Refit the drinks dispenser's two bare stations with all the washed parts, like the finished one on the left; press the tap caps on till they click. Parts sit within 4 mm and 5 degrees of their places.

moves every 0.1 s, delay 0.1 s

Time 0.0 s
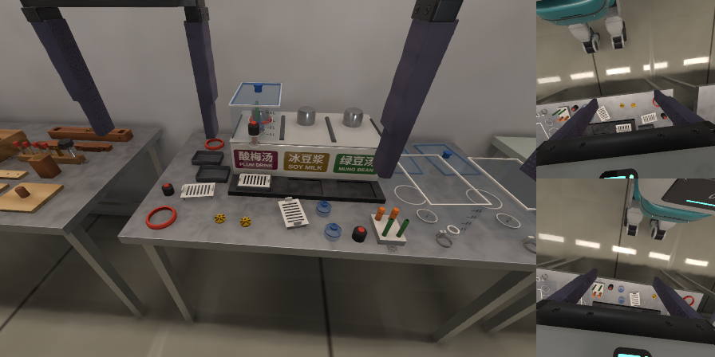C539 R541534294500600500400500506128e600482250 L462535318500600500400500506128e406482270 E503539

hold
R500498500 L500498500
R500491500e500491500 L500491500e500491500
R500483500e500482500 L500483500e500482500
R500477500e500478500 L500477500e500478500
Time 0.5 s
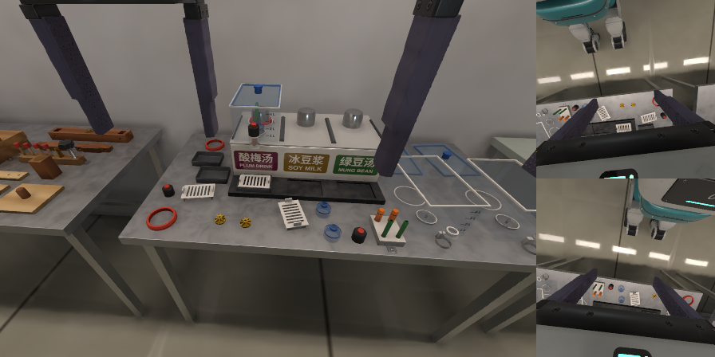C539 R541533294500600500400500506128e600483250 L462535318500600500400500506128e406484270 E503539

R500474500e499478500 L500474500e501478500
R500475500e499478500 L500475500e501478500
R500478500e500479500 L500478500e500479500
R500480500e500480500 L500480500e500480500
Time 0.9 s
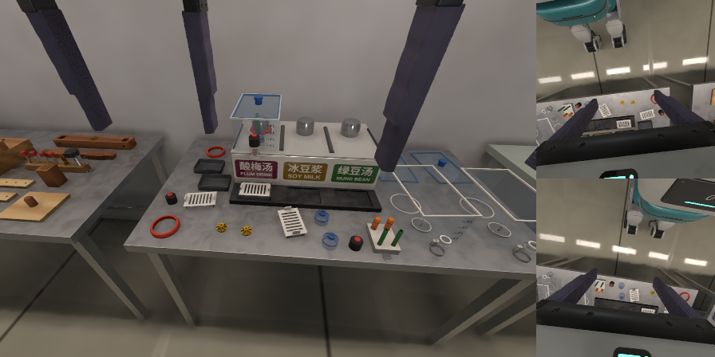C539 R541532294500600500400500506128e600483250 L462534318500600500400500506128e406483270 E503539

R500481500e500480500 L500481500e500480500
R500481500e500480500 L500481500e500480500
R500485500e501481500 L500485500e499481500
R500492500e502486500 L500492500e498486500
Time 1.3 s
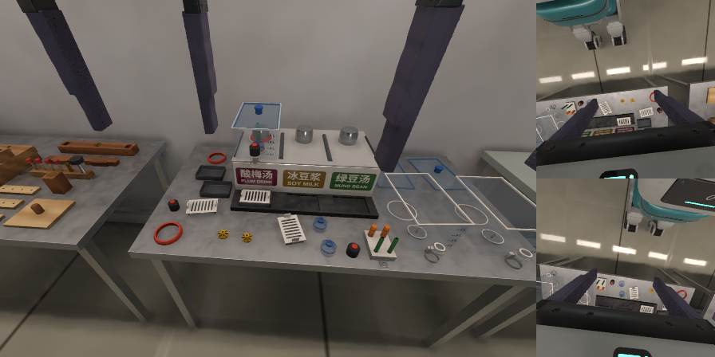C539 R541533294500600500400500506128e600482250 L462534318500600500400500506128e406482270 E503539

hold
R500500500
hold
hold
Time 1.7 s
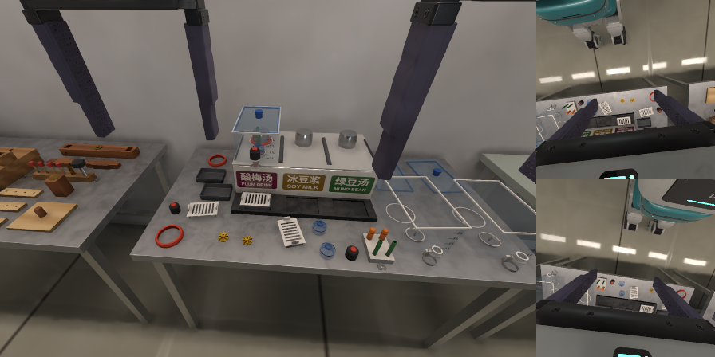C539 R541534294500600500400500506128e600482250 L462536318500600500400500506128e406482270 E503539

R500499500500523500500 L500499500500477500500
R500500500500546500500e496495494 L500500500500454500500
R500500500500555500500e498497497 L500500500500445500500e504494493
R500500500500555500500e499499499 L500499500500445500500e500499499
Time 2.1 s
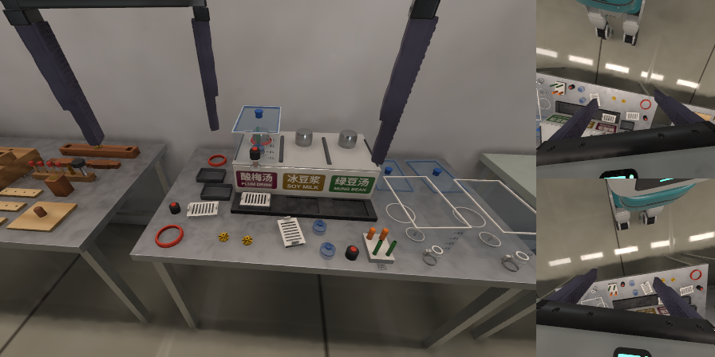C539 R541534294500600500412500548128e599481249 L462536318500600500407500462128e407480269 E503539

R500499501500555500500e500499499 L500500500500445500500
R500500500500555500500e501501500 L500500500500445500500e501499499
R500500499500555500500e502503503 L501499500500445500500e498503503
R500500500500555500500 L500500500500445500500e497503503
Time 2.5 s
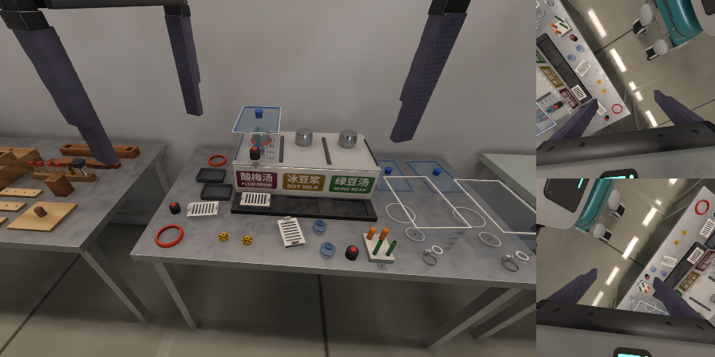C539 R541534294500600500477500597128e599481249 L462535318500600500466500406128e408479268 E503539

R500500501500555500500e500500499 L499500500500445500500e499501500
R500499500500555500500e502503503 L499500499500445500500e500500499
R500500500500555500500e501501501 L501500500500445500500e500500499
R500502500500551500500e502501501 L501502501500449500500e500499499
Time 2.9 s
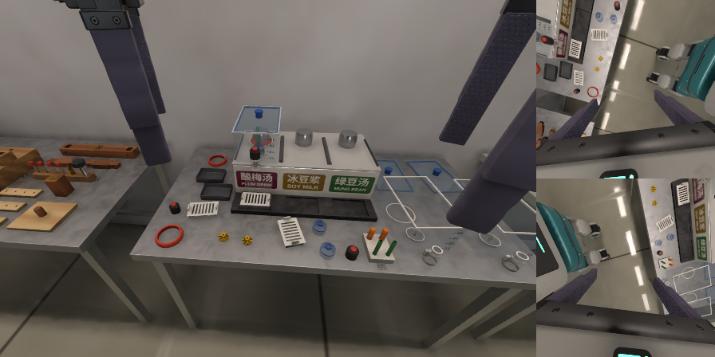C539 R541533294500600500557500582128e599481249 L462535318500600500547500412128e407480268 E503539

R499512501501533500500e507508506 L499510500500467499500e494504502
R501524504502514501500e511511506 L496518500501487498500e485511504
R509532507503507503500e519515500 L487524500503494497500e472517501
R518534508505509504500e530525497 L476524499504493496500e461523495
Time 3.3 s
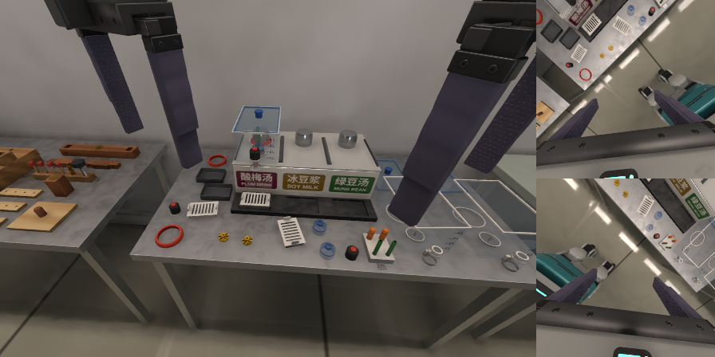C539 R542541295499600502586500552128e602483250 L461541318501600501578499438128e404482269 E503539

R530531510507512504500e537533490 L466521498506491495500e453527486
R540528512508513504500e540539484 L459520498507489494500e450535481
R545524512509513504500e539543481 L456519499507487494500e452539478
R547522513508512503500e533542478 L455519502507487495500e457543479
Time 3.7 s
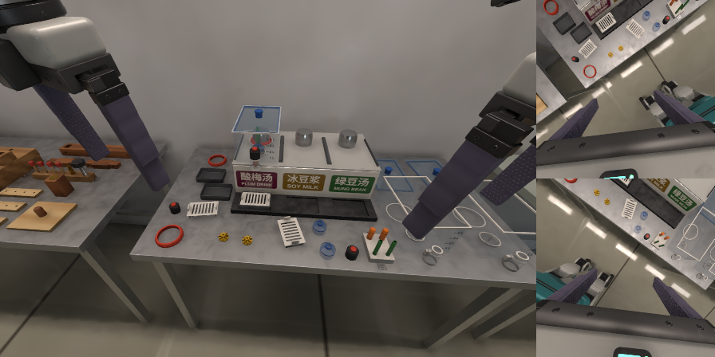C539 R559555301493599515594501533128e621502244 L443552317510599513588497453128e379499261 E503539

R548520514508512502500e526538476 L455520504508487497500e464543477
R548520514508512501500e522541477 L455522506508486497500e470543475
R549518515508512500500e518542479 L457522508508486498500e475545476
R548518516508512500500 L459523509508486499500
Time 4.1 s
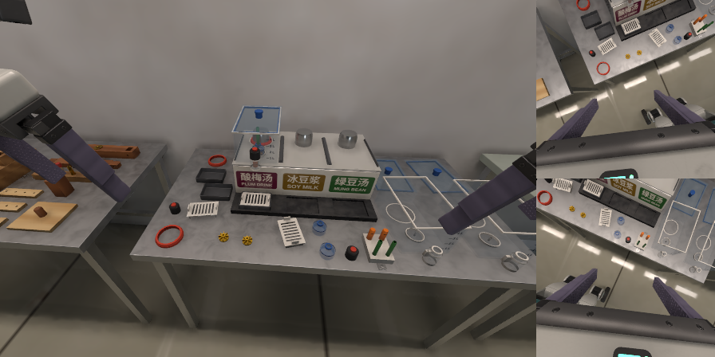C539 R577564306493596527598502518128e629516236 L426560319511596525595497469128e368514253 E503539

R540517517508512499500 L466524512508486500500
R530515516508511499500 L475523515508487500500
R519515515507510499500 L483521514507490501500
R511514513506509499500 L490517511505492501500
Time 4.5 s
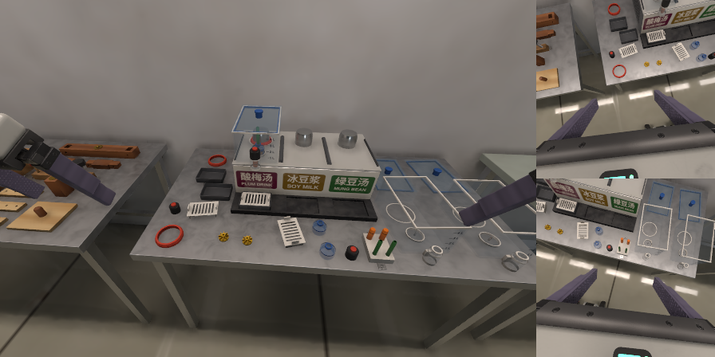C539 R593570313499592538600501501128e634530228 L412570325506592539599499488128e361529245 E503539

R505508507 L496509507503496501500
R501502502 L499503502
hold
hold
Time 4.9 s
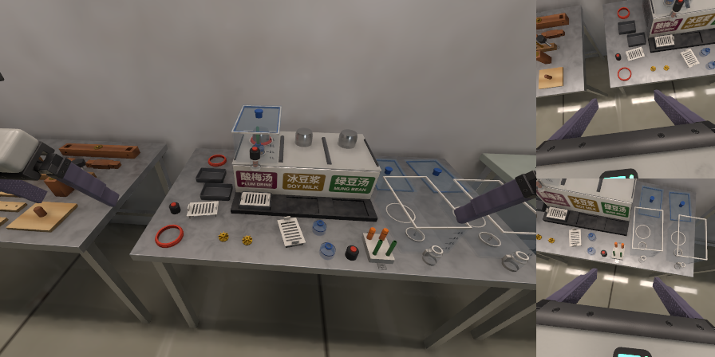C539 R595574316502591542600500495128e634532227 L410573327503591542600500493128e361532244 E503539

B500500499
B500500493
B500500481
R501500500500501500500 L501500501 B500500466
B500500453
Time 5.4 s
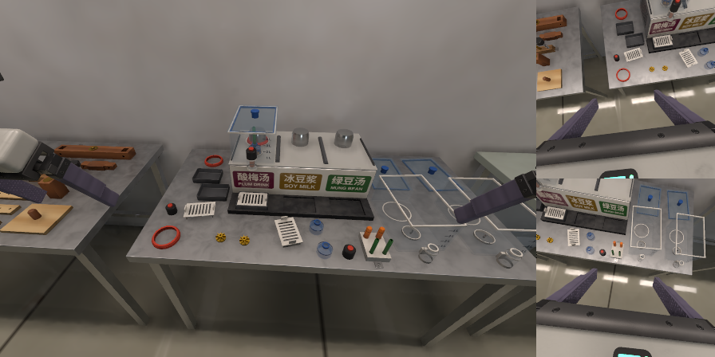C539 R595573316502591542600500495128e634532227 L410573327503591542600500493128e361532244 E503539

R501500499 B500500443
L501500500 B500500435
B500500430
B500500427
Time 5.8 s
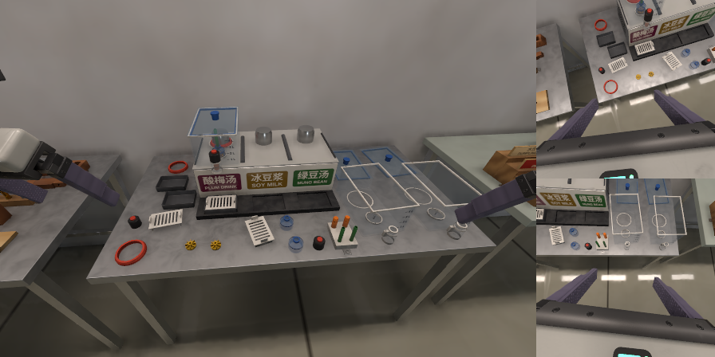C539 R595573316503591542600500494128e634532227 L411573327503591542600500493128e361531244 E503539

B500500427
B500500431
B500500437
R500500500 B500500445
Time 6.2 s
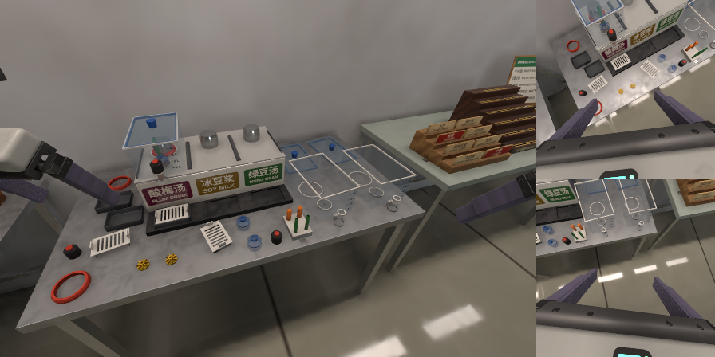C539 R595573316502591542600500494128e634532227 L411573327503591542600500493128e361531244 E503539

B500500455
B500500468
L499500500 B500500481
R499500501 B502500494
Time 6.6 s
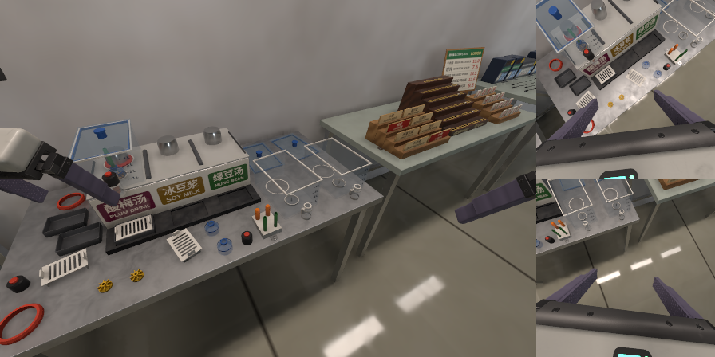C539 R595573316502591542600500494128e634532227 L411573327503591542600500493128e361531244 E503539

R498500501 L498500499 B508500500
B518500501
B530500500
B540500500
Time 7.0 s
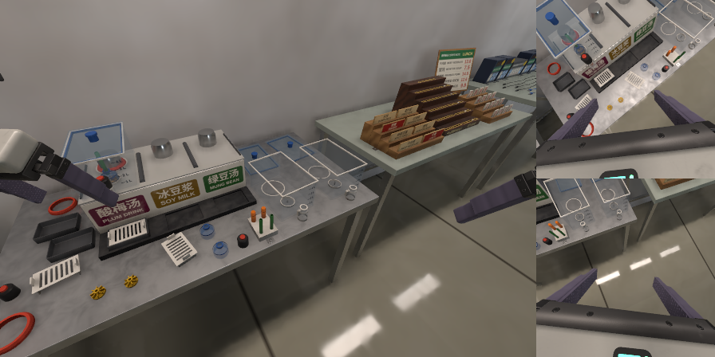C538 R595573316503591542600500494128e634532228 L410573327503590542600500493128e361532244 E503539

B549500500
B556500500
B561500500
B564500500
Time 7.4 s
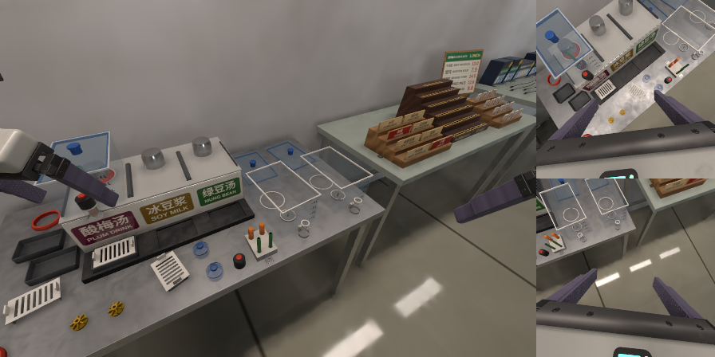C539 R595573316503591542600500494128e634532228 L410573327503591542600500493128e361532244 E503539

B565500500
B565500500
B564500500
B560500500
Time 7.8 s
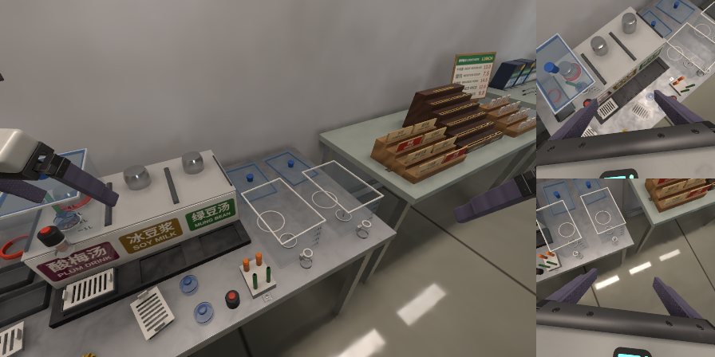C539 R595573316503591542600500494128e634532228 L410573327503591542600500493128e361532244 E503539

B554500500
B546500500
B538500500
B528500500
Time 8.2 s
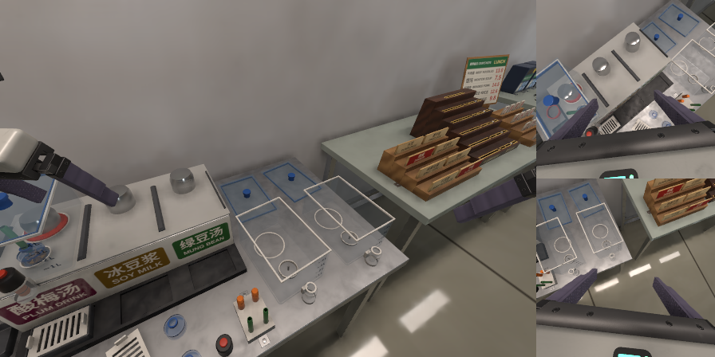C539 R595574316503591542600500494128e634531227 L410574327503591542600500493128e361532243 E503539

B517500500
B507500501
B501500507
B499500519
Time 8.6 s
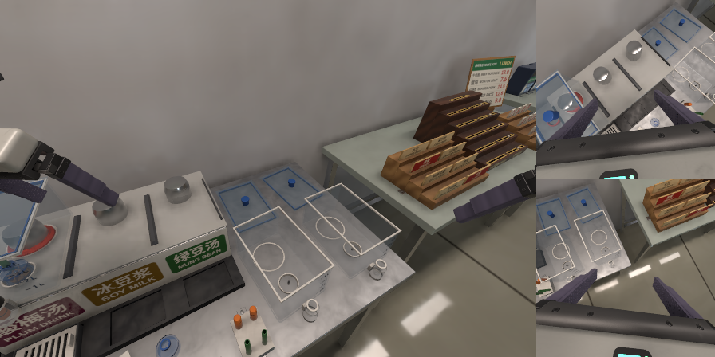C539 R595574316503591542600500494128e634531227 L410574327503591542600500493128e361532243 E503539

B499500534
R499500501 L499500500500499500500 B500500547
R499500501500499500500 B501500558
R499500501 B501500565
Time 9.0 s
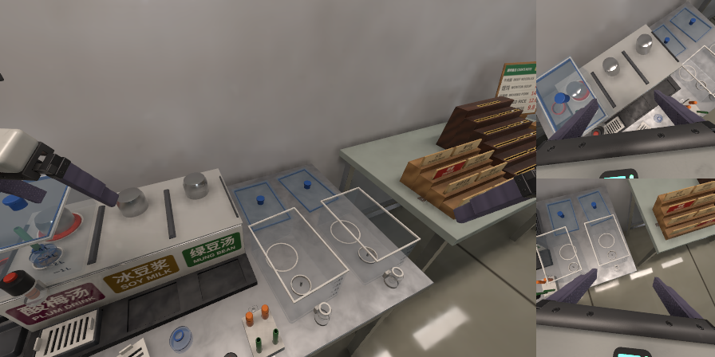C539 R595573316502591542600500494128e634532228 L410573327502591542600500494128e361532244 E503539

L499500500 B500500570
L499500499 B500500573
B500500572
B500500568
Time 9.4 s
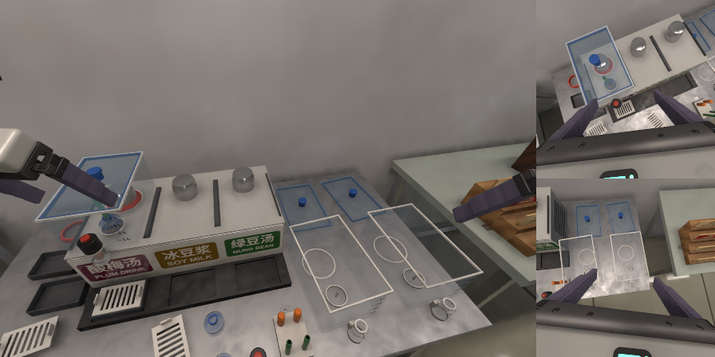C539 R594574316502591542600500495128e634531228 L410573327502591542600500494128e361532243 E503539

B500500562
B500500553
B500500541
R501500500 L501500501 B500500528
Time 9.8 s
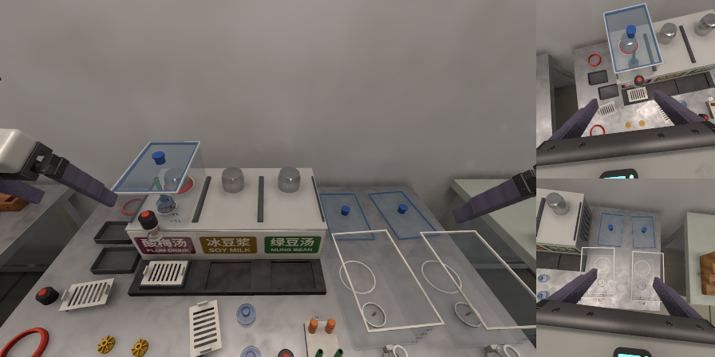C539 R594573316502591542600500495128e634531230 L410573327503591542600500494128e360532241 E503539

B500500515
R502500499 L502500501
hold
hold
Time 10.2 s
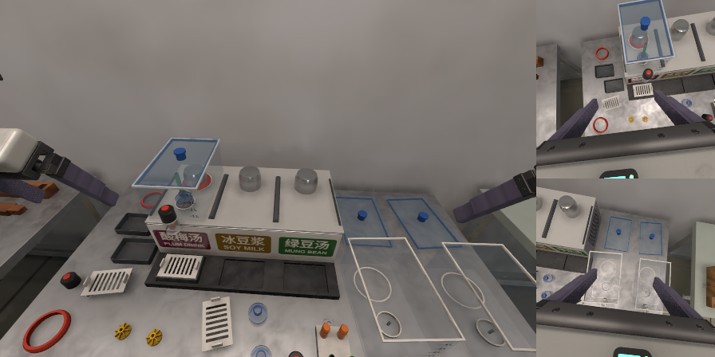C539 R595574316502591542600500495128e634532228 L410573327503591542600500494128e361532244 E503539

hold
hold
E497508
E491526
E486542
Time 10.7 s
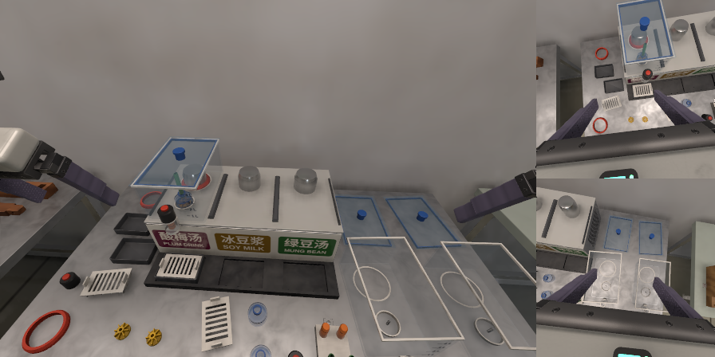C539 R595573316502591542600500495128e634532228 L410573327502591542600500494128e361531244 E503539

E486542
hold
hold
hold
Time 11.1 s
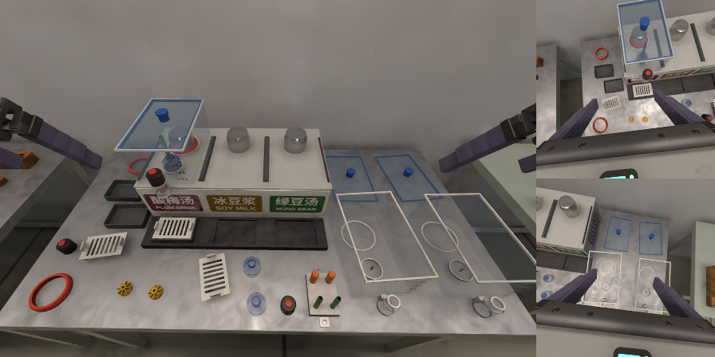C549 R590570323500591542600500501128e634529237 L405570323500591542600500500128e360528238 E500549

hold
hold
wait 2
L502511500500501500488
L502524499500502500500
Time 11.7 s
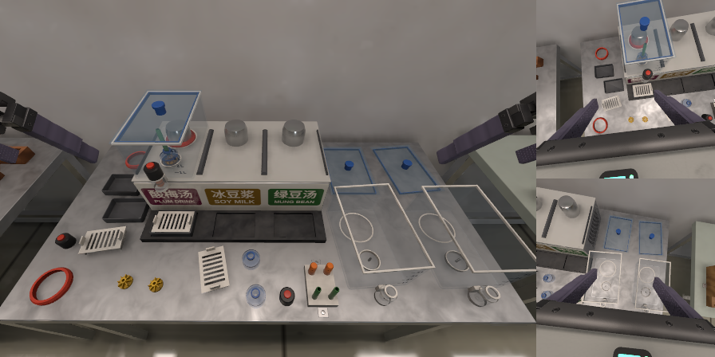C549 R589570324499591542600500501128e634528238 L405570323500591542600500500128e360528237 E500549

L498537497500505500500
L492544495500507500500
L483544490500508500500
L474540487500508500500
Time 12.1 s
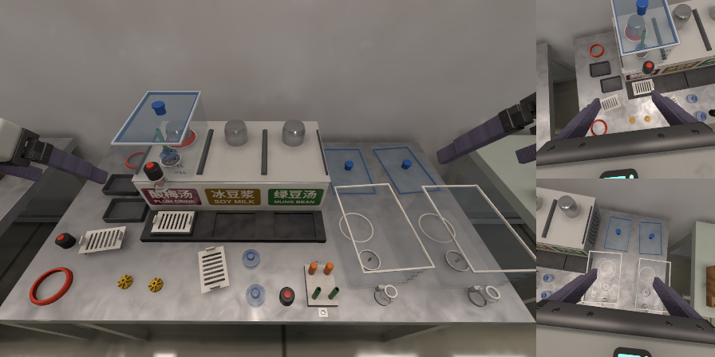C549 R589570324499591542600500501128e634528238 L404585322503591542600500493116e359535233 E500549

L468536484500508500500
L464533483500508500500
L463531482500507500500
L462529482500507500500
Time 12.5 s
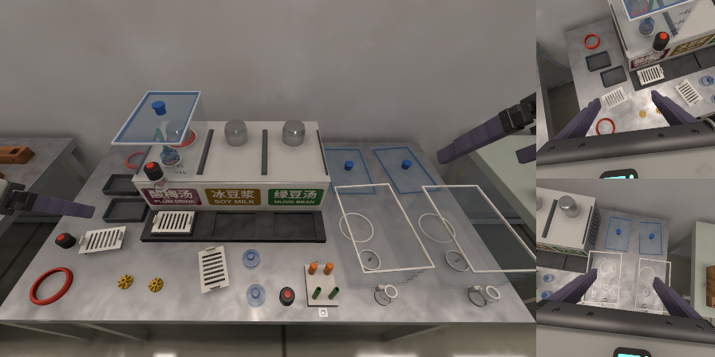C549 R589570324499591542600500501128e634528238 L391601316508591541598500481116e361548217 E500549

L462528482499507501500e509517475
L462529482499508501500
L463530482500508501500
L463532482500508501500e506508488
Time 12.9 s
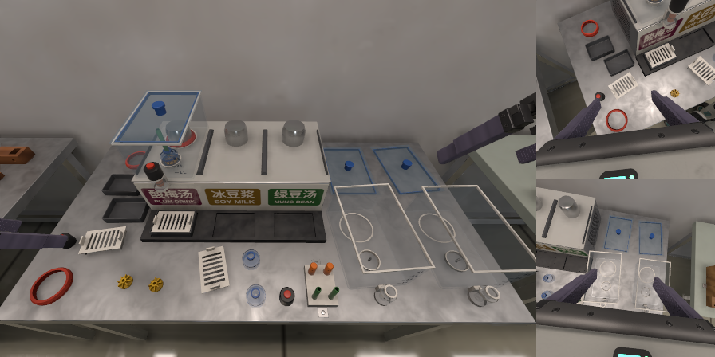C549 R589570324499591542600500501128e634528238 L372616307514591539595499468116e365556204 E500549

L467535482500508501500e504506493
L472538484500509501500e502505498
L482543487499509501500e500505504
L491544491499508500500e499505508
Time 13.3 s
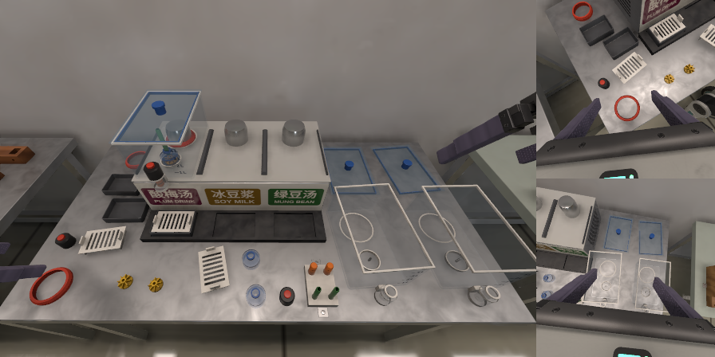C549 R589570324499591542600500501128e634528238 L360629300518591538591500458116e366558202 E500549

L498537495500506501500e499505508
L501527498500503501500e500504505
L502514499
hold
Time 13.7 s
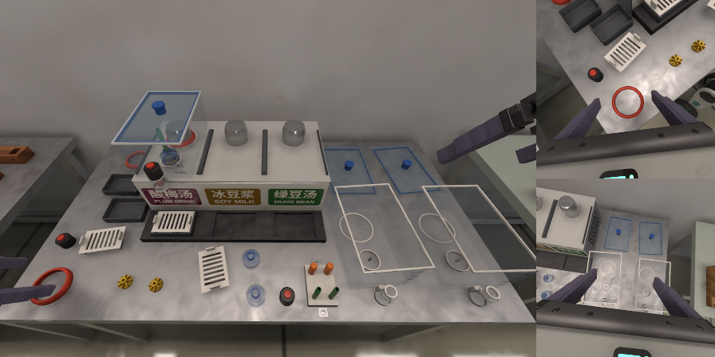C549 R589570324499591542600500501128e634528238 L358645297521591535587500450116e366561205 E500549

L500501500
hold
hold
hold
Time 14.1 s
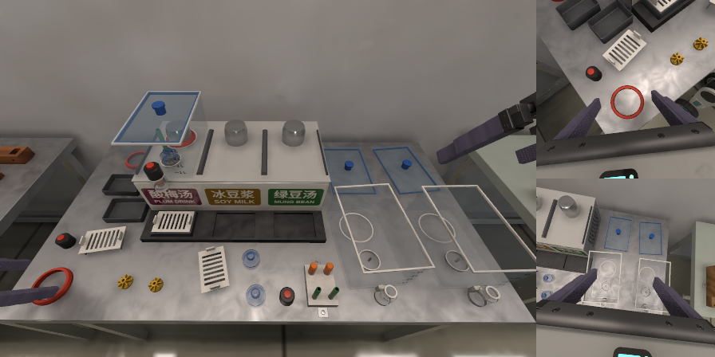C549 R589570324499591542600500501128e634528238 L358647297520591535587500450116e366561206 E500549

hold
L498501499500501500500e490473508
L500507500e482450523
L503514502e487461525
L503514502e494484519
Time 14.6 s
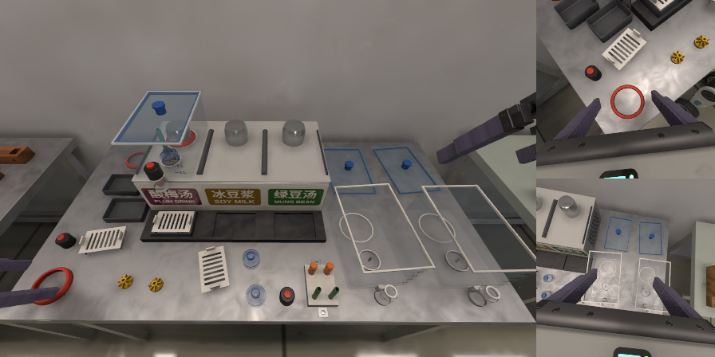C549 R589570324499591542600500501128e634528238 L358649297521591535586500449116e362550210 E500549

L500514500e496490517
L500518500e496486525
L500518500
L500510500
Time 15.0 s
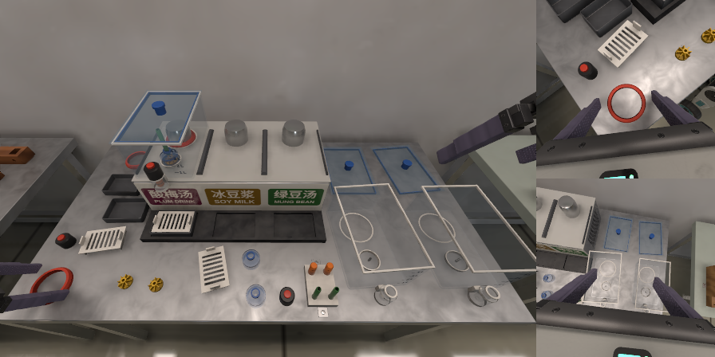C549 R589570324499591542600500501128e634529238 L358656298521591535586500449116e360543220 E500549

hold
L500500500
hold
hold
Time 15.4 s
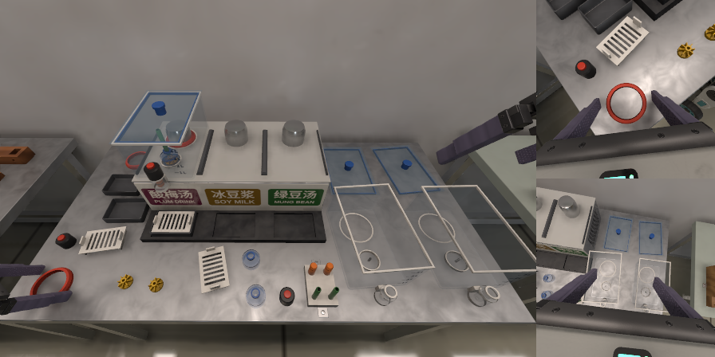C549 R589570324499591542600500501128e634529238 L358658297521591535586500449116e359542224 E500549

L500500500500500500460
L500500500500500500460
L500500500500500500460
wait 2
L500500500500500500466
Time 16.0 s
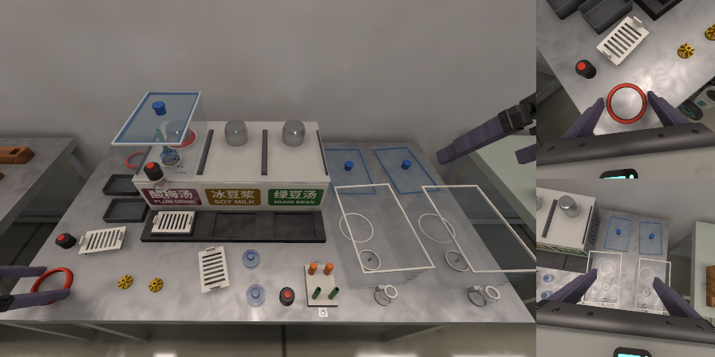C549 R589570324499591542600500501128e634529238 L358658298521591535586500449079e359542224 E500549

hold
hold
hold
hold
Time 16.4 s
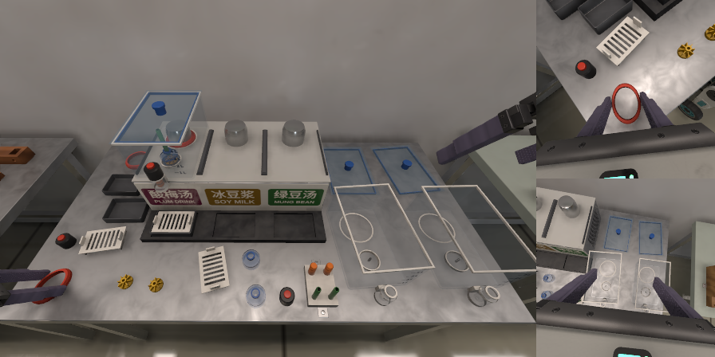C549 R589570324499591542600500501128e634528238 L358658298521591535586500449066e359542224 E500549

L500500500500500500497
hold
hold
R500505500500500500460 L500495500
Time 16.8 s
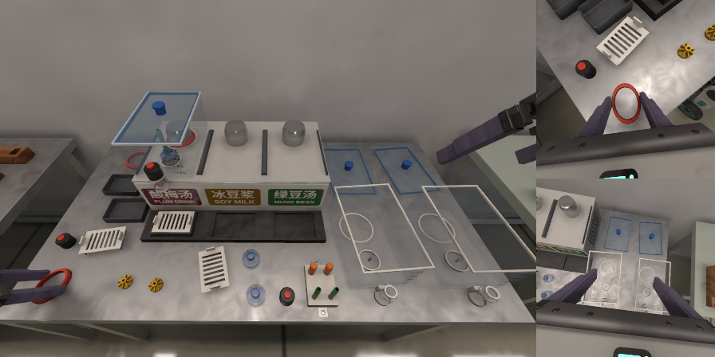C549 R589570324499591542600500501128e634528238 L358658298521591535586500449065e359542224 E500549

R500505500500500500460
R500502499500500500460
R500500500
R500500501500500500460
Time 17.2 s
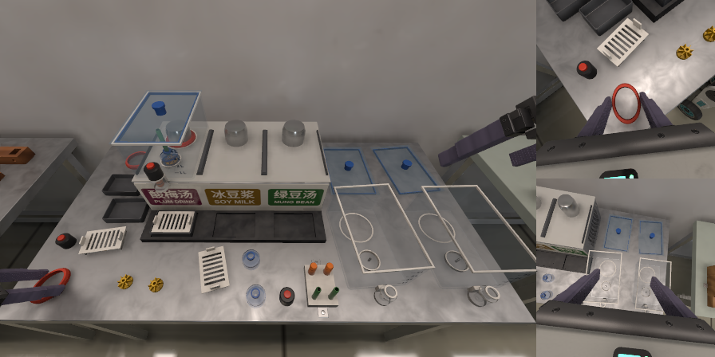C549 R589572323499591542600500501105e634529237 L358657297521591535586500449064e359542223 E500549

R500500500500500500460
R500500500500500500460
R500500500500500500473
hold
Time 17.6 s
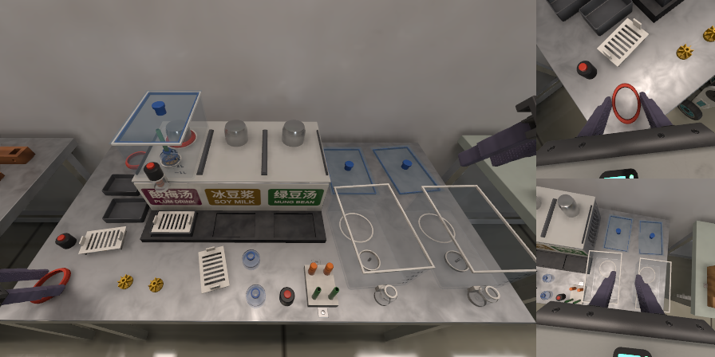C549 R589572324499591542600500501036e634529237 L358657297521591535586500449064e359542223 E500549

R500504500 L500496500
R500511500 L500488499500499500500
R499523499500499500500 L499476499500498500500e501496480
R499536499 L498462501500497500500e502492476
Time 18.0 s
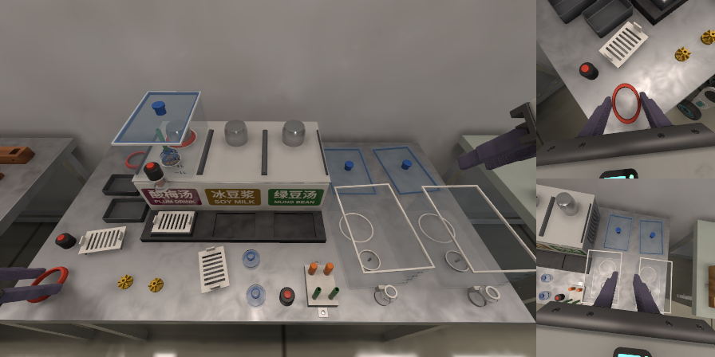C549 R589577323499591542600500501036e634531237 L358651297520591536587500451064e360542218 E500549

R498544501500498500500 L499453505500496500500e504493473
R496546503499498500500 L502449508500496500500
R495546505499498500500 L507449512500497500500
R495546507500498500500 L513452516500498500500
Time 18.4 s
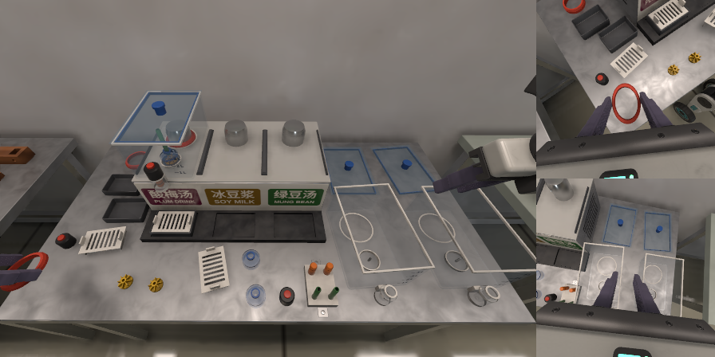C549 R588594324499591541600500504036e634533237 L358632300518591536589500455064e361539209 E500549

R496545505500498500500 L519455520500498499500
R496544503500498500500 L523458522
R497539501500498500500 L527461523500499499500e497502511
R499530500 L530464524
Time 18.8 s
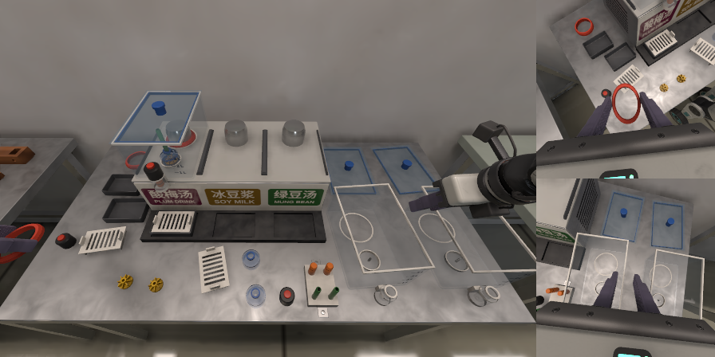C549 R586614326498592540600500507036e634533242 L367613308517591537590500457064e361538209 E500549

R500519499 L533466525500499500500
L535468526501499500500
R500501500 L536472526501499500500
L537473527500499499500
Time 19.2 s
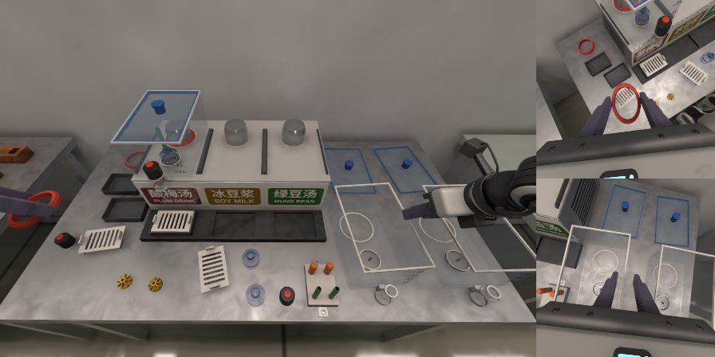C549 R586620326497591540600500508036e633533244 L382597319516591537591500459064e360537218 E500549

Re501508496 L538474528500499499500e499498521
L539476528500499500500e502493540
Re499499500 L540478527499499500500e504491545
L540478529500498500500
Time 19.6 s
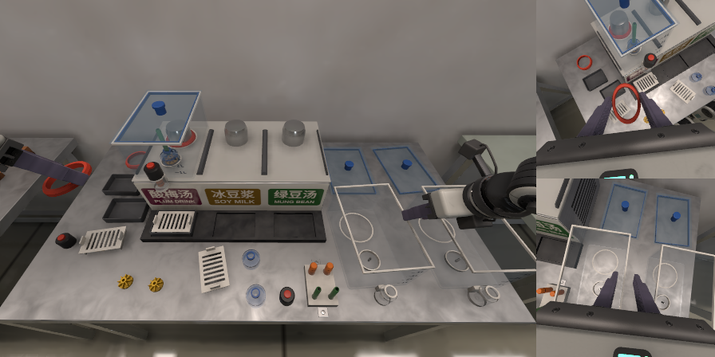C549 R586621326497591540600500507036e633536244 L401587333516591537592500461064e360536239 E500549

Re500501500 L540481528e511490543
L540481528e514488543
R500500500 L540482529500499500500e518487544
L541484530500498500500
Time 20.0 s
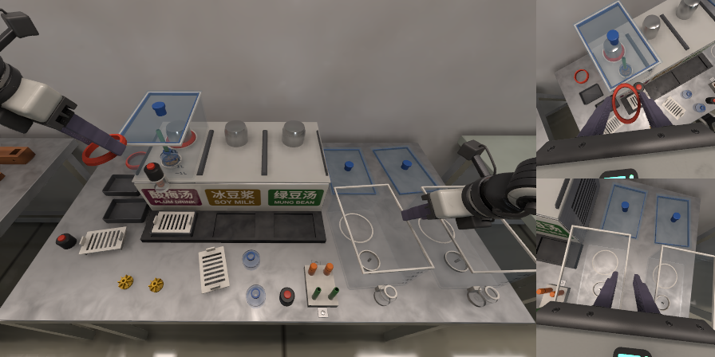C549 R586621326497591540600500507036e633536244 L416579344515591538593500462064e364532254 E500549

L541486530
L541488530501499499500
L541490531501498499500
L542493532
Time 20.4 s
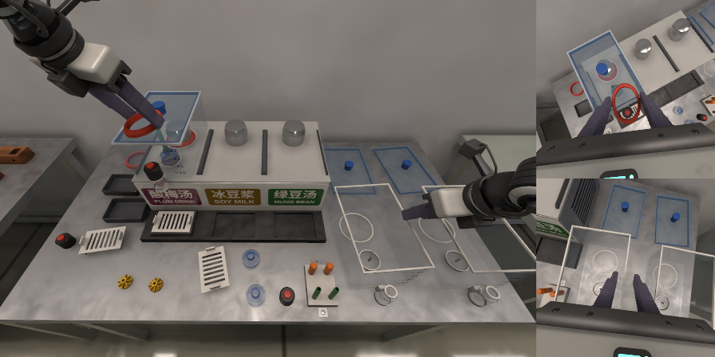C549 R586621326497591540600500507036e633536244 L434573357515591538594500465064e375527273 E500549

L541497533501499500500
L540501534501498500500
L538507535501498500500
L536513536501498500500
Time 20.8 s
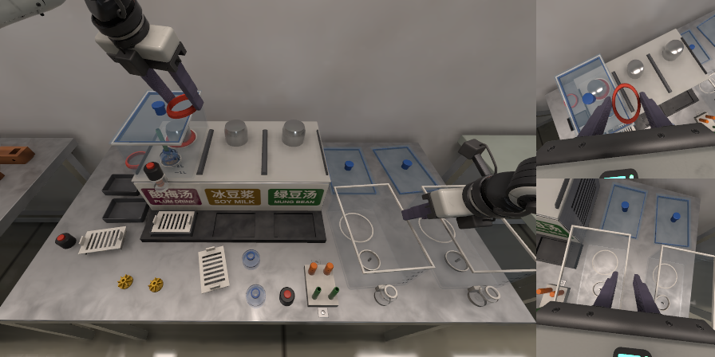C549 R586621326497591540600500507036e633536244 L452572372513591538595500467064e392524289 E500549

L533520535501498500500
L530526534501498500500
L526532533501497500500
L521536532
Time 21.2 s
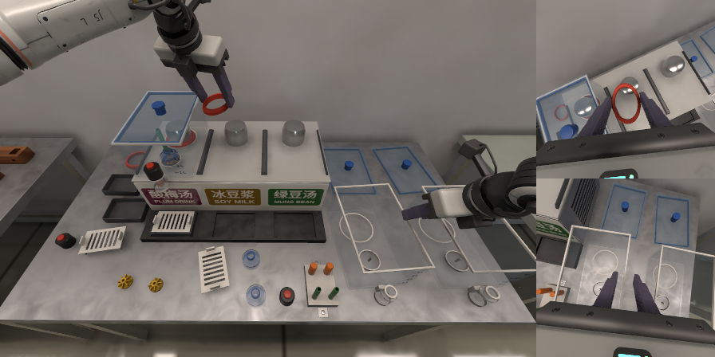C549 R586621326497591540600500507036e633536244 L466582387512592538596500471064e411527300 E500549

L516537528501498500500
L510536521
L505529513501499500500
L500519506
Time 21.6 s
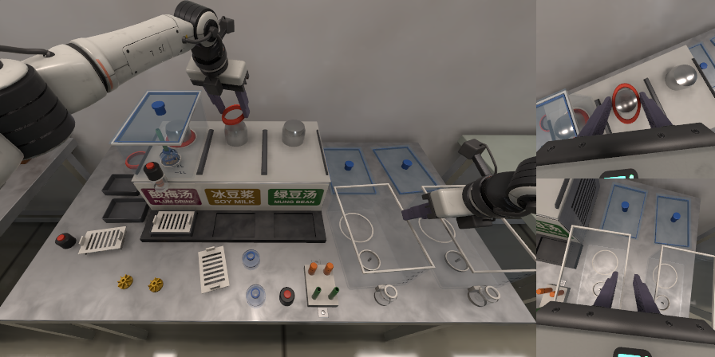C549 R586621326497591540600500507036e633536244 L473597397511592539596500473064e429535304 E500549

L499509502
hold
L499501500
hold
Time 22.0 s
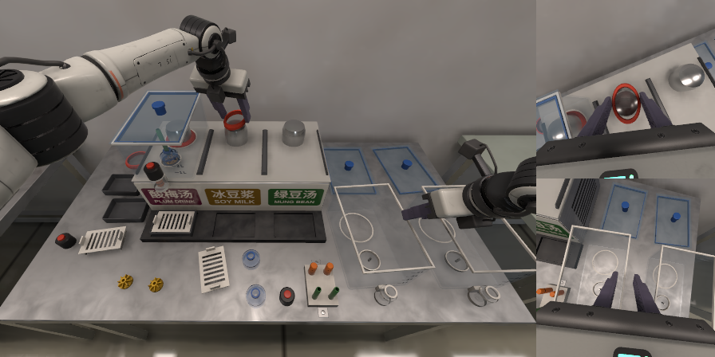C549 R586621326497591540600500507036e633536244 L473601398511591539596500473064e431538305 E500549

hold
hold
R499510500 L500504500
R499521500 L499508500
R499526500 L499510500
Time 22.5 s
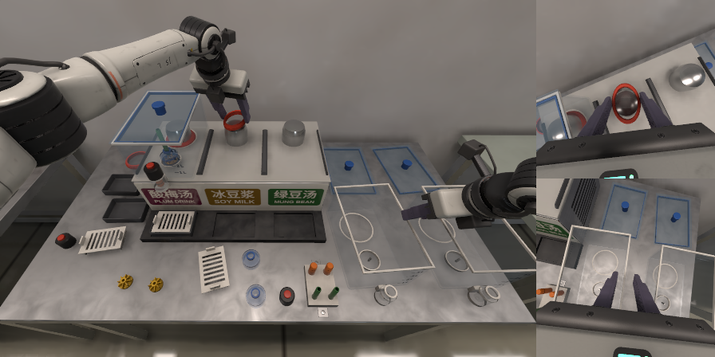C549 R586622326497591540600500507036e633536244 L473601398511591539596500474064e431538305 E500549

R499524500 L499508500
R499522500 L499508500
R500520500 L499509500500500500513
R500513501
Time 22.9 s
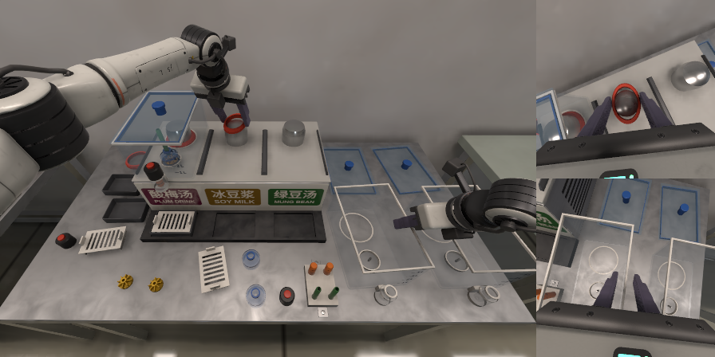C549 R585634326497591540600500507036e632539250 L473604398511591540596500474065e430540305 E500549

L500507500
hold
R500499499 L501500500
L500506500
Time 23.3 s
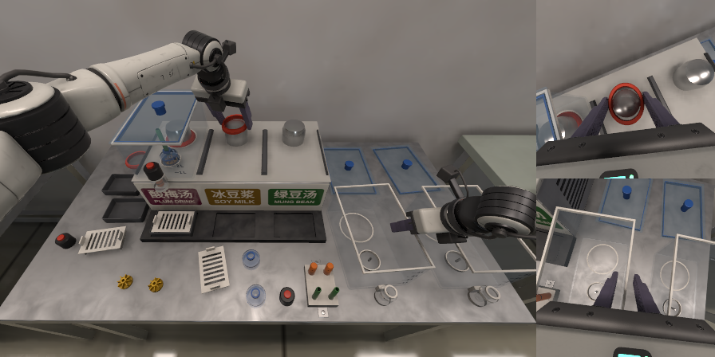C549 R585636326497591540600500507036e632539250 L473606398511591539596500473078e431541304 E500549

L500513500
L499516500
L500515500
L500519500
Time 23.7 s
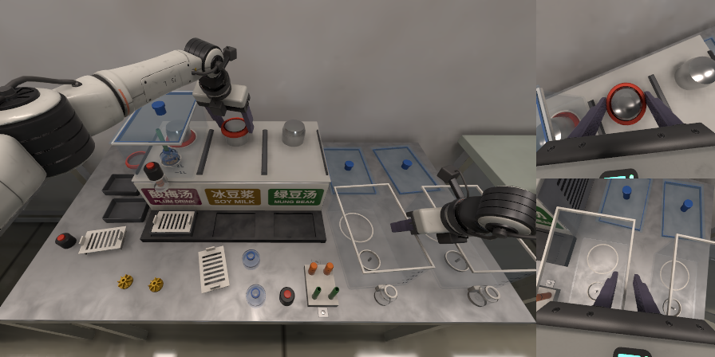C549 R585636326497591540600500507036e632539250 L473610398511591540596500473086e431543305 E500549

L500523500
L500514500
L500506499500500500500
L500504499
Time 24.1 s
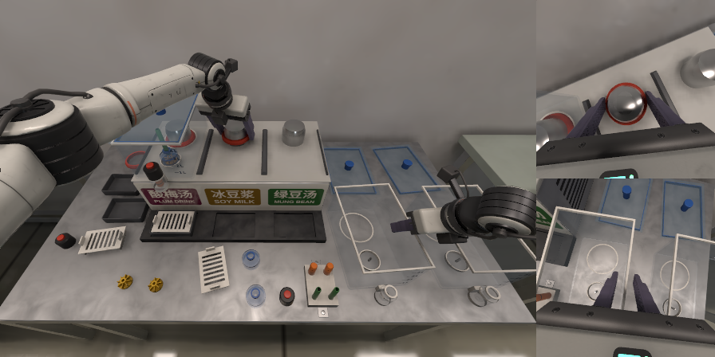C549 R585636326497591540600500507036e632539250 L473617398511591539596500474090e432546304 E500549

L500502500
hold
hold
hold
hold
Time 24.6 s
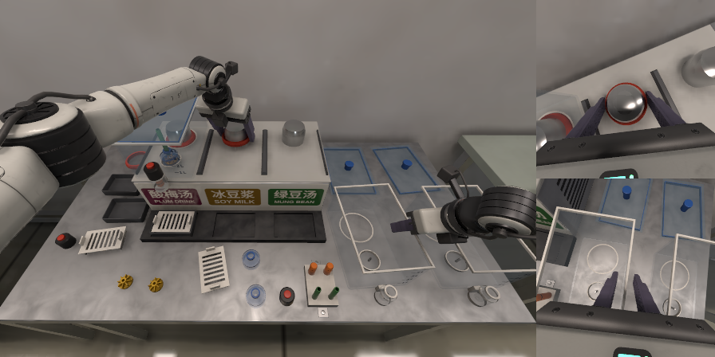C549 R585636326497591540600500507036e632539250 L473618398511591539596500474091e433547304 E500549

R500500500500500500465 L500500500500500500511
hold
L500500500
hold
hold
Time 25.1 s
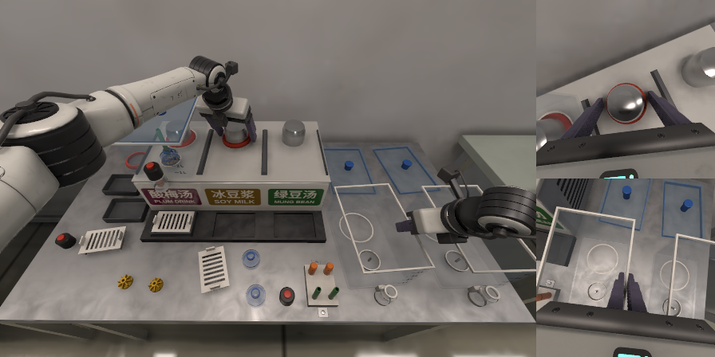C549 R585636326497591540600500507004e632539250 L473618398511591539596500474102e433547304 E500549

hold
R500494500 L500492500
R500484500 L500479500
R499468501 L500466500500500500460
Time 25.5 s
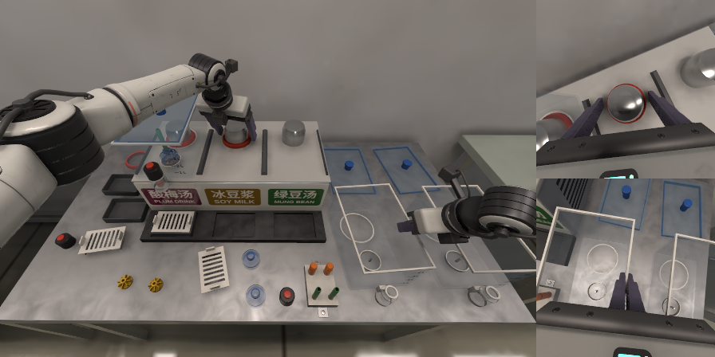C549 R586635326498592540600499507004e632539249 L473615398511591539596500474102e432546304 E500549

R498452501 L500458500500500500460
R499445500501501502500 L499453499500500500460
R501444500 L498448499500500500461
R500445500501502502500 L495447497
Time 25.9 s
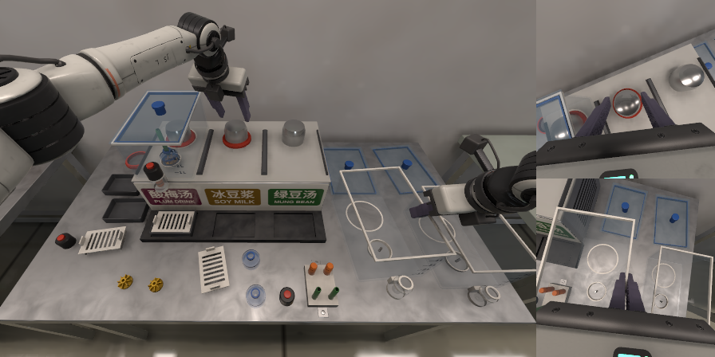C549 R586615326498592539600499507004e633536243 L472597398511591539596500474062e430537304 E500549

R497445502 L489448493499500500500
R490449507501502502500 L480452487
R480456514 L472459481498500500500
R470464520501502501500e489479535 L465468477498500501500e461482488
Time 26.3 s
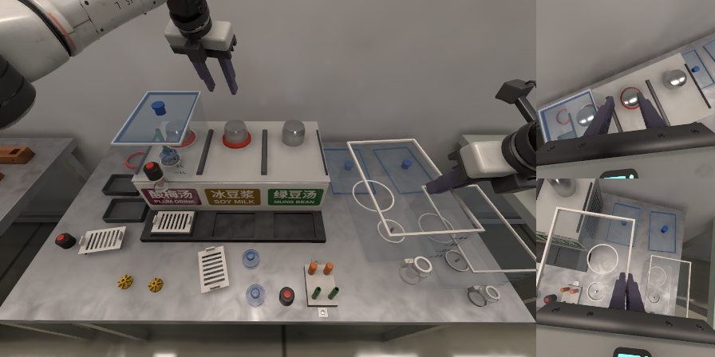C549 R583593327498592539600500505004e633534242 L466575394511592539596500474052e425526303 E500549

R462471525e484476542 L460478473498500501500e455486484
R457477527e479477544 L457487469498500500500
R455481527501500502500e475480543 L456494467497500500500
R455483528501501502500e472483541 L456500466497500501500
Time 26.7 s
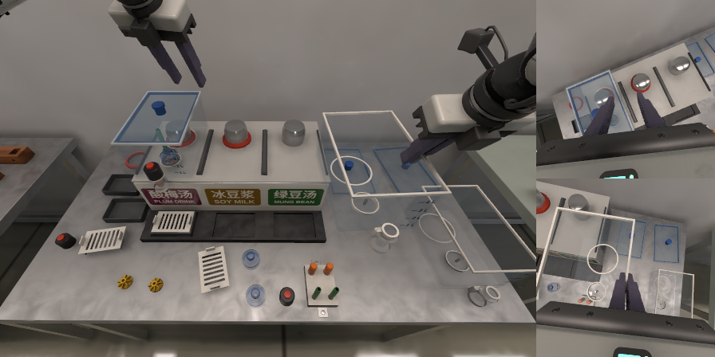C549 R567582338500592540600499503004e626524261 L449566381510593537596500474052e405520296 E500549

R455486528e468484539 L457504465497500501500
R454488528e465486536 L458508464497500500500
R454488528501500502500e463488533 L460511462497500500500
R454490527 L464516459496500501500
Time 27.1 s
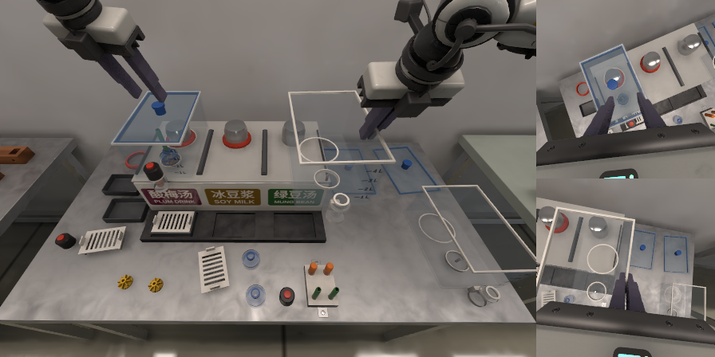C549 R544577352500592540600499502004e606515283 L428568364509594533596500474052e382523280 E500549

R454491527501500502500 L469519458496500501500
R454493527 L476523457496500501500
R453494528501500502500 L482528456496500501500
R453495528 L487533457496500501500
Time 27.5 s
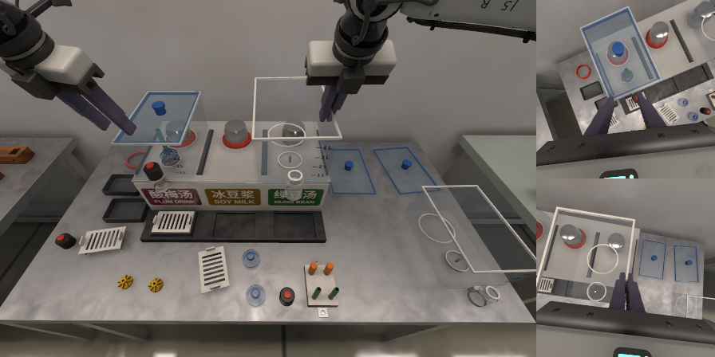C549 R524575364500592539600499501004e586513295 L417578345507595529596500474052e370529265 E500549

R453497527501500502500 L491536459
R453499527 L492539460497500500500
R453501526501500501500 L492540462
R457503524502501501500 L492540464498500500500
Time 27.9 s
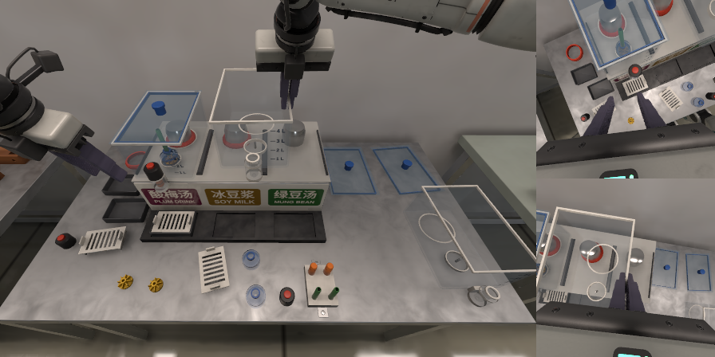C549 R506575374501592539600499501004e568515301 L414593330507596526597500474052e364533254 E500549

R463504520 L491541465
R476508514 L490541467499500500500
R489516507 L489543467498500500500
R499523503 L490544469498500501500
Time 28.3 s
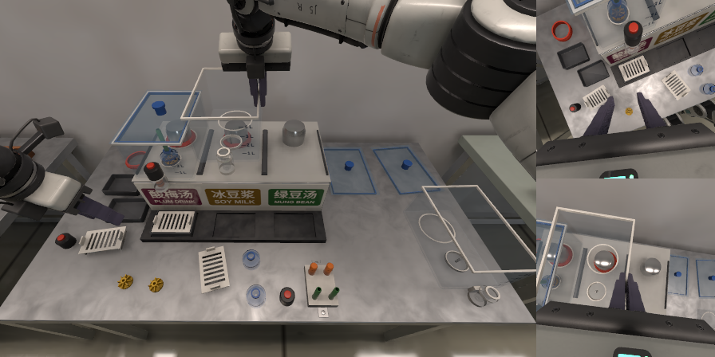C549 R491580382501591541600499499004e545521302 L409614313507597524597500474052e360538237 E500549

R502527501 L490545471498500501500
R501523500 L491546474498500500500
R500516500 L492548477497500501500
R500507499 L494545483497500501500
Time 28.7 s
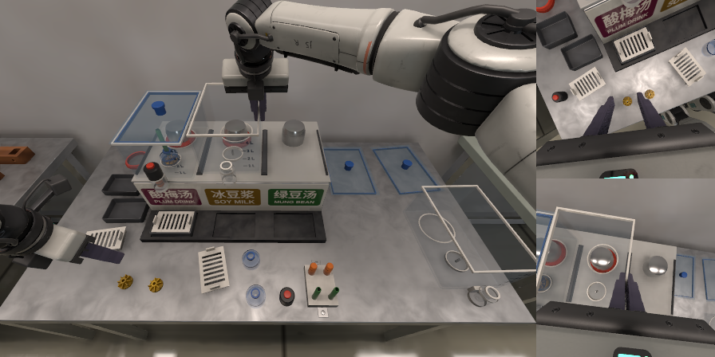C549 R492590382501591541600499500004e546525303 L405631303506598521597500474052e359539232 E500549

R500502500 L497538490497500501500
L499525495497500501500
L500510498
R499497499500500502500
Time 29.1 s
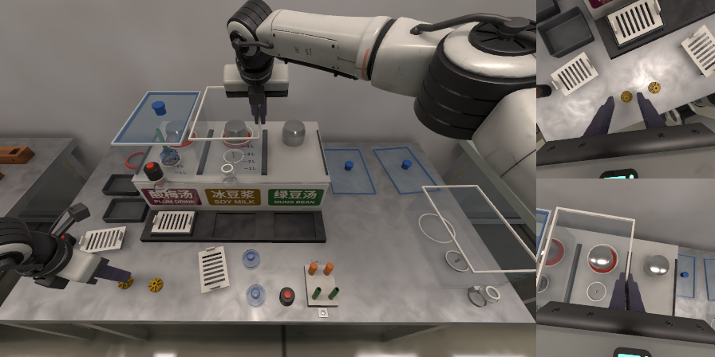C549 R492592382501591541600499500004e546527303 L404646298504599516597500474052e360542236 E500549

L500499500
R499497499500500503500
hold
hold
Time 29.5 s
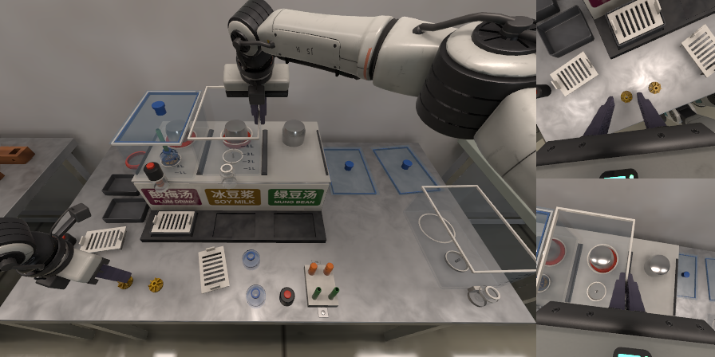C549 R492592382500591541600500500004e547527303 L404646299504599517597500474052e360542236 E500549

R499500500 L500507499
R499502500 L500514499
R499505500 L500518499e501502511
R499506500 L500519499
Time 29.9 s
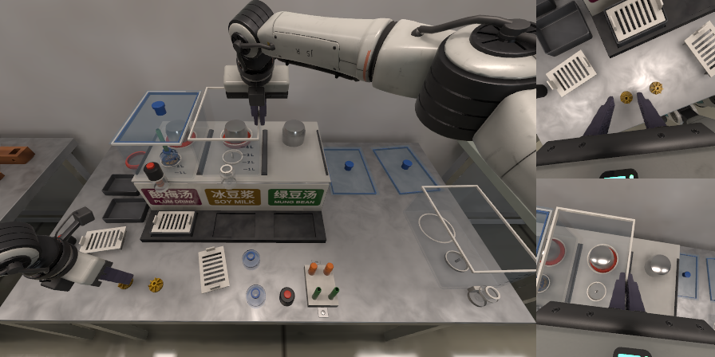C549 R491593382500591541600500500004e547527303 L404650298504599516597500474052e360543238 E500549

R499507499 L500517500
R499506499 L500515498
L500508499
R500499500 L500502500
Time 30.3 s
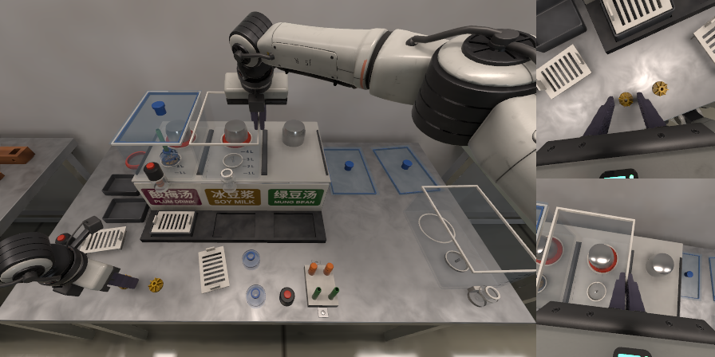C549 R491596382500591540600500500004e546529304 L404657298504599516597500474052e361544242 E500549

hold
hold
R500497500501501502504
R500496500
R500497500
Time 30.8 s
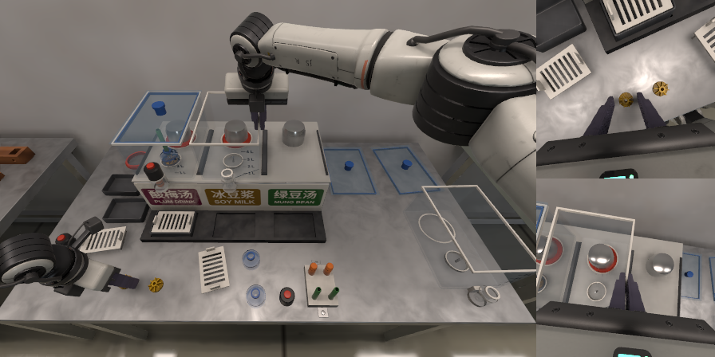C549 R491596382500591541600500499004e547529304 L404657298504599517597500474052e361545243 E500549

R500500500500500501500
R499502500500500500510 L500500500500500500495
R499501500500500500500 L500500500
hold
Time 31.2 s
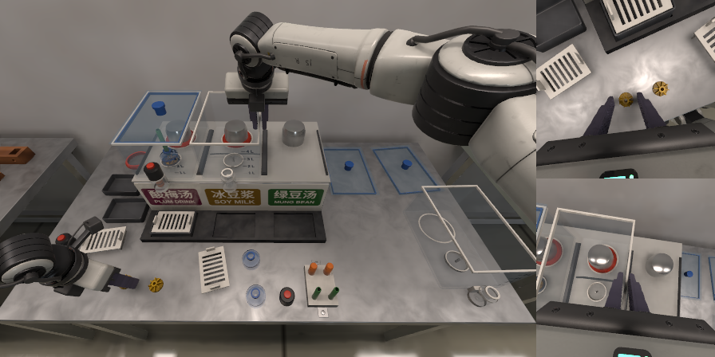C549 R491596382500591541600500499014e546529304 L404657298504599517597500474052e361545243 E500549

L500500500500500500495
hold
L500500500500500500495
hold
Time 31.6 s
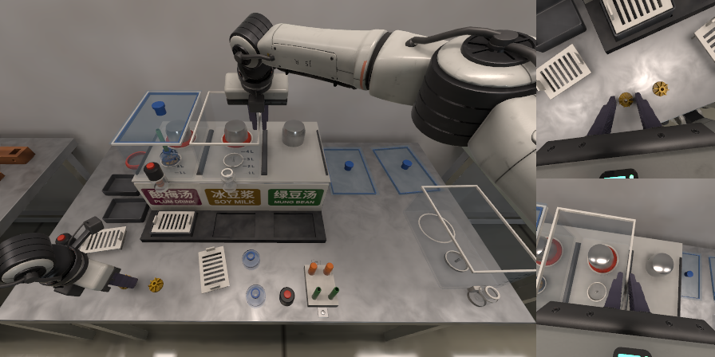C549 R491596382500591541600500499014e546529304 L404657298504599517597500474044e361545243 E500549

L500500500500500500495
hold
L500500500500500500495
hold
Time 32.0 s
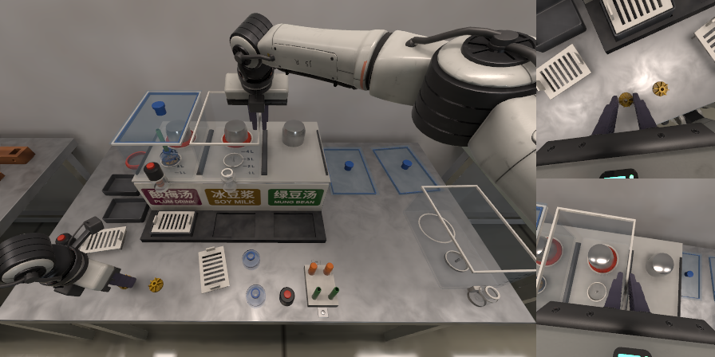C549 R491596382500591541600500499014e546529304 L404657298504599517597500474031e361545243 E500549

L500500500500500500495
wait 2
R500492500 L500494500
R500479500 L500484500
R501470499 L501471500500501500500
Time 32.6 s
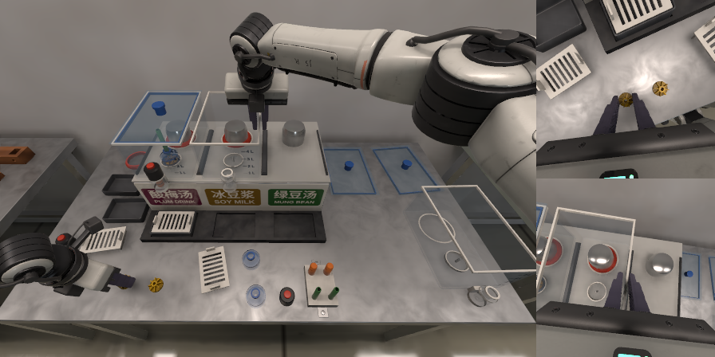C549 R491595382500591541600500499014e547529304 L404656298504599517597500474031e361544242 E500549

R503470497500499500500 L502459501500503500500
R510478492499496500500 L505452504500503500500
R521489483498492500500 L510450508500502500500
R530499473498489501500e558488497 L515451513499502500500
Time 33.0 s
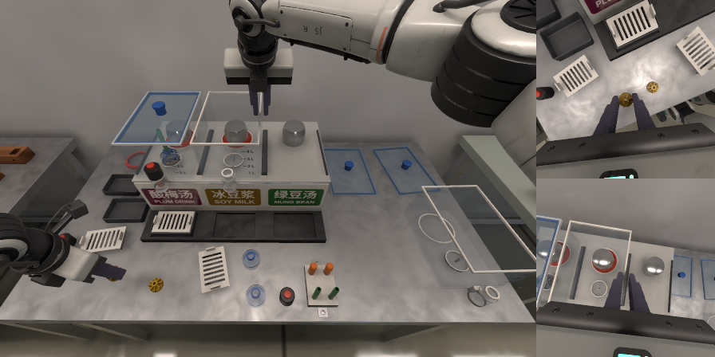C549 R495583380499592540600500503014e556521303 L406637300505598517596500471031e360540234 E500549

R535505465498487501500 L518452516499502500500
R535511459498486500500 L521454519
R533514457498487500500 L523457521500501500500
R530517456497487500518e530503492 L524459523e507491534
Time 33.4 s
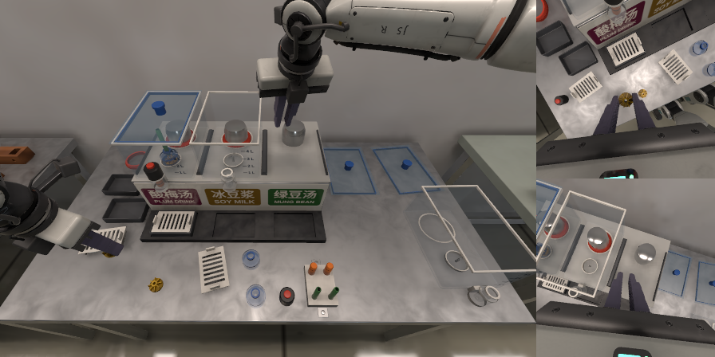C549 R507585366491592538598501520014e577519300 L412618306505598516595500469031e360539239 E500549

R528519455497487500500e546507481 L525461525500501500500
R526520453498487500500e547510478 L526462527500501500500
R525521452498487500500e539510478 L529465528500502500500
R522523452497487499500 L530468531e520492542
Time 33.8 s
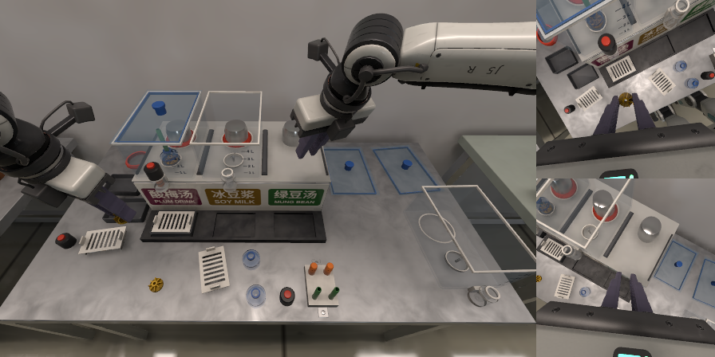C549 R521593344484593533591501541032e602522289 L425599318506599516594500467031e366532259 E500549

R519524452497487498500 L530470533500501500500e522492540
R517526452497487498500 L531474533500502500500e526486538
R515528453497486498500 L532475536501503500500e529485536
R513532456497485497500 L533478537
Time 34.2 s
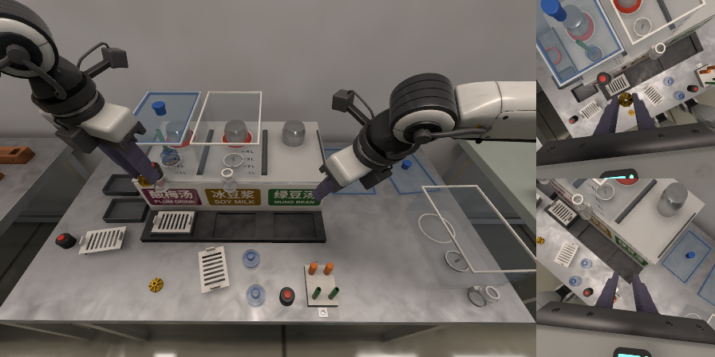C549 R529602326480594528583501556032e612526282 L437588330506599515594500465031e375528273 E500549

R511537460496483496500 L533482538501502500500
R509541468496482496500 L533487539501503500500
R507544478496482495500 L534491540501503499500
R504542485496484496500e493513508 L534497541501503499500
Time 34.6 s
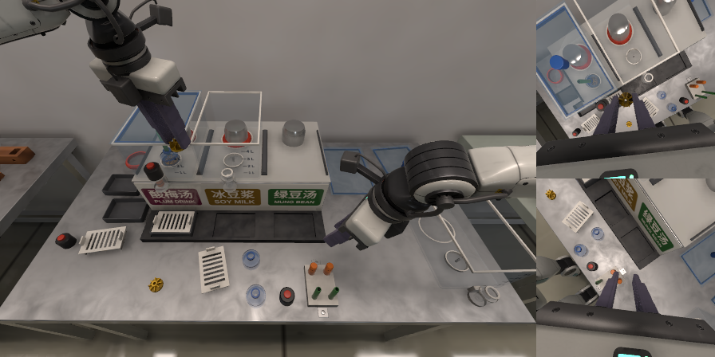C549 R534618309479596518567500575032e617533277 L451580347506599515592500461031e391524288 E500549

R502535490497488497500 L533504541501504500500
R502524494499492498500 L530514536502504500500
R501511497 L525524530502503500500
L518534522501502500500
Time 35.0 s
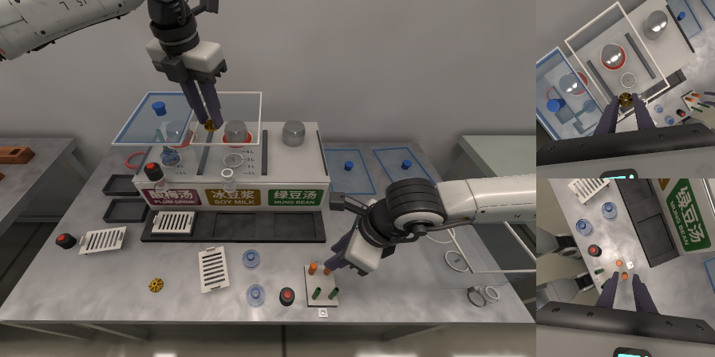C549 R535634303482598511550500586032e614539280 L467582365508599515590500456031e414526300 E500549

R500499500500500500500 L512545514501503500500
L506548507501504500500
L502543502501504500500
L500533500501503500500
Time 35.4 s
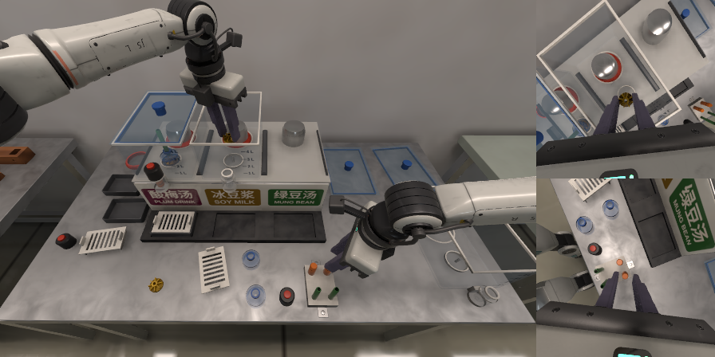C549 R535634303482598511550500586032e615539280 L472599370508599514588500452031e419533302 E500549

L500521499
L500510500
hold
hold
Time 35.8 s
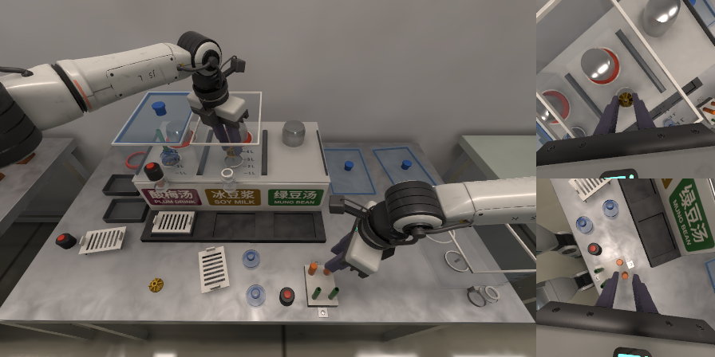C549 R535634303482598511550500586032e615539280 L472609370509598515586500450031e418538303 E500549

hold
R500511500 L500503500
R500522500 L500507499
R499526500 L500510499
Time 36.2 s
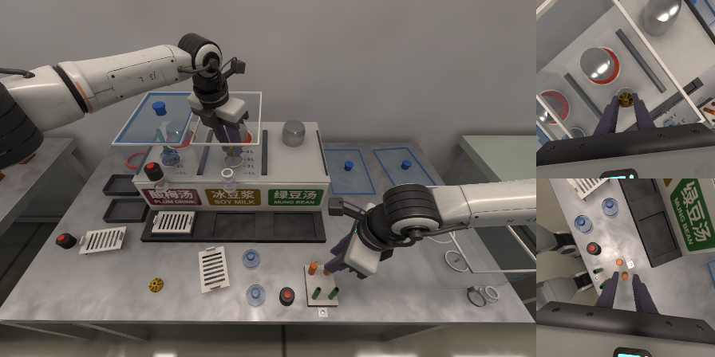C549 R535637303482598511550500586032e614540280 L472610370508598515587500450031e418538303 E500549

R500523500 L499510500
R500514500 L499510500
L500510500
L500508500
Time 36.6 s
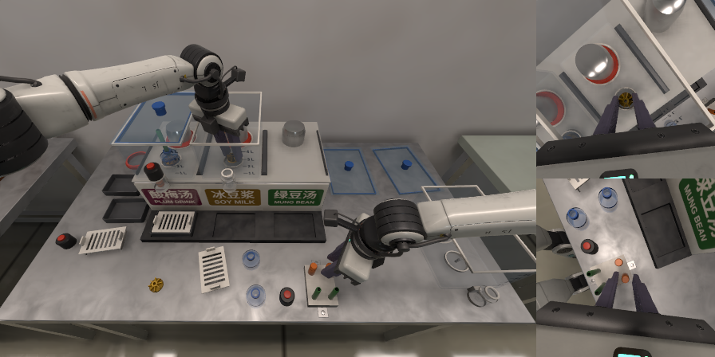C549 R535645304482598511550500586032e613545281 L472615370508599515587500450031e419541302 E500549

L500506500
L500504500
hold
hold
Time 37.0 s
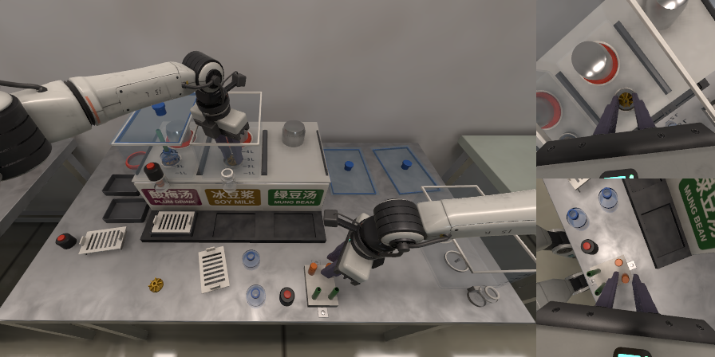C549 R535645304482598511550500586032e613545281 L472616370508598515587500450031e419542302 E500549

R500500500500500500495 L500500500500500500511
hold
hold
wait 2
R500500500500500500495
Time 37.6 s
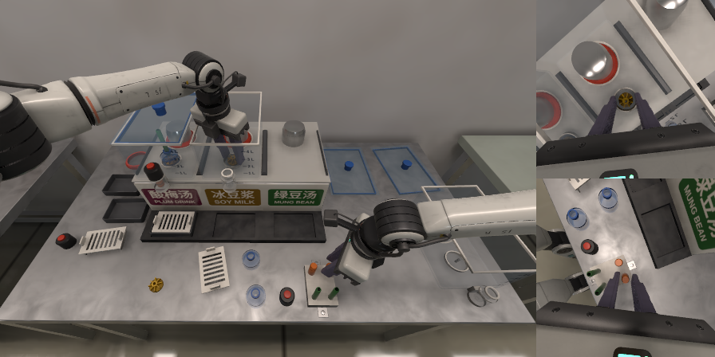C549 R535645304482598511550500586027e613545281 L472616370508598515587500450042e419542302 E500549

hold
R500500500500500500495
hold
R500500500500500500495
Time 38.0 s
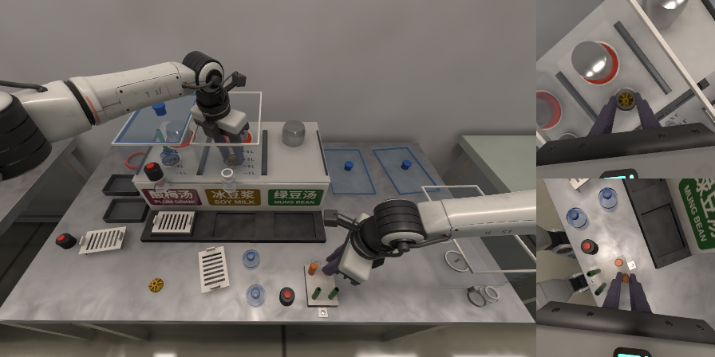C549 R535645304482598511550500586017e613545281 L472616370508598515587500450042e419542302 E500549

hold
R500500500500500500495
R500498500 L500498500
R500490500e502491500 L500486500
R500481500500500500504 L500472500
R501475501500502500500 L500462500
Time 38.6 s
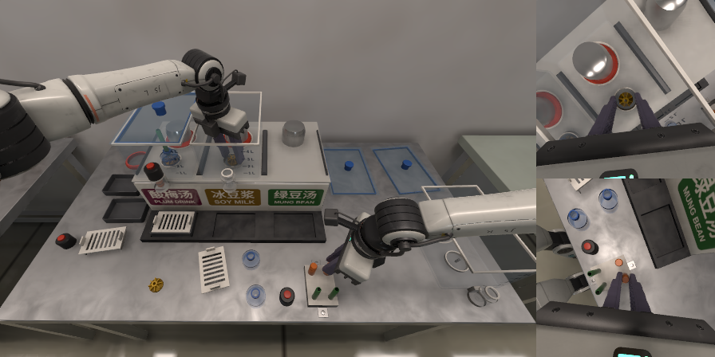C549 R535643304481598511550500586017e613543281 L472614370508599515587500450042e418540302 E500549

R501470502500504500500 L500457499
R501463504500509500500 L498455498
R498456508500515500500e501479498 L493457495499498500500
R493454512499517500500e496477504 L482463490498497501500
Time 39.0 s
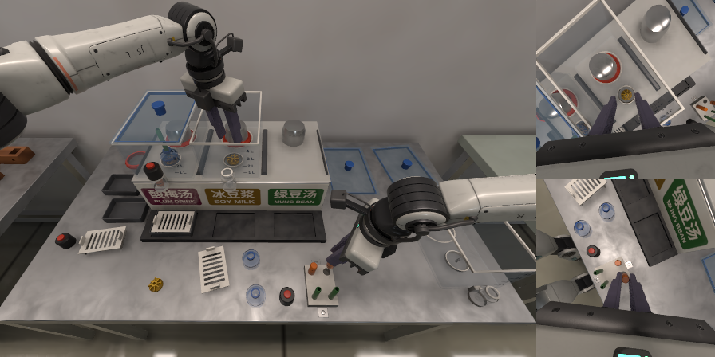C549 R535629305482598513556500583017e615537279 L472596370508598515587500450042e417532302 E500549

R487456515499517500500e487478511 L472469484498497501500
R480461519500517500500 L462477479498498501500
R473464521500517500500 L455484476498498501500
R467468523500516500500 L452489475e457494477
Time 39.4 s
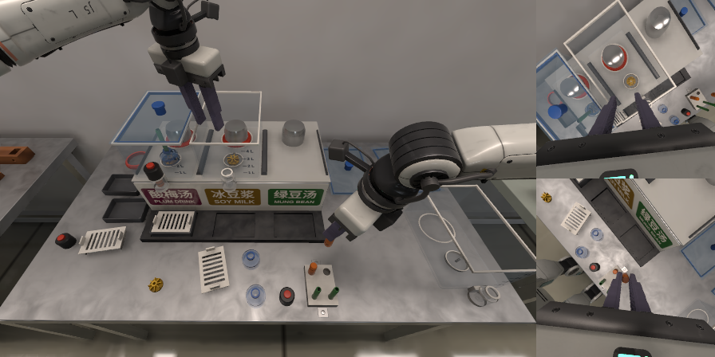C549 R528608312486598517578500563017e607526286 L458581362506599513589501454042e402524296 E500549

R464472524500514500500 L451494475499498501500e459497475
R462476524500513500500 L450499476498498501500e462501473
R461479525501513500500 L450502477498498500516e464504471
R460481525501512500500 L450505478498498501500e467506470
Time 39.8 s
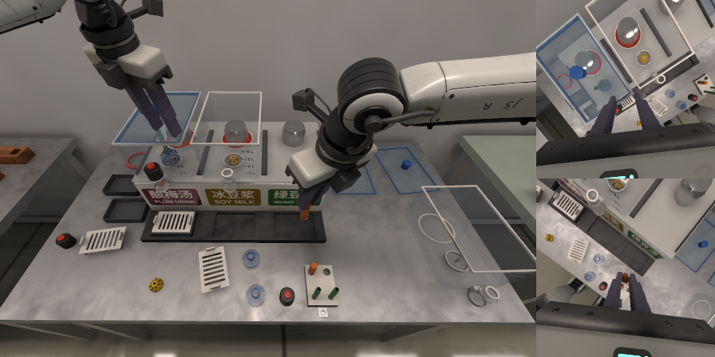C549 R515598321490598518589501546017e594521294 L439579352505599513590501456042e389524287 E500549

R458482525501512501500 L449507479498498501500e470507469
R458484525501511501500 L449511482498498501500e474507470
R458485526501511500500 L449514484498498501500
R458487526500512500500 L450517486498498501500
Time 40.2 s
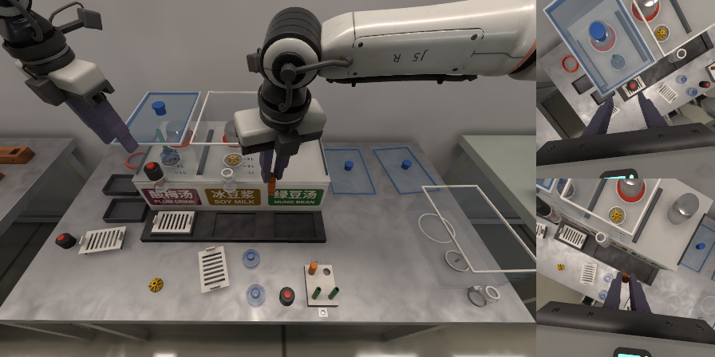C549 R494589333494598520596500527017e568516301 L414583343504599510591501459058e373528270 E500549

R458488525500512500500 L450520488498497501500
R461490524501513500500 L451523490498497501500
R466493522502513500500 L452526491498498501500
R478500515501510500500 L453529491498498501500
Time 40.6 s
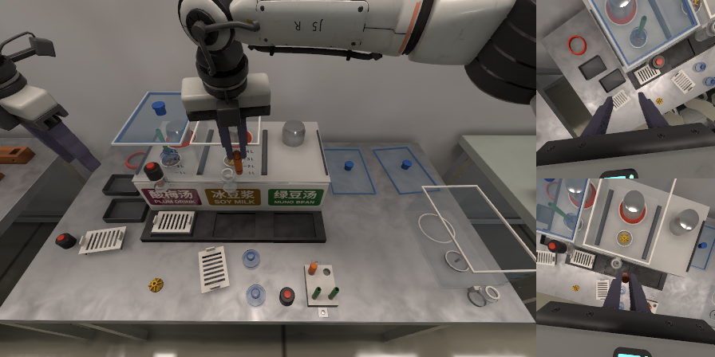C549 R478585343498598520599500511017e550516302 L395590338503600508593500462058e368532262 E500549

R489507509501507501500 L454530491499497501500
R497510505 L457531492499497501500
R500510502 L458533491499498501500
R501507500 L459535490499498501500
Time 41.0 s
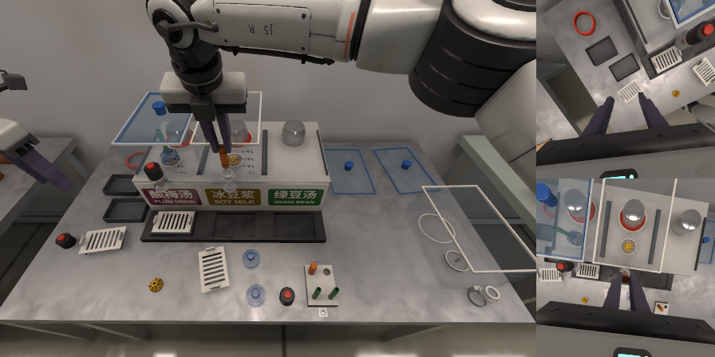C549 R472586347500598521600500500017e540519301 L375604334502600506594500466058e365536255 E500549

L461537490499498501500
L465540490499498501500
L469543490498498501500
L476547491498498501500e503509508
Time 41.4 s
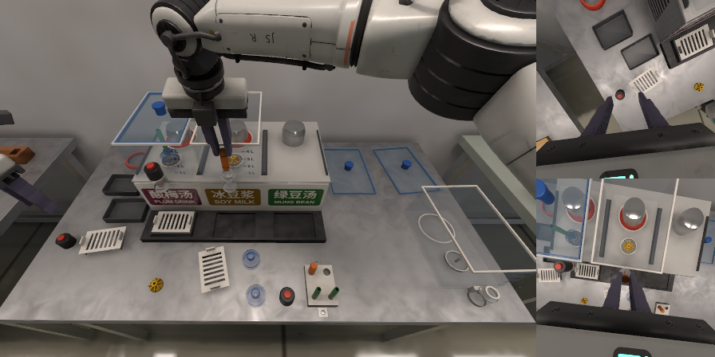C549 R472588347500598521600501500017e540520301 L358620330502600504595500468058e364540253 E500549

L483549492498497501500
L492542495499497501500
L499533496499497501500
R500500500 L501518498
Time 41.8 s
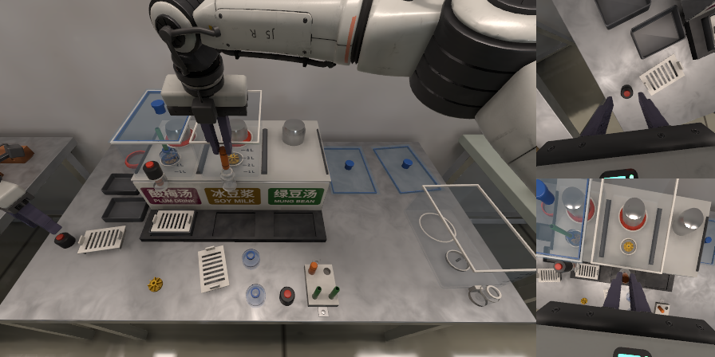C549 R472587347500598521600500500017e540519301 L350639326501600500596499472058e366544258 E500549

hold
hold
hold
hold
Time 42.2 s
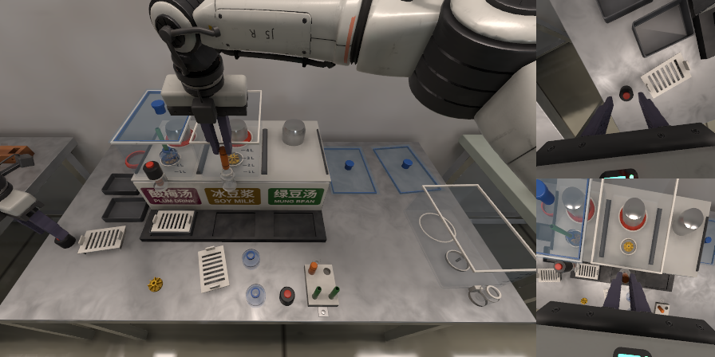C549 R472587347500598521600500500017e540519301 L350644325500600500596500474058e366546259 E500549

R500504500 L500508500
R499509500501500499500 L501517500
R499515501 L501522500
R499518500 L500521500
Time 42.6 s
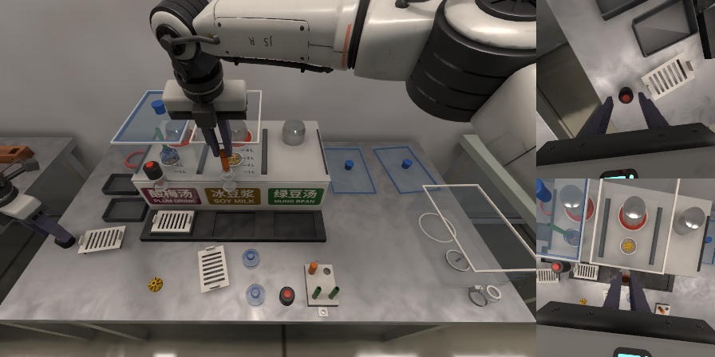C549 R472590347501598522600500500017e540520301 L351649325500600500596500474058e367547260 E500549

R500519500 L501520500
R501519500 L501517499
R500517500 L500510500
R500515500
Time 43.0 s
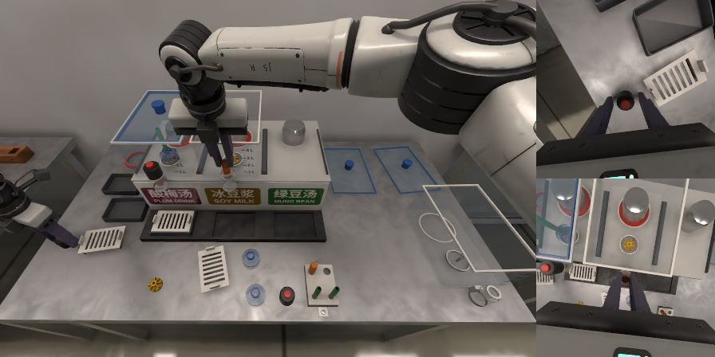C549 R472599347501598522600499500017e540525302 L351657325500600500596500474058e370552263 E500549

R500512500
R500509500
hold
R500501500
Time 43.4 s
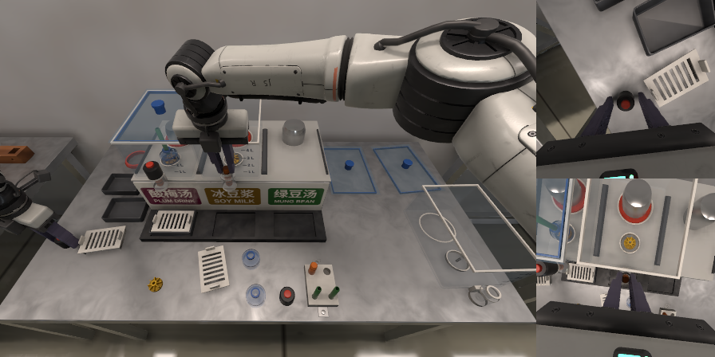C549 R472603347500598522600500500017e539527302 L351657325500600500596500474058e370552263 E500549

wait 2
R500500500500500500510 L500500500500500500460
L500500500500500500460
L500500500500500500460
L500500500500500500460
L500500500500500500490
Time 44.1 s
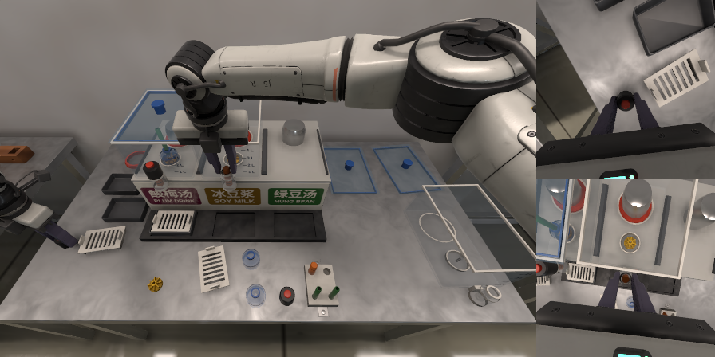C549 R472603347500598522600500500027e539527302 L351657325500600500596500474036e370552263 E500549

L500500500500500500490
R501495500 L500494500500500500490
R501486499 L499484500
R505484493 L502471500500499500500
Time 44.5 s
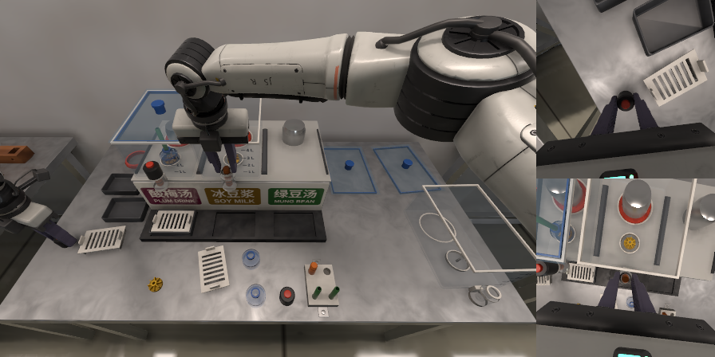C549 R472601347500598522600500500027e540526302 L351655325500600500596500474036e369551262 E500549

R512490483501498500500e521485502 L508460500
R520495473501495500500e533482502 L516454500499498500500
R527498464501494500500e540484501 L523452501499497500500
R530501458501493500500 L528454502
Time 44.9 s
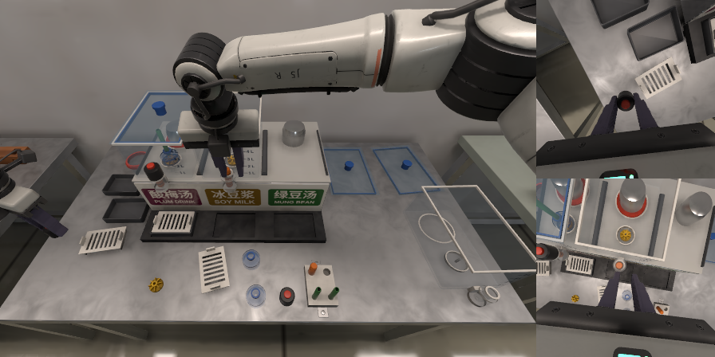C549 R478598338499597524600500505027e548521303 L356638326499600500597501476036e366544257 E500549

R530502456502492500500 L532456503499498499500
R529505455502492500500 L536459504499497499500
R527507455502491500500 L538462504
R524511455502490500500 L540464505499498500500
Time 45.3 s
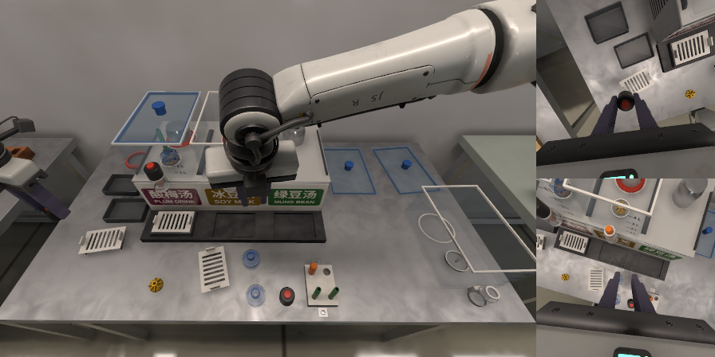C549 R493600317495596528598500518027e568515301 L372617327500600500598500480036e364538254 E500549

R520516455502488500500 L542466506499497500500
R513523457502486500500 L545470506
R504530463503485500500e494511504 L547473507500498499500
R495536471503484500518e484517507 L548476508500498499500
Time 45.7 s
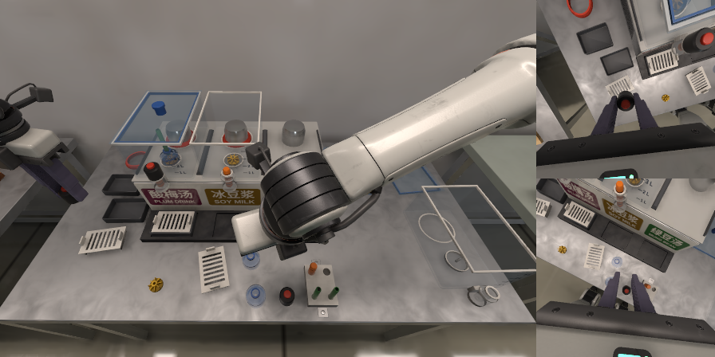C549 R498608300489595530594499535027e573517301 L389605329499600499599501483036e365536258 E500549

R489541479503483500500e481526509 L549478508500498499500
R486546486502483501500e483532508 L550481508499498499500
R484549491501483502500e485535505 L551483509499498500500
R485545493500484502500e490531503 L552485510500498500500e522489530
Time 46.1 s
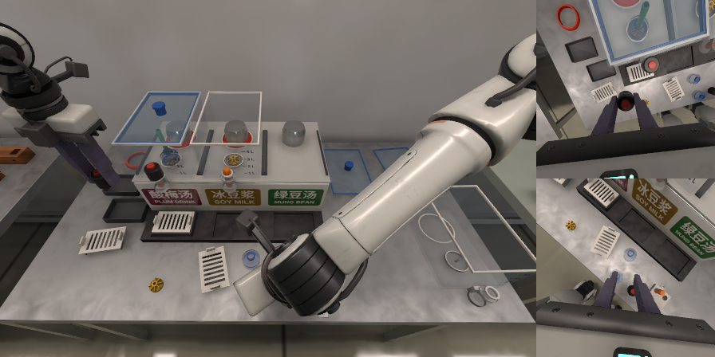C549 R493627292481593530582498558044e566527304 L410596333500600499599500486036e371532268 E500549

R488535493500487502500e494525501 L552487509500498499500e524488529
R493522495500492502500e497516500 L553490509500497499500
R497510498500496501500e500507500 L553493510
R500502500500499500500 L553494511501498500500
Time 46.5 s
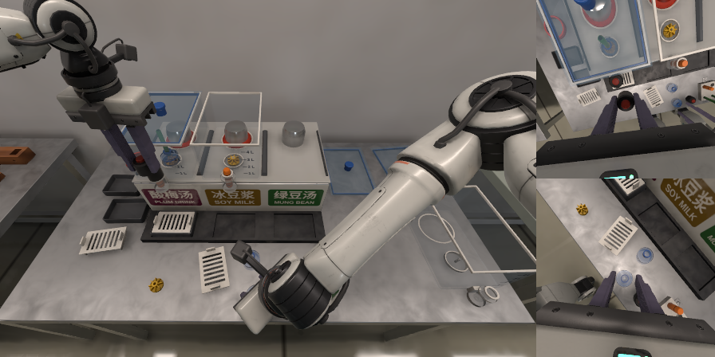C549 R489641290474593527571500570045e562539305 L434591337500600499599500490036e382529281 E500549

L553496510501498500500
L553498511501498499500
L553502512500497499500
L548507512500497499500
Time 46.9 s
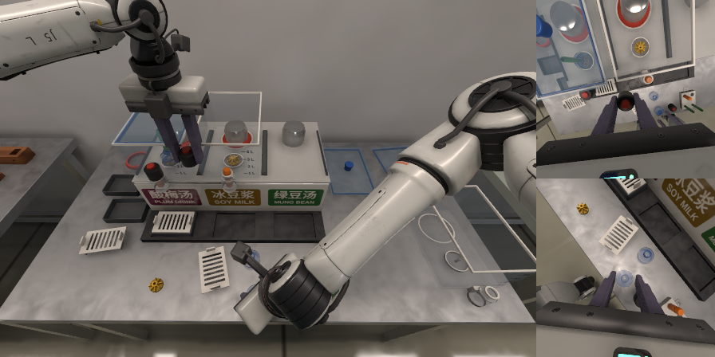C549 R489640289474593527571500571045e562539305 L457589342500600499600500493036e397526293 E500549

L539513511501497500500
L525519508502497500500
L511525505501497499500
L502524503501498499500
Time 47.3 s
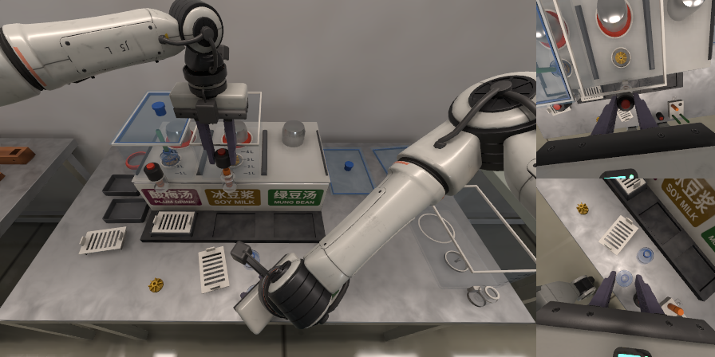C549 R489640289474593527571500570045e562539305 L472596346499600500600501498036e412529300 E500549

L500517501
L500509500
R500500500
L499501500
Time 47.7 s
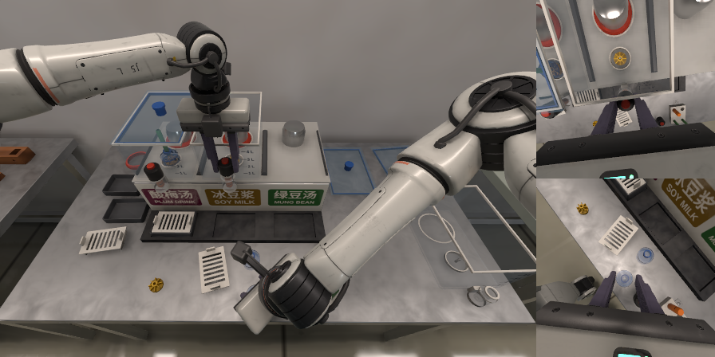C549 R489640290474593527571500570045e562539305 L472603346500600500600500499036e412532301 E500549

hold
hold
R500507500 L500500500
R500515501 L500501500
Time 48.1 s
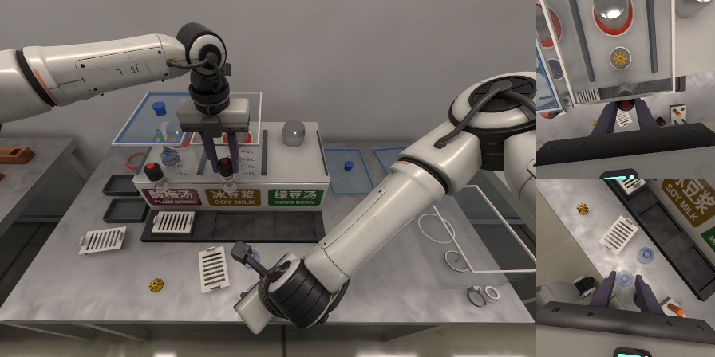C549 R489641290474593527571500570045e562540305 L472603346500600500600500499036e412533301 E500549

R500518501 L500502500
R499518500 L500503500
R500517500e497512499 L500503500
R500515500e497510499 L500503500
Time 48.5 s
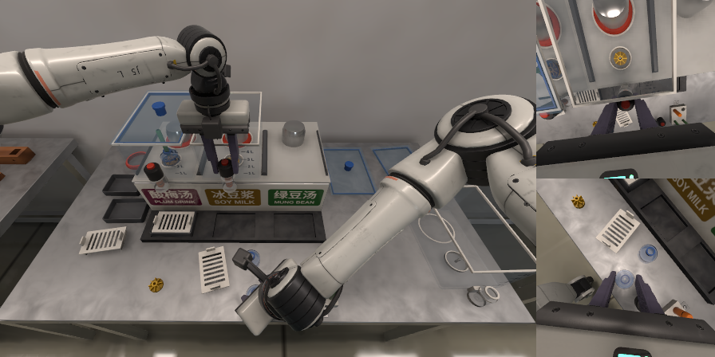C549 R489649290474593527571500570045e562545304 L472604346500600500600500499036e412533301 E500549

R500508500e498506499 L500502500
R500503499
hold
hold
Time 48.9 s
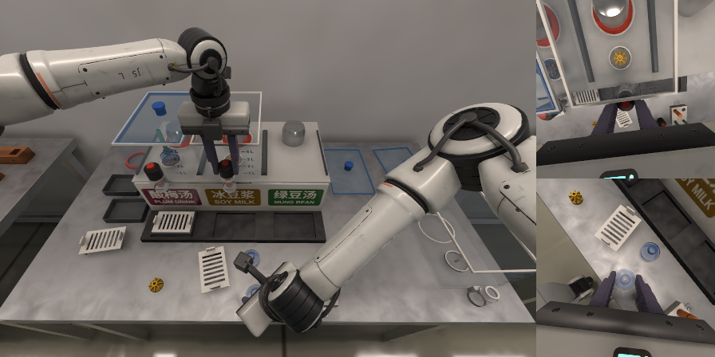C549 R489651290474593527571500570045e561548304 L472604346500600500600500499036e412533301 E500549

L500505500
L500509500
L500511500
L500511500
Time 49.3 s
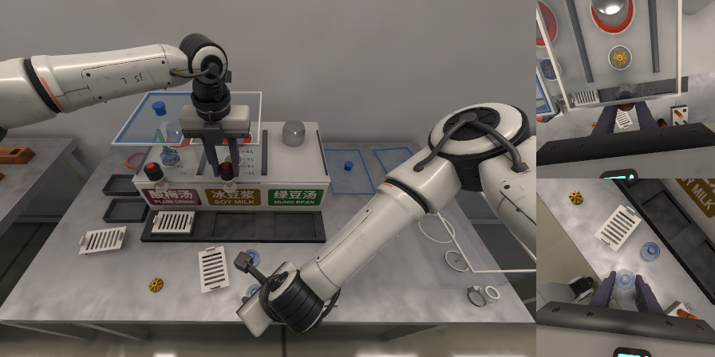C549 R489651290474593527571500570045e561548304 L472606347500600500600500499036e412534301 E500549

L499515500499499500500
L499519500
L499519500499500500500
hold
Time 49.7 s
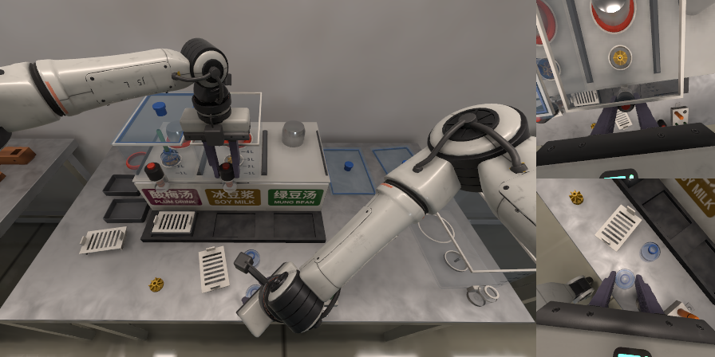C549 R489651290473593527571500570045e561548305 L472608347500600500600500500037e412535301 E500549

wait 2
L500507500
L500501500
L500499500
L500497500
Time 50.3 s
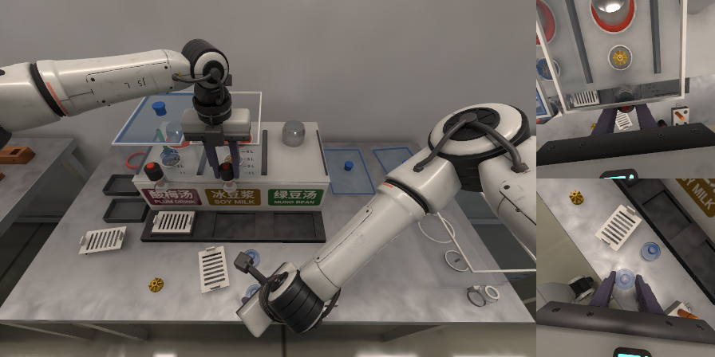C549 R489651290473593527571500570045e561548304 L472608347500600500600500500036e412535301 E500549

L500496500
L500497500
hold
hold
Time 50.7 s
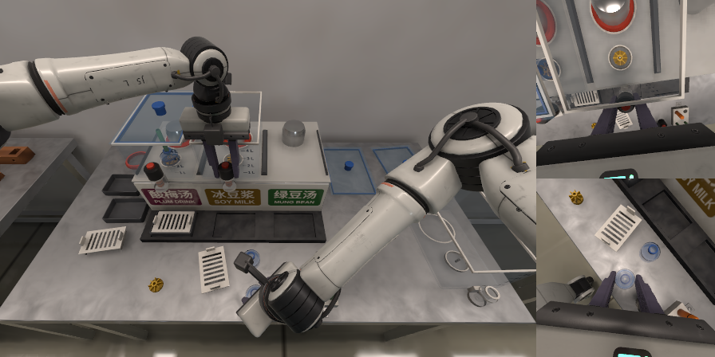C549 R489651290473593526571500570045e561548304 L472607346500600500600500500036e412535301 E500549

L500500500500500500504
L500501500
L500501500
hold
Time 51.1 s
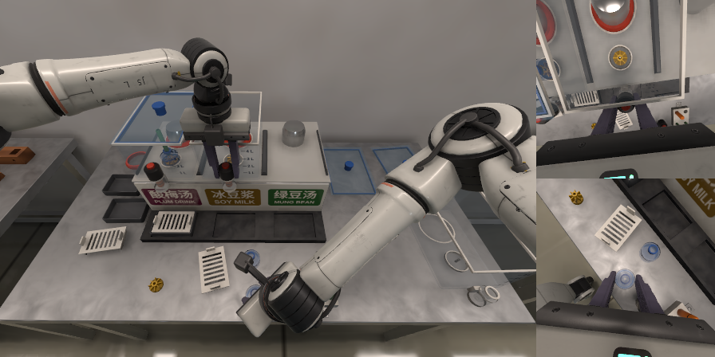C549 R489651290473593526571500570045e561548304 L472608347500600500600500500036e412535301 E500549

L500500500
R500501500500500500495 L500500500499500500510
hold
hold
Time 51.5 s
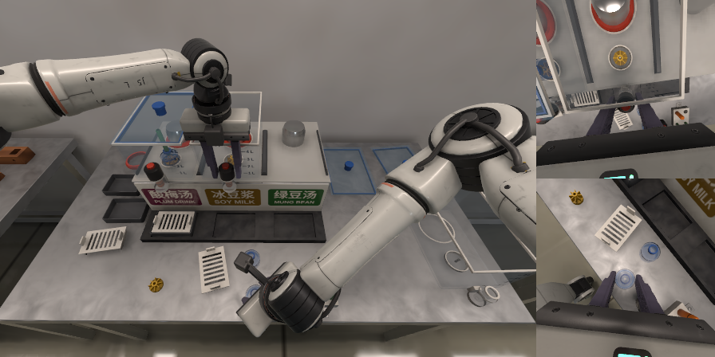C549 R489651290473593526571500570045e561548304 L472608347500600500600500500046e412535301 E500549

L500500499500500500500
R501502500500500499495
hold
R500502500500500500495
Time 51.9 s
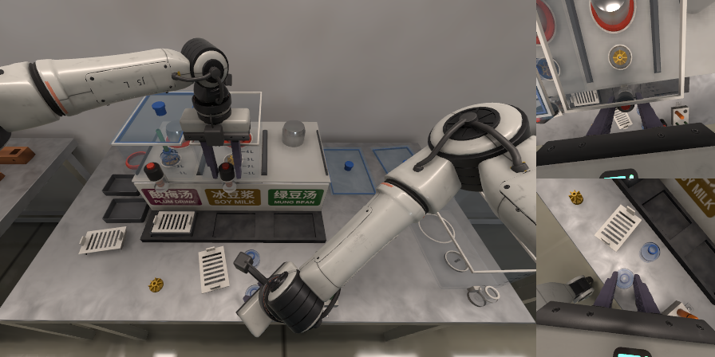C549 R489651290474593527571500570036e561548304 L472608346500600500600500500046e412535301 E500549

hold
R500502500500500500495
hold
R500502500500500500495
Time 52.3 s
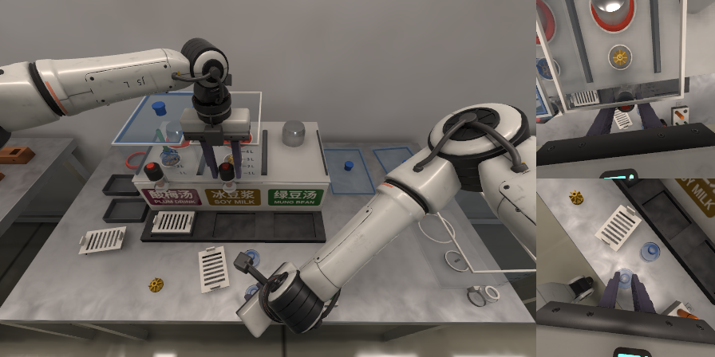C549 R489651290474593527571500570026e561548304 L472608346500600500600500500046e412535301 E500549

hold
R501502501500500500495
hold
R501500500500500499495 L500498501
R500490500 L500487501
R499477500499500500504e502481502 L499474500
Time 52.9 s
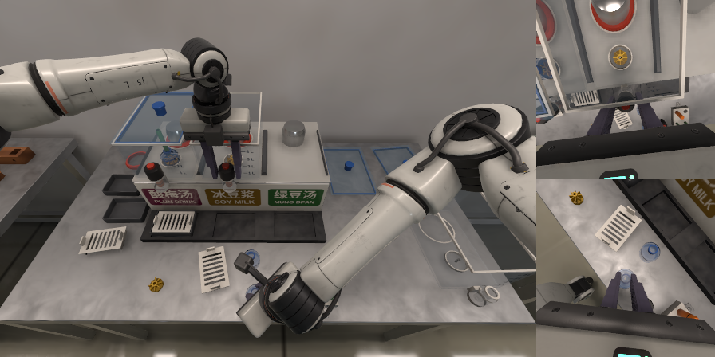C549 R489651290474593527571500570021e561548304 L472608346500600500600500500046e412535301 E500549

R499462501499501501500e506468502 L495468497e495482497
R499452505 L487468495
R498449511499501500500e508456497 L472471494
R496450517499502500500e510455495 L460473493500500500500
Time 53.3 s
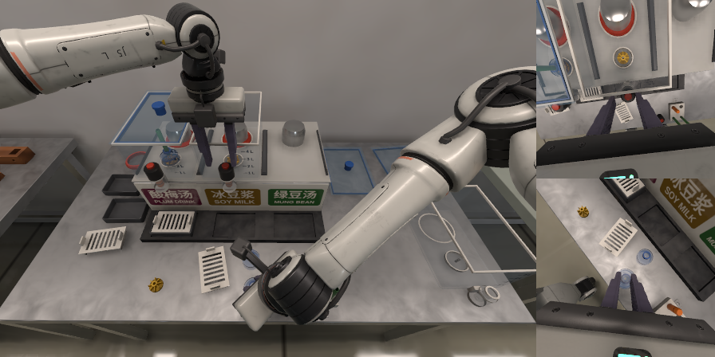C549 R489633291473593526572501570021e564530304 L467593345500600500600500500046e406527298 E500549

R494451522e511458492 L452477495501500500500
R494453526499501500500e512462490 L450480498
R494455531 L448484500501500500500
R494456534499501501500 L447487501502500500500
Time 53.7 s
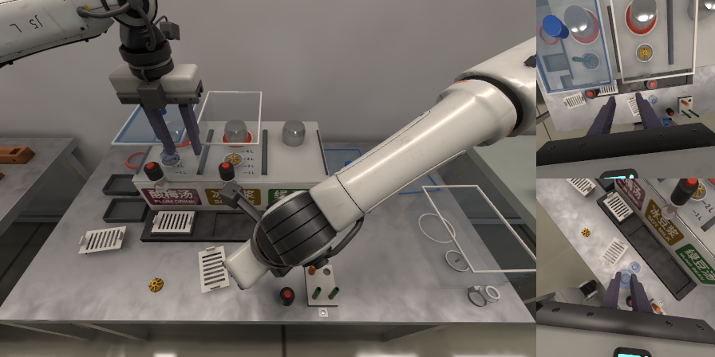C549 R487614300474593526573502568021e568517302 L449584344500600501600500500046e395524291 E500549

R493459535 L446490502502500500500
R493461536500502500500 L446491505503500500540
R493463538 L446493507504500501540
R492464540500501500500 L446496508504500501540
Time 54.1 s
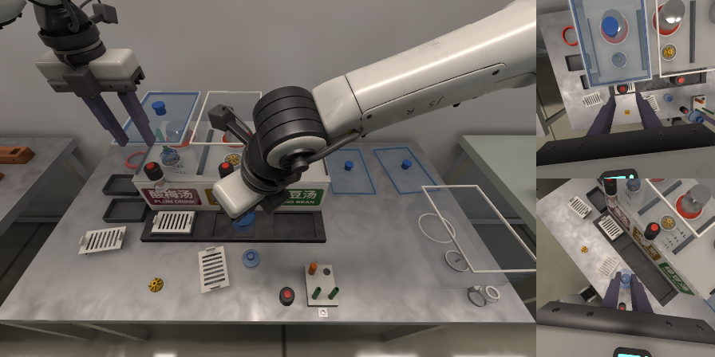C549 R484596315474593525574503567021e573509298 L426579345501600505600499500046e382525281 E500549

R492466542499501501500 L446499511505500500540
R491468544499502501500 L446502513506500500540e485502481
R491472546 L447506515507500501540
R491476548500502500500 L448509517508500501540
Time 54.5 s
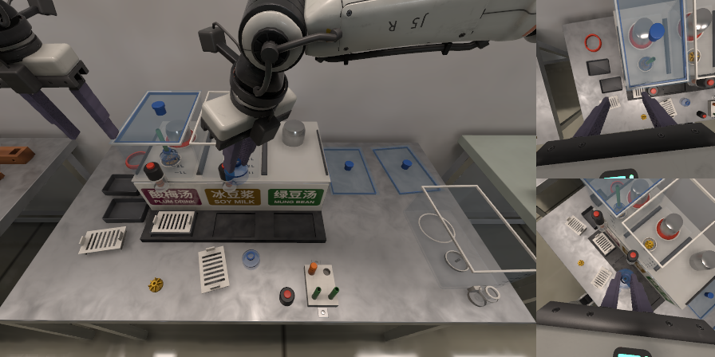C549 R480580333473593524576505565021e570508298 L402578349501599513600499499084e374526272 E500549

R490483550500503501500 L450514520509500500540
R489492552500504501500 L454518522510500500532
R489504550501504501500 L461525523510500501500
R491516544501505502500 L469532524510500501500
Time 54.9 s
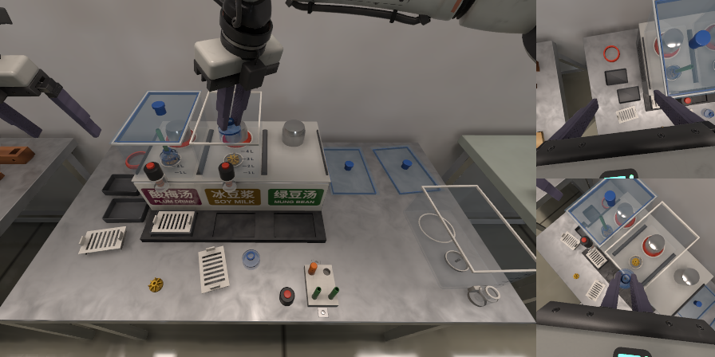C549 R475573357474594523578507562021e554514301 L378586359501596527600499499128e370532266 E500549

R493528534501506502500 L481540523510500501500
R495537524501506502500 L492546521510500500500
R497546513501507502500 L500550519509500500500
R499550506501508503500 L503552518508500500500
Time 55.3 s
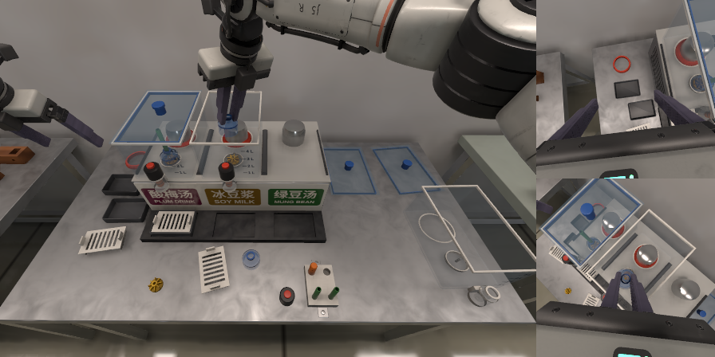C549 R472586370473593525583509555021e546524303 L371604368501592540600500499128e370539266 E500549

R501545502 L504552517508500500500e505518505
R501535501500503501500 L504552516509500500500e506519507
R500523500 L503552515509500500500
R499514500 L502552515508500499500
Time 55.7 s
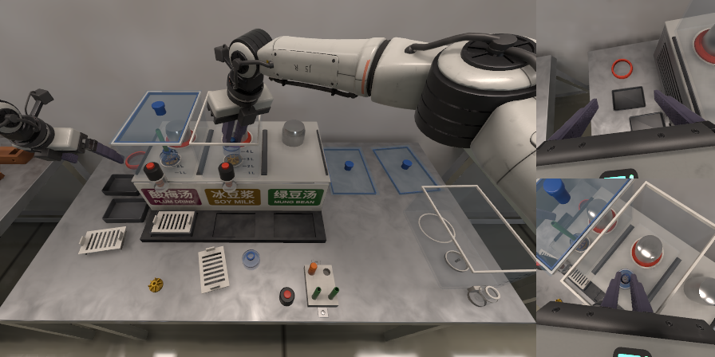C549 R472604371473592527586511549021e547532304 L371627375500586551600500498128e373548269 E500549

R500506500 L502544513507500499500
R500502500 L502533510505500500500
L502518506503500500500
L501506502
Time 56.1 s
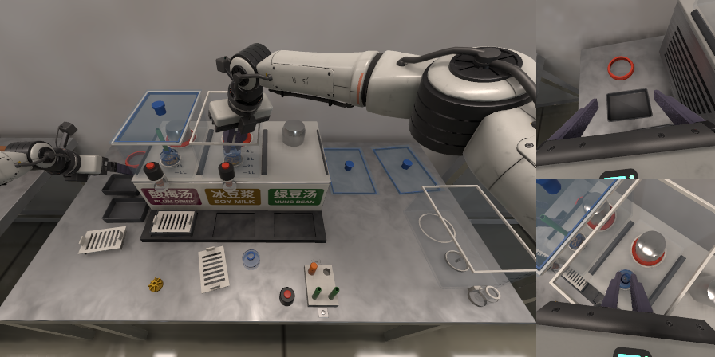C549 R472606371473592528586511549021e547533304 L371644380501582558600500498128e378557273 E500549

hold
hold
R500501500 L501511499
R501502500 L501523499
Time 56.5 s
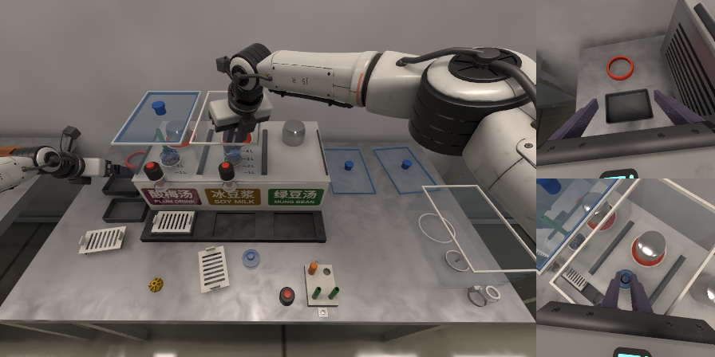C549 R472606371473592527586511549021e547533304 L372644380501581558600500498128e378557273 E500549

R501504500 L502527499
R500504500 L501523500
R501503500 L500514500
R501502500
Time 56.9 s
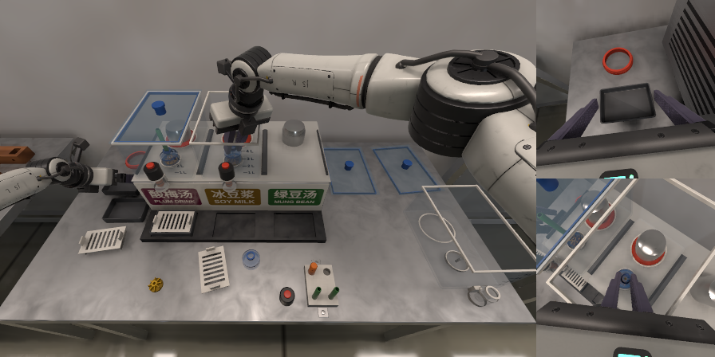C549 R472608371473592527586511549021e547533304 L372654380501581558600500498128e382564275 E500549

R501503500502500498500e496494500
R499503499503500495500e492494498
R498502499504500494500
R497503499503500494500
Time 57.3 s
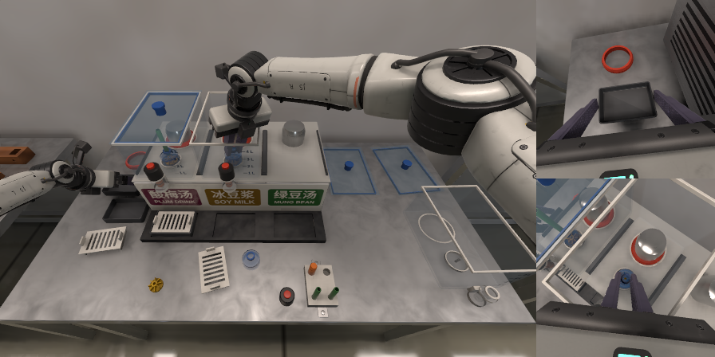C549 R472609371476592530587507550021e545532304 L372655380501581558600500498128e383565276 E500549

hold
R500500500501500499500
hold
hold
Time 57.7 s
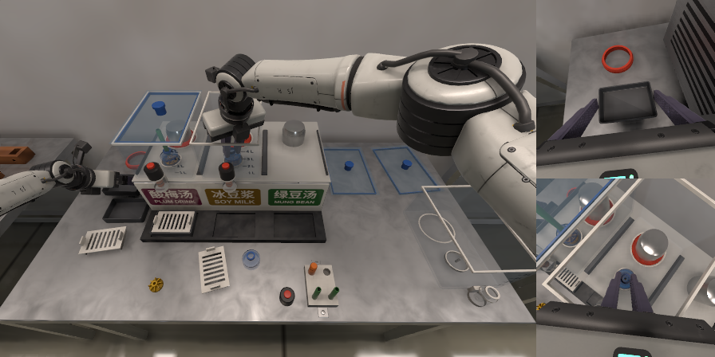C549 R472610370481593533587500550021e543532303 L372656380501581558600500498128e383565276 E500549

R500500500500500500511 L500500500500501500495
hold
L500500499500500500500
hold
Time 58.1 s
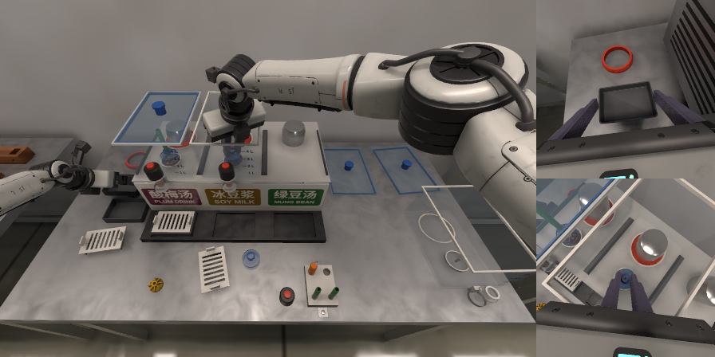C549 R472610370481593533587500550025e543532303 L372655380502581558600500497128e383565276 E500549

L500500500500500500495
hold
L500500500500500500495
hold
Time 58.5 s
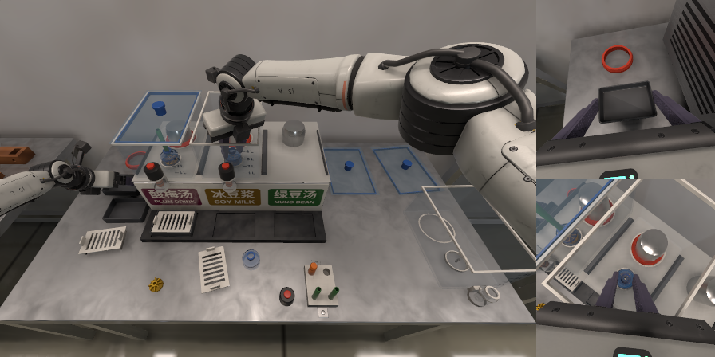C549 R472610370481593533587500550032e543532303 L372655380502581558600500498119e383565275 E500549

R500498500 L500498500500500500495
R500487500 L500489501
R500473500500500500497 L499477501500499500504
R500463499 L500463500
R500458499 L500452500
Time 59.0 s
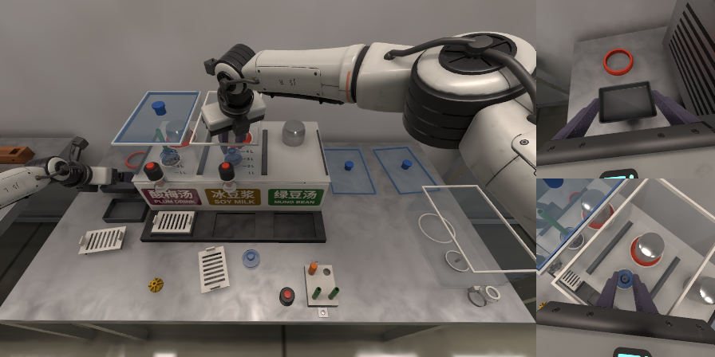C549 R472602370481593533587500550032e544526303 L372649380501581558600500499119e378558273 E500549

R502459496499498500500 L500446500
R505463491499495499500 L501446499
R512472482499492499500 L502446497
R519480472500490500500 L503445495
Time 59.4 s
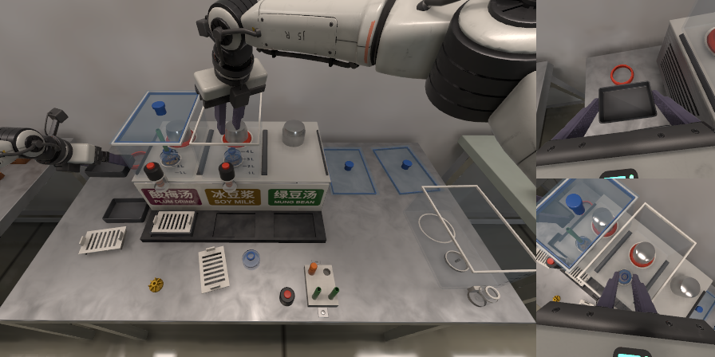C549 R473587368480593532585500553029e546520302 L372629380501581558600500499119e373550269 E500549

R528489465500488500500 L506446492e489477486
R532496460499487500500e555486492 L508447489
R533502458499487501500 L510449485499500500500
R533506457499488500500 L513451482
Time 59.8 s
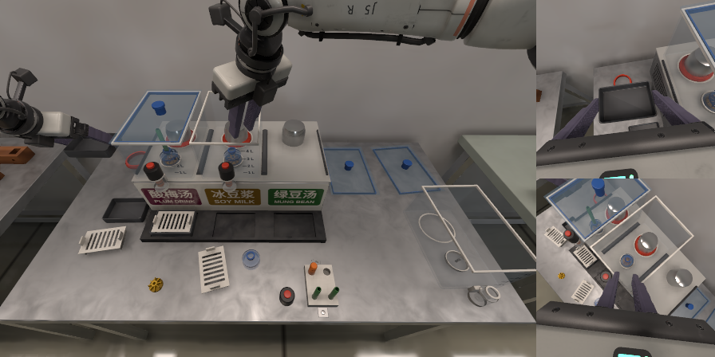C549 R483581354475593528575500567029e566512300 L374605376501581558600500499119e368540263 E500549

R534510457499488500500 L517455477
R534513459499488500500 L521459473
R534515459499488500500 L526466468499500499500
R533518459499488500500 L531473465
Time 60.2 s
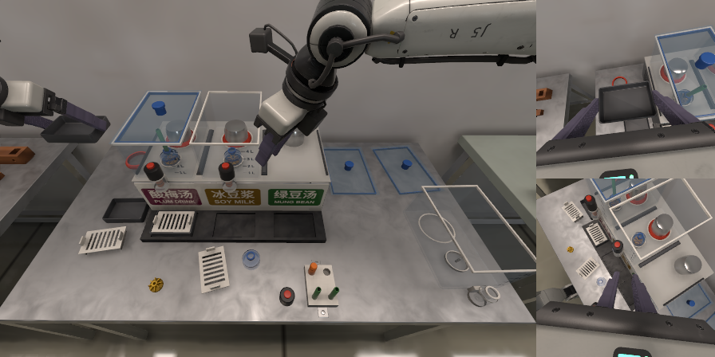C549 R498584336470592523561500579029e588512294 L381585367500581558600500499119e364535254 E500549

R533520461499489500500e540511478 L536482464
R532522462499489500500e538512476 L539489464
R531524463500489500500e537514474 L542498465
R531527463500489500500 L544505467
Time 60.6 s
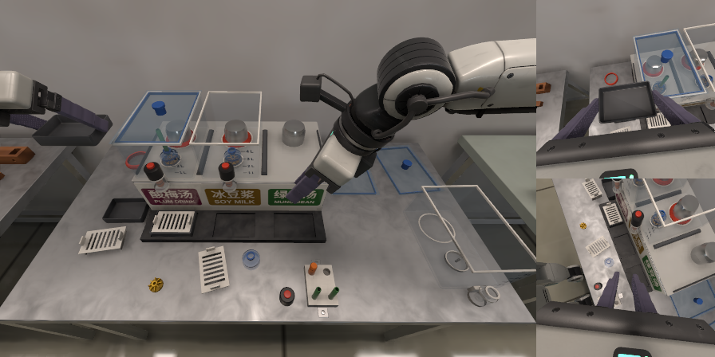C549 R512592319466592518547500588029e606517284 L396575351500582558600500499119e362534246 E500549

R529530465499488500500 L545511470
R528533467499488500500 L546516473
R525536469500488501500 L546521477
R523538470500488501500 L545525479499500500500
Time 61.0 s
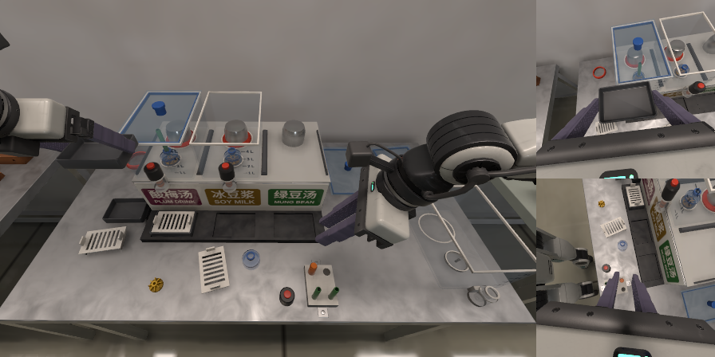C549 R525605303463592512530500595029e620526272 L415579338500582558600500499119e362534246 E500549

R518542472500487500500 L544528482e510501530
R513544476500486500500 L544531485e515501537
R507538482500486500500 L543532489
R502529488500489500500 L541534492
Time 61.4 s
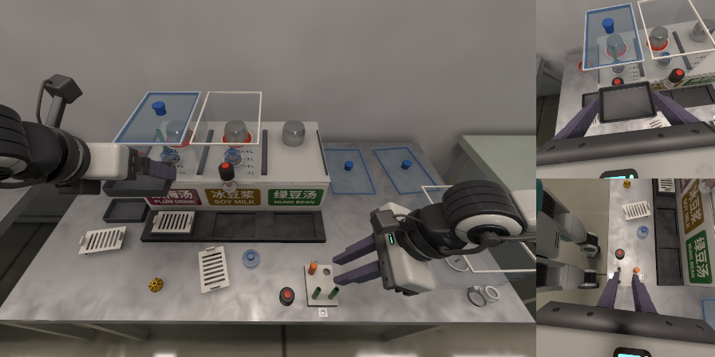C549 R533623291460591505511500599029e626536263 L434591330500582558600500500119e366535259 E500549

R499516494500494500500 L540537496
L538539499500500499500
L536540502e532523534
L534542506e534523530
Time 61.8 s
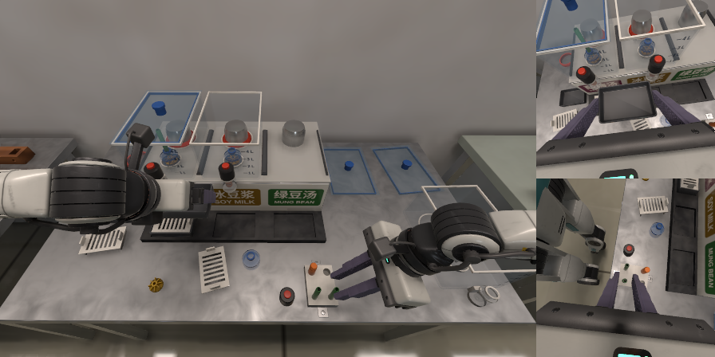C549 R534631288459591500500500600029e626539264 L452607327500582557600500500119e378543277 E500549

L530544510
L526545514
R500500500 L522545518
L518545520501500500500e525523509
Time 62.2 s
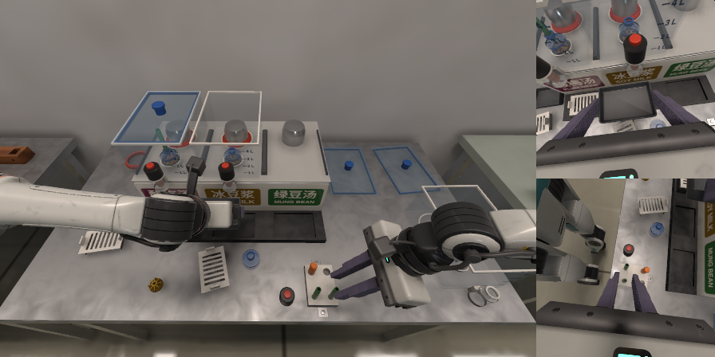C549 R534631288459591500500500600029e626538264 L465627332500582557600500500119e392554288 E500549

L512541518e521519506
L508534515e515517502
R500500500 L503524509e508512500
L500514503
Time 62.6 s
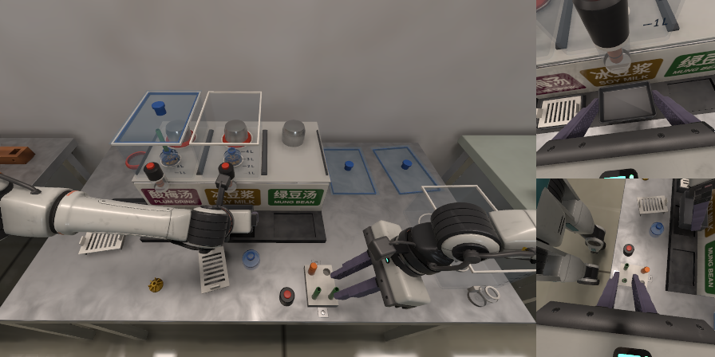C549 R534631288459591500501500600029e626539264 L472645339500581558600500500119e402563291 E500549

L499506501
hold
L500500500
hold
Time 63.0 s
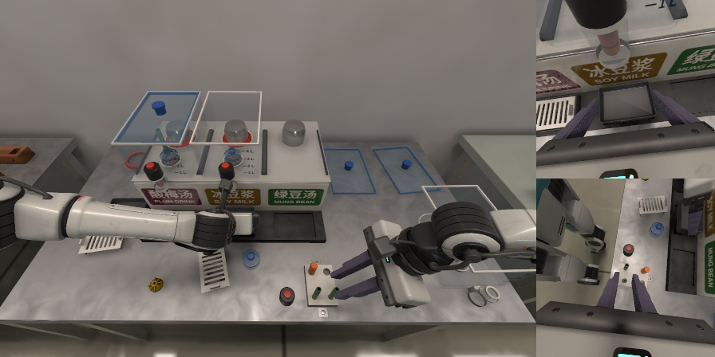C549 R534631288459591500501500600029e626538264 L472648340500581558600500500119e403565291 E500549

R500502500
R500509500 L499500500503500501500
R500517500 L499501500506500502500
R499521500 L500502499506500502500
R500522500 L500502499504500502500e506503501
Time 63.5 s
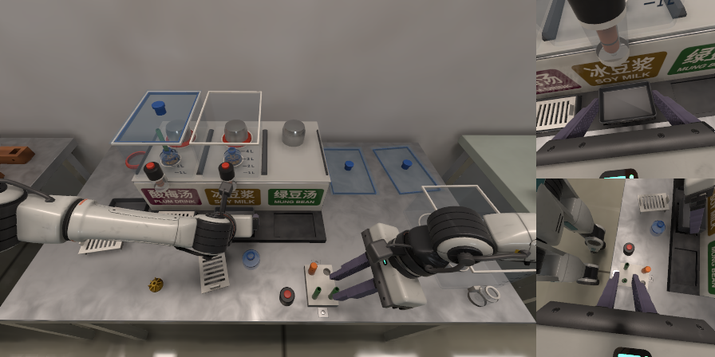C549 R534635288459591500500500600029e625540266 L472649340499579562600501500119e403566291 E500549

R500520500 L501501500
R500517500500500500500e498513501 L502501500
R500510500e500511498 L502503499e505499503
L500503499e503497503
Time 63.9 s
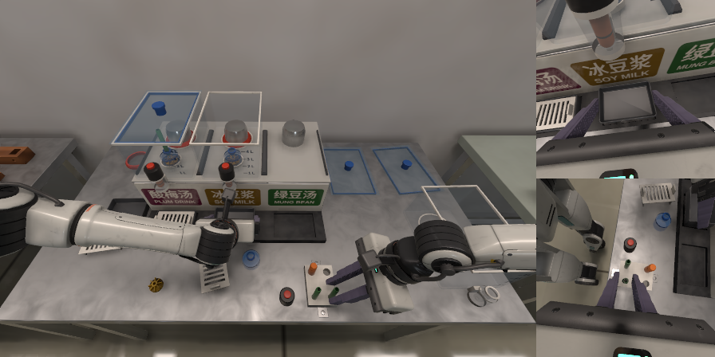C549 R534644288459591500500500600029e623545268 L472650340498577564600503500119e405567291 E500549

L500503499500500498500e499498500
R500500500 L499504498499500497500e496498499
L499505499495500497500
L500505501492500499500
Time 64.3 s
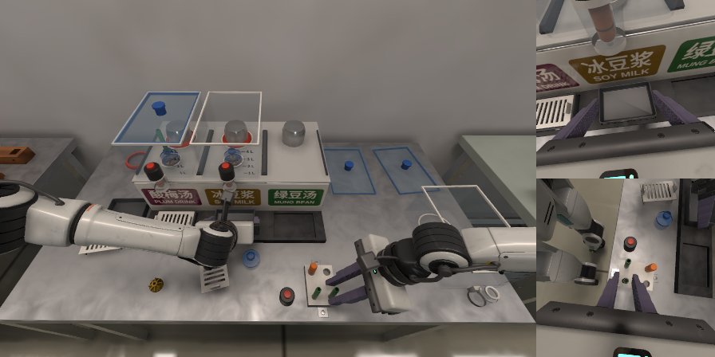C549 R534645288459591500500500600029e623546268 L472651340500577564600501500119e405566291 E500549

L500502502
L500501501499500500500
hold
hold
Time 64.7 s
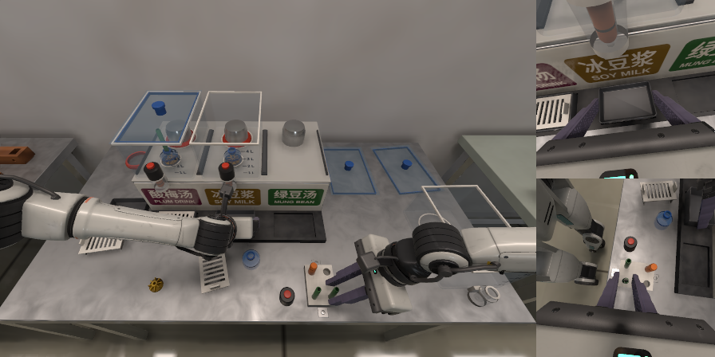C549 R534645288459591500500500600029e623546268 L472652340500581559600500500119e405565292 E500549

hold
R500500500500500500495 L500500500499500500510
hold
hold
R500500500500500500495
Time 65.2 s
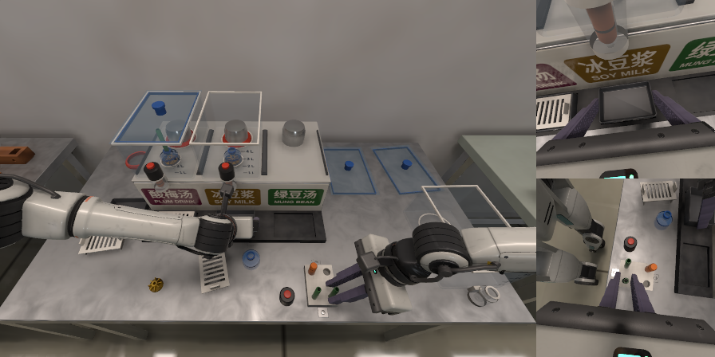C549 R534645288459591500500500600024e623546268 L472652340500581558600500500119e405565292 E500549

hold
R500500500500500500495
hold
R500500500500500500496
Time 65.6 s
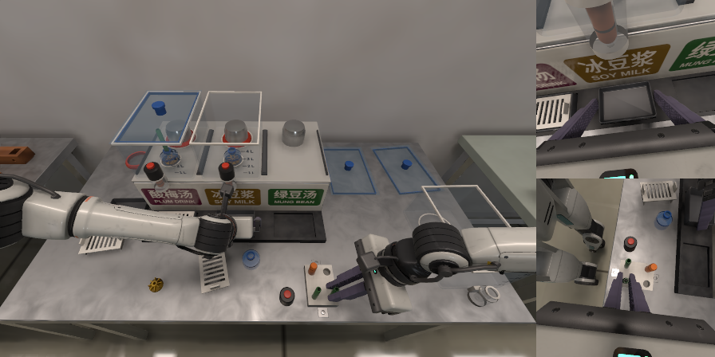C549 R534645288459591500500500600014e623546267 L472652340500581558600500500128e405565292 E500549

hold
R500500500500500500497
hold
R500500500500500500497
R500499500 L500498500500500500496
R500490500 L499487500
R500479500 L498474500500499500500
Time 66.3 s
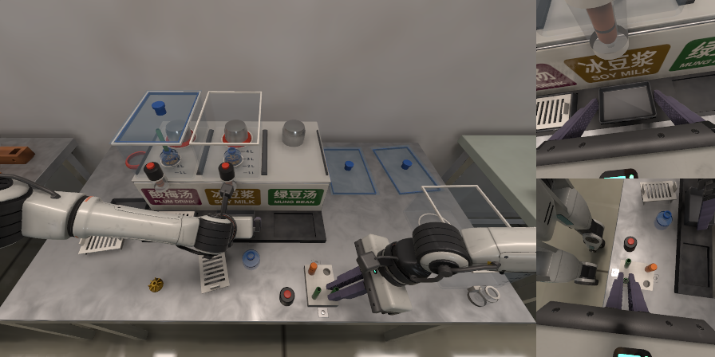C549 R534644288459591500500500600011e623546267 L472652340500581558600500500128e405564292 E500549

R501472502500503500500 L490469499500498500500
R501469505500506500500 L480469497500497500500
R499461510500509500500 L466475496500496500500e469479488
R496454516500511500500 L454481494e461478479
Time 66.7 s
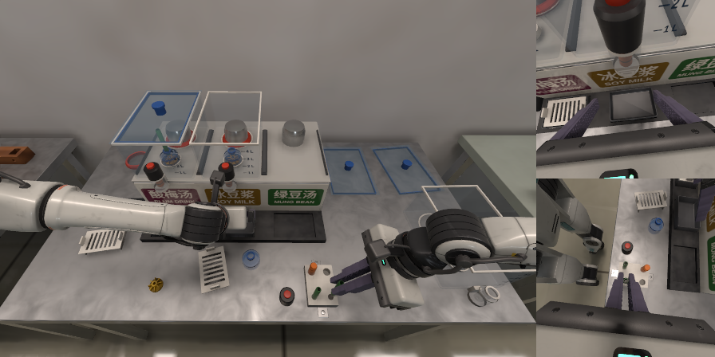C549 R534633289459591502505500600011e626542263 L467640339499581558600500503124e398558291 E500549

R491452521500511500500 L447488494500498500500e457482470
R487454524499509500500 L446495493e458486464
R483457527499506500500 L445500493500499500500e462487461
R480459529500505500500 L445502493500498500500
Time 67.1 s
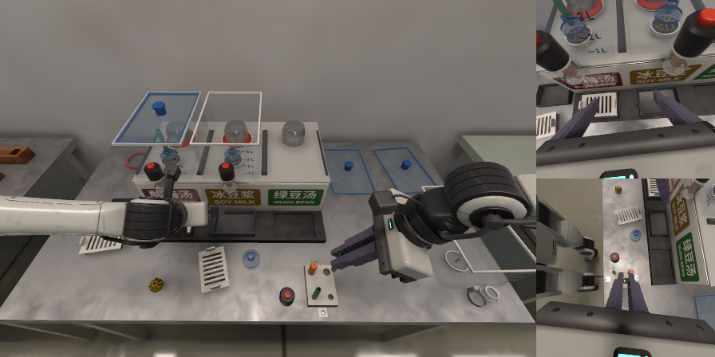C549 R531613298460591508520500598011e625535265 L446634337497581558600499506124e380550279 E500549

R477461530501505500500 L445503493
R475463531500505500500e477478527 L445504493
R473466532500505500500e474479527 L445505493500499501500
R472468533500506500500e472479525 L445506493500498501500
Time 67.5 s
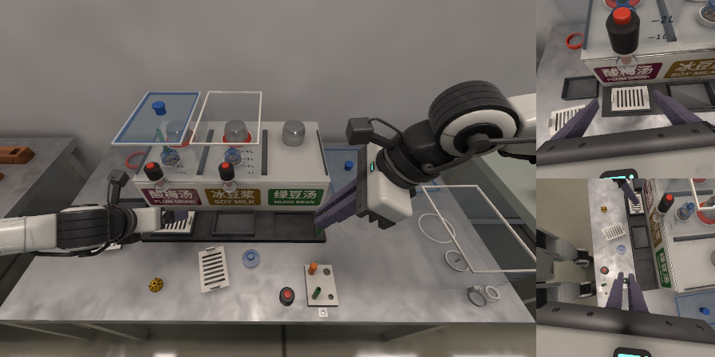C549 R521596311461591511528500596011e617526276 L421635333497581558600499507124e367546259 E500549

R471471534501507500500 L445507493
R469472535501507500500 L445507493500499500500
R467475535500508501500 L445507492500498500500
R467477536500509501500 L448507493
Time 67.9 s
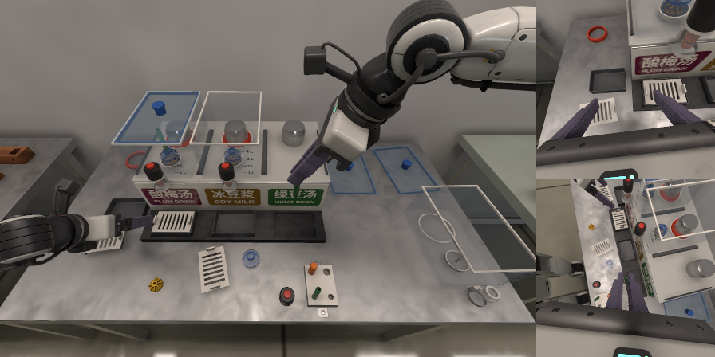C549 R506581327463592515539500592011e599516290 L394638330495581558600500509124e360542238 E500549

R466479537501510500500 L459506495501496500500
R465481537501511500500 L471504496501494501500
R464485537501512500500 L485502498
R465488538501513500500
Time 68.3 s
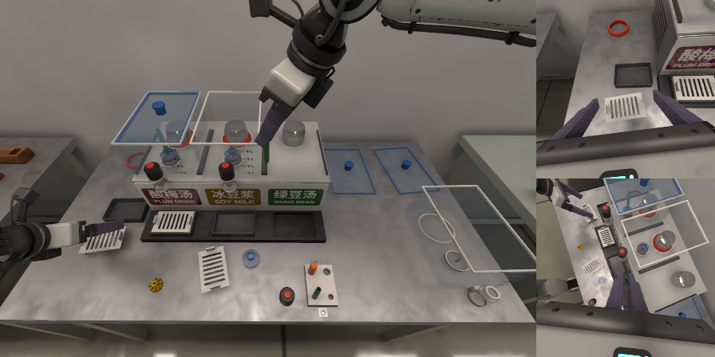C549 R493573341465592520550501586011e584513296 L379640328492581558599500515124e360541233 E500549

R464492540501514500500
R465497540501516500500
R470505538502517500500
R477514534502517500500
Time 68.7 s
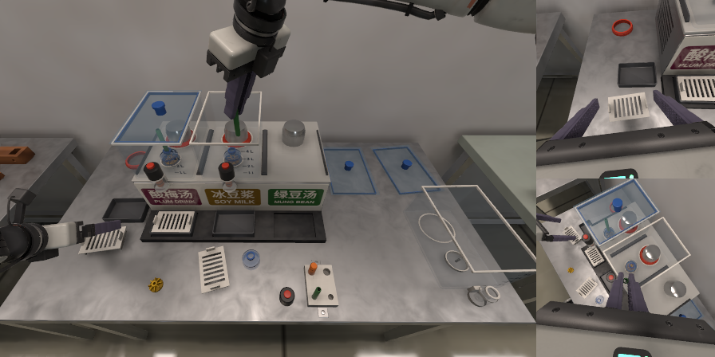C549 R475569360471592527570501572011e555512301 L378640327491581558599500516124e360541233 E500549

R486525528502516500500
R494533521501514500500
R501537513501511501500
R505536506501508500500
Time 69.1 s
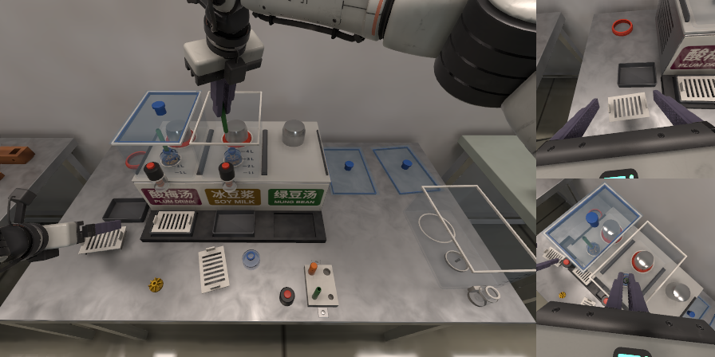C549 R470580370478592533584500554011e544519302 L378640328491581558599500516124e360541233 E500549

R505527502501504500500
R502515501
R501507500
R500502500
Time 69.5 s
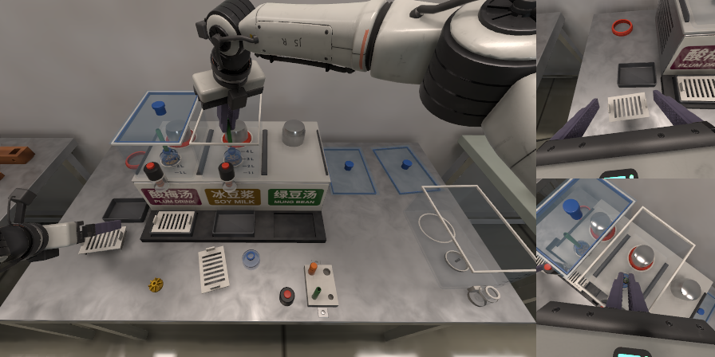C549 R471590371480591535587500550011e545522302 L378640328491581558599500515124e360541233 E500549

hold
hold
R500505500 L500511500500499500500
R500509500 L500523500
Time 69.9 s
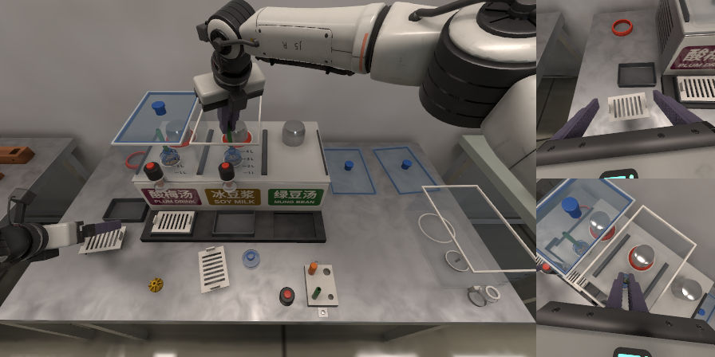C549 R471591371480591535587500550011e545523303 L378641328491581558599500516124e360541233 E500549

R500512500 L500527500
R500512500 L500523499
R500511500 L500513499
R501508500 L500504500
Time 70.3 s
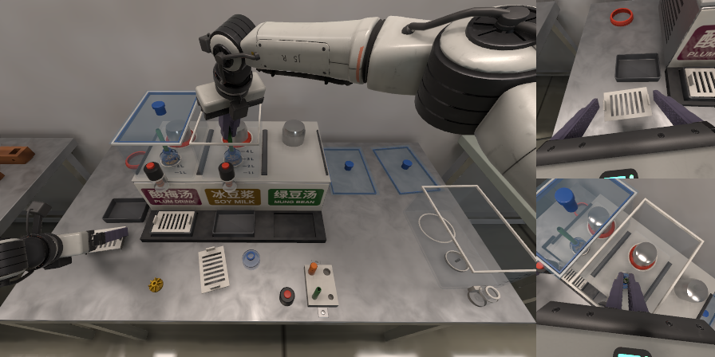C549 R471596371480591535587500550011e545525303 L378651327490581558599500516124e361544240 E500549

R501504500
R500502500
hold
hold
hold
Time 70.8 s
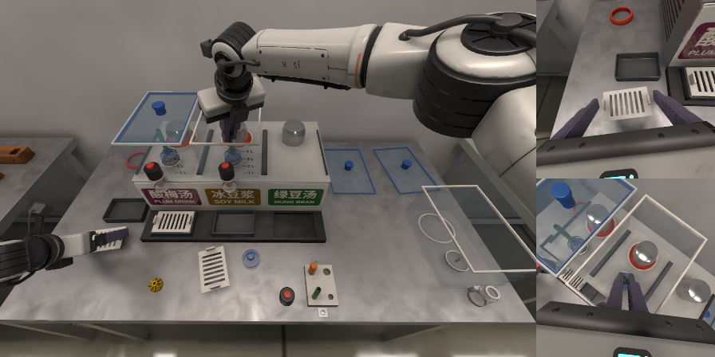C549 R471597371480591535587500550011e545526303 L378652327490581558599500516124e361544240 E500549

hold
hold
L499500500
R500500500
hold
hold
R500500500500500500511 L500500501500500500495
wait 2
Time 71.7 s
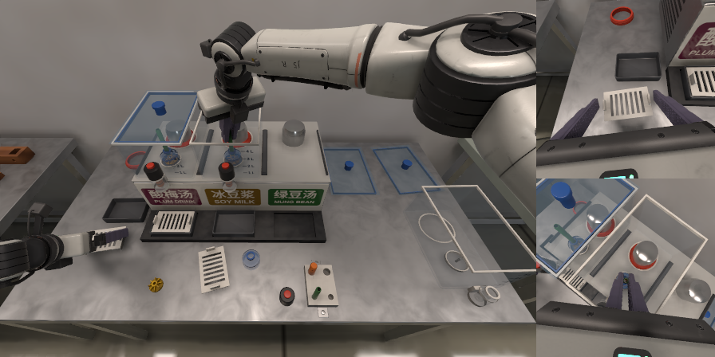C549 R471597371480591535587500550011e545526303 L378652327490581558599500516124e361544240 E500549

hold
L500500500500500500495
hold
L500500500500500500495
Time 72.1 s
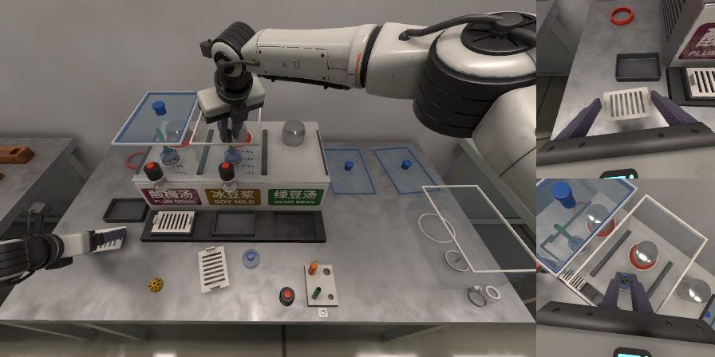C549 R471597371480591535587500550022e545526303 L378652328490581558599500516114e361544240 E500549

hold
L500500499500500500495
hold
L500500500500500500495
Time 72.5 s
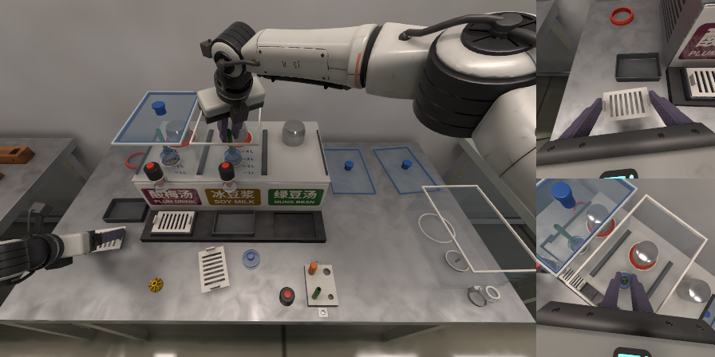C549 R471597371480591535587500550022e545526303 L378652328490581558599500516105e361544240 E500549

hold
R500493500 L500494500500500500495
R500479500e499487498 L501483500500501500500
R501467502501502500500e499481496 L504474500500502500500
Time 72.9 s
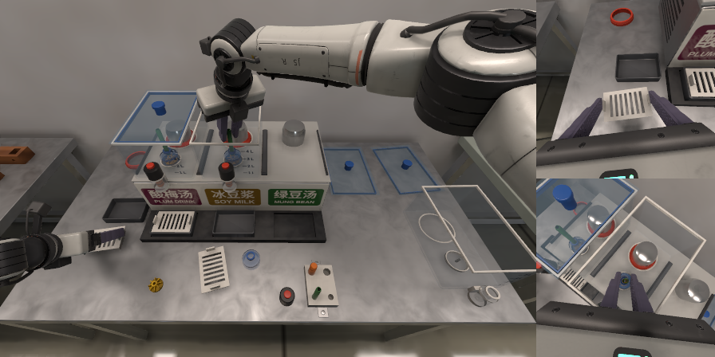C549 R471595371480591535587500550022e545525303 L378650327490581558599500516105e361544239 E500549

R502462504501504501500e498480496 L509469500500504500500
R506464508502506501500e500483496 L519470502500504500500
R512470513503508501500e502486497 L532475504500504500500
R522482515503509501500 L544481506
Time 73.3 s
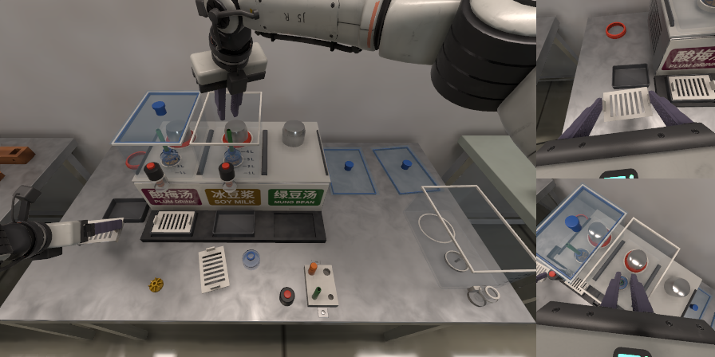C549 R473580374481590539590500544022e544517301 L384637328493581559599500511105e360540233 E500549

R536493516502508501500 L551485506500502500500
R546503515502506501534 L553489506e505504532
R551510513502504501500 L554491506500502500500e509505538
R552515512501503501500 L554492506e512505542
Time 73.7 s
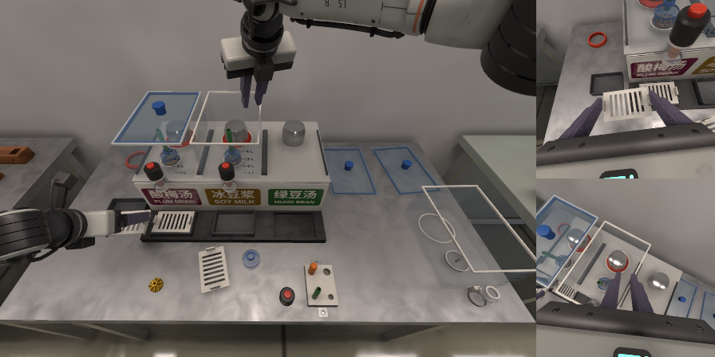C549 R492578381485588545594500533030e559514302 L409630331495581559600501508105e362542247 E500549

R552517510501503501500 L554494506500501499500e516507544
R552519510501503500500 L554495506500502499500e520507545
R551520509501503500500 L554496506e525507547
R550522509501503500500 L554497506
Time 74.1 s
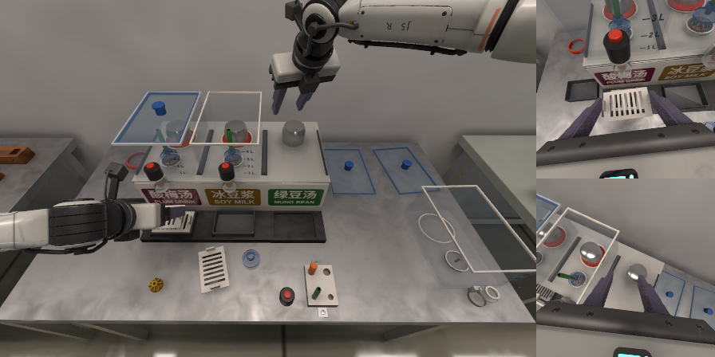C549 R512585385486587547596500529056e572516301 L430628333496581559600500506105e368545262 E500549

R549524509500503500500 L554498507500501500500
R549525509500502500500 L554500507500502500500
R548526509501502500500 L554503507e541511538
R547528509502503500500 L551507508500502499500e542511532
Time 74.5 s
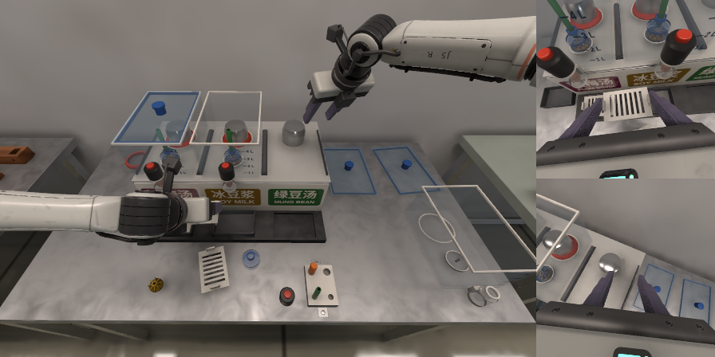C549 R534596389487587548597500526056e586522298 L453628336497581559600501504105e383549281 E500549

R545531509501503500500 L545513509500503499500e538513524
R543534509501503500500 L534519508e531514516
R540537509502504500500 L519523506501503500500
R536540509502504500500 L508522503
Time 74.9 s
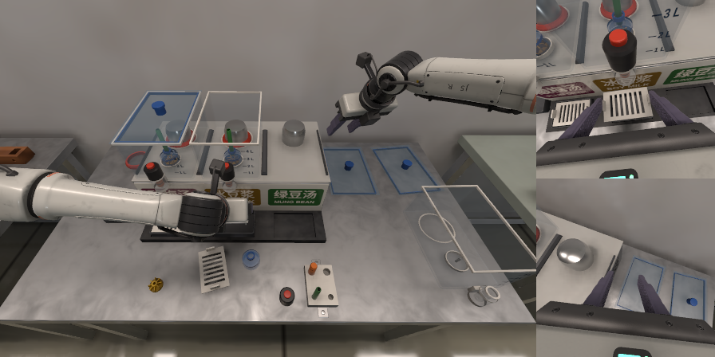C549 R555612393489586550598500520056e595532295 L471636340499581559600501501105e401556293 E500549

R531543510502505500500 L502517501
R527546511503507500500 L500510500500501499500
R523549511504509500500
R518544510505510500500
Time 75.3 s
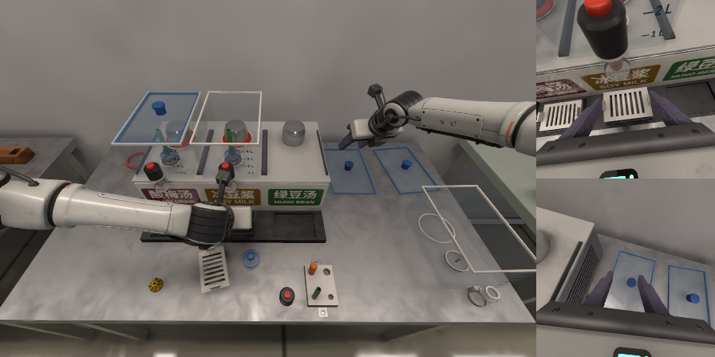C549 R567630397493584554599500512056e594542296 L472641340500581559600500499105e402559293 E500549

R513534509505510500500 L500500500
R508521507504508500500
R503509503
R501501501
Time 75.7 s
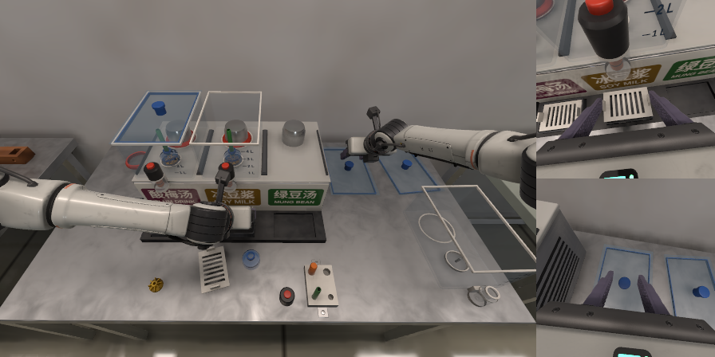C549 R572643401500581559600500500056e589552297 L472641340501581559600500499105e402559292 E500549

hold
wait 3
L501500500
hold
hold
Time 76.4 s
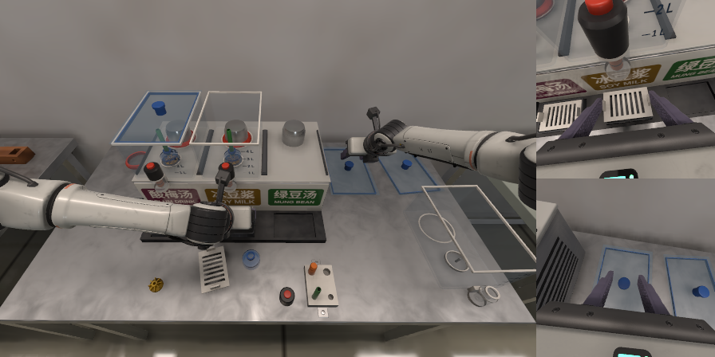C549 R572643401500581559600500500056e588552297 L472641340501581559600500499105e402559293 E500549

hold
R499512500 L500502500500499501500
R499523501 L499505500
R500527501 L500509500
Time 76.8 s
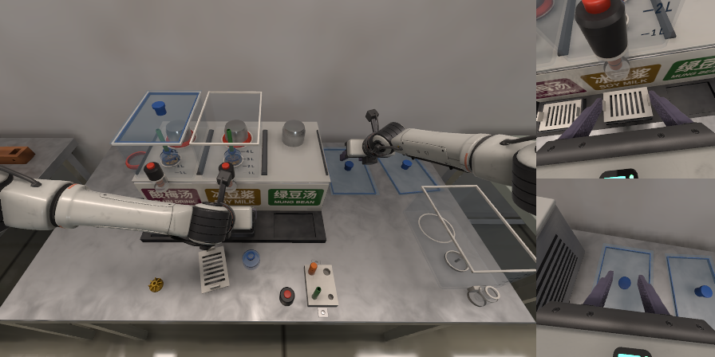C549 R572646401500581559600500500056e587554297 L472641340500581559600501500105e402560293 E500549

R500522501 L500511500
R500513500 L500512500
L500512500
R500501500 L500507500
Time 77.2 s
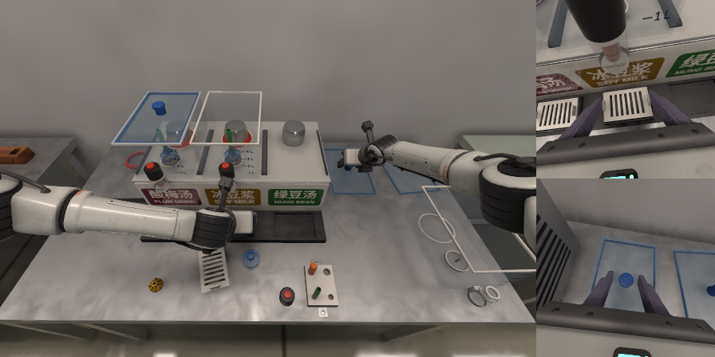C549 R572654401500581559600500500056e582562297 L472646340499581559600501500105e403562292 E500549

hold
L500500499
hold
R500500500500500500495 L500500500500500500510
L500500500500500500509
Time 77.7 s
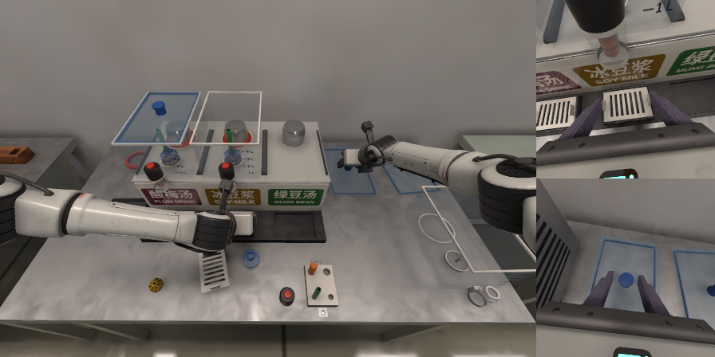C549 R572654401500581559600500500056e581562297 L472647340499581559600501500105e404563292 E500549

hold
R500500500500500500495 L500500500
hold
R500500500500500500495
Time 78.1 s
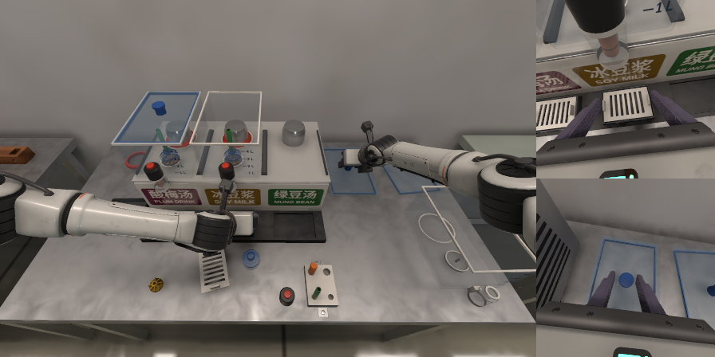C549 R572654401500581559600500500048e581562297 L472647340499581559600501500114e404563292 E500549

hold
R500500500500500500495
hold
R500500500500500500495
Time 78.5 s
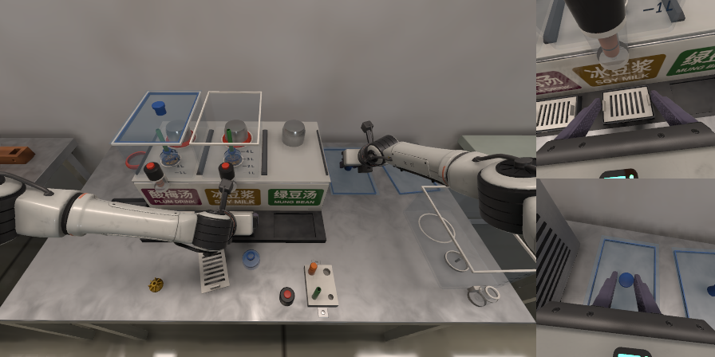C549 R572654401500581559600500500038e581562297 L472648340499581559600501500114e404563292 E500549

hold
R500500500500500500495
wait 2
R500498500 L500498500500500500495
R500490500500500500495 L500489500
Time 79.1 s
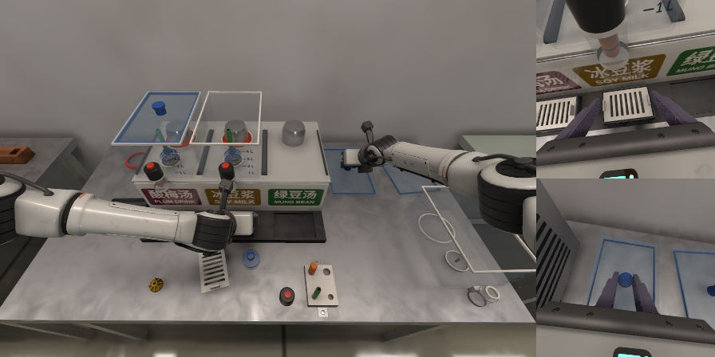C549 R571654401500581559600500500031e582562297 L472647340499581559600501500114e404563292 E500549

R500478500e512478503 L498479498e494486502
R501464500 L489475492498500500500e486481499
R502454500 L477477486497499501495e475482492
R502449498 L464481486496499501500e466481484
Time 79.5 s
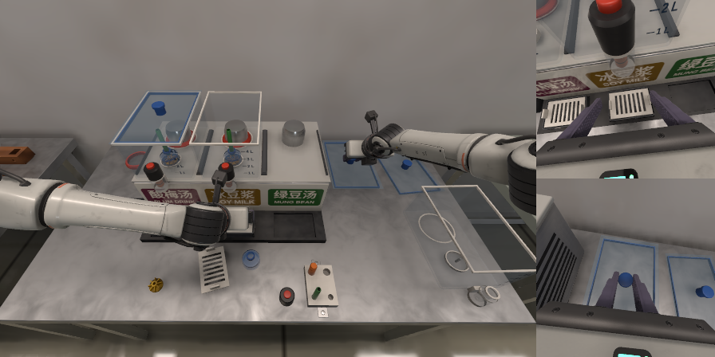C549 R572643401501581559600500500031e586553297 L469639338499582558600501500104e400558292 E500549

R500447497 L454486489495500500495e459480475
R496448495 L448492494495500500500e458481469
R491449493 L446497499495500500495e463482467
R483452492 L446501503495499500500e467484466
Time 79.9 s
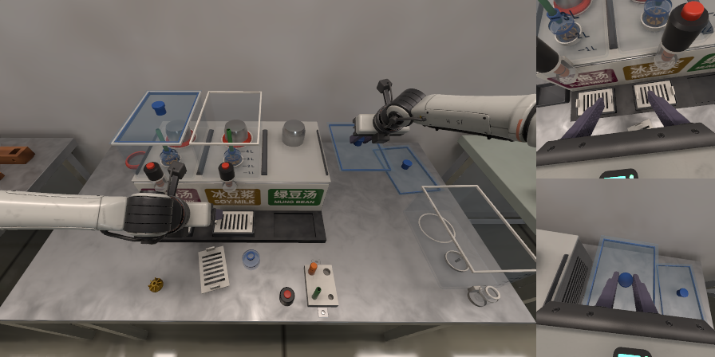C549 R571620399501581559600500500031e595538295 L448634334499585552600501500094e383550282 E500549

R475455492 L446503505496499500495e473487467
R468460491 L446505507496500501500
R462465490 L446506508496500501495
R459469491 L446506510496499500500
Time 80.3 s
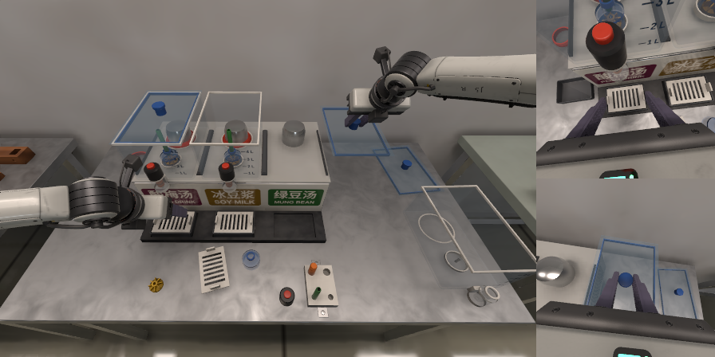C549 R559602395501581559600500500031e596526294 L425635336498589546600501501084e371544267 E500549

R457471491 L447507511496499500495
R455473491 L448508512496500500500
R454475491 L448508513496500500495e496496492
R453477491 L449509515496500500500e500496501
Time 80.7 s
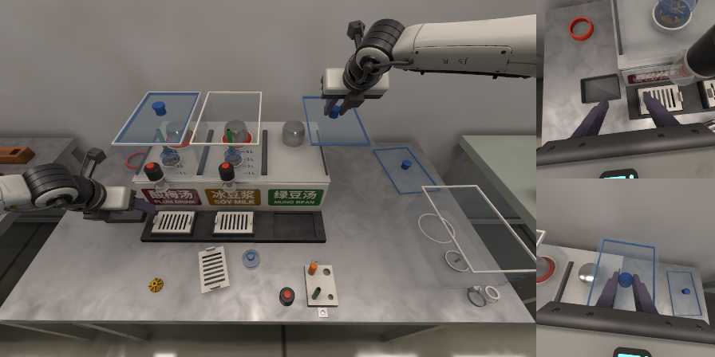C549 R540589391501581559600500500031e589518296 L402639341499591540600501501074e366542258 E500549

R453479491e470485506 L449509516496500500495
R452480492 L451510517496500500500
R452481492 L454510518496500500495
R451482492 L463508516496500500500
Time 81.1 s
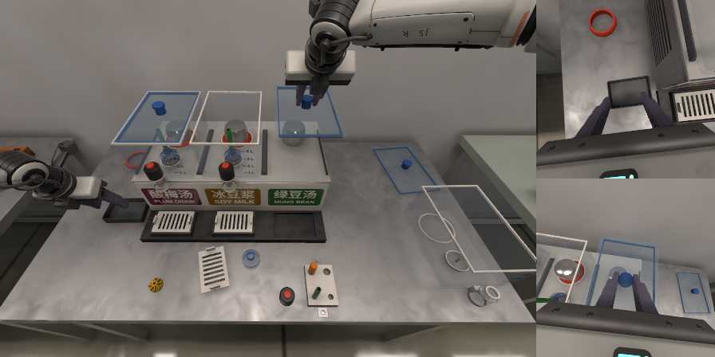C549 R519580387501581559600500500031e576512298 L380643349500594535600500502064e367542260 E500549

R451483493 L474506512497500500495
R451485493 L487504506
R450487494 L496501502500500501495
R449489495
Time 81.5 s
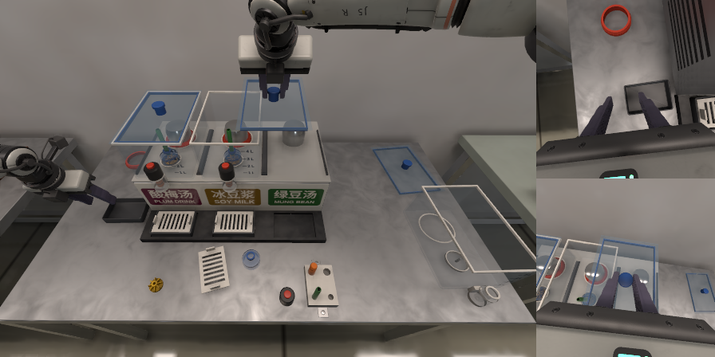C549 R498573384501581559600500500031e560510300 L370645353500595531600499502054e370545266 E500549

R449493496501500501500 L500500500500499500495
R455499500
R462506503 L500500499500500500495
R476514503
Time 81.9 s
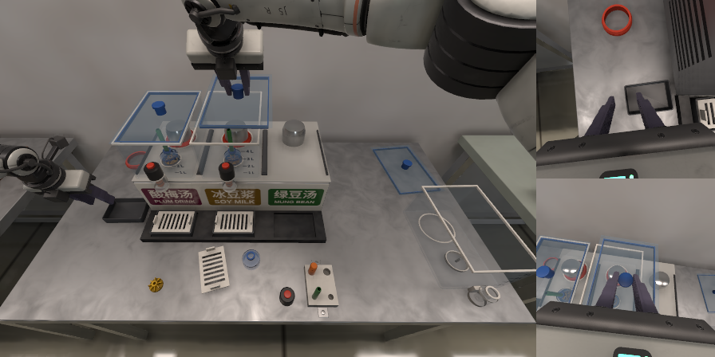C549 R475572383500581559600500499031e535515298 L370645353500595531600500502044e370545266 E500549

R489518502 L500500500500500501495
R497516502
R500512501500500500500 L501499500500500500495
hold
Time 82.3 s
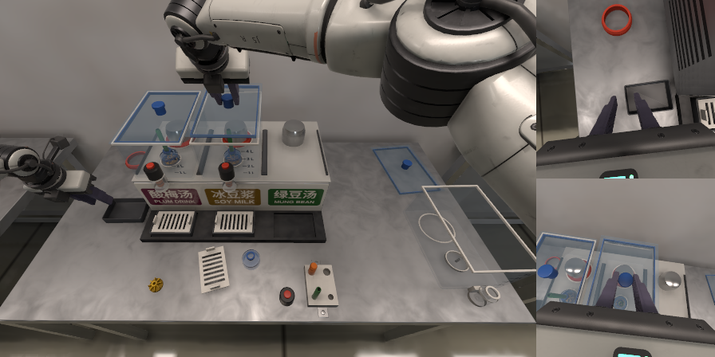C549 R472579384500581559600500499031e531519298 L370645353499595531600500502034e370545266 E500549

R500501499 L500500500500500500496
L500500500
hold
hold
hold
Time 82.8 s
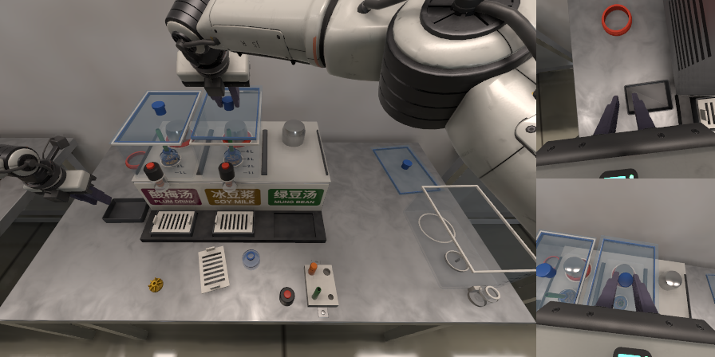C549 R472580384500581559600500499031e531520298 L370645353499595531600500502030e370545266 E500549

hold
Re499506501
Re501511503
R500500500e502514505
Re502519505 L500501500
R501501502501501498500e498513501 L500507500
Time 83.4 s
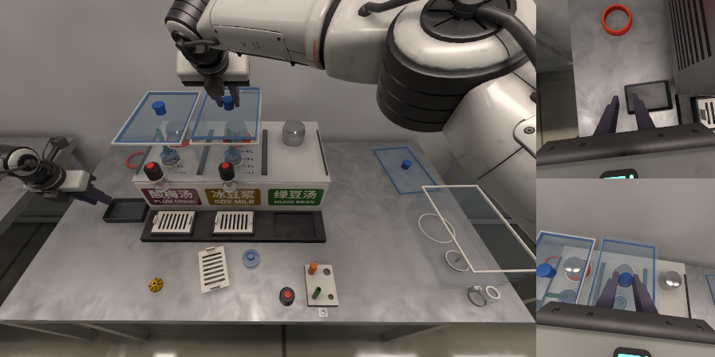C549 R472580384500581559600500500031e532523299 L370645353499595531600500502030e370545266 E500549

R501500502502500496500e494511500 L500513499
R500503500 L500517499500501500500
R499503499501500499500 L500519499
R499502499501500499500 L500517500
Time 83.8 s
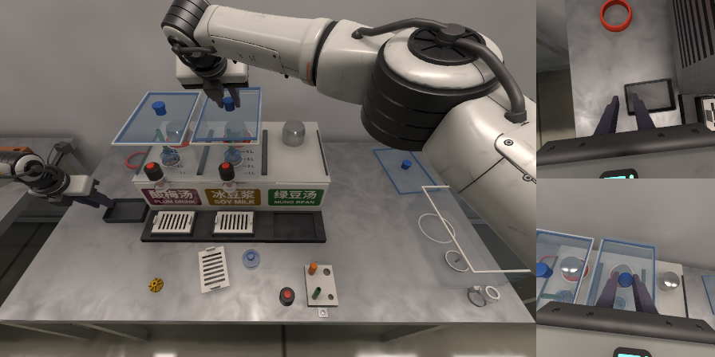C549 R472581384503580560600496499031e531527300 L370650352499595531600500502030e371547267 E500549

R498502498 L499515500
R499503499499500501500 L500509500
R500504500499500502500 L501503500
R501504501499500503500
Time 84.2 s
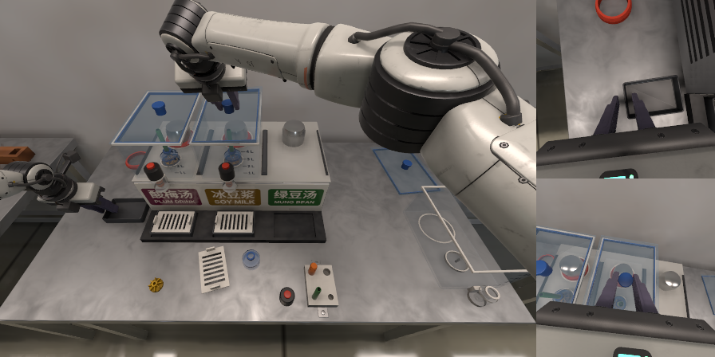C549 R472582384504580560600496499031e531528299 L370656352500595531600500501030e373550269 E500549

R501504500498500503500
hold
hold
hold
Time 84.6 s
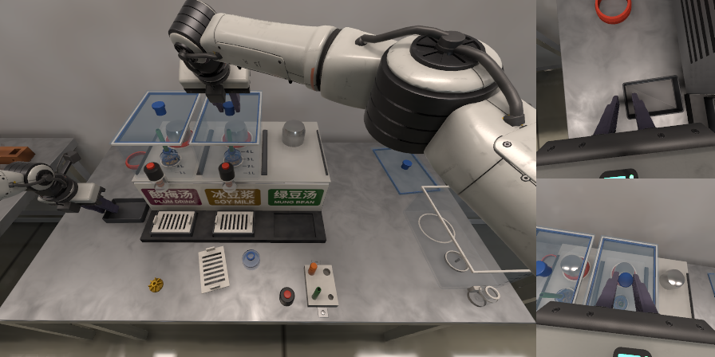C549 R472584384501581558600500499031e532528300 L370656352499595531600500501030e373550269 E500549

R500500500500500500513 L500500500500500500495
hold
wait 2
L500500500500500500495
hold
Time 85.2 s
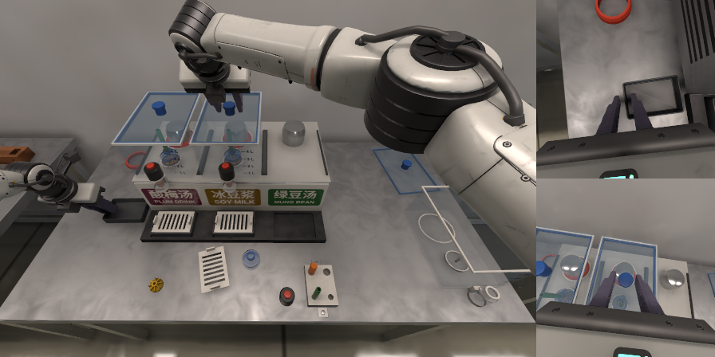C549 R472584384501581558600500499044e532528300 L370656352499595531600500501020e373550269 E500549

L500500500500500500495
hold
L500500500500500500495
hold
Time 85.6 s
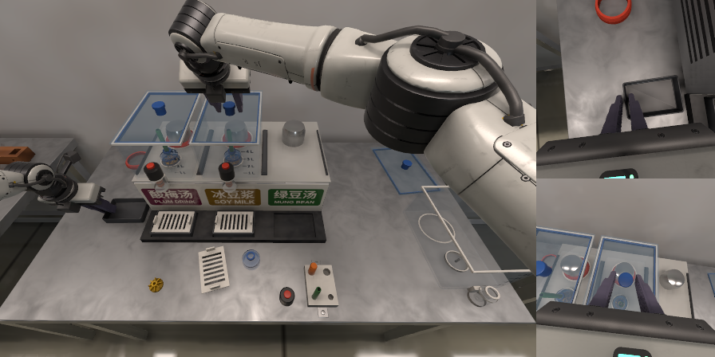C549 R472584384501581558600500499044e532528300 L370656352499595531600500501010e373550269 E500549

L500500500500500500497
hold
L500500500500500500497
hold
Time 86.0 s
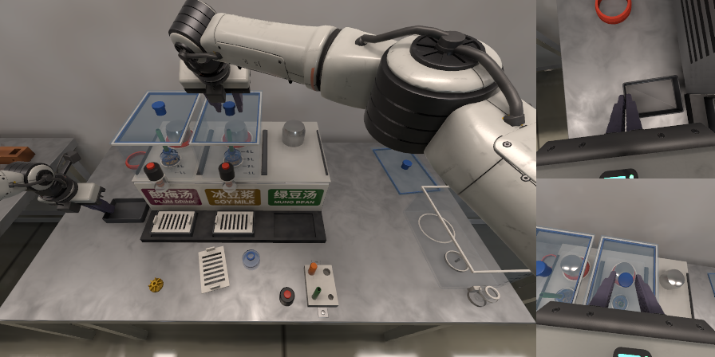C549 R472584384501581558600500499044e532528300 L370656352499595531600500501002e373550269 E500549

R500494500 L500495500
R500482500 L500484500
R504475498 L500471500
R511477493498500500500 L500458500500500500504
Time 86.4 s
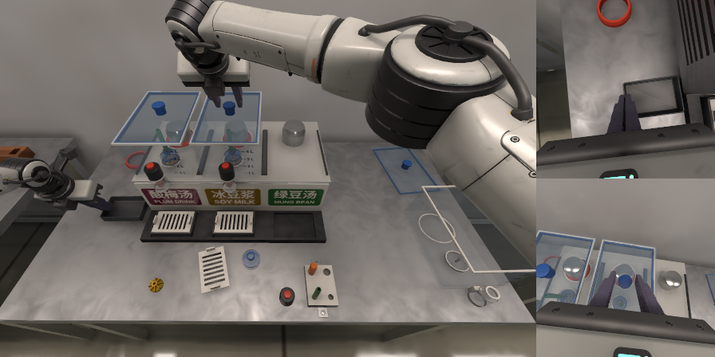C549 R473577384501581558600500499044e533525300 L370650352499595531600500501002e371547267 E500549

R523481487497500500500 L501449499
R535482480497500500500 L501446499
R545484476497500500500 L500445499
R549488475497500500500 L499445500
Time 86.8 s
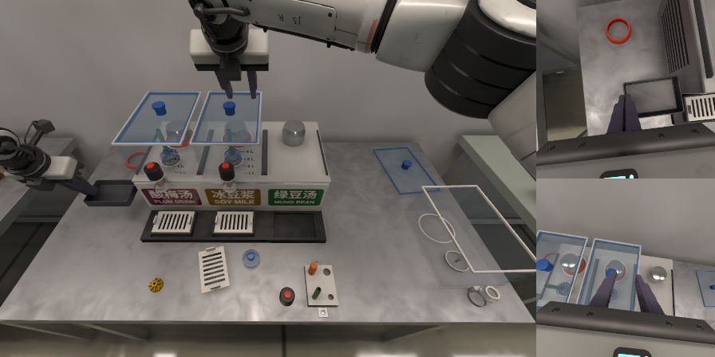C549 R484570377501583556600500499044e545520302 L370630352499595531600501501002e367541261 E500549

R550492474497500500500 L499445500499500500500
R550495474497500499500 L500446500e499482495
R550497475497500499500 L500446499
R551500475497500500500 L501445499
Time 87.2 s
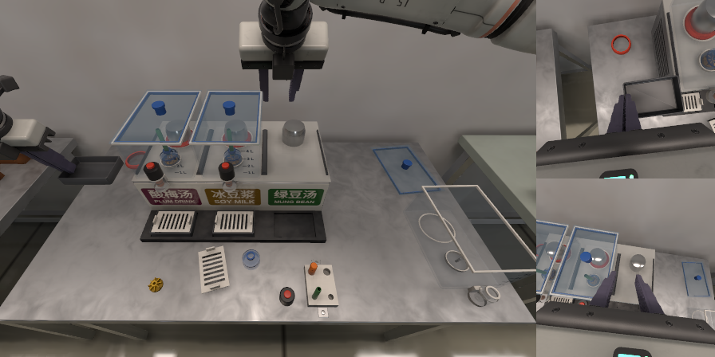C549 R506566367501585553600499500044e571515301 L370605352499595530600501501002e365533257 E500549

R551501475497500500500e550498482 L505448498
R551501475 L511452497499500500500
R551502475498500499500 L520458495
R551503475497500500500 L531468492
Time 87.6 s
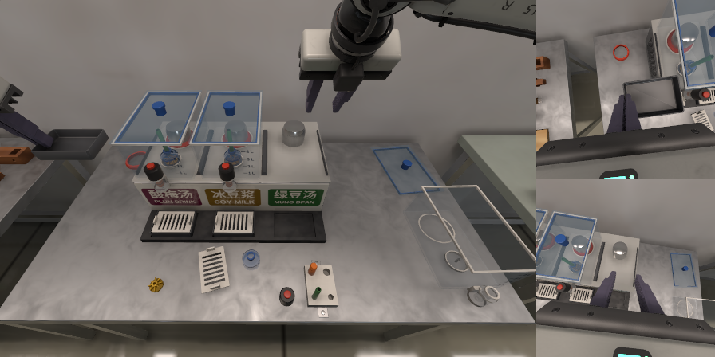C549 R528566356500586551600500500044e594516293 L373583351499595530600501501002e365528256 E500549

R550503475 L541478490499501500500
R550503475498501499500 L548486488
R550504475498501499500 L552493487
R550504475498500500500 L553497487
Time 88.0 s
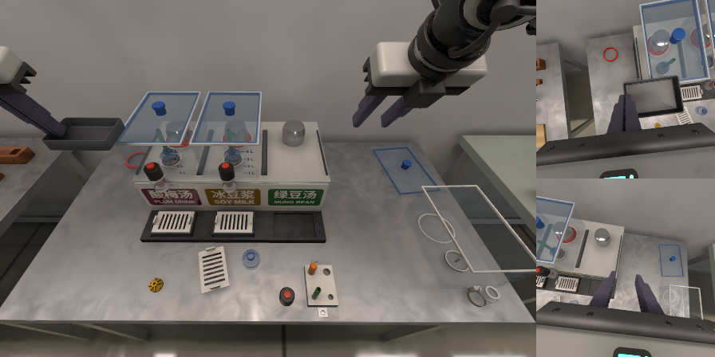C549 R552568343501587549600500500044e617521274 L395574345499596529600501501002e367524258 E500549

R550504474498500500500 L554500488e507491511
R549504474497500500500 L554502489e509489514
R548503474 L554503490e511490517
R548503474497500500500 L554506490e514491521
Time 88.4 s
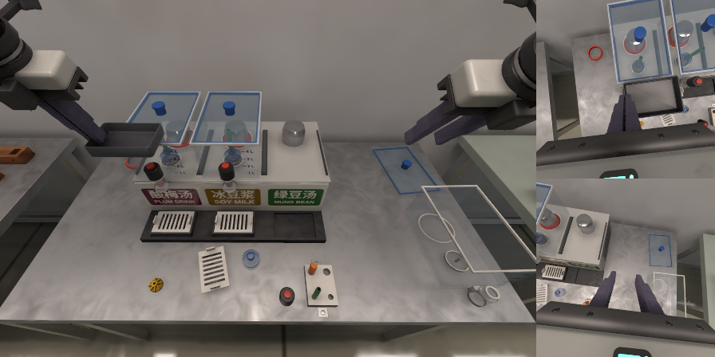C549 R571569333500588547600500500044e627526259 L415575341498596529600501501002e369521262 E500549

R543504476497500499500 L553507490e517491523
R533503481496500499500 L553508491e520491525
R521502488496500500500 L553510493e524492528
R509501495 L554511494e527493529
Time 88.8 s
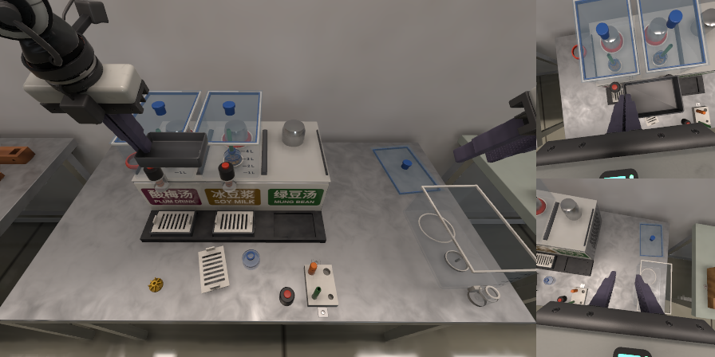C549 R588570324500590543600500500044e634532241 L439578337498596529600501501002e377517272 E500549

R502501499 L554512495e530494529
L553514497500501499500e535495529
L552516498
L551518499
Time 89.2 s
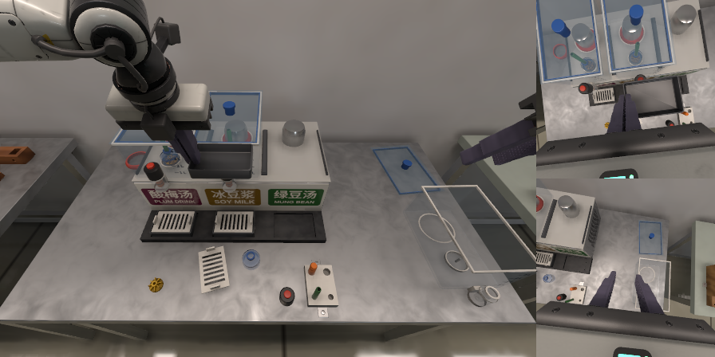C549 R589571323500591542600500500044e634532239 L462584335499596529600501500002e391514286 E500549

L550521501
L548524503
L545529504
L542534505
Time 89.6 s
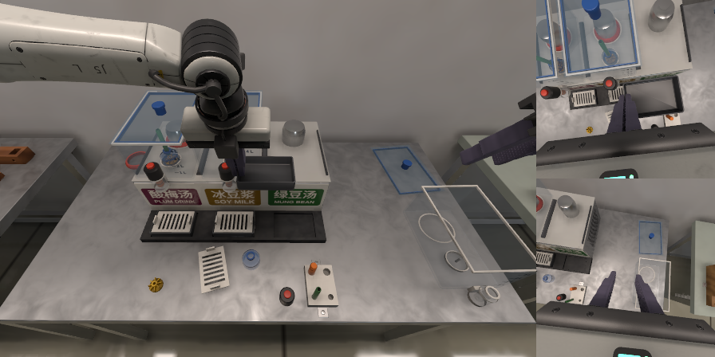C549 R589571323500591542600500500044e634532239 L484594335499596529600501500002e410516297 E500549

L536539505
L530544505e532522510
L523548505
L516551505501501499500
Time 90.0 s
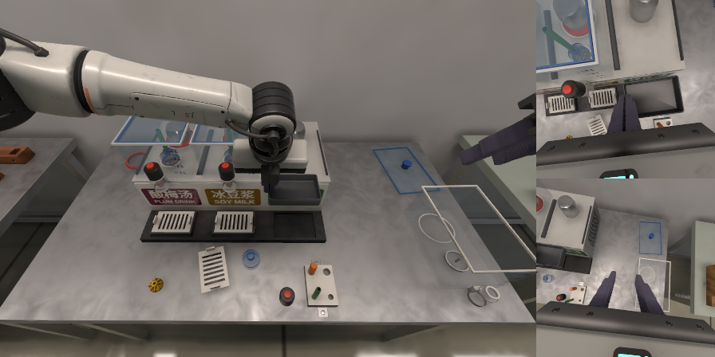C549 R589571323500591542600500500044e634532239 L499612337499596529600501500002e427525303 E500549

L510553504
L504554503502500499500
L500552502
L497546501
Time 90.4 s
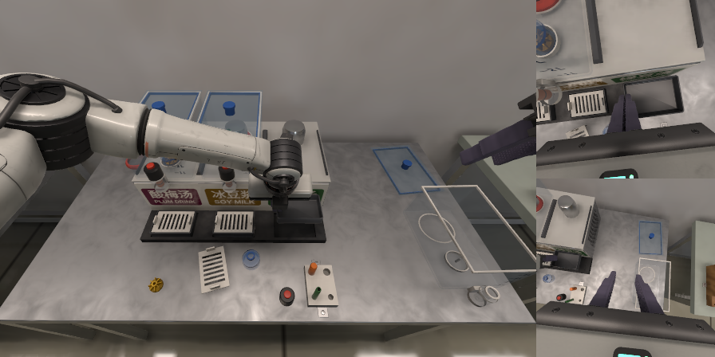C549 R589571323500591542600500500044e634532239 L503635339500595530600500500002e435539305 E500549

L497536501
L499523501
L499511500
L499503500e501500500
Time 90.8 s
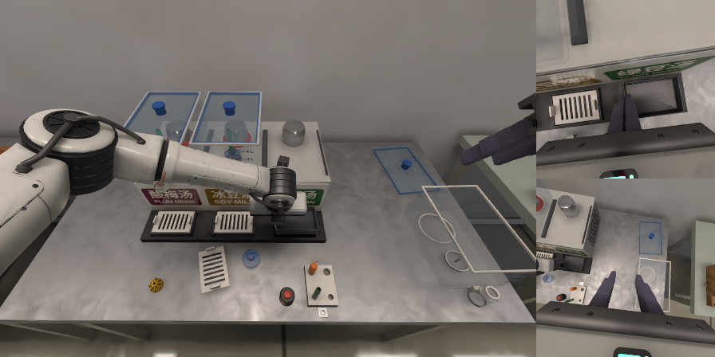C549 R589571323500591542600500500044e634532239 L503649339500595531600500500002e438550304 E500549

Le502496501
hold
hold
L500501500503500499500
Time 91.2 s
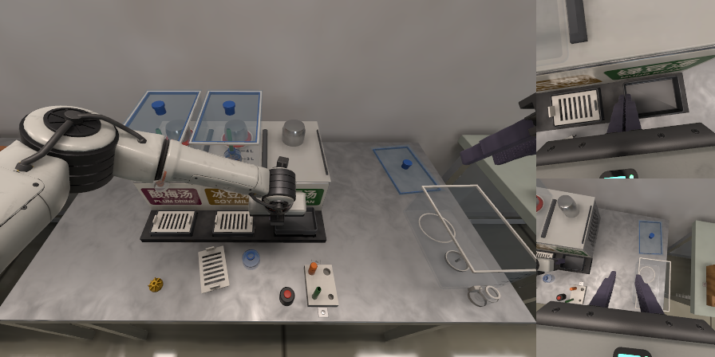C549 R589570323500591542600500500044e634532239 L502649339500595531600500500002e438548304 E500549

L501503499506500497500
L501504499506500497500
L499503500504500498500
L498503500
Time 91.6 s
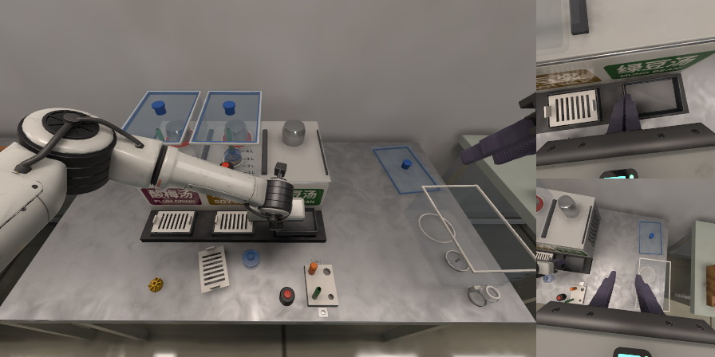C549 R589570323500591542600500500044e634532239 L502650339503592538600497500002e436549304 E500549

L498502500
L499502499
L499502498500500501500
L500502498500500502500
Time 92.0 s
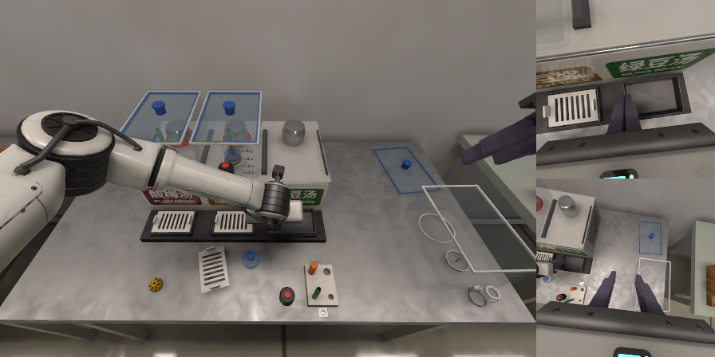C549 R589570323500591542600500500044e634532239 L502651339503592538600497500002e436550304 E500549

L501502499498500502500
L502503500495500502500
L502504501493500501500
L501503501495500500500
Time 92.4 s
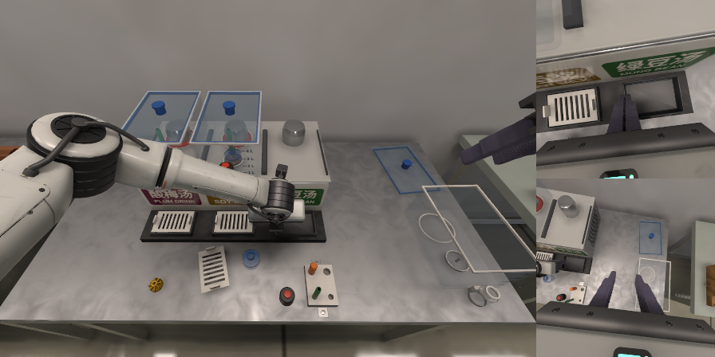C549 R589570323500591542600500500044e634532239 L502652339500594533600500500002e438550304 E500549

hold
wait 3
L500500500500500500512
hold
hold
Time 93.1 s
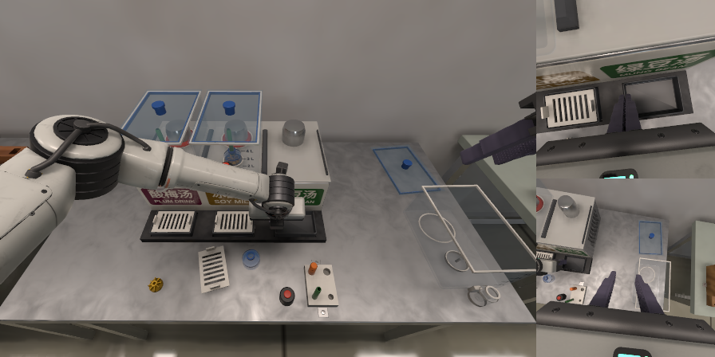C549 R589570323500591542600500500044e634532239 L502653339500595531600500500002e439551303 E500549

hold
hold
hold
L500493500
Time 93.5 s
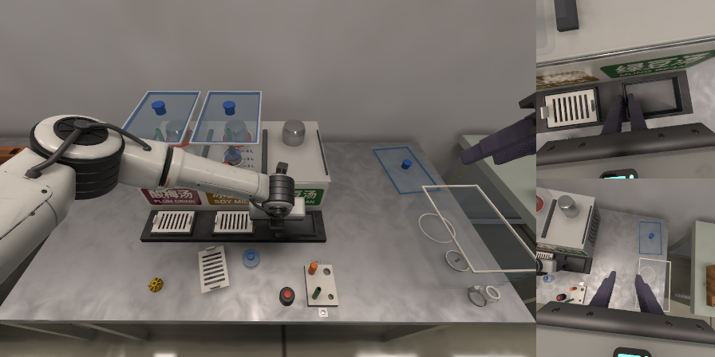C549 R589570323500591542600500500044e634532239 L502653339500595531600500500014e439551303 E500549

L500480500
L500466500500500500540
L500456500500500500540
L499456500500500501540
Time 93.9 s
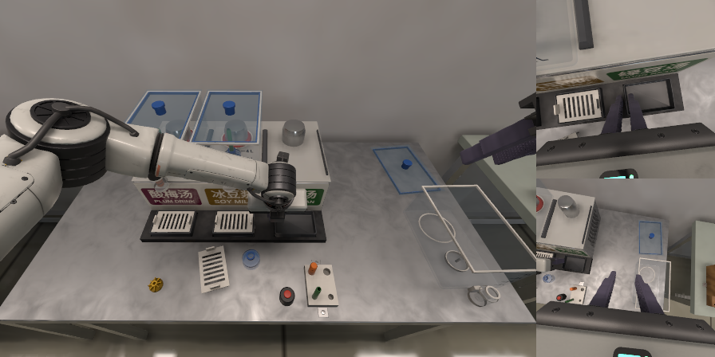C549 R589570323500591542600500500044e634532239 L502639339501595531600499500014e435543305 E500549

L499465500500500501540e496476501
L500478500500500500540
L500491500500500500540
L500499500500500500540
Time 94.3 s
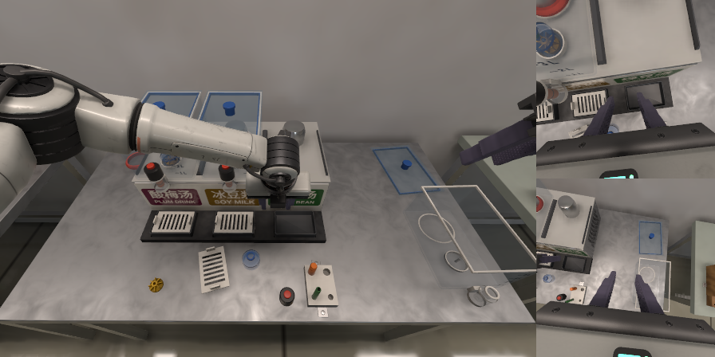C549 R589571323500591542600500500044e634532239 L502629339500595531600500499063e434537305 E500549

L500501501500500500540
L500500500499500500524
L500500500
hold
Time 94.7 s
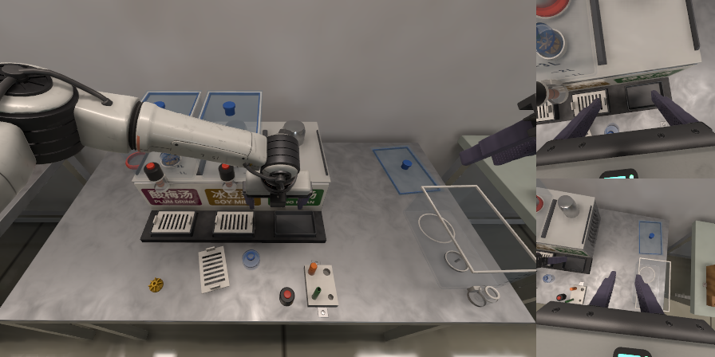C549 R589571323500591542600500500044e634533239 L502629339500595530600500499115e434537305 E500549

hold
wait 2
B500500498
B500500494
B500500487
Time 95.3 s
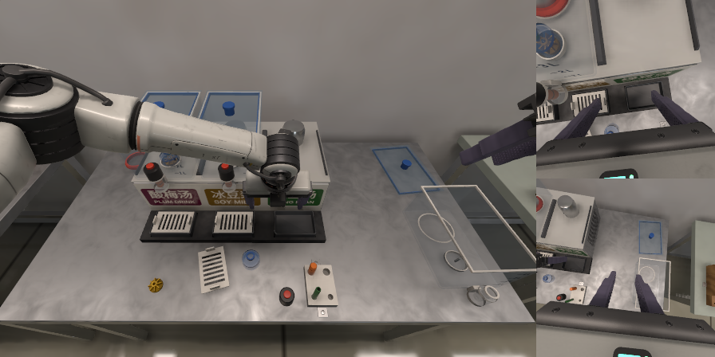C549 R589571323500591542600500500044e634532239 L502629339500595530600500499115e434537305 E500549

B500500479
L501500500 B500500471
R501500499 B500500465
B500500459
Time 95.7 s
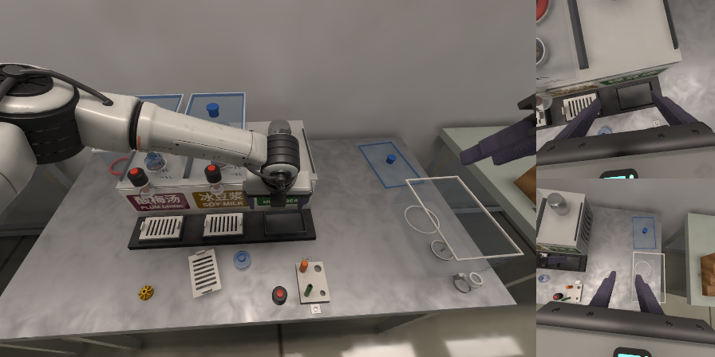C549 R589571323500591542600500500044e634532241 L502630339500595530600500499115e433537304 E500549

B500500453
B500500447
R501500500500501500500 L501500500 B500500441
B500500436
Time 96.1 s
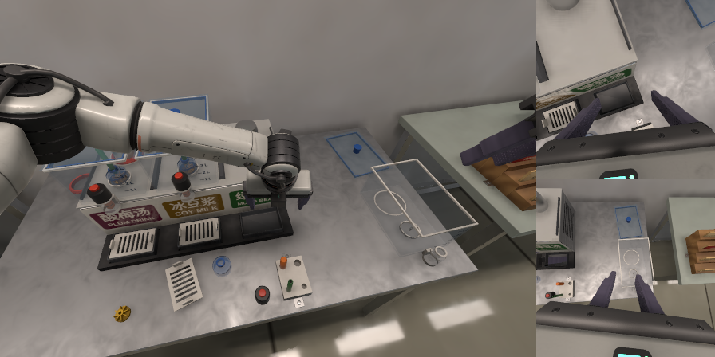C549 R590571323500591542600500500044e634533239 L502630339500595530600500500115e434537305 E500549

B500500432
R500500499 B500500428
L500500499501501500500 B500500425
B500500422
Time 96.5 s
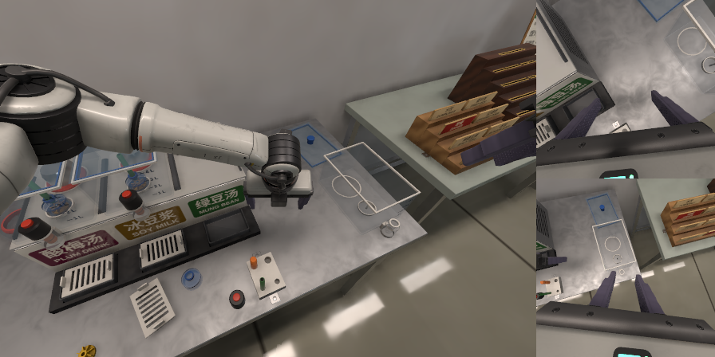C549 R590571323500591542600500499044e633533243 L503630339500595530600500499115e432537303 E500549

L500499500500500500500 B500500420
B500500418
B500500417
B500500417
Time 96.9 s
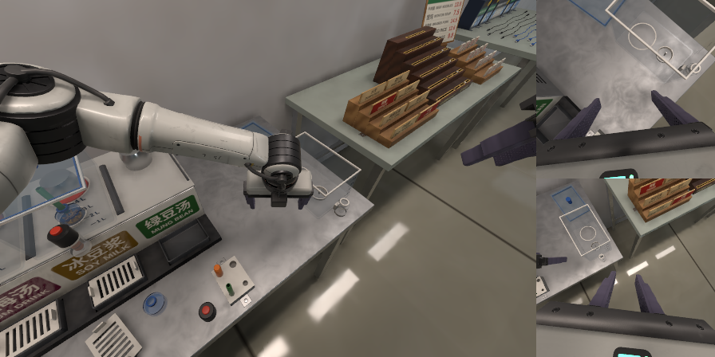C549 R590571323500591542600500499044e633533243 L503629339500595531600500499115e431537303 E500549

B500500417
B500500418
B500500420
B500500422
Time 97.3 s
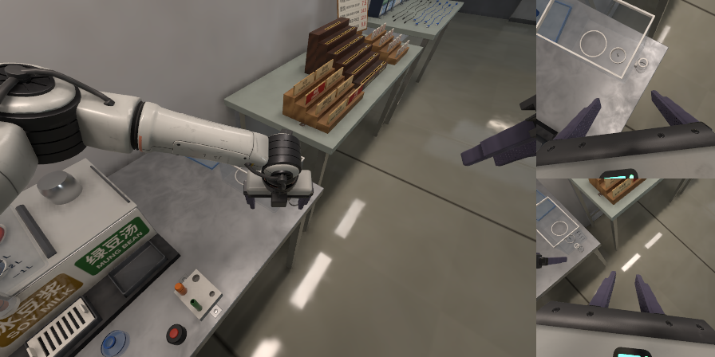C549 R590571323500591542600500499044e633533243 L503629339500595531600500499115e431537303 E500549

B500500425
B500500428
B500500432
B500500436
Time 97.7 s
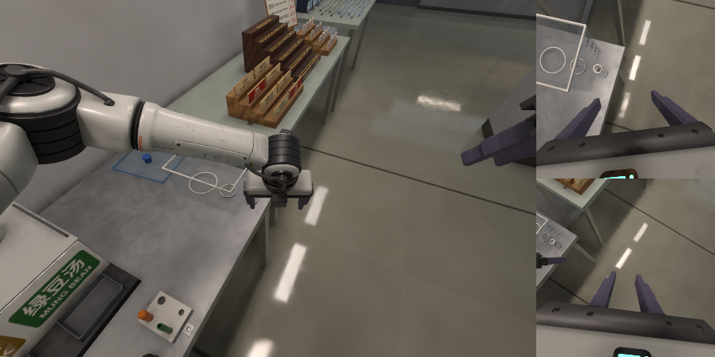C549 R590571323500591542600500499044e634533239 L503629339500595531600500499115e434537305 E500549

B500500442
B500500447
B500500453
R499500501 B500500459
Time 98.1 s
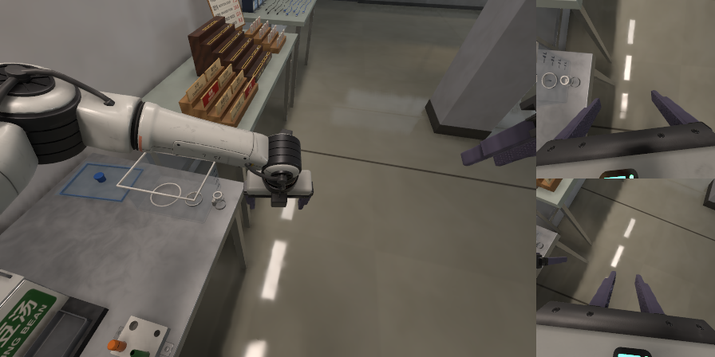C549 R590571323500591542600500499044e634533239 L503629339500595531600500499115e434537305 E500549

L499500500 B500500466
B500500472
B500500479
B500500486
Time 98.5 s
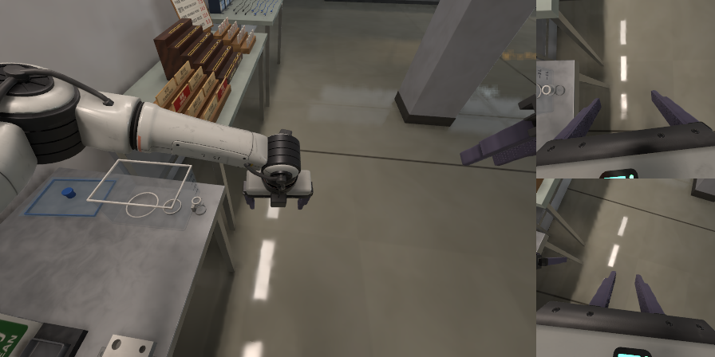C549 R589571323500591542600500499044e634533240 L502629339500595531600500499115e433537304 E500549

R499500501 L499500500 B500500494
B496500499
B486500500
B472500500
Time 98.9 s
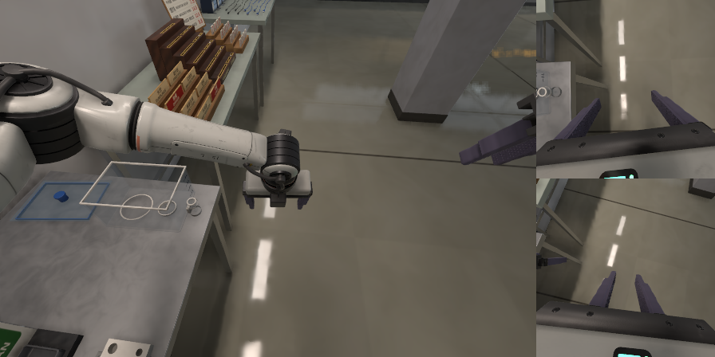C549 R589571323500591542600500499044e634532239 L502630338500595530600500499115e434536305 E500549

B460500500
B450500500
L500500500 B443500500
B439500500
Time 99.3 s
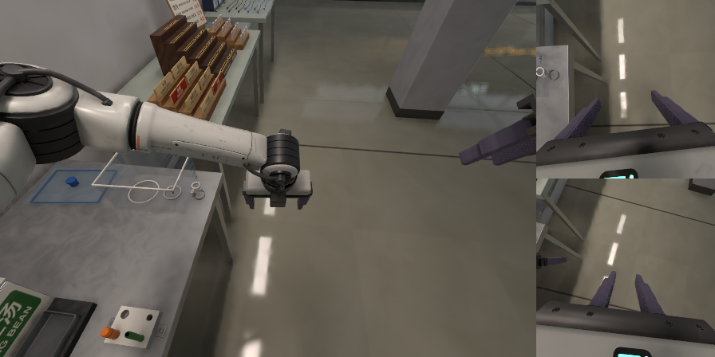C549 R589571323500591542600500499044e634532242 L502629339500595530600500499115e434536308 E500549

B438500500
R500500499500499500500 B440500500
R500500500 B444500500
B452500500
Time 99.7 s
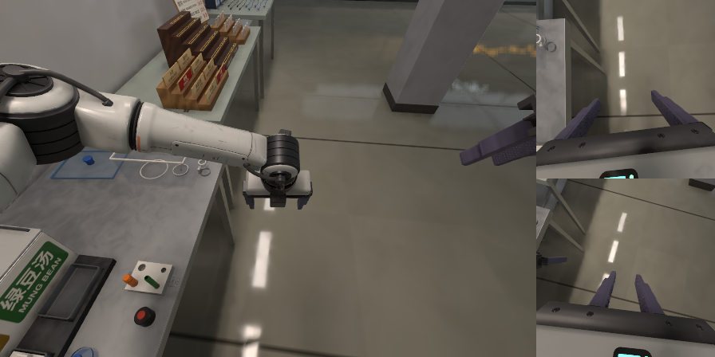C549 R589571323500591542600500500044e634533242 L502629339500595531600500499115e434537308 E500549

B462500500
B473500500
B486500500
B492500504
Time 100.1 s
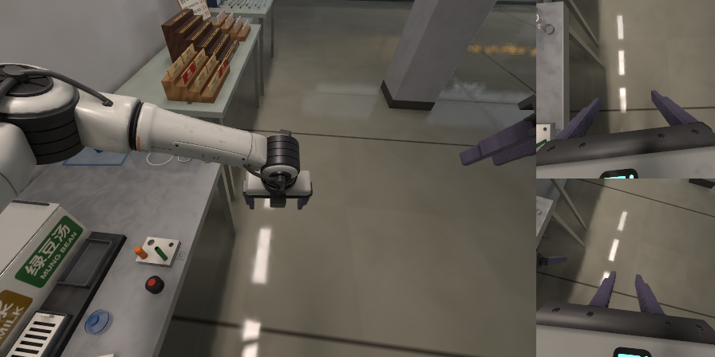C549 R589571323500591542600500500044e634533240 L502629339500595531600500499115e434537306 E500549

B484500515
B468499528
R499498497 B457499536
R499498497 L499498497 B456499536
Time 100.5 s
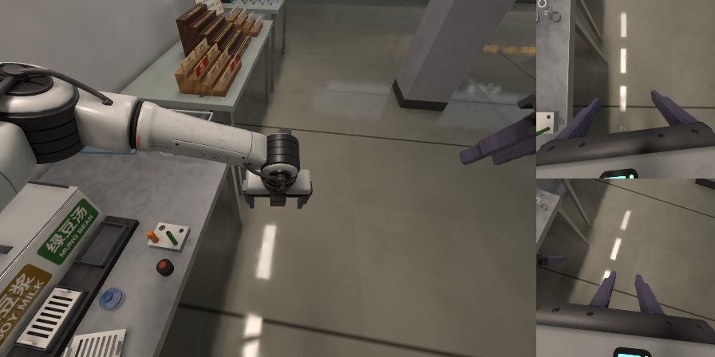C549 R589571323500591542600500500044e634532239 L502630339500595530600500499115e435537308 E500549

B465499529
L500501502 B482499516
L502501502
hold
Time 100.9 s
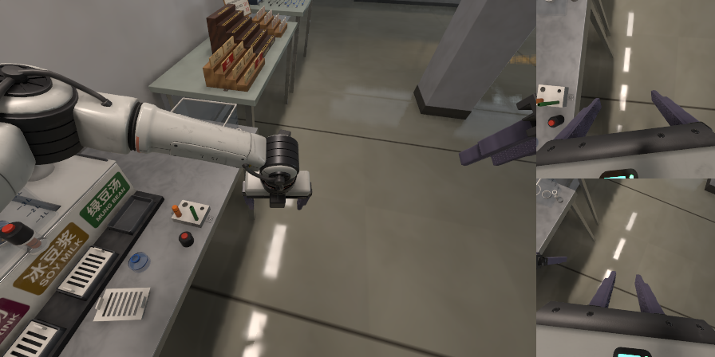C549 R589571324500591542600500500044e634533240 L502629339500595531600500499115e434537306 E500549

R501501501
hold
hold
L500500500
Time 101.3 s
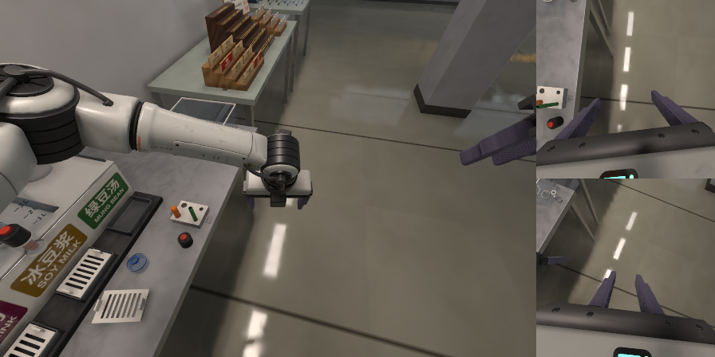C549 R589571323500591542600500500044e634533239 L502629339500595531600500499115e434537305 E500549

hold
hold
L488494497
L475487493
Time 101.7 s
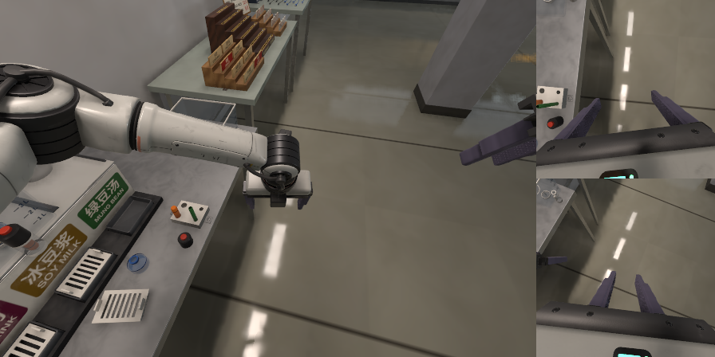C549 R589571323500591542600500500044e634533239 L502629339500595531600500499115e434537305 E500549

L463481490500499500500
L456477488
L453477486500498500500
L452477486e454480482
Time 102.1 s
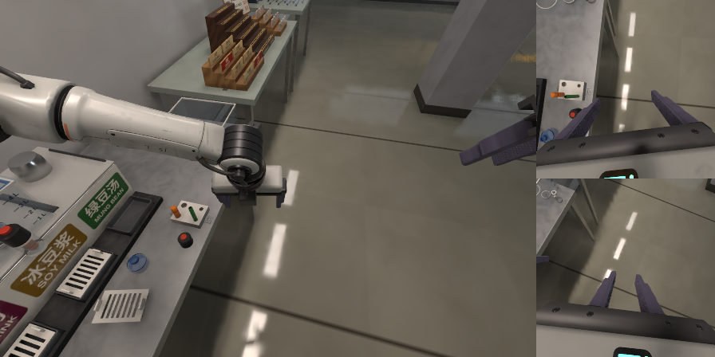C549 R589571323500591542600500500044e634533239 L485620334500595531600500500115e418530302 E500549

L452477485499498501500
L452478485499498501500
L451479484499497500500
L451479483
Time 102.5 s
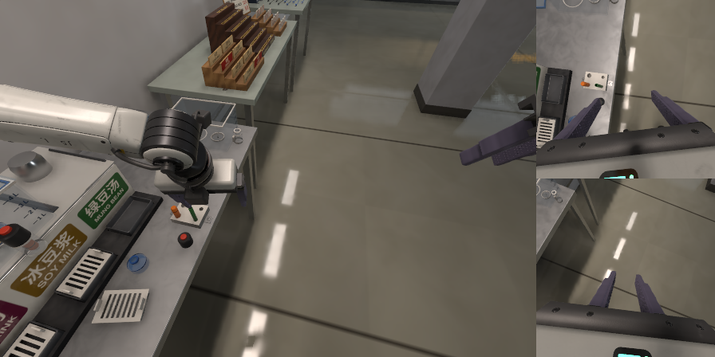C549 R589571323500591542600500500044e634533239 L464610328499595531600500503115e398523293 E500549

L451479483500498501500e457491460
L452480483500498501500
L452480482500498501500
L451481481499497501500
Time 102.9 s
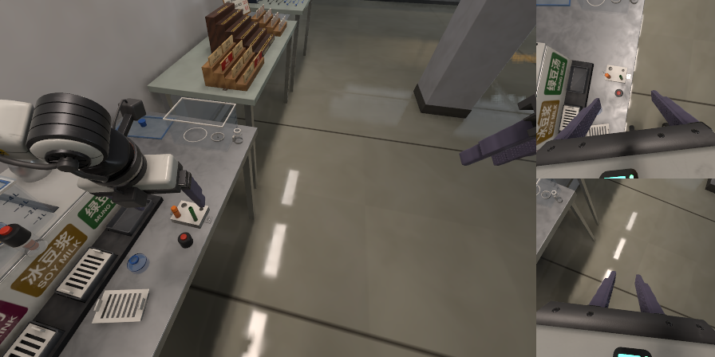C549 R589571323500591542600500500044e634533239 L443601320499595532600499506115e378520275 E500549

L452482480
L452482480500498501500
L452483479500498501500
L451484478500498501500
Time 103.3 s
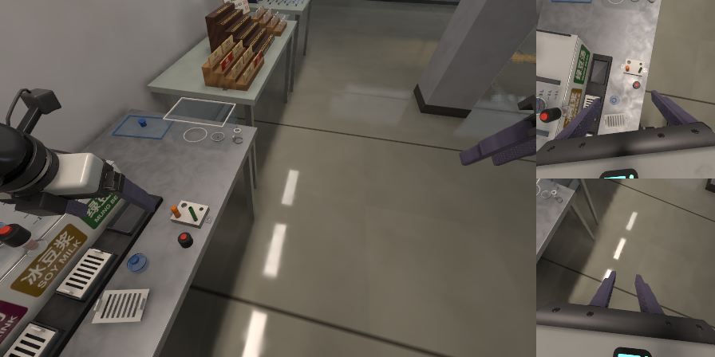C549 R589571323500591542600500500044e634533239 L420592310498595532600499509115e361530243 E500549

L451485477499498501500
L452485476499498501500
L452486475499498501500e503536453
L452487474500498501500
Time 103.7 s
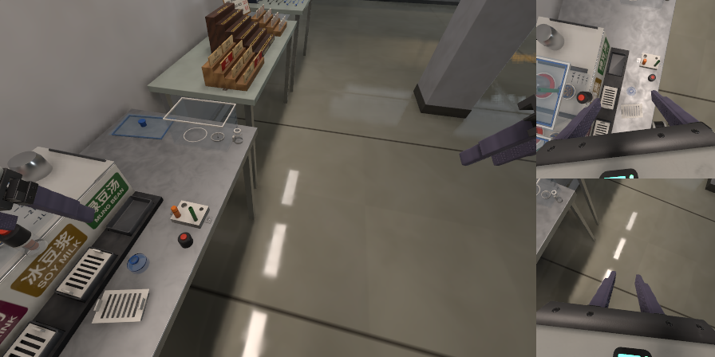C549 R589571323500591542600500500044e634533239 L399586299497595532599499512115e360545219 E500549

L452488474
L453489472499498500500
L453491471e512511467
L453492471499498501500e512499464
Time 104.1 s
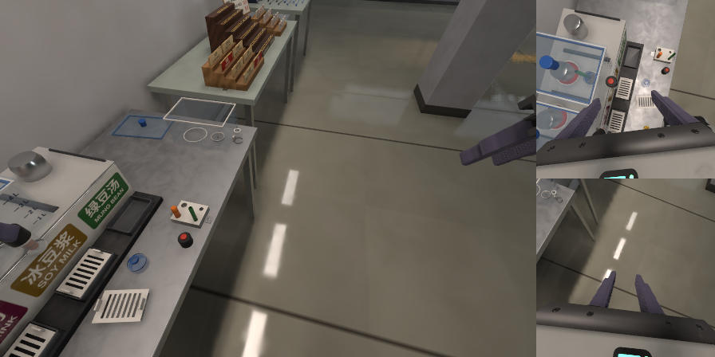C549 R589571323500591542600500500044e634532239 L382581289497595532599498513115e364555207 E500549

L453492470e513491463
L454492469500498501500e514487465
L454494469e514483467
L454495469500498501500e514485471
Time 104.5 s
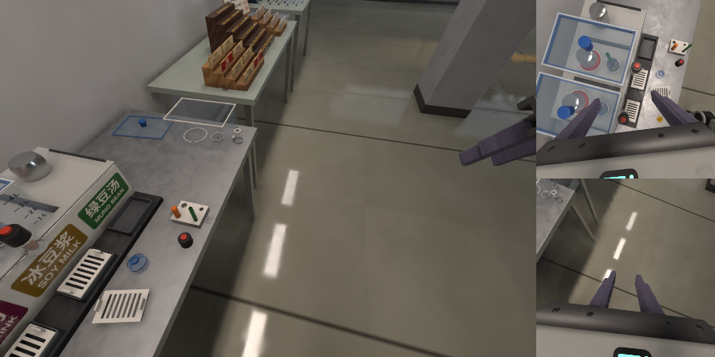C549 R589571323500591542600500500044e634532239 L362578276496595532599499515115e370553191 E500549

L455496468e511494482
L456498468500498501500e510492484
L456500467500497501500e510488484
L456501466500497501500e506492491
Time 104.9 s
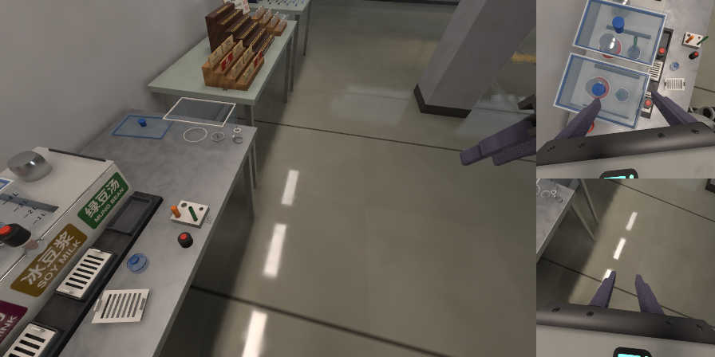C549 R589571323500591542600500500044e634532239 L342577262495595532598499518115e375548181 E500549

L456503467500497501500
L456506467500496501500
L457509468500495501500
L457512468500494501500e498499502
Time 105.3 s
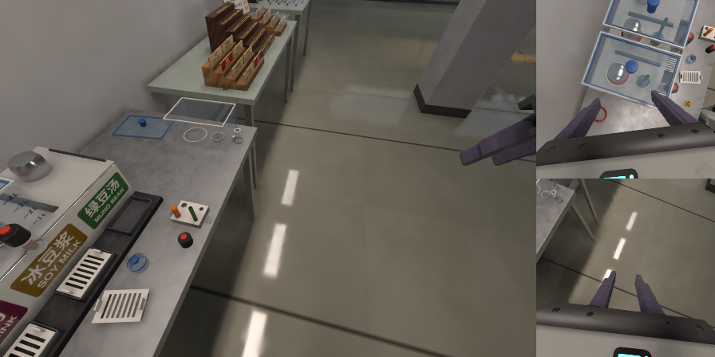C549 R589571323500591542600500500044e634533239 L320579245493594533597499524115e377545178 E500549

L458517469500493501500e497503504
L459522471500491501500e497505505
L462529475500488501500
L465536479501486501500
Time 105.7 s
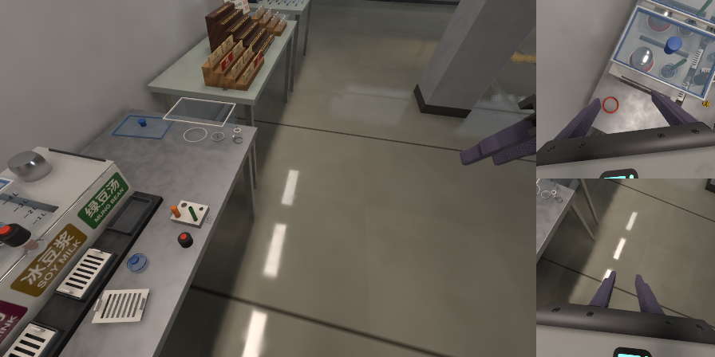C549 R589571323500591542600500500044e634533239 L303588232489594532593499536115e376546180 E500549

L471543485501484502500
L476549489501482502500e504520501
L481552493501481502500e505525502
L485553495502481502500
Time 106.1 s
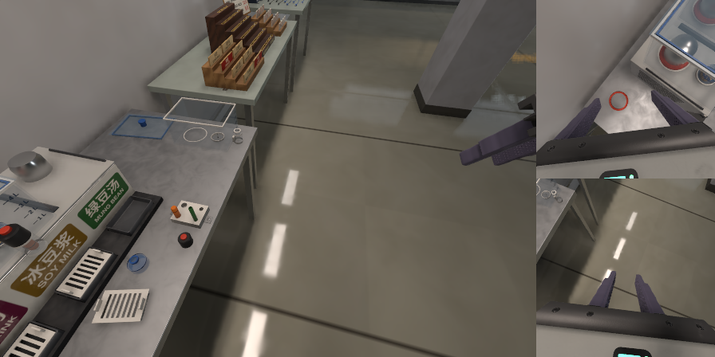C549 R589571323500591542600500500044e634533239 L293606227480593530583500556115e376551181 E500549

L487553495502482502500
L488552494501482502500
L488552492501482501500e503522509
L489551491501483501500e502524512
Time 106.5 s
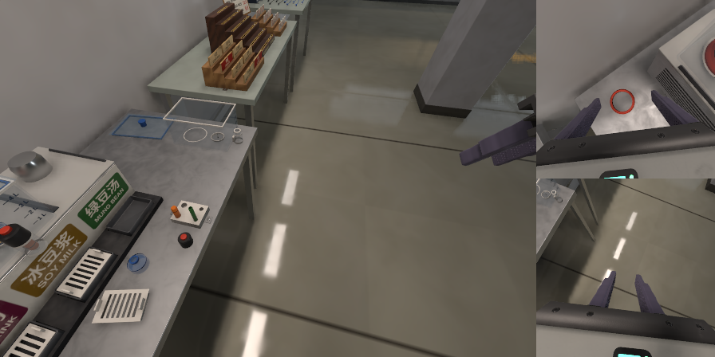C549 R589571323500591542600500500044e634533239 L286632223469592524562500579115e378563184 E500549

L490543492501486502500
L492532493500490502500
L496517495500494501500
L499505499500498500500
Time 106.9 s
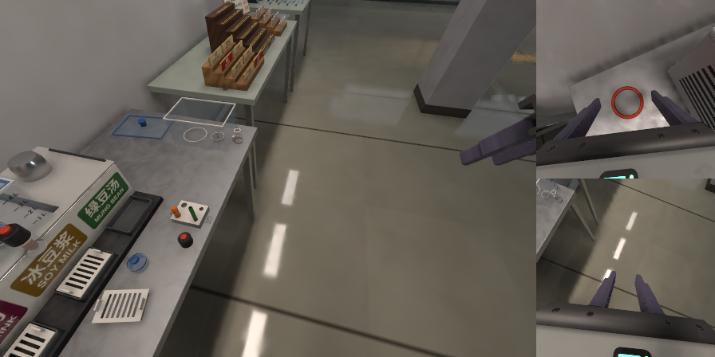C549 R589571323500591542600500500044e634532239 L283646221464591520548500588115e378569188 E500549

hold
hold
L500511501
L500522501
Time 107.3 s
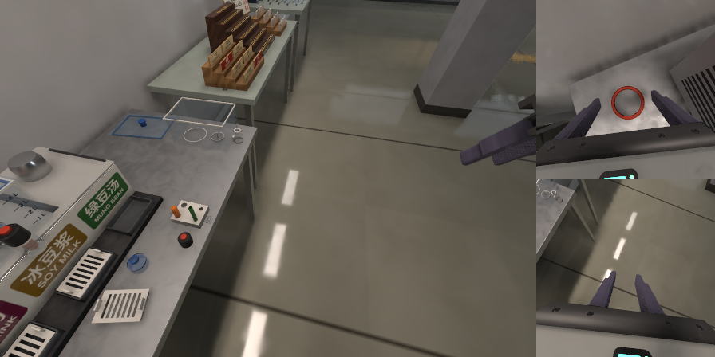C549 R589571323500591542600500500044e634533239 L283647221464591519548500588115e378569188 E500549

L500525501
L500522501
L500514501
hold
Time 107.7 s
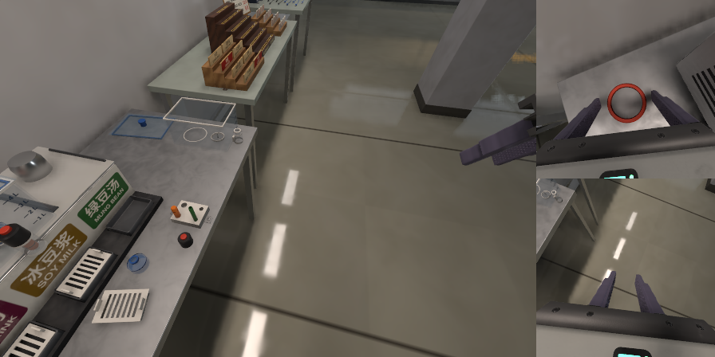C549 R589571323500591542600500500044e634532239 L283657221465591520548500588115e377573193 E500549

L500501500
L500500500500500500460
L500500500500500500460
L500500500500500500460
hold
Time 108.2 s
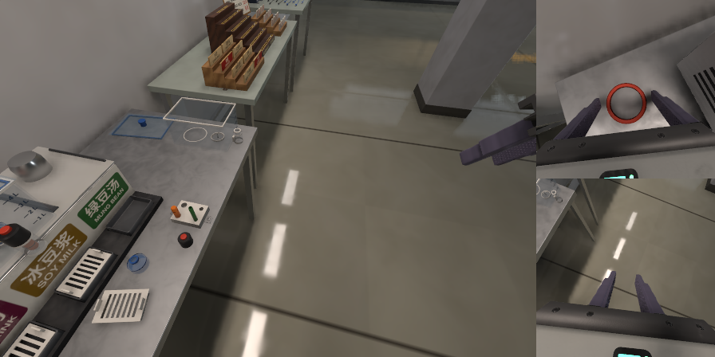C549 R589571323500591542600500500044e634533239 L283658221464591520548500588107e377574193 E500549

L501500500500500500469
hold
hold
L500500500500500500497
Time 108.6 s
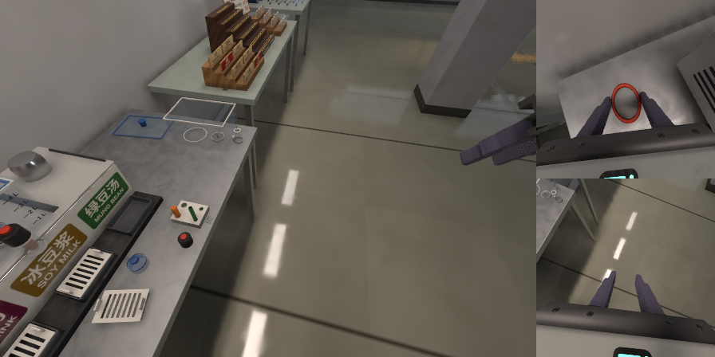C549 R589571323500591542600500500044e634533239 L283658221464591520548500588066e377574193 E500549

hold
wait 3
L500490500
L500477500e502493490
L499463499
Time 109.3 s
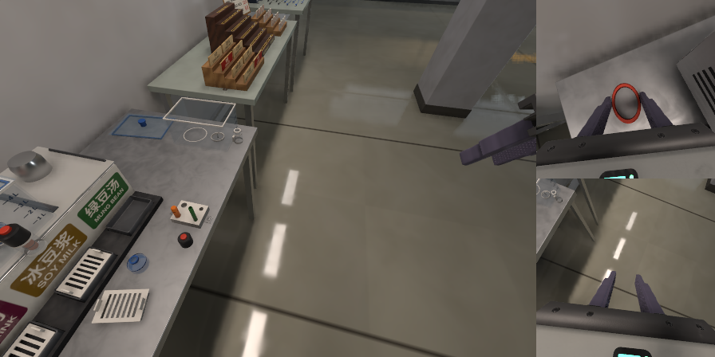C549 R589571323500591542600500500044e634532239 L283656221464591520548500588065e378573192 E500549

L499453498
L500448499
L501446500e499479486
L501446502e499482490
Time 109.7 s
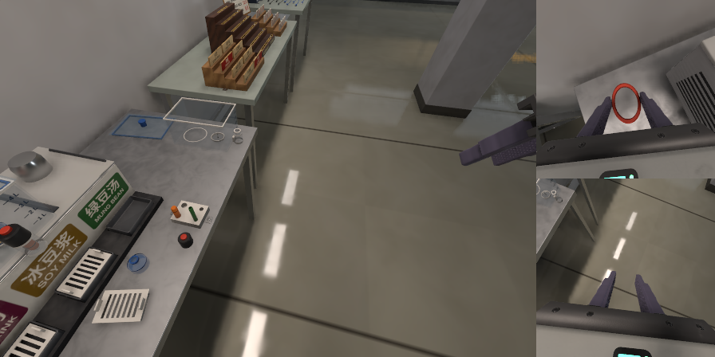C549 R589571323500591542600500500044e634533239 L283637221464591519548500588065e378565185 E500549

L501446503e498480492
L502446506e497479494
L503447509e496480497
L506448514e495482500
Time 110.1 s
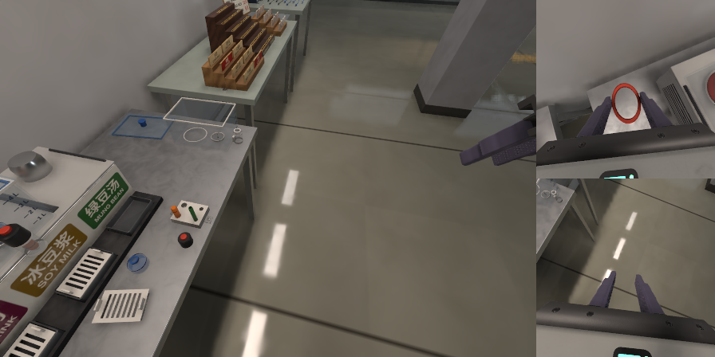C549 R589571323500591542600500500044e634533239 L284613222464591520548500588065e378556181 E500549

L507450520
L510455526
L512460533
L514467539
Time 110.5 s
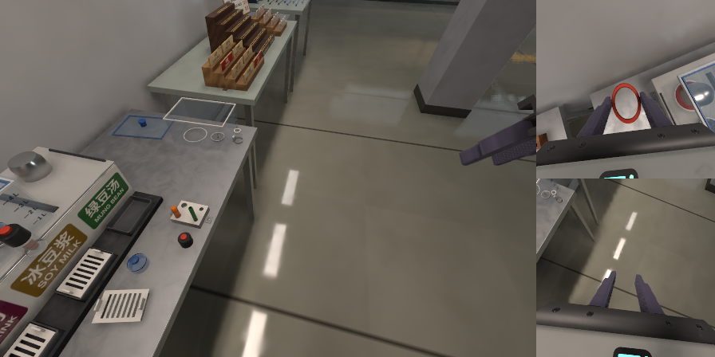C549 R589571323500591542600500500044e634533239 L288589232464591520548500588065e374546182 E500549

L516474544e489491515
L517480547e488496519
L517484549501500499500
L518488550
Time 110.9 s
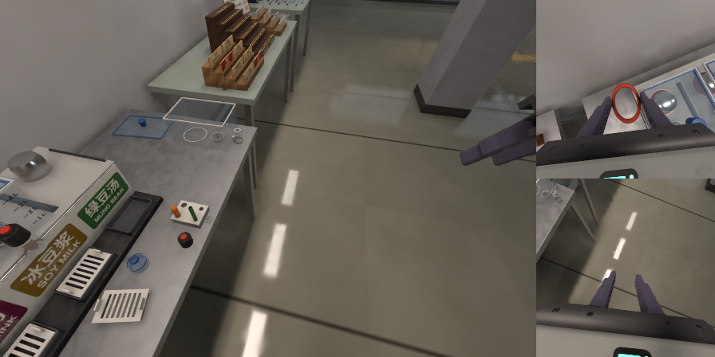C549 R589571323500591542600500500044e634533239 L294579249464591519548500588065e370543188 E500549

L518491551
L518493552e487496530
L518494551
L518495551
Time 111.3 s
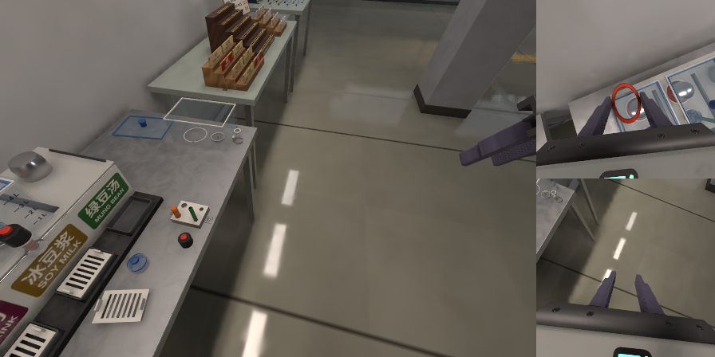C549 R589571323500591542600500500044e634533239 L302575271465592520548499588065e364540199 E500549

L518496551
L518497551
L518498551
L518499552
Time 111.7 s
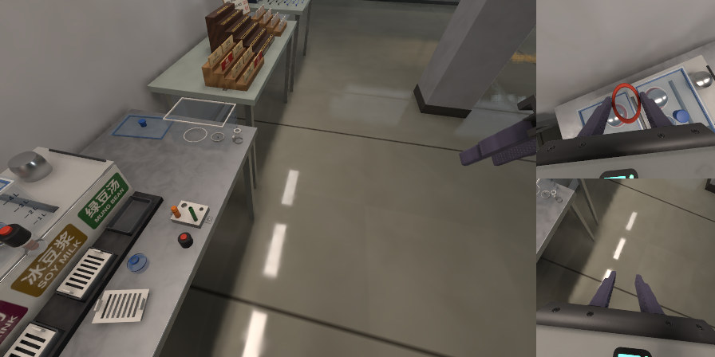C549 R589571323500591542600500500044e634533239 L310573294465592520548499588065e360537215 E500549

L518500552
L517501552
L517502551
L518504551
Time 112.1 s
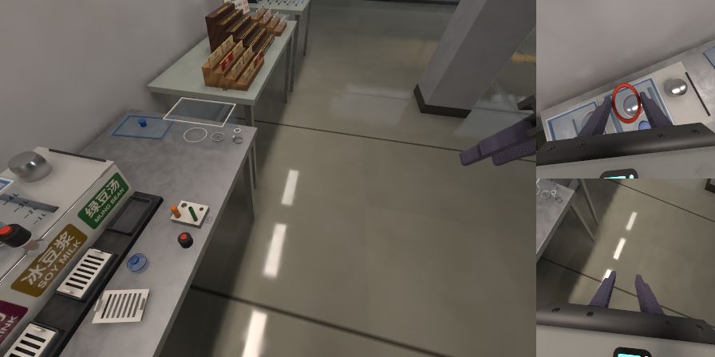C549 R589571323500591542600500500044e634533239 L318573317465592520548499588065e360535234 E500549

Re499500500 L518505552e511495544
L517508551
L517510550
L517517548
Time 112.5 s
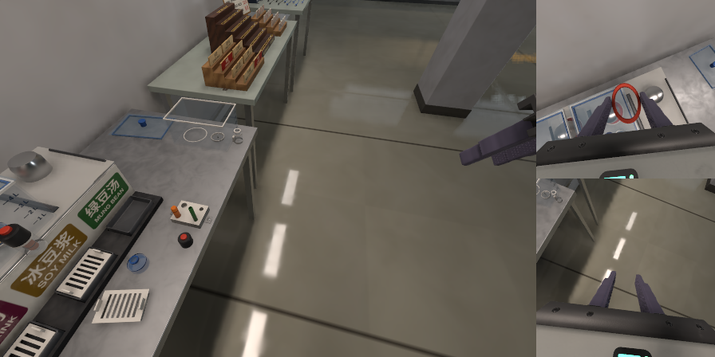C549 R589571323500591542600500500044e634532239 L325575339465592520548499588065e364533255 E500549

L516522545
L513528534
L508533523
L503536510
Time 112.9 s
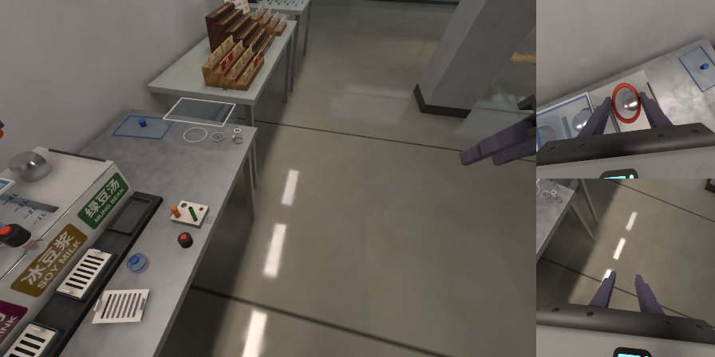C549 R589571323500591542600500500044e634532239 L333585358465592519548500588065e374535272 E500549

L501536503
L500526500
L500515499
L500506499
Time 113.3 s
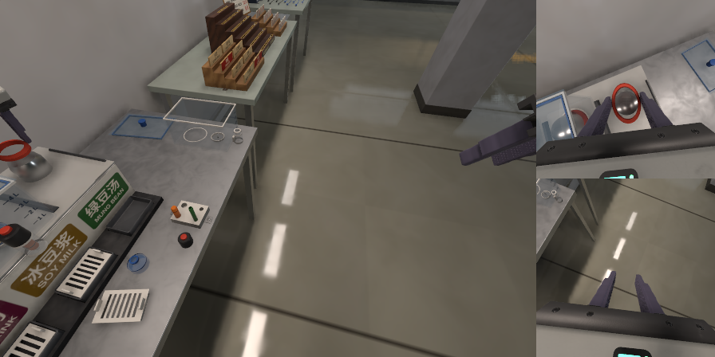C549 R589571323500591542600500500044e634532239 L333599361465591520548500588065e375540274 E500549

hold
hold
L500504500
L499509500
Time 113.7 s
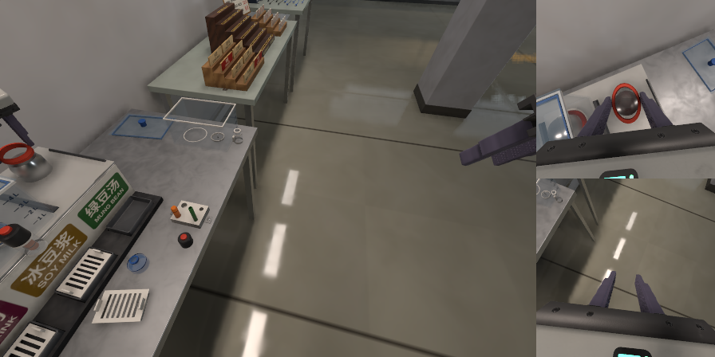C549 R589571323500591542600500500044e634532239 L333601361465591520548499588065e375541274 E500549

L499510500499500500500
L500509500
L501508500
L501509499500501500513
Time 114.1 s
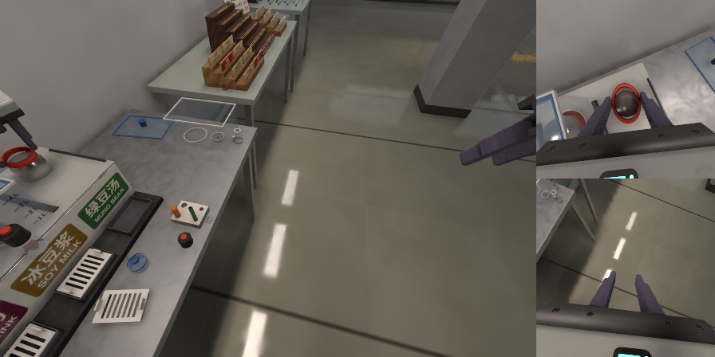C549 R589571323500591542600500500044e634533239 L333605361464591520548500588065e375542275 E500549

L500508500
hold
L500502500
L501501499
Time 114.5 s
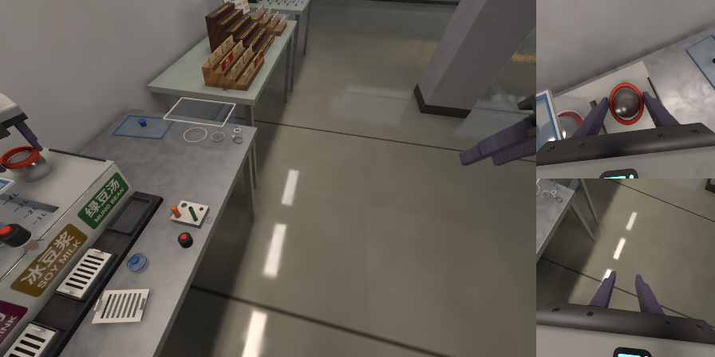C549 R589571323500591542600500500044e634532239 L333607360465591520549500587078e376543274 E500549

L500506499
L500512500
L500516501
L500516500
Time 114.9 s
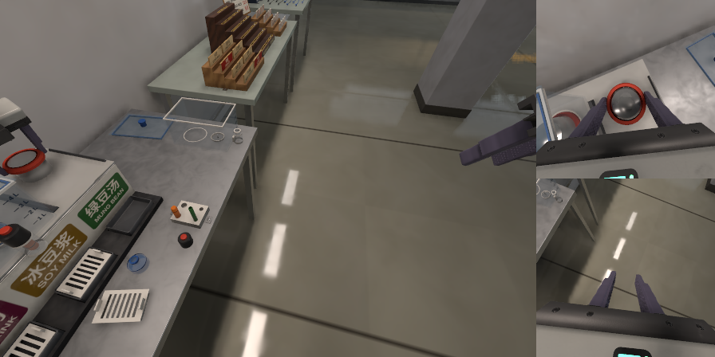C549 R589571323500591542600500500044e634533239 L333610361465591520549499587085e375544274 E500549

L499521500
L499526500
L500523499
L501507499
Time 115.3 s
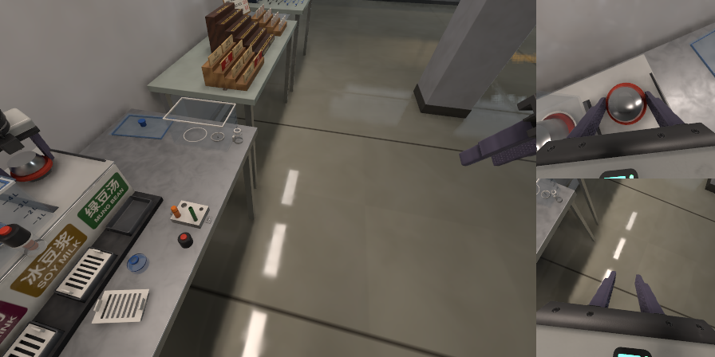C549 R589571323500591542600500500044e634532239 L333618360465592519549500587088e377547274 E500549

L500502500
L500501500
hold
hold
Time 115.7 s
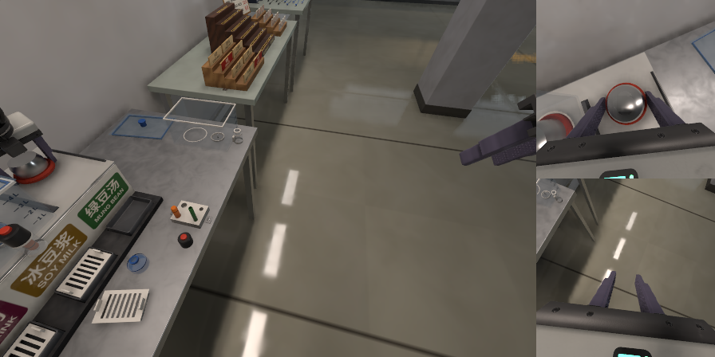C549 R589571323500591542600500500044e634532239 L333618360465592520549500587089e377548275 E500549

L500499500500500500513
hold
hold
hold
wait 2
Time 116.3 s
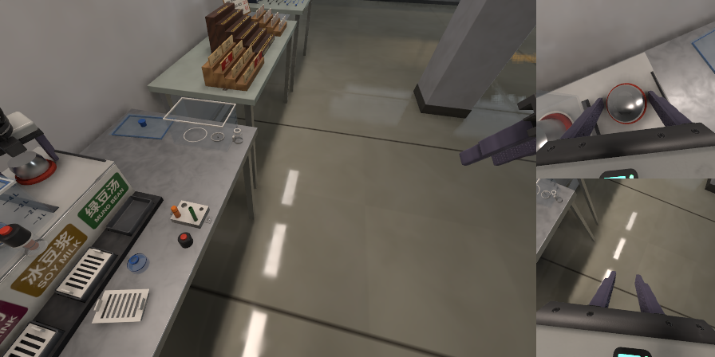C549 R589571323500591542600500500044e634532239 L333618360465592520549500587102e377548275 E500549

L500498500
L500488500
L500475500
L500465500
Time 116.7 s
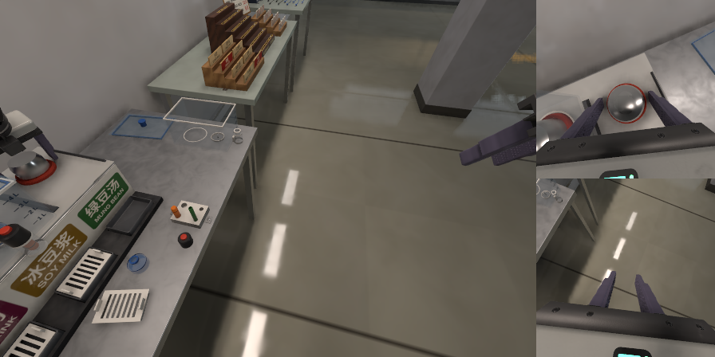C549 R589571323500591542600500500044e634532239 L333616360465592520549500587102e376547275 E500549

L501460500500501500500
L507458500500506499500
L513457498499510499500
L519459490499512499500
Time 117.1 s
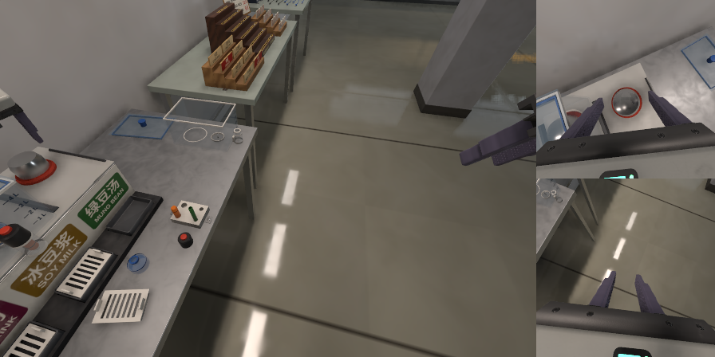C549 R589571323500591542600500500044e634532239 L335599360466592521552499585102e374540273 E500549

L524461482499514498500
L527465475498514498500
L529469472498515498522
L530471472498516498500
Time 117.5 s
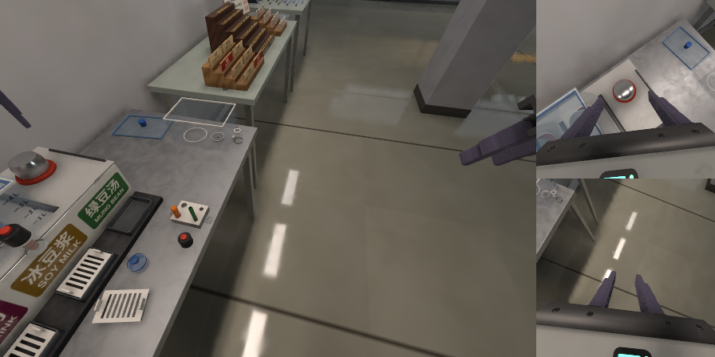C549 R589571323500591542600500500044e634532239 L344582354472593526568500573102e368536263 E500549

L529473473498516498500
L526478478497516498500
L522482485496517498500
L519485492496517497500
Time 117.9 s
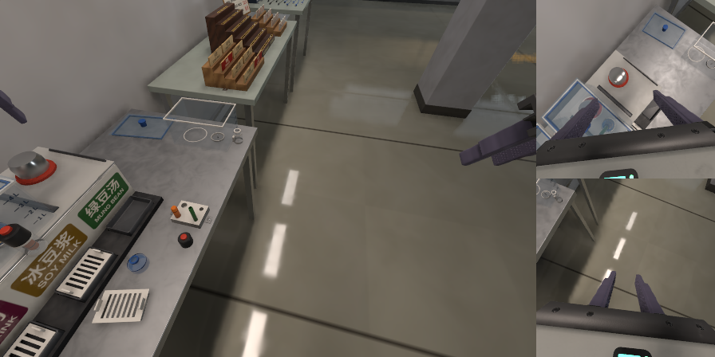C549 R589571323500591542600500500044e634532239 L356570342481594529584500555124e364534253 E500549

L516487495496517497500
L512491497496514498500
L508495498497510499500e502494504
L504498499498505500500
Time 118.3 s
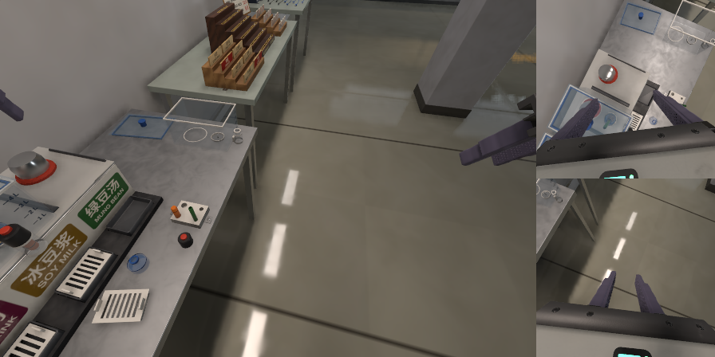C549 R589571323500591542600500500044e634533239 L364564339491596527595500531124e364531254 E500549

hold
L500500500500500500500
hold
B501500499
B509500489
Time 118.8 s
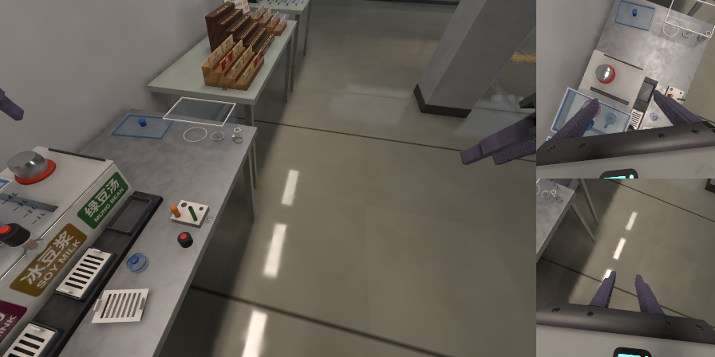C549 R589570323500591542600500500044e634532239 L364563339492596526596500528124e364531254 E500549

B522499473
R501502502 L502501503 B532499460
B533499459
R501500500 B524500470
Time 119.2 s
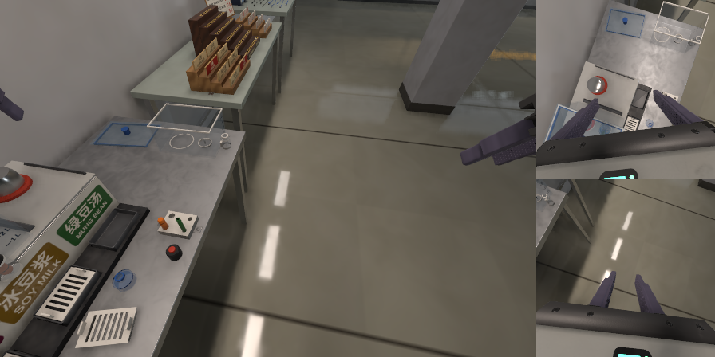C549 R589570323500591542600500500044e634532239 L365563339492596527596500528124e364531254 E500549

B511500488
R499498498 L498499496 B507500500
B513500502
L500501502 B525500501
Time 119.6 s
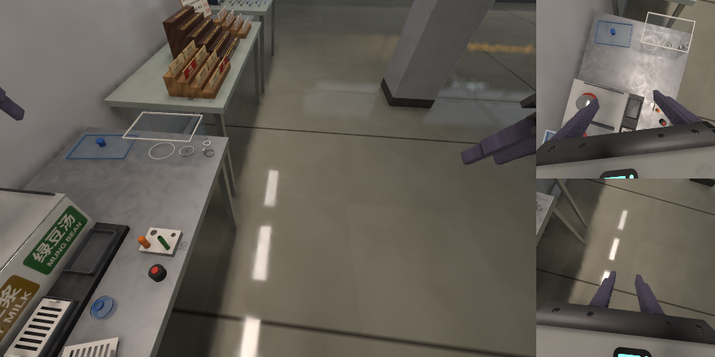C549 R589570323500591542600500500044e634532240 L364563339492596526596500529124e364531254 E500549

B536500500
B545500500
B552500500
B558500501
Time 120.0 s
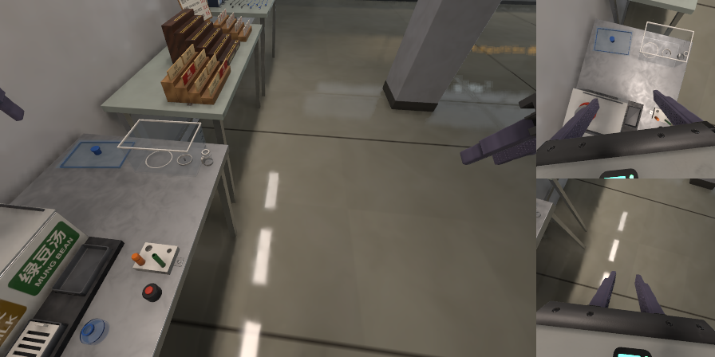C549 R589570323500591542600500500044e634532239 L365563339492596527596500529124e364531254 E500549

B563500501
B566500501
R500500500 B567500501
B567500501
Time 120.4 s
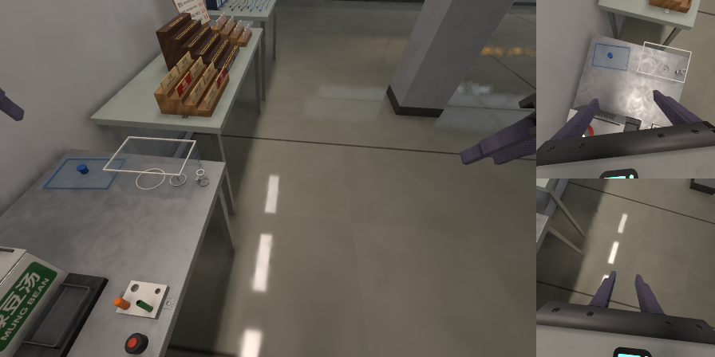C549 R589570323500591542600500500044e634532239 L365563339492596526596500529124e364531254 E500549

B565500500
B562500500
B558500500
B552500501
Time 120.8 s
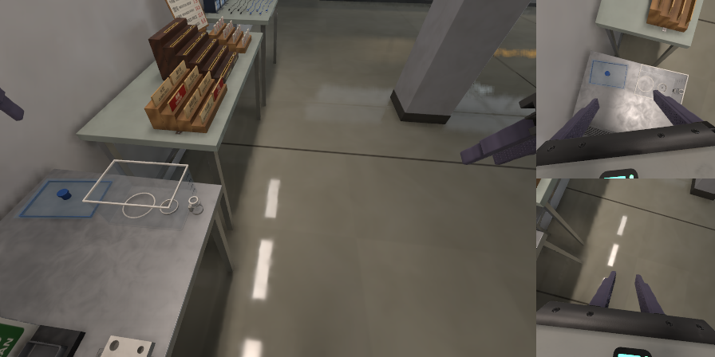C549 R589570323500591542600500500044e634532239 L365563339492596526596500529124e364531253 E500549

B544500501
B536500500
B527500500
B517500500
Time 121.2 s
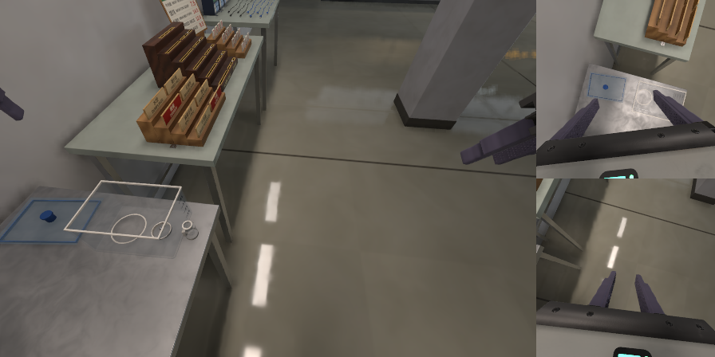C549 R589570323500591542600500500044e634532239 L365563339492596526596500529124e364531253 E500549

B507500501
B501500503
B500500509
B501500517
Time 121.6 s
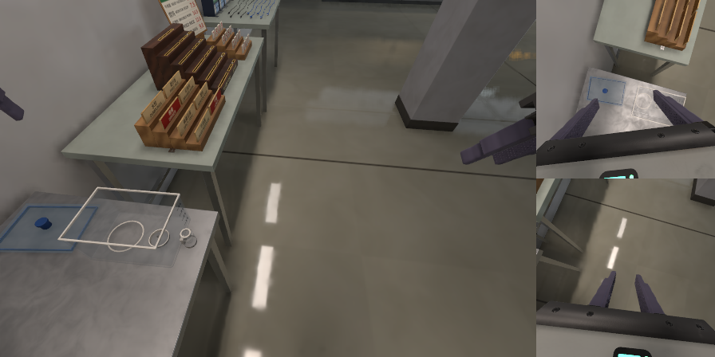C549 R589570323500591542600500500044e634532240 L365563339492596526596500529124e364531253 E500549

B502500525
R499500501 L499500499 B503500532
B503500539
R499500500 L499500500 B503500546
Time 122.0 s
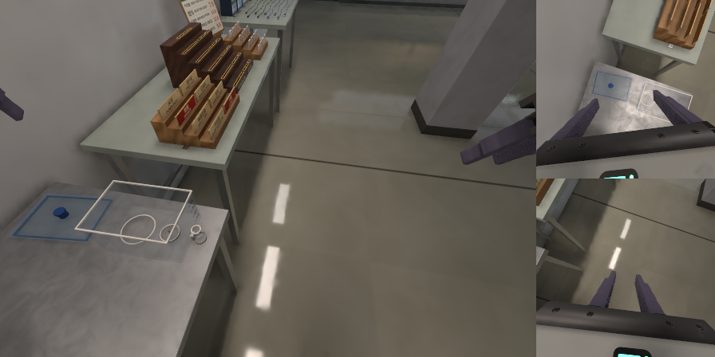C549 R589570323500591542600500500044e634532239 L364563339492596526596500529124e364531254 E500549

R499500500 B504500552
L499500499 B504500557
B504500562
R500500500 B505500567
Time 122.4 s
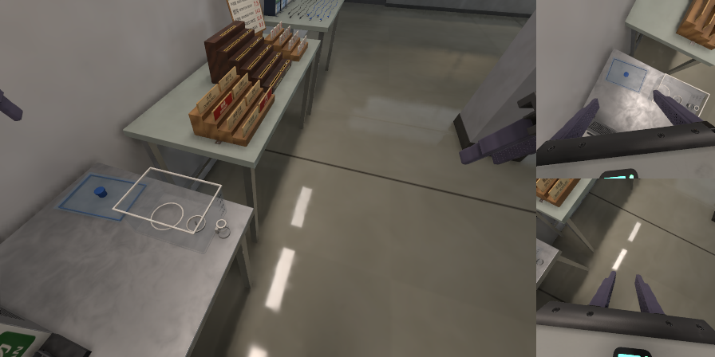C549 R589570323500591542600500500044e634532240 L364563339492596526596500529124e364531253 E500549

B505501571
B505501575
R499500500 L499501500 B505500578
B505500580
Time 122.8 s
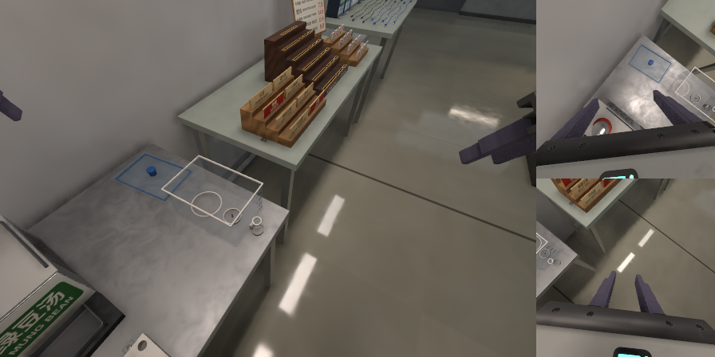C549 R589570324500591542600500500044e633532244 L364563339492596526596500529124e363531249 E500549

B506500582
L500500499 B506501583
B506501583
B505500582
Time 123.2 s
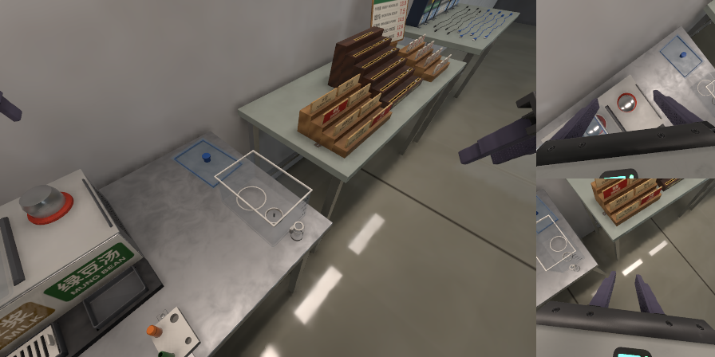C549 R589571324500591542600500500044e633532244 L364563338492596526596500529124e363531249 E500549

B505500581
B506500580
B506501577
B505501574
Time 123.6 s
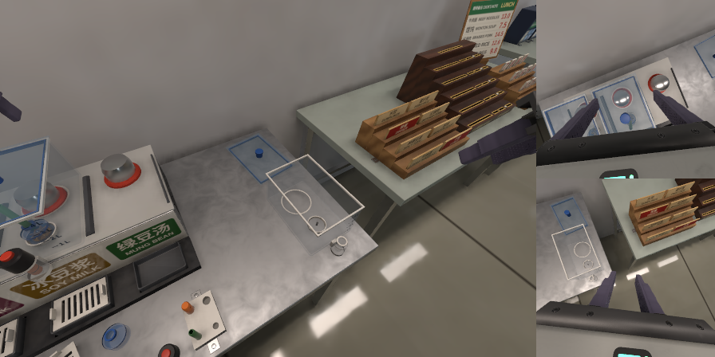C549 R589570324500591542600500500044e634532240 L364563338492596527596500529124e364531253 E500549

L500500500 B504500570
B504500566
B504500561
L501500501 B504500556
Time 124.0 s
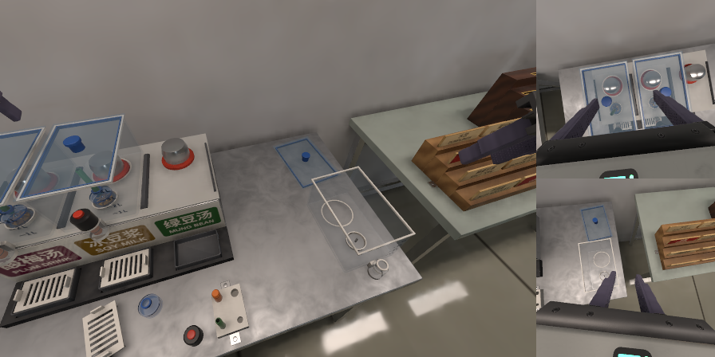C549 R589570324500591542600500500044e633532243 L364563339492596527596500529124e363531250 E500549

B504500550
R501500499 B503500544
B503500537
L500500500 B502500530
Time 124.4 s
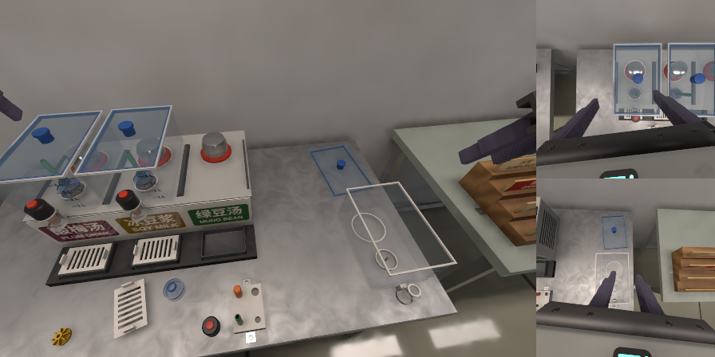C549 R589570323500591542600500500044e634532240 L364563339492596527596500529124e364531253 E500549

B502500523
L501500501 B501500516
R501500499 B500500509
L501500501
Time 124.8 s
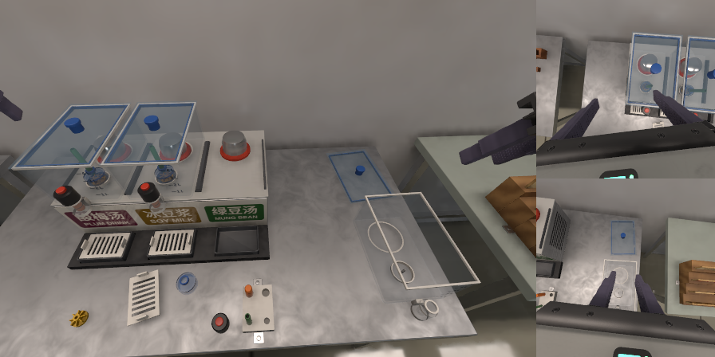C549 R589570323500591542600500500044e634532240 L364563339492596527596500528124e364531253 E500549

hold
hold
hold
hold
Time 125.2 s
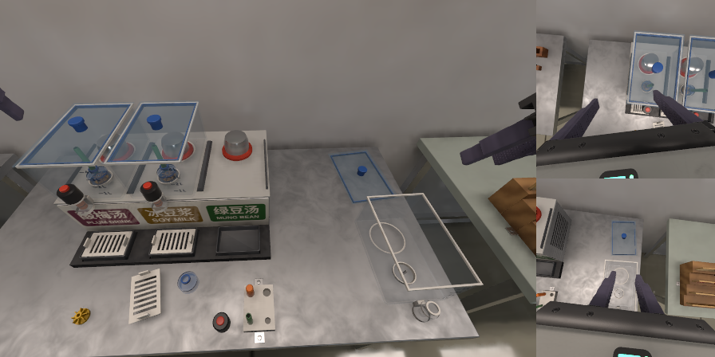C549 R589570323500591542600500500044e634532239 L364563339492596526596500529124e364531254 E500549

L502507497498505500500
L505515493496510500500
L510522488495513500500
L514527483495516500500
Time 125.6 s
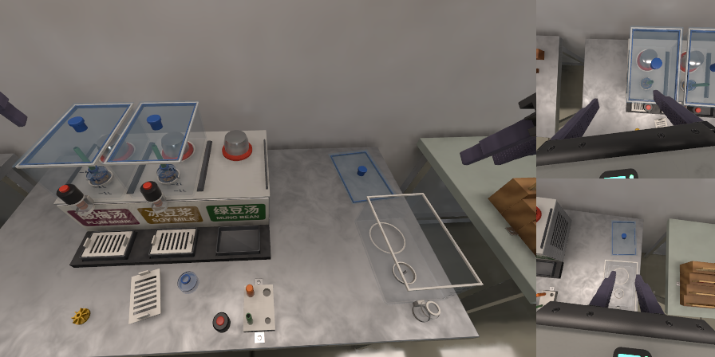C549 R589570323500591542600500500044e634532239 L365566338494597524598501521124e364531253 E500549

L520528478496518500500
L526528474496518499500
L532527472495518499500
L535526471495518500500
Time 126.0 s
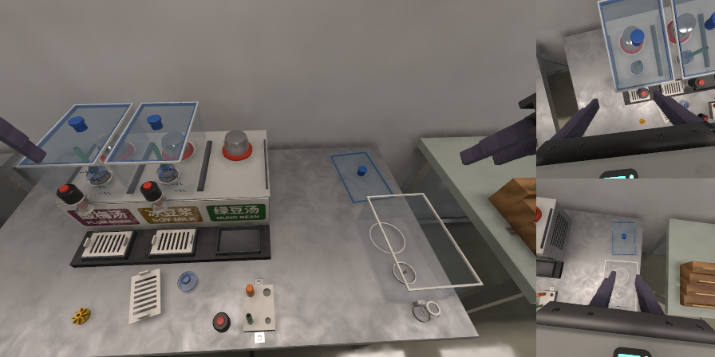C549 R589570323500591542600500500044e634532239 L376580327500598518600501492124e361535244 E500549

L537526471496518500500
L538526471496518499500
L538525471496517499500
L538525471496517500500
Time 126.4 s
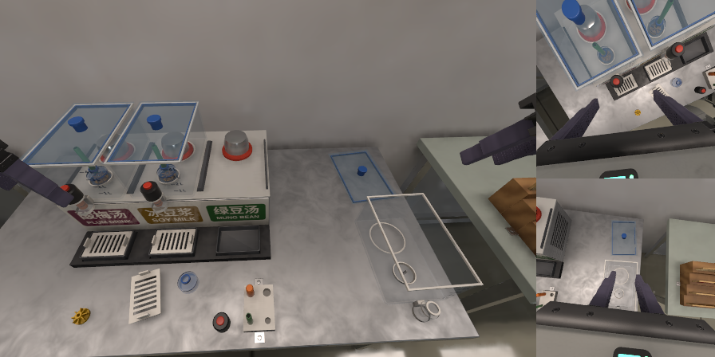C549 R589570323500591542600500500044e634532239 L392591314503599511594501465124e360536238 E500549

L538526471496518500500
L538527472497518500500
L536528472497518500500
L534528473497518501500
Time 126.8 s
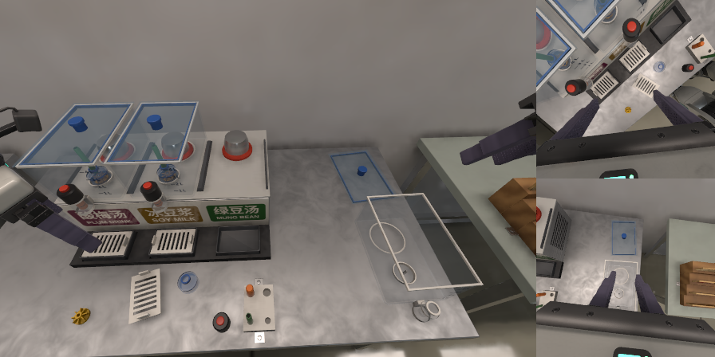C549 R589570323500591542600500500044e634532239 L407601303505600506583500444124e360537238 E500549

L532530476497518501500
L528532479498518501500
L521536483499518501500e504508515
L513539488499518501500e504508514
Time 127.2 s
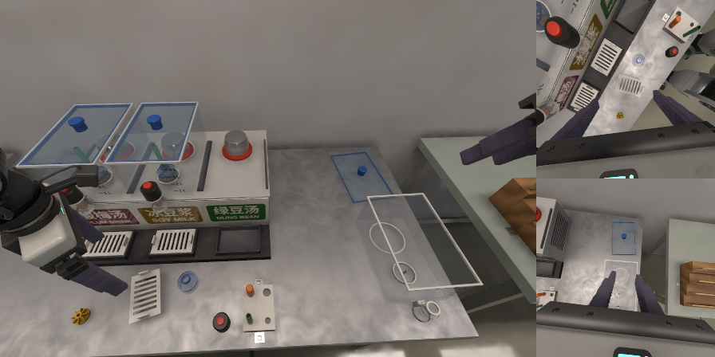C549 R589570323500591542600500500044e634532239 L420615292503600501565499424124e361541243 E500549

L503544495500518501500e504509511
L496547500500518501500
L494541501500515501500
L496530501501510501500
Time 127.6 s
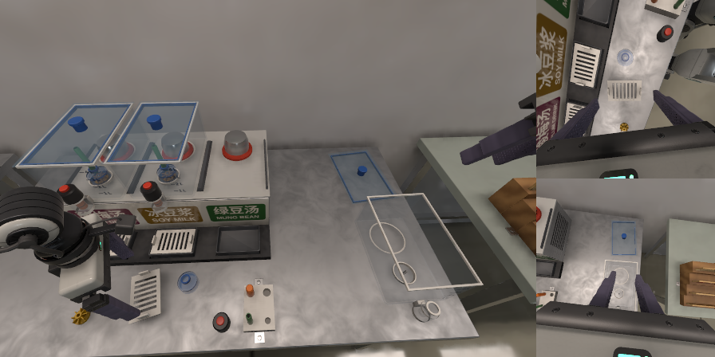C549 R589570323500591542600500500044e634532239 L423636289501600499539499408124e363546250 E500549

L499516501501505501500
hold
hold
L499499500500500500500
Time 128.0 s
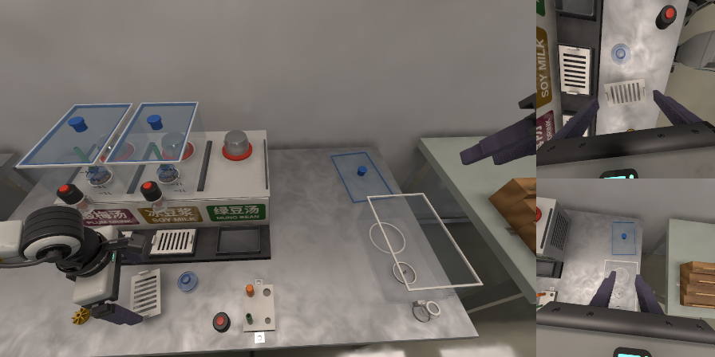C549 R589570323500591542600500500044e634532239 L422642289500600500532500405124e364548251 E500549

hold
hold
L500511500
L500522500
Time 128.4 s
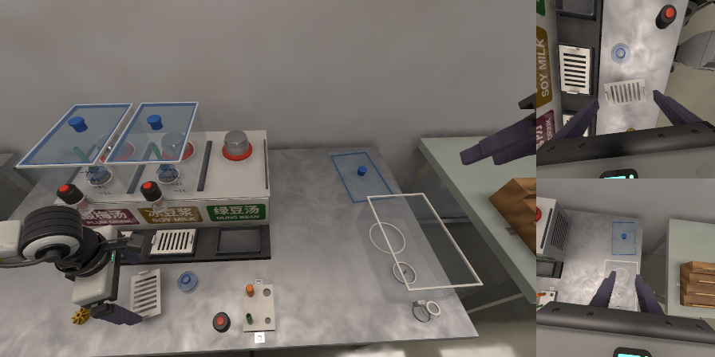C549 R589570323500591542600500500044e634532239 L422642290500600500532500405124e364547251 E500549

L500525500
L499522500
L500514499
L500506500
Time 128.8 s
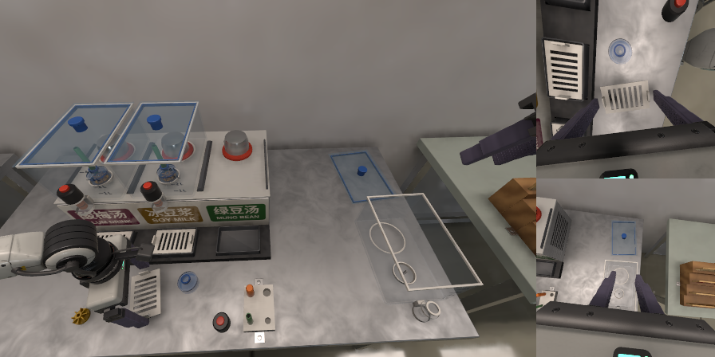C549 R589570323500591542600500500044e634532239 L422653289500600500532500405124e365552253 E500549

hold
hold
L500500500500501500495
hold
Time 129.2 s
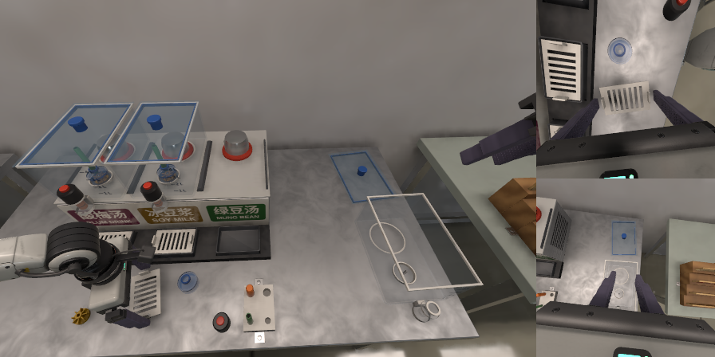C549 R589570323500591542600500500044e634532239 L422653289500600500532500405124e365552253 E500549

hold
L500500500500500500495
hold
L500500500500500500495
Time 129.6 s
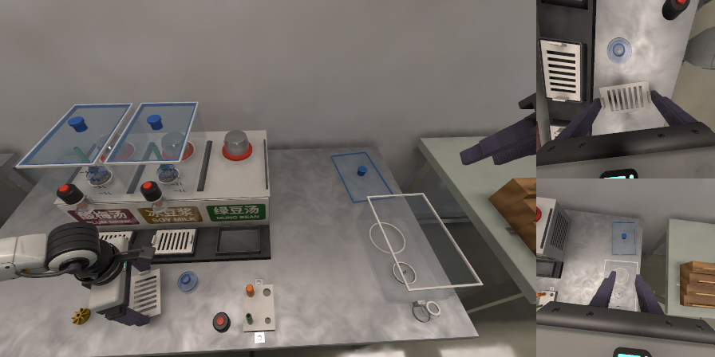C549 R589570323500591542600500500044e634532239 L422653289500600500531500405114e365552253 E500549

hold
L500500500500500500495
hold
L500500500500500500495
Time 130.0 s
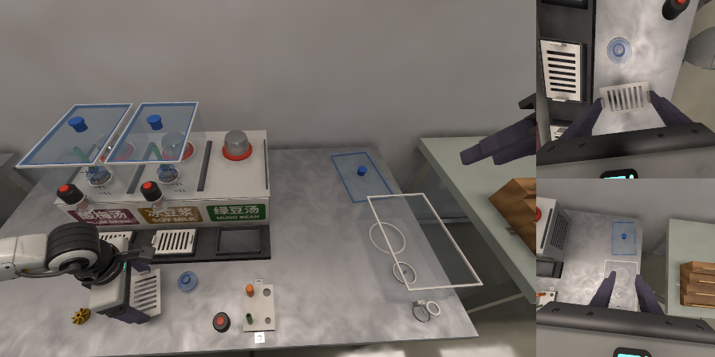C549 R589570323500591542600500500044e634532239 L422653289500600500531500405105e365552253 E500549

hold
L500500500500500500495
R500502499500500500495 L500498500
R499511497499500500500 L500491500500499500500
R500523494497499500500 L500482500501496500500
R504535492495498500497 L500475500500491500500
R510543492494498500500 L499472499500486500500
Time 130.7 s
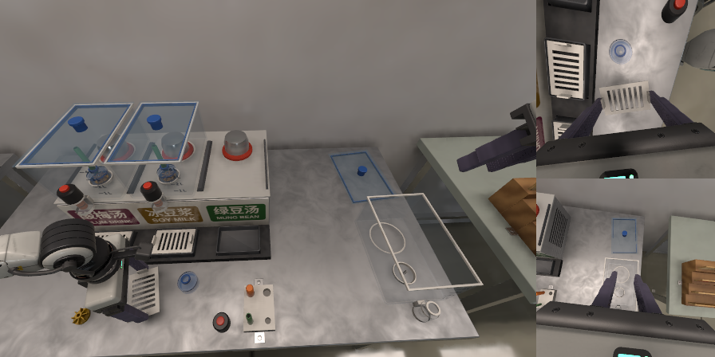C549 R589577322499592539600500501036e635534237 L422648289500600500535500406105e364549251 E500549

R518545494494498500500 L500471500500484500500
R525543497494498500500 L504472502500483500500
R528542498494498500500 L512476507499482500500
R528542498494498499500 L521481512499482500500
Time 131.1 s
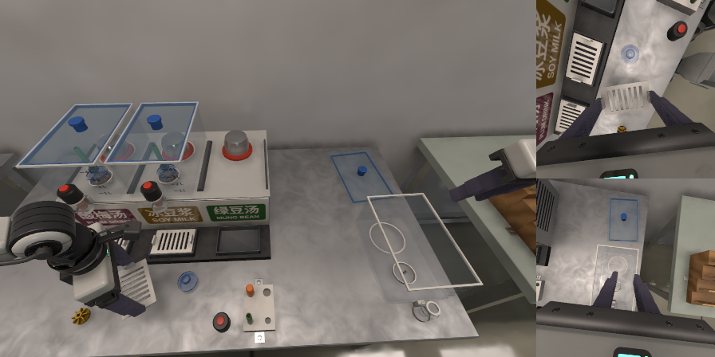C549 R598597319498595530600500504036e635537233 L423636290500600501557501418105e363547251 E500549

R522544497495499499500 L529486518500482500500e513505533
R515544495495499500500 L534489521500482500500e517504539
R508537494496499500500 L538492523500483500500
R502527494498499499500 L540494525500483499500
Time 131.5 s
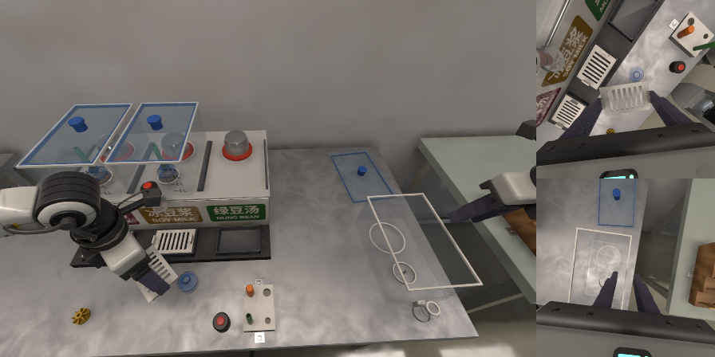C549 R606614318498597523600500506036e635538234 L434630297500600500575500434105e369548262 E500549

R499514497 L542497526501482499500
R499504499500500500500 L543500527501482500500
L543503528500482500500
L542506529500482499500
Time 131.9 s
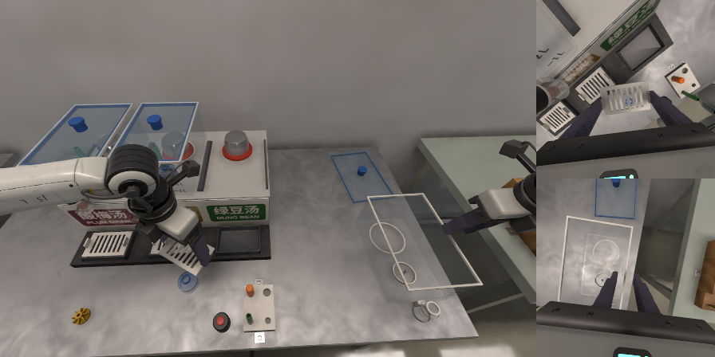C549 R606621316499598521600500507036e635538235 L452629308500600500590500457105e383553281 E500549

L540510528501483499500
L537512526501483500500
L530514521501482500500
L522516516501483499500
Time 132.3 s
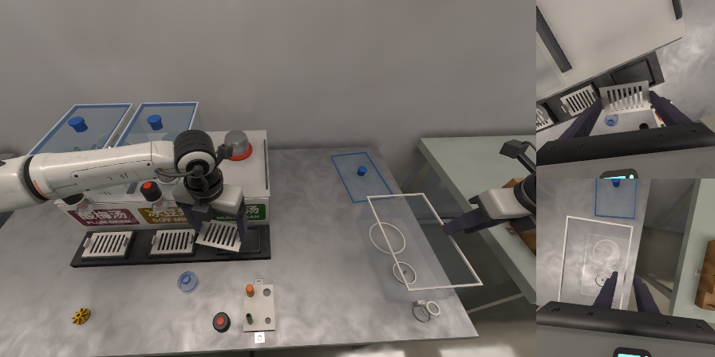C549 R606621316499598521600500507036e635538234 L470633320500600499598500482105e401558292 E500549

L512517510501487499500
L505517505501491499500
L501515502501495500500
L500511500
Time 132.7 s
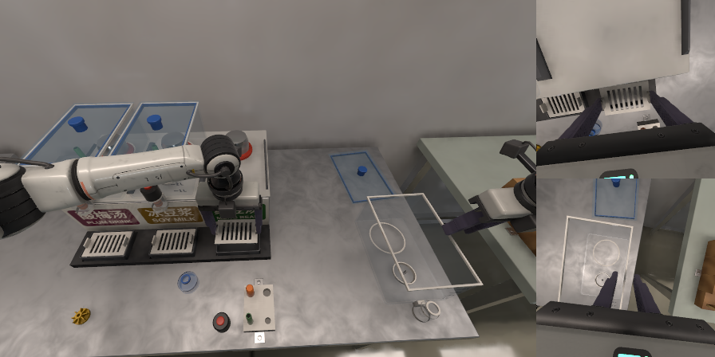C549 R606621316499598521600500507036e635538234 L476640325500600500600500503105e408563294 E500549

hold
L500501500
L500500500
hold
R500502500
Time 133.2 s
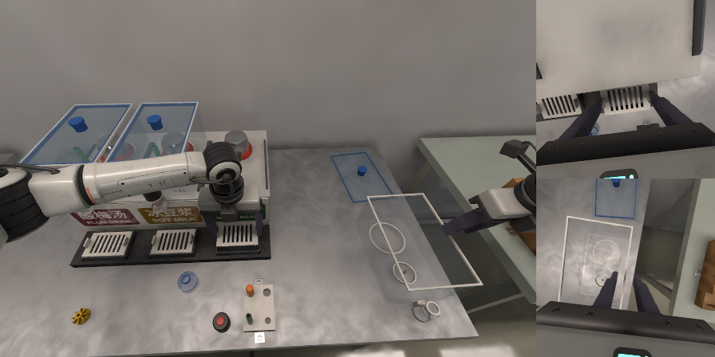C549 R606621316498598521600500507036e635538234 L476643325500600501600500504105e408564294 E500549

R500511500 L499502500
R500520500 L499505500
R500524500 L499509500499500500500
R500525500 L500511500
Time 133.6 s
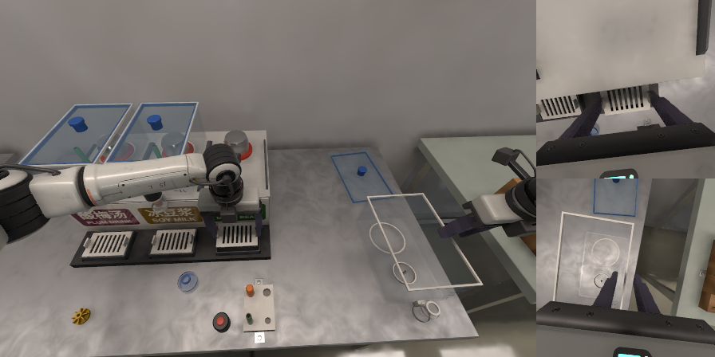C549 R606627316498598521600500507036e635539236 L476644325500600500600500504105e408564294 E500549

R499523500 L501512499
R500520500 L500512499
R500512500 L499508500
hold
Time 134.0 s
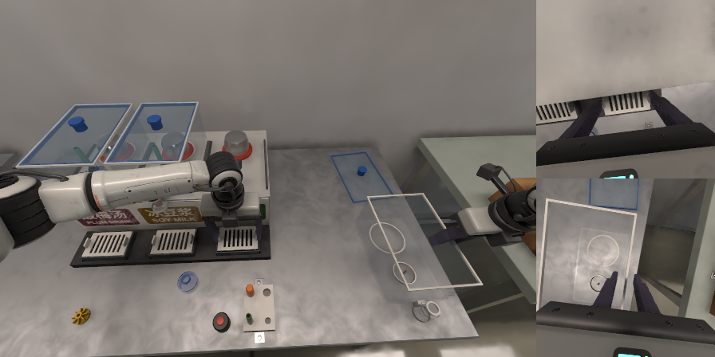C549 R606637316498598520600500507036e634540239 L476649325500600499600500504105e409567293 E500549

hold
hold
R500500500500500500464 L500500500500500500510
L500500500500500500509
hold
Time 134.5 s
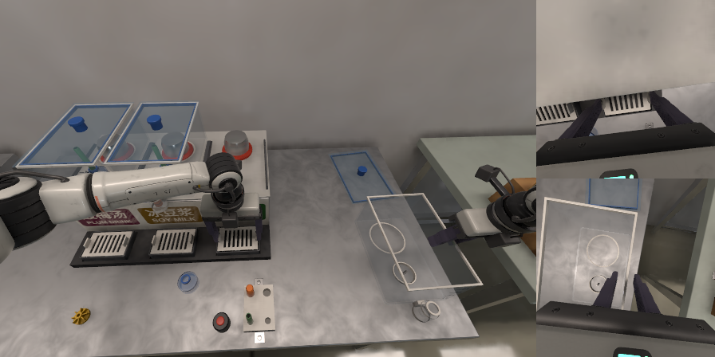C549 R606637316498598521600500507034e634540239 L476650325500600500600500504105e409567293 E500549

hold
hold
hold
R500494500 L500492500500500500460e499493503
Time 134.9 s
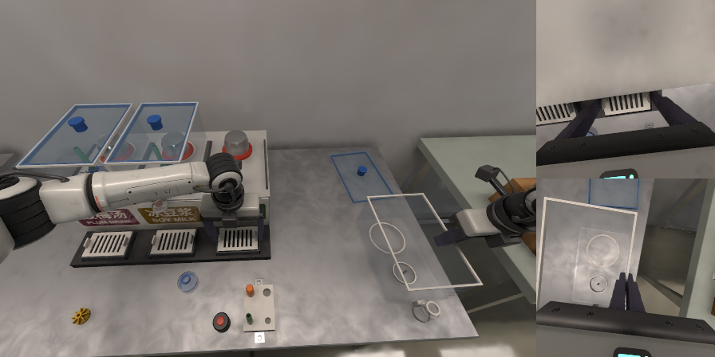C549 R606637316499598521600500507004e634540239 L476650325500600500600500504114e409567293 E500549

R500484500 L500479500500500500460
R497469502 L499464501500501500490
R492455503 L498452501500502500490
R486450506 L495448498500502500490
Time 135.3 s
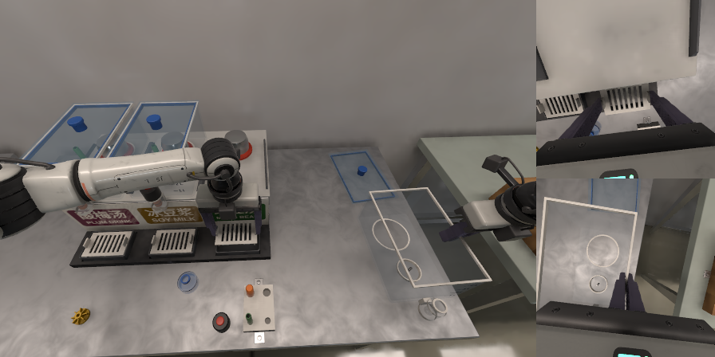C549 R606628316500598520600499507004e634539237 L476638325500600500600500503105e408562294 E500549

R478452510500501500500 L488450492500502500500
R470456513e497492521 L480457485500503500500e489488497
R464460515e495489527 L471466478500503500500e468483486
R462464517501500501500e492489531 L464478472500502499500
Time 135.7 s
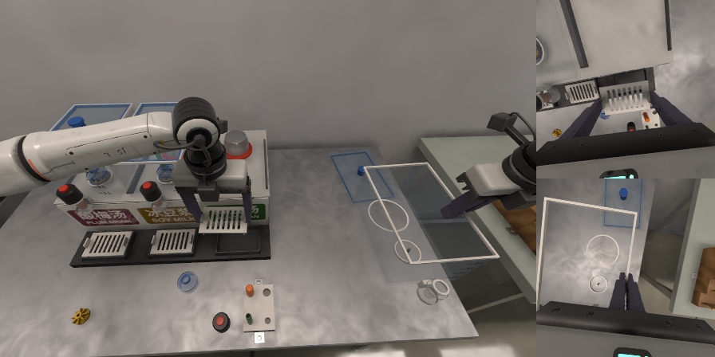C549 R593606322501598520600497506004e633535245 L467616319500600501600500499105e397551292 E500549

R459468517e489489535 L459487469500501499500
R457470518500500500500e486488538 L457496467500501500500
R457472519e481485540 L456503467500502500500
R456475520 L455507468
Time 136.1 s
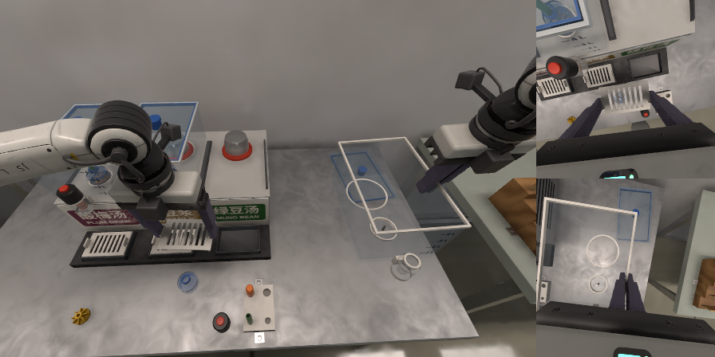C549 R575593330503598519600495506004e626530263 L449613305501600503600499497105e378548276 E500549

R455477521 L454509470499501500500
R454479521501500501500 L453511472500501500500
R453481521 L452512474500501500500
R453483522 L452512476500502500500
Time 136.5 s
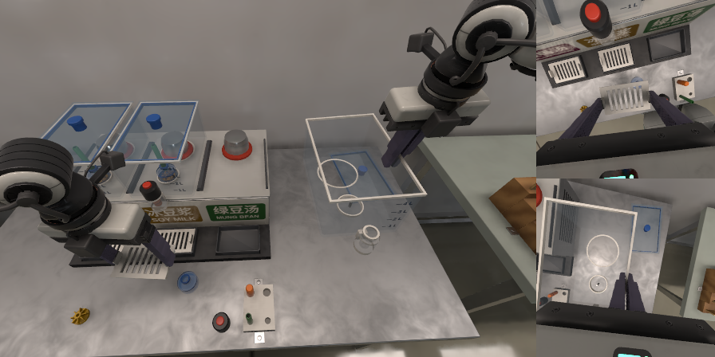C549 R558586338504598520600495506004e616525276 L431616294502600503600498495105e366546258 E500549

R453484523 L451513479500502500500
R453485523 L450514482500502500500
R453486522501500501500 L449516485500503500500
R453488523 L450519487500503501500
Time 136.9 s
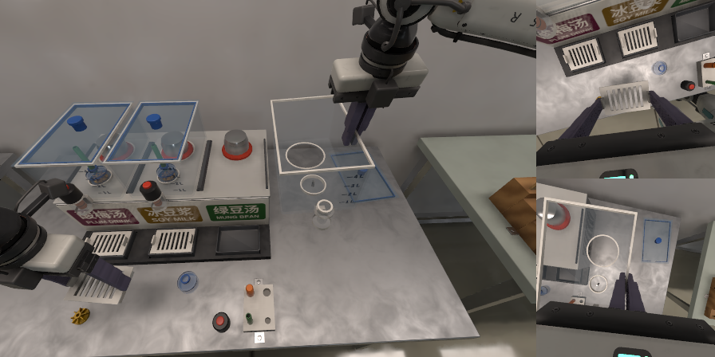C549 R535579349505598519600494505004e594520294 L407623285503600503600497491105e359536227 E500549

R452489524 L451522489500504501500
R452491523e452494516 L458528490500505501500
R452492523e450495512 L468534491500505501500
R453493524501500503500e449499509 L479535491499505502500
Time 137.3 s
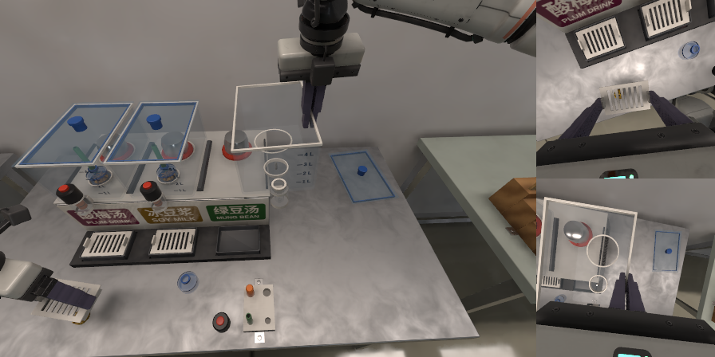C549 R514576359505598519600494505004e571518301 L389636281502600502599498485105e360532219 E500549

R453495524e445504506 L489532492498506502500
R458499520501500503500e450506502 L496523495499505502500
R467504514502500504500e466506500 L499510498
R480511509502500504500e485508500
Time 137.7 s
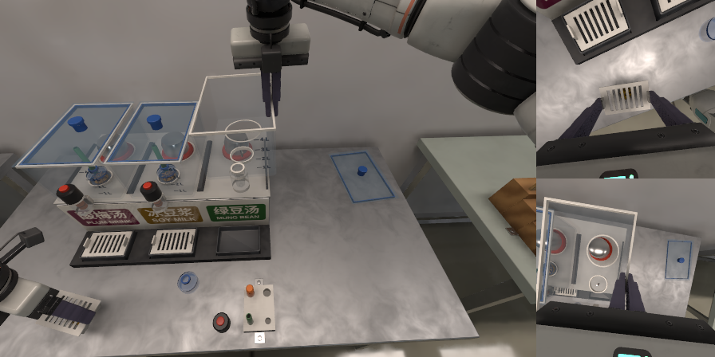C549 R498576367503598519600496505004e552519302 L386646278500600500598500478105e360535223 E500549

R493519504501500504500e501510503
R500526501
R501527500
R500523500
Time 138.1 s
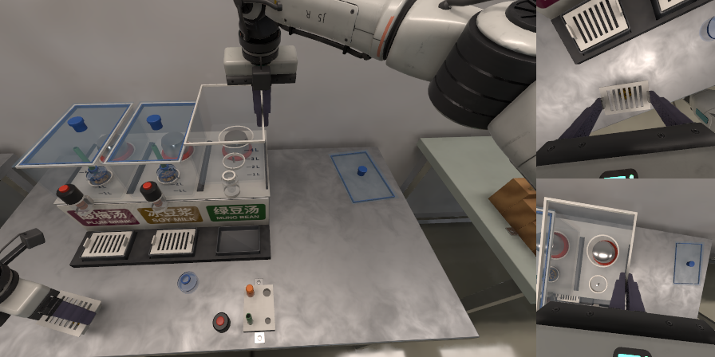C549 R494586368500598521600499505004e549524303 L386646278500600500598500478105e359535223 E500549

R500515500499500502500 L500500499
R500507499
R500501499500500503500
hold
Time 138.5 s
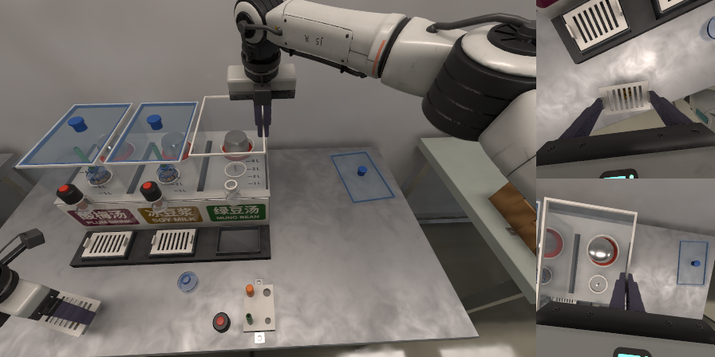C549 R494592368500598520600499504004e549528304 L386646278500600500598500478105e359535223 E500549

hold
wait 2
R498499499
R498501499501500502500
R498504499
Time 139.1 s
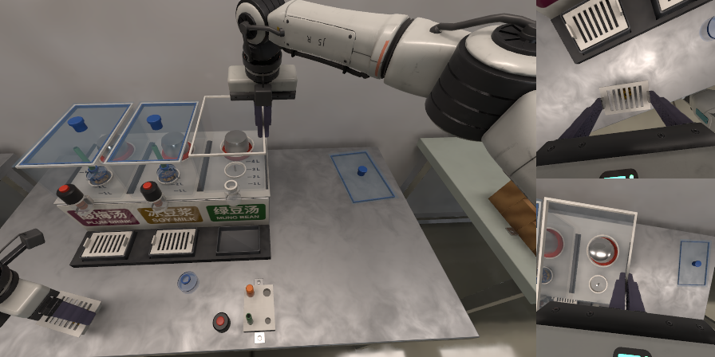C549 R494593368499598521600500505004e551528304 L386646278500600500598500478105e359535223 E500549

R500506499
R500506500
R500506500
hold
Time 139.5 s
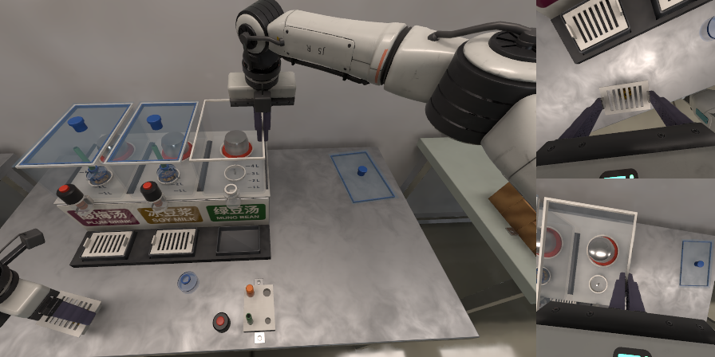C549 R494596368499598521600500504004e551530304 L386646278500600500598500478105e359535223 E500549

hold
hold
R499499500 L510499508500501500500
L520498516500503500500
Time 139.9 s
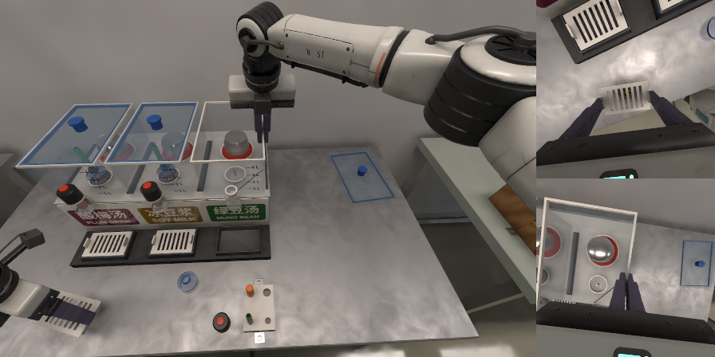C549 R494597368499598521600500505004e551530304 L386646278500600500598500478105e359535223 E500549

L526498521499504500500
L527499522500504500500
L525500521500504500500
L522503517500504499500
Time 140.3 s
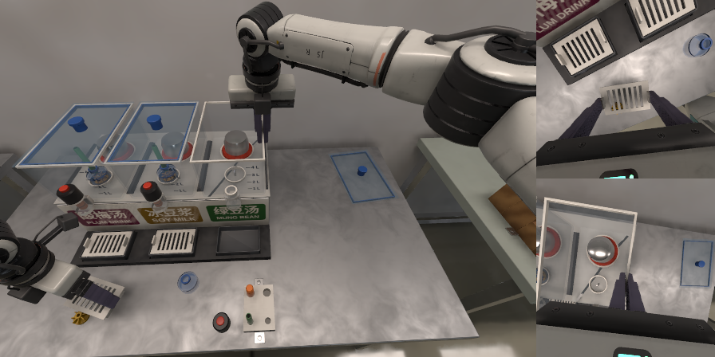C549 R494597368499598521600500505004e551530304 L399646289500600500596500472105e360542235 E500549

L514510511
L506517504501501500500
L501516501
L500511500
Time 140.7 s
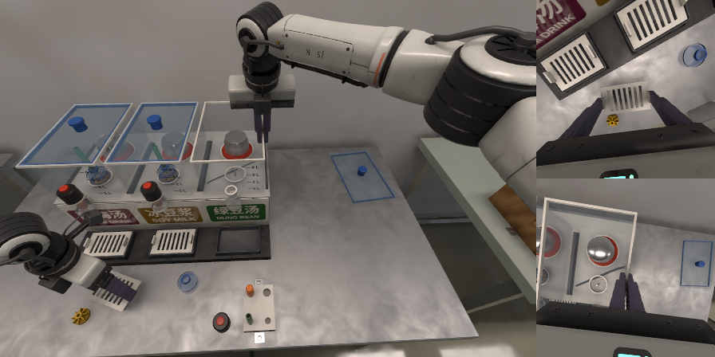C549 R494597368499598521600500505004e551530304 L403651292500600500595500470105e361546240 E500549

hold
L500502499500500500517
hold
hold
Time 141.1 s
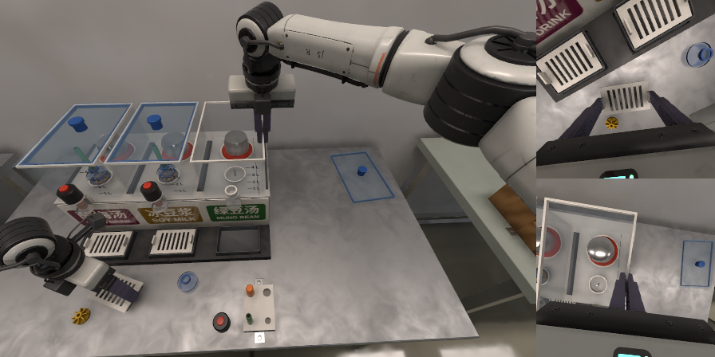C549 R494597368499598521600500505004e551530304 L403653292500600500595500470105e361547241 E500549

hold
L500499500
hold
L500500500501500500500
L500500501504500499500
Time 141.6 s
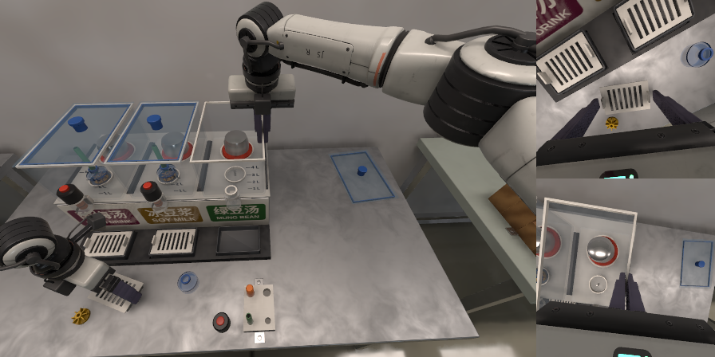C549 R494597368499598521600500505004e551530304 L403653292500600500595500470122e361547241 E500549

L500500501508500497500
L500500501513500496500
L500499501515500495500
L501498501516500495500
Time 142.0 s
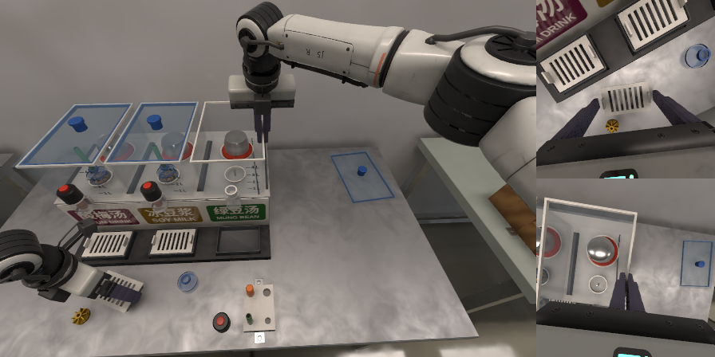C549 R494597368499598521600500505004e551530304 L403653292505599515595500470122e360543233 E500549

L501498501516499495500
L501498501514500496500
L501499501510500497500
L501499501506500498500
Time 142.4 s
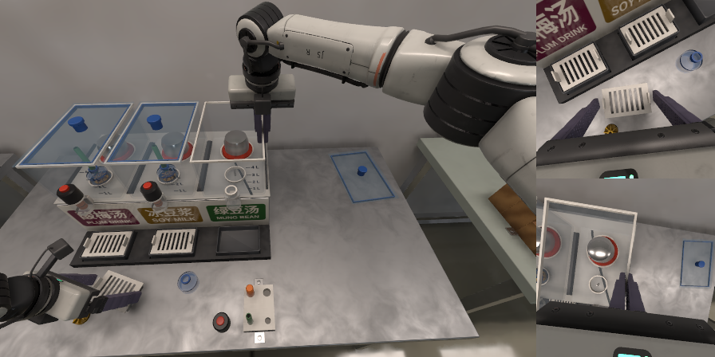C549 R494597368499598521600500505004e551530304 L403652293510593534595500470122e359539228 E500549

hold
hold
hold
R500501500500500500510 L500500500500500500495
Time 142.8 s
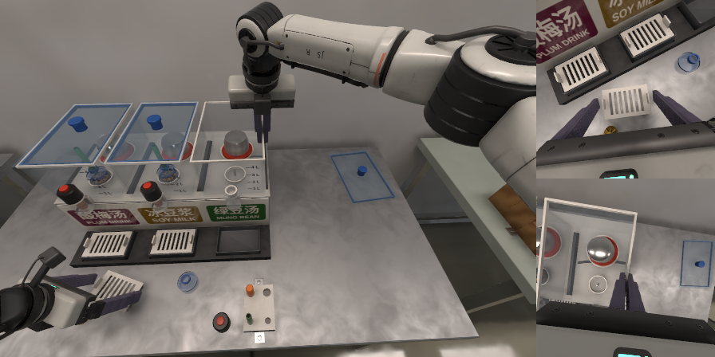C549 R494597368499598521600500505004e551530304 L403652293512591539595500470122e359538226 E500549

hold
hold
hold
hold
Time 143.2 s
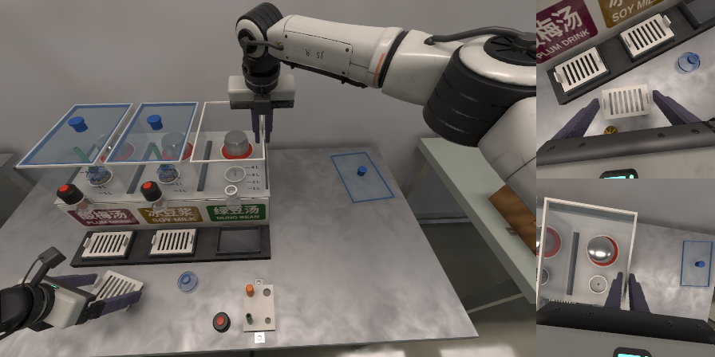C549 R493597368499598521600500505014e551530304 L403652293512591539595500470117e359538227 E500549

L500500500500500500495
hold
L500500500500500500495
hold
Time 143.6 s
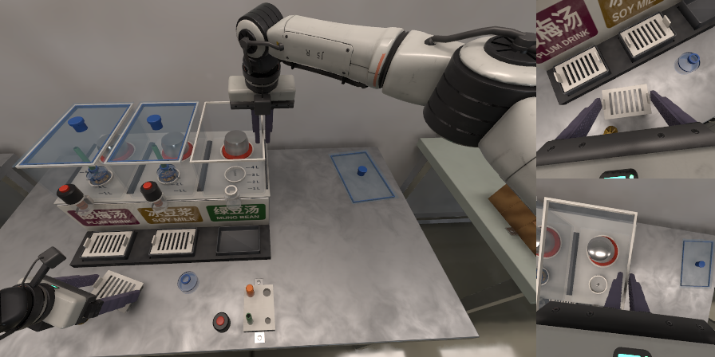C549 R494597368499598521600500505014e551530304 L403652293512591539595500470107e359538227 E500549

L500500500500500500495
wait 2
R500493500 L500494500
R500480500 L500483500500500500495
R500470500 L500474501500498500500e500490484
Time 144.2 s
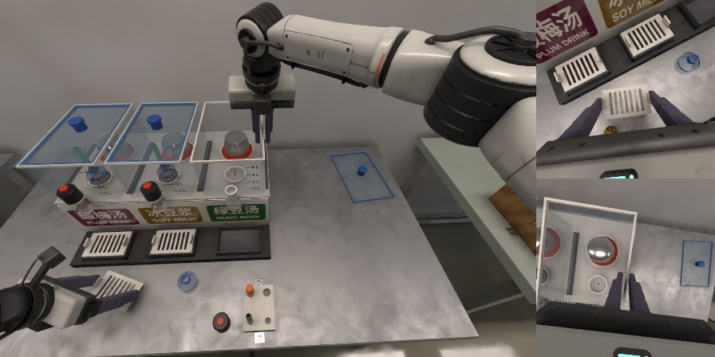C549 R494595368499598521600500505014e551528304 L403650293512591539595500470105e359536225 E500549

R502466499 L501470503500495500500
R509468495501501500500 L509472508500493500500
R522471491503501501500 L523478513499493500500
R534476486504501501500 L536484518500493500500
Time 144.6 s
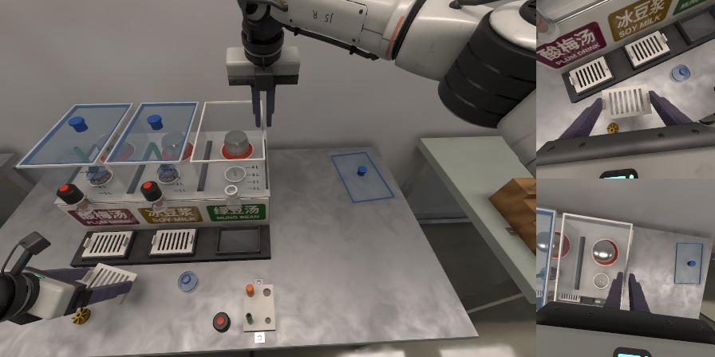C549 R495582367499598522600500504014e553523304 L405639295510591540597500476105e360533221 E500549

R542481482503500501500 L544489521500494500500
R545486479503500501500 L549493522500495500500
R547490478502501500500 L550496521500496500500
R548493477501501500500 L550497520500497500500
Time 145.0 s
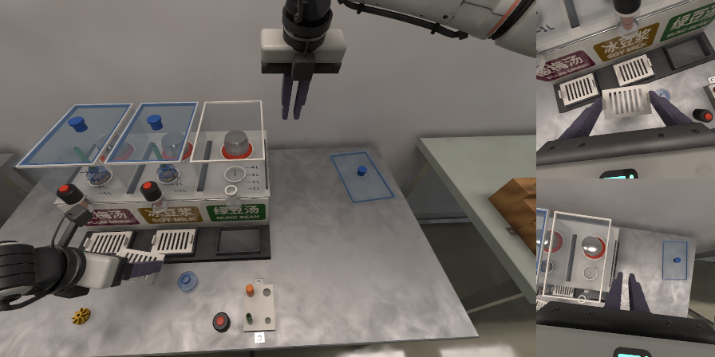C549 R515573359497596529600502503014e582517298 L426634304506592540599500486105e362548244 E500549

R548495477501500500500 L550498521501497500500e526529559
R548497477501500500500 L550499521501497500500
R548498477501501500500e545502471 L550499521500497500500
R548499477501501500500e544503467 L550500520500497499500
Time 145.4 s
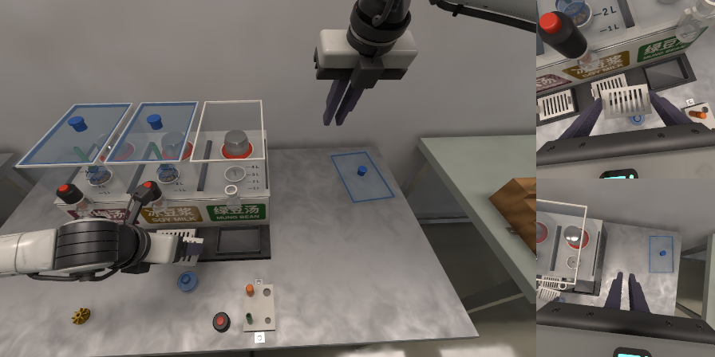C549 R535570349497595532600502503014e603517287 L447633313503591540600500491105e376560269 E500549

R548500476501500500500 L550502520500496499500
R548500476501500500500 L549503520500495500500
R548500477501501500500 L545504519500495500500
R548501477501501499500 L534508516501495500500
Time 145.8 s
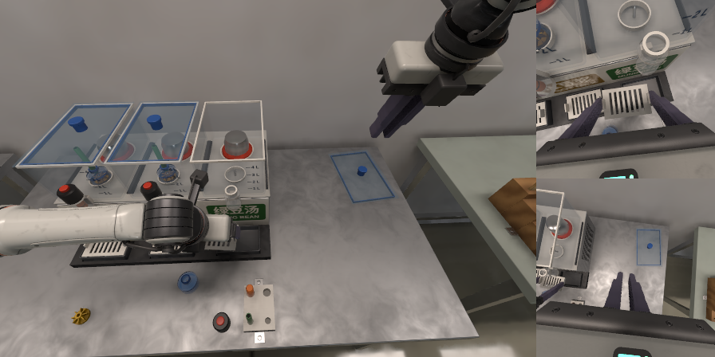C549 R556570339497594535600503502014e620522270 L469634322500592540600501498105e397568286 E500549

R548501477502500499500 L519514510501495499500
R547501478502500499500 L508516505501497499500
R547501478502501499500 L502513501
R541501481503501499500 L500509500500500500500
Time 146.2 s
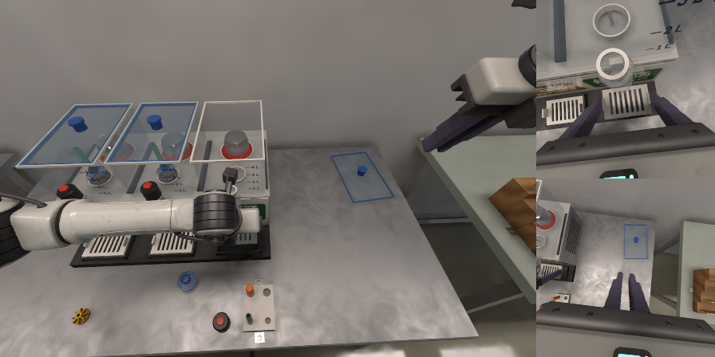C549 R575571330498593538600502502014e629527255 L476639326498591541600500504105e403572288 E500549

R531500486503501499500
R519500492503501498500
R508500497
hold
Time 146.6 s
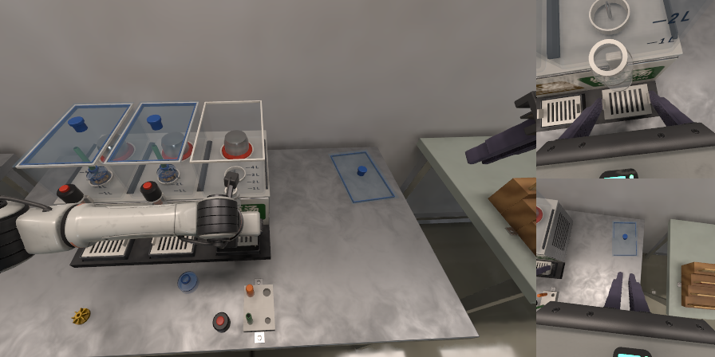C549 R589571324499590543600500501014e634533239 L476641326498591541600500504105e403573287 E500549

hold
L500502500
L499504499e500499501
L499508499
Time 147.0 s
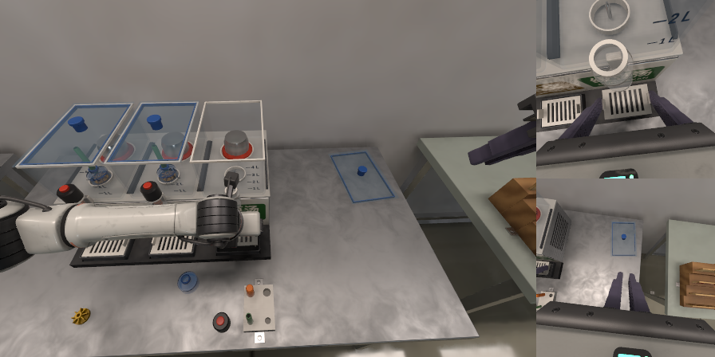C549 R589571323500590543600500500014e634533239 L476642326498591541600500504105e403573287 E500549

L500511500
L500513499
L500512499
L500507500
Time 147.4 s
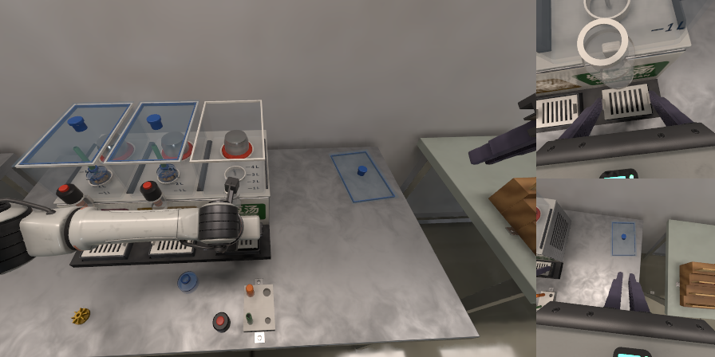C549 R589570323500590543600500500014e634533239 L476646326498591541600500504105e404574287 E500549

hold
hold
L500500500500500500510
L500500500500500500509
hold
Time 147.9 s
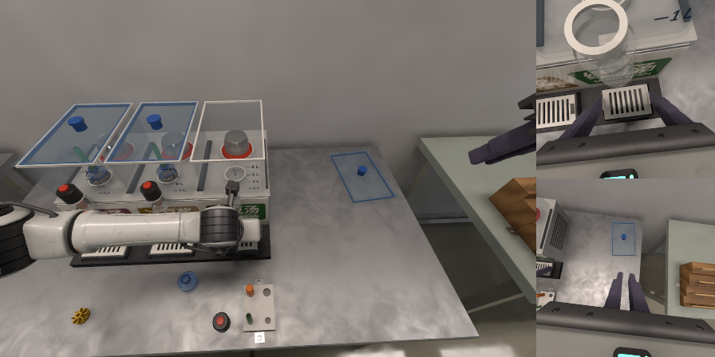C549 R589570323500590543600500500014e634533239 L476648326498591541600500504106e404575286 E500549

hold
R500502499499500500518 L500498500
R499513497498499500500 L500489500
R496525493497498500500 L497479499499500500500
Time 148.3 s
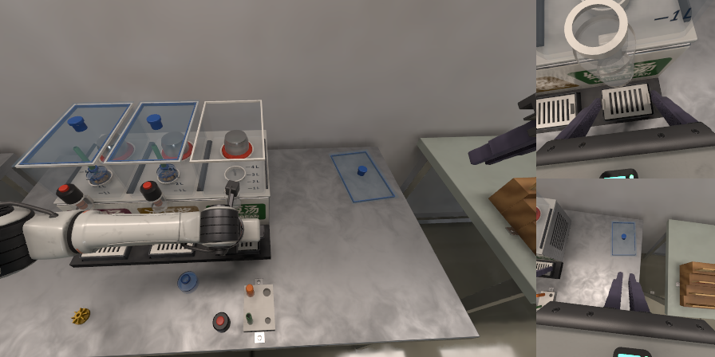C549 R589571323500591542600500500014e634533239 L476647326498591541600500504114e404574286 E500549

R489535488495496500500 L487478494497501499500
R480540485493495500500 L476482489496503499495
R467538485493496500500 L464486484495503498500
R458532485494496500500e494494527 L456488481495502498495e453479472
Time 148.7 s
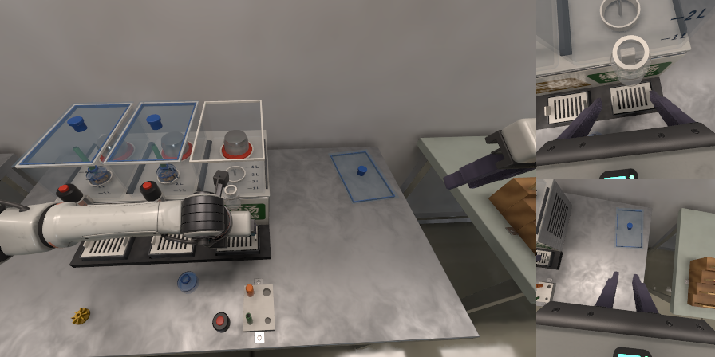C549 R583587318498594534600500506032e634534242 L469638322501593537600499501109e392568282 E500549

R453527485495496500500 L452491480496502497500e452476464
R451523486496497499500 L451494479497502498495e453475458
R450521487495497499500 L451496479497502498500
R449519488496497500500 L451497479496502498495
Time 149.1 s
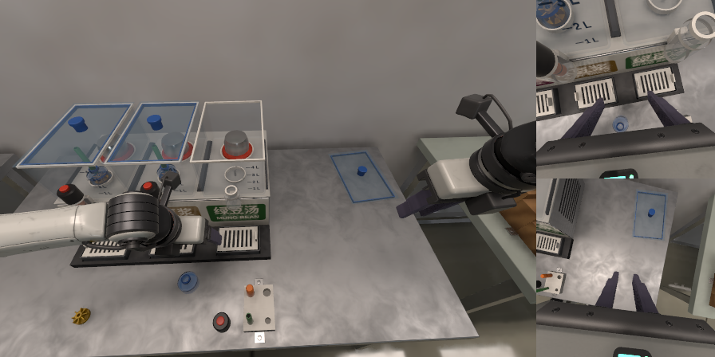C549 R562599312498596527599499511032e628532260 L448635313505595532600495498099e372557264 E500549

R448518488496497501500 L451499479496502498500
R448516488496497500500 L451501478496503499495
R448516489497498500500e458501549 L450504478496503499500
R448516488497498500500e453502545 L451506478496503499495
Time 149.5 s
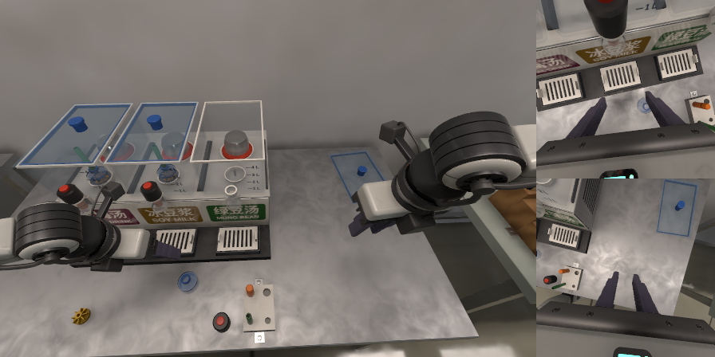C549 R542606307497598521599499515032e617532277 L429634305509596527600492495089e363548247 E500549

R448516488496497500500e450506540 L451508477496503500500
R448516488496497500500e448510535 L452510476495503501495
R448517488497497500500e447512529 L452511476494504502500e499484472
R448518488497497500500e447512524 L453513475493505503495
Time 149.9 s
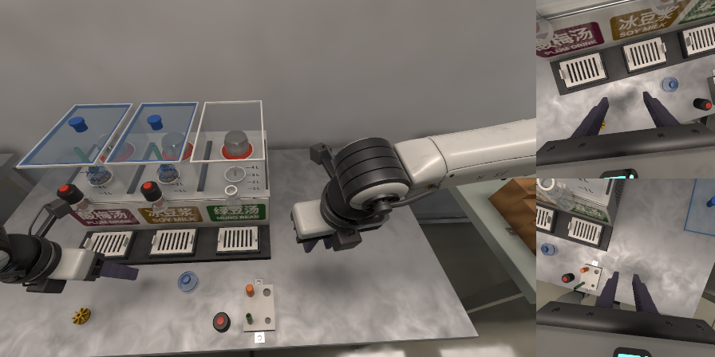C549 R519614302498599516598499519032e595535295 L408638295511597520599491491079e359538229 E500549

R449519487495497500500 L459514472491506505500
R451520486495496500500 L466513471490507507495
R456525485494496500500 L477512476491507507500
R463528485494495499500 L487510482493506506495
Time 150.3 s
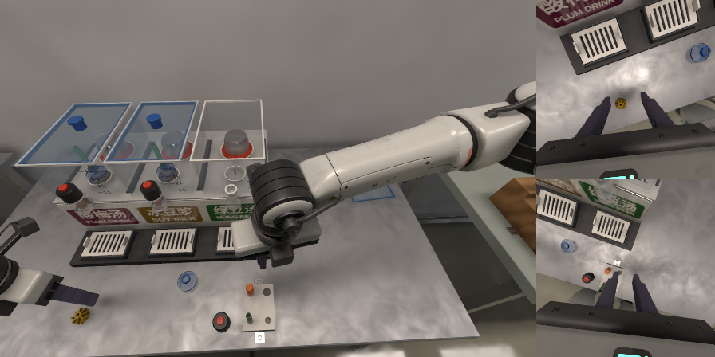C549 R497621296499600509597499523032e571540304 L390643283505600507599496483069e360533222 E500549

R478527487494495499500 L494506490495503504500
R491522490496497500500 L498502497498501501495
R498513495498498501500 L500500501500500500500
L501500500500500500495
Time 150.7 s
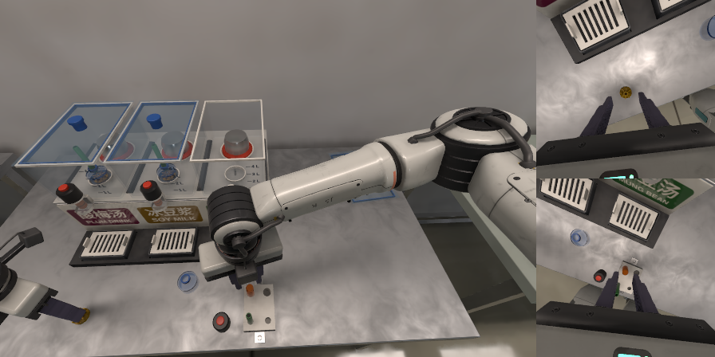C549 R486633290500600500596500530032e558550304 L386645278500600500598500478059e359534223 E500549

R501500500500500500500
hold
R500501500
R500511500
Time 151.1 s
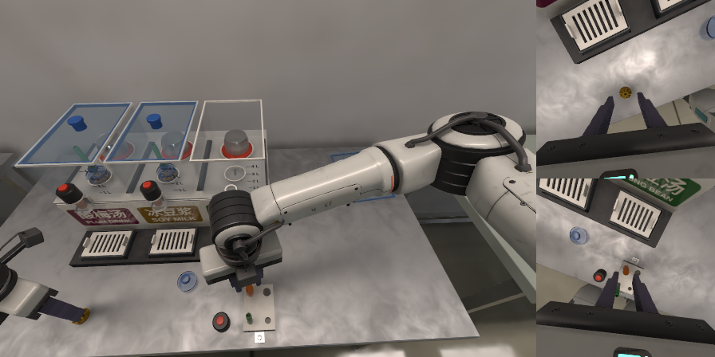C549 R486633290500600500595500530032e558550304 L386645278500600500598500478054e359534223 E500549

R500521500
R500525500 L500500501500500500497
R500522500
R500514500
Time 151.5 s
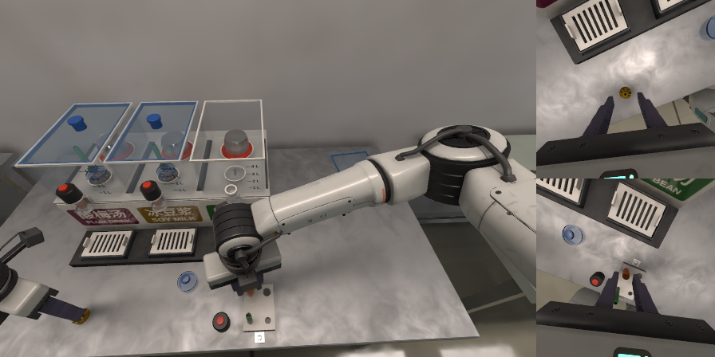C549 R486642290500600500595500530032e558554303 L386645278500600500598500478054e359534223 E500549

R500506500
hold
hold
R500500500500500500495
hold
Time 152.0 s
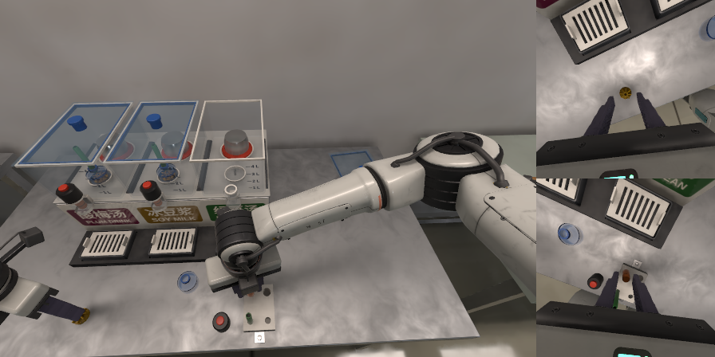C549 R486645290500600500595500530032e557556303 L386645278500600500598500478051e359534223 E500549

hold
R500499500500500500495
hold
R500500500500500500495
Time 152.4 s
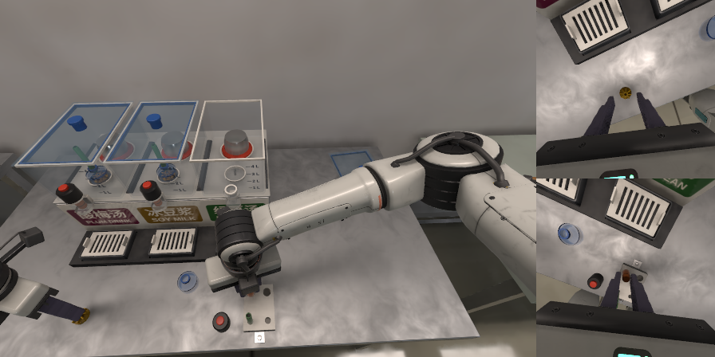C549 R486644290500600500595500530022e557556303 L386645278500600500598500478051e359534223 E500549

hold
R500500500500500500495
hold
R500500500500500500495
R500499500
R500490500
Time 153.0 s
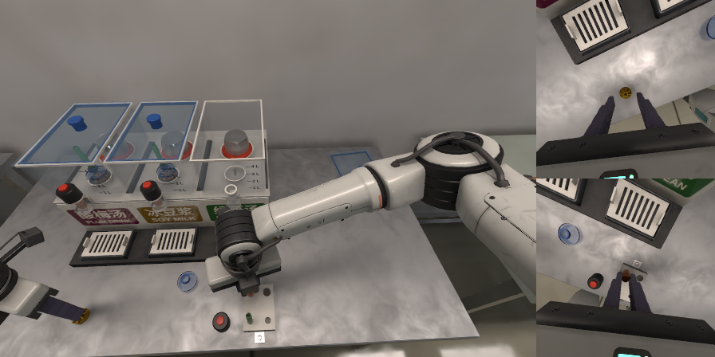C549 R486644290500600500595500530017e557556303 L386645278500600500598500478051e359534223 E500549

R500480501
R500473501500501500500
R499469501500502500500
R498461503501505501500
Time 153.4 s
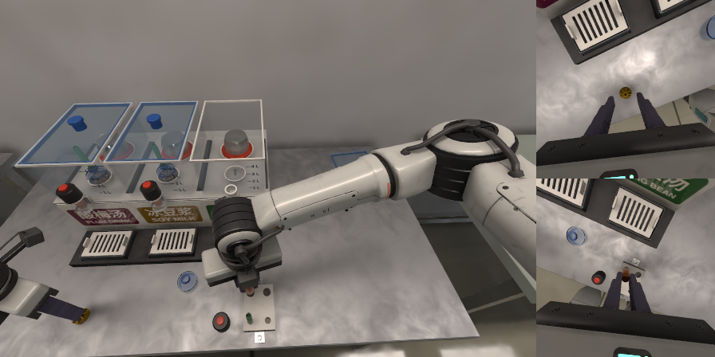C549 R486633290500600500596500529017e558550304 L386645278500600500598500478051e359534223 E500549

R496453506502507502500
R496449507502507501500e503469503
R496449509501506500500
R495453517500505500500
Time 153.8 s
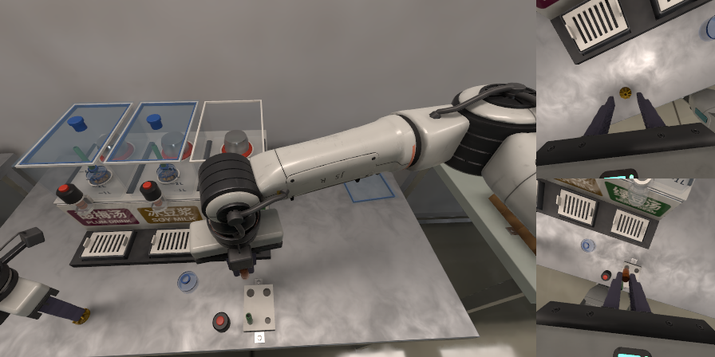C549 R484612294498600503598502519017e560539305 L386646278500600500598500478051e359535223 E500549

R494458527499505500500
R492464536499504499500
R490470541499504499500
R490474544499504499500
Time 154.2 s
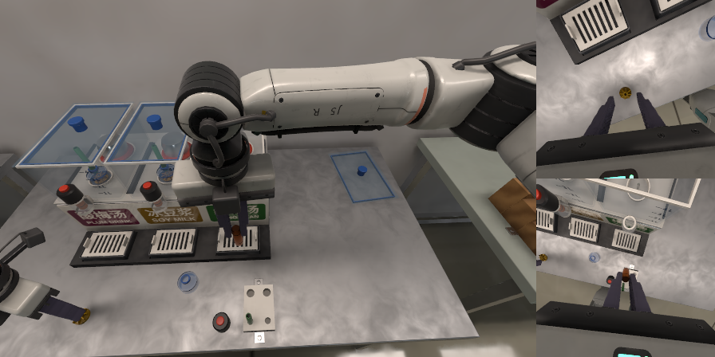C549 R481597306499600502599501513017e558532305 L386646278500600500598500478051e359535223 E500549

R490477546500504500500
R490480545500504500500
R491483542500504500500
R493490532501503500500
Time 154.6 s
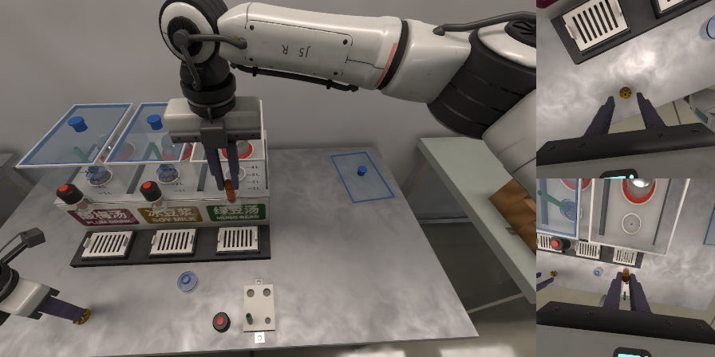C549 R477587327499600499600501506017e548527304 L386646278500600500598500478051e359535223 E500549

R496499521501502499500
R498506510
R499509503
R500506501
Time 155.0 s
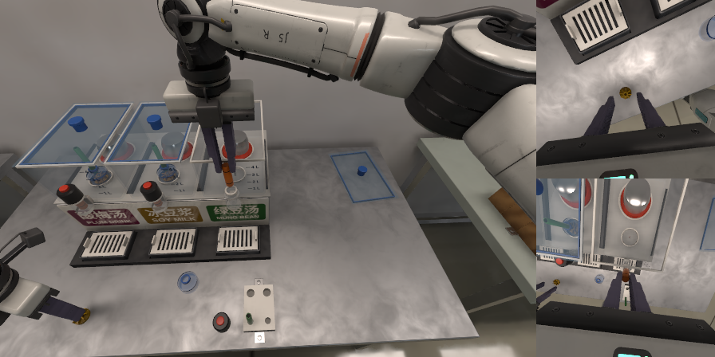C549 R475588333500600500600500505017e544527303 L386646278500600500598500478051e359535223 E500549

hold
R500500500
hold
R500501500 L500501500
R500504499 L500507499
R500508499501500501500 L500514499
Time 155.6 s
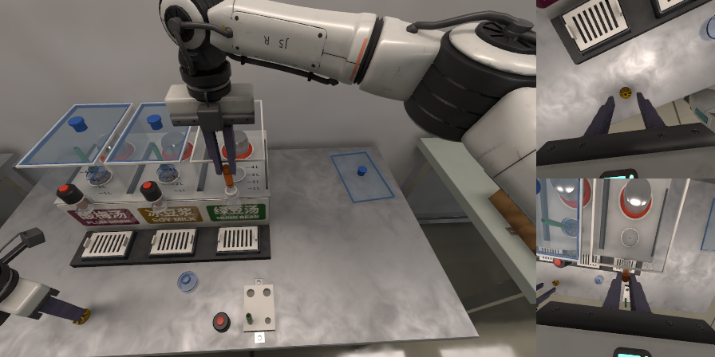C549 R476588333500600500600500505017e544527303 L386646278500600500598500478051e359535223 E500549

R500514500 L500518500
R500518500 L500519500
R500519500 L500517500
R499519500 L500515500
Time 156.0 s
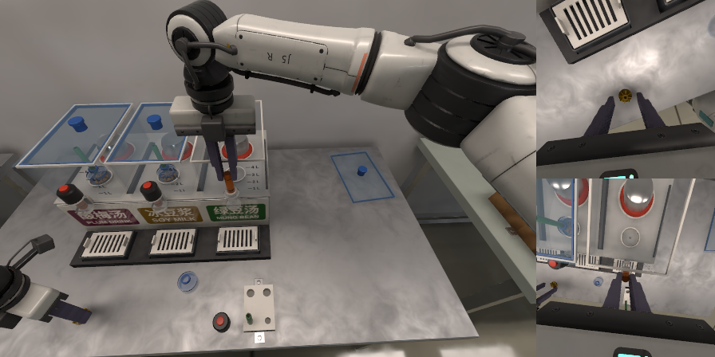C549 R476595332499600501600501505017e546531304 L386654278500600500598500478051e359538228 E500549

R500518500 L500508500
R500516500
R500512500 L500500500
R500508499
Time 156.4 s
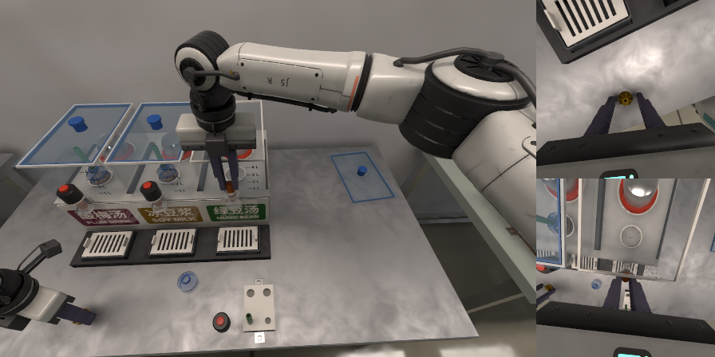C549 R475602333499600501600500505017e546534304 L386657278500600500598500478051e359539229 E500549

R500504499
R500501500
hold
hold
R500501500500500500510 L500500500500500500495
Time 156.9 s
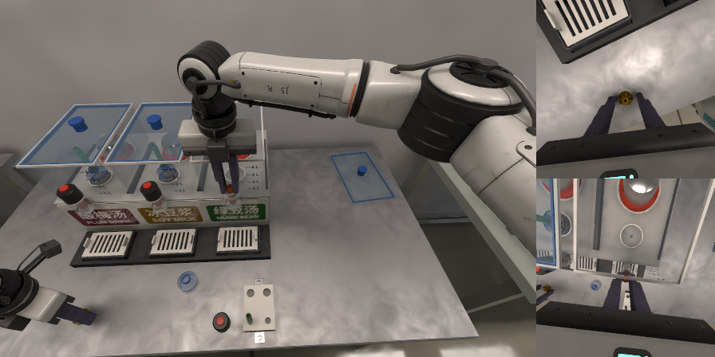C549 R475604332499600501600501505017e546535304 L386657278500600500598500478051e359539229 E500549

hold
hold
hold
hold
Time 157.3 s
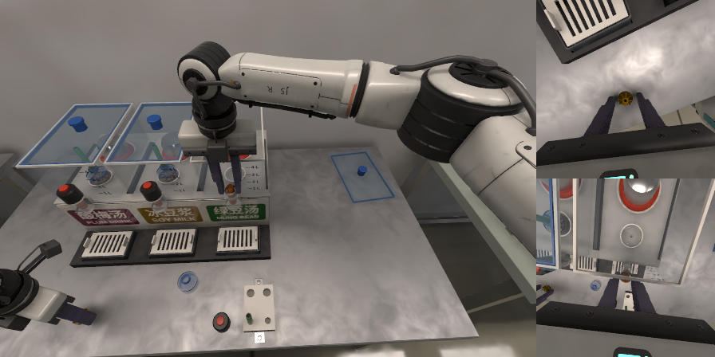C549 R475604332499600501600501505027e546535304 L386657278500600500598500478047e359539229 E500549

L500500500500500500495
hold
L500500500500500500495
hold
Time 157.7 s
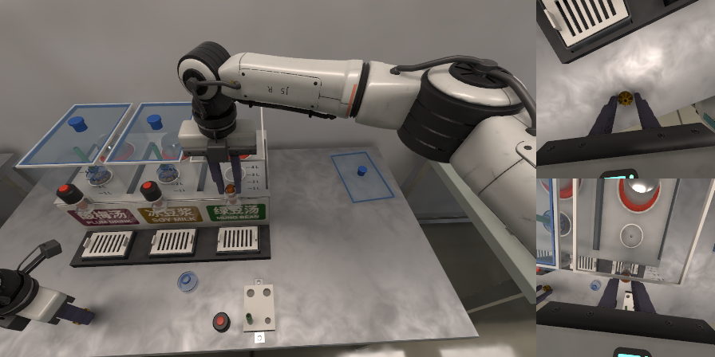C549 R475604332499600501600501505027e546535304 L386657278500600500598500478036e359539229 E500549

L500500500500500500495
hold
L500500500500500500495
hold
L500500500500500500495
R500495500 L500494500
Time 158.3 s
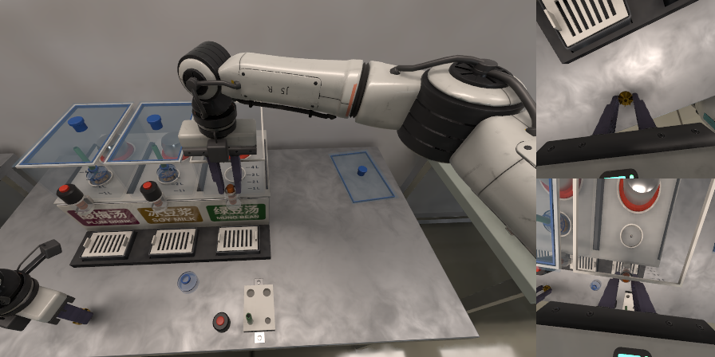C549 R475604332499600501600501505027e546535304 L386657278500600500598500478032e359539229 E500549

R501485500 L500484500
R509481497 L500471501
R521485492502501500500 L502458501
R533489489503501500500 L507451504
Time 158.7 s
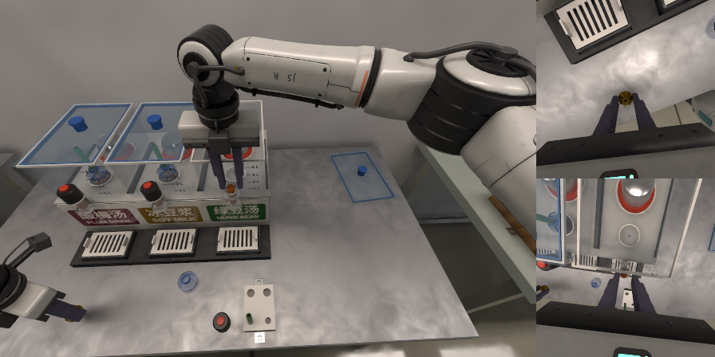C549 R480598331499600502600501504027e551532305 L386645278500600500598500478032e360534223 E500549

R543490488504500501500 L513450509499500500500
R549490488504500501500 L518453513
R552490490505501501500 L523455517
R552491492505501501500 L526457520499500501500
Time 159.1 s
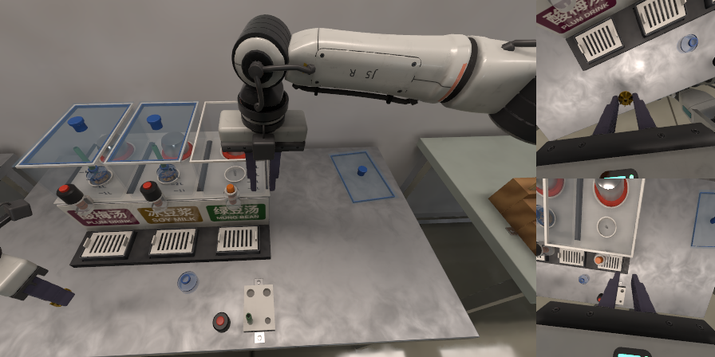C549 R500593326497599510600502503027e575529303 L394624284500600500598500478032e360532221 E500549

R552491494505500502500 L529460522498500501500
R553491496505500502500 L531462523
R553491497505501501500 L532464524
R552490498505501501500 L534466526e507512549
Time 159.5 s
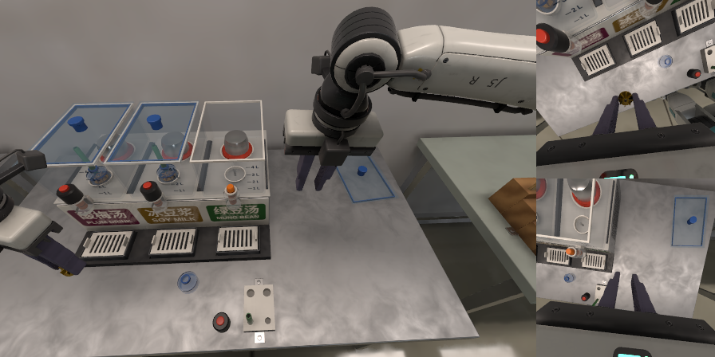C549 R520590324494598518600505503027e594528295 L405609292499600498598500478032e359537232 E500549

R552488499506501501500 L534468527499500500500e512508554
R553488499506501500500 L535469528e517504556
R552487499505501500500 L536471528499500500500
R551485500505501500500 L536473529
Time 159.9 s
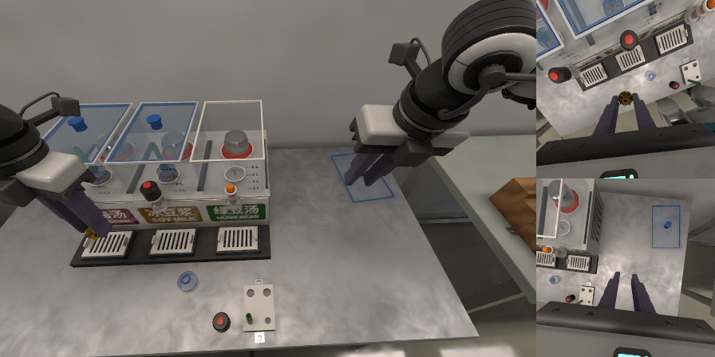C549 R543584323493596527600507502027e615529279 L420594304499600497598500478032e364541254 E500549

R552485500505501500500 L537476530e528492548
R552486500505501500500 L538478531500500500500e529481544
R551485500505501500500 L538480532e532471538
R551485500505501499500 L538483534500500500500e534470534
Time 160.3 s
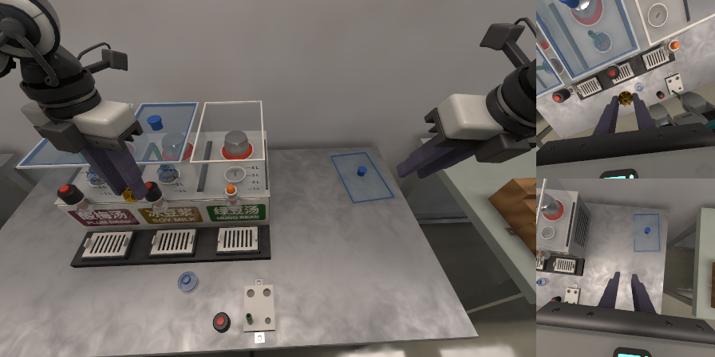C549 R566579323493594535600507501027e628531258 L436585317499600495598500478032e376538276 E500549

R551484500506501498500 L538486535e537473531
R545486501505501497500 L539490536e540480529
R533490500503501495500 L539494537
R519494500501501494500 L538501538
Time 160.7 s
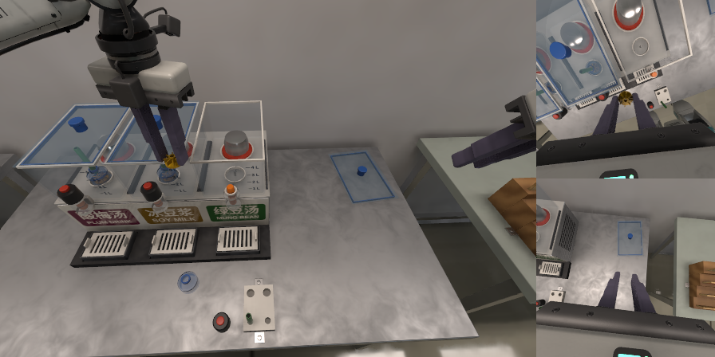C549 R587572323497591542600503501027e634534239 L455579335498600495598501478032e398525293 E500549

R507498501 L537507538
L535515536502500499500
R500500500 L530524532
L522535526503500499500
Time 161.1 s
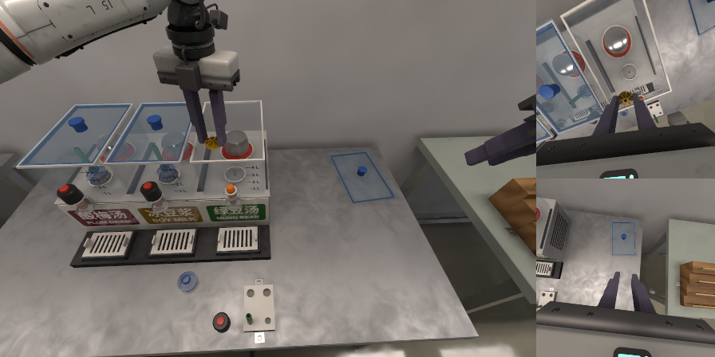C549 R589571323500591542600500500027e634534239 L469583349498600495598500478032e413526300 E500549

L514545519503500499500
L507547511503500498500
L502544505
L500534502502500499500
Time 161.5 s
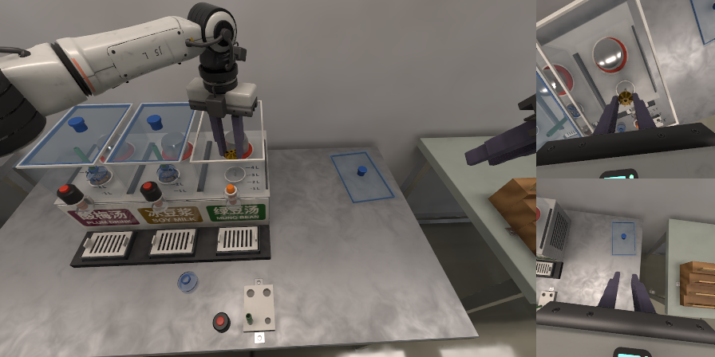C549 R589571323500591542600500500027e634533239 L475601356500600499598500478032e422534303 E500549

L499521500
L499510499
L500504500
hold
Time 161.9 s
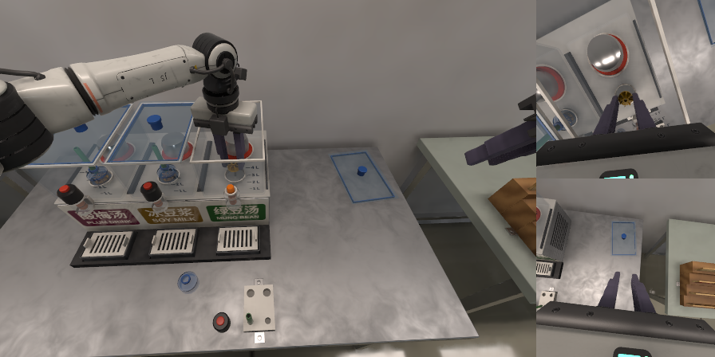C549 R589571323500591542600500500027e634534239 L475609356500600500598500478032e421539303 E500549

L500500500
hold
L499503500
L500508500
L500511499
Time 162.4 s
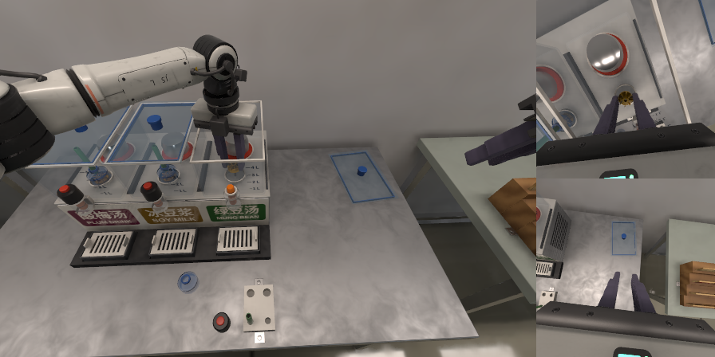C549 R589571323500591542600500500027e634534239 L475610356500600500598500478032e421539303 E500549

L500512500
L500512500
L500511500
L500507500
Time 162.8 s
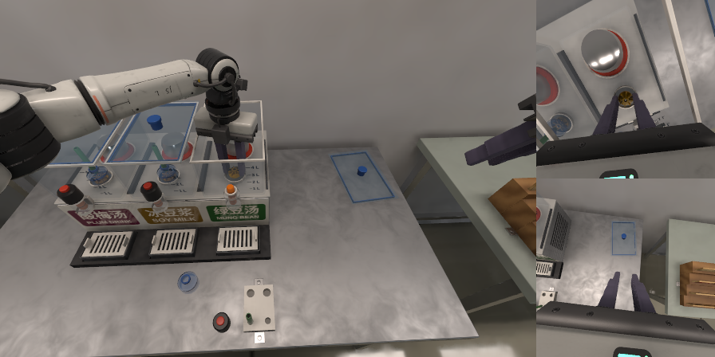C549 R589571323500591542600500500027e634534239 L475616356500600500598500478032e421542303 E500549

L500503500
hold
hold
L500500500500500500510
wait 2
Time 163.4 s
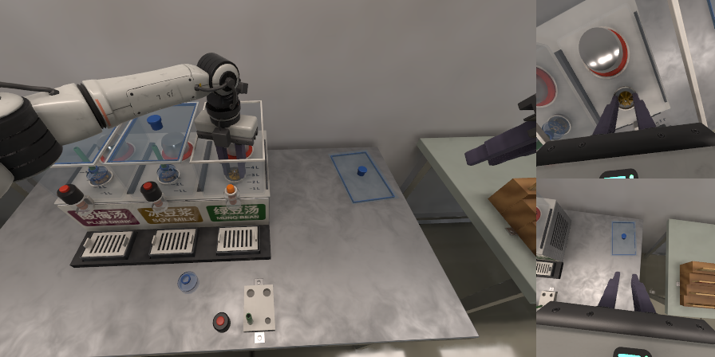C549 R589571323500591542600500500027e634534239 L475617356500600500598500478032e421543303 E500549

hold
L500493500
L500481500
L500469500
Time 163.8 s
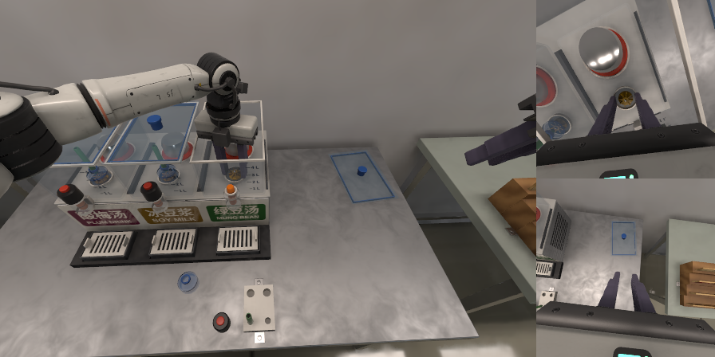C549 R589571323500591542600500500027e634533239 L475616355500600500598500478042e421542303 E500549

L500462500
L500458499
L499456497498500501500
L496458491496500502500
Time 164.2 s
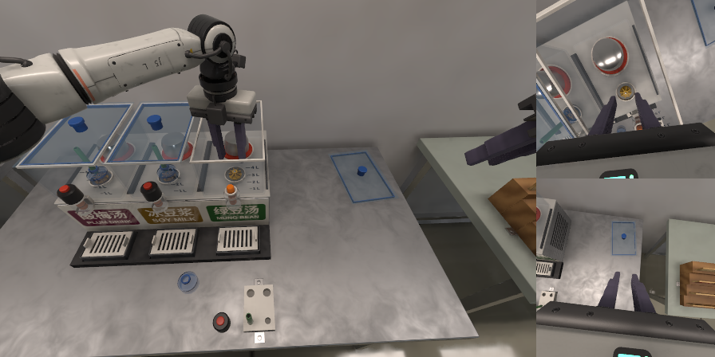C549 R589571323500591542600500500027e634534239 L474600355500600500598500478042e420535303 E500549

L492464483495500503500
L487472474495500503500
L482479464495500502500
L480489457
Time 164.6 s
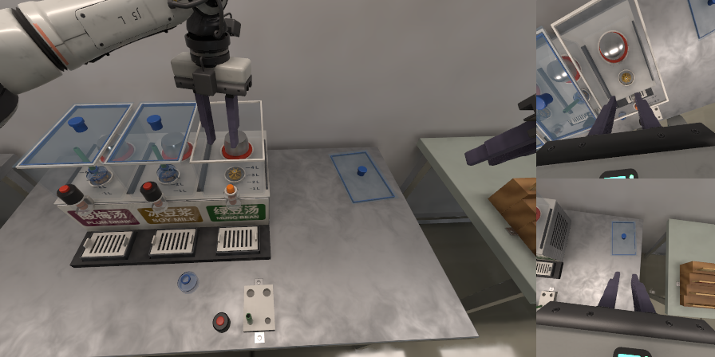C549 R589571323500591542600500500027e634534239 L471584348497600494598502478042e418527302 E500549

L479500454
L479510454
L480520456500500500500
L481527460500500499500e465510480
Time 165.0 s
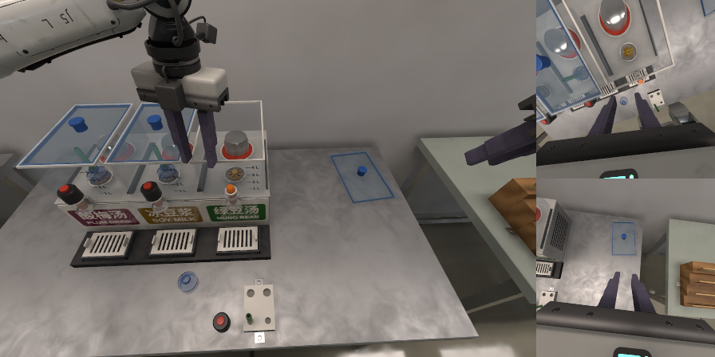C549 R589571323500591542600500500027e634534239 L462582329496600493598502478042e401527296 E500549

L483532463501500499500e469512480
L484536465501500499500
L485539468501500499500
L486541472501500499500
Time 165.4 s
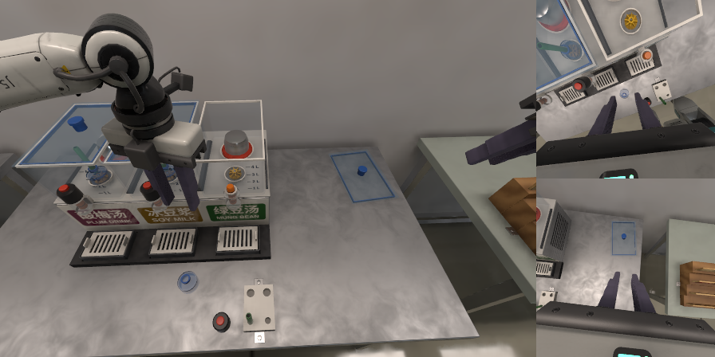C549 R589570323500591542600500500027e634533239 L454595313497600495598502478042e387533287 E500549

L488543474501500499500
L489544476501500499500
L490545480502500499500
L492547485502500499500
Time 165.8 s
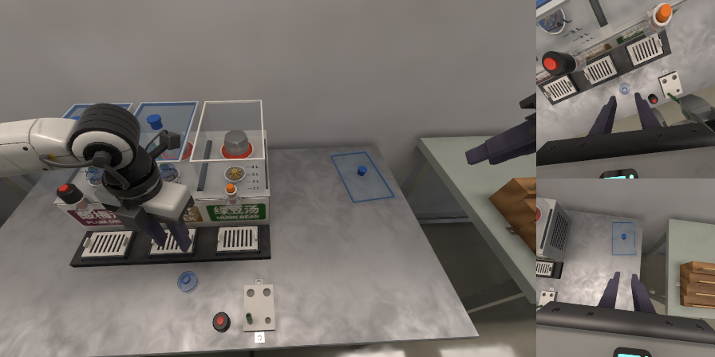C549 R589570323500591542600500500027e634533239 L449614301499600497598501478042e379541278 E500549

L494549490e496517492
L497545495501500499500
L500536500
L501523502
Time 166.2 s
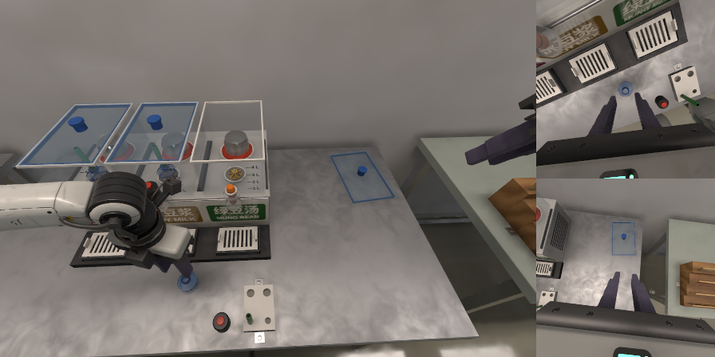C549 R589571323500591542600500500027e634533239 L446635297500600499598500478042e377550274 E500549

L500510501
hold
R500500500 L500499500
hold
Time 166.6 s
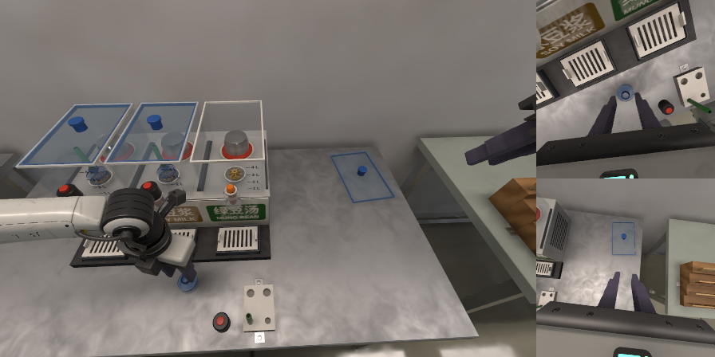C549 R589571323500591542600500500027e634533239 L446641297500600500598500478042e377553275 E500549

hold
L500511500
L500522500
L499525499
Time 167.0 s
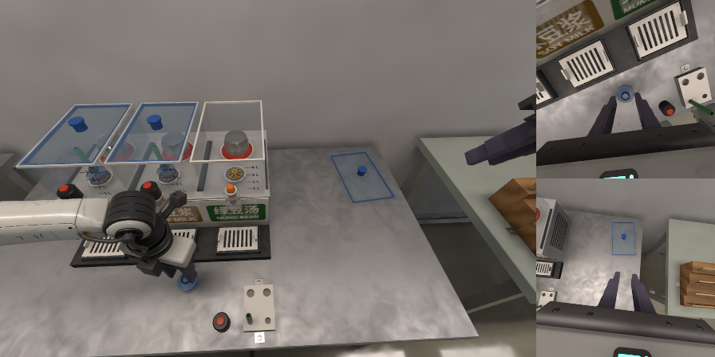C549 R589571323500591542600500500027e634533239 L446644297500600500598500478042e378553275 E500549

L499522499
L500514500
L500506500
hold
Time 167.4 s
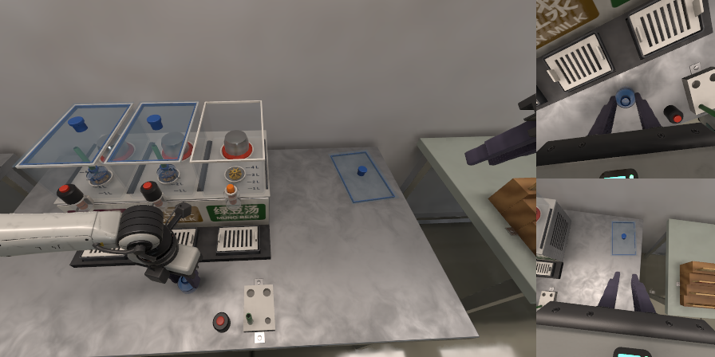C549 R589571323500591542600500500027e634534239 L446652297500600500598500478042e379558275 E500549

L500501500500500500495
hold
hold
hold
L500501500500500500495
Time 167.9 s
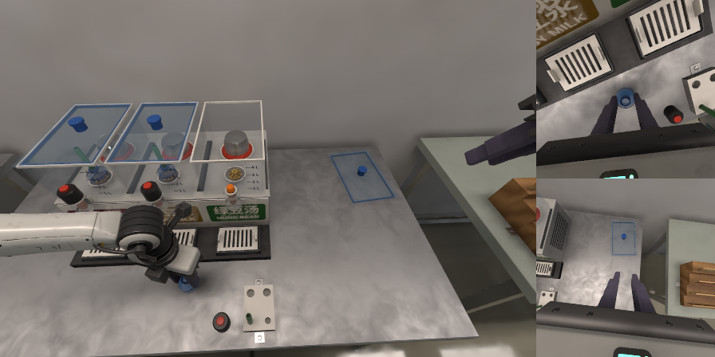C549 R589571323500591542600500500027e634533239 L446652297500600500598500478037e379558275 E500549

hold
L500501500500500500495
hold
L500501500500499500495
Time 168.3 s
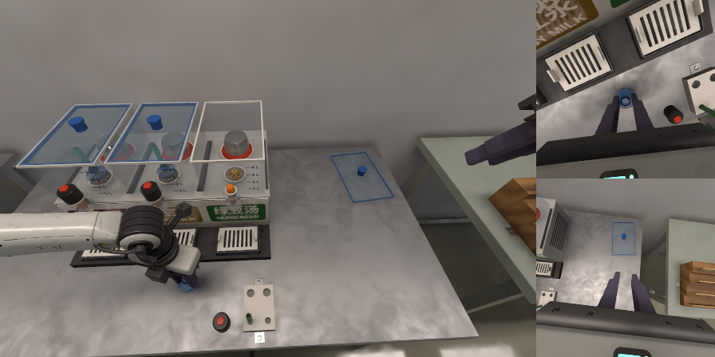C549 R589571323500591542600500500027e634533239 L446652297500600500598500478027e379558275 E500549

hold
L500501500500500500495
hold
L500501500500500500495
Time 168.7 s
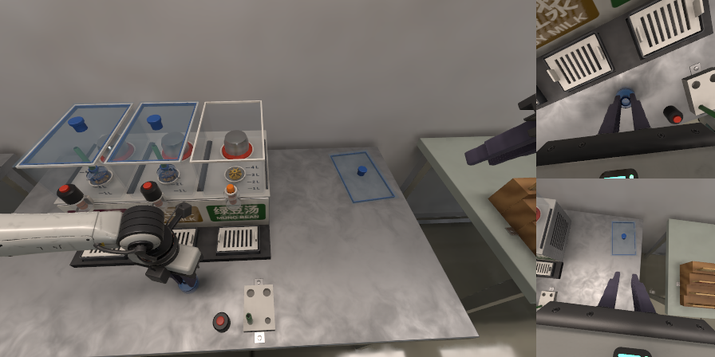C549 R589571323500591542600500500027e634533239 L446652297500600500598500479020e379558275 E500549

hold
L499496500
L499486500
L499471500500500500504
L499459499e493479499
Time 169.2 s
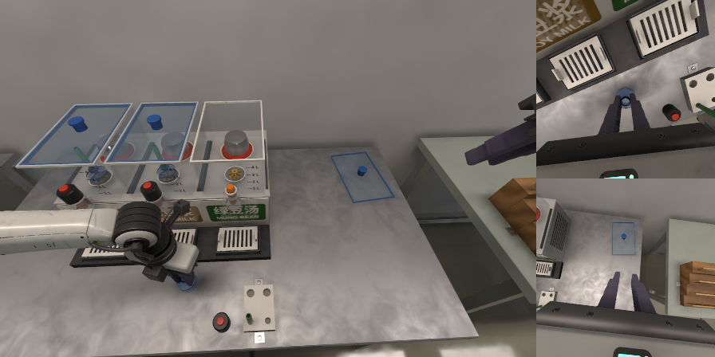C549 R589571323500591542600500500027e634533239 L446648297500600500598500479020e379557275 E500549

L500452501
L502449504
L504449508500500501500
L506449511
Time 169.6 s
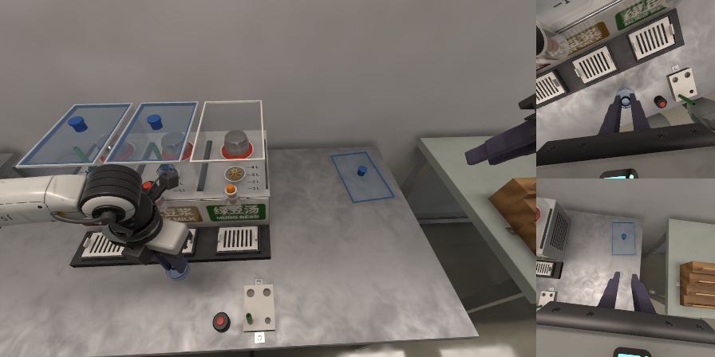C549 R589571323500591542600500500027e634533239 L447624299500600501598501479020e376545275 E500549

L508450514
L510451516e512476515
L511453519500500501500
L512454522
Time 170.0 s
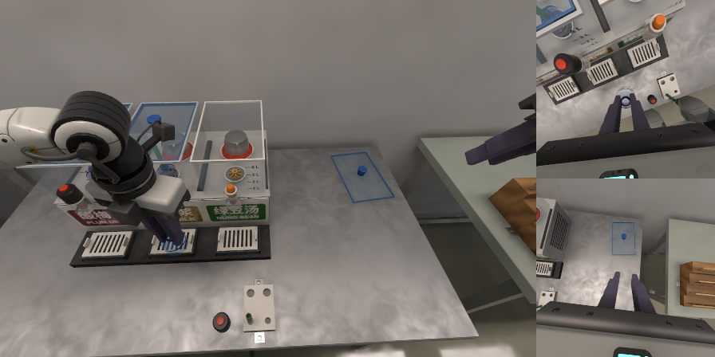C549 R589571323500591542600500500027e634533239 L450604304499600501598501479020e379538279 E500549

L514456524500500501500
L515458527
L517462531500500501500
L519467535501500502500
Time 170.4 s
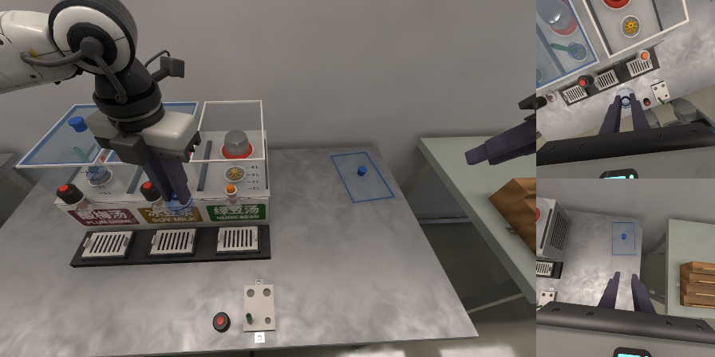C549 R589571323500591542600500500027e634533239 L457583317497600500598503479020e390527289 E500549

L521473538
L522479542501500501500e537483518
L522487545501500502500e540479515
L523496547e542485514
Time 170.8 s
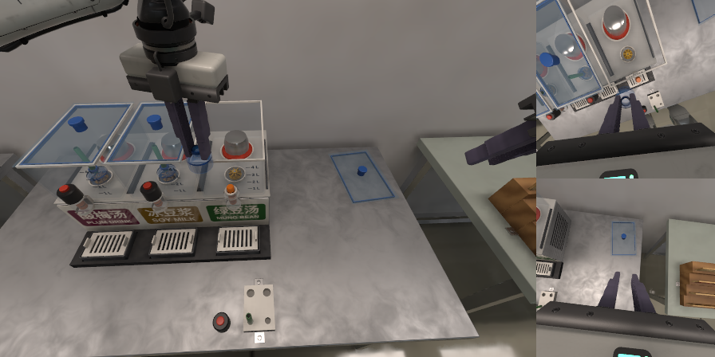C549 R589571323500591542600500500027e634533239 L467574335494600500598505479020e407520297 E500549

L522506545502500502500
L519516541
L514527533502500501500
L508536523502500501500
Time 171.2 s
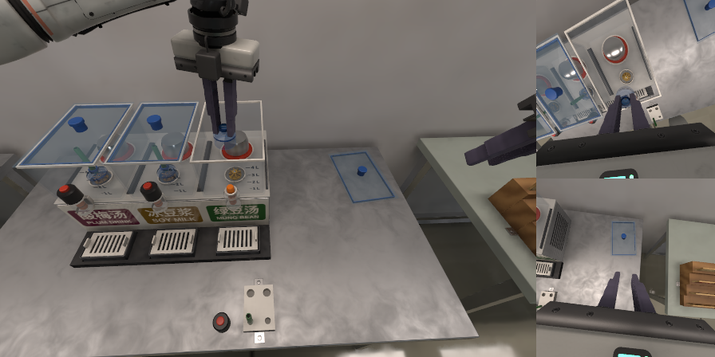C549 R589571323500591542600500500027e634533239 L475578351493600500597507479020e421520301 E500549

L503544513502500502500
L498549506
L497546502
L497538500501500501500
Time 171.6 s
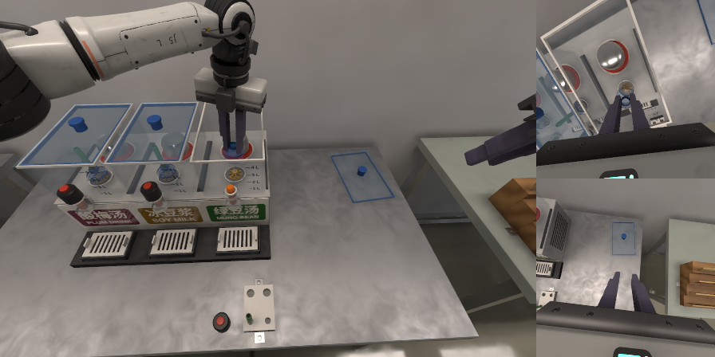C549 R589571323500591542600500500027e634534239 L476597356490600502597510479020e427528304 E500549

L499527500
L500517500
L500509500
hold
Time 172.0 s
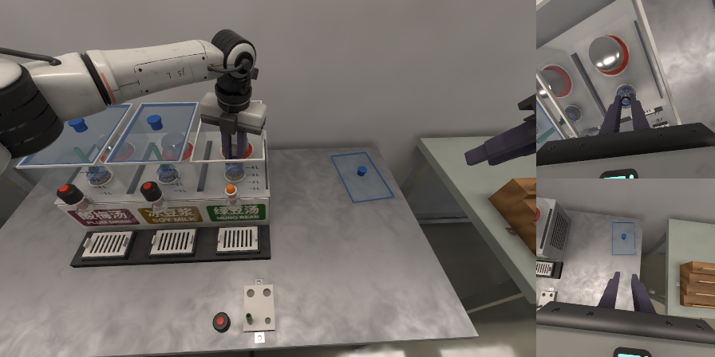C549 R589571323500591542600500500027e634534239 L475607356489599502597511479020e426534304 E500549

hold
L500500500
hold
L499501500
L499502500
L499503499
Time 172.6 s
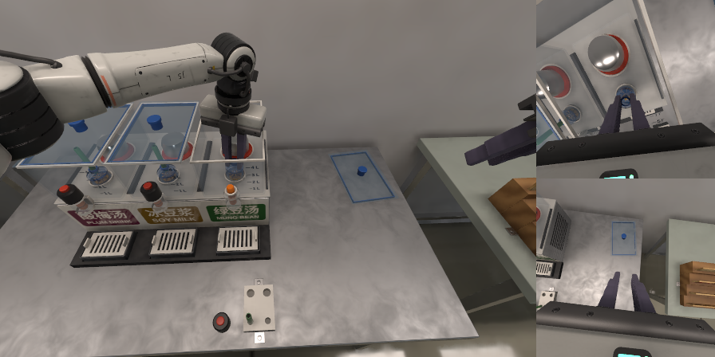C549 R589571323500591542600500500027e634534239 L475608356489599502597511479020e426535304 E500549

L500503500
L500503500
L501503500
L501503500499500498500
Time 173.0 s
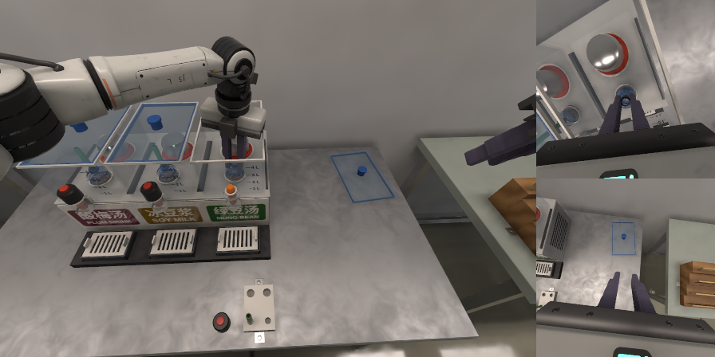C549 R589571323500591542600500500027e634534239 L475610355489599502597511479020e426536304 E500549

L500502500499500495500
L498502500499500494500
L498503500498500493500
L498503500498500495500
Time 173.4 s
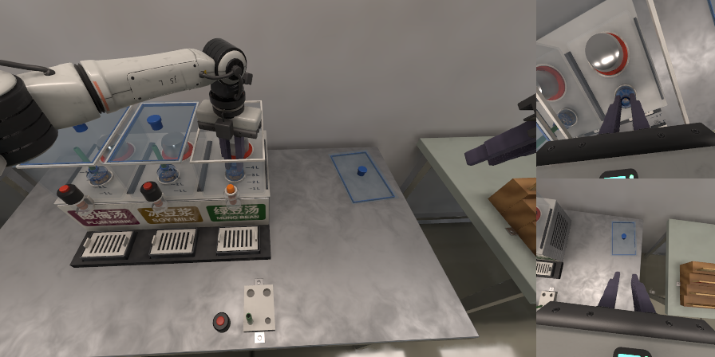C549 R589571323500591542600500500027e634534239 L475611355498600500598502478020e422538303 E500549

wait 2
L500501500500500500500
hold
L500501500500500500512
hold
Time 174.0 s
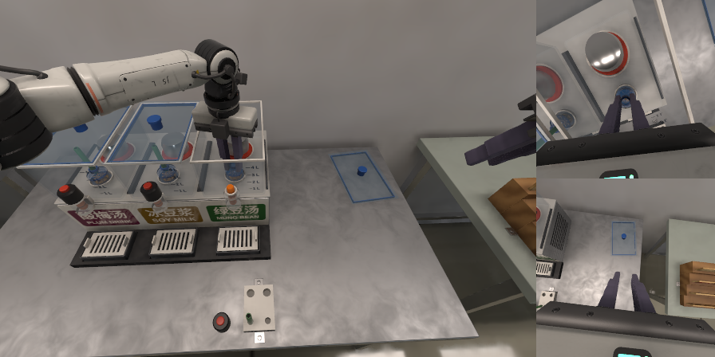C549 R589571323500591542600500500027e634534239 L474611356500600500598500479020e421538303 E500549

hold
hold
hold
hold
L501494500
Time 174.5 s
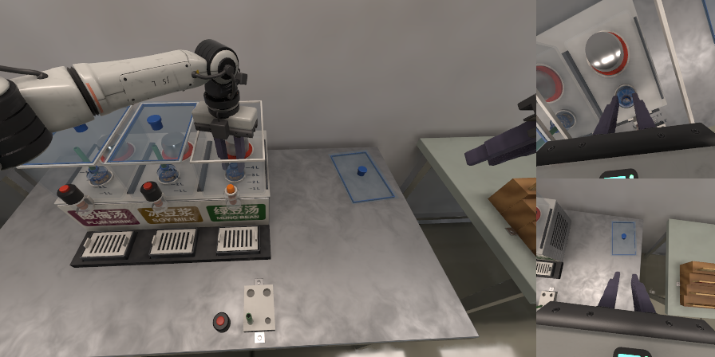C549 R589571323500591542600500500027e634534239 L474611356500600500598500479032e421538303 E500549

L501482500
L500468500
L499461500
L499460498499504500500
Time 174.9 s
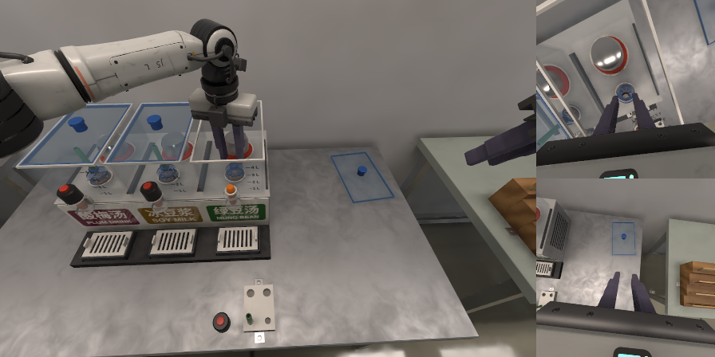C549 R589571323500591542600500500027e634534239 L474601356500600500598500479032e421534303 E500549

L500462495498510500500
L498466489497514500526
L497470478497515500500
L496477467498513500500
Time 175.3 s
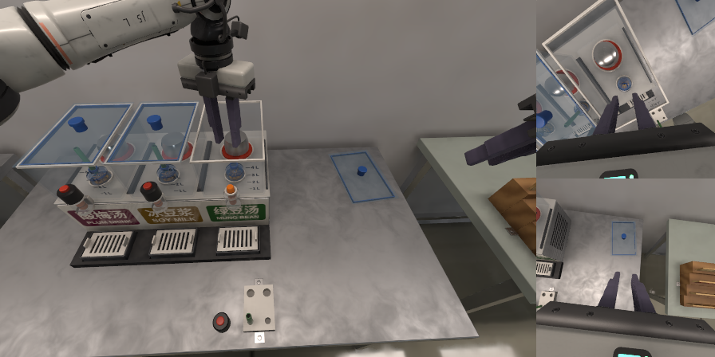C549 R589571323500591542600500500027e634534239 L474585352500600497593499464032e421527302 E500549

L496486458499510500500
L496497453500507500500
L497506450500506500500
L498514450500505500500
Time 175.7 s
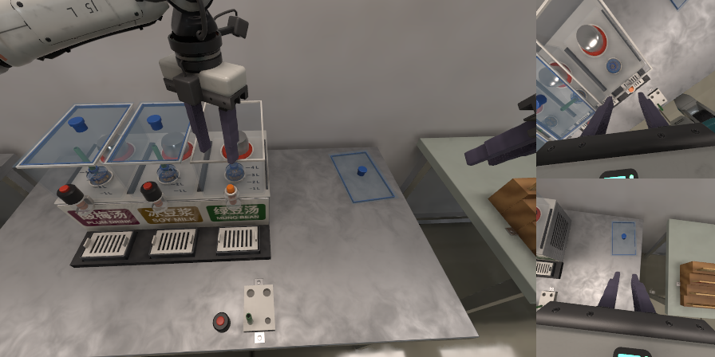C549 R589571323500591542600500500027e634534239 L472581333499600497587499450058e410524299 E500549

L499520451499504500500e479506491
L499523452499503500500
L499525454499502500500
L499528455499502499500
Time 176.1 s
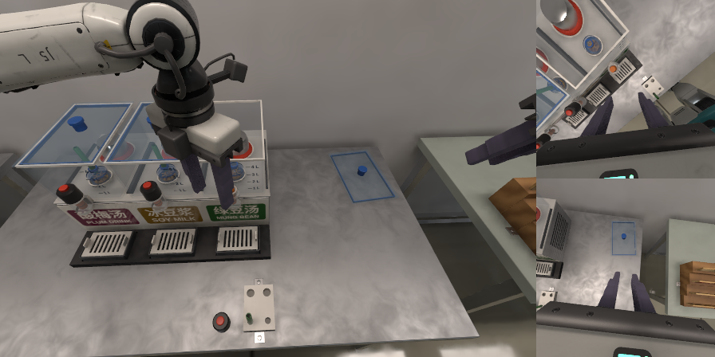C549 R589570323500591542600500500027e634533239 L472589312499600498584500445058e400526295 E500549

L499531457500502499500
L499532459500502500500
L499534460500503500500
L499536463500503500500
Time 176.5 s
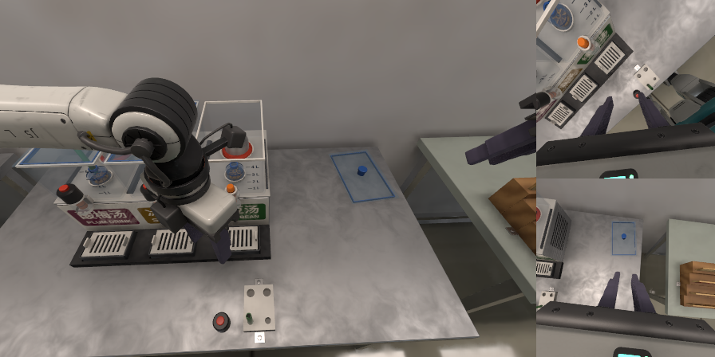C549 R589570323500591542600500500027e634533239 L471602294499600499582500442058e396532293 E500549

L499539466499503500500
L500541470500503499500e504523501
L500544474500503499500e506524501
L499547480500504500500
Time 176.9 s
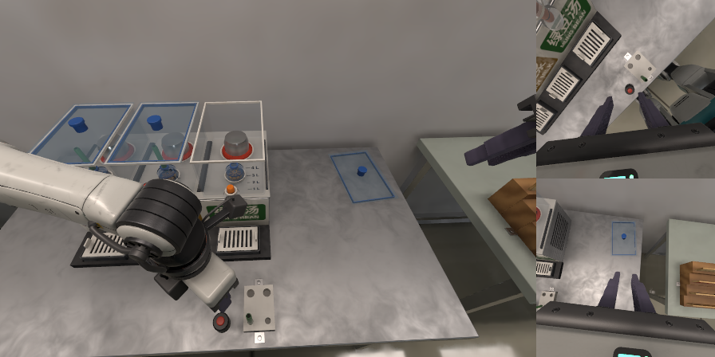C549 R589571323500591542600500500027e634534239 L471621280500600499579500439058e397542294 E500549

L499549487500505500500
L500544494501504499500
L500537499501504499500
L500524501
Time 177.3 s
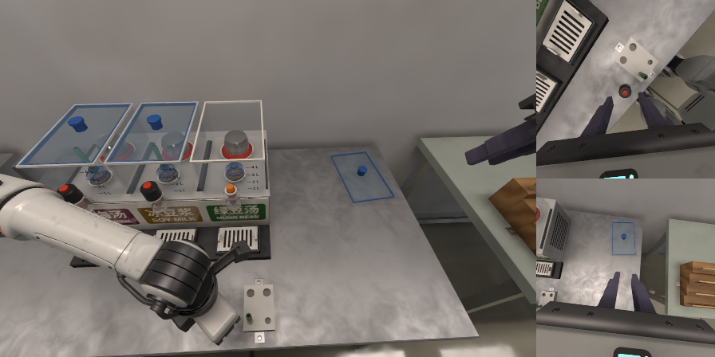C549 R589571323500591542600500500027e634533239 L470640275500600500575500434058e399554293 E500549

L500510501500501500500
hold
hold
L500508500
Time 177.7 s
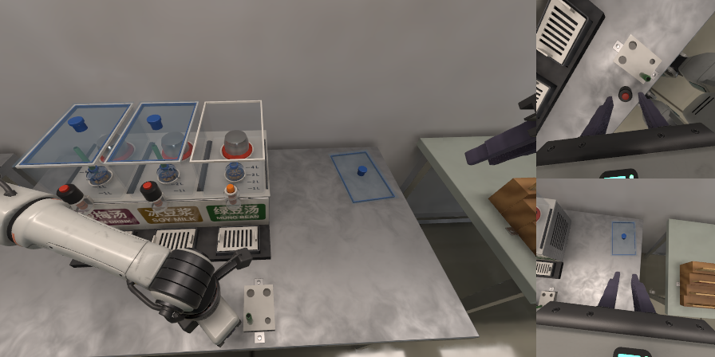C549 R589571323500591542600500500027e634533239 L470645275500600500574500432058e400558292 E500549

L500516500
L499520500e503507499
L499520500e503507499
L500519500
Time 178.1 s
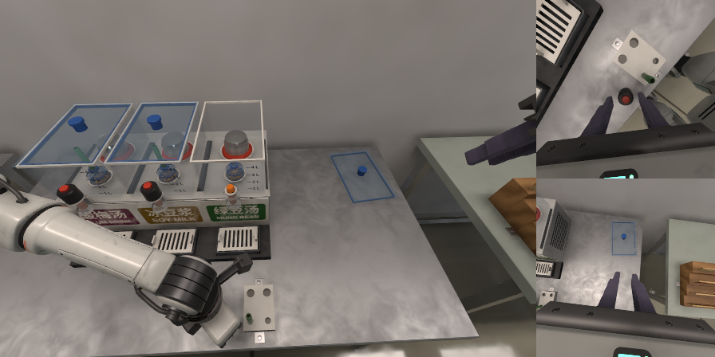C549 R589571323500591542600500500027e634534239 L470652275500600500574500432058e401560292 E500549

L500516500
L500510500
L500505500
hold
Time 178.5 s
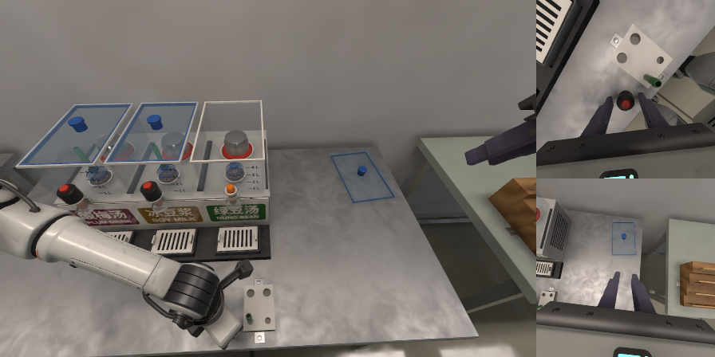C549 R589571323500591542600500500027e634533239 L470657275500600500574500432058e401564291 E500549

hold
L500500500500500500460
L500500500500500500460
L500500500500500500460
hold
L500500500500500500460
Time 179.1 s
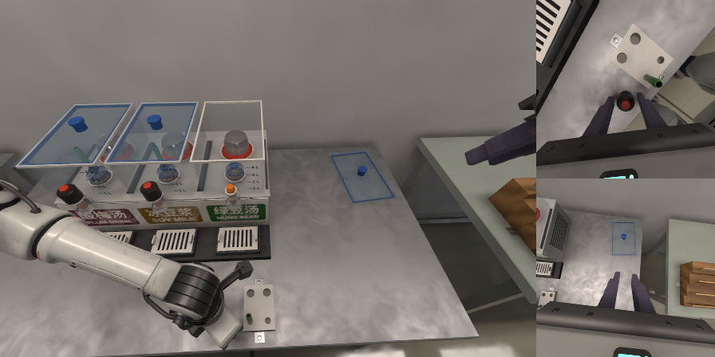C549 R589571323500591542600500500027e634533239 L470658275500600500574500432043e401564291 E500549

L500500500500500500490
L500498500500500500490
L500489500500499500490
L500479501500497500500
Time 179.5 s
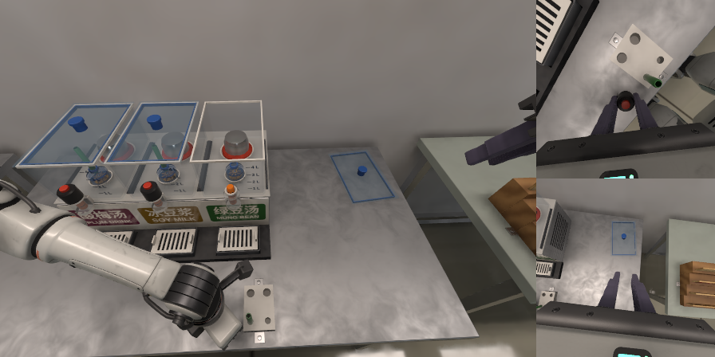C549 R589571323500591542600500500027e634533239 L470656275500600500574500433036e401563291 E500549

L501467500500492500500
L500458499500487500500
L500452500500485500500e496478504
L500450502500484501500e497475506
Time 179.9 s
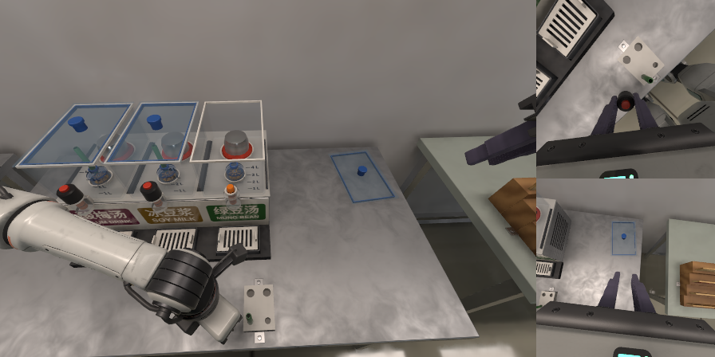C549 R589571323500591542600500500027e634533239 L471638275501600501584500446036e398556292 E500549

L500451510500485501500e498473505
L501454518500486500500e497472503
L502458526499488500500
L503461532499490500500
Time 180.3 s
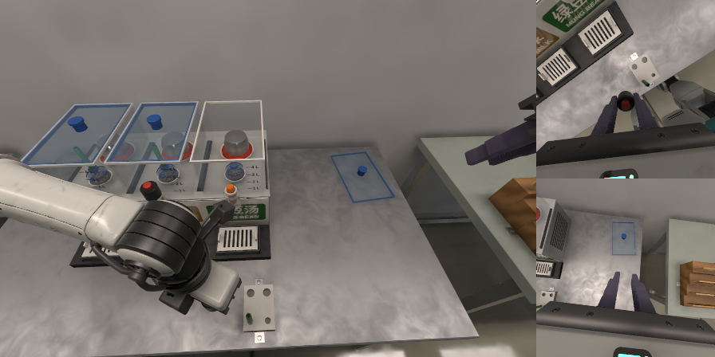C549 R589571323500591542600500500027e634533239 L471620280500600501593500463036e397547293 E500549

L504465537500492500500
L504469541500492500500
L504474543500493500500
L504477545501493500500
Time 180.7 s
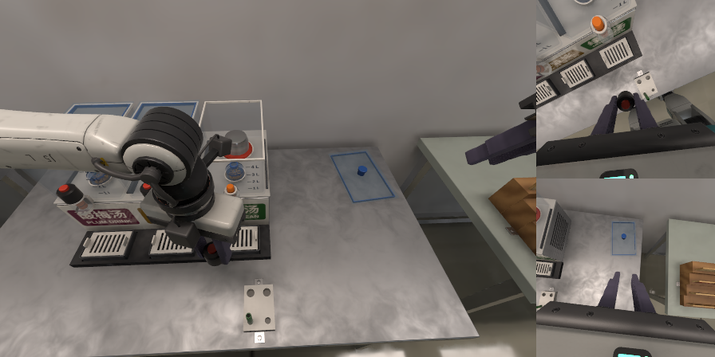C549 R589570323500591542600500500027e634533239 L472605297500600500597500475036e397538294 E500549

L505481547501493500500
L505484548500493500500
L505488549500492500500
L504491547501490500500
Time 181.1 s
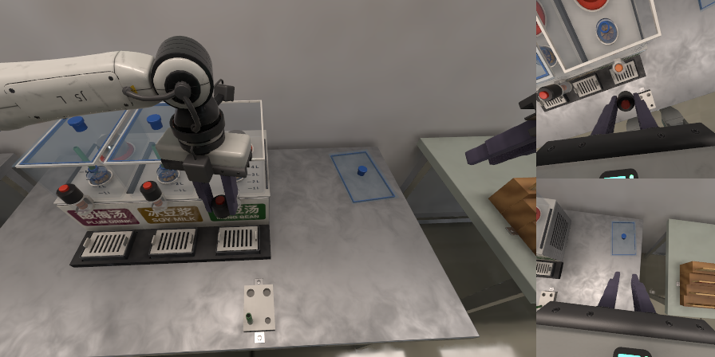C549 R589570323500591542600500500027e634533239 L474597318500600499599500486036e401534296 E500549

L503496537501489500500
L502502525501489500500
L501510513501492500500
L500515505501496500500
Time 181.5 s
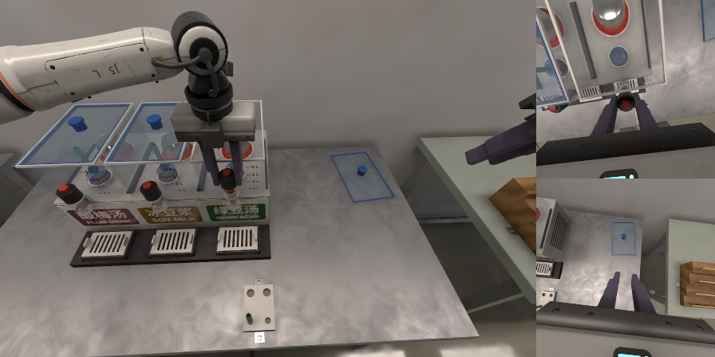C549 R589570323500591542600500500027e634533239 L476596332500600499600500502036e408533299 E500549

L500514502
L500511500500499500500
hold
L500502500
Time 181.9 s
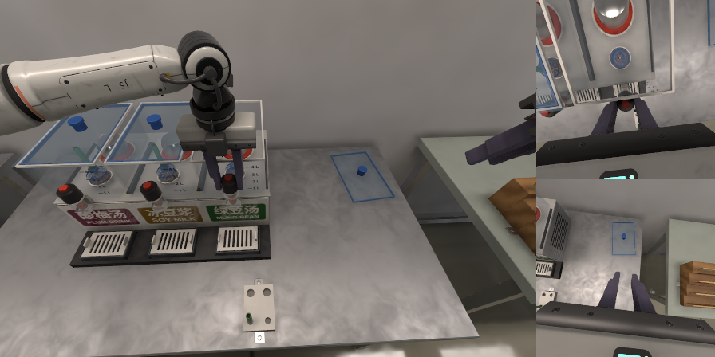C549 R589570323500591542600500500027e634533239 L476602332500600500600500505036e408536299 E500549

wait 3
L500501500
L500502500
L500503500
L500503500
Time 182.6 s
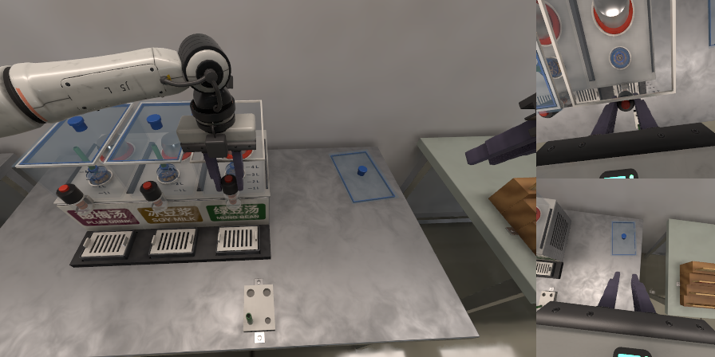C549 R589570323500591542600500500027e634533239 L476603332500600500600500505036e408536299 E500549

L500504500
Le500498500
hold
hold
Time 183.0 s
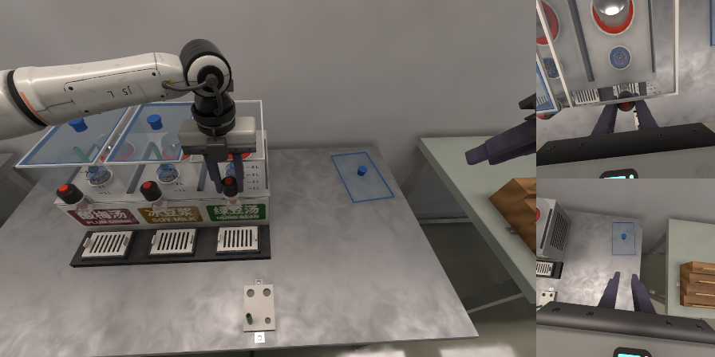C549 R589571323500591542600500500027e634533239 L476604332500600500600500505036e408536299 E500549

hold
L500504500
L500508500
L500510500
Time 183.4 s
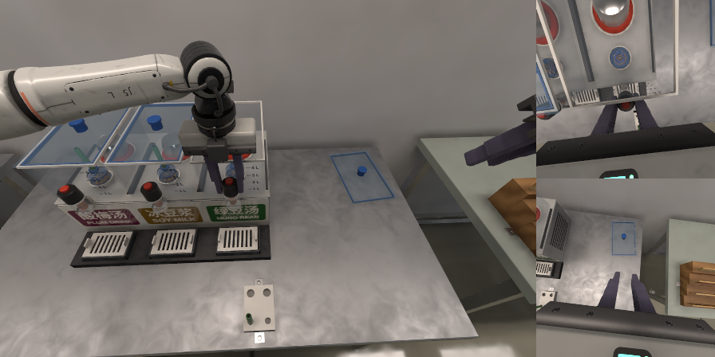C549 R589571323500591542600500500027e634534239 L476606332500600500600500505036e408537299 E500549

L500510500
L500514500
L500517500
L500517500
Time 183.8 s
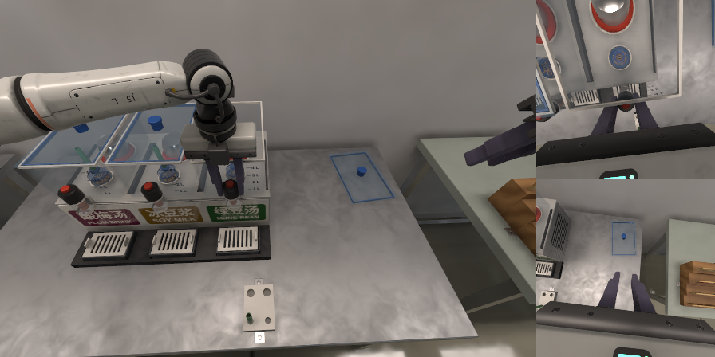C549 R589571324500591542600500500027e634534240 L476607333500600500600500505036e408538300 E500549

hold
hold
L500506500
L500501500
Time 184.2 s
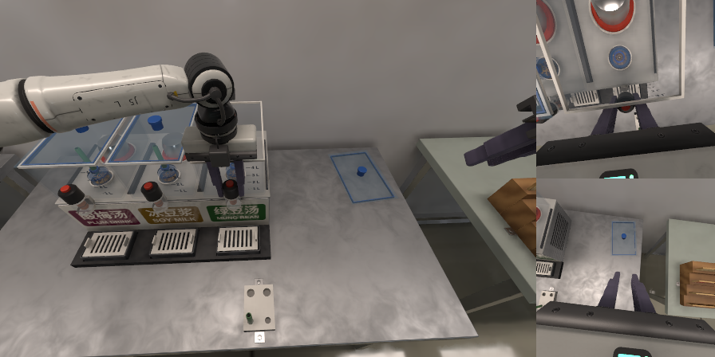C549 R589571323500591542600500500027e634534240 L476608333500600500600500505036e408538300 E500549

L500499500
L500497500
hold
hold
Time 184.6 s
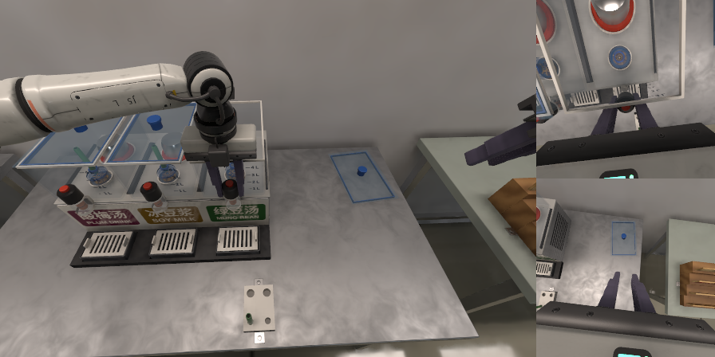C549 R589571323500591542600500500027e634534239 L475608332500600500600500504036e408538299 E500549

hold
L501500500500500500500
L501501500
hold
L499500499499500500510
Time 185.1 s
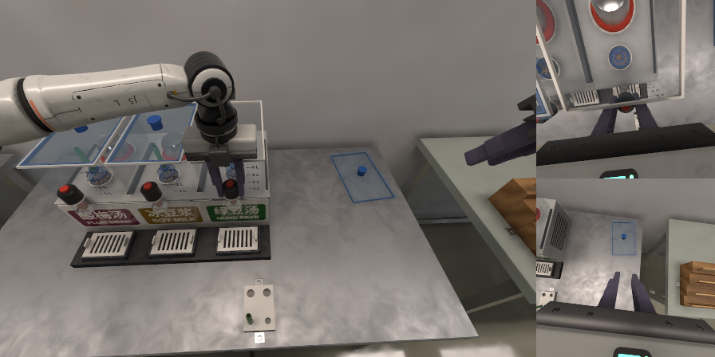C549 R589571323500591542600500500027e634534239 L476608333500600500600500505036e408538299 E500549

hold
hold
L500500500
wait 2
L500498499
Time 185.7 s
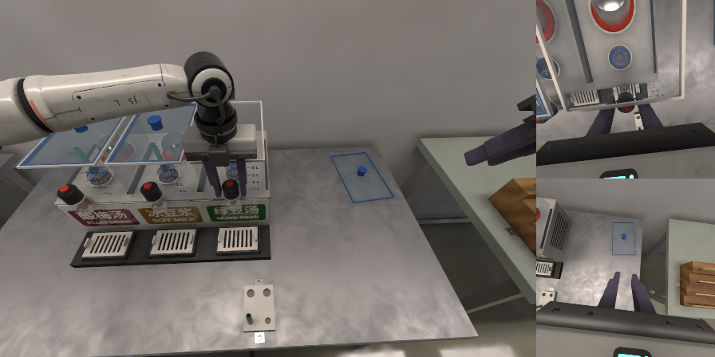C549 R589571323500591542600500500027e634534239 L476608333500600500600500505046e408538299 E500549

L500488499
L500477500
L501475498
L501480494500501500500
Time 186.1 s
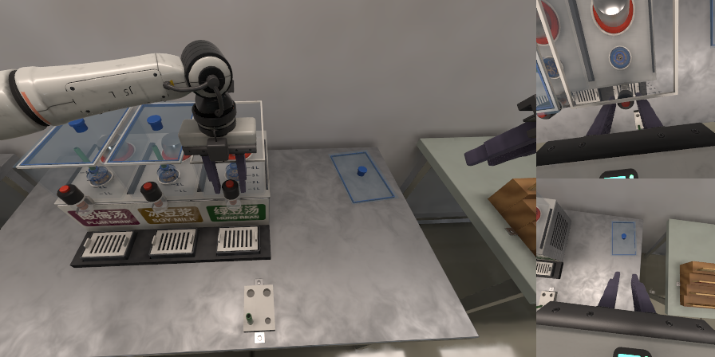C549 R589571323500591542600500500027e634534239 L476601332500600500600500505046e408535299 E500549

L503488483501502500500
L505495471501502501484
L507499460502502501500
L508501454502502501500
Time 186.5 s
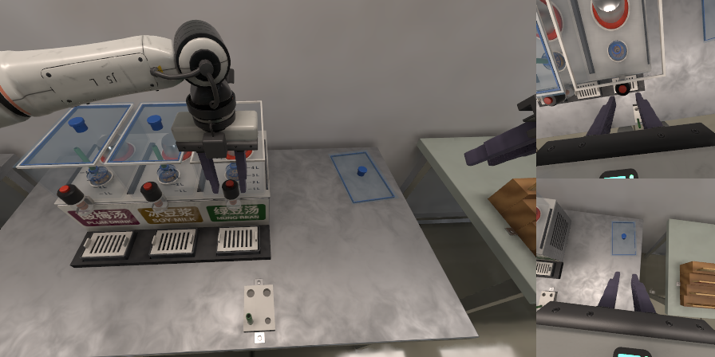C549 R589571323500591542600500500027e634534239 L477597325500600501600500502046e407533299 E500549

L508503451501502501500
L509505451501503501500e505497502
L509509452501503501500e507497503
Re500501500 L508512453500504501500
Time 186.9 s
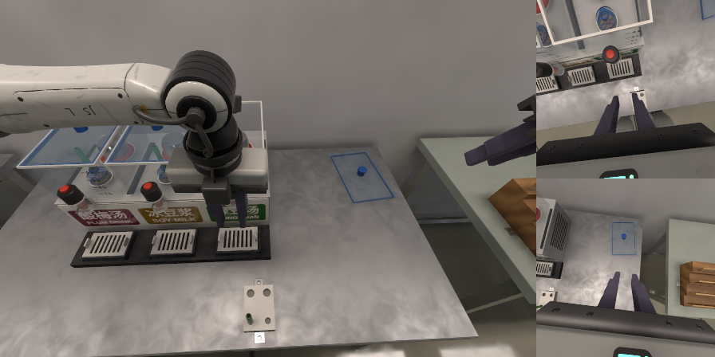C549 R589571323500591542600500500027e634534239 L481598302498600505600502498030e408532299 E500549

L508519456500504501500
L508526461500505501500
L507535469500506500500
L506540478499506500500
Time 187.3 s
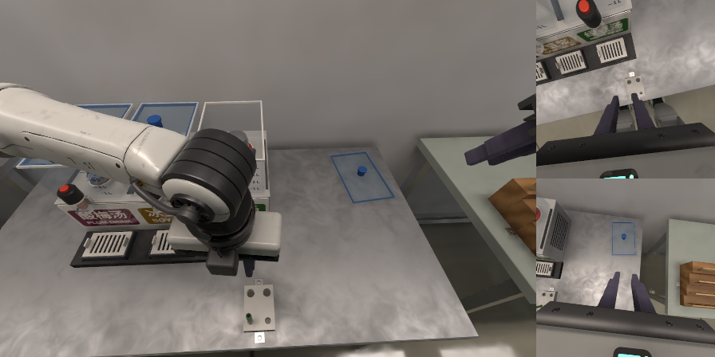C549 R589571323500591542600500500027e634533239 L484606285497600506600504493030e414534301 E500549

L505545484497508499500
L505546488496509498500
L504538490496507498500
L503527492497503499500
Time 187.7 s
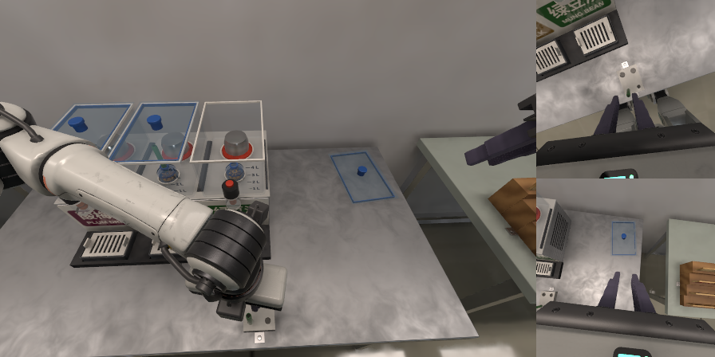C549 R589571323500591542600500500027e634533239 L486625277499600503598502481030e418546302 E500549

L502514495498501499500
hold
hold
hold
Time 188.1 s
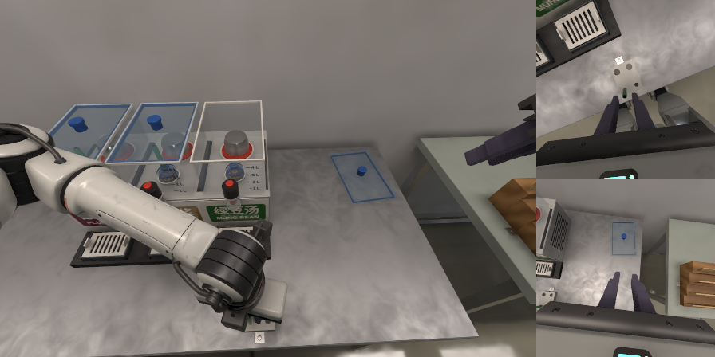C549 R589571323500591542600500500027e634533239 L487632275500600500598500478030e418552301 E500549

L499508500
L499517500
L499521500
L500521500
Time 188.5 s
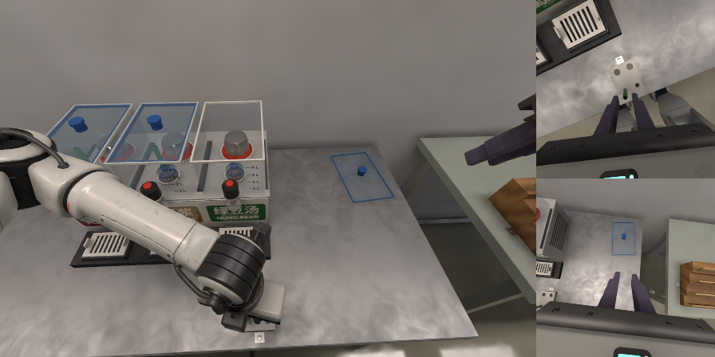C549 R589571323500591542600500500027e634533239 L487637275500600500598500478030e418555300 E500549

L500520500
L500517500
L500511500
L500505500
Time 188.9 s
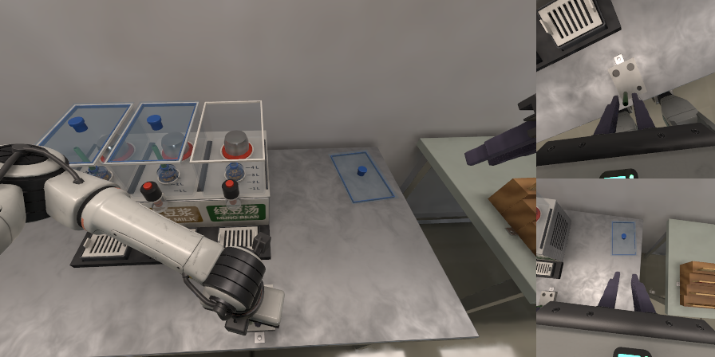C549 R589571323500591542600500500027e634533239 L487645275500600500598500478030e418559299 E500549

hold
hold
L500500500500500500495
hold
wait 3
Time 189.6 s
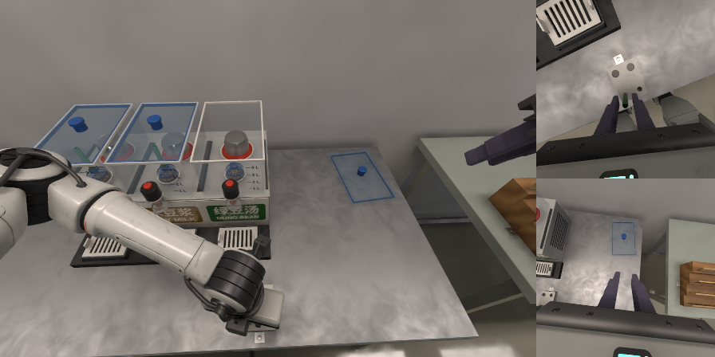C549 R589571323500591542600500500027e634533239 L487646275500600500598500478030e418560299 E500549

L500500500500500500495
hold
L500500500500500500495
hold
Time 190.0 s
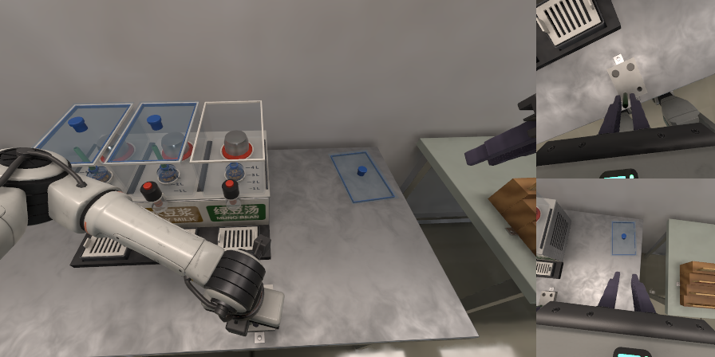C549 R589571323500591542600500500027e634533239 L487646275500600500598500478020e418560299 E500549

L500500500500500500495
hold
L500500500500500500497
hold
L500500500500500500497
R500502501500500500530 L500498500
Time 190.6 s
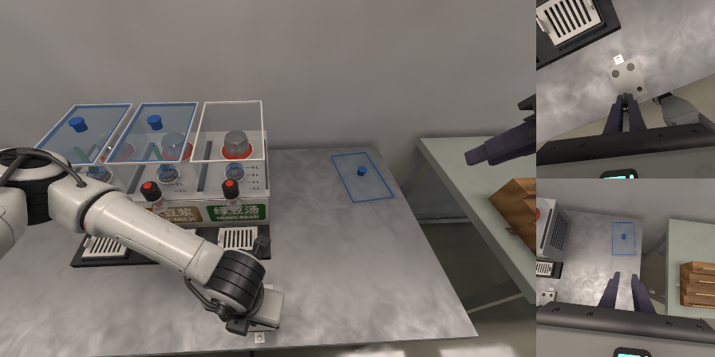C549 R589571323500591542600500500027e634533239 L487646275500600500598500478011e418560299 E500549

R497510506503498500500 L500489500
R495520512506495500500 L500479500e500486504
R494531517507494500500 L500472500e500481505
R493540521507494500500 L501467501
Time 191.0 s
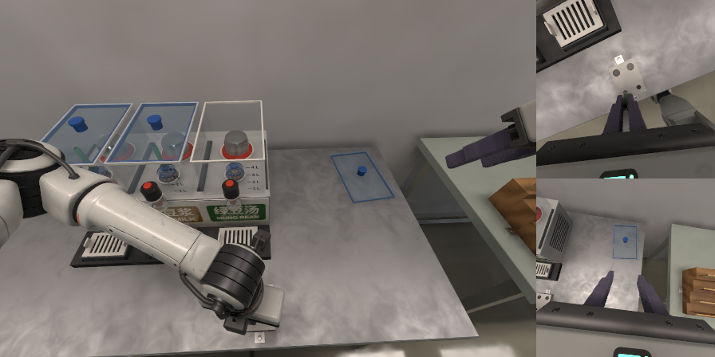C549 R588577327498588547600500505057e634534238 L487640275500600500598500478011e418557300 E500549

R494542527506495500500 L500458505
R495540531504497500500 L499451510499500500500
R496538534503498500500 L498450517
R496537537 L496451522
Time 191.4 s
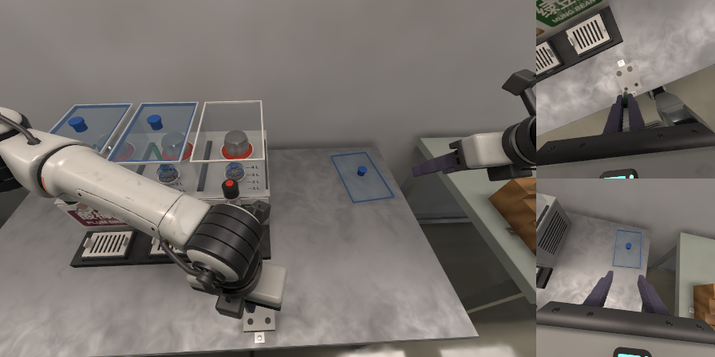C549 R585597341495584553599499511057e633538245 L487618279501600500598499478011e415543301 E500549

R497536538 L495453528499500500500
R498535539501500501500e489506533 L495456532
R498534540502499501500 L495458535
R498532540 L494460536499500500500
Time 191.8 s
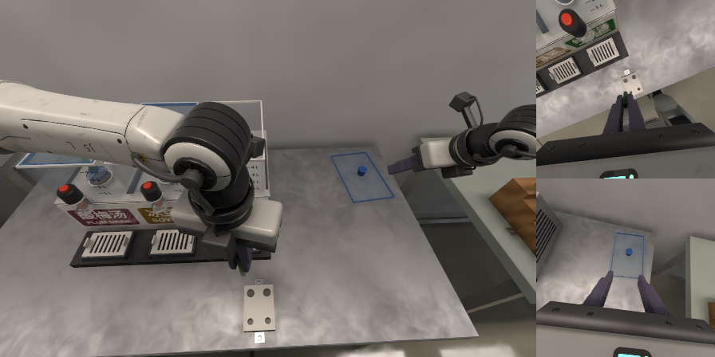C549 R584612358493584554599500513057e628541259 L485598293501600499598499478011e409532299 E500549

R498533539 L494462538
R498533540501500500500 L493464540
R498533541 L493466543
R498532541502500500500 L493468544500500500500
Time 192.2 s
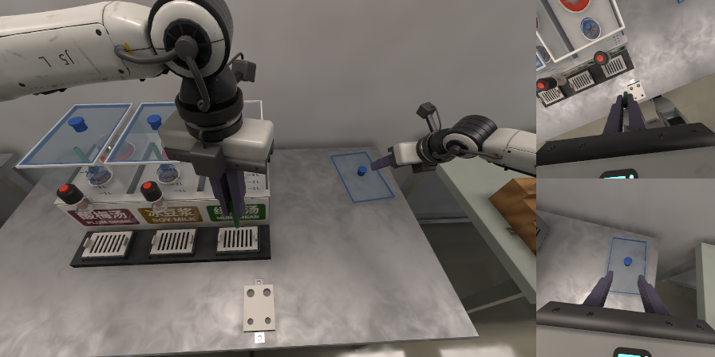C549 R583625373493584554599500513057e622546270 L482583308501600498598498478011e407526298 E500549

R497531541 L493472546
R498530539502499500500 L493477548500500500500
R498525532503499501500 L492483551
R499518523503499501500 L492491553
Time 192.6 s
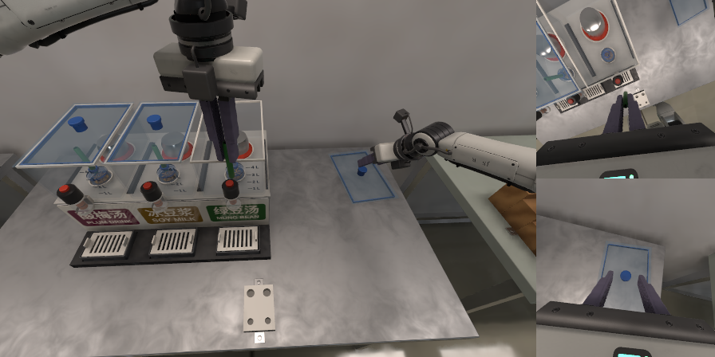C549 R582639389492582556599500515057e608555283 L479572328501600496598498478011e411522299 E500549

R500508512502499500500 L493503552
R500502504 L493515549
L494525539502500501500
L496531528503500501500
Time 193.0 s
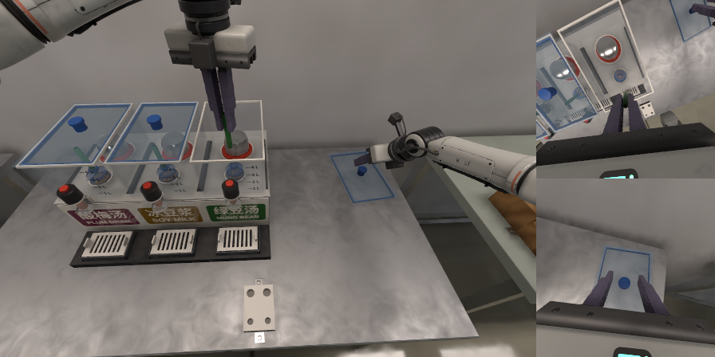C549 R582642394491581558599500516057e602559287 L476574350501600496598498478011e420522301 E500549

L497536516504499501500
L498536506
L499527501502500501500
L500515500
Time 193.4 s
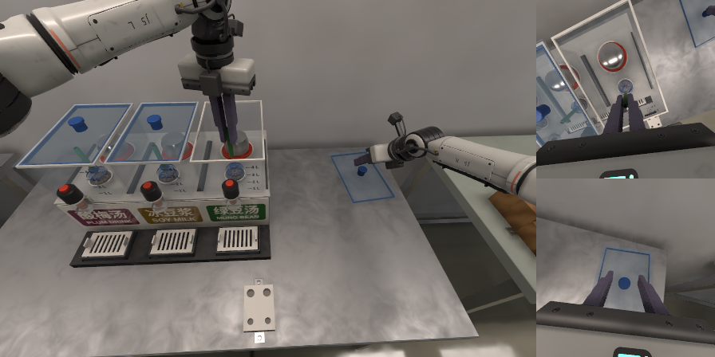C549 R582642394491581558599500516057e602559287 L474589355500600499598500479011e422529303 E500549

R501500500 L501506500
L500502500
hold
hold
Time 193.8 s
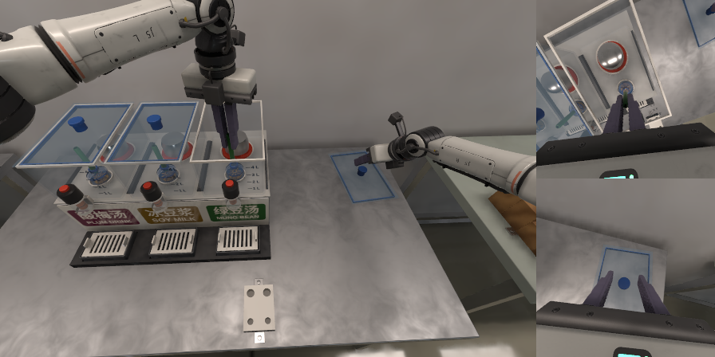C549 R582642394491581558599500516057e602559287 L475592355500600500598500478011e421531303 E500549

R500512500 L500505500
R500523501 L501509500
R499527501 L501512501
R499523500 L500512500
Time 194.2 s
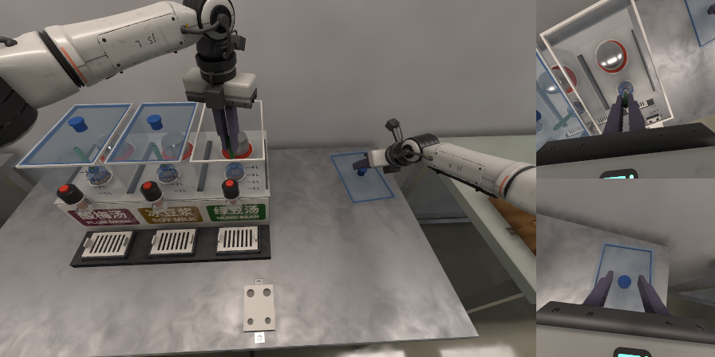C549 R582649394490581558599500516057e600562287 L475594356500600500598500478011e421532303 E500549

R500514499 L500511500
L500508500
L500505500
hold
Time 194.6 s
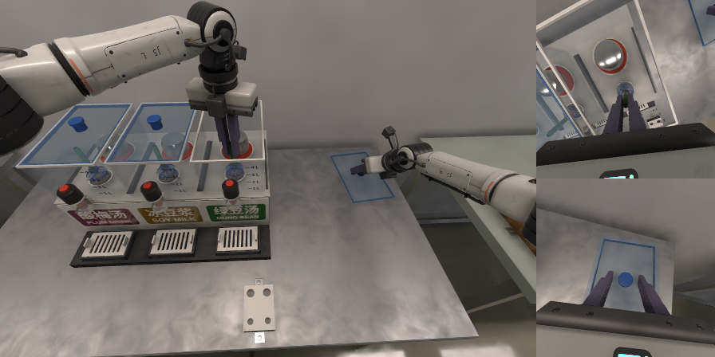C549 R582654394491581558599500516057e596566288 L475598356500600500598500478011e421534303 E500549

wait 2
R500500500500500500495 L500499500500500500511
hold
L500500500
hold
R500500500500500500495
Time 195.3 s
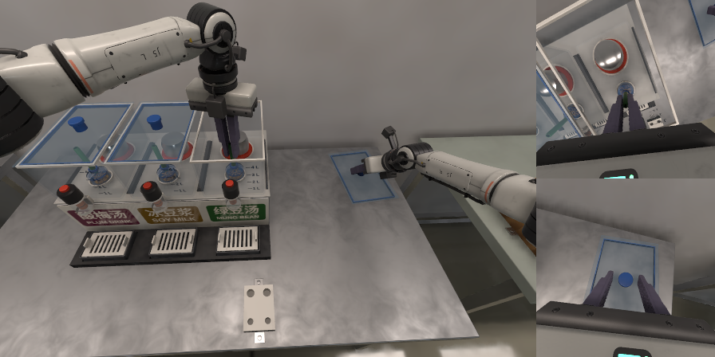C549 R582653394491581558599500516052e596566288 L475598356500600500598500478011e421534303 E500549

hold
R500500500500500500495
hold
R500500500500500500495
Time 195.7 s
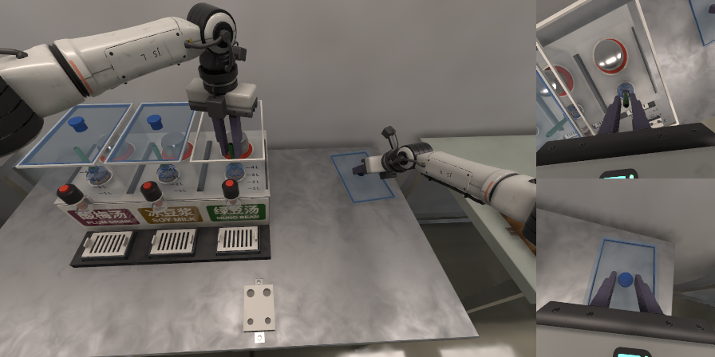C549 R582653394491581558599500516042e596566288 L475598356500600500598500478022e421534303 E500549

hold
R500500500500500500495
hold
R500500500500500500495
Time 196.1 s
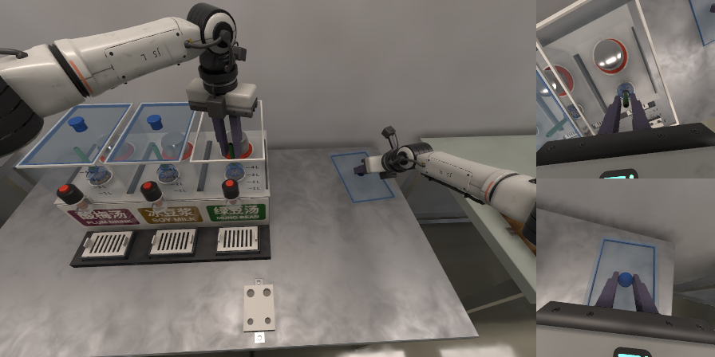C549 R582653394491581558599500516032e596566288 L475598356500600500598500478022e421534303 E500549

hold
R500494500500500500495 L500493500
R500484500 L500479500
R499470500500500500504e515479499 L501466501
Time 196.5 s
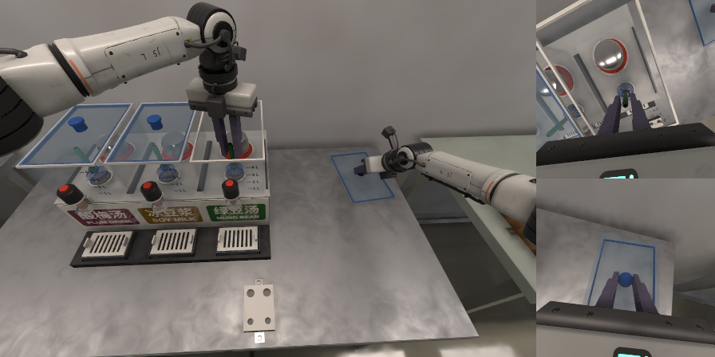C549 R582652394491581558599500516031e598564287 L475596355500600500598500478022e421532303 E500549

R498458500 L501457502501500499500
R494450499 L501452504502499499500
R487448498500501500500 L500449506503498500500
R479450497 L497447506503498500500
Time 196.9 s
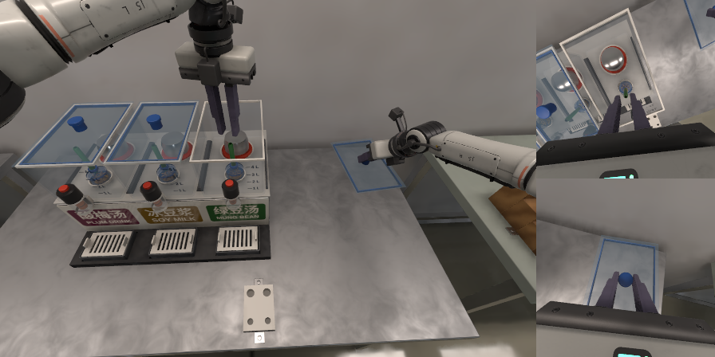C549 R581636394491581558599500516031e604555287 L475580357501600502598500479022e423525302 E500549

R474453496 L490448506504498499500
R470455495 L481452505505498499500
R467457495500501500500 L471456502506497499500
R464460494 L462464497506497499500
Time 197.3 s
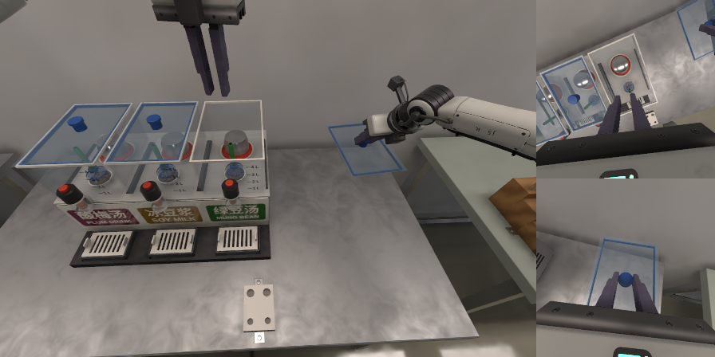C549 R568613392492581558599499514031e607543287 L469555359502600509598500483022e420512299 E500549

R461463493500501500500e491481509 L455473492506498499500e458489483
R459465493e488481510 L452482487505498499500e452490477
R458467492500501500500e485483511 L451490482505497499500e449493472
R457469491e482485512 L453498477504497499500e450501470
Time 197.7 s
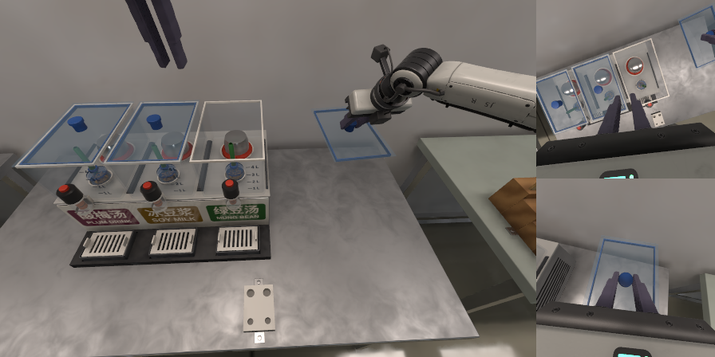C549 R553599389493581558599499513031e603537290 L452545356503598517599500486022e406508292 E500549

R455471490e480486512 L455503472504498499500
R454473490500501500500e477486512 L457507469504498499500
R454475489e473485513 L459510467503498500500
R453477489 L461513465503498500500
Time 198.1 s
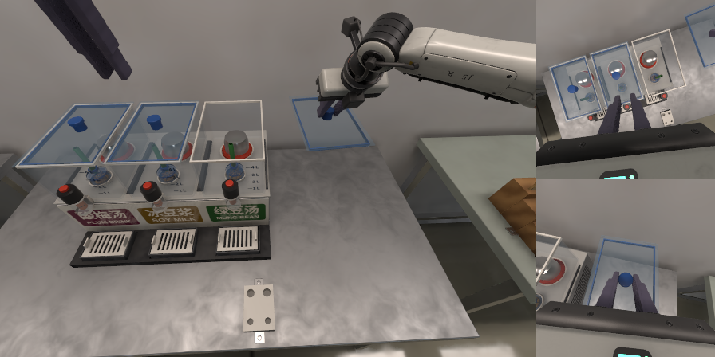C549 R534586385494581558599499511031e594531295 L432545345504597525599499489022e384512277 E500549

R452479489 L464516465503498500500
R452480489501501501500 L465520465504498500500
R451481488 L466524467504497500500
R450483487500501500500 L470528474505496500500
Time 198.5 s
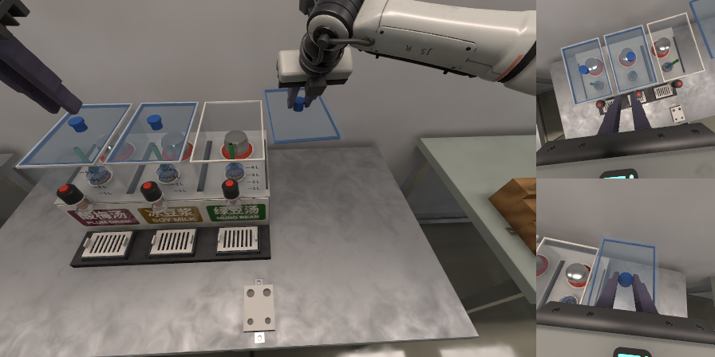C549 R513577380495581558599499510031e580525300 L416552329503595531600499492022e368521259 E500549

R450485487 L477531485506496500500
R450488488500501500500 L484531495506496500500
R450491487 L491528502505497500500
R454496488501501501500 L496520504503498500500
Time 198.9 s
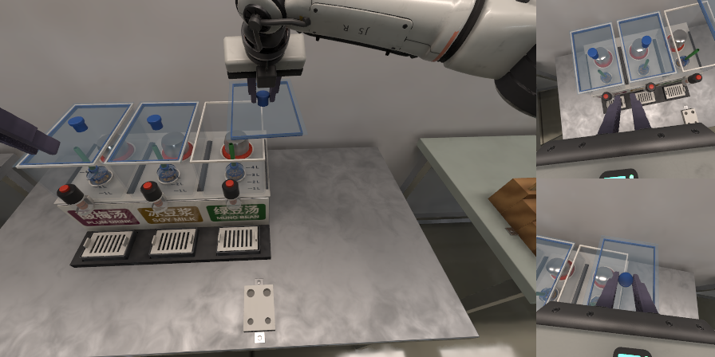C549 R488570374496581558600499508031e557521303 L405567322501591541600500499022e360532239 E500549

R463503490501502501500 L499509502
R476512494
R488520497500501501500
R496521499
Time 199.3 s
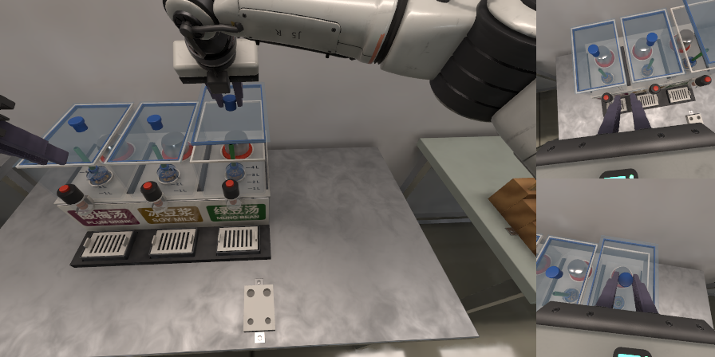C549 R474573370497581559600500506031e546523303 L405571323500591542600500500022e360533238 E500549

R500517500
R501509500 L500500500
hold
R500500499
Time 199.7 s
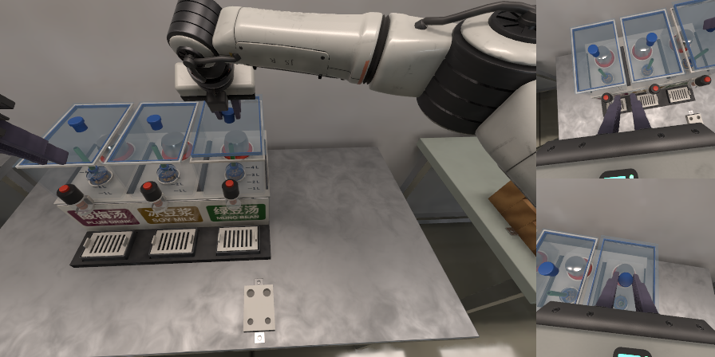C549 R474579370496581559600500506031e546525303 L405571323500591542600500500022e360533238 E500549

hold
hold
R500500500498501501500
R501501501497501503500
R501502501498500503500
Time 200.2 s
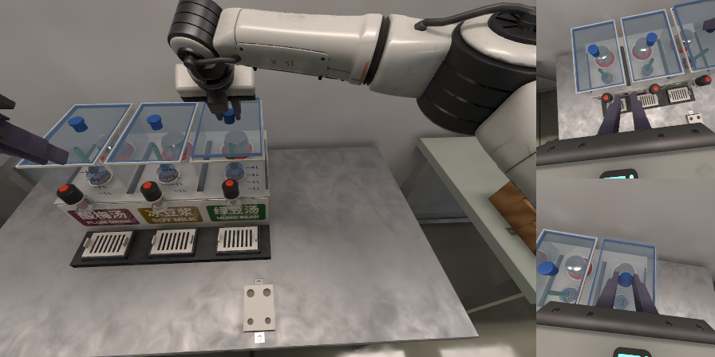C549 R474580370496582557600502505031e547526303 L404571323500591542600500500022e360533238 E500549

R501503501
R501503500
R501503501
R501503501500500499500
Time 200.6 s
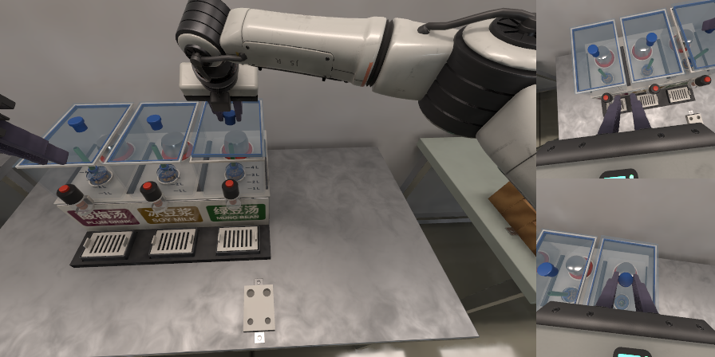C549 R474581370494583556600504505031e548527304 L405571323500591542600500500022e360533238 E500549

R500504500501500498500
R499504499502500497500
R499503499502500498500
R500501499501500499500
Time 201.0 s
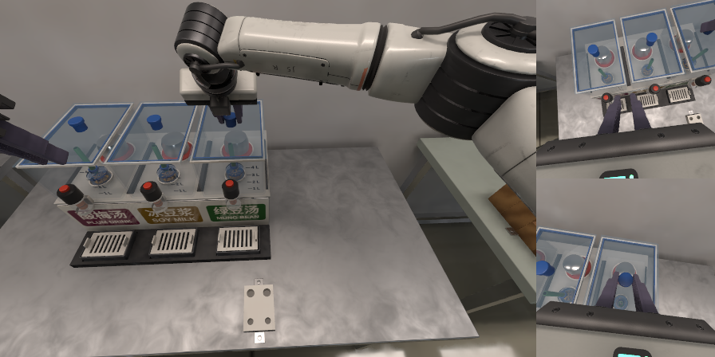C549 R474583370497582558600501505031e546527303 L405571323500591542600500500022e360533238 E500549

hold
hold
R500500500
hold
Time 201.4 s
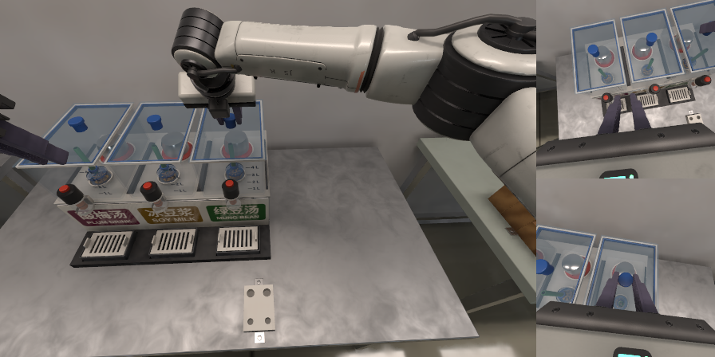C549 R474583370497581558600500505031e546527303 L405571323500591542600500500022e360533238 E500549

hold
hold
hold
hold
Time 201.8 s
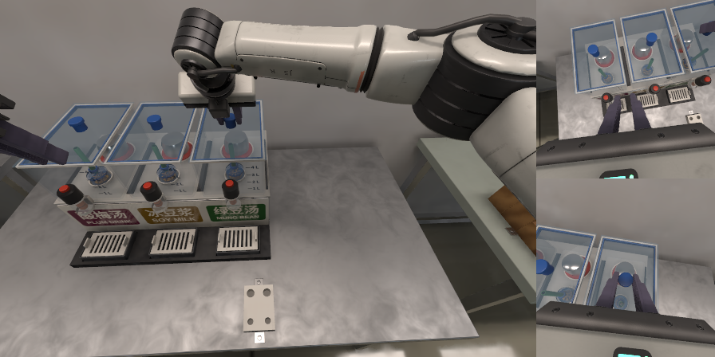C549 R474583370497581558600500505031e546527304 L405571323500591542600500500022e360533238 E500549

hold
R500500500500500500513
hold
hold
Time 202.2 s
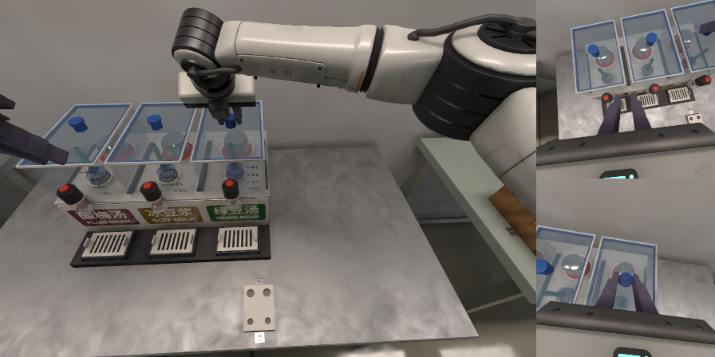C549 R474583370497581558600500505031e546527304 L404571323500591542600500500022e360533238 E500549

hold
hold
hold
hold
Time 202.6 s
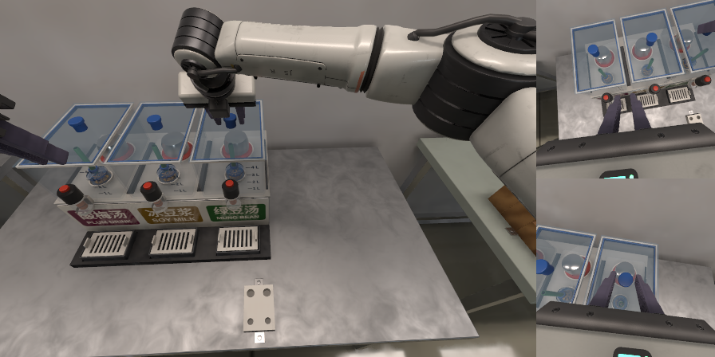C549 R474583370497581558600500505044e546527304 L404571323500591542600500500022e360533238 E500549

R500492500
R500481500
R501475499
R503476498
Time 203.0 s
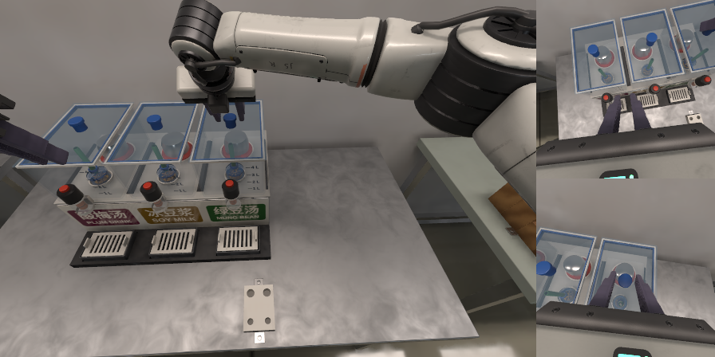C549 R474578370497581558600500505044e546524303 L404571323500591542600500500022e360533238 E500549

R512480494
R521482489
R529482484e534484498
R532482481e536486497
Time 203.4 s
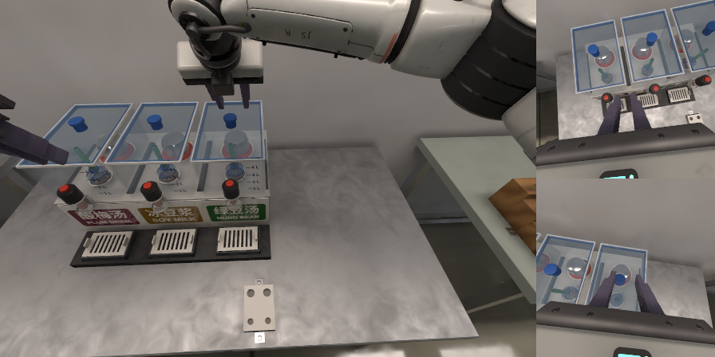C549 R479570367497581558600500505044e552520303 L405571323500591542600500500022e360533238 E500549

R528485484e530489496
R519490489e520494497
R510494494
hold
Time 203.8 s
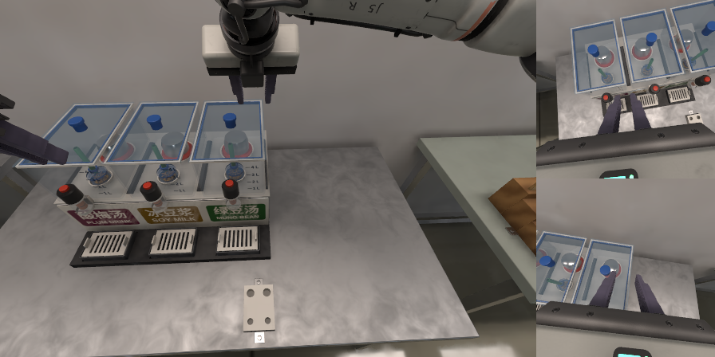C549 R491563361497581559600500505044e565515302 L404571323500591542600500500022e360533238 E500549

hold
hold
hold
hold
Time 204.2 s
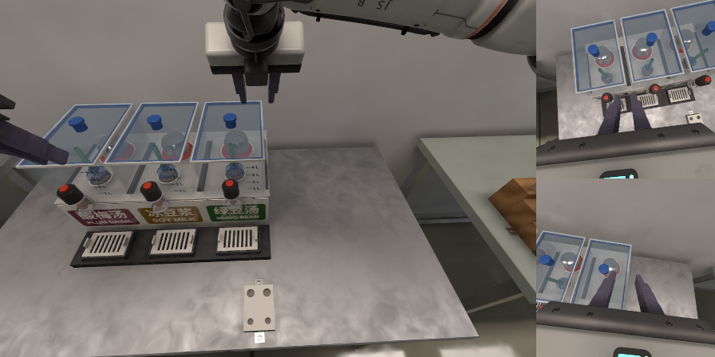C549 R492563360497581558600500505044e566515301 L404571323500591542600500500022e360533238 E500549

hold
hold
hold
hold
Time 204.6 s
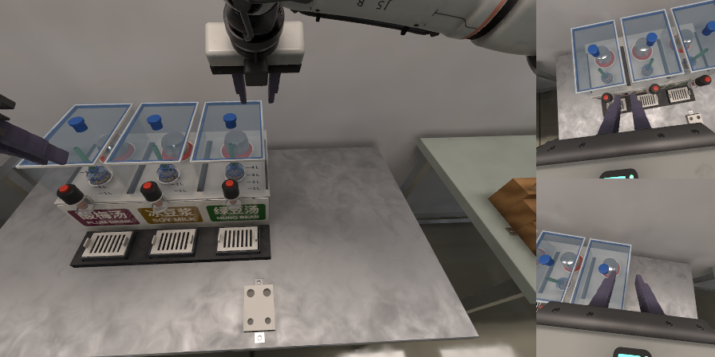C549 R492563360497581558600500505044e566515301 L404571323500591542600500500022e360533238 E500549

hold
hold
hold
hold
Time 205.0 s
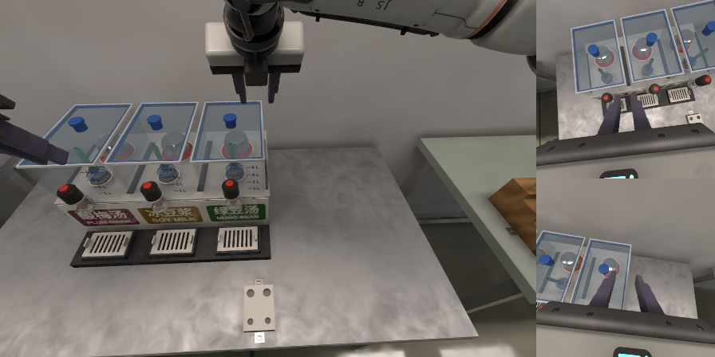C549 R492563360497581558600500505044e566515301 L405571323500591542600500500022e360533238 E500549

done
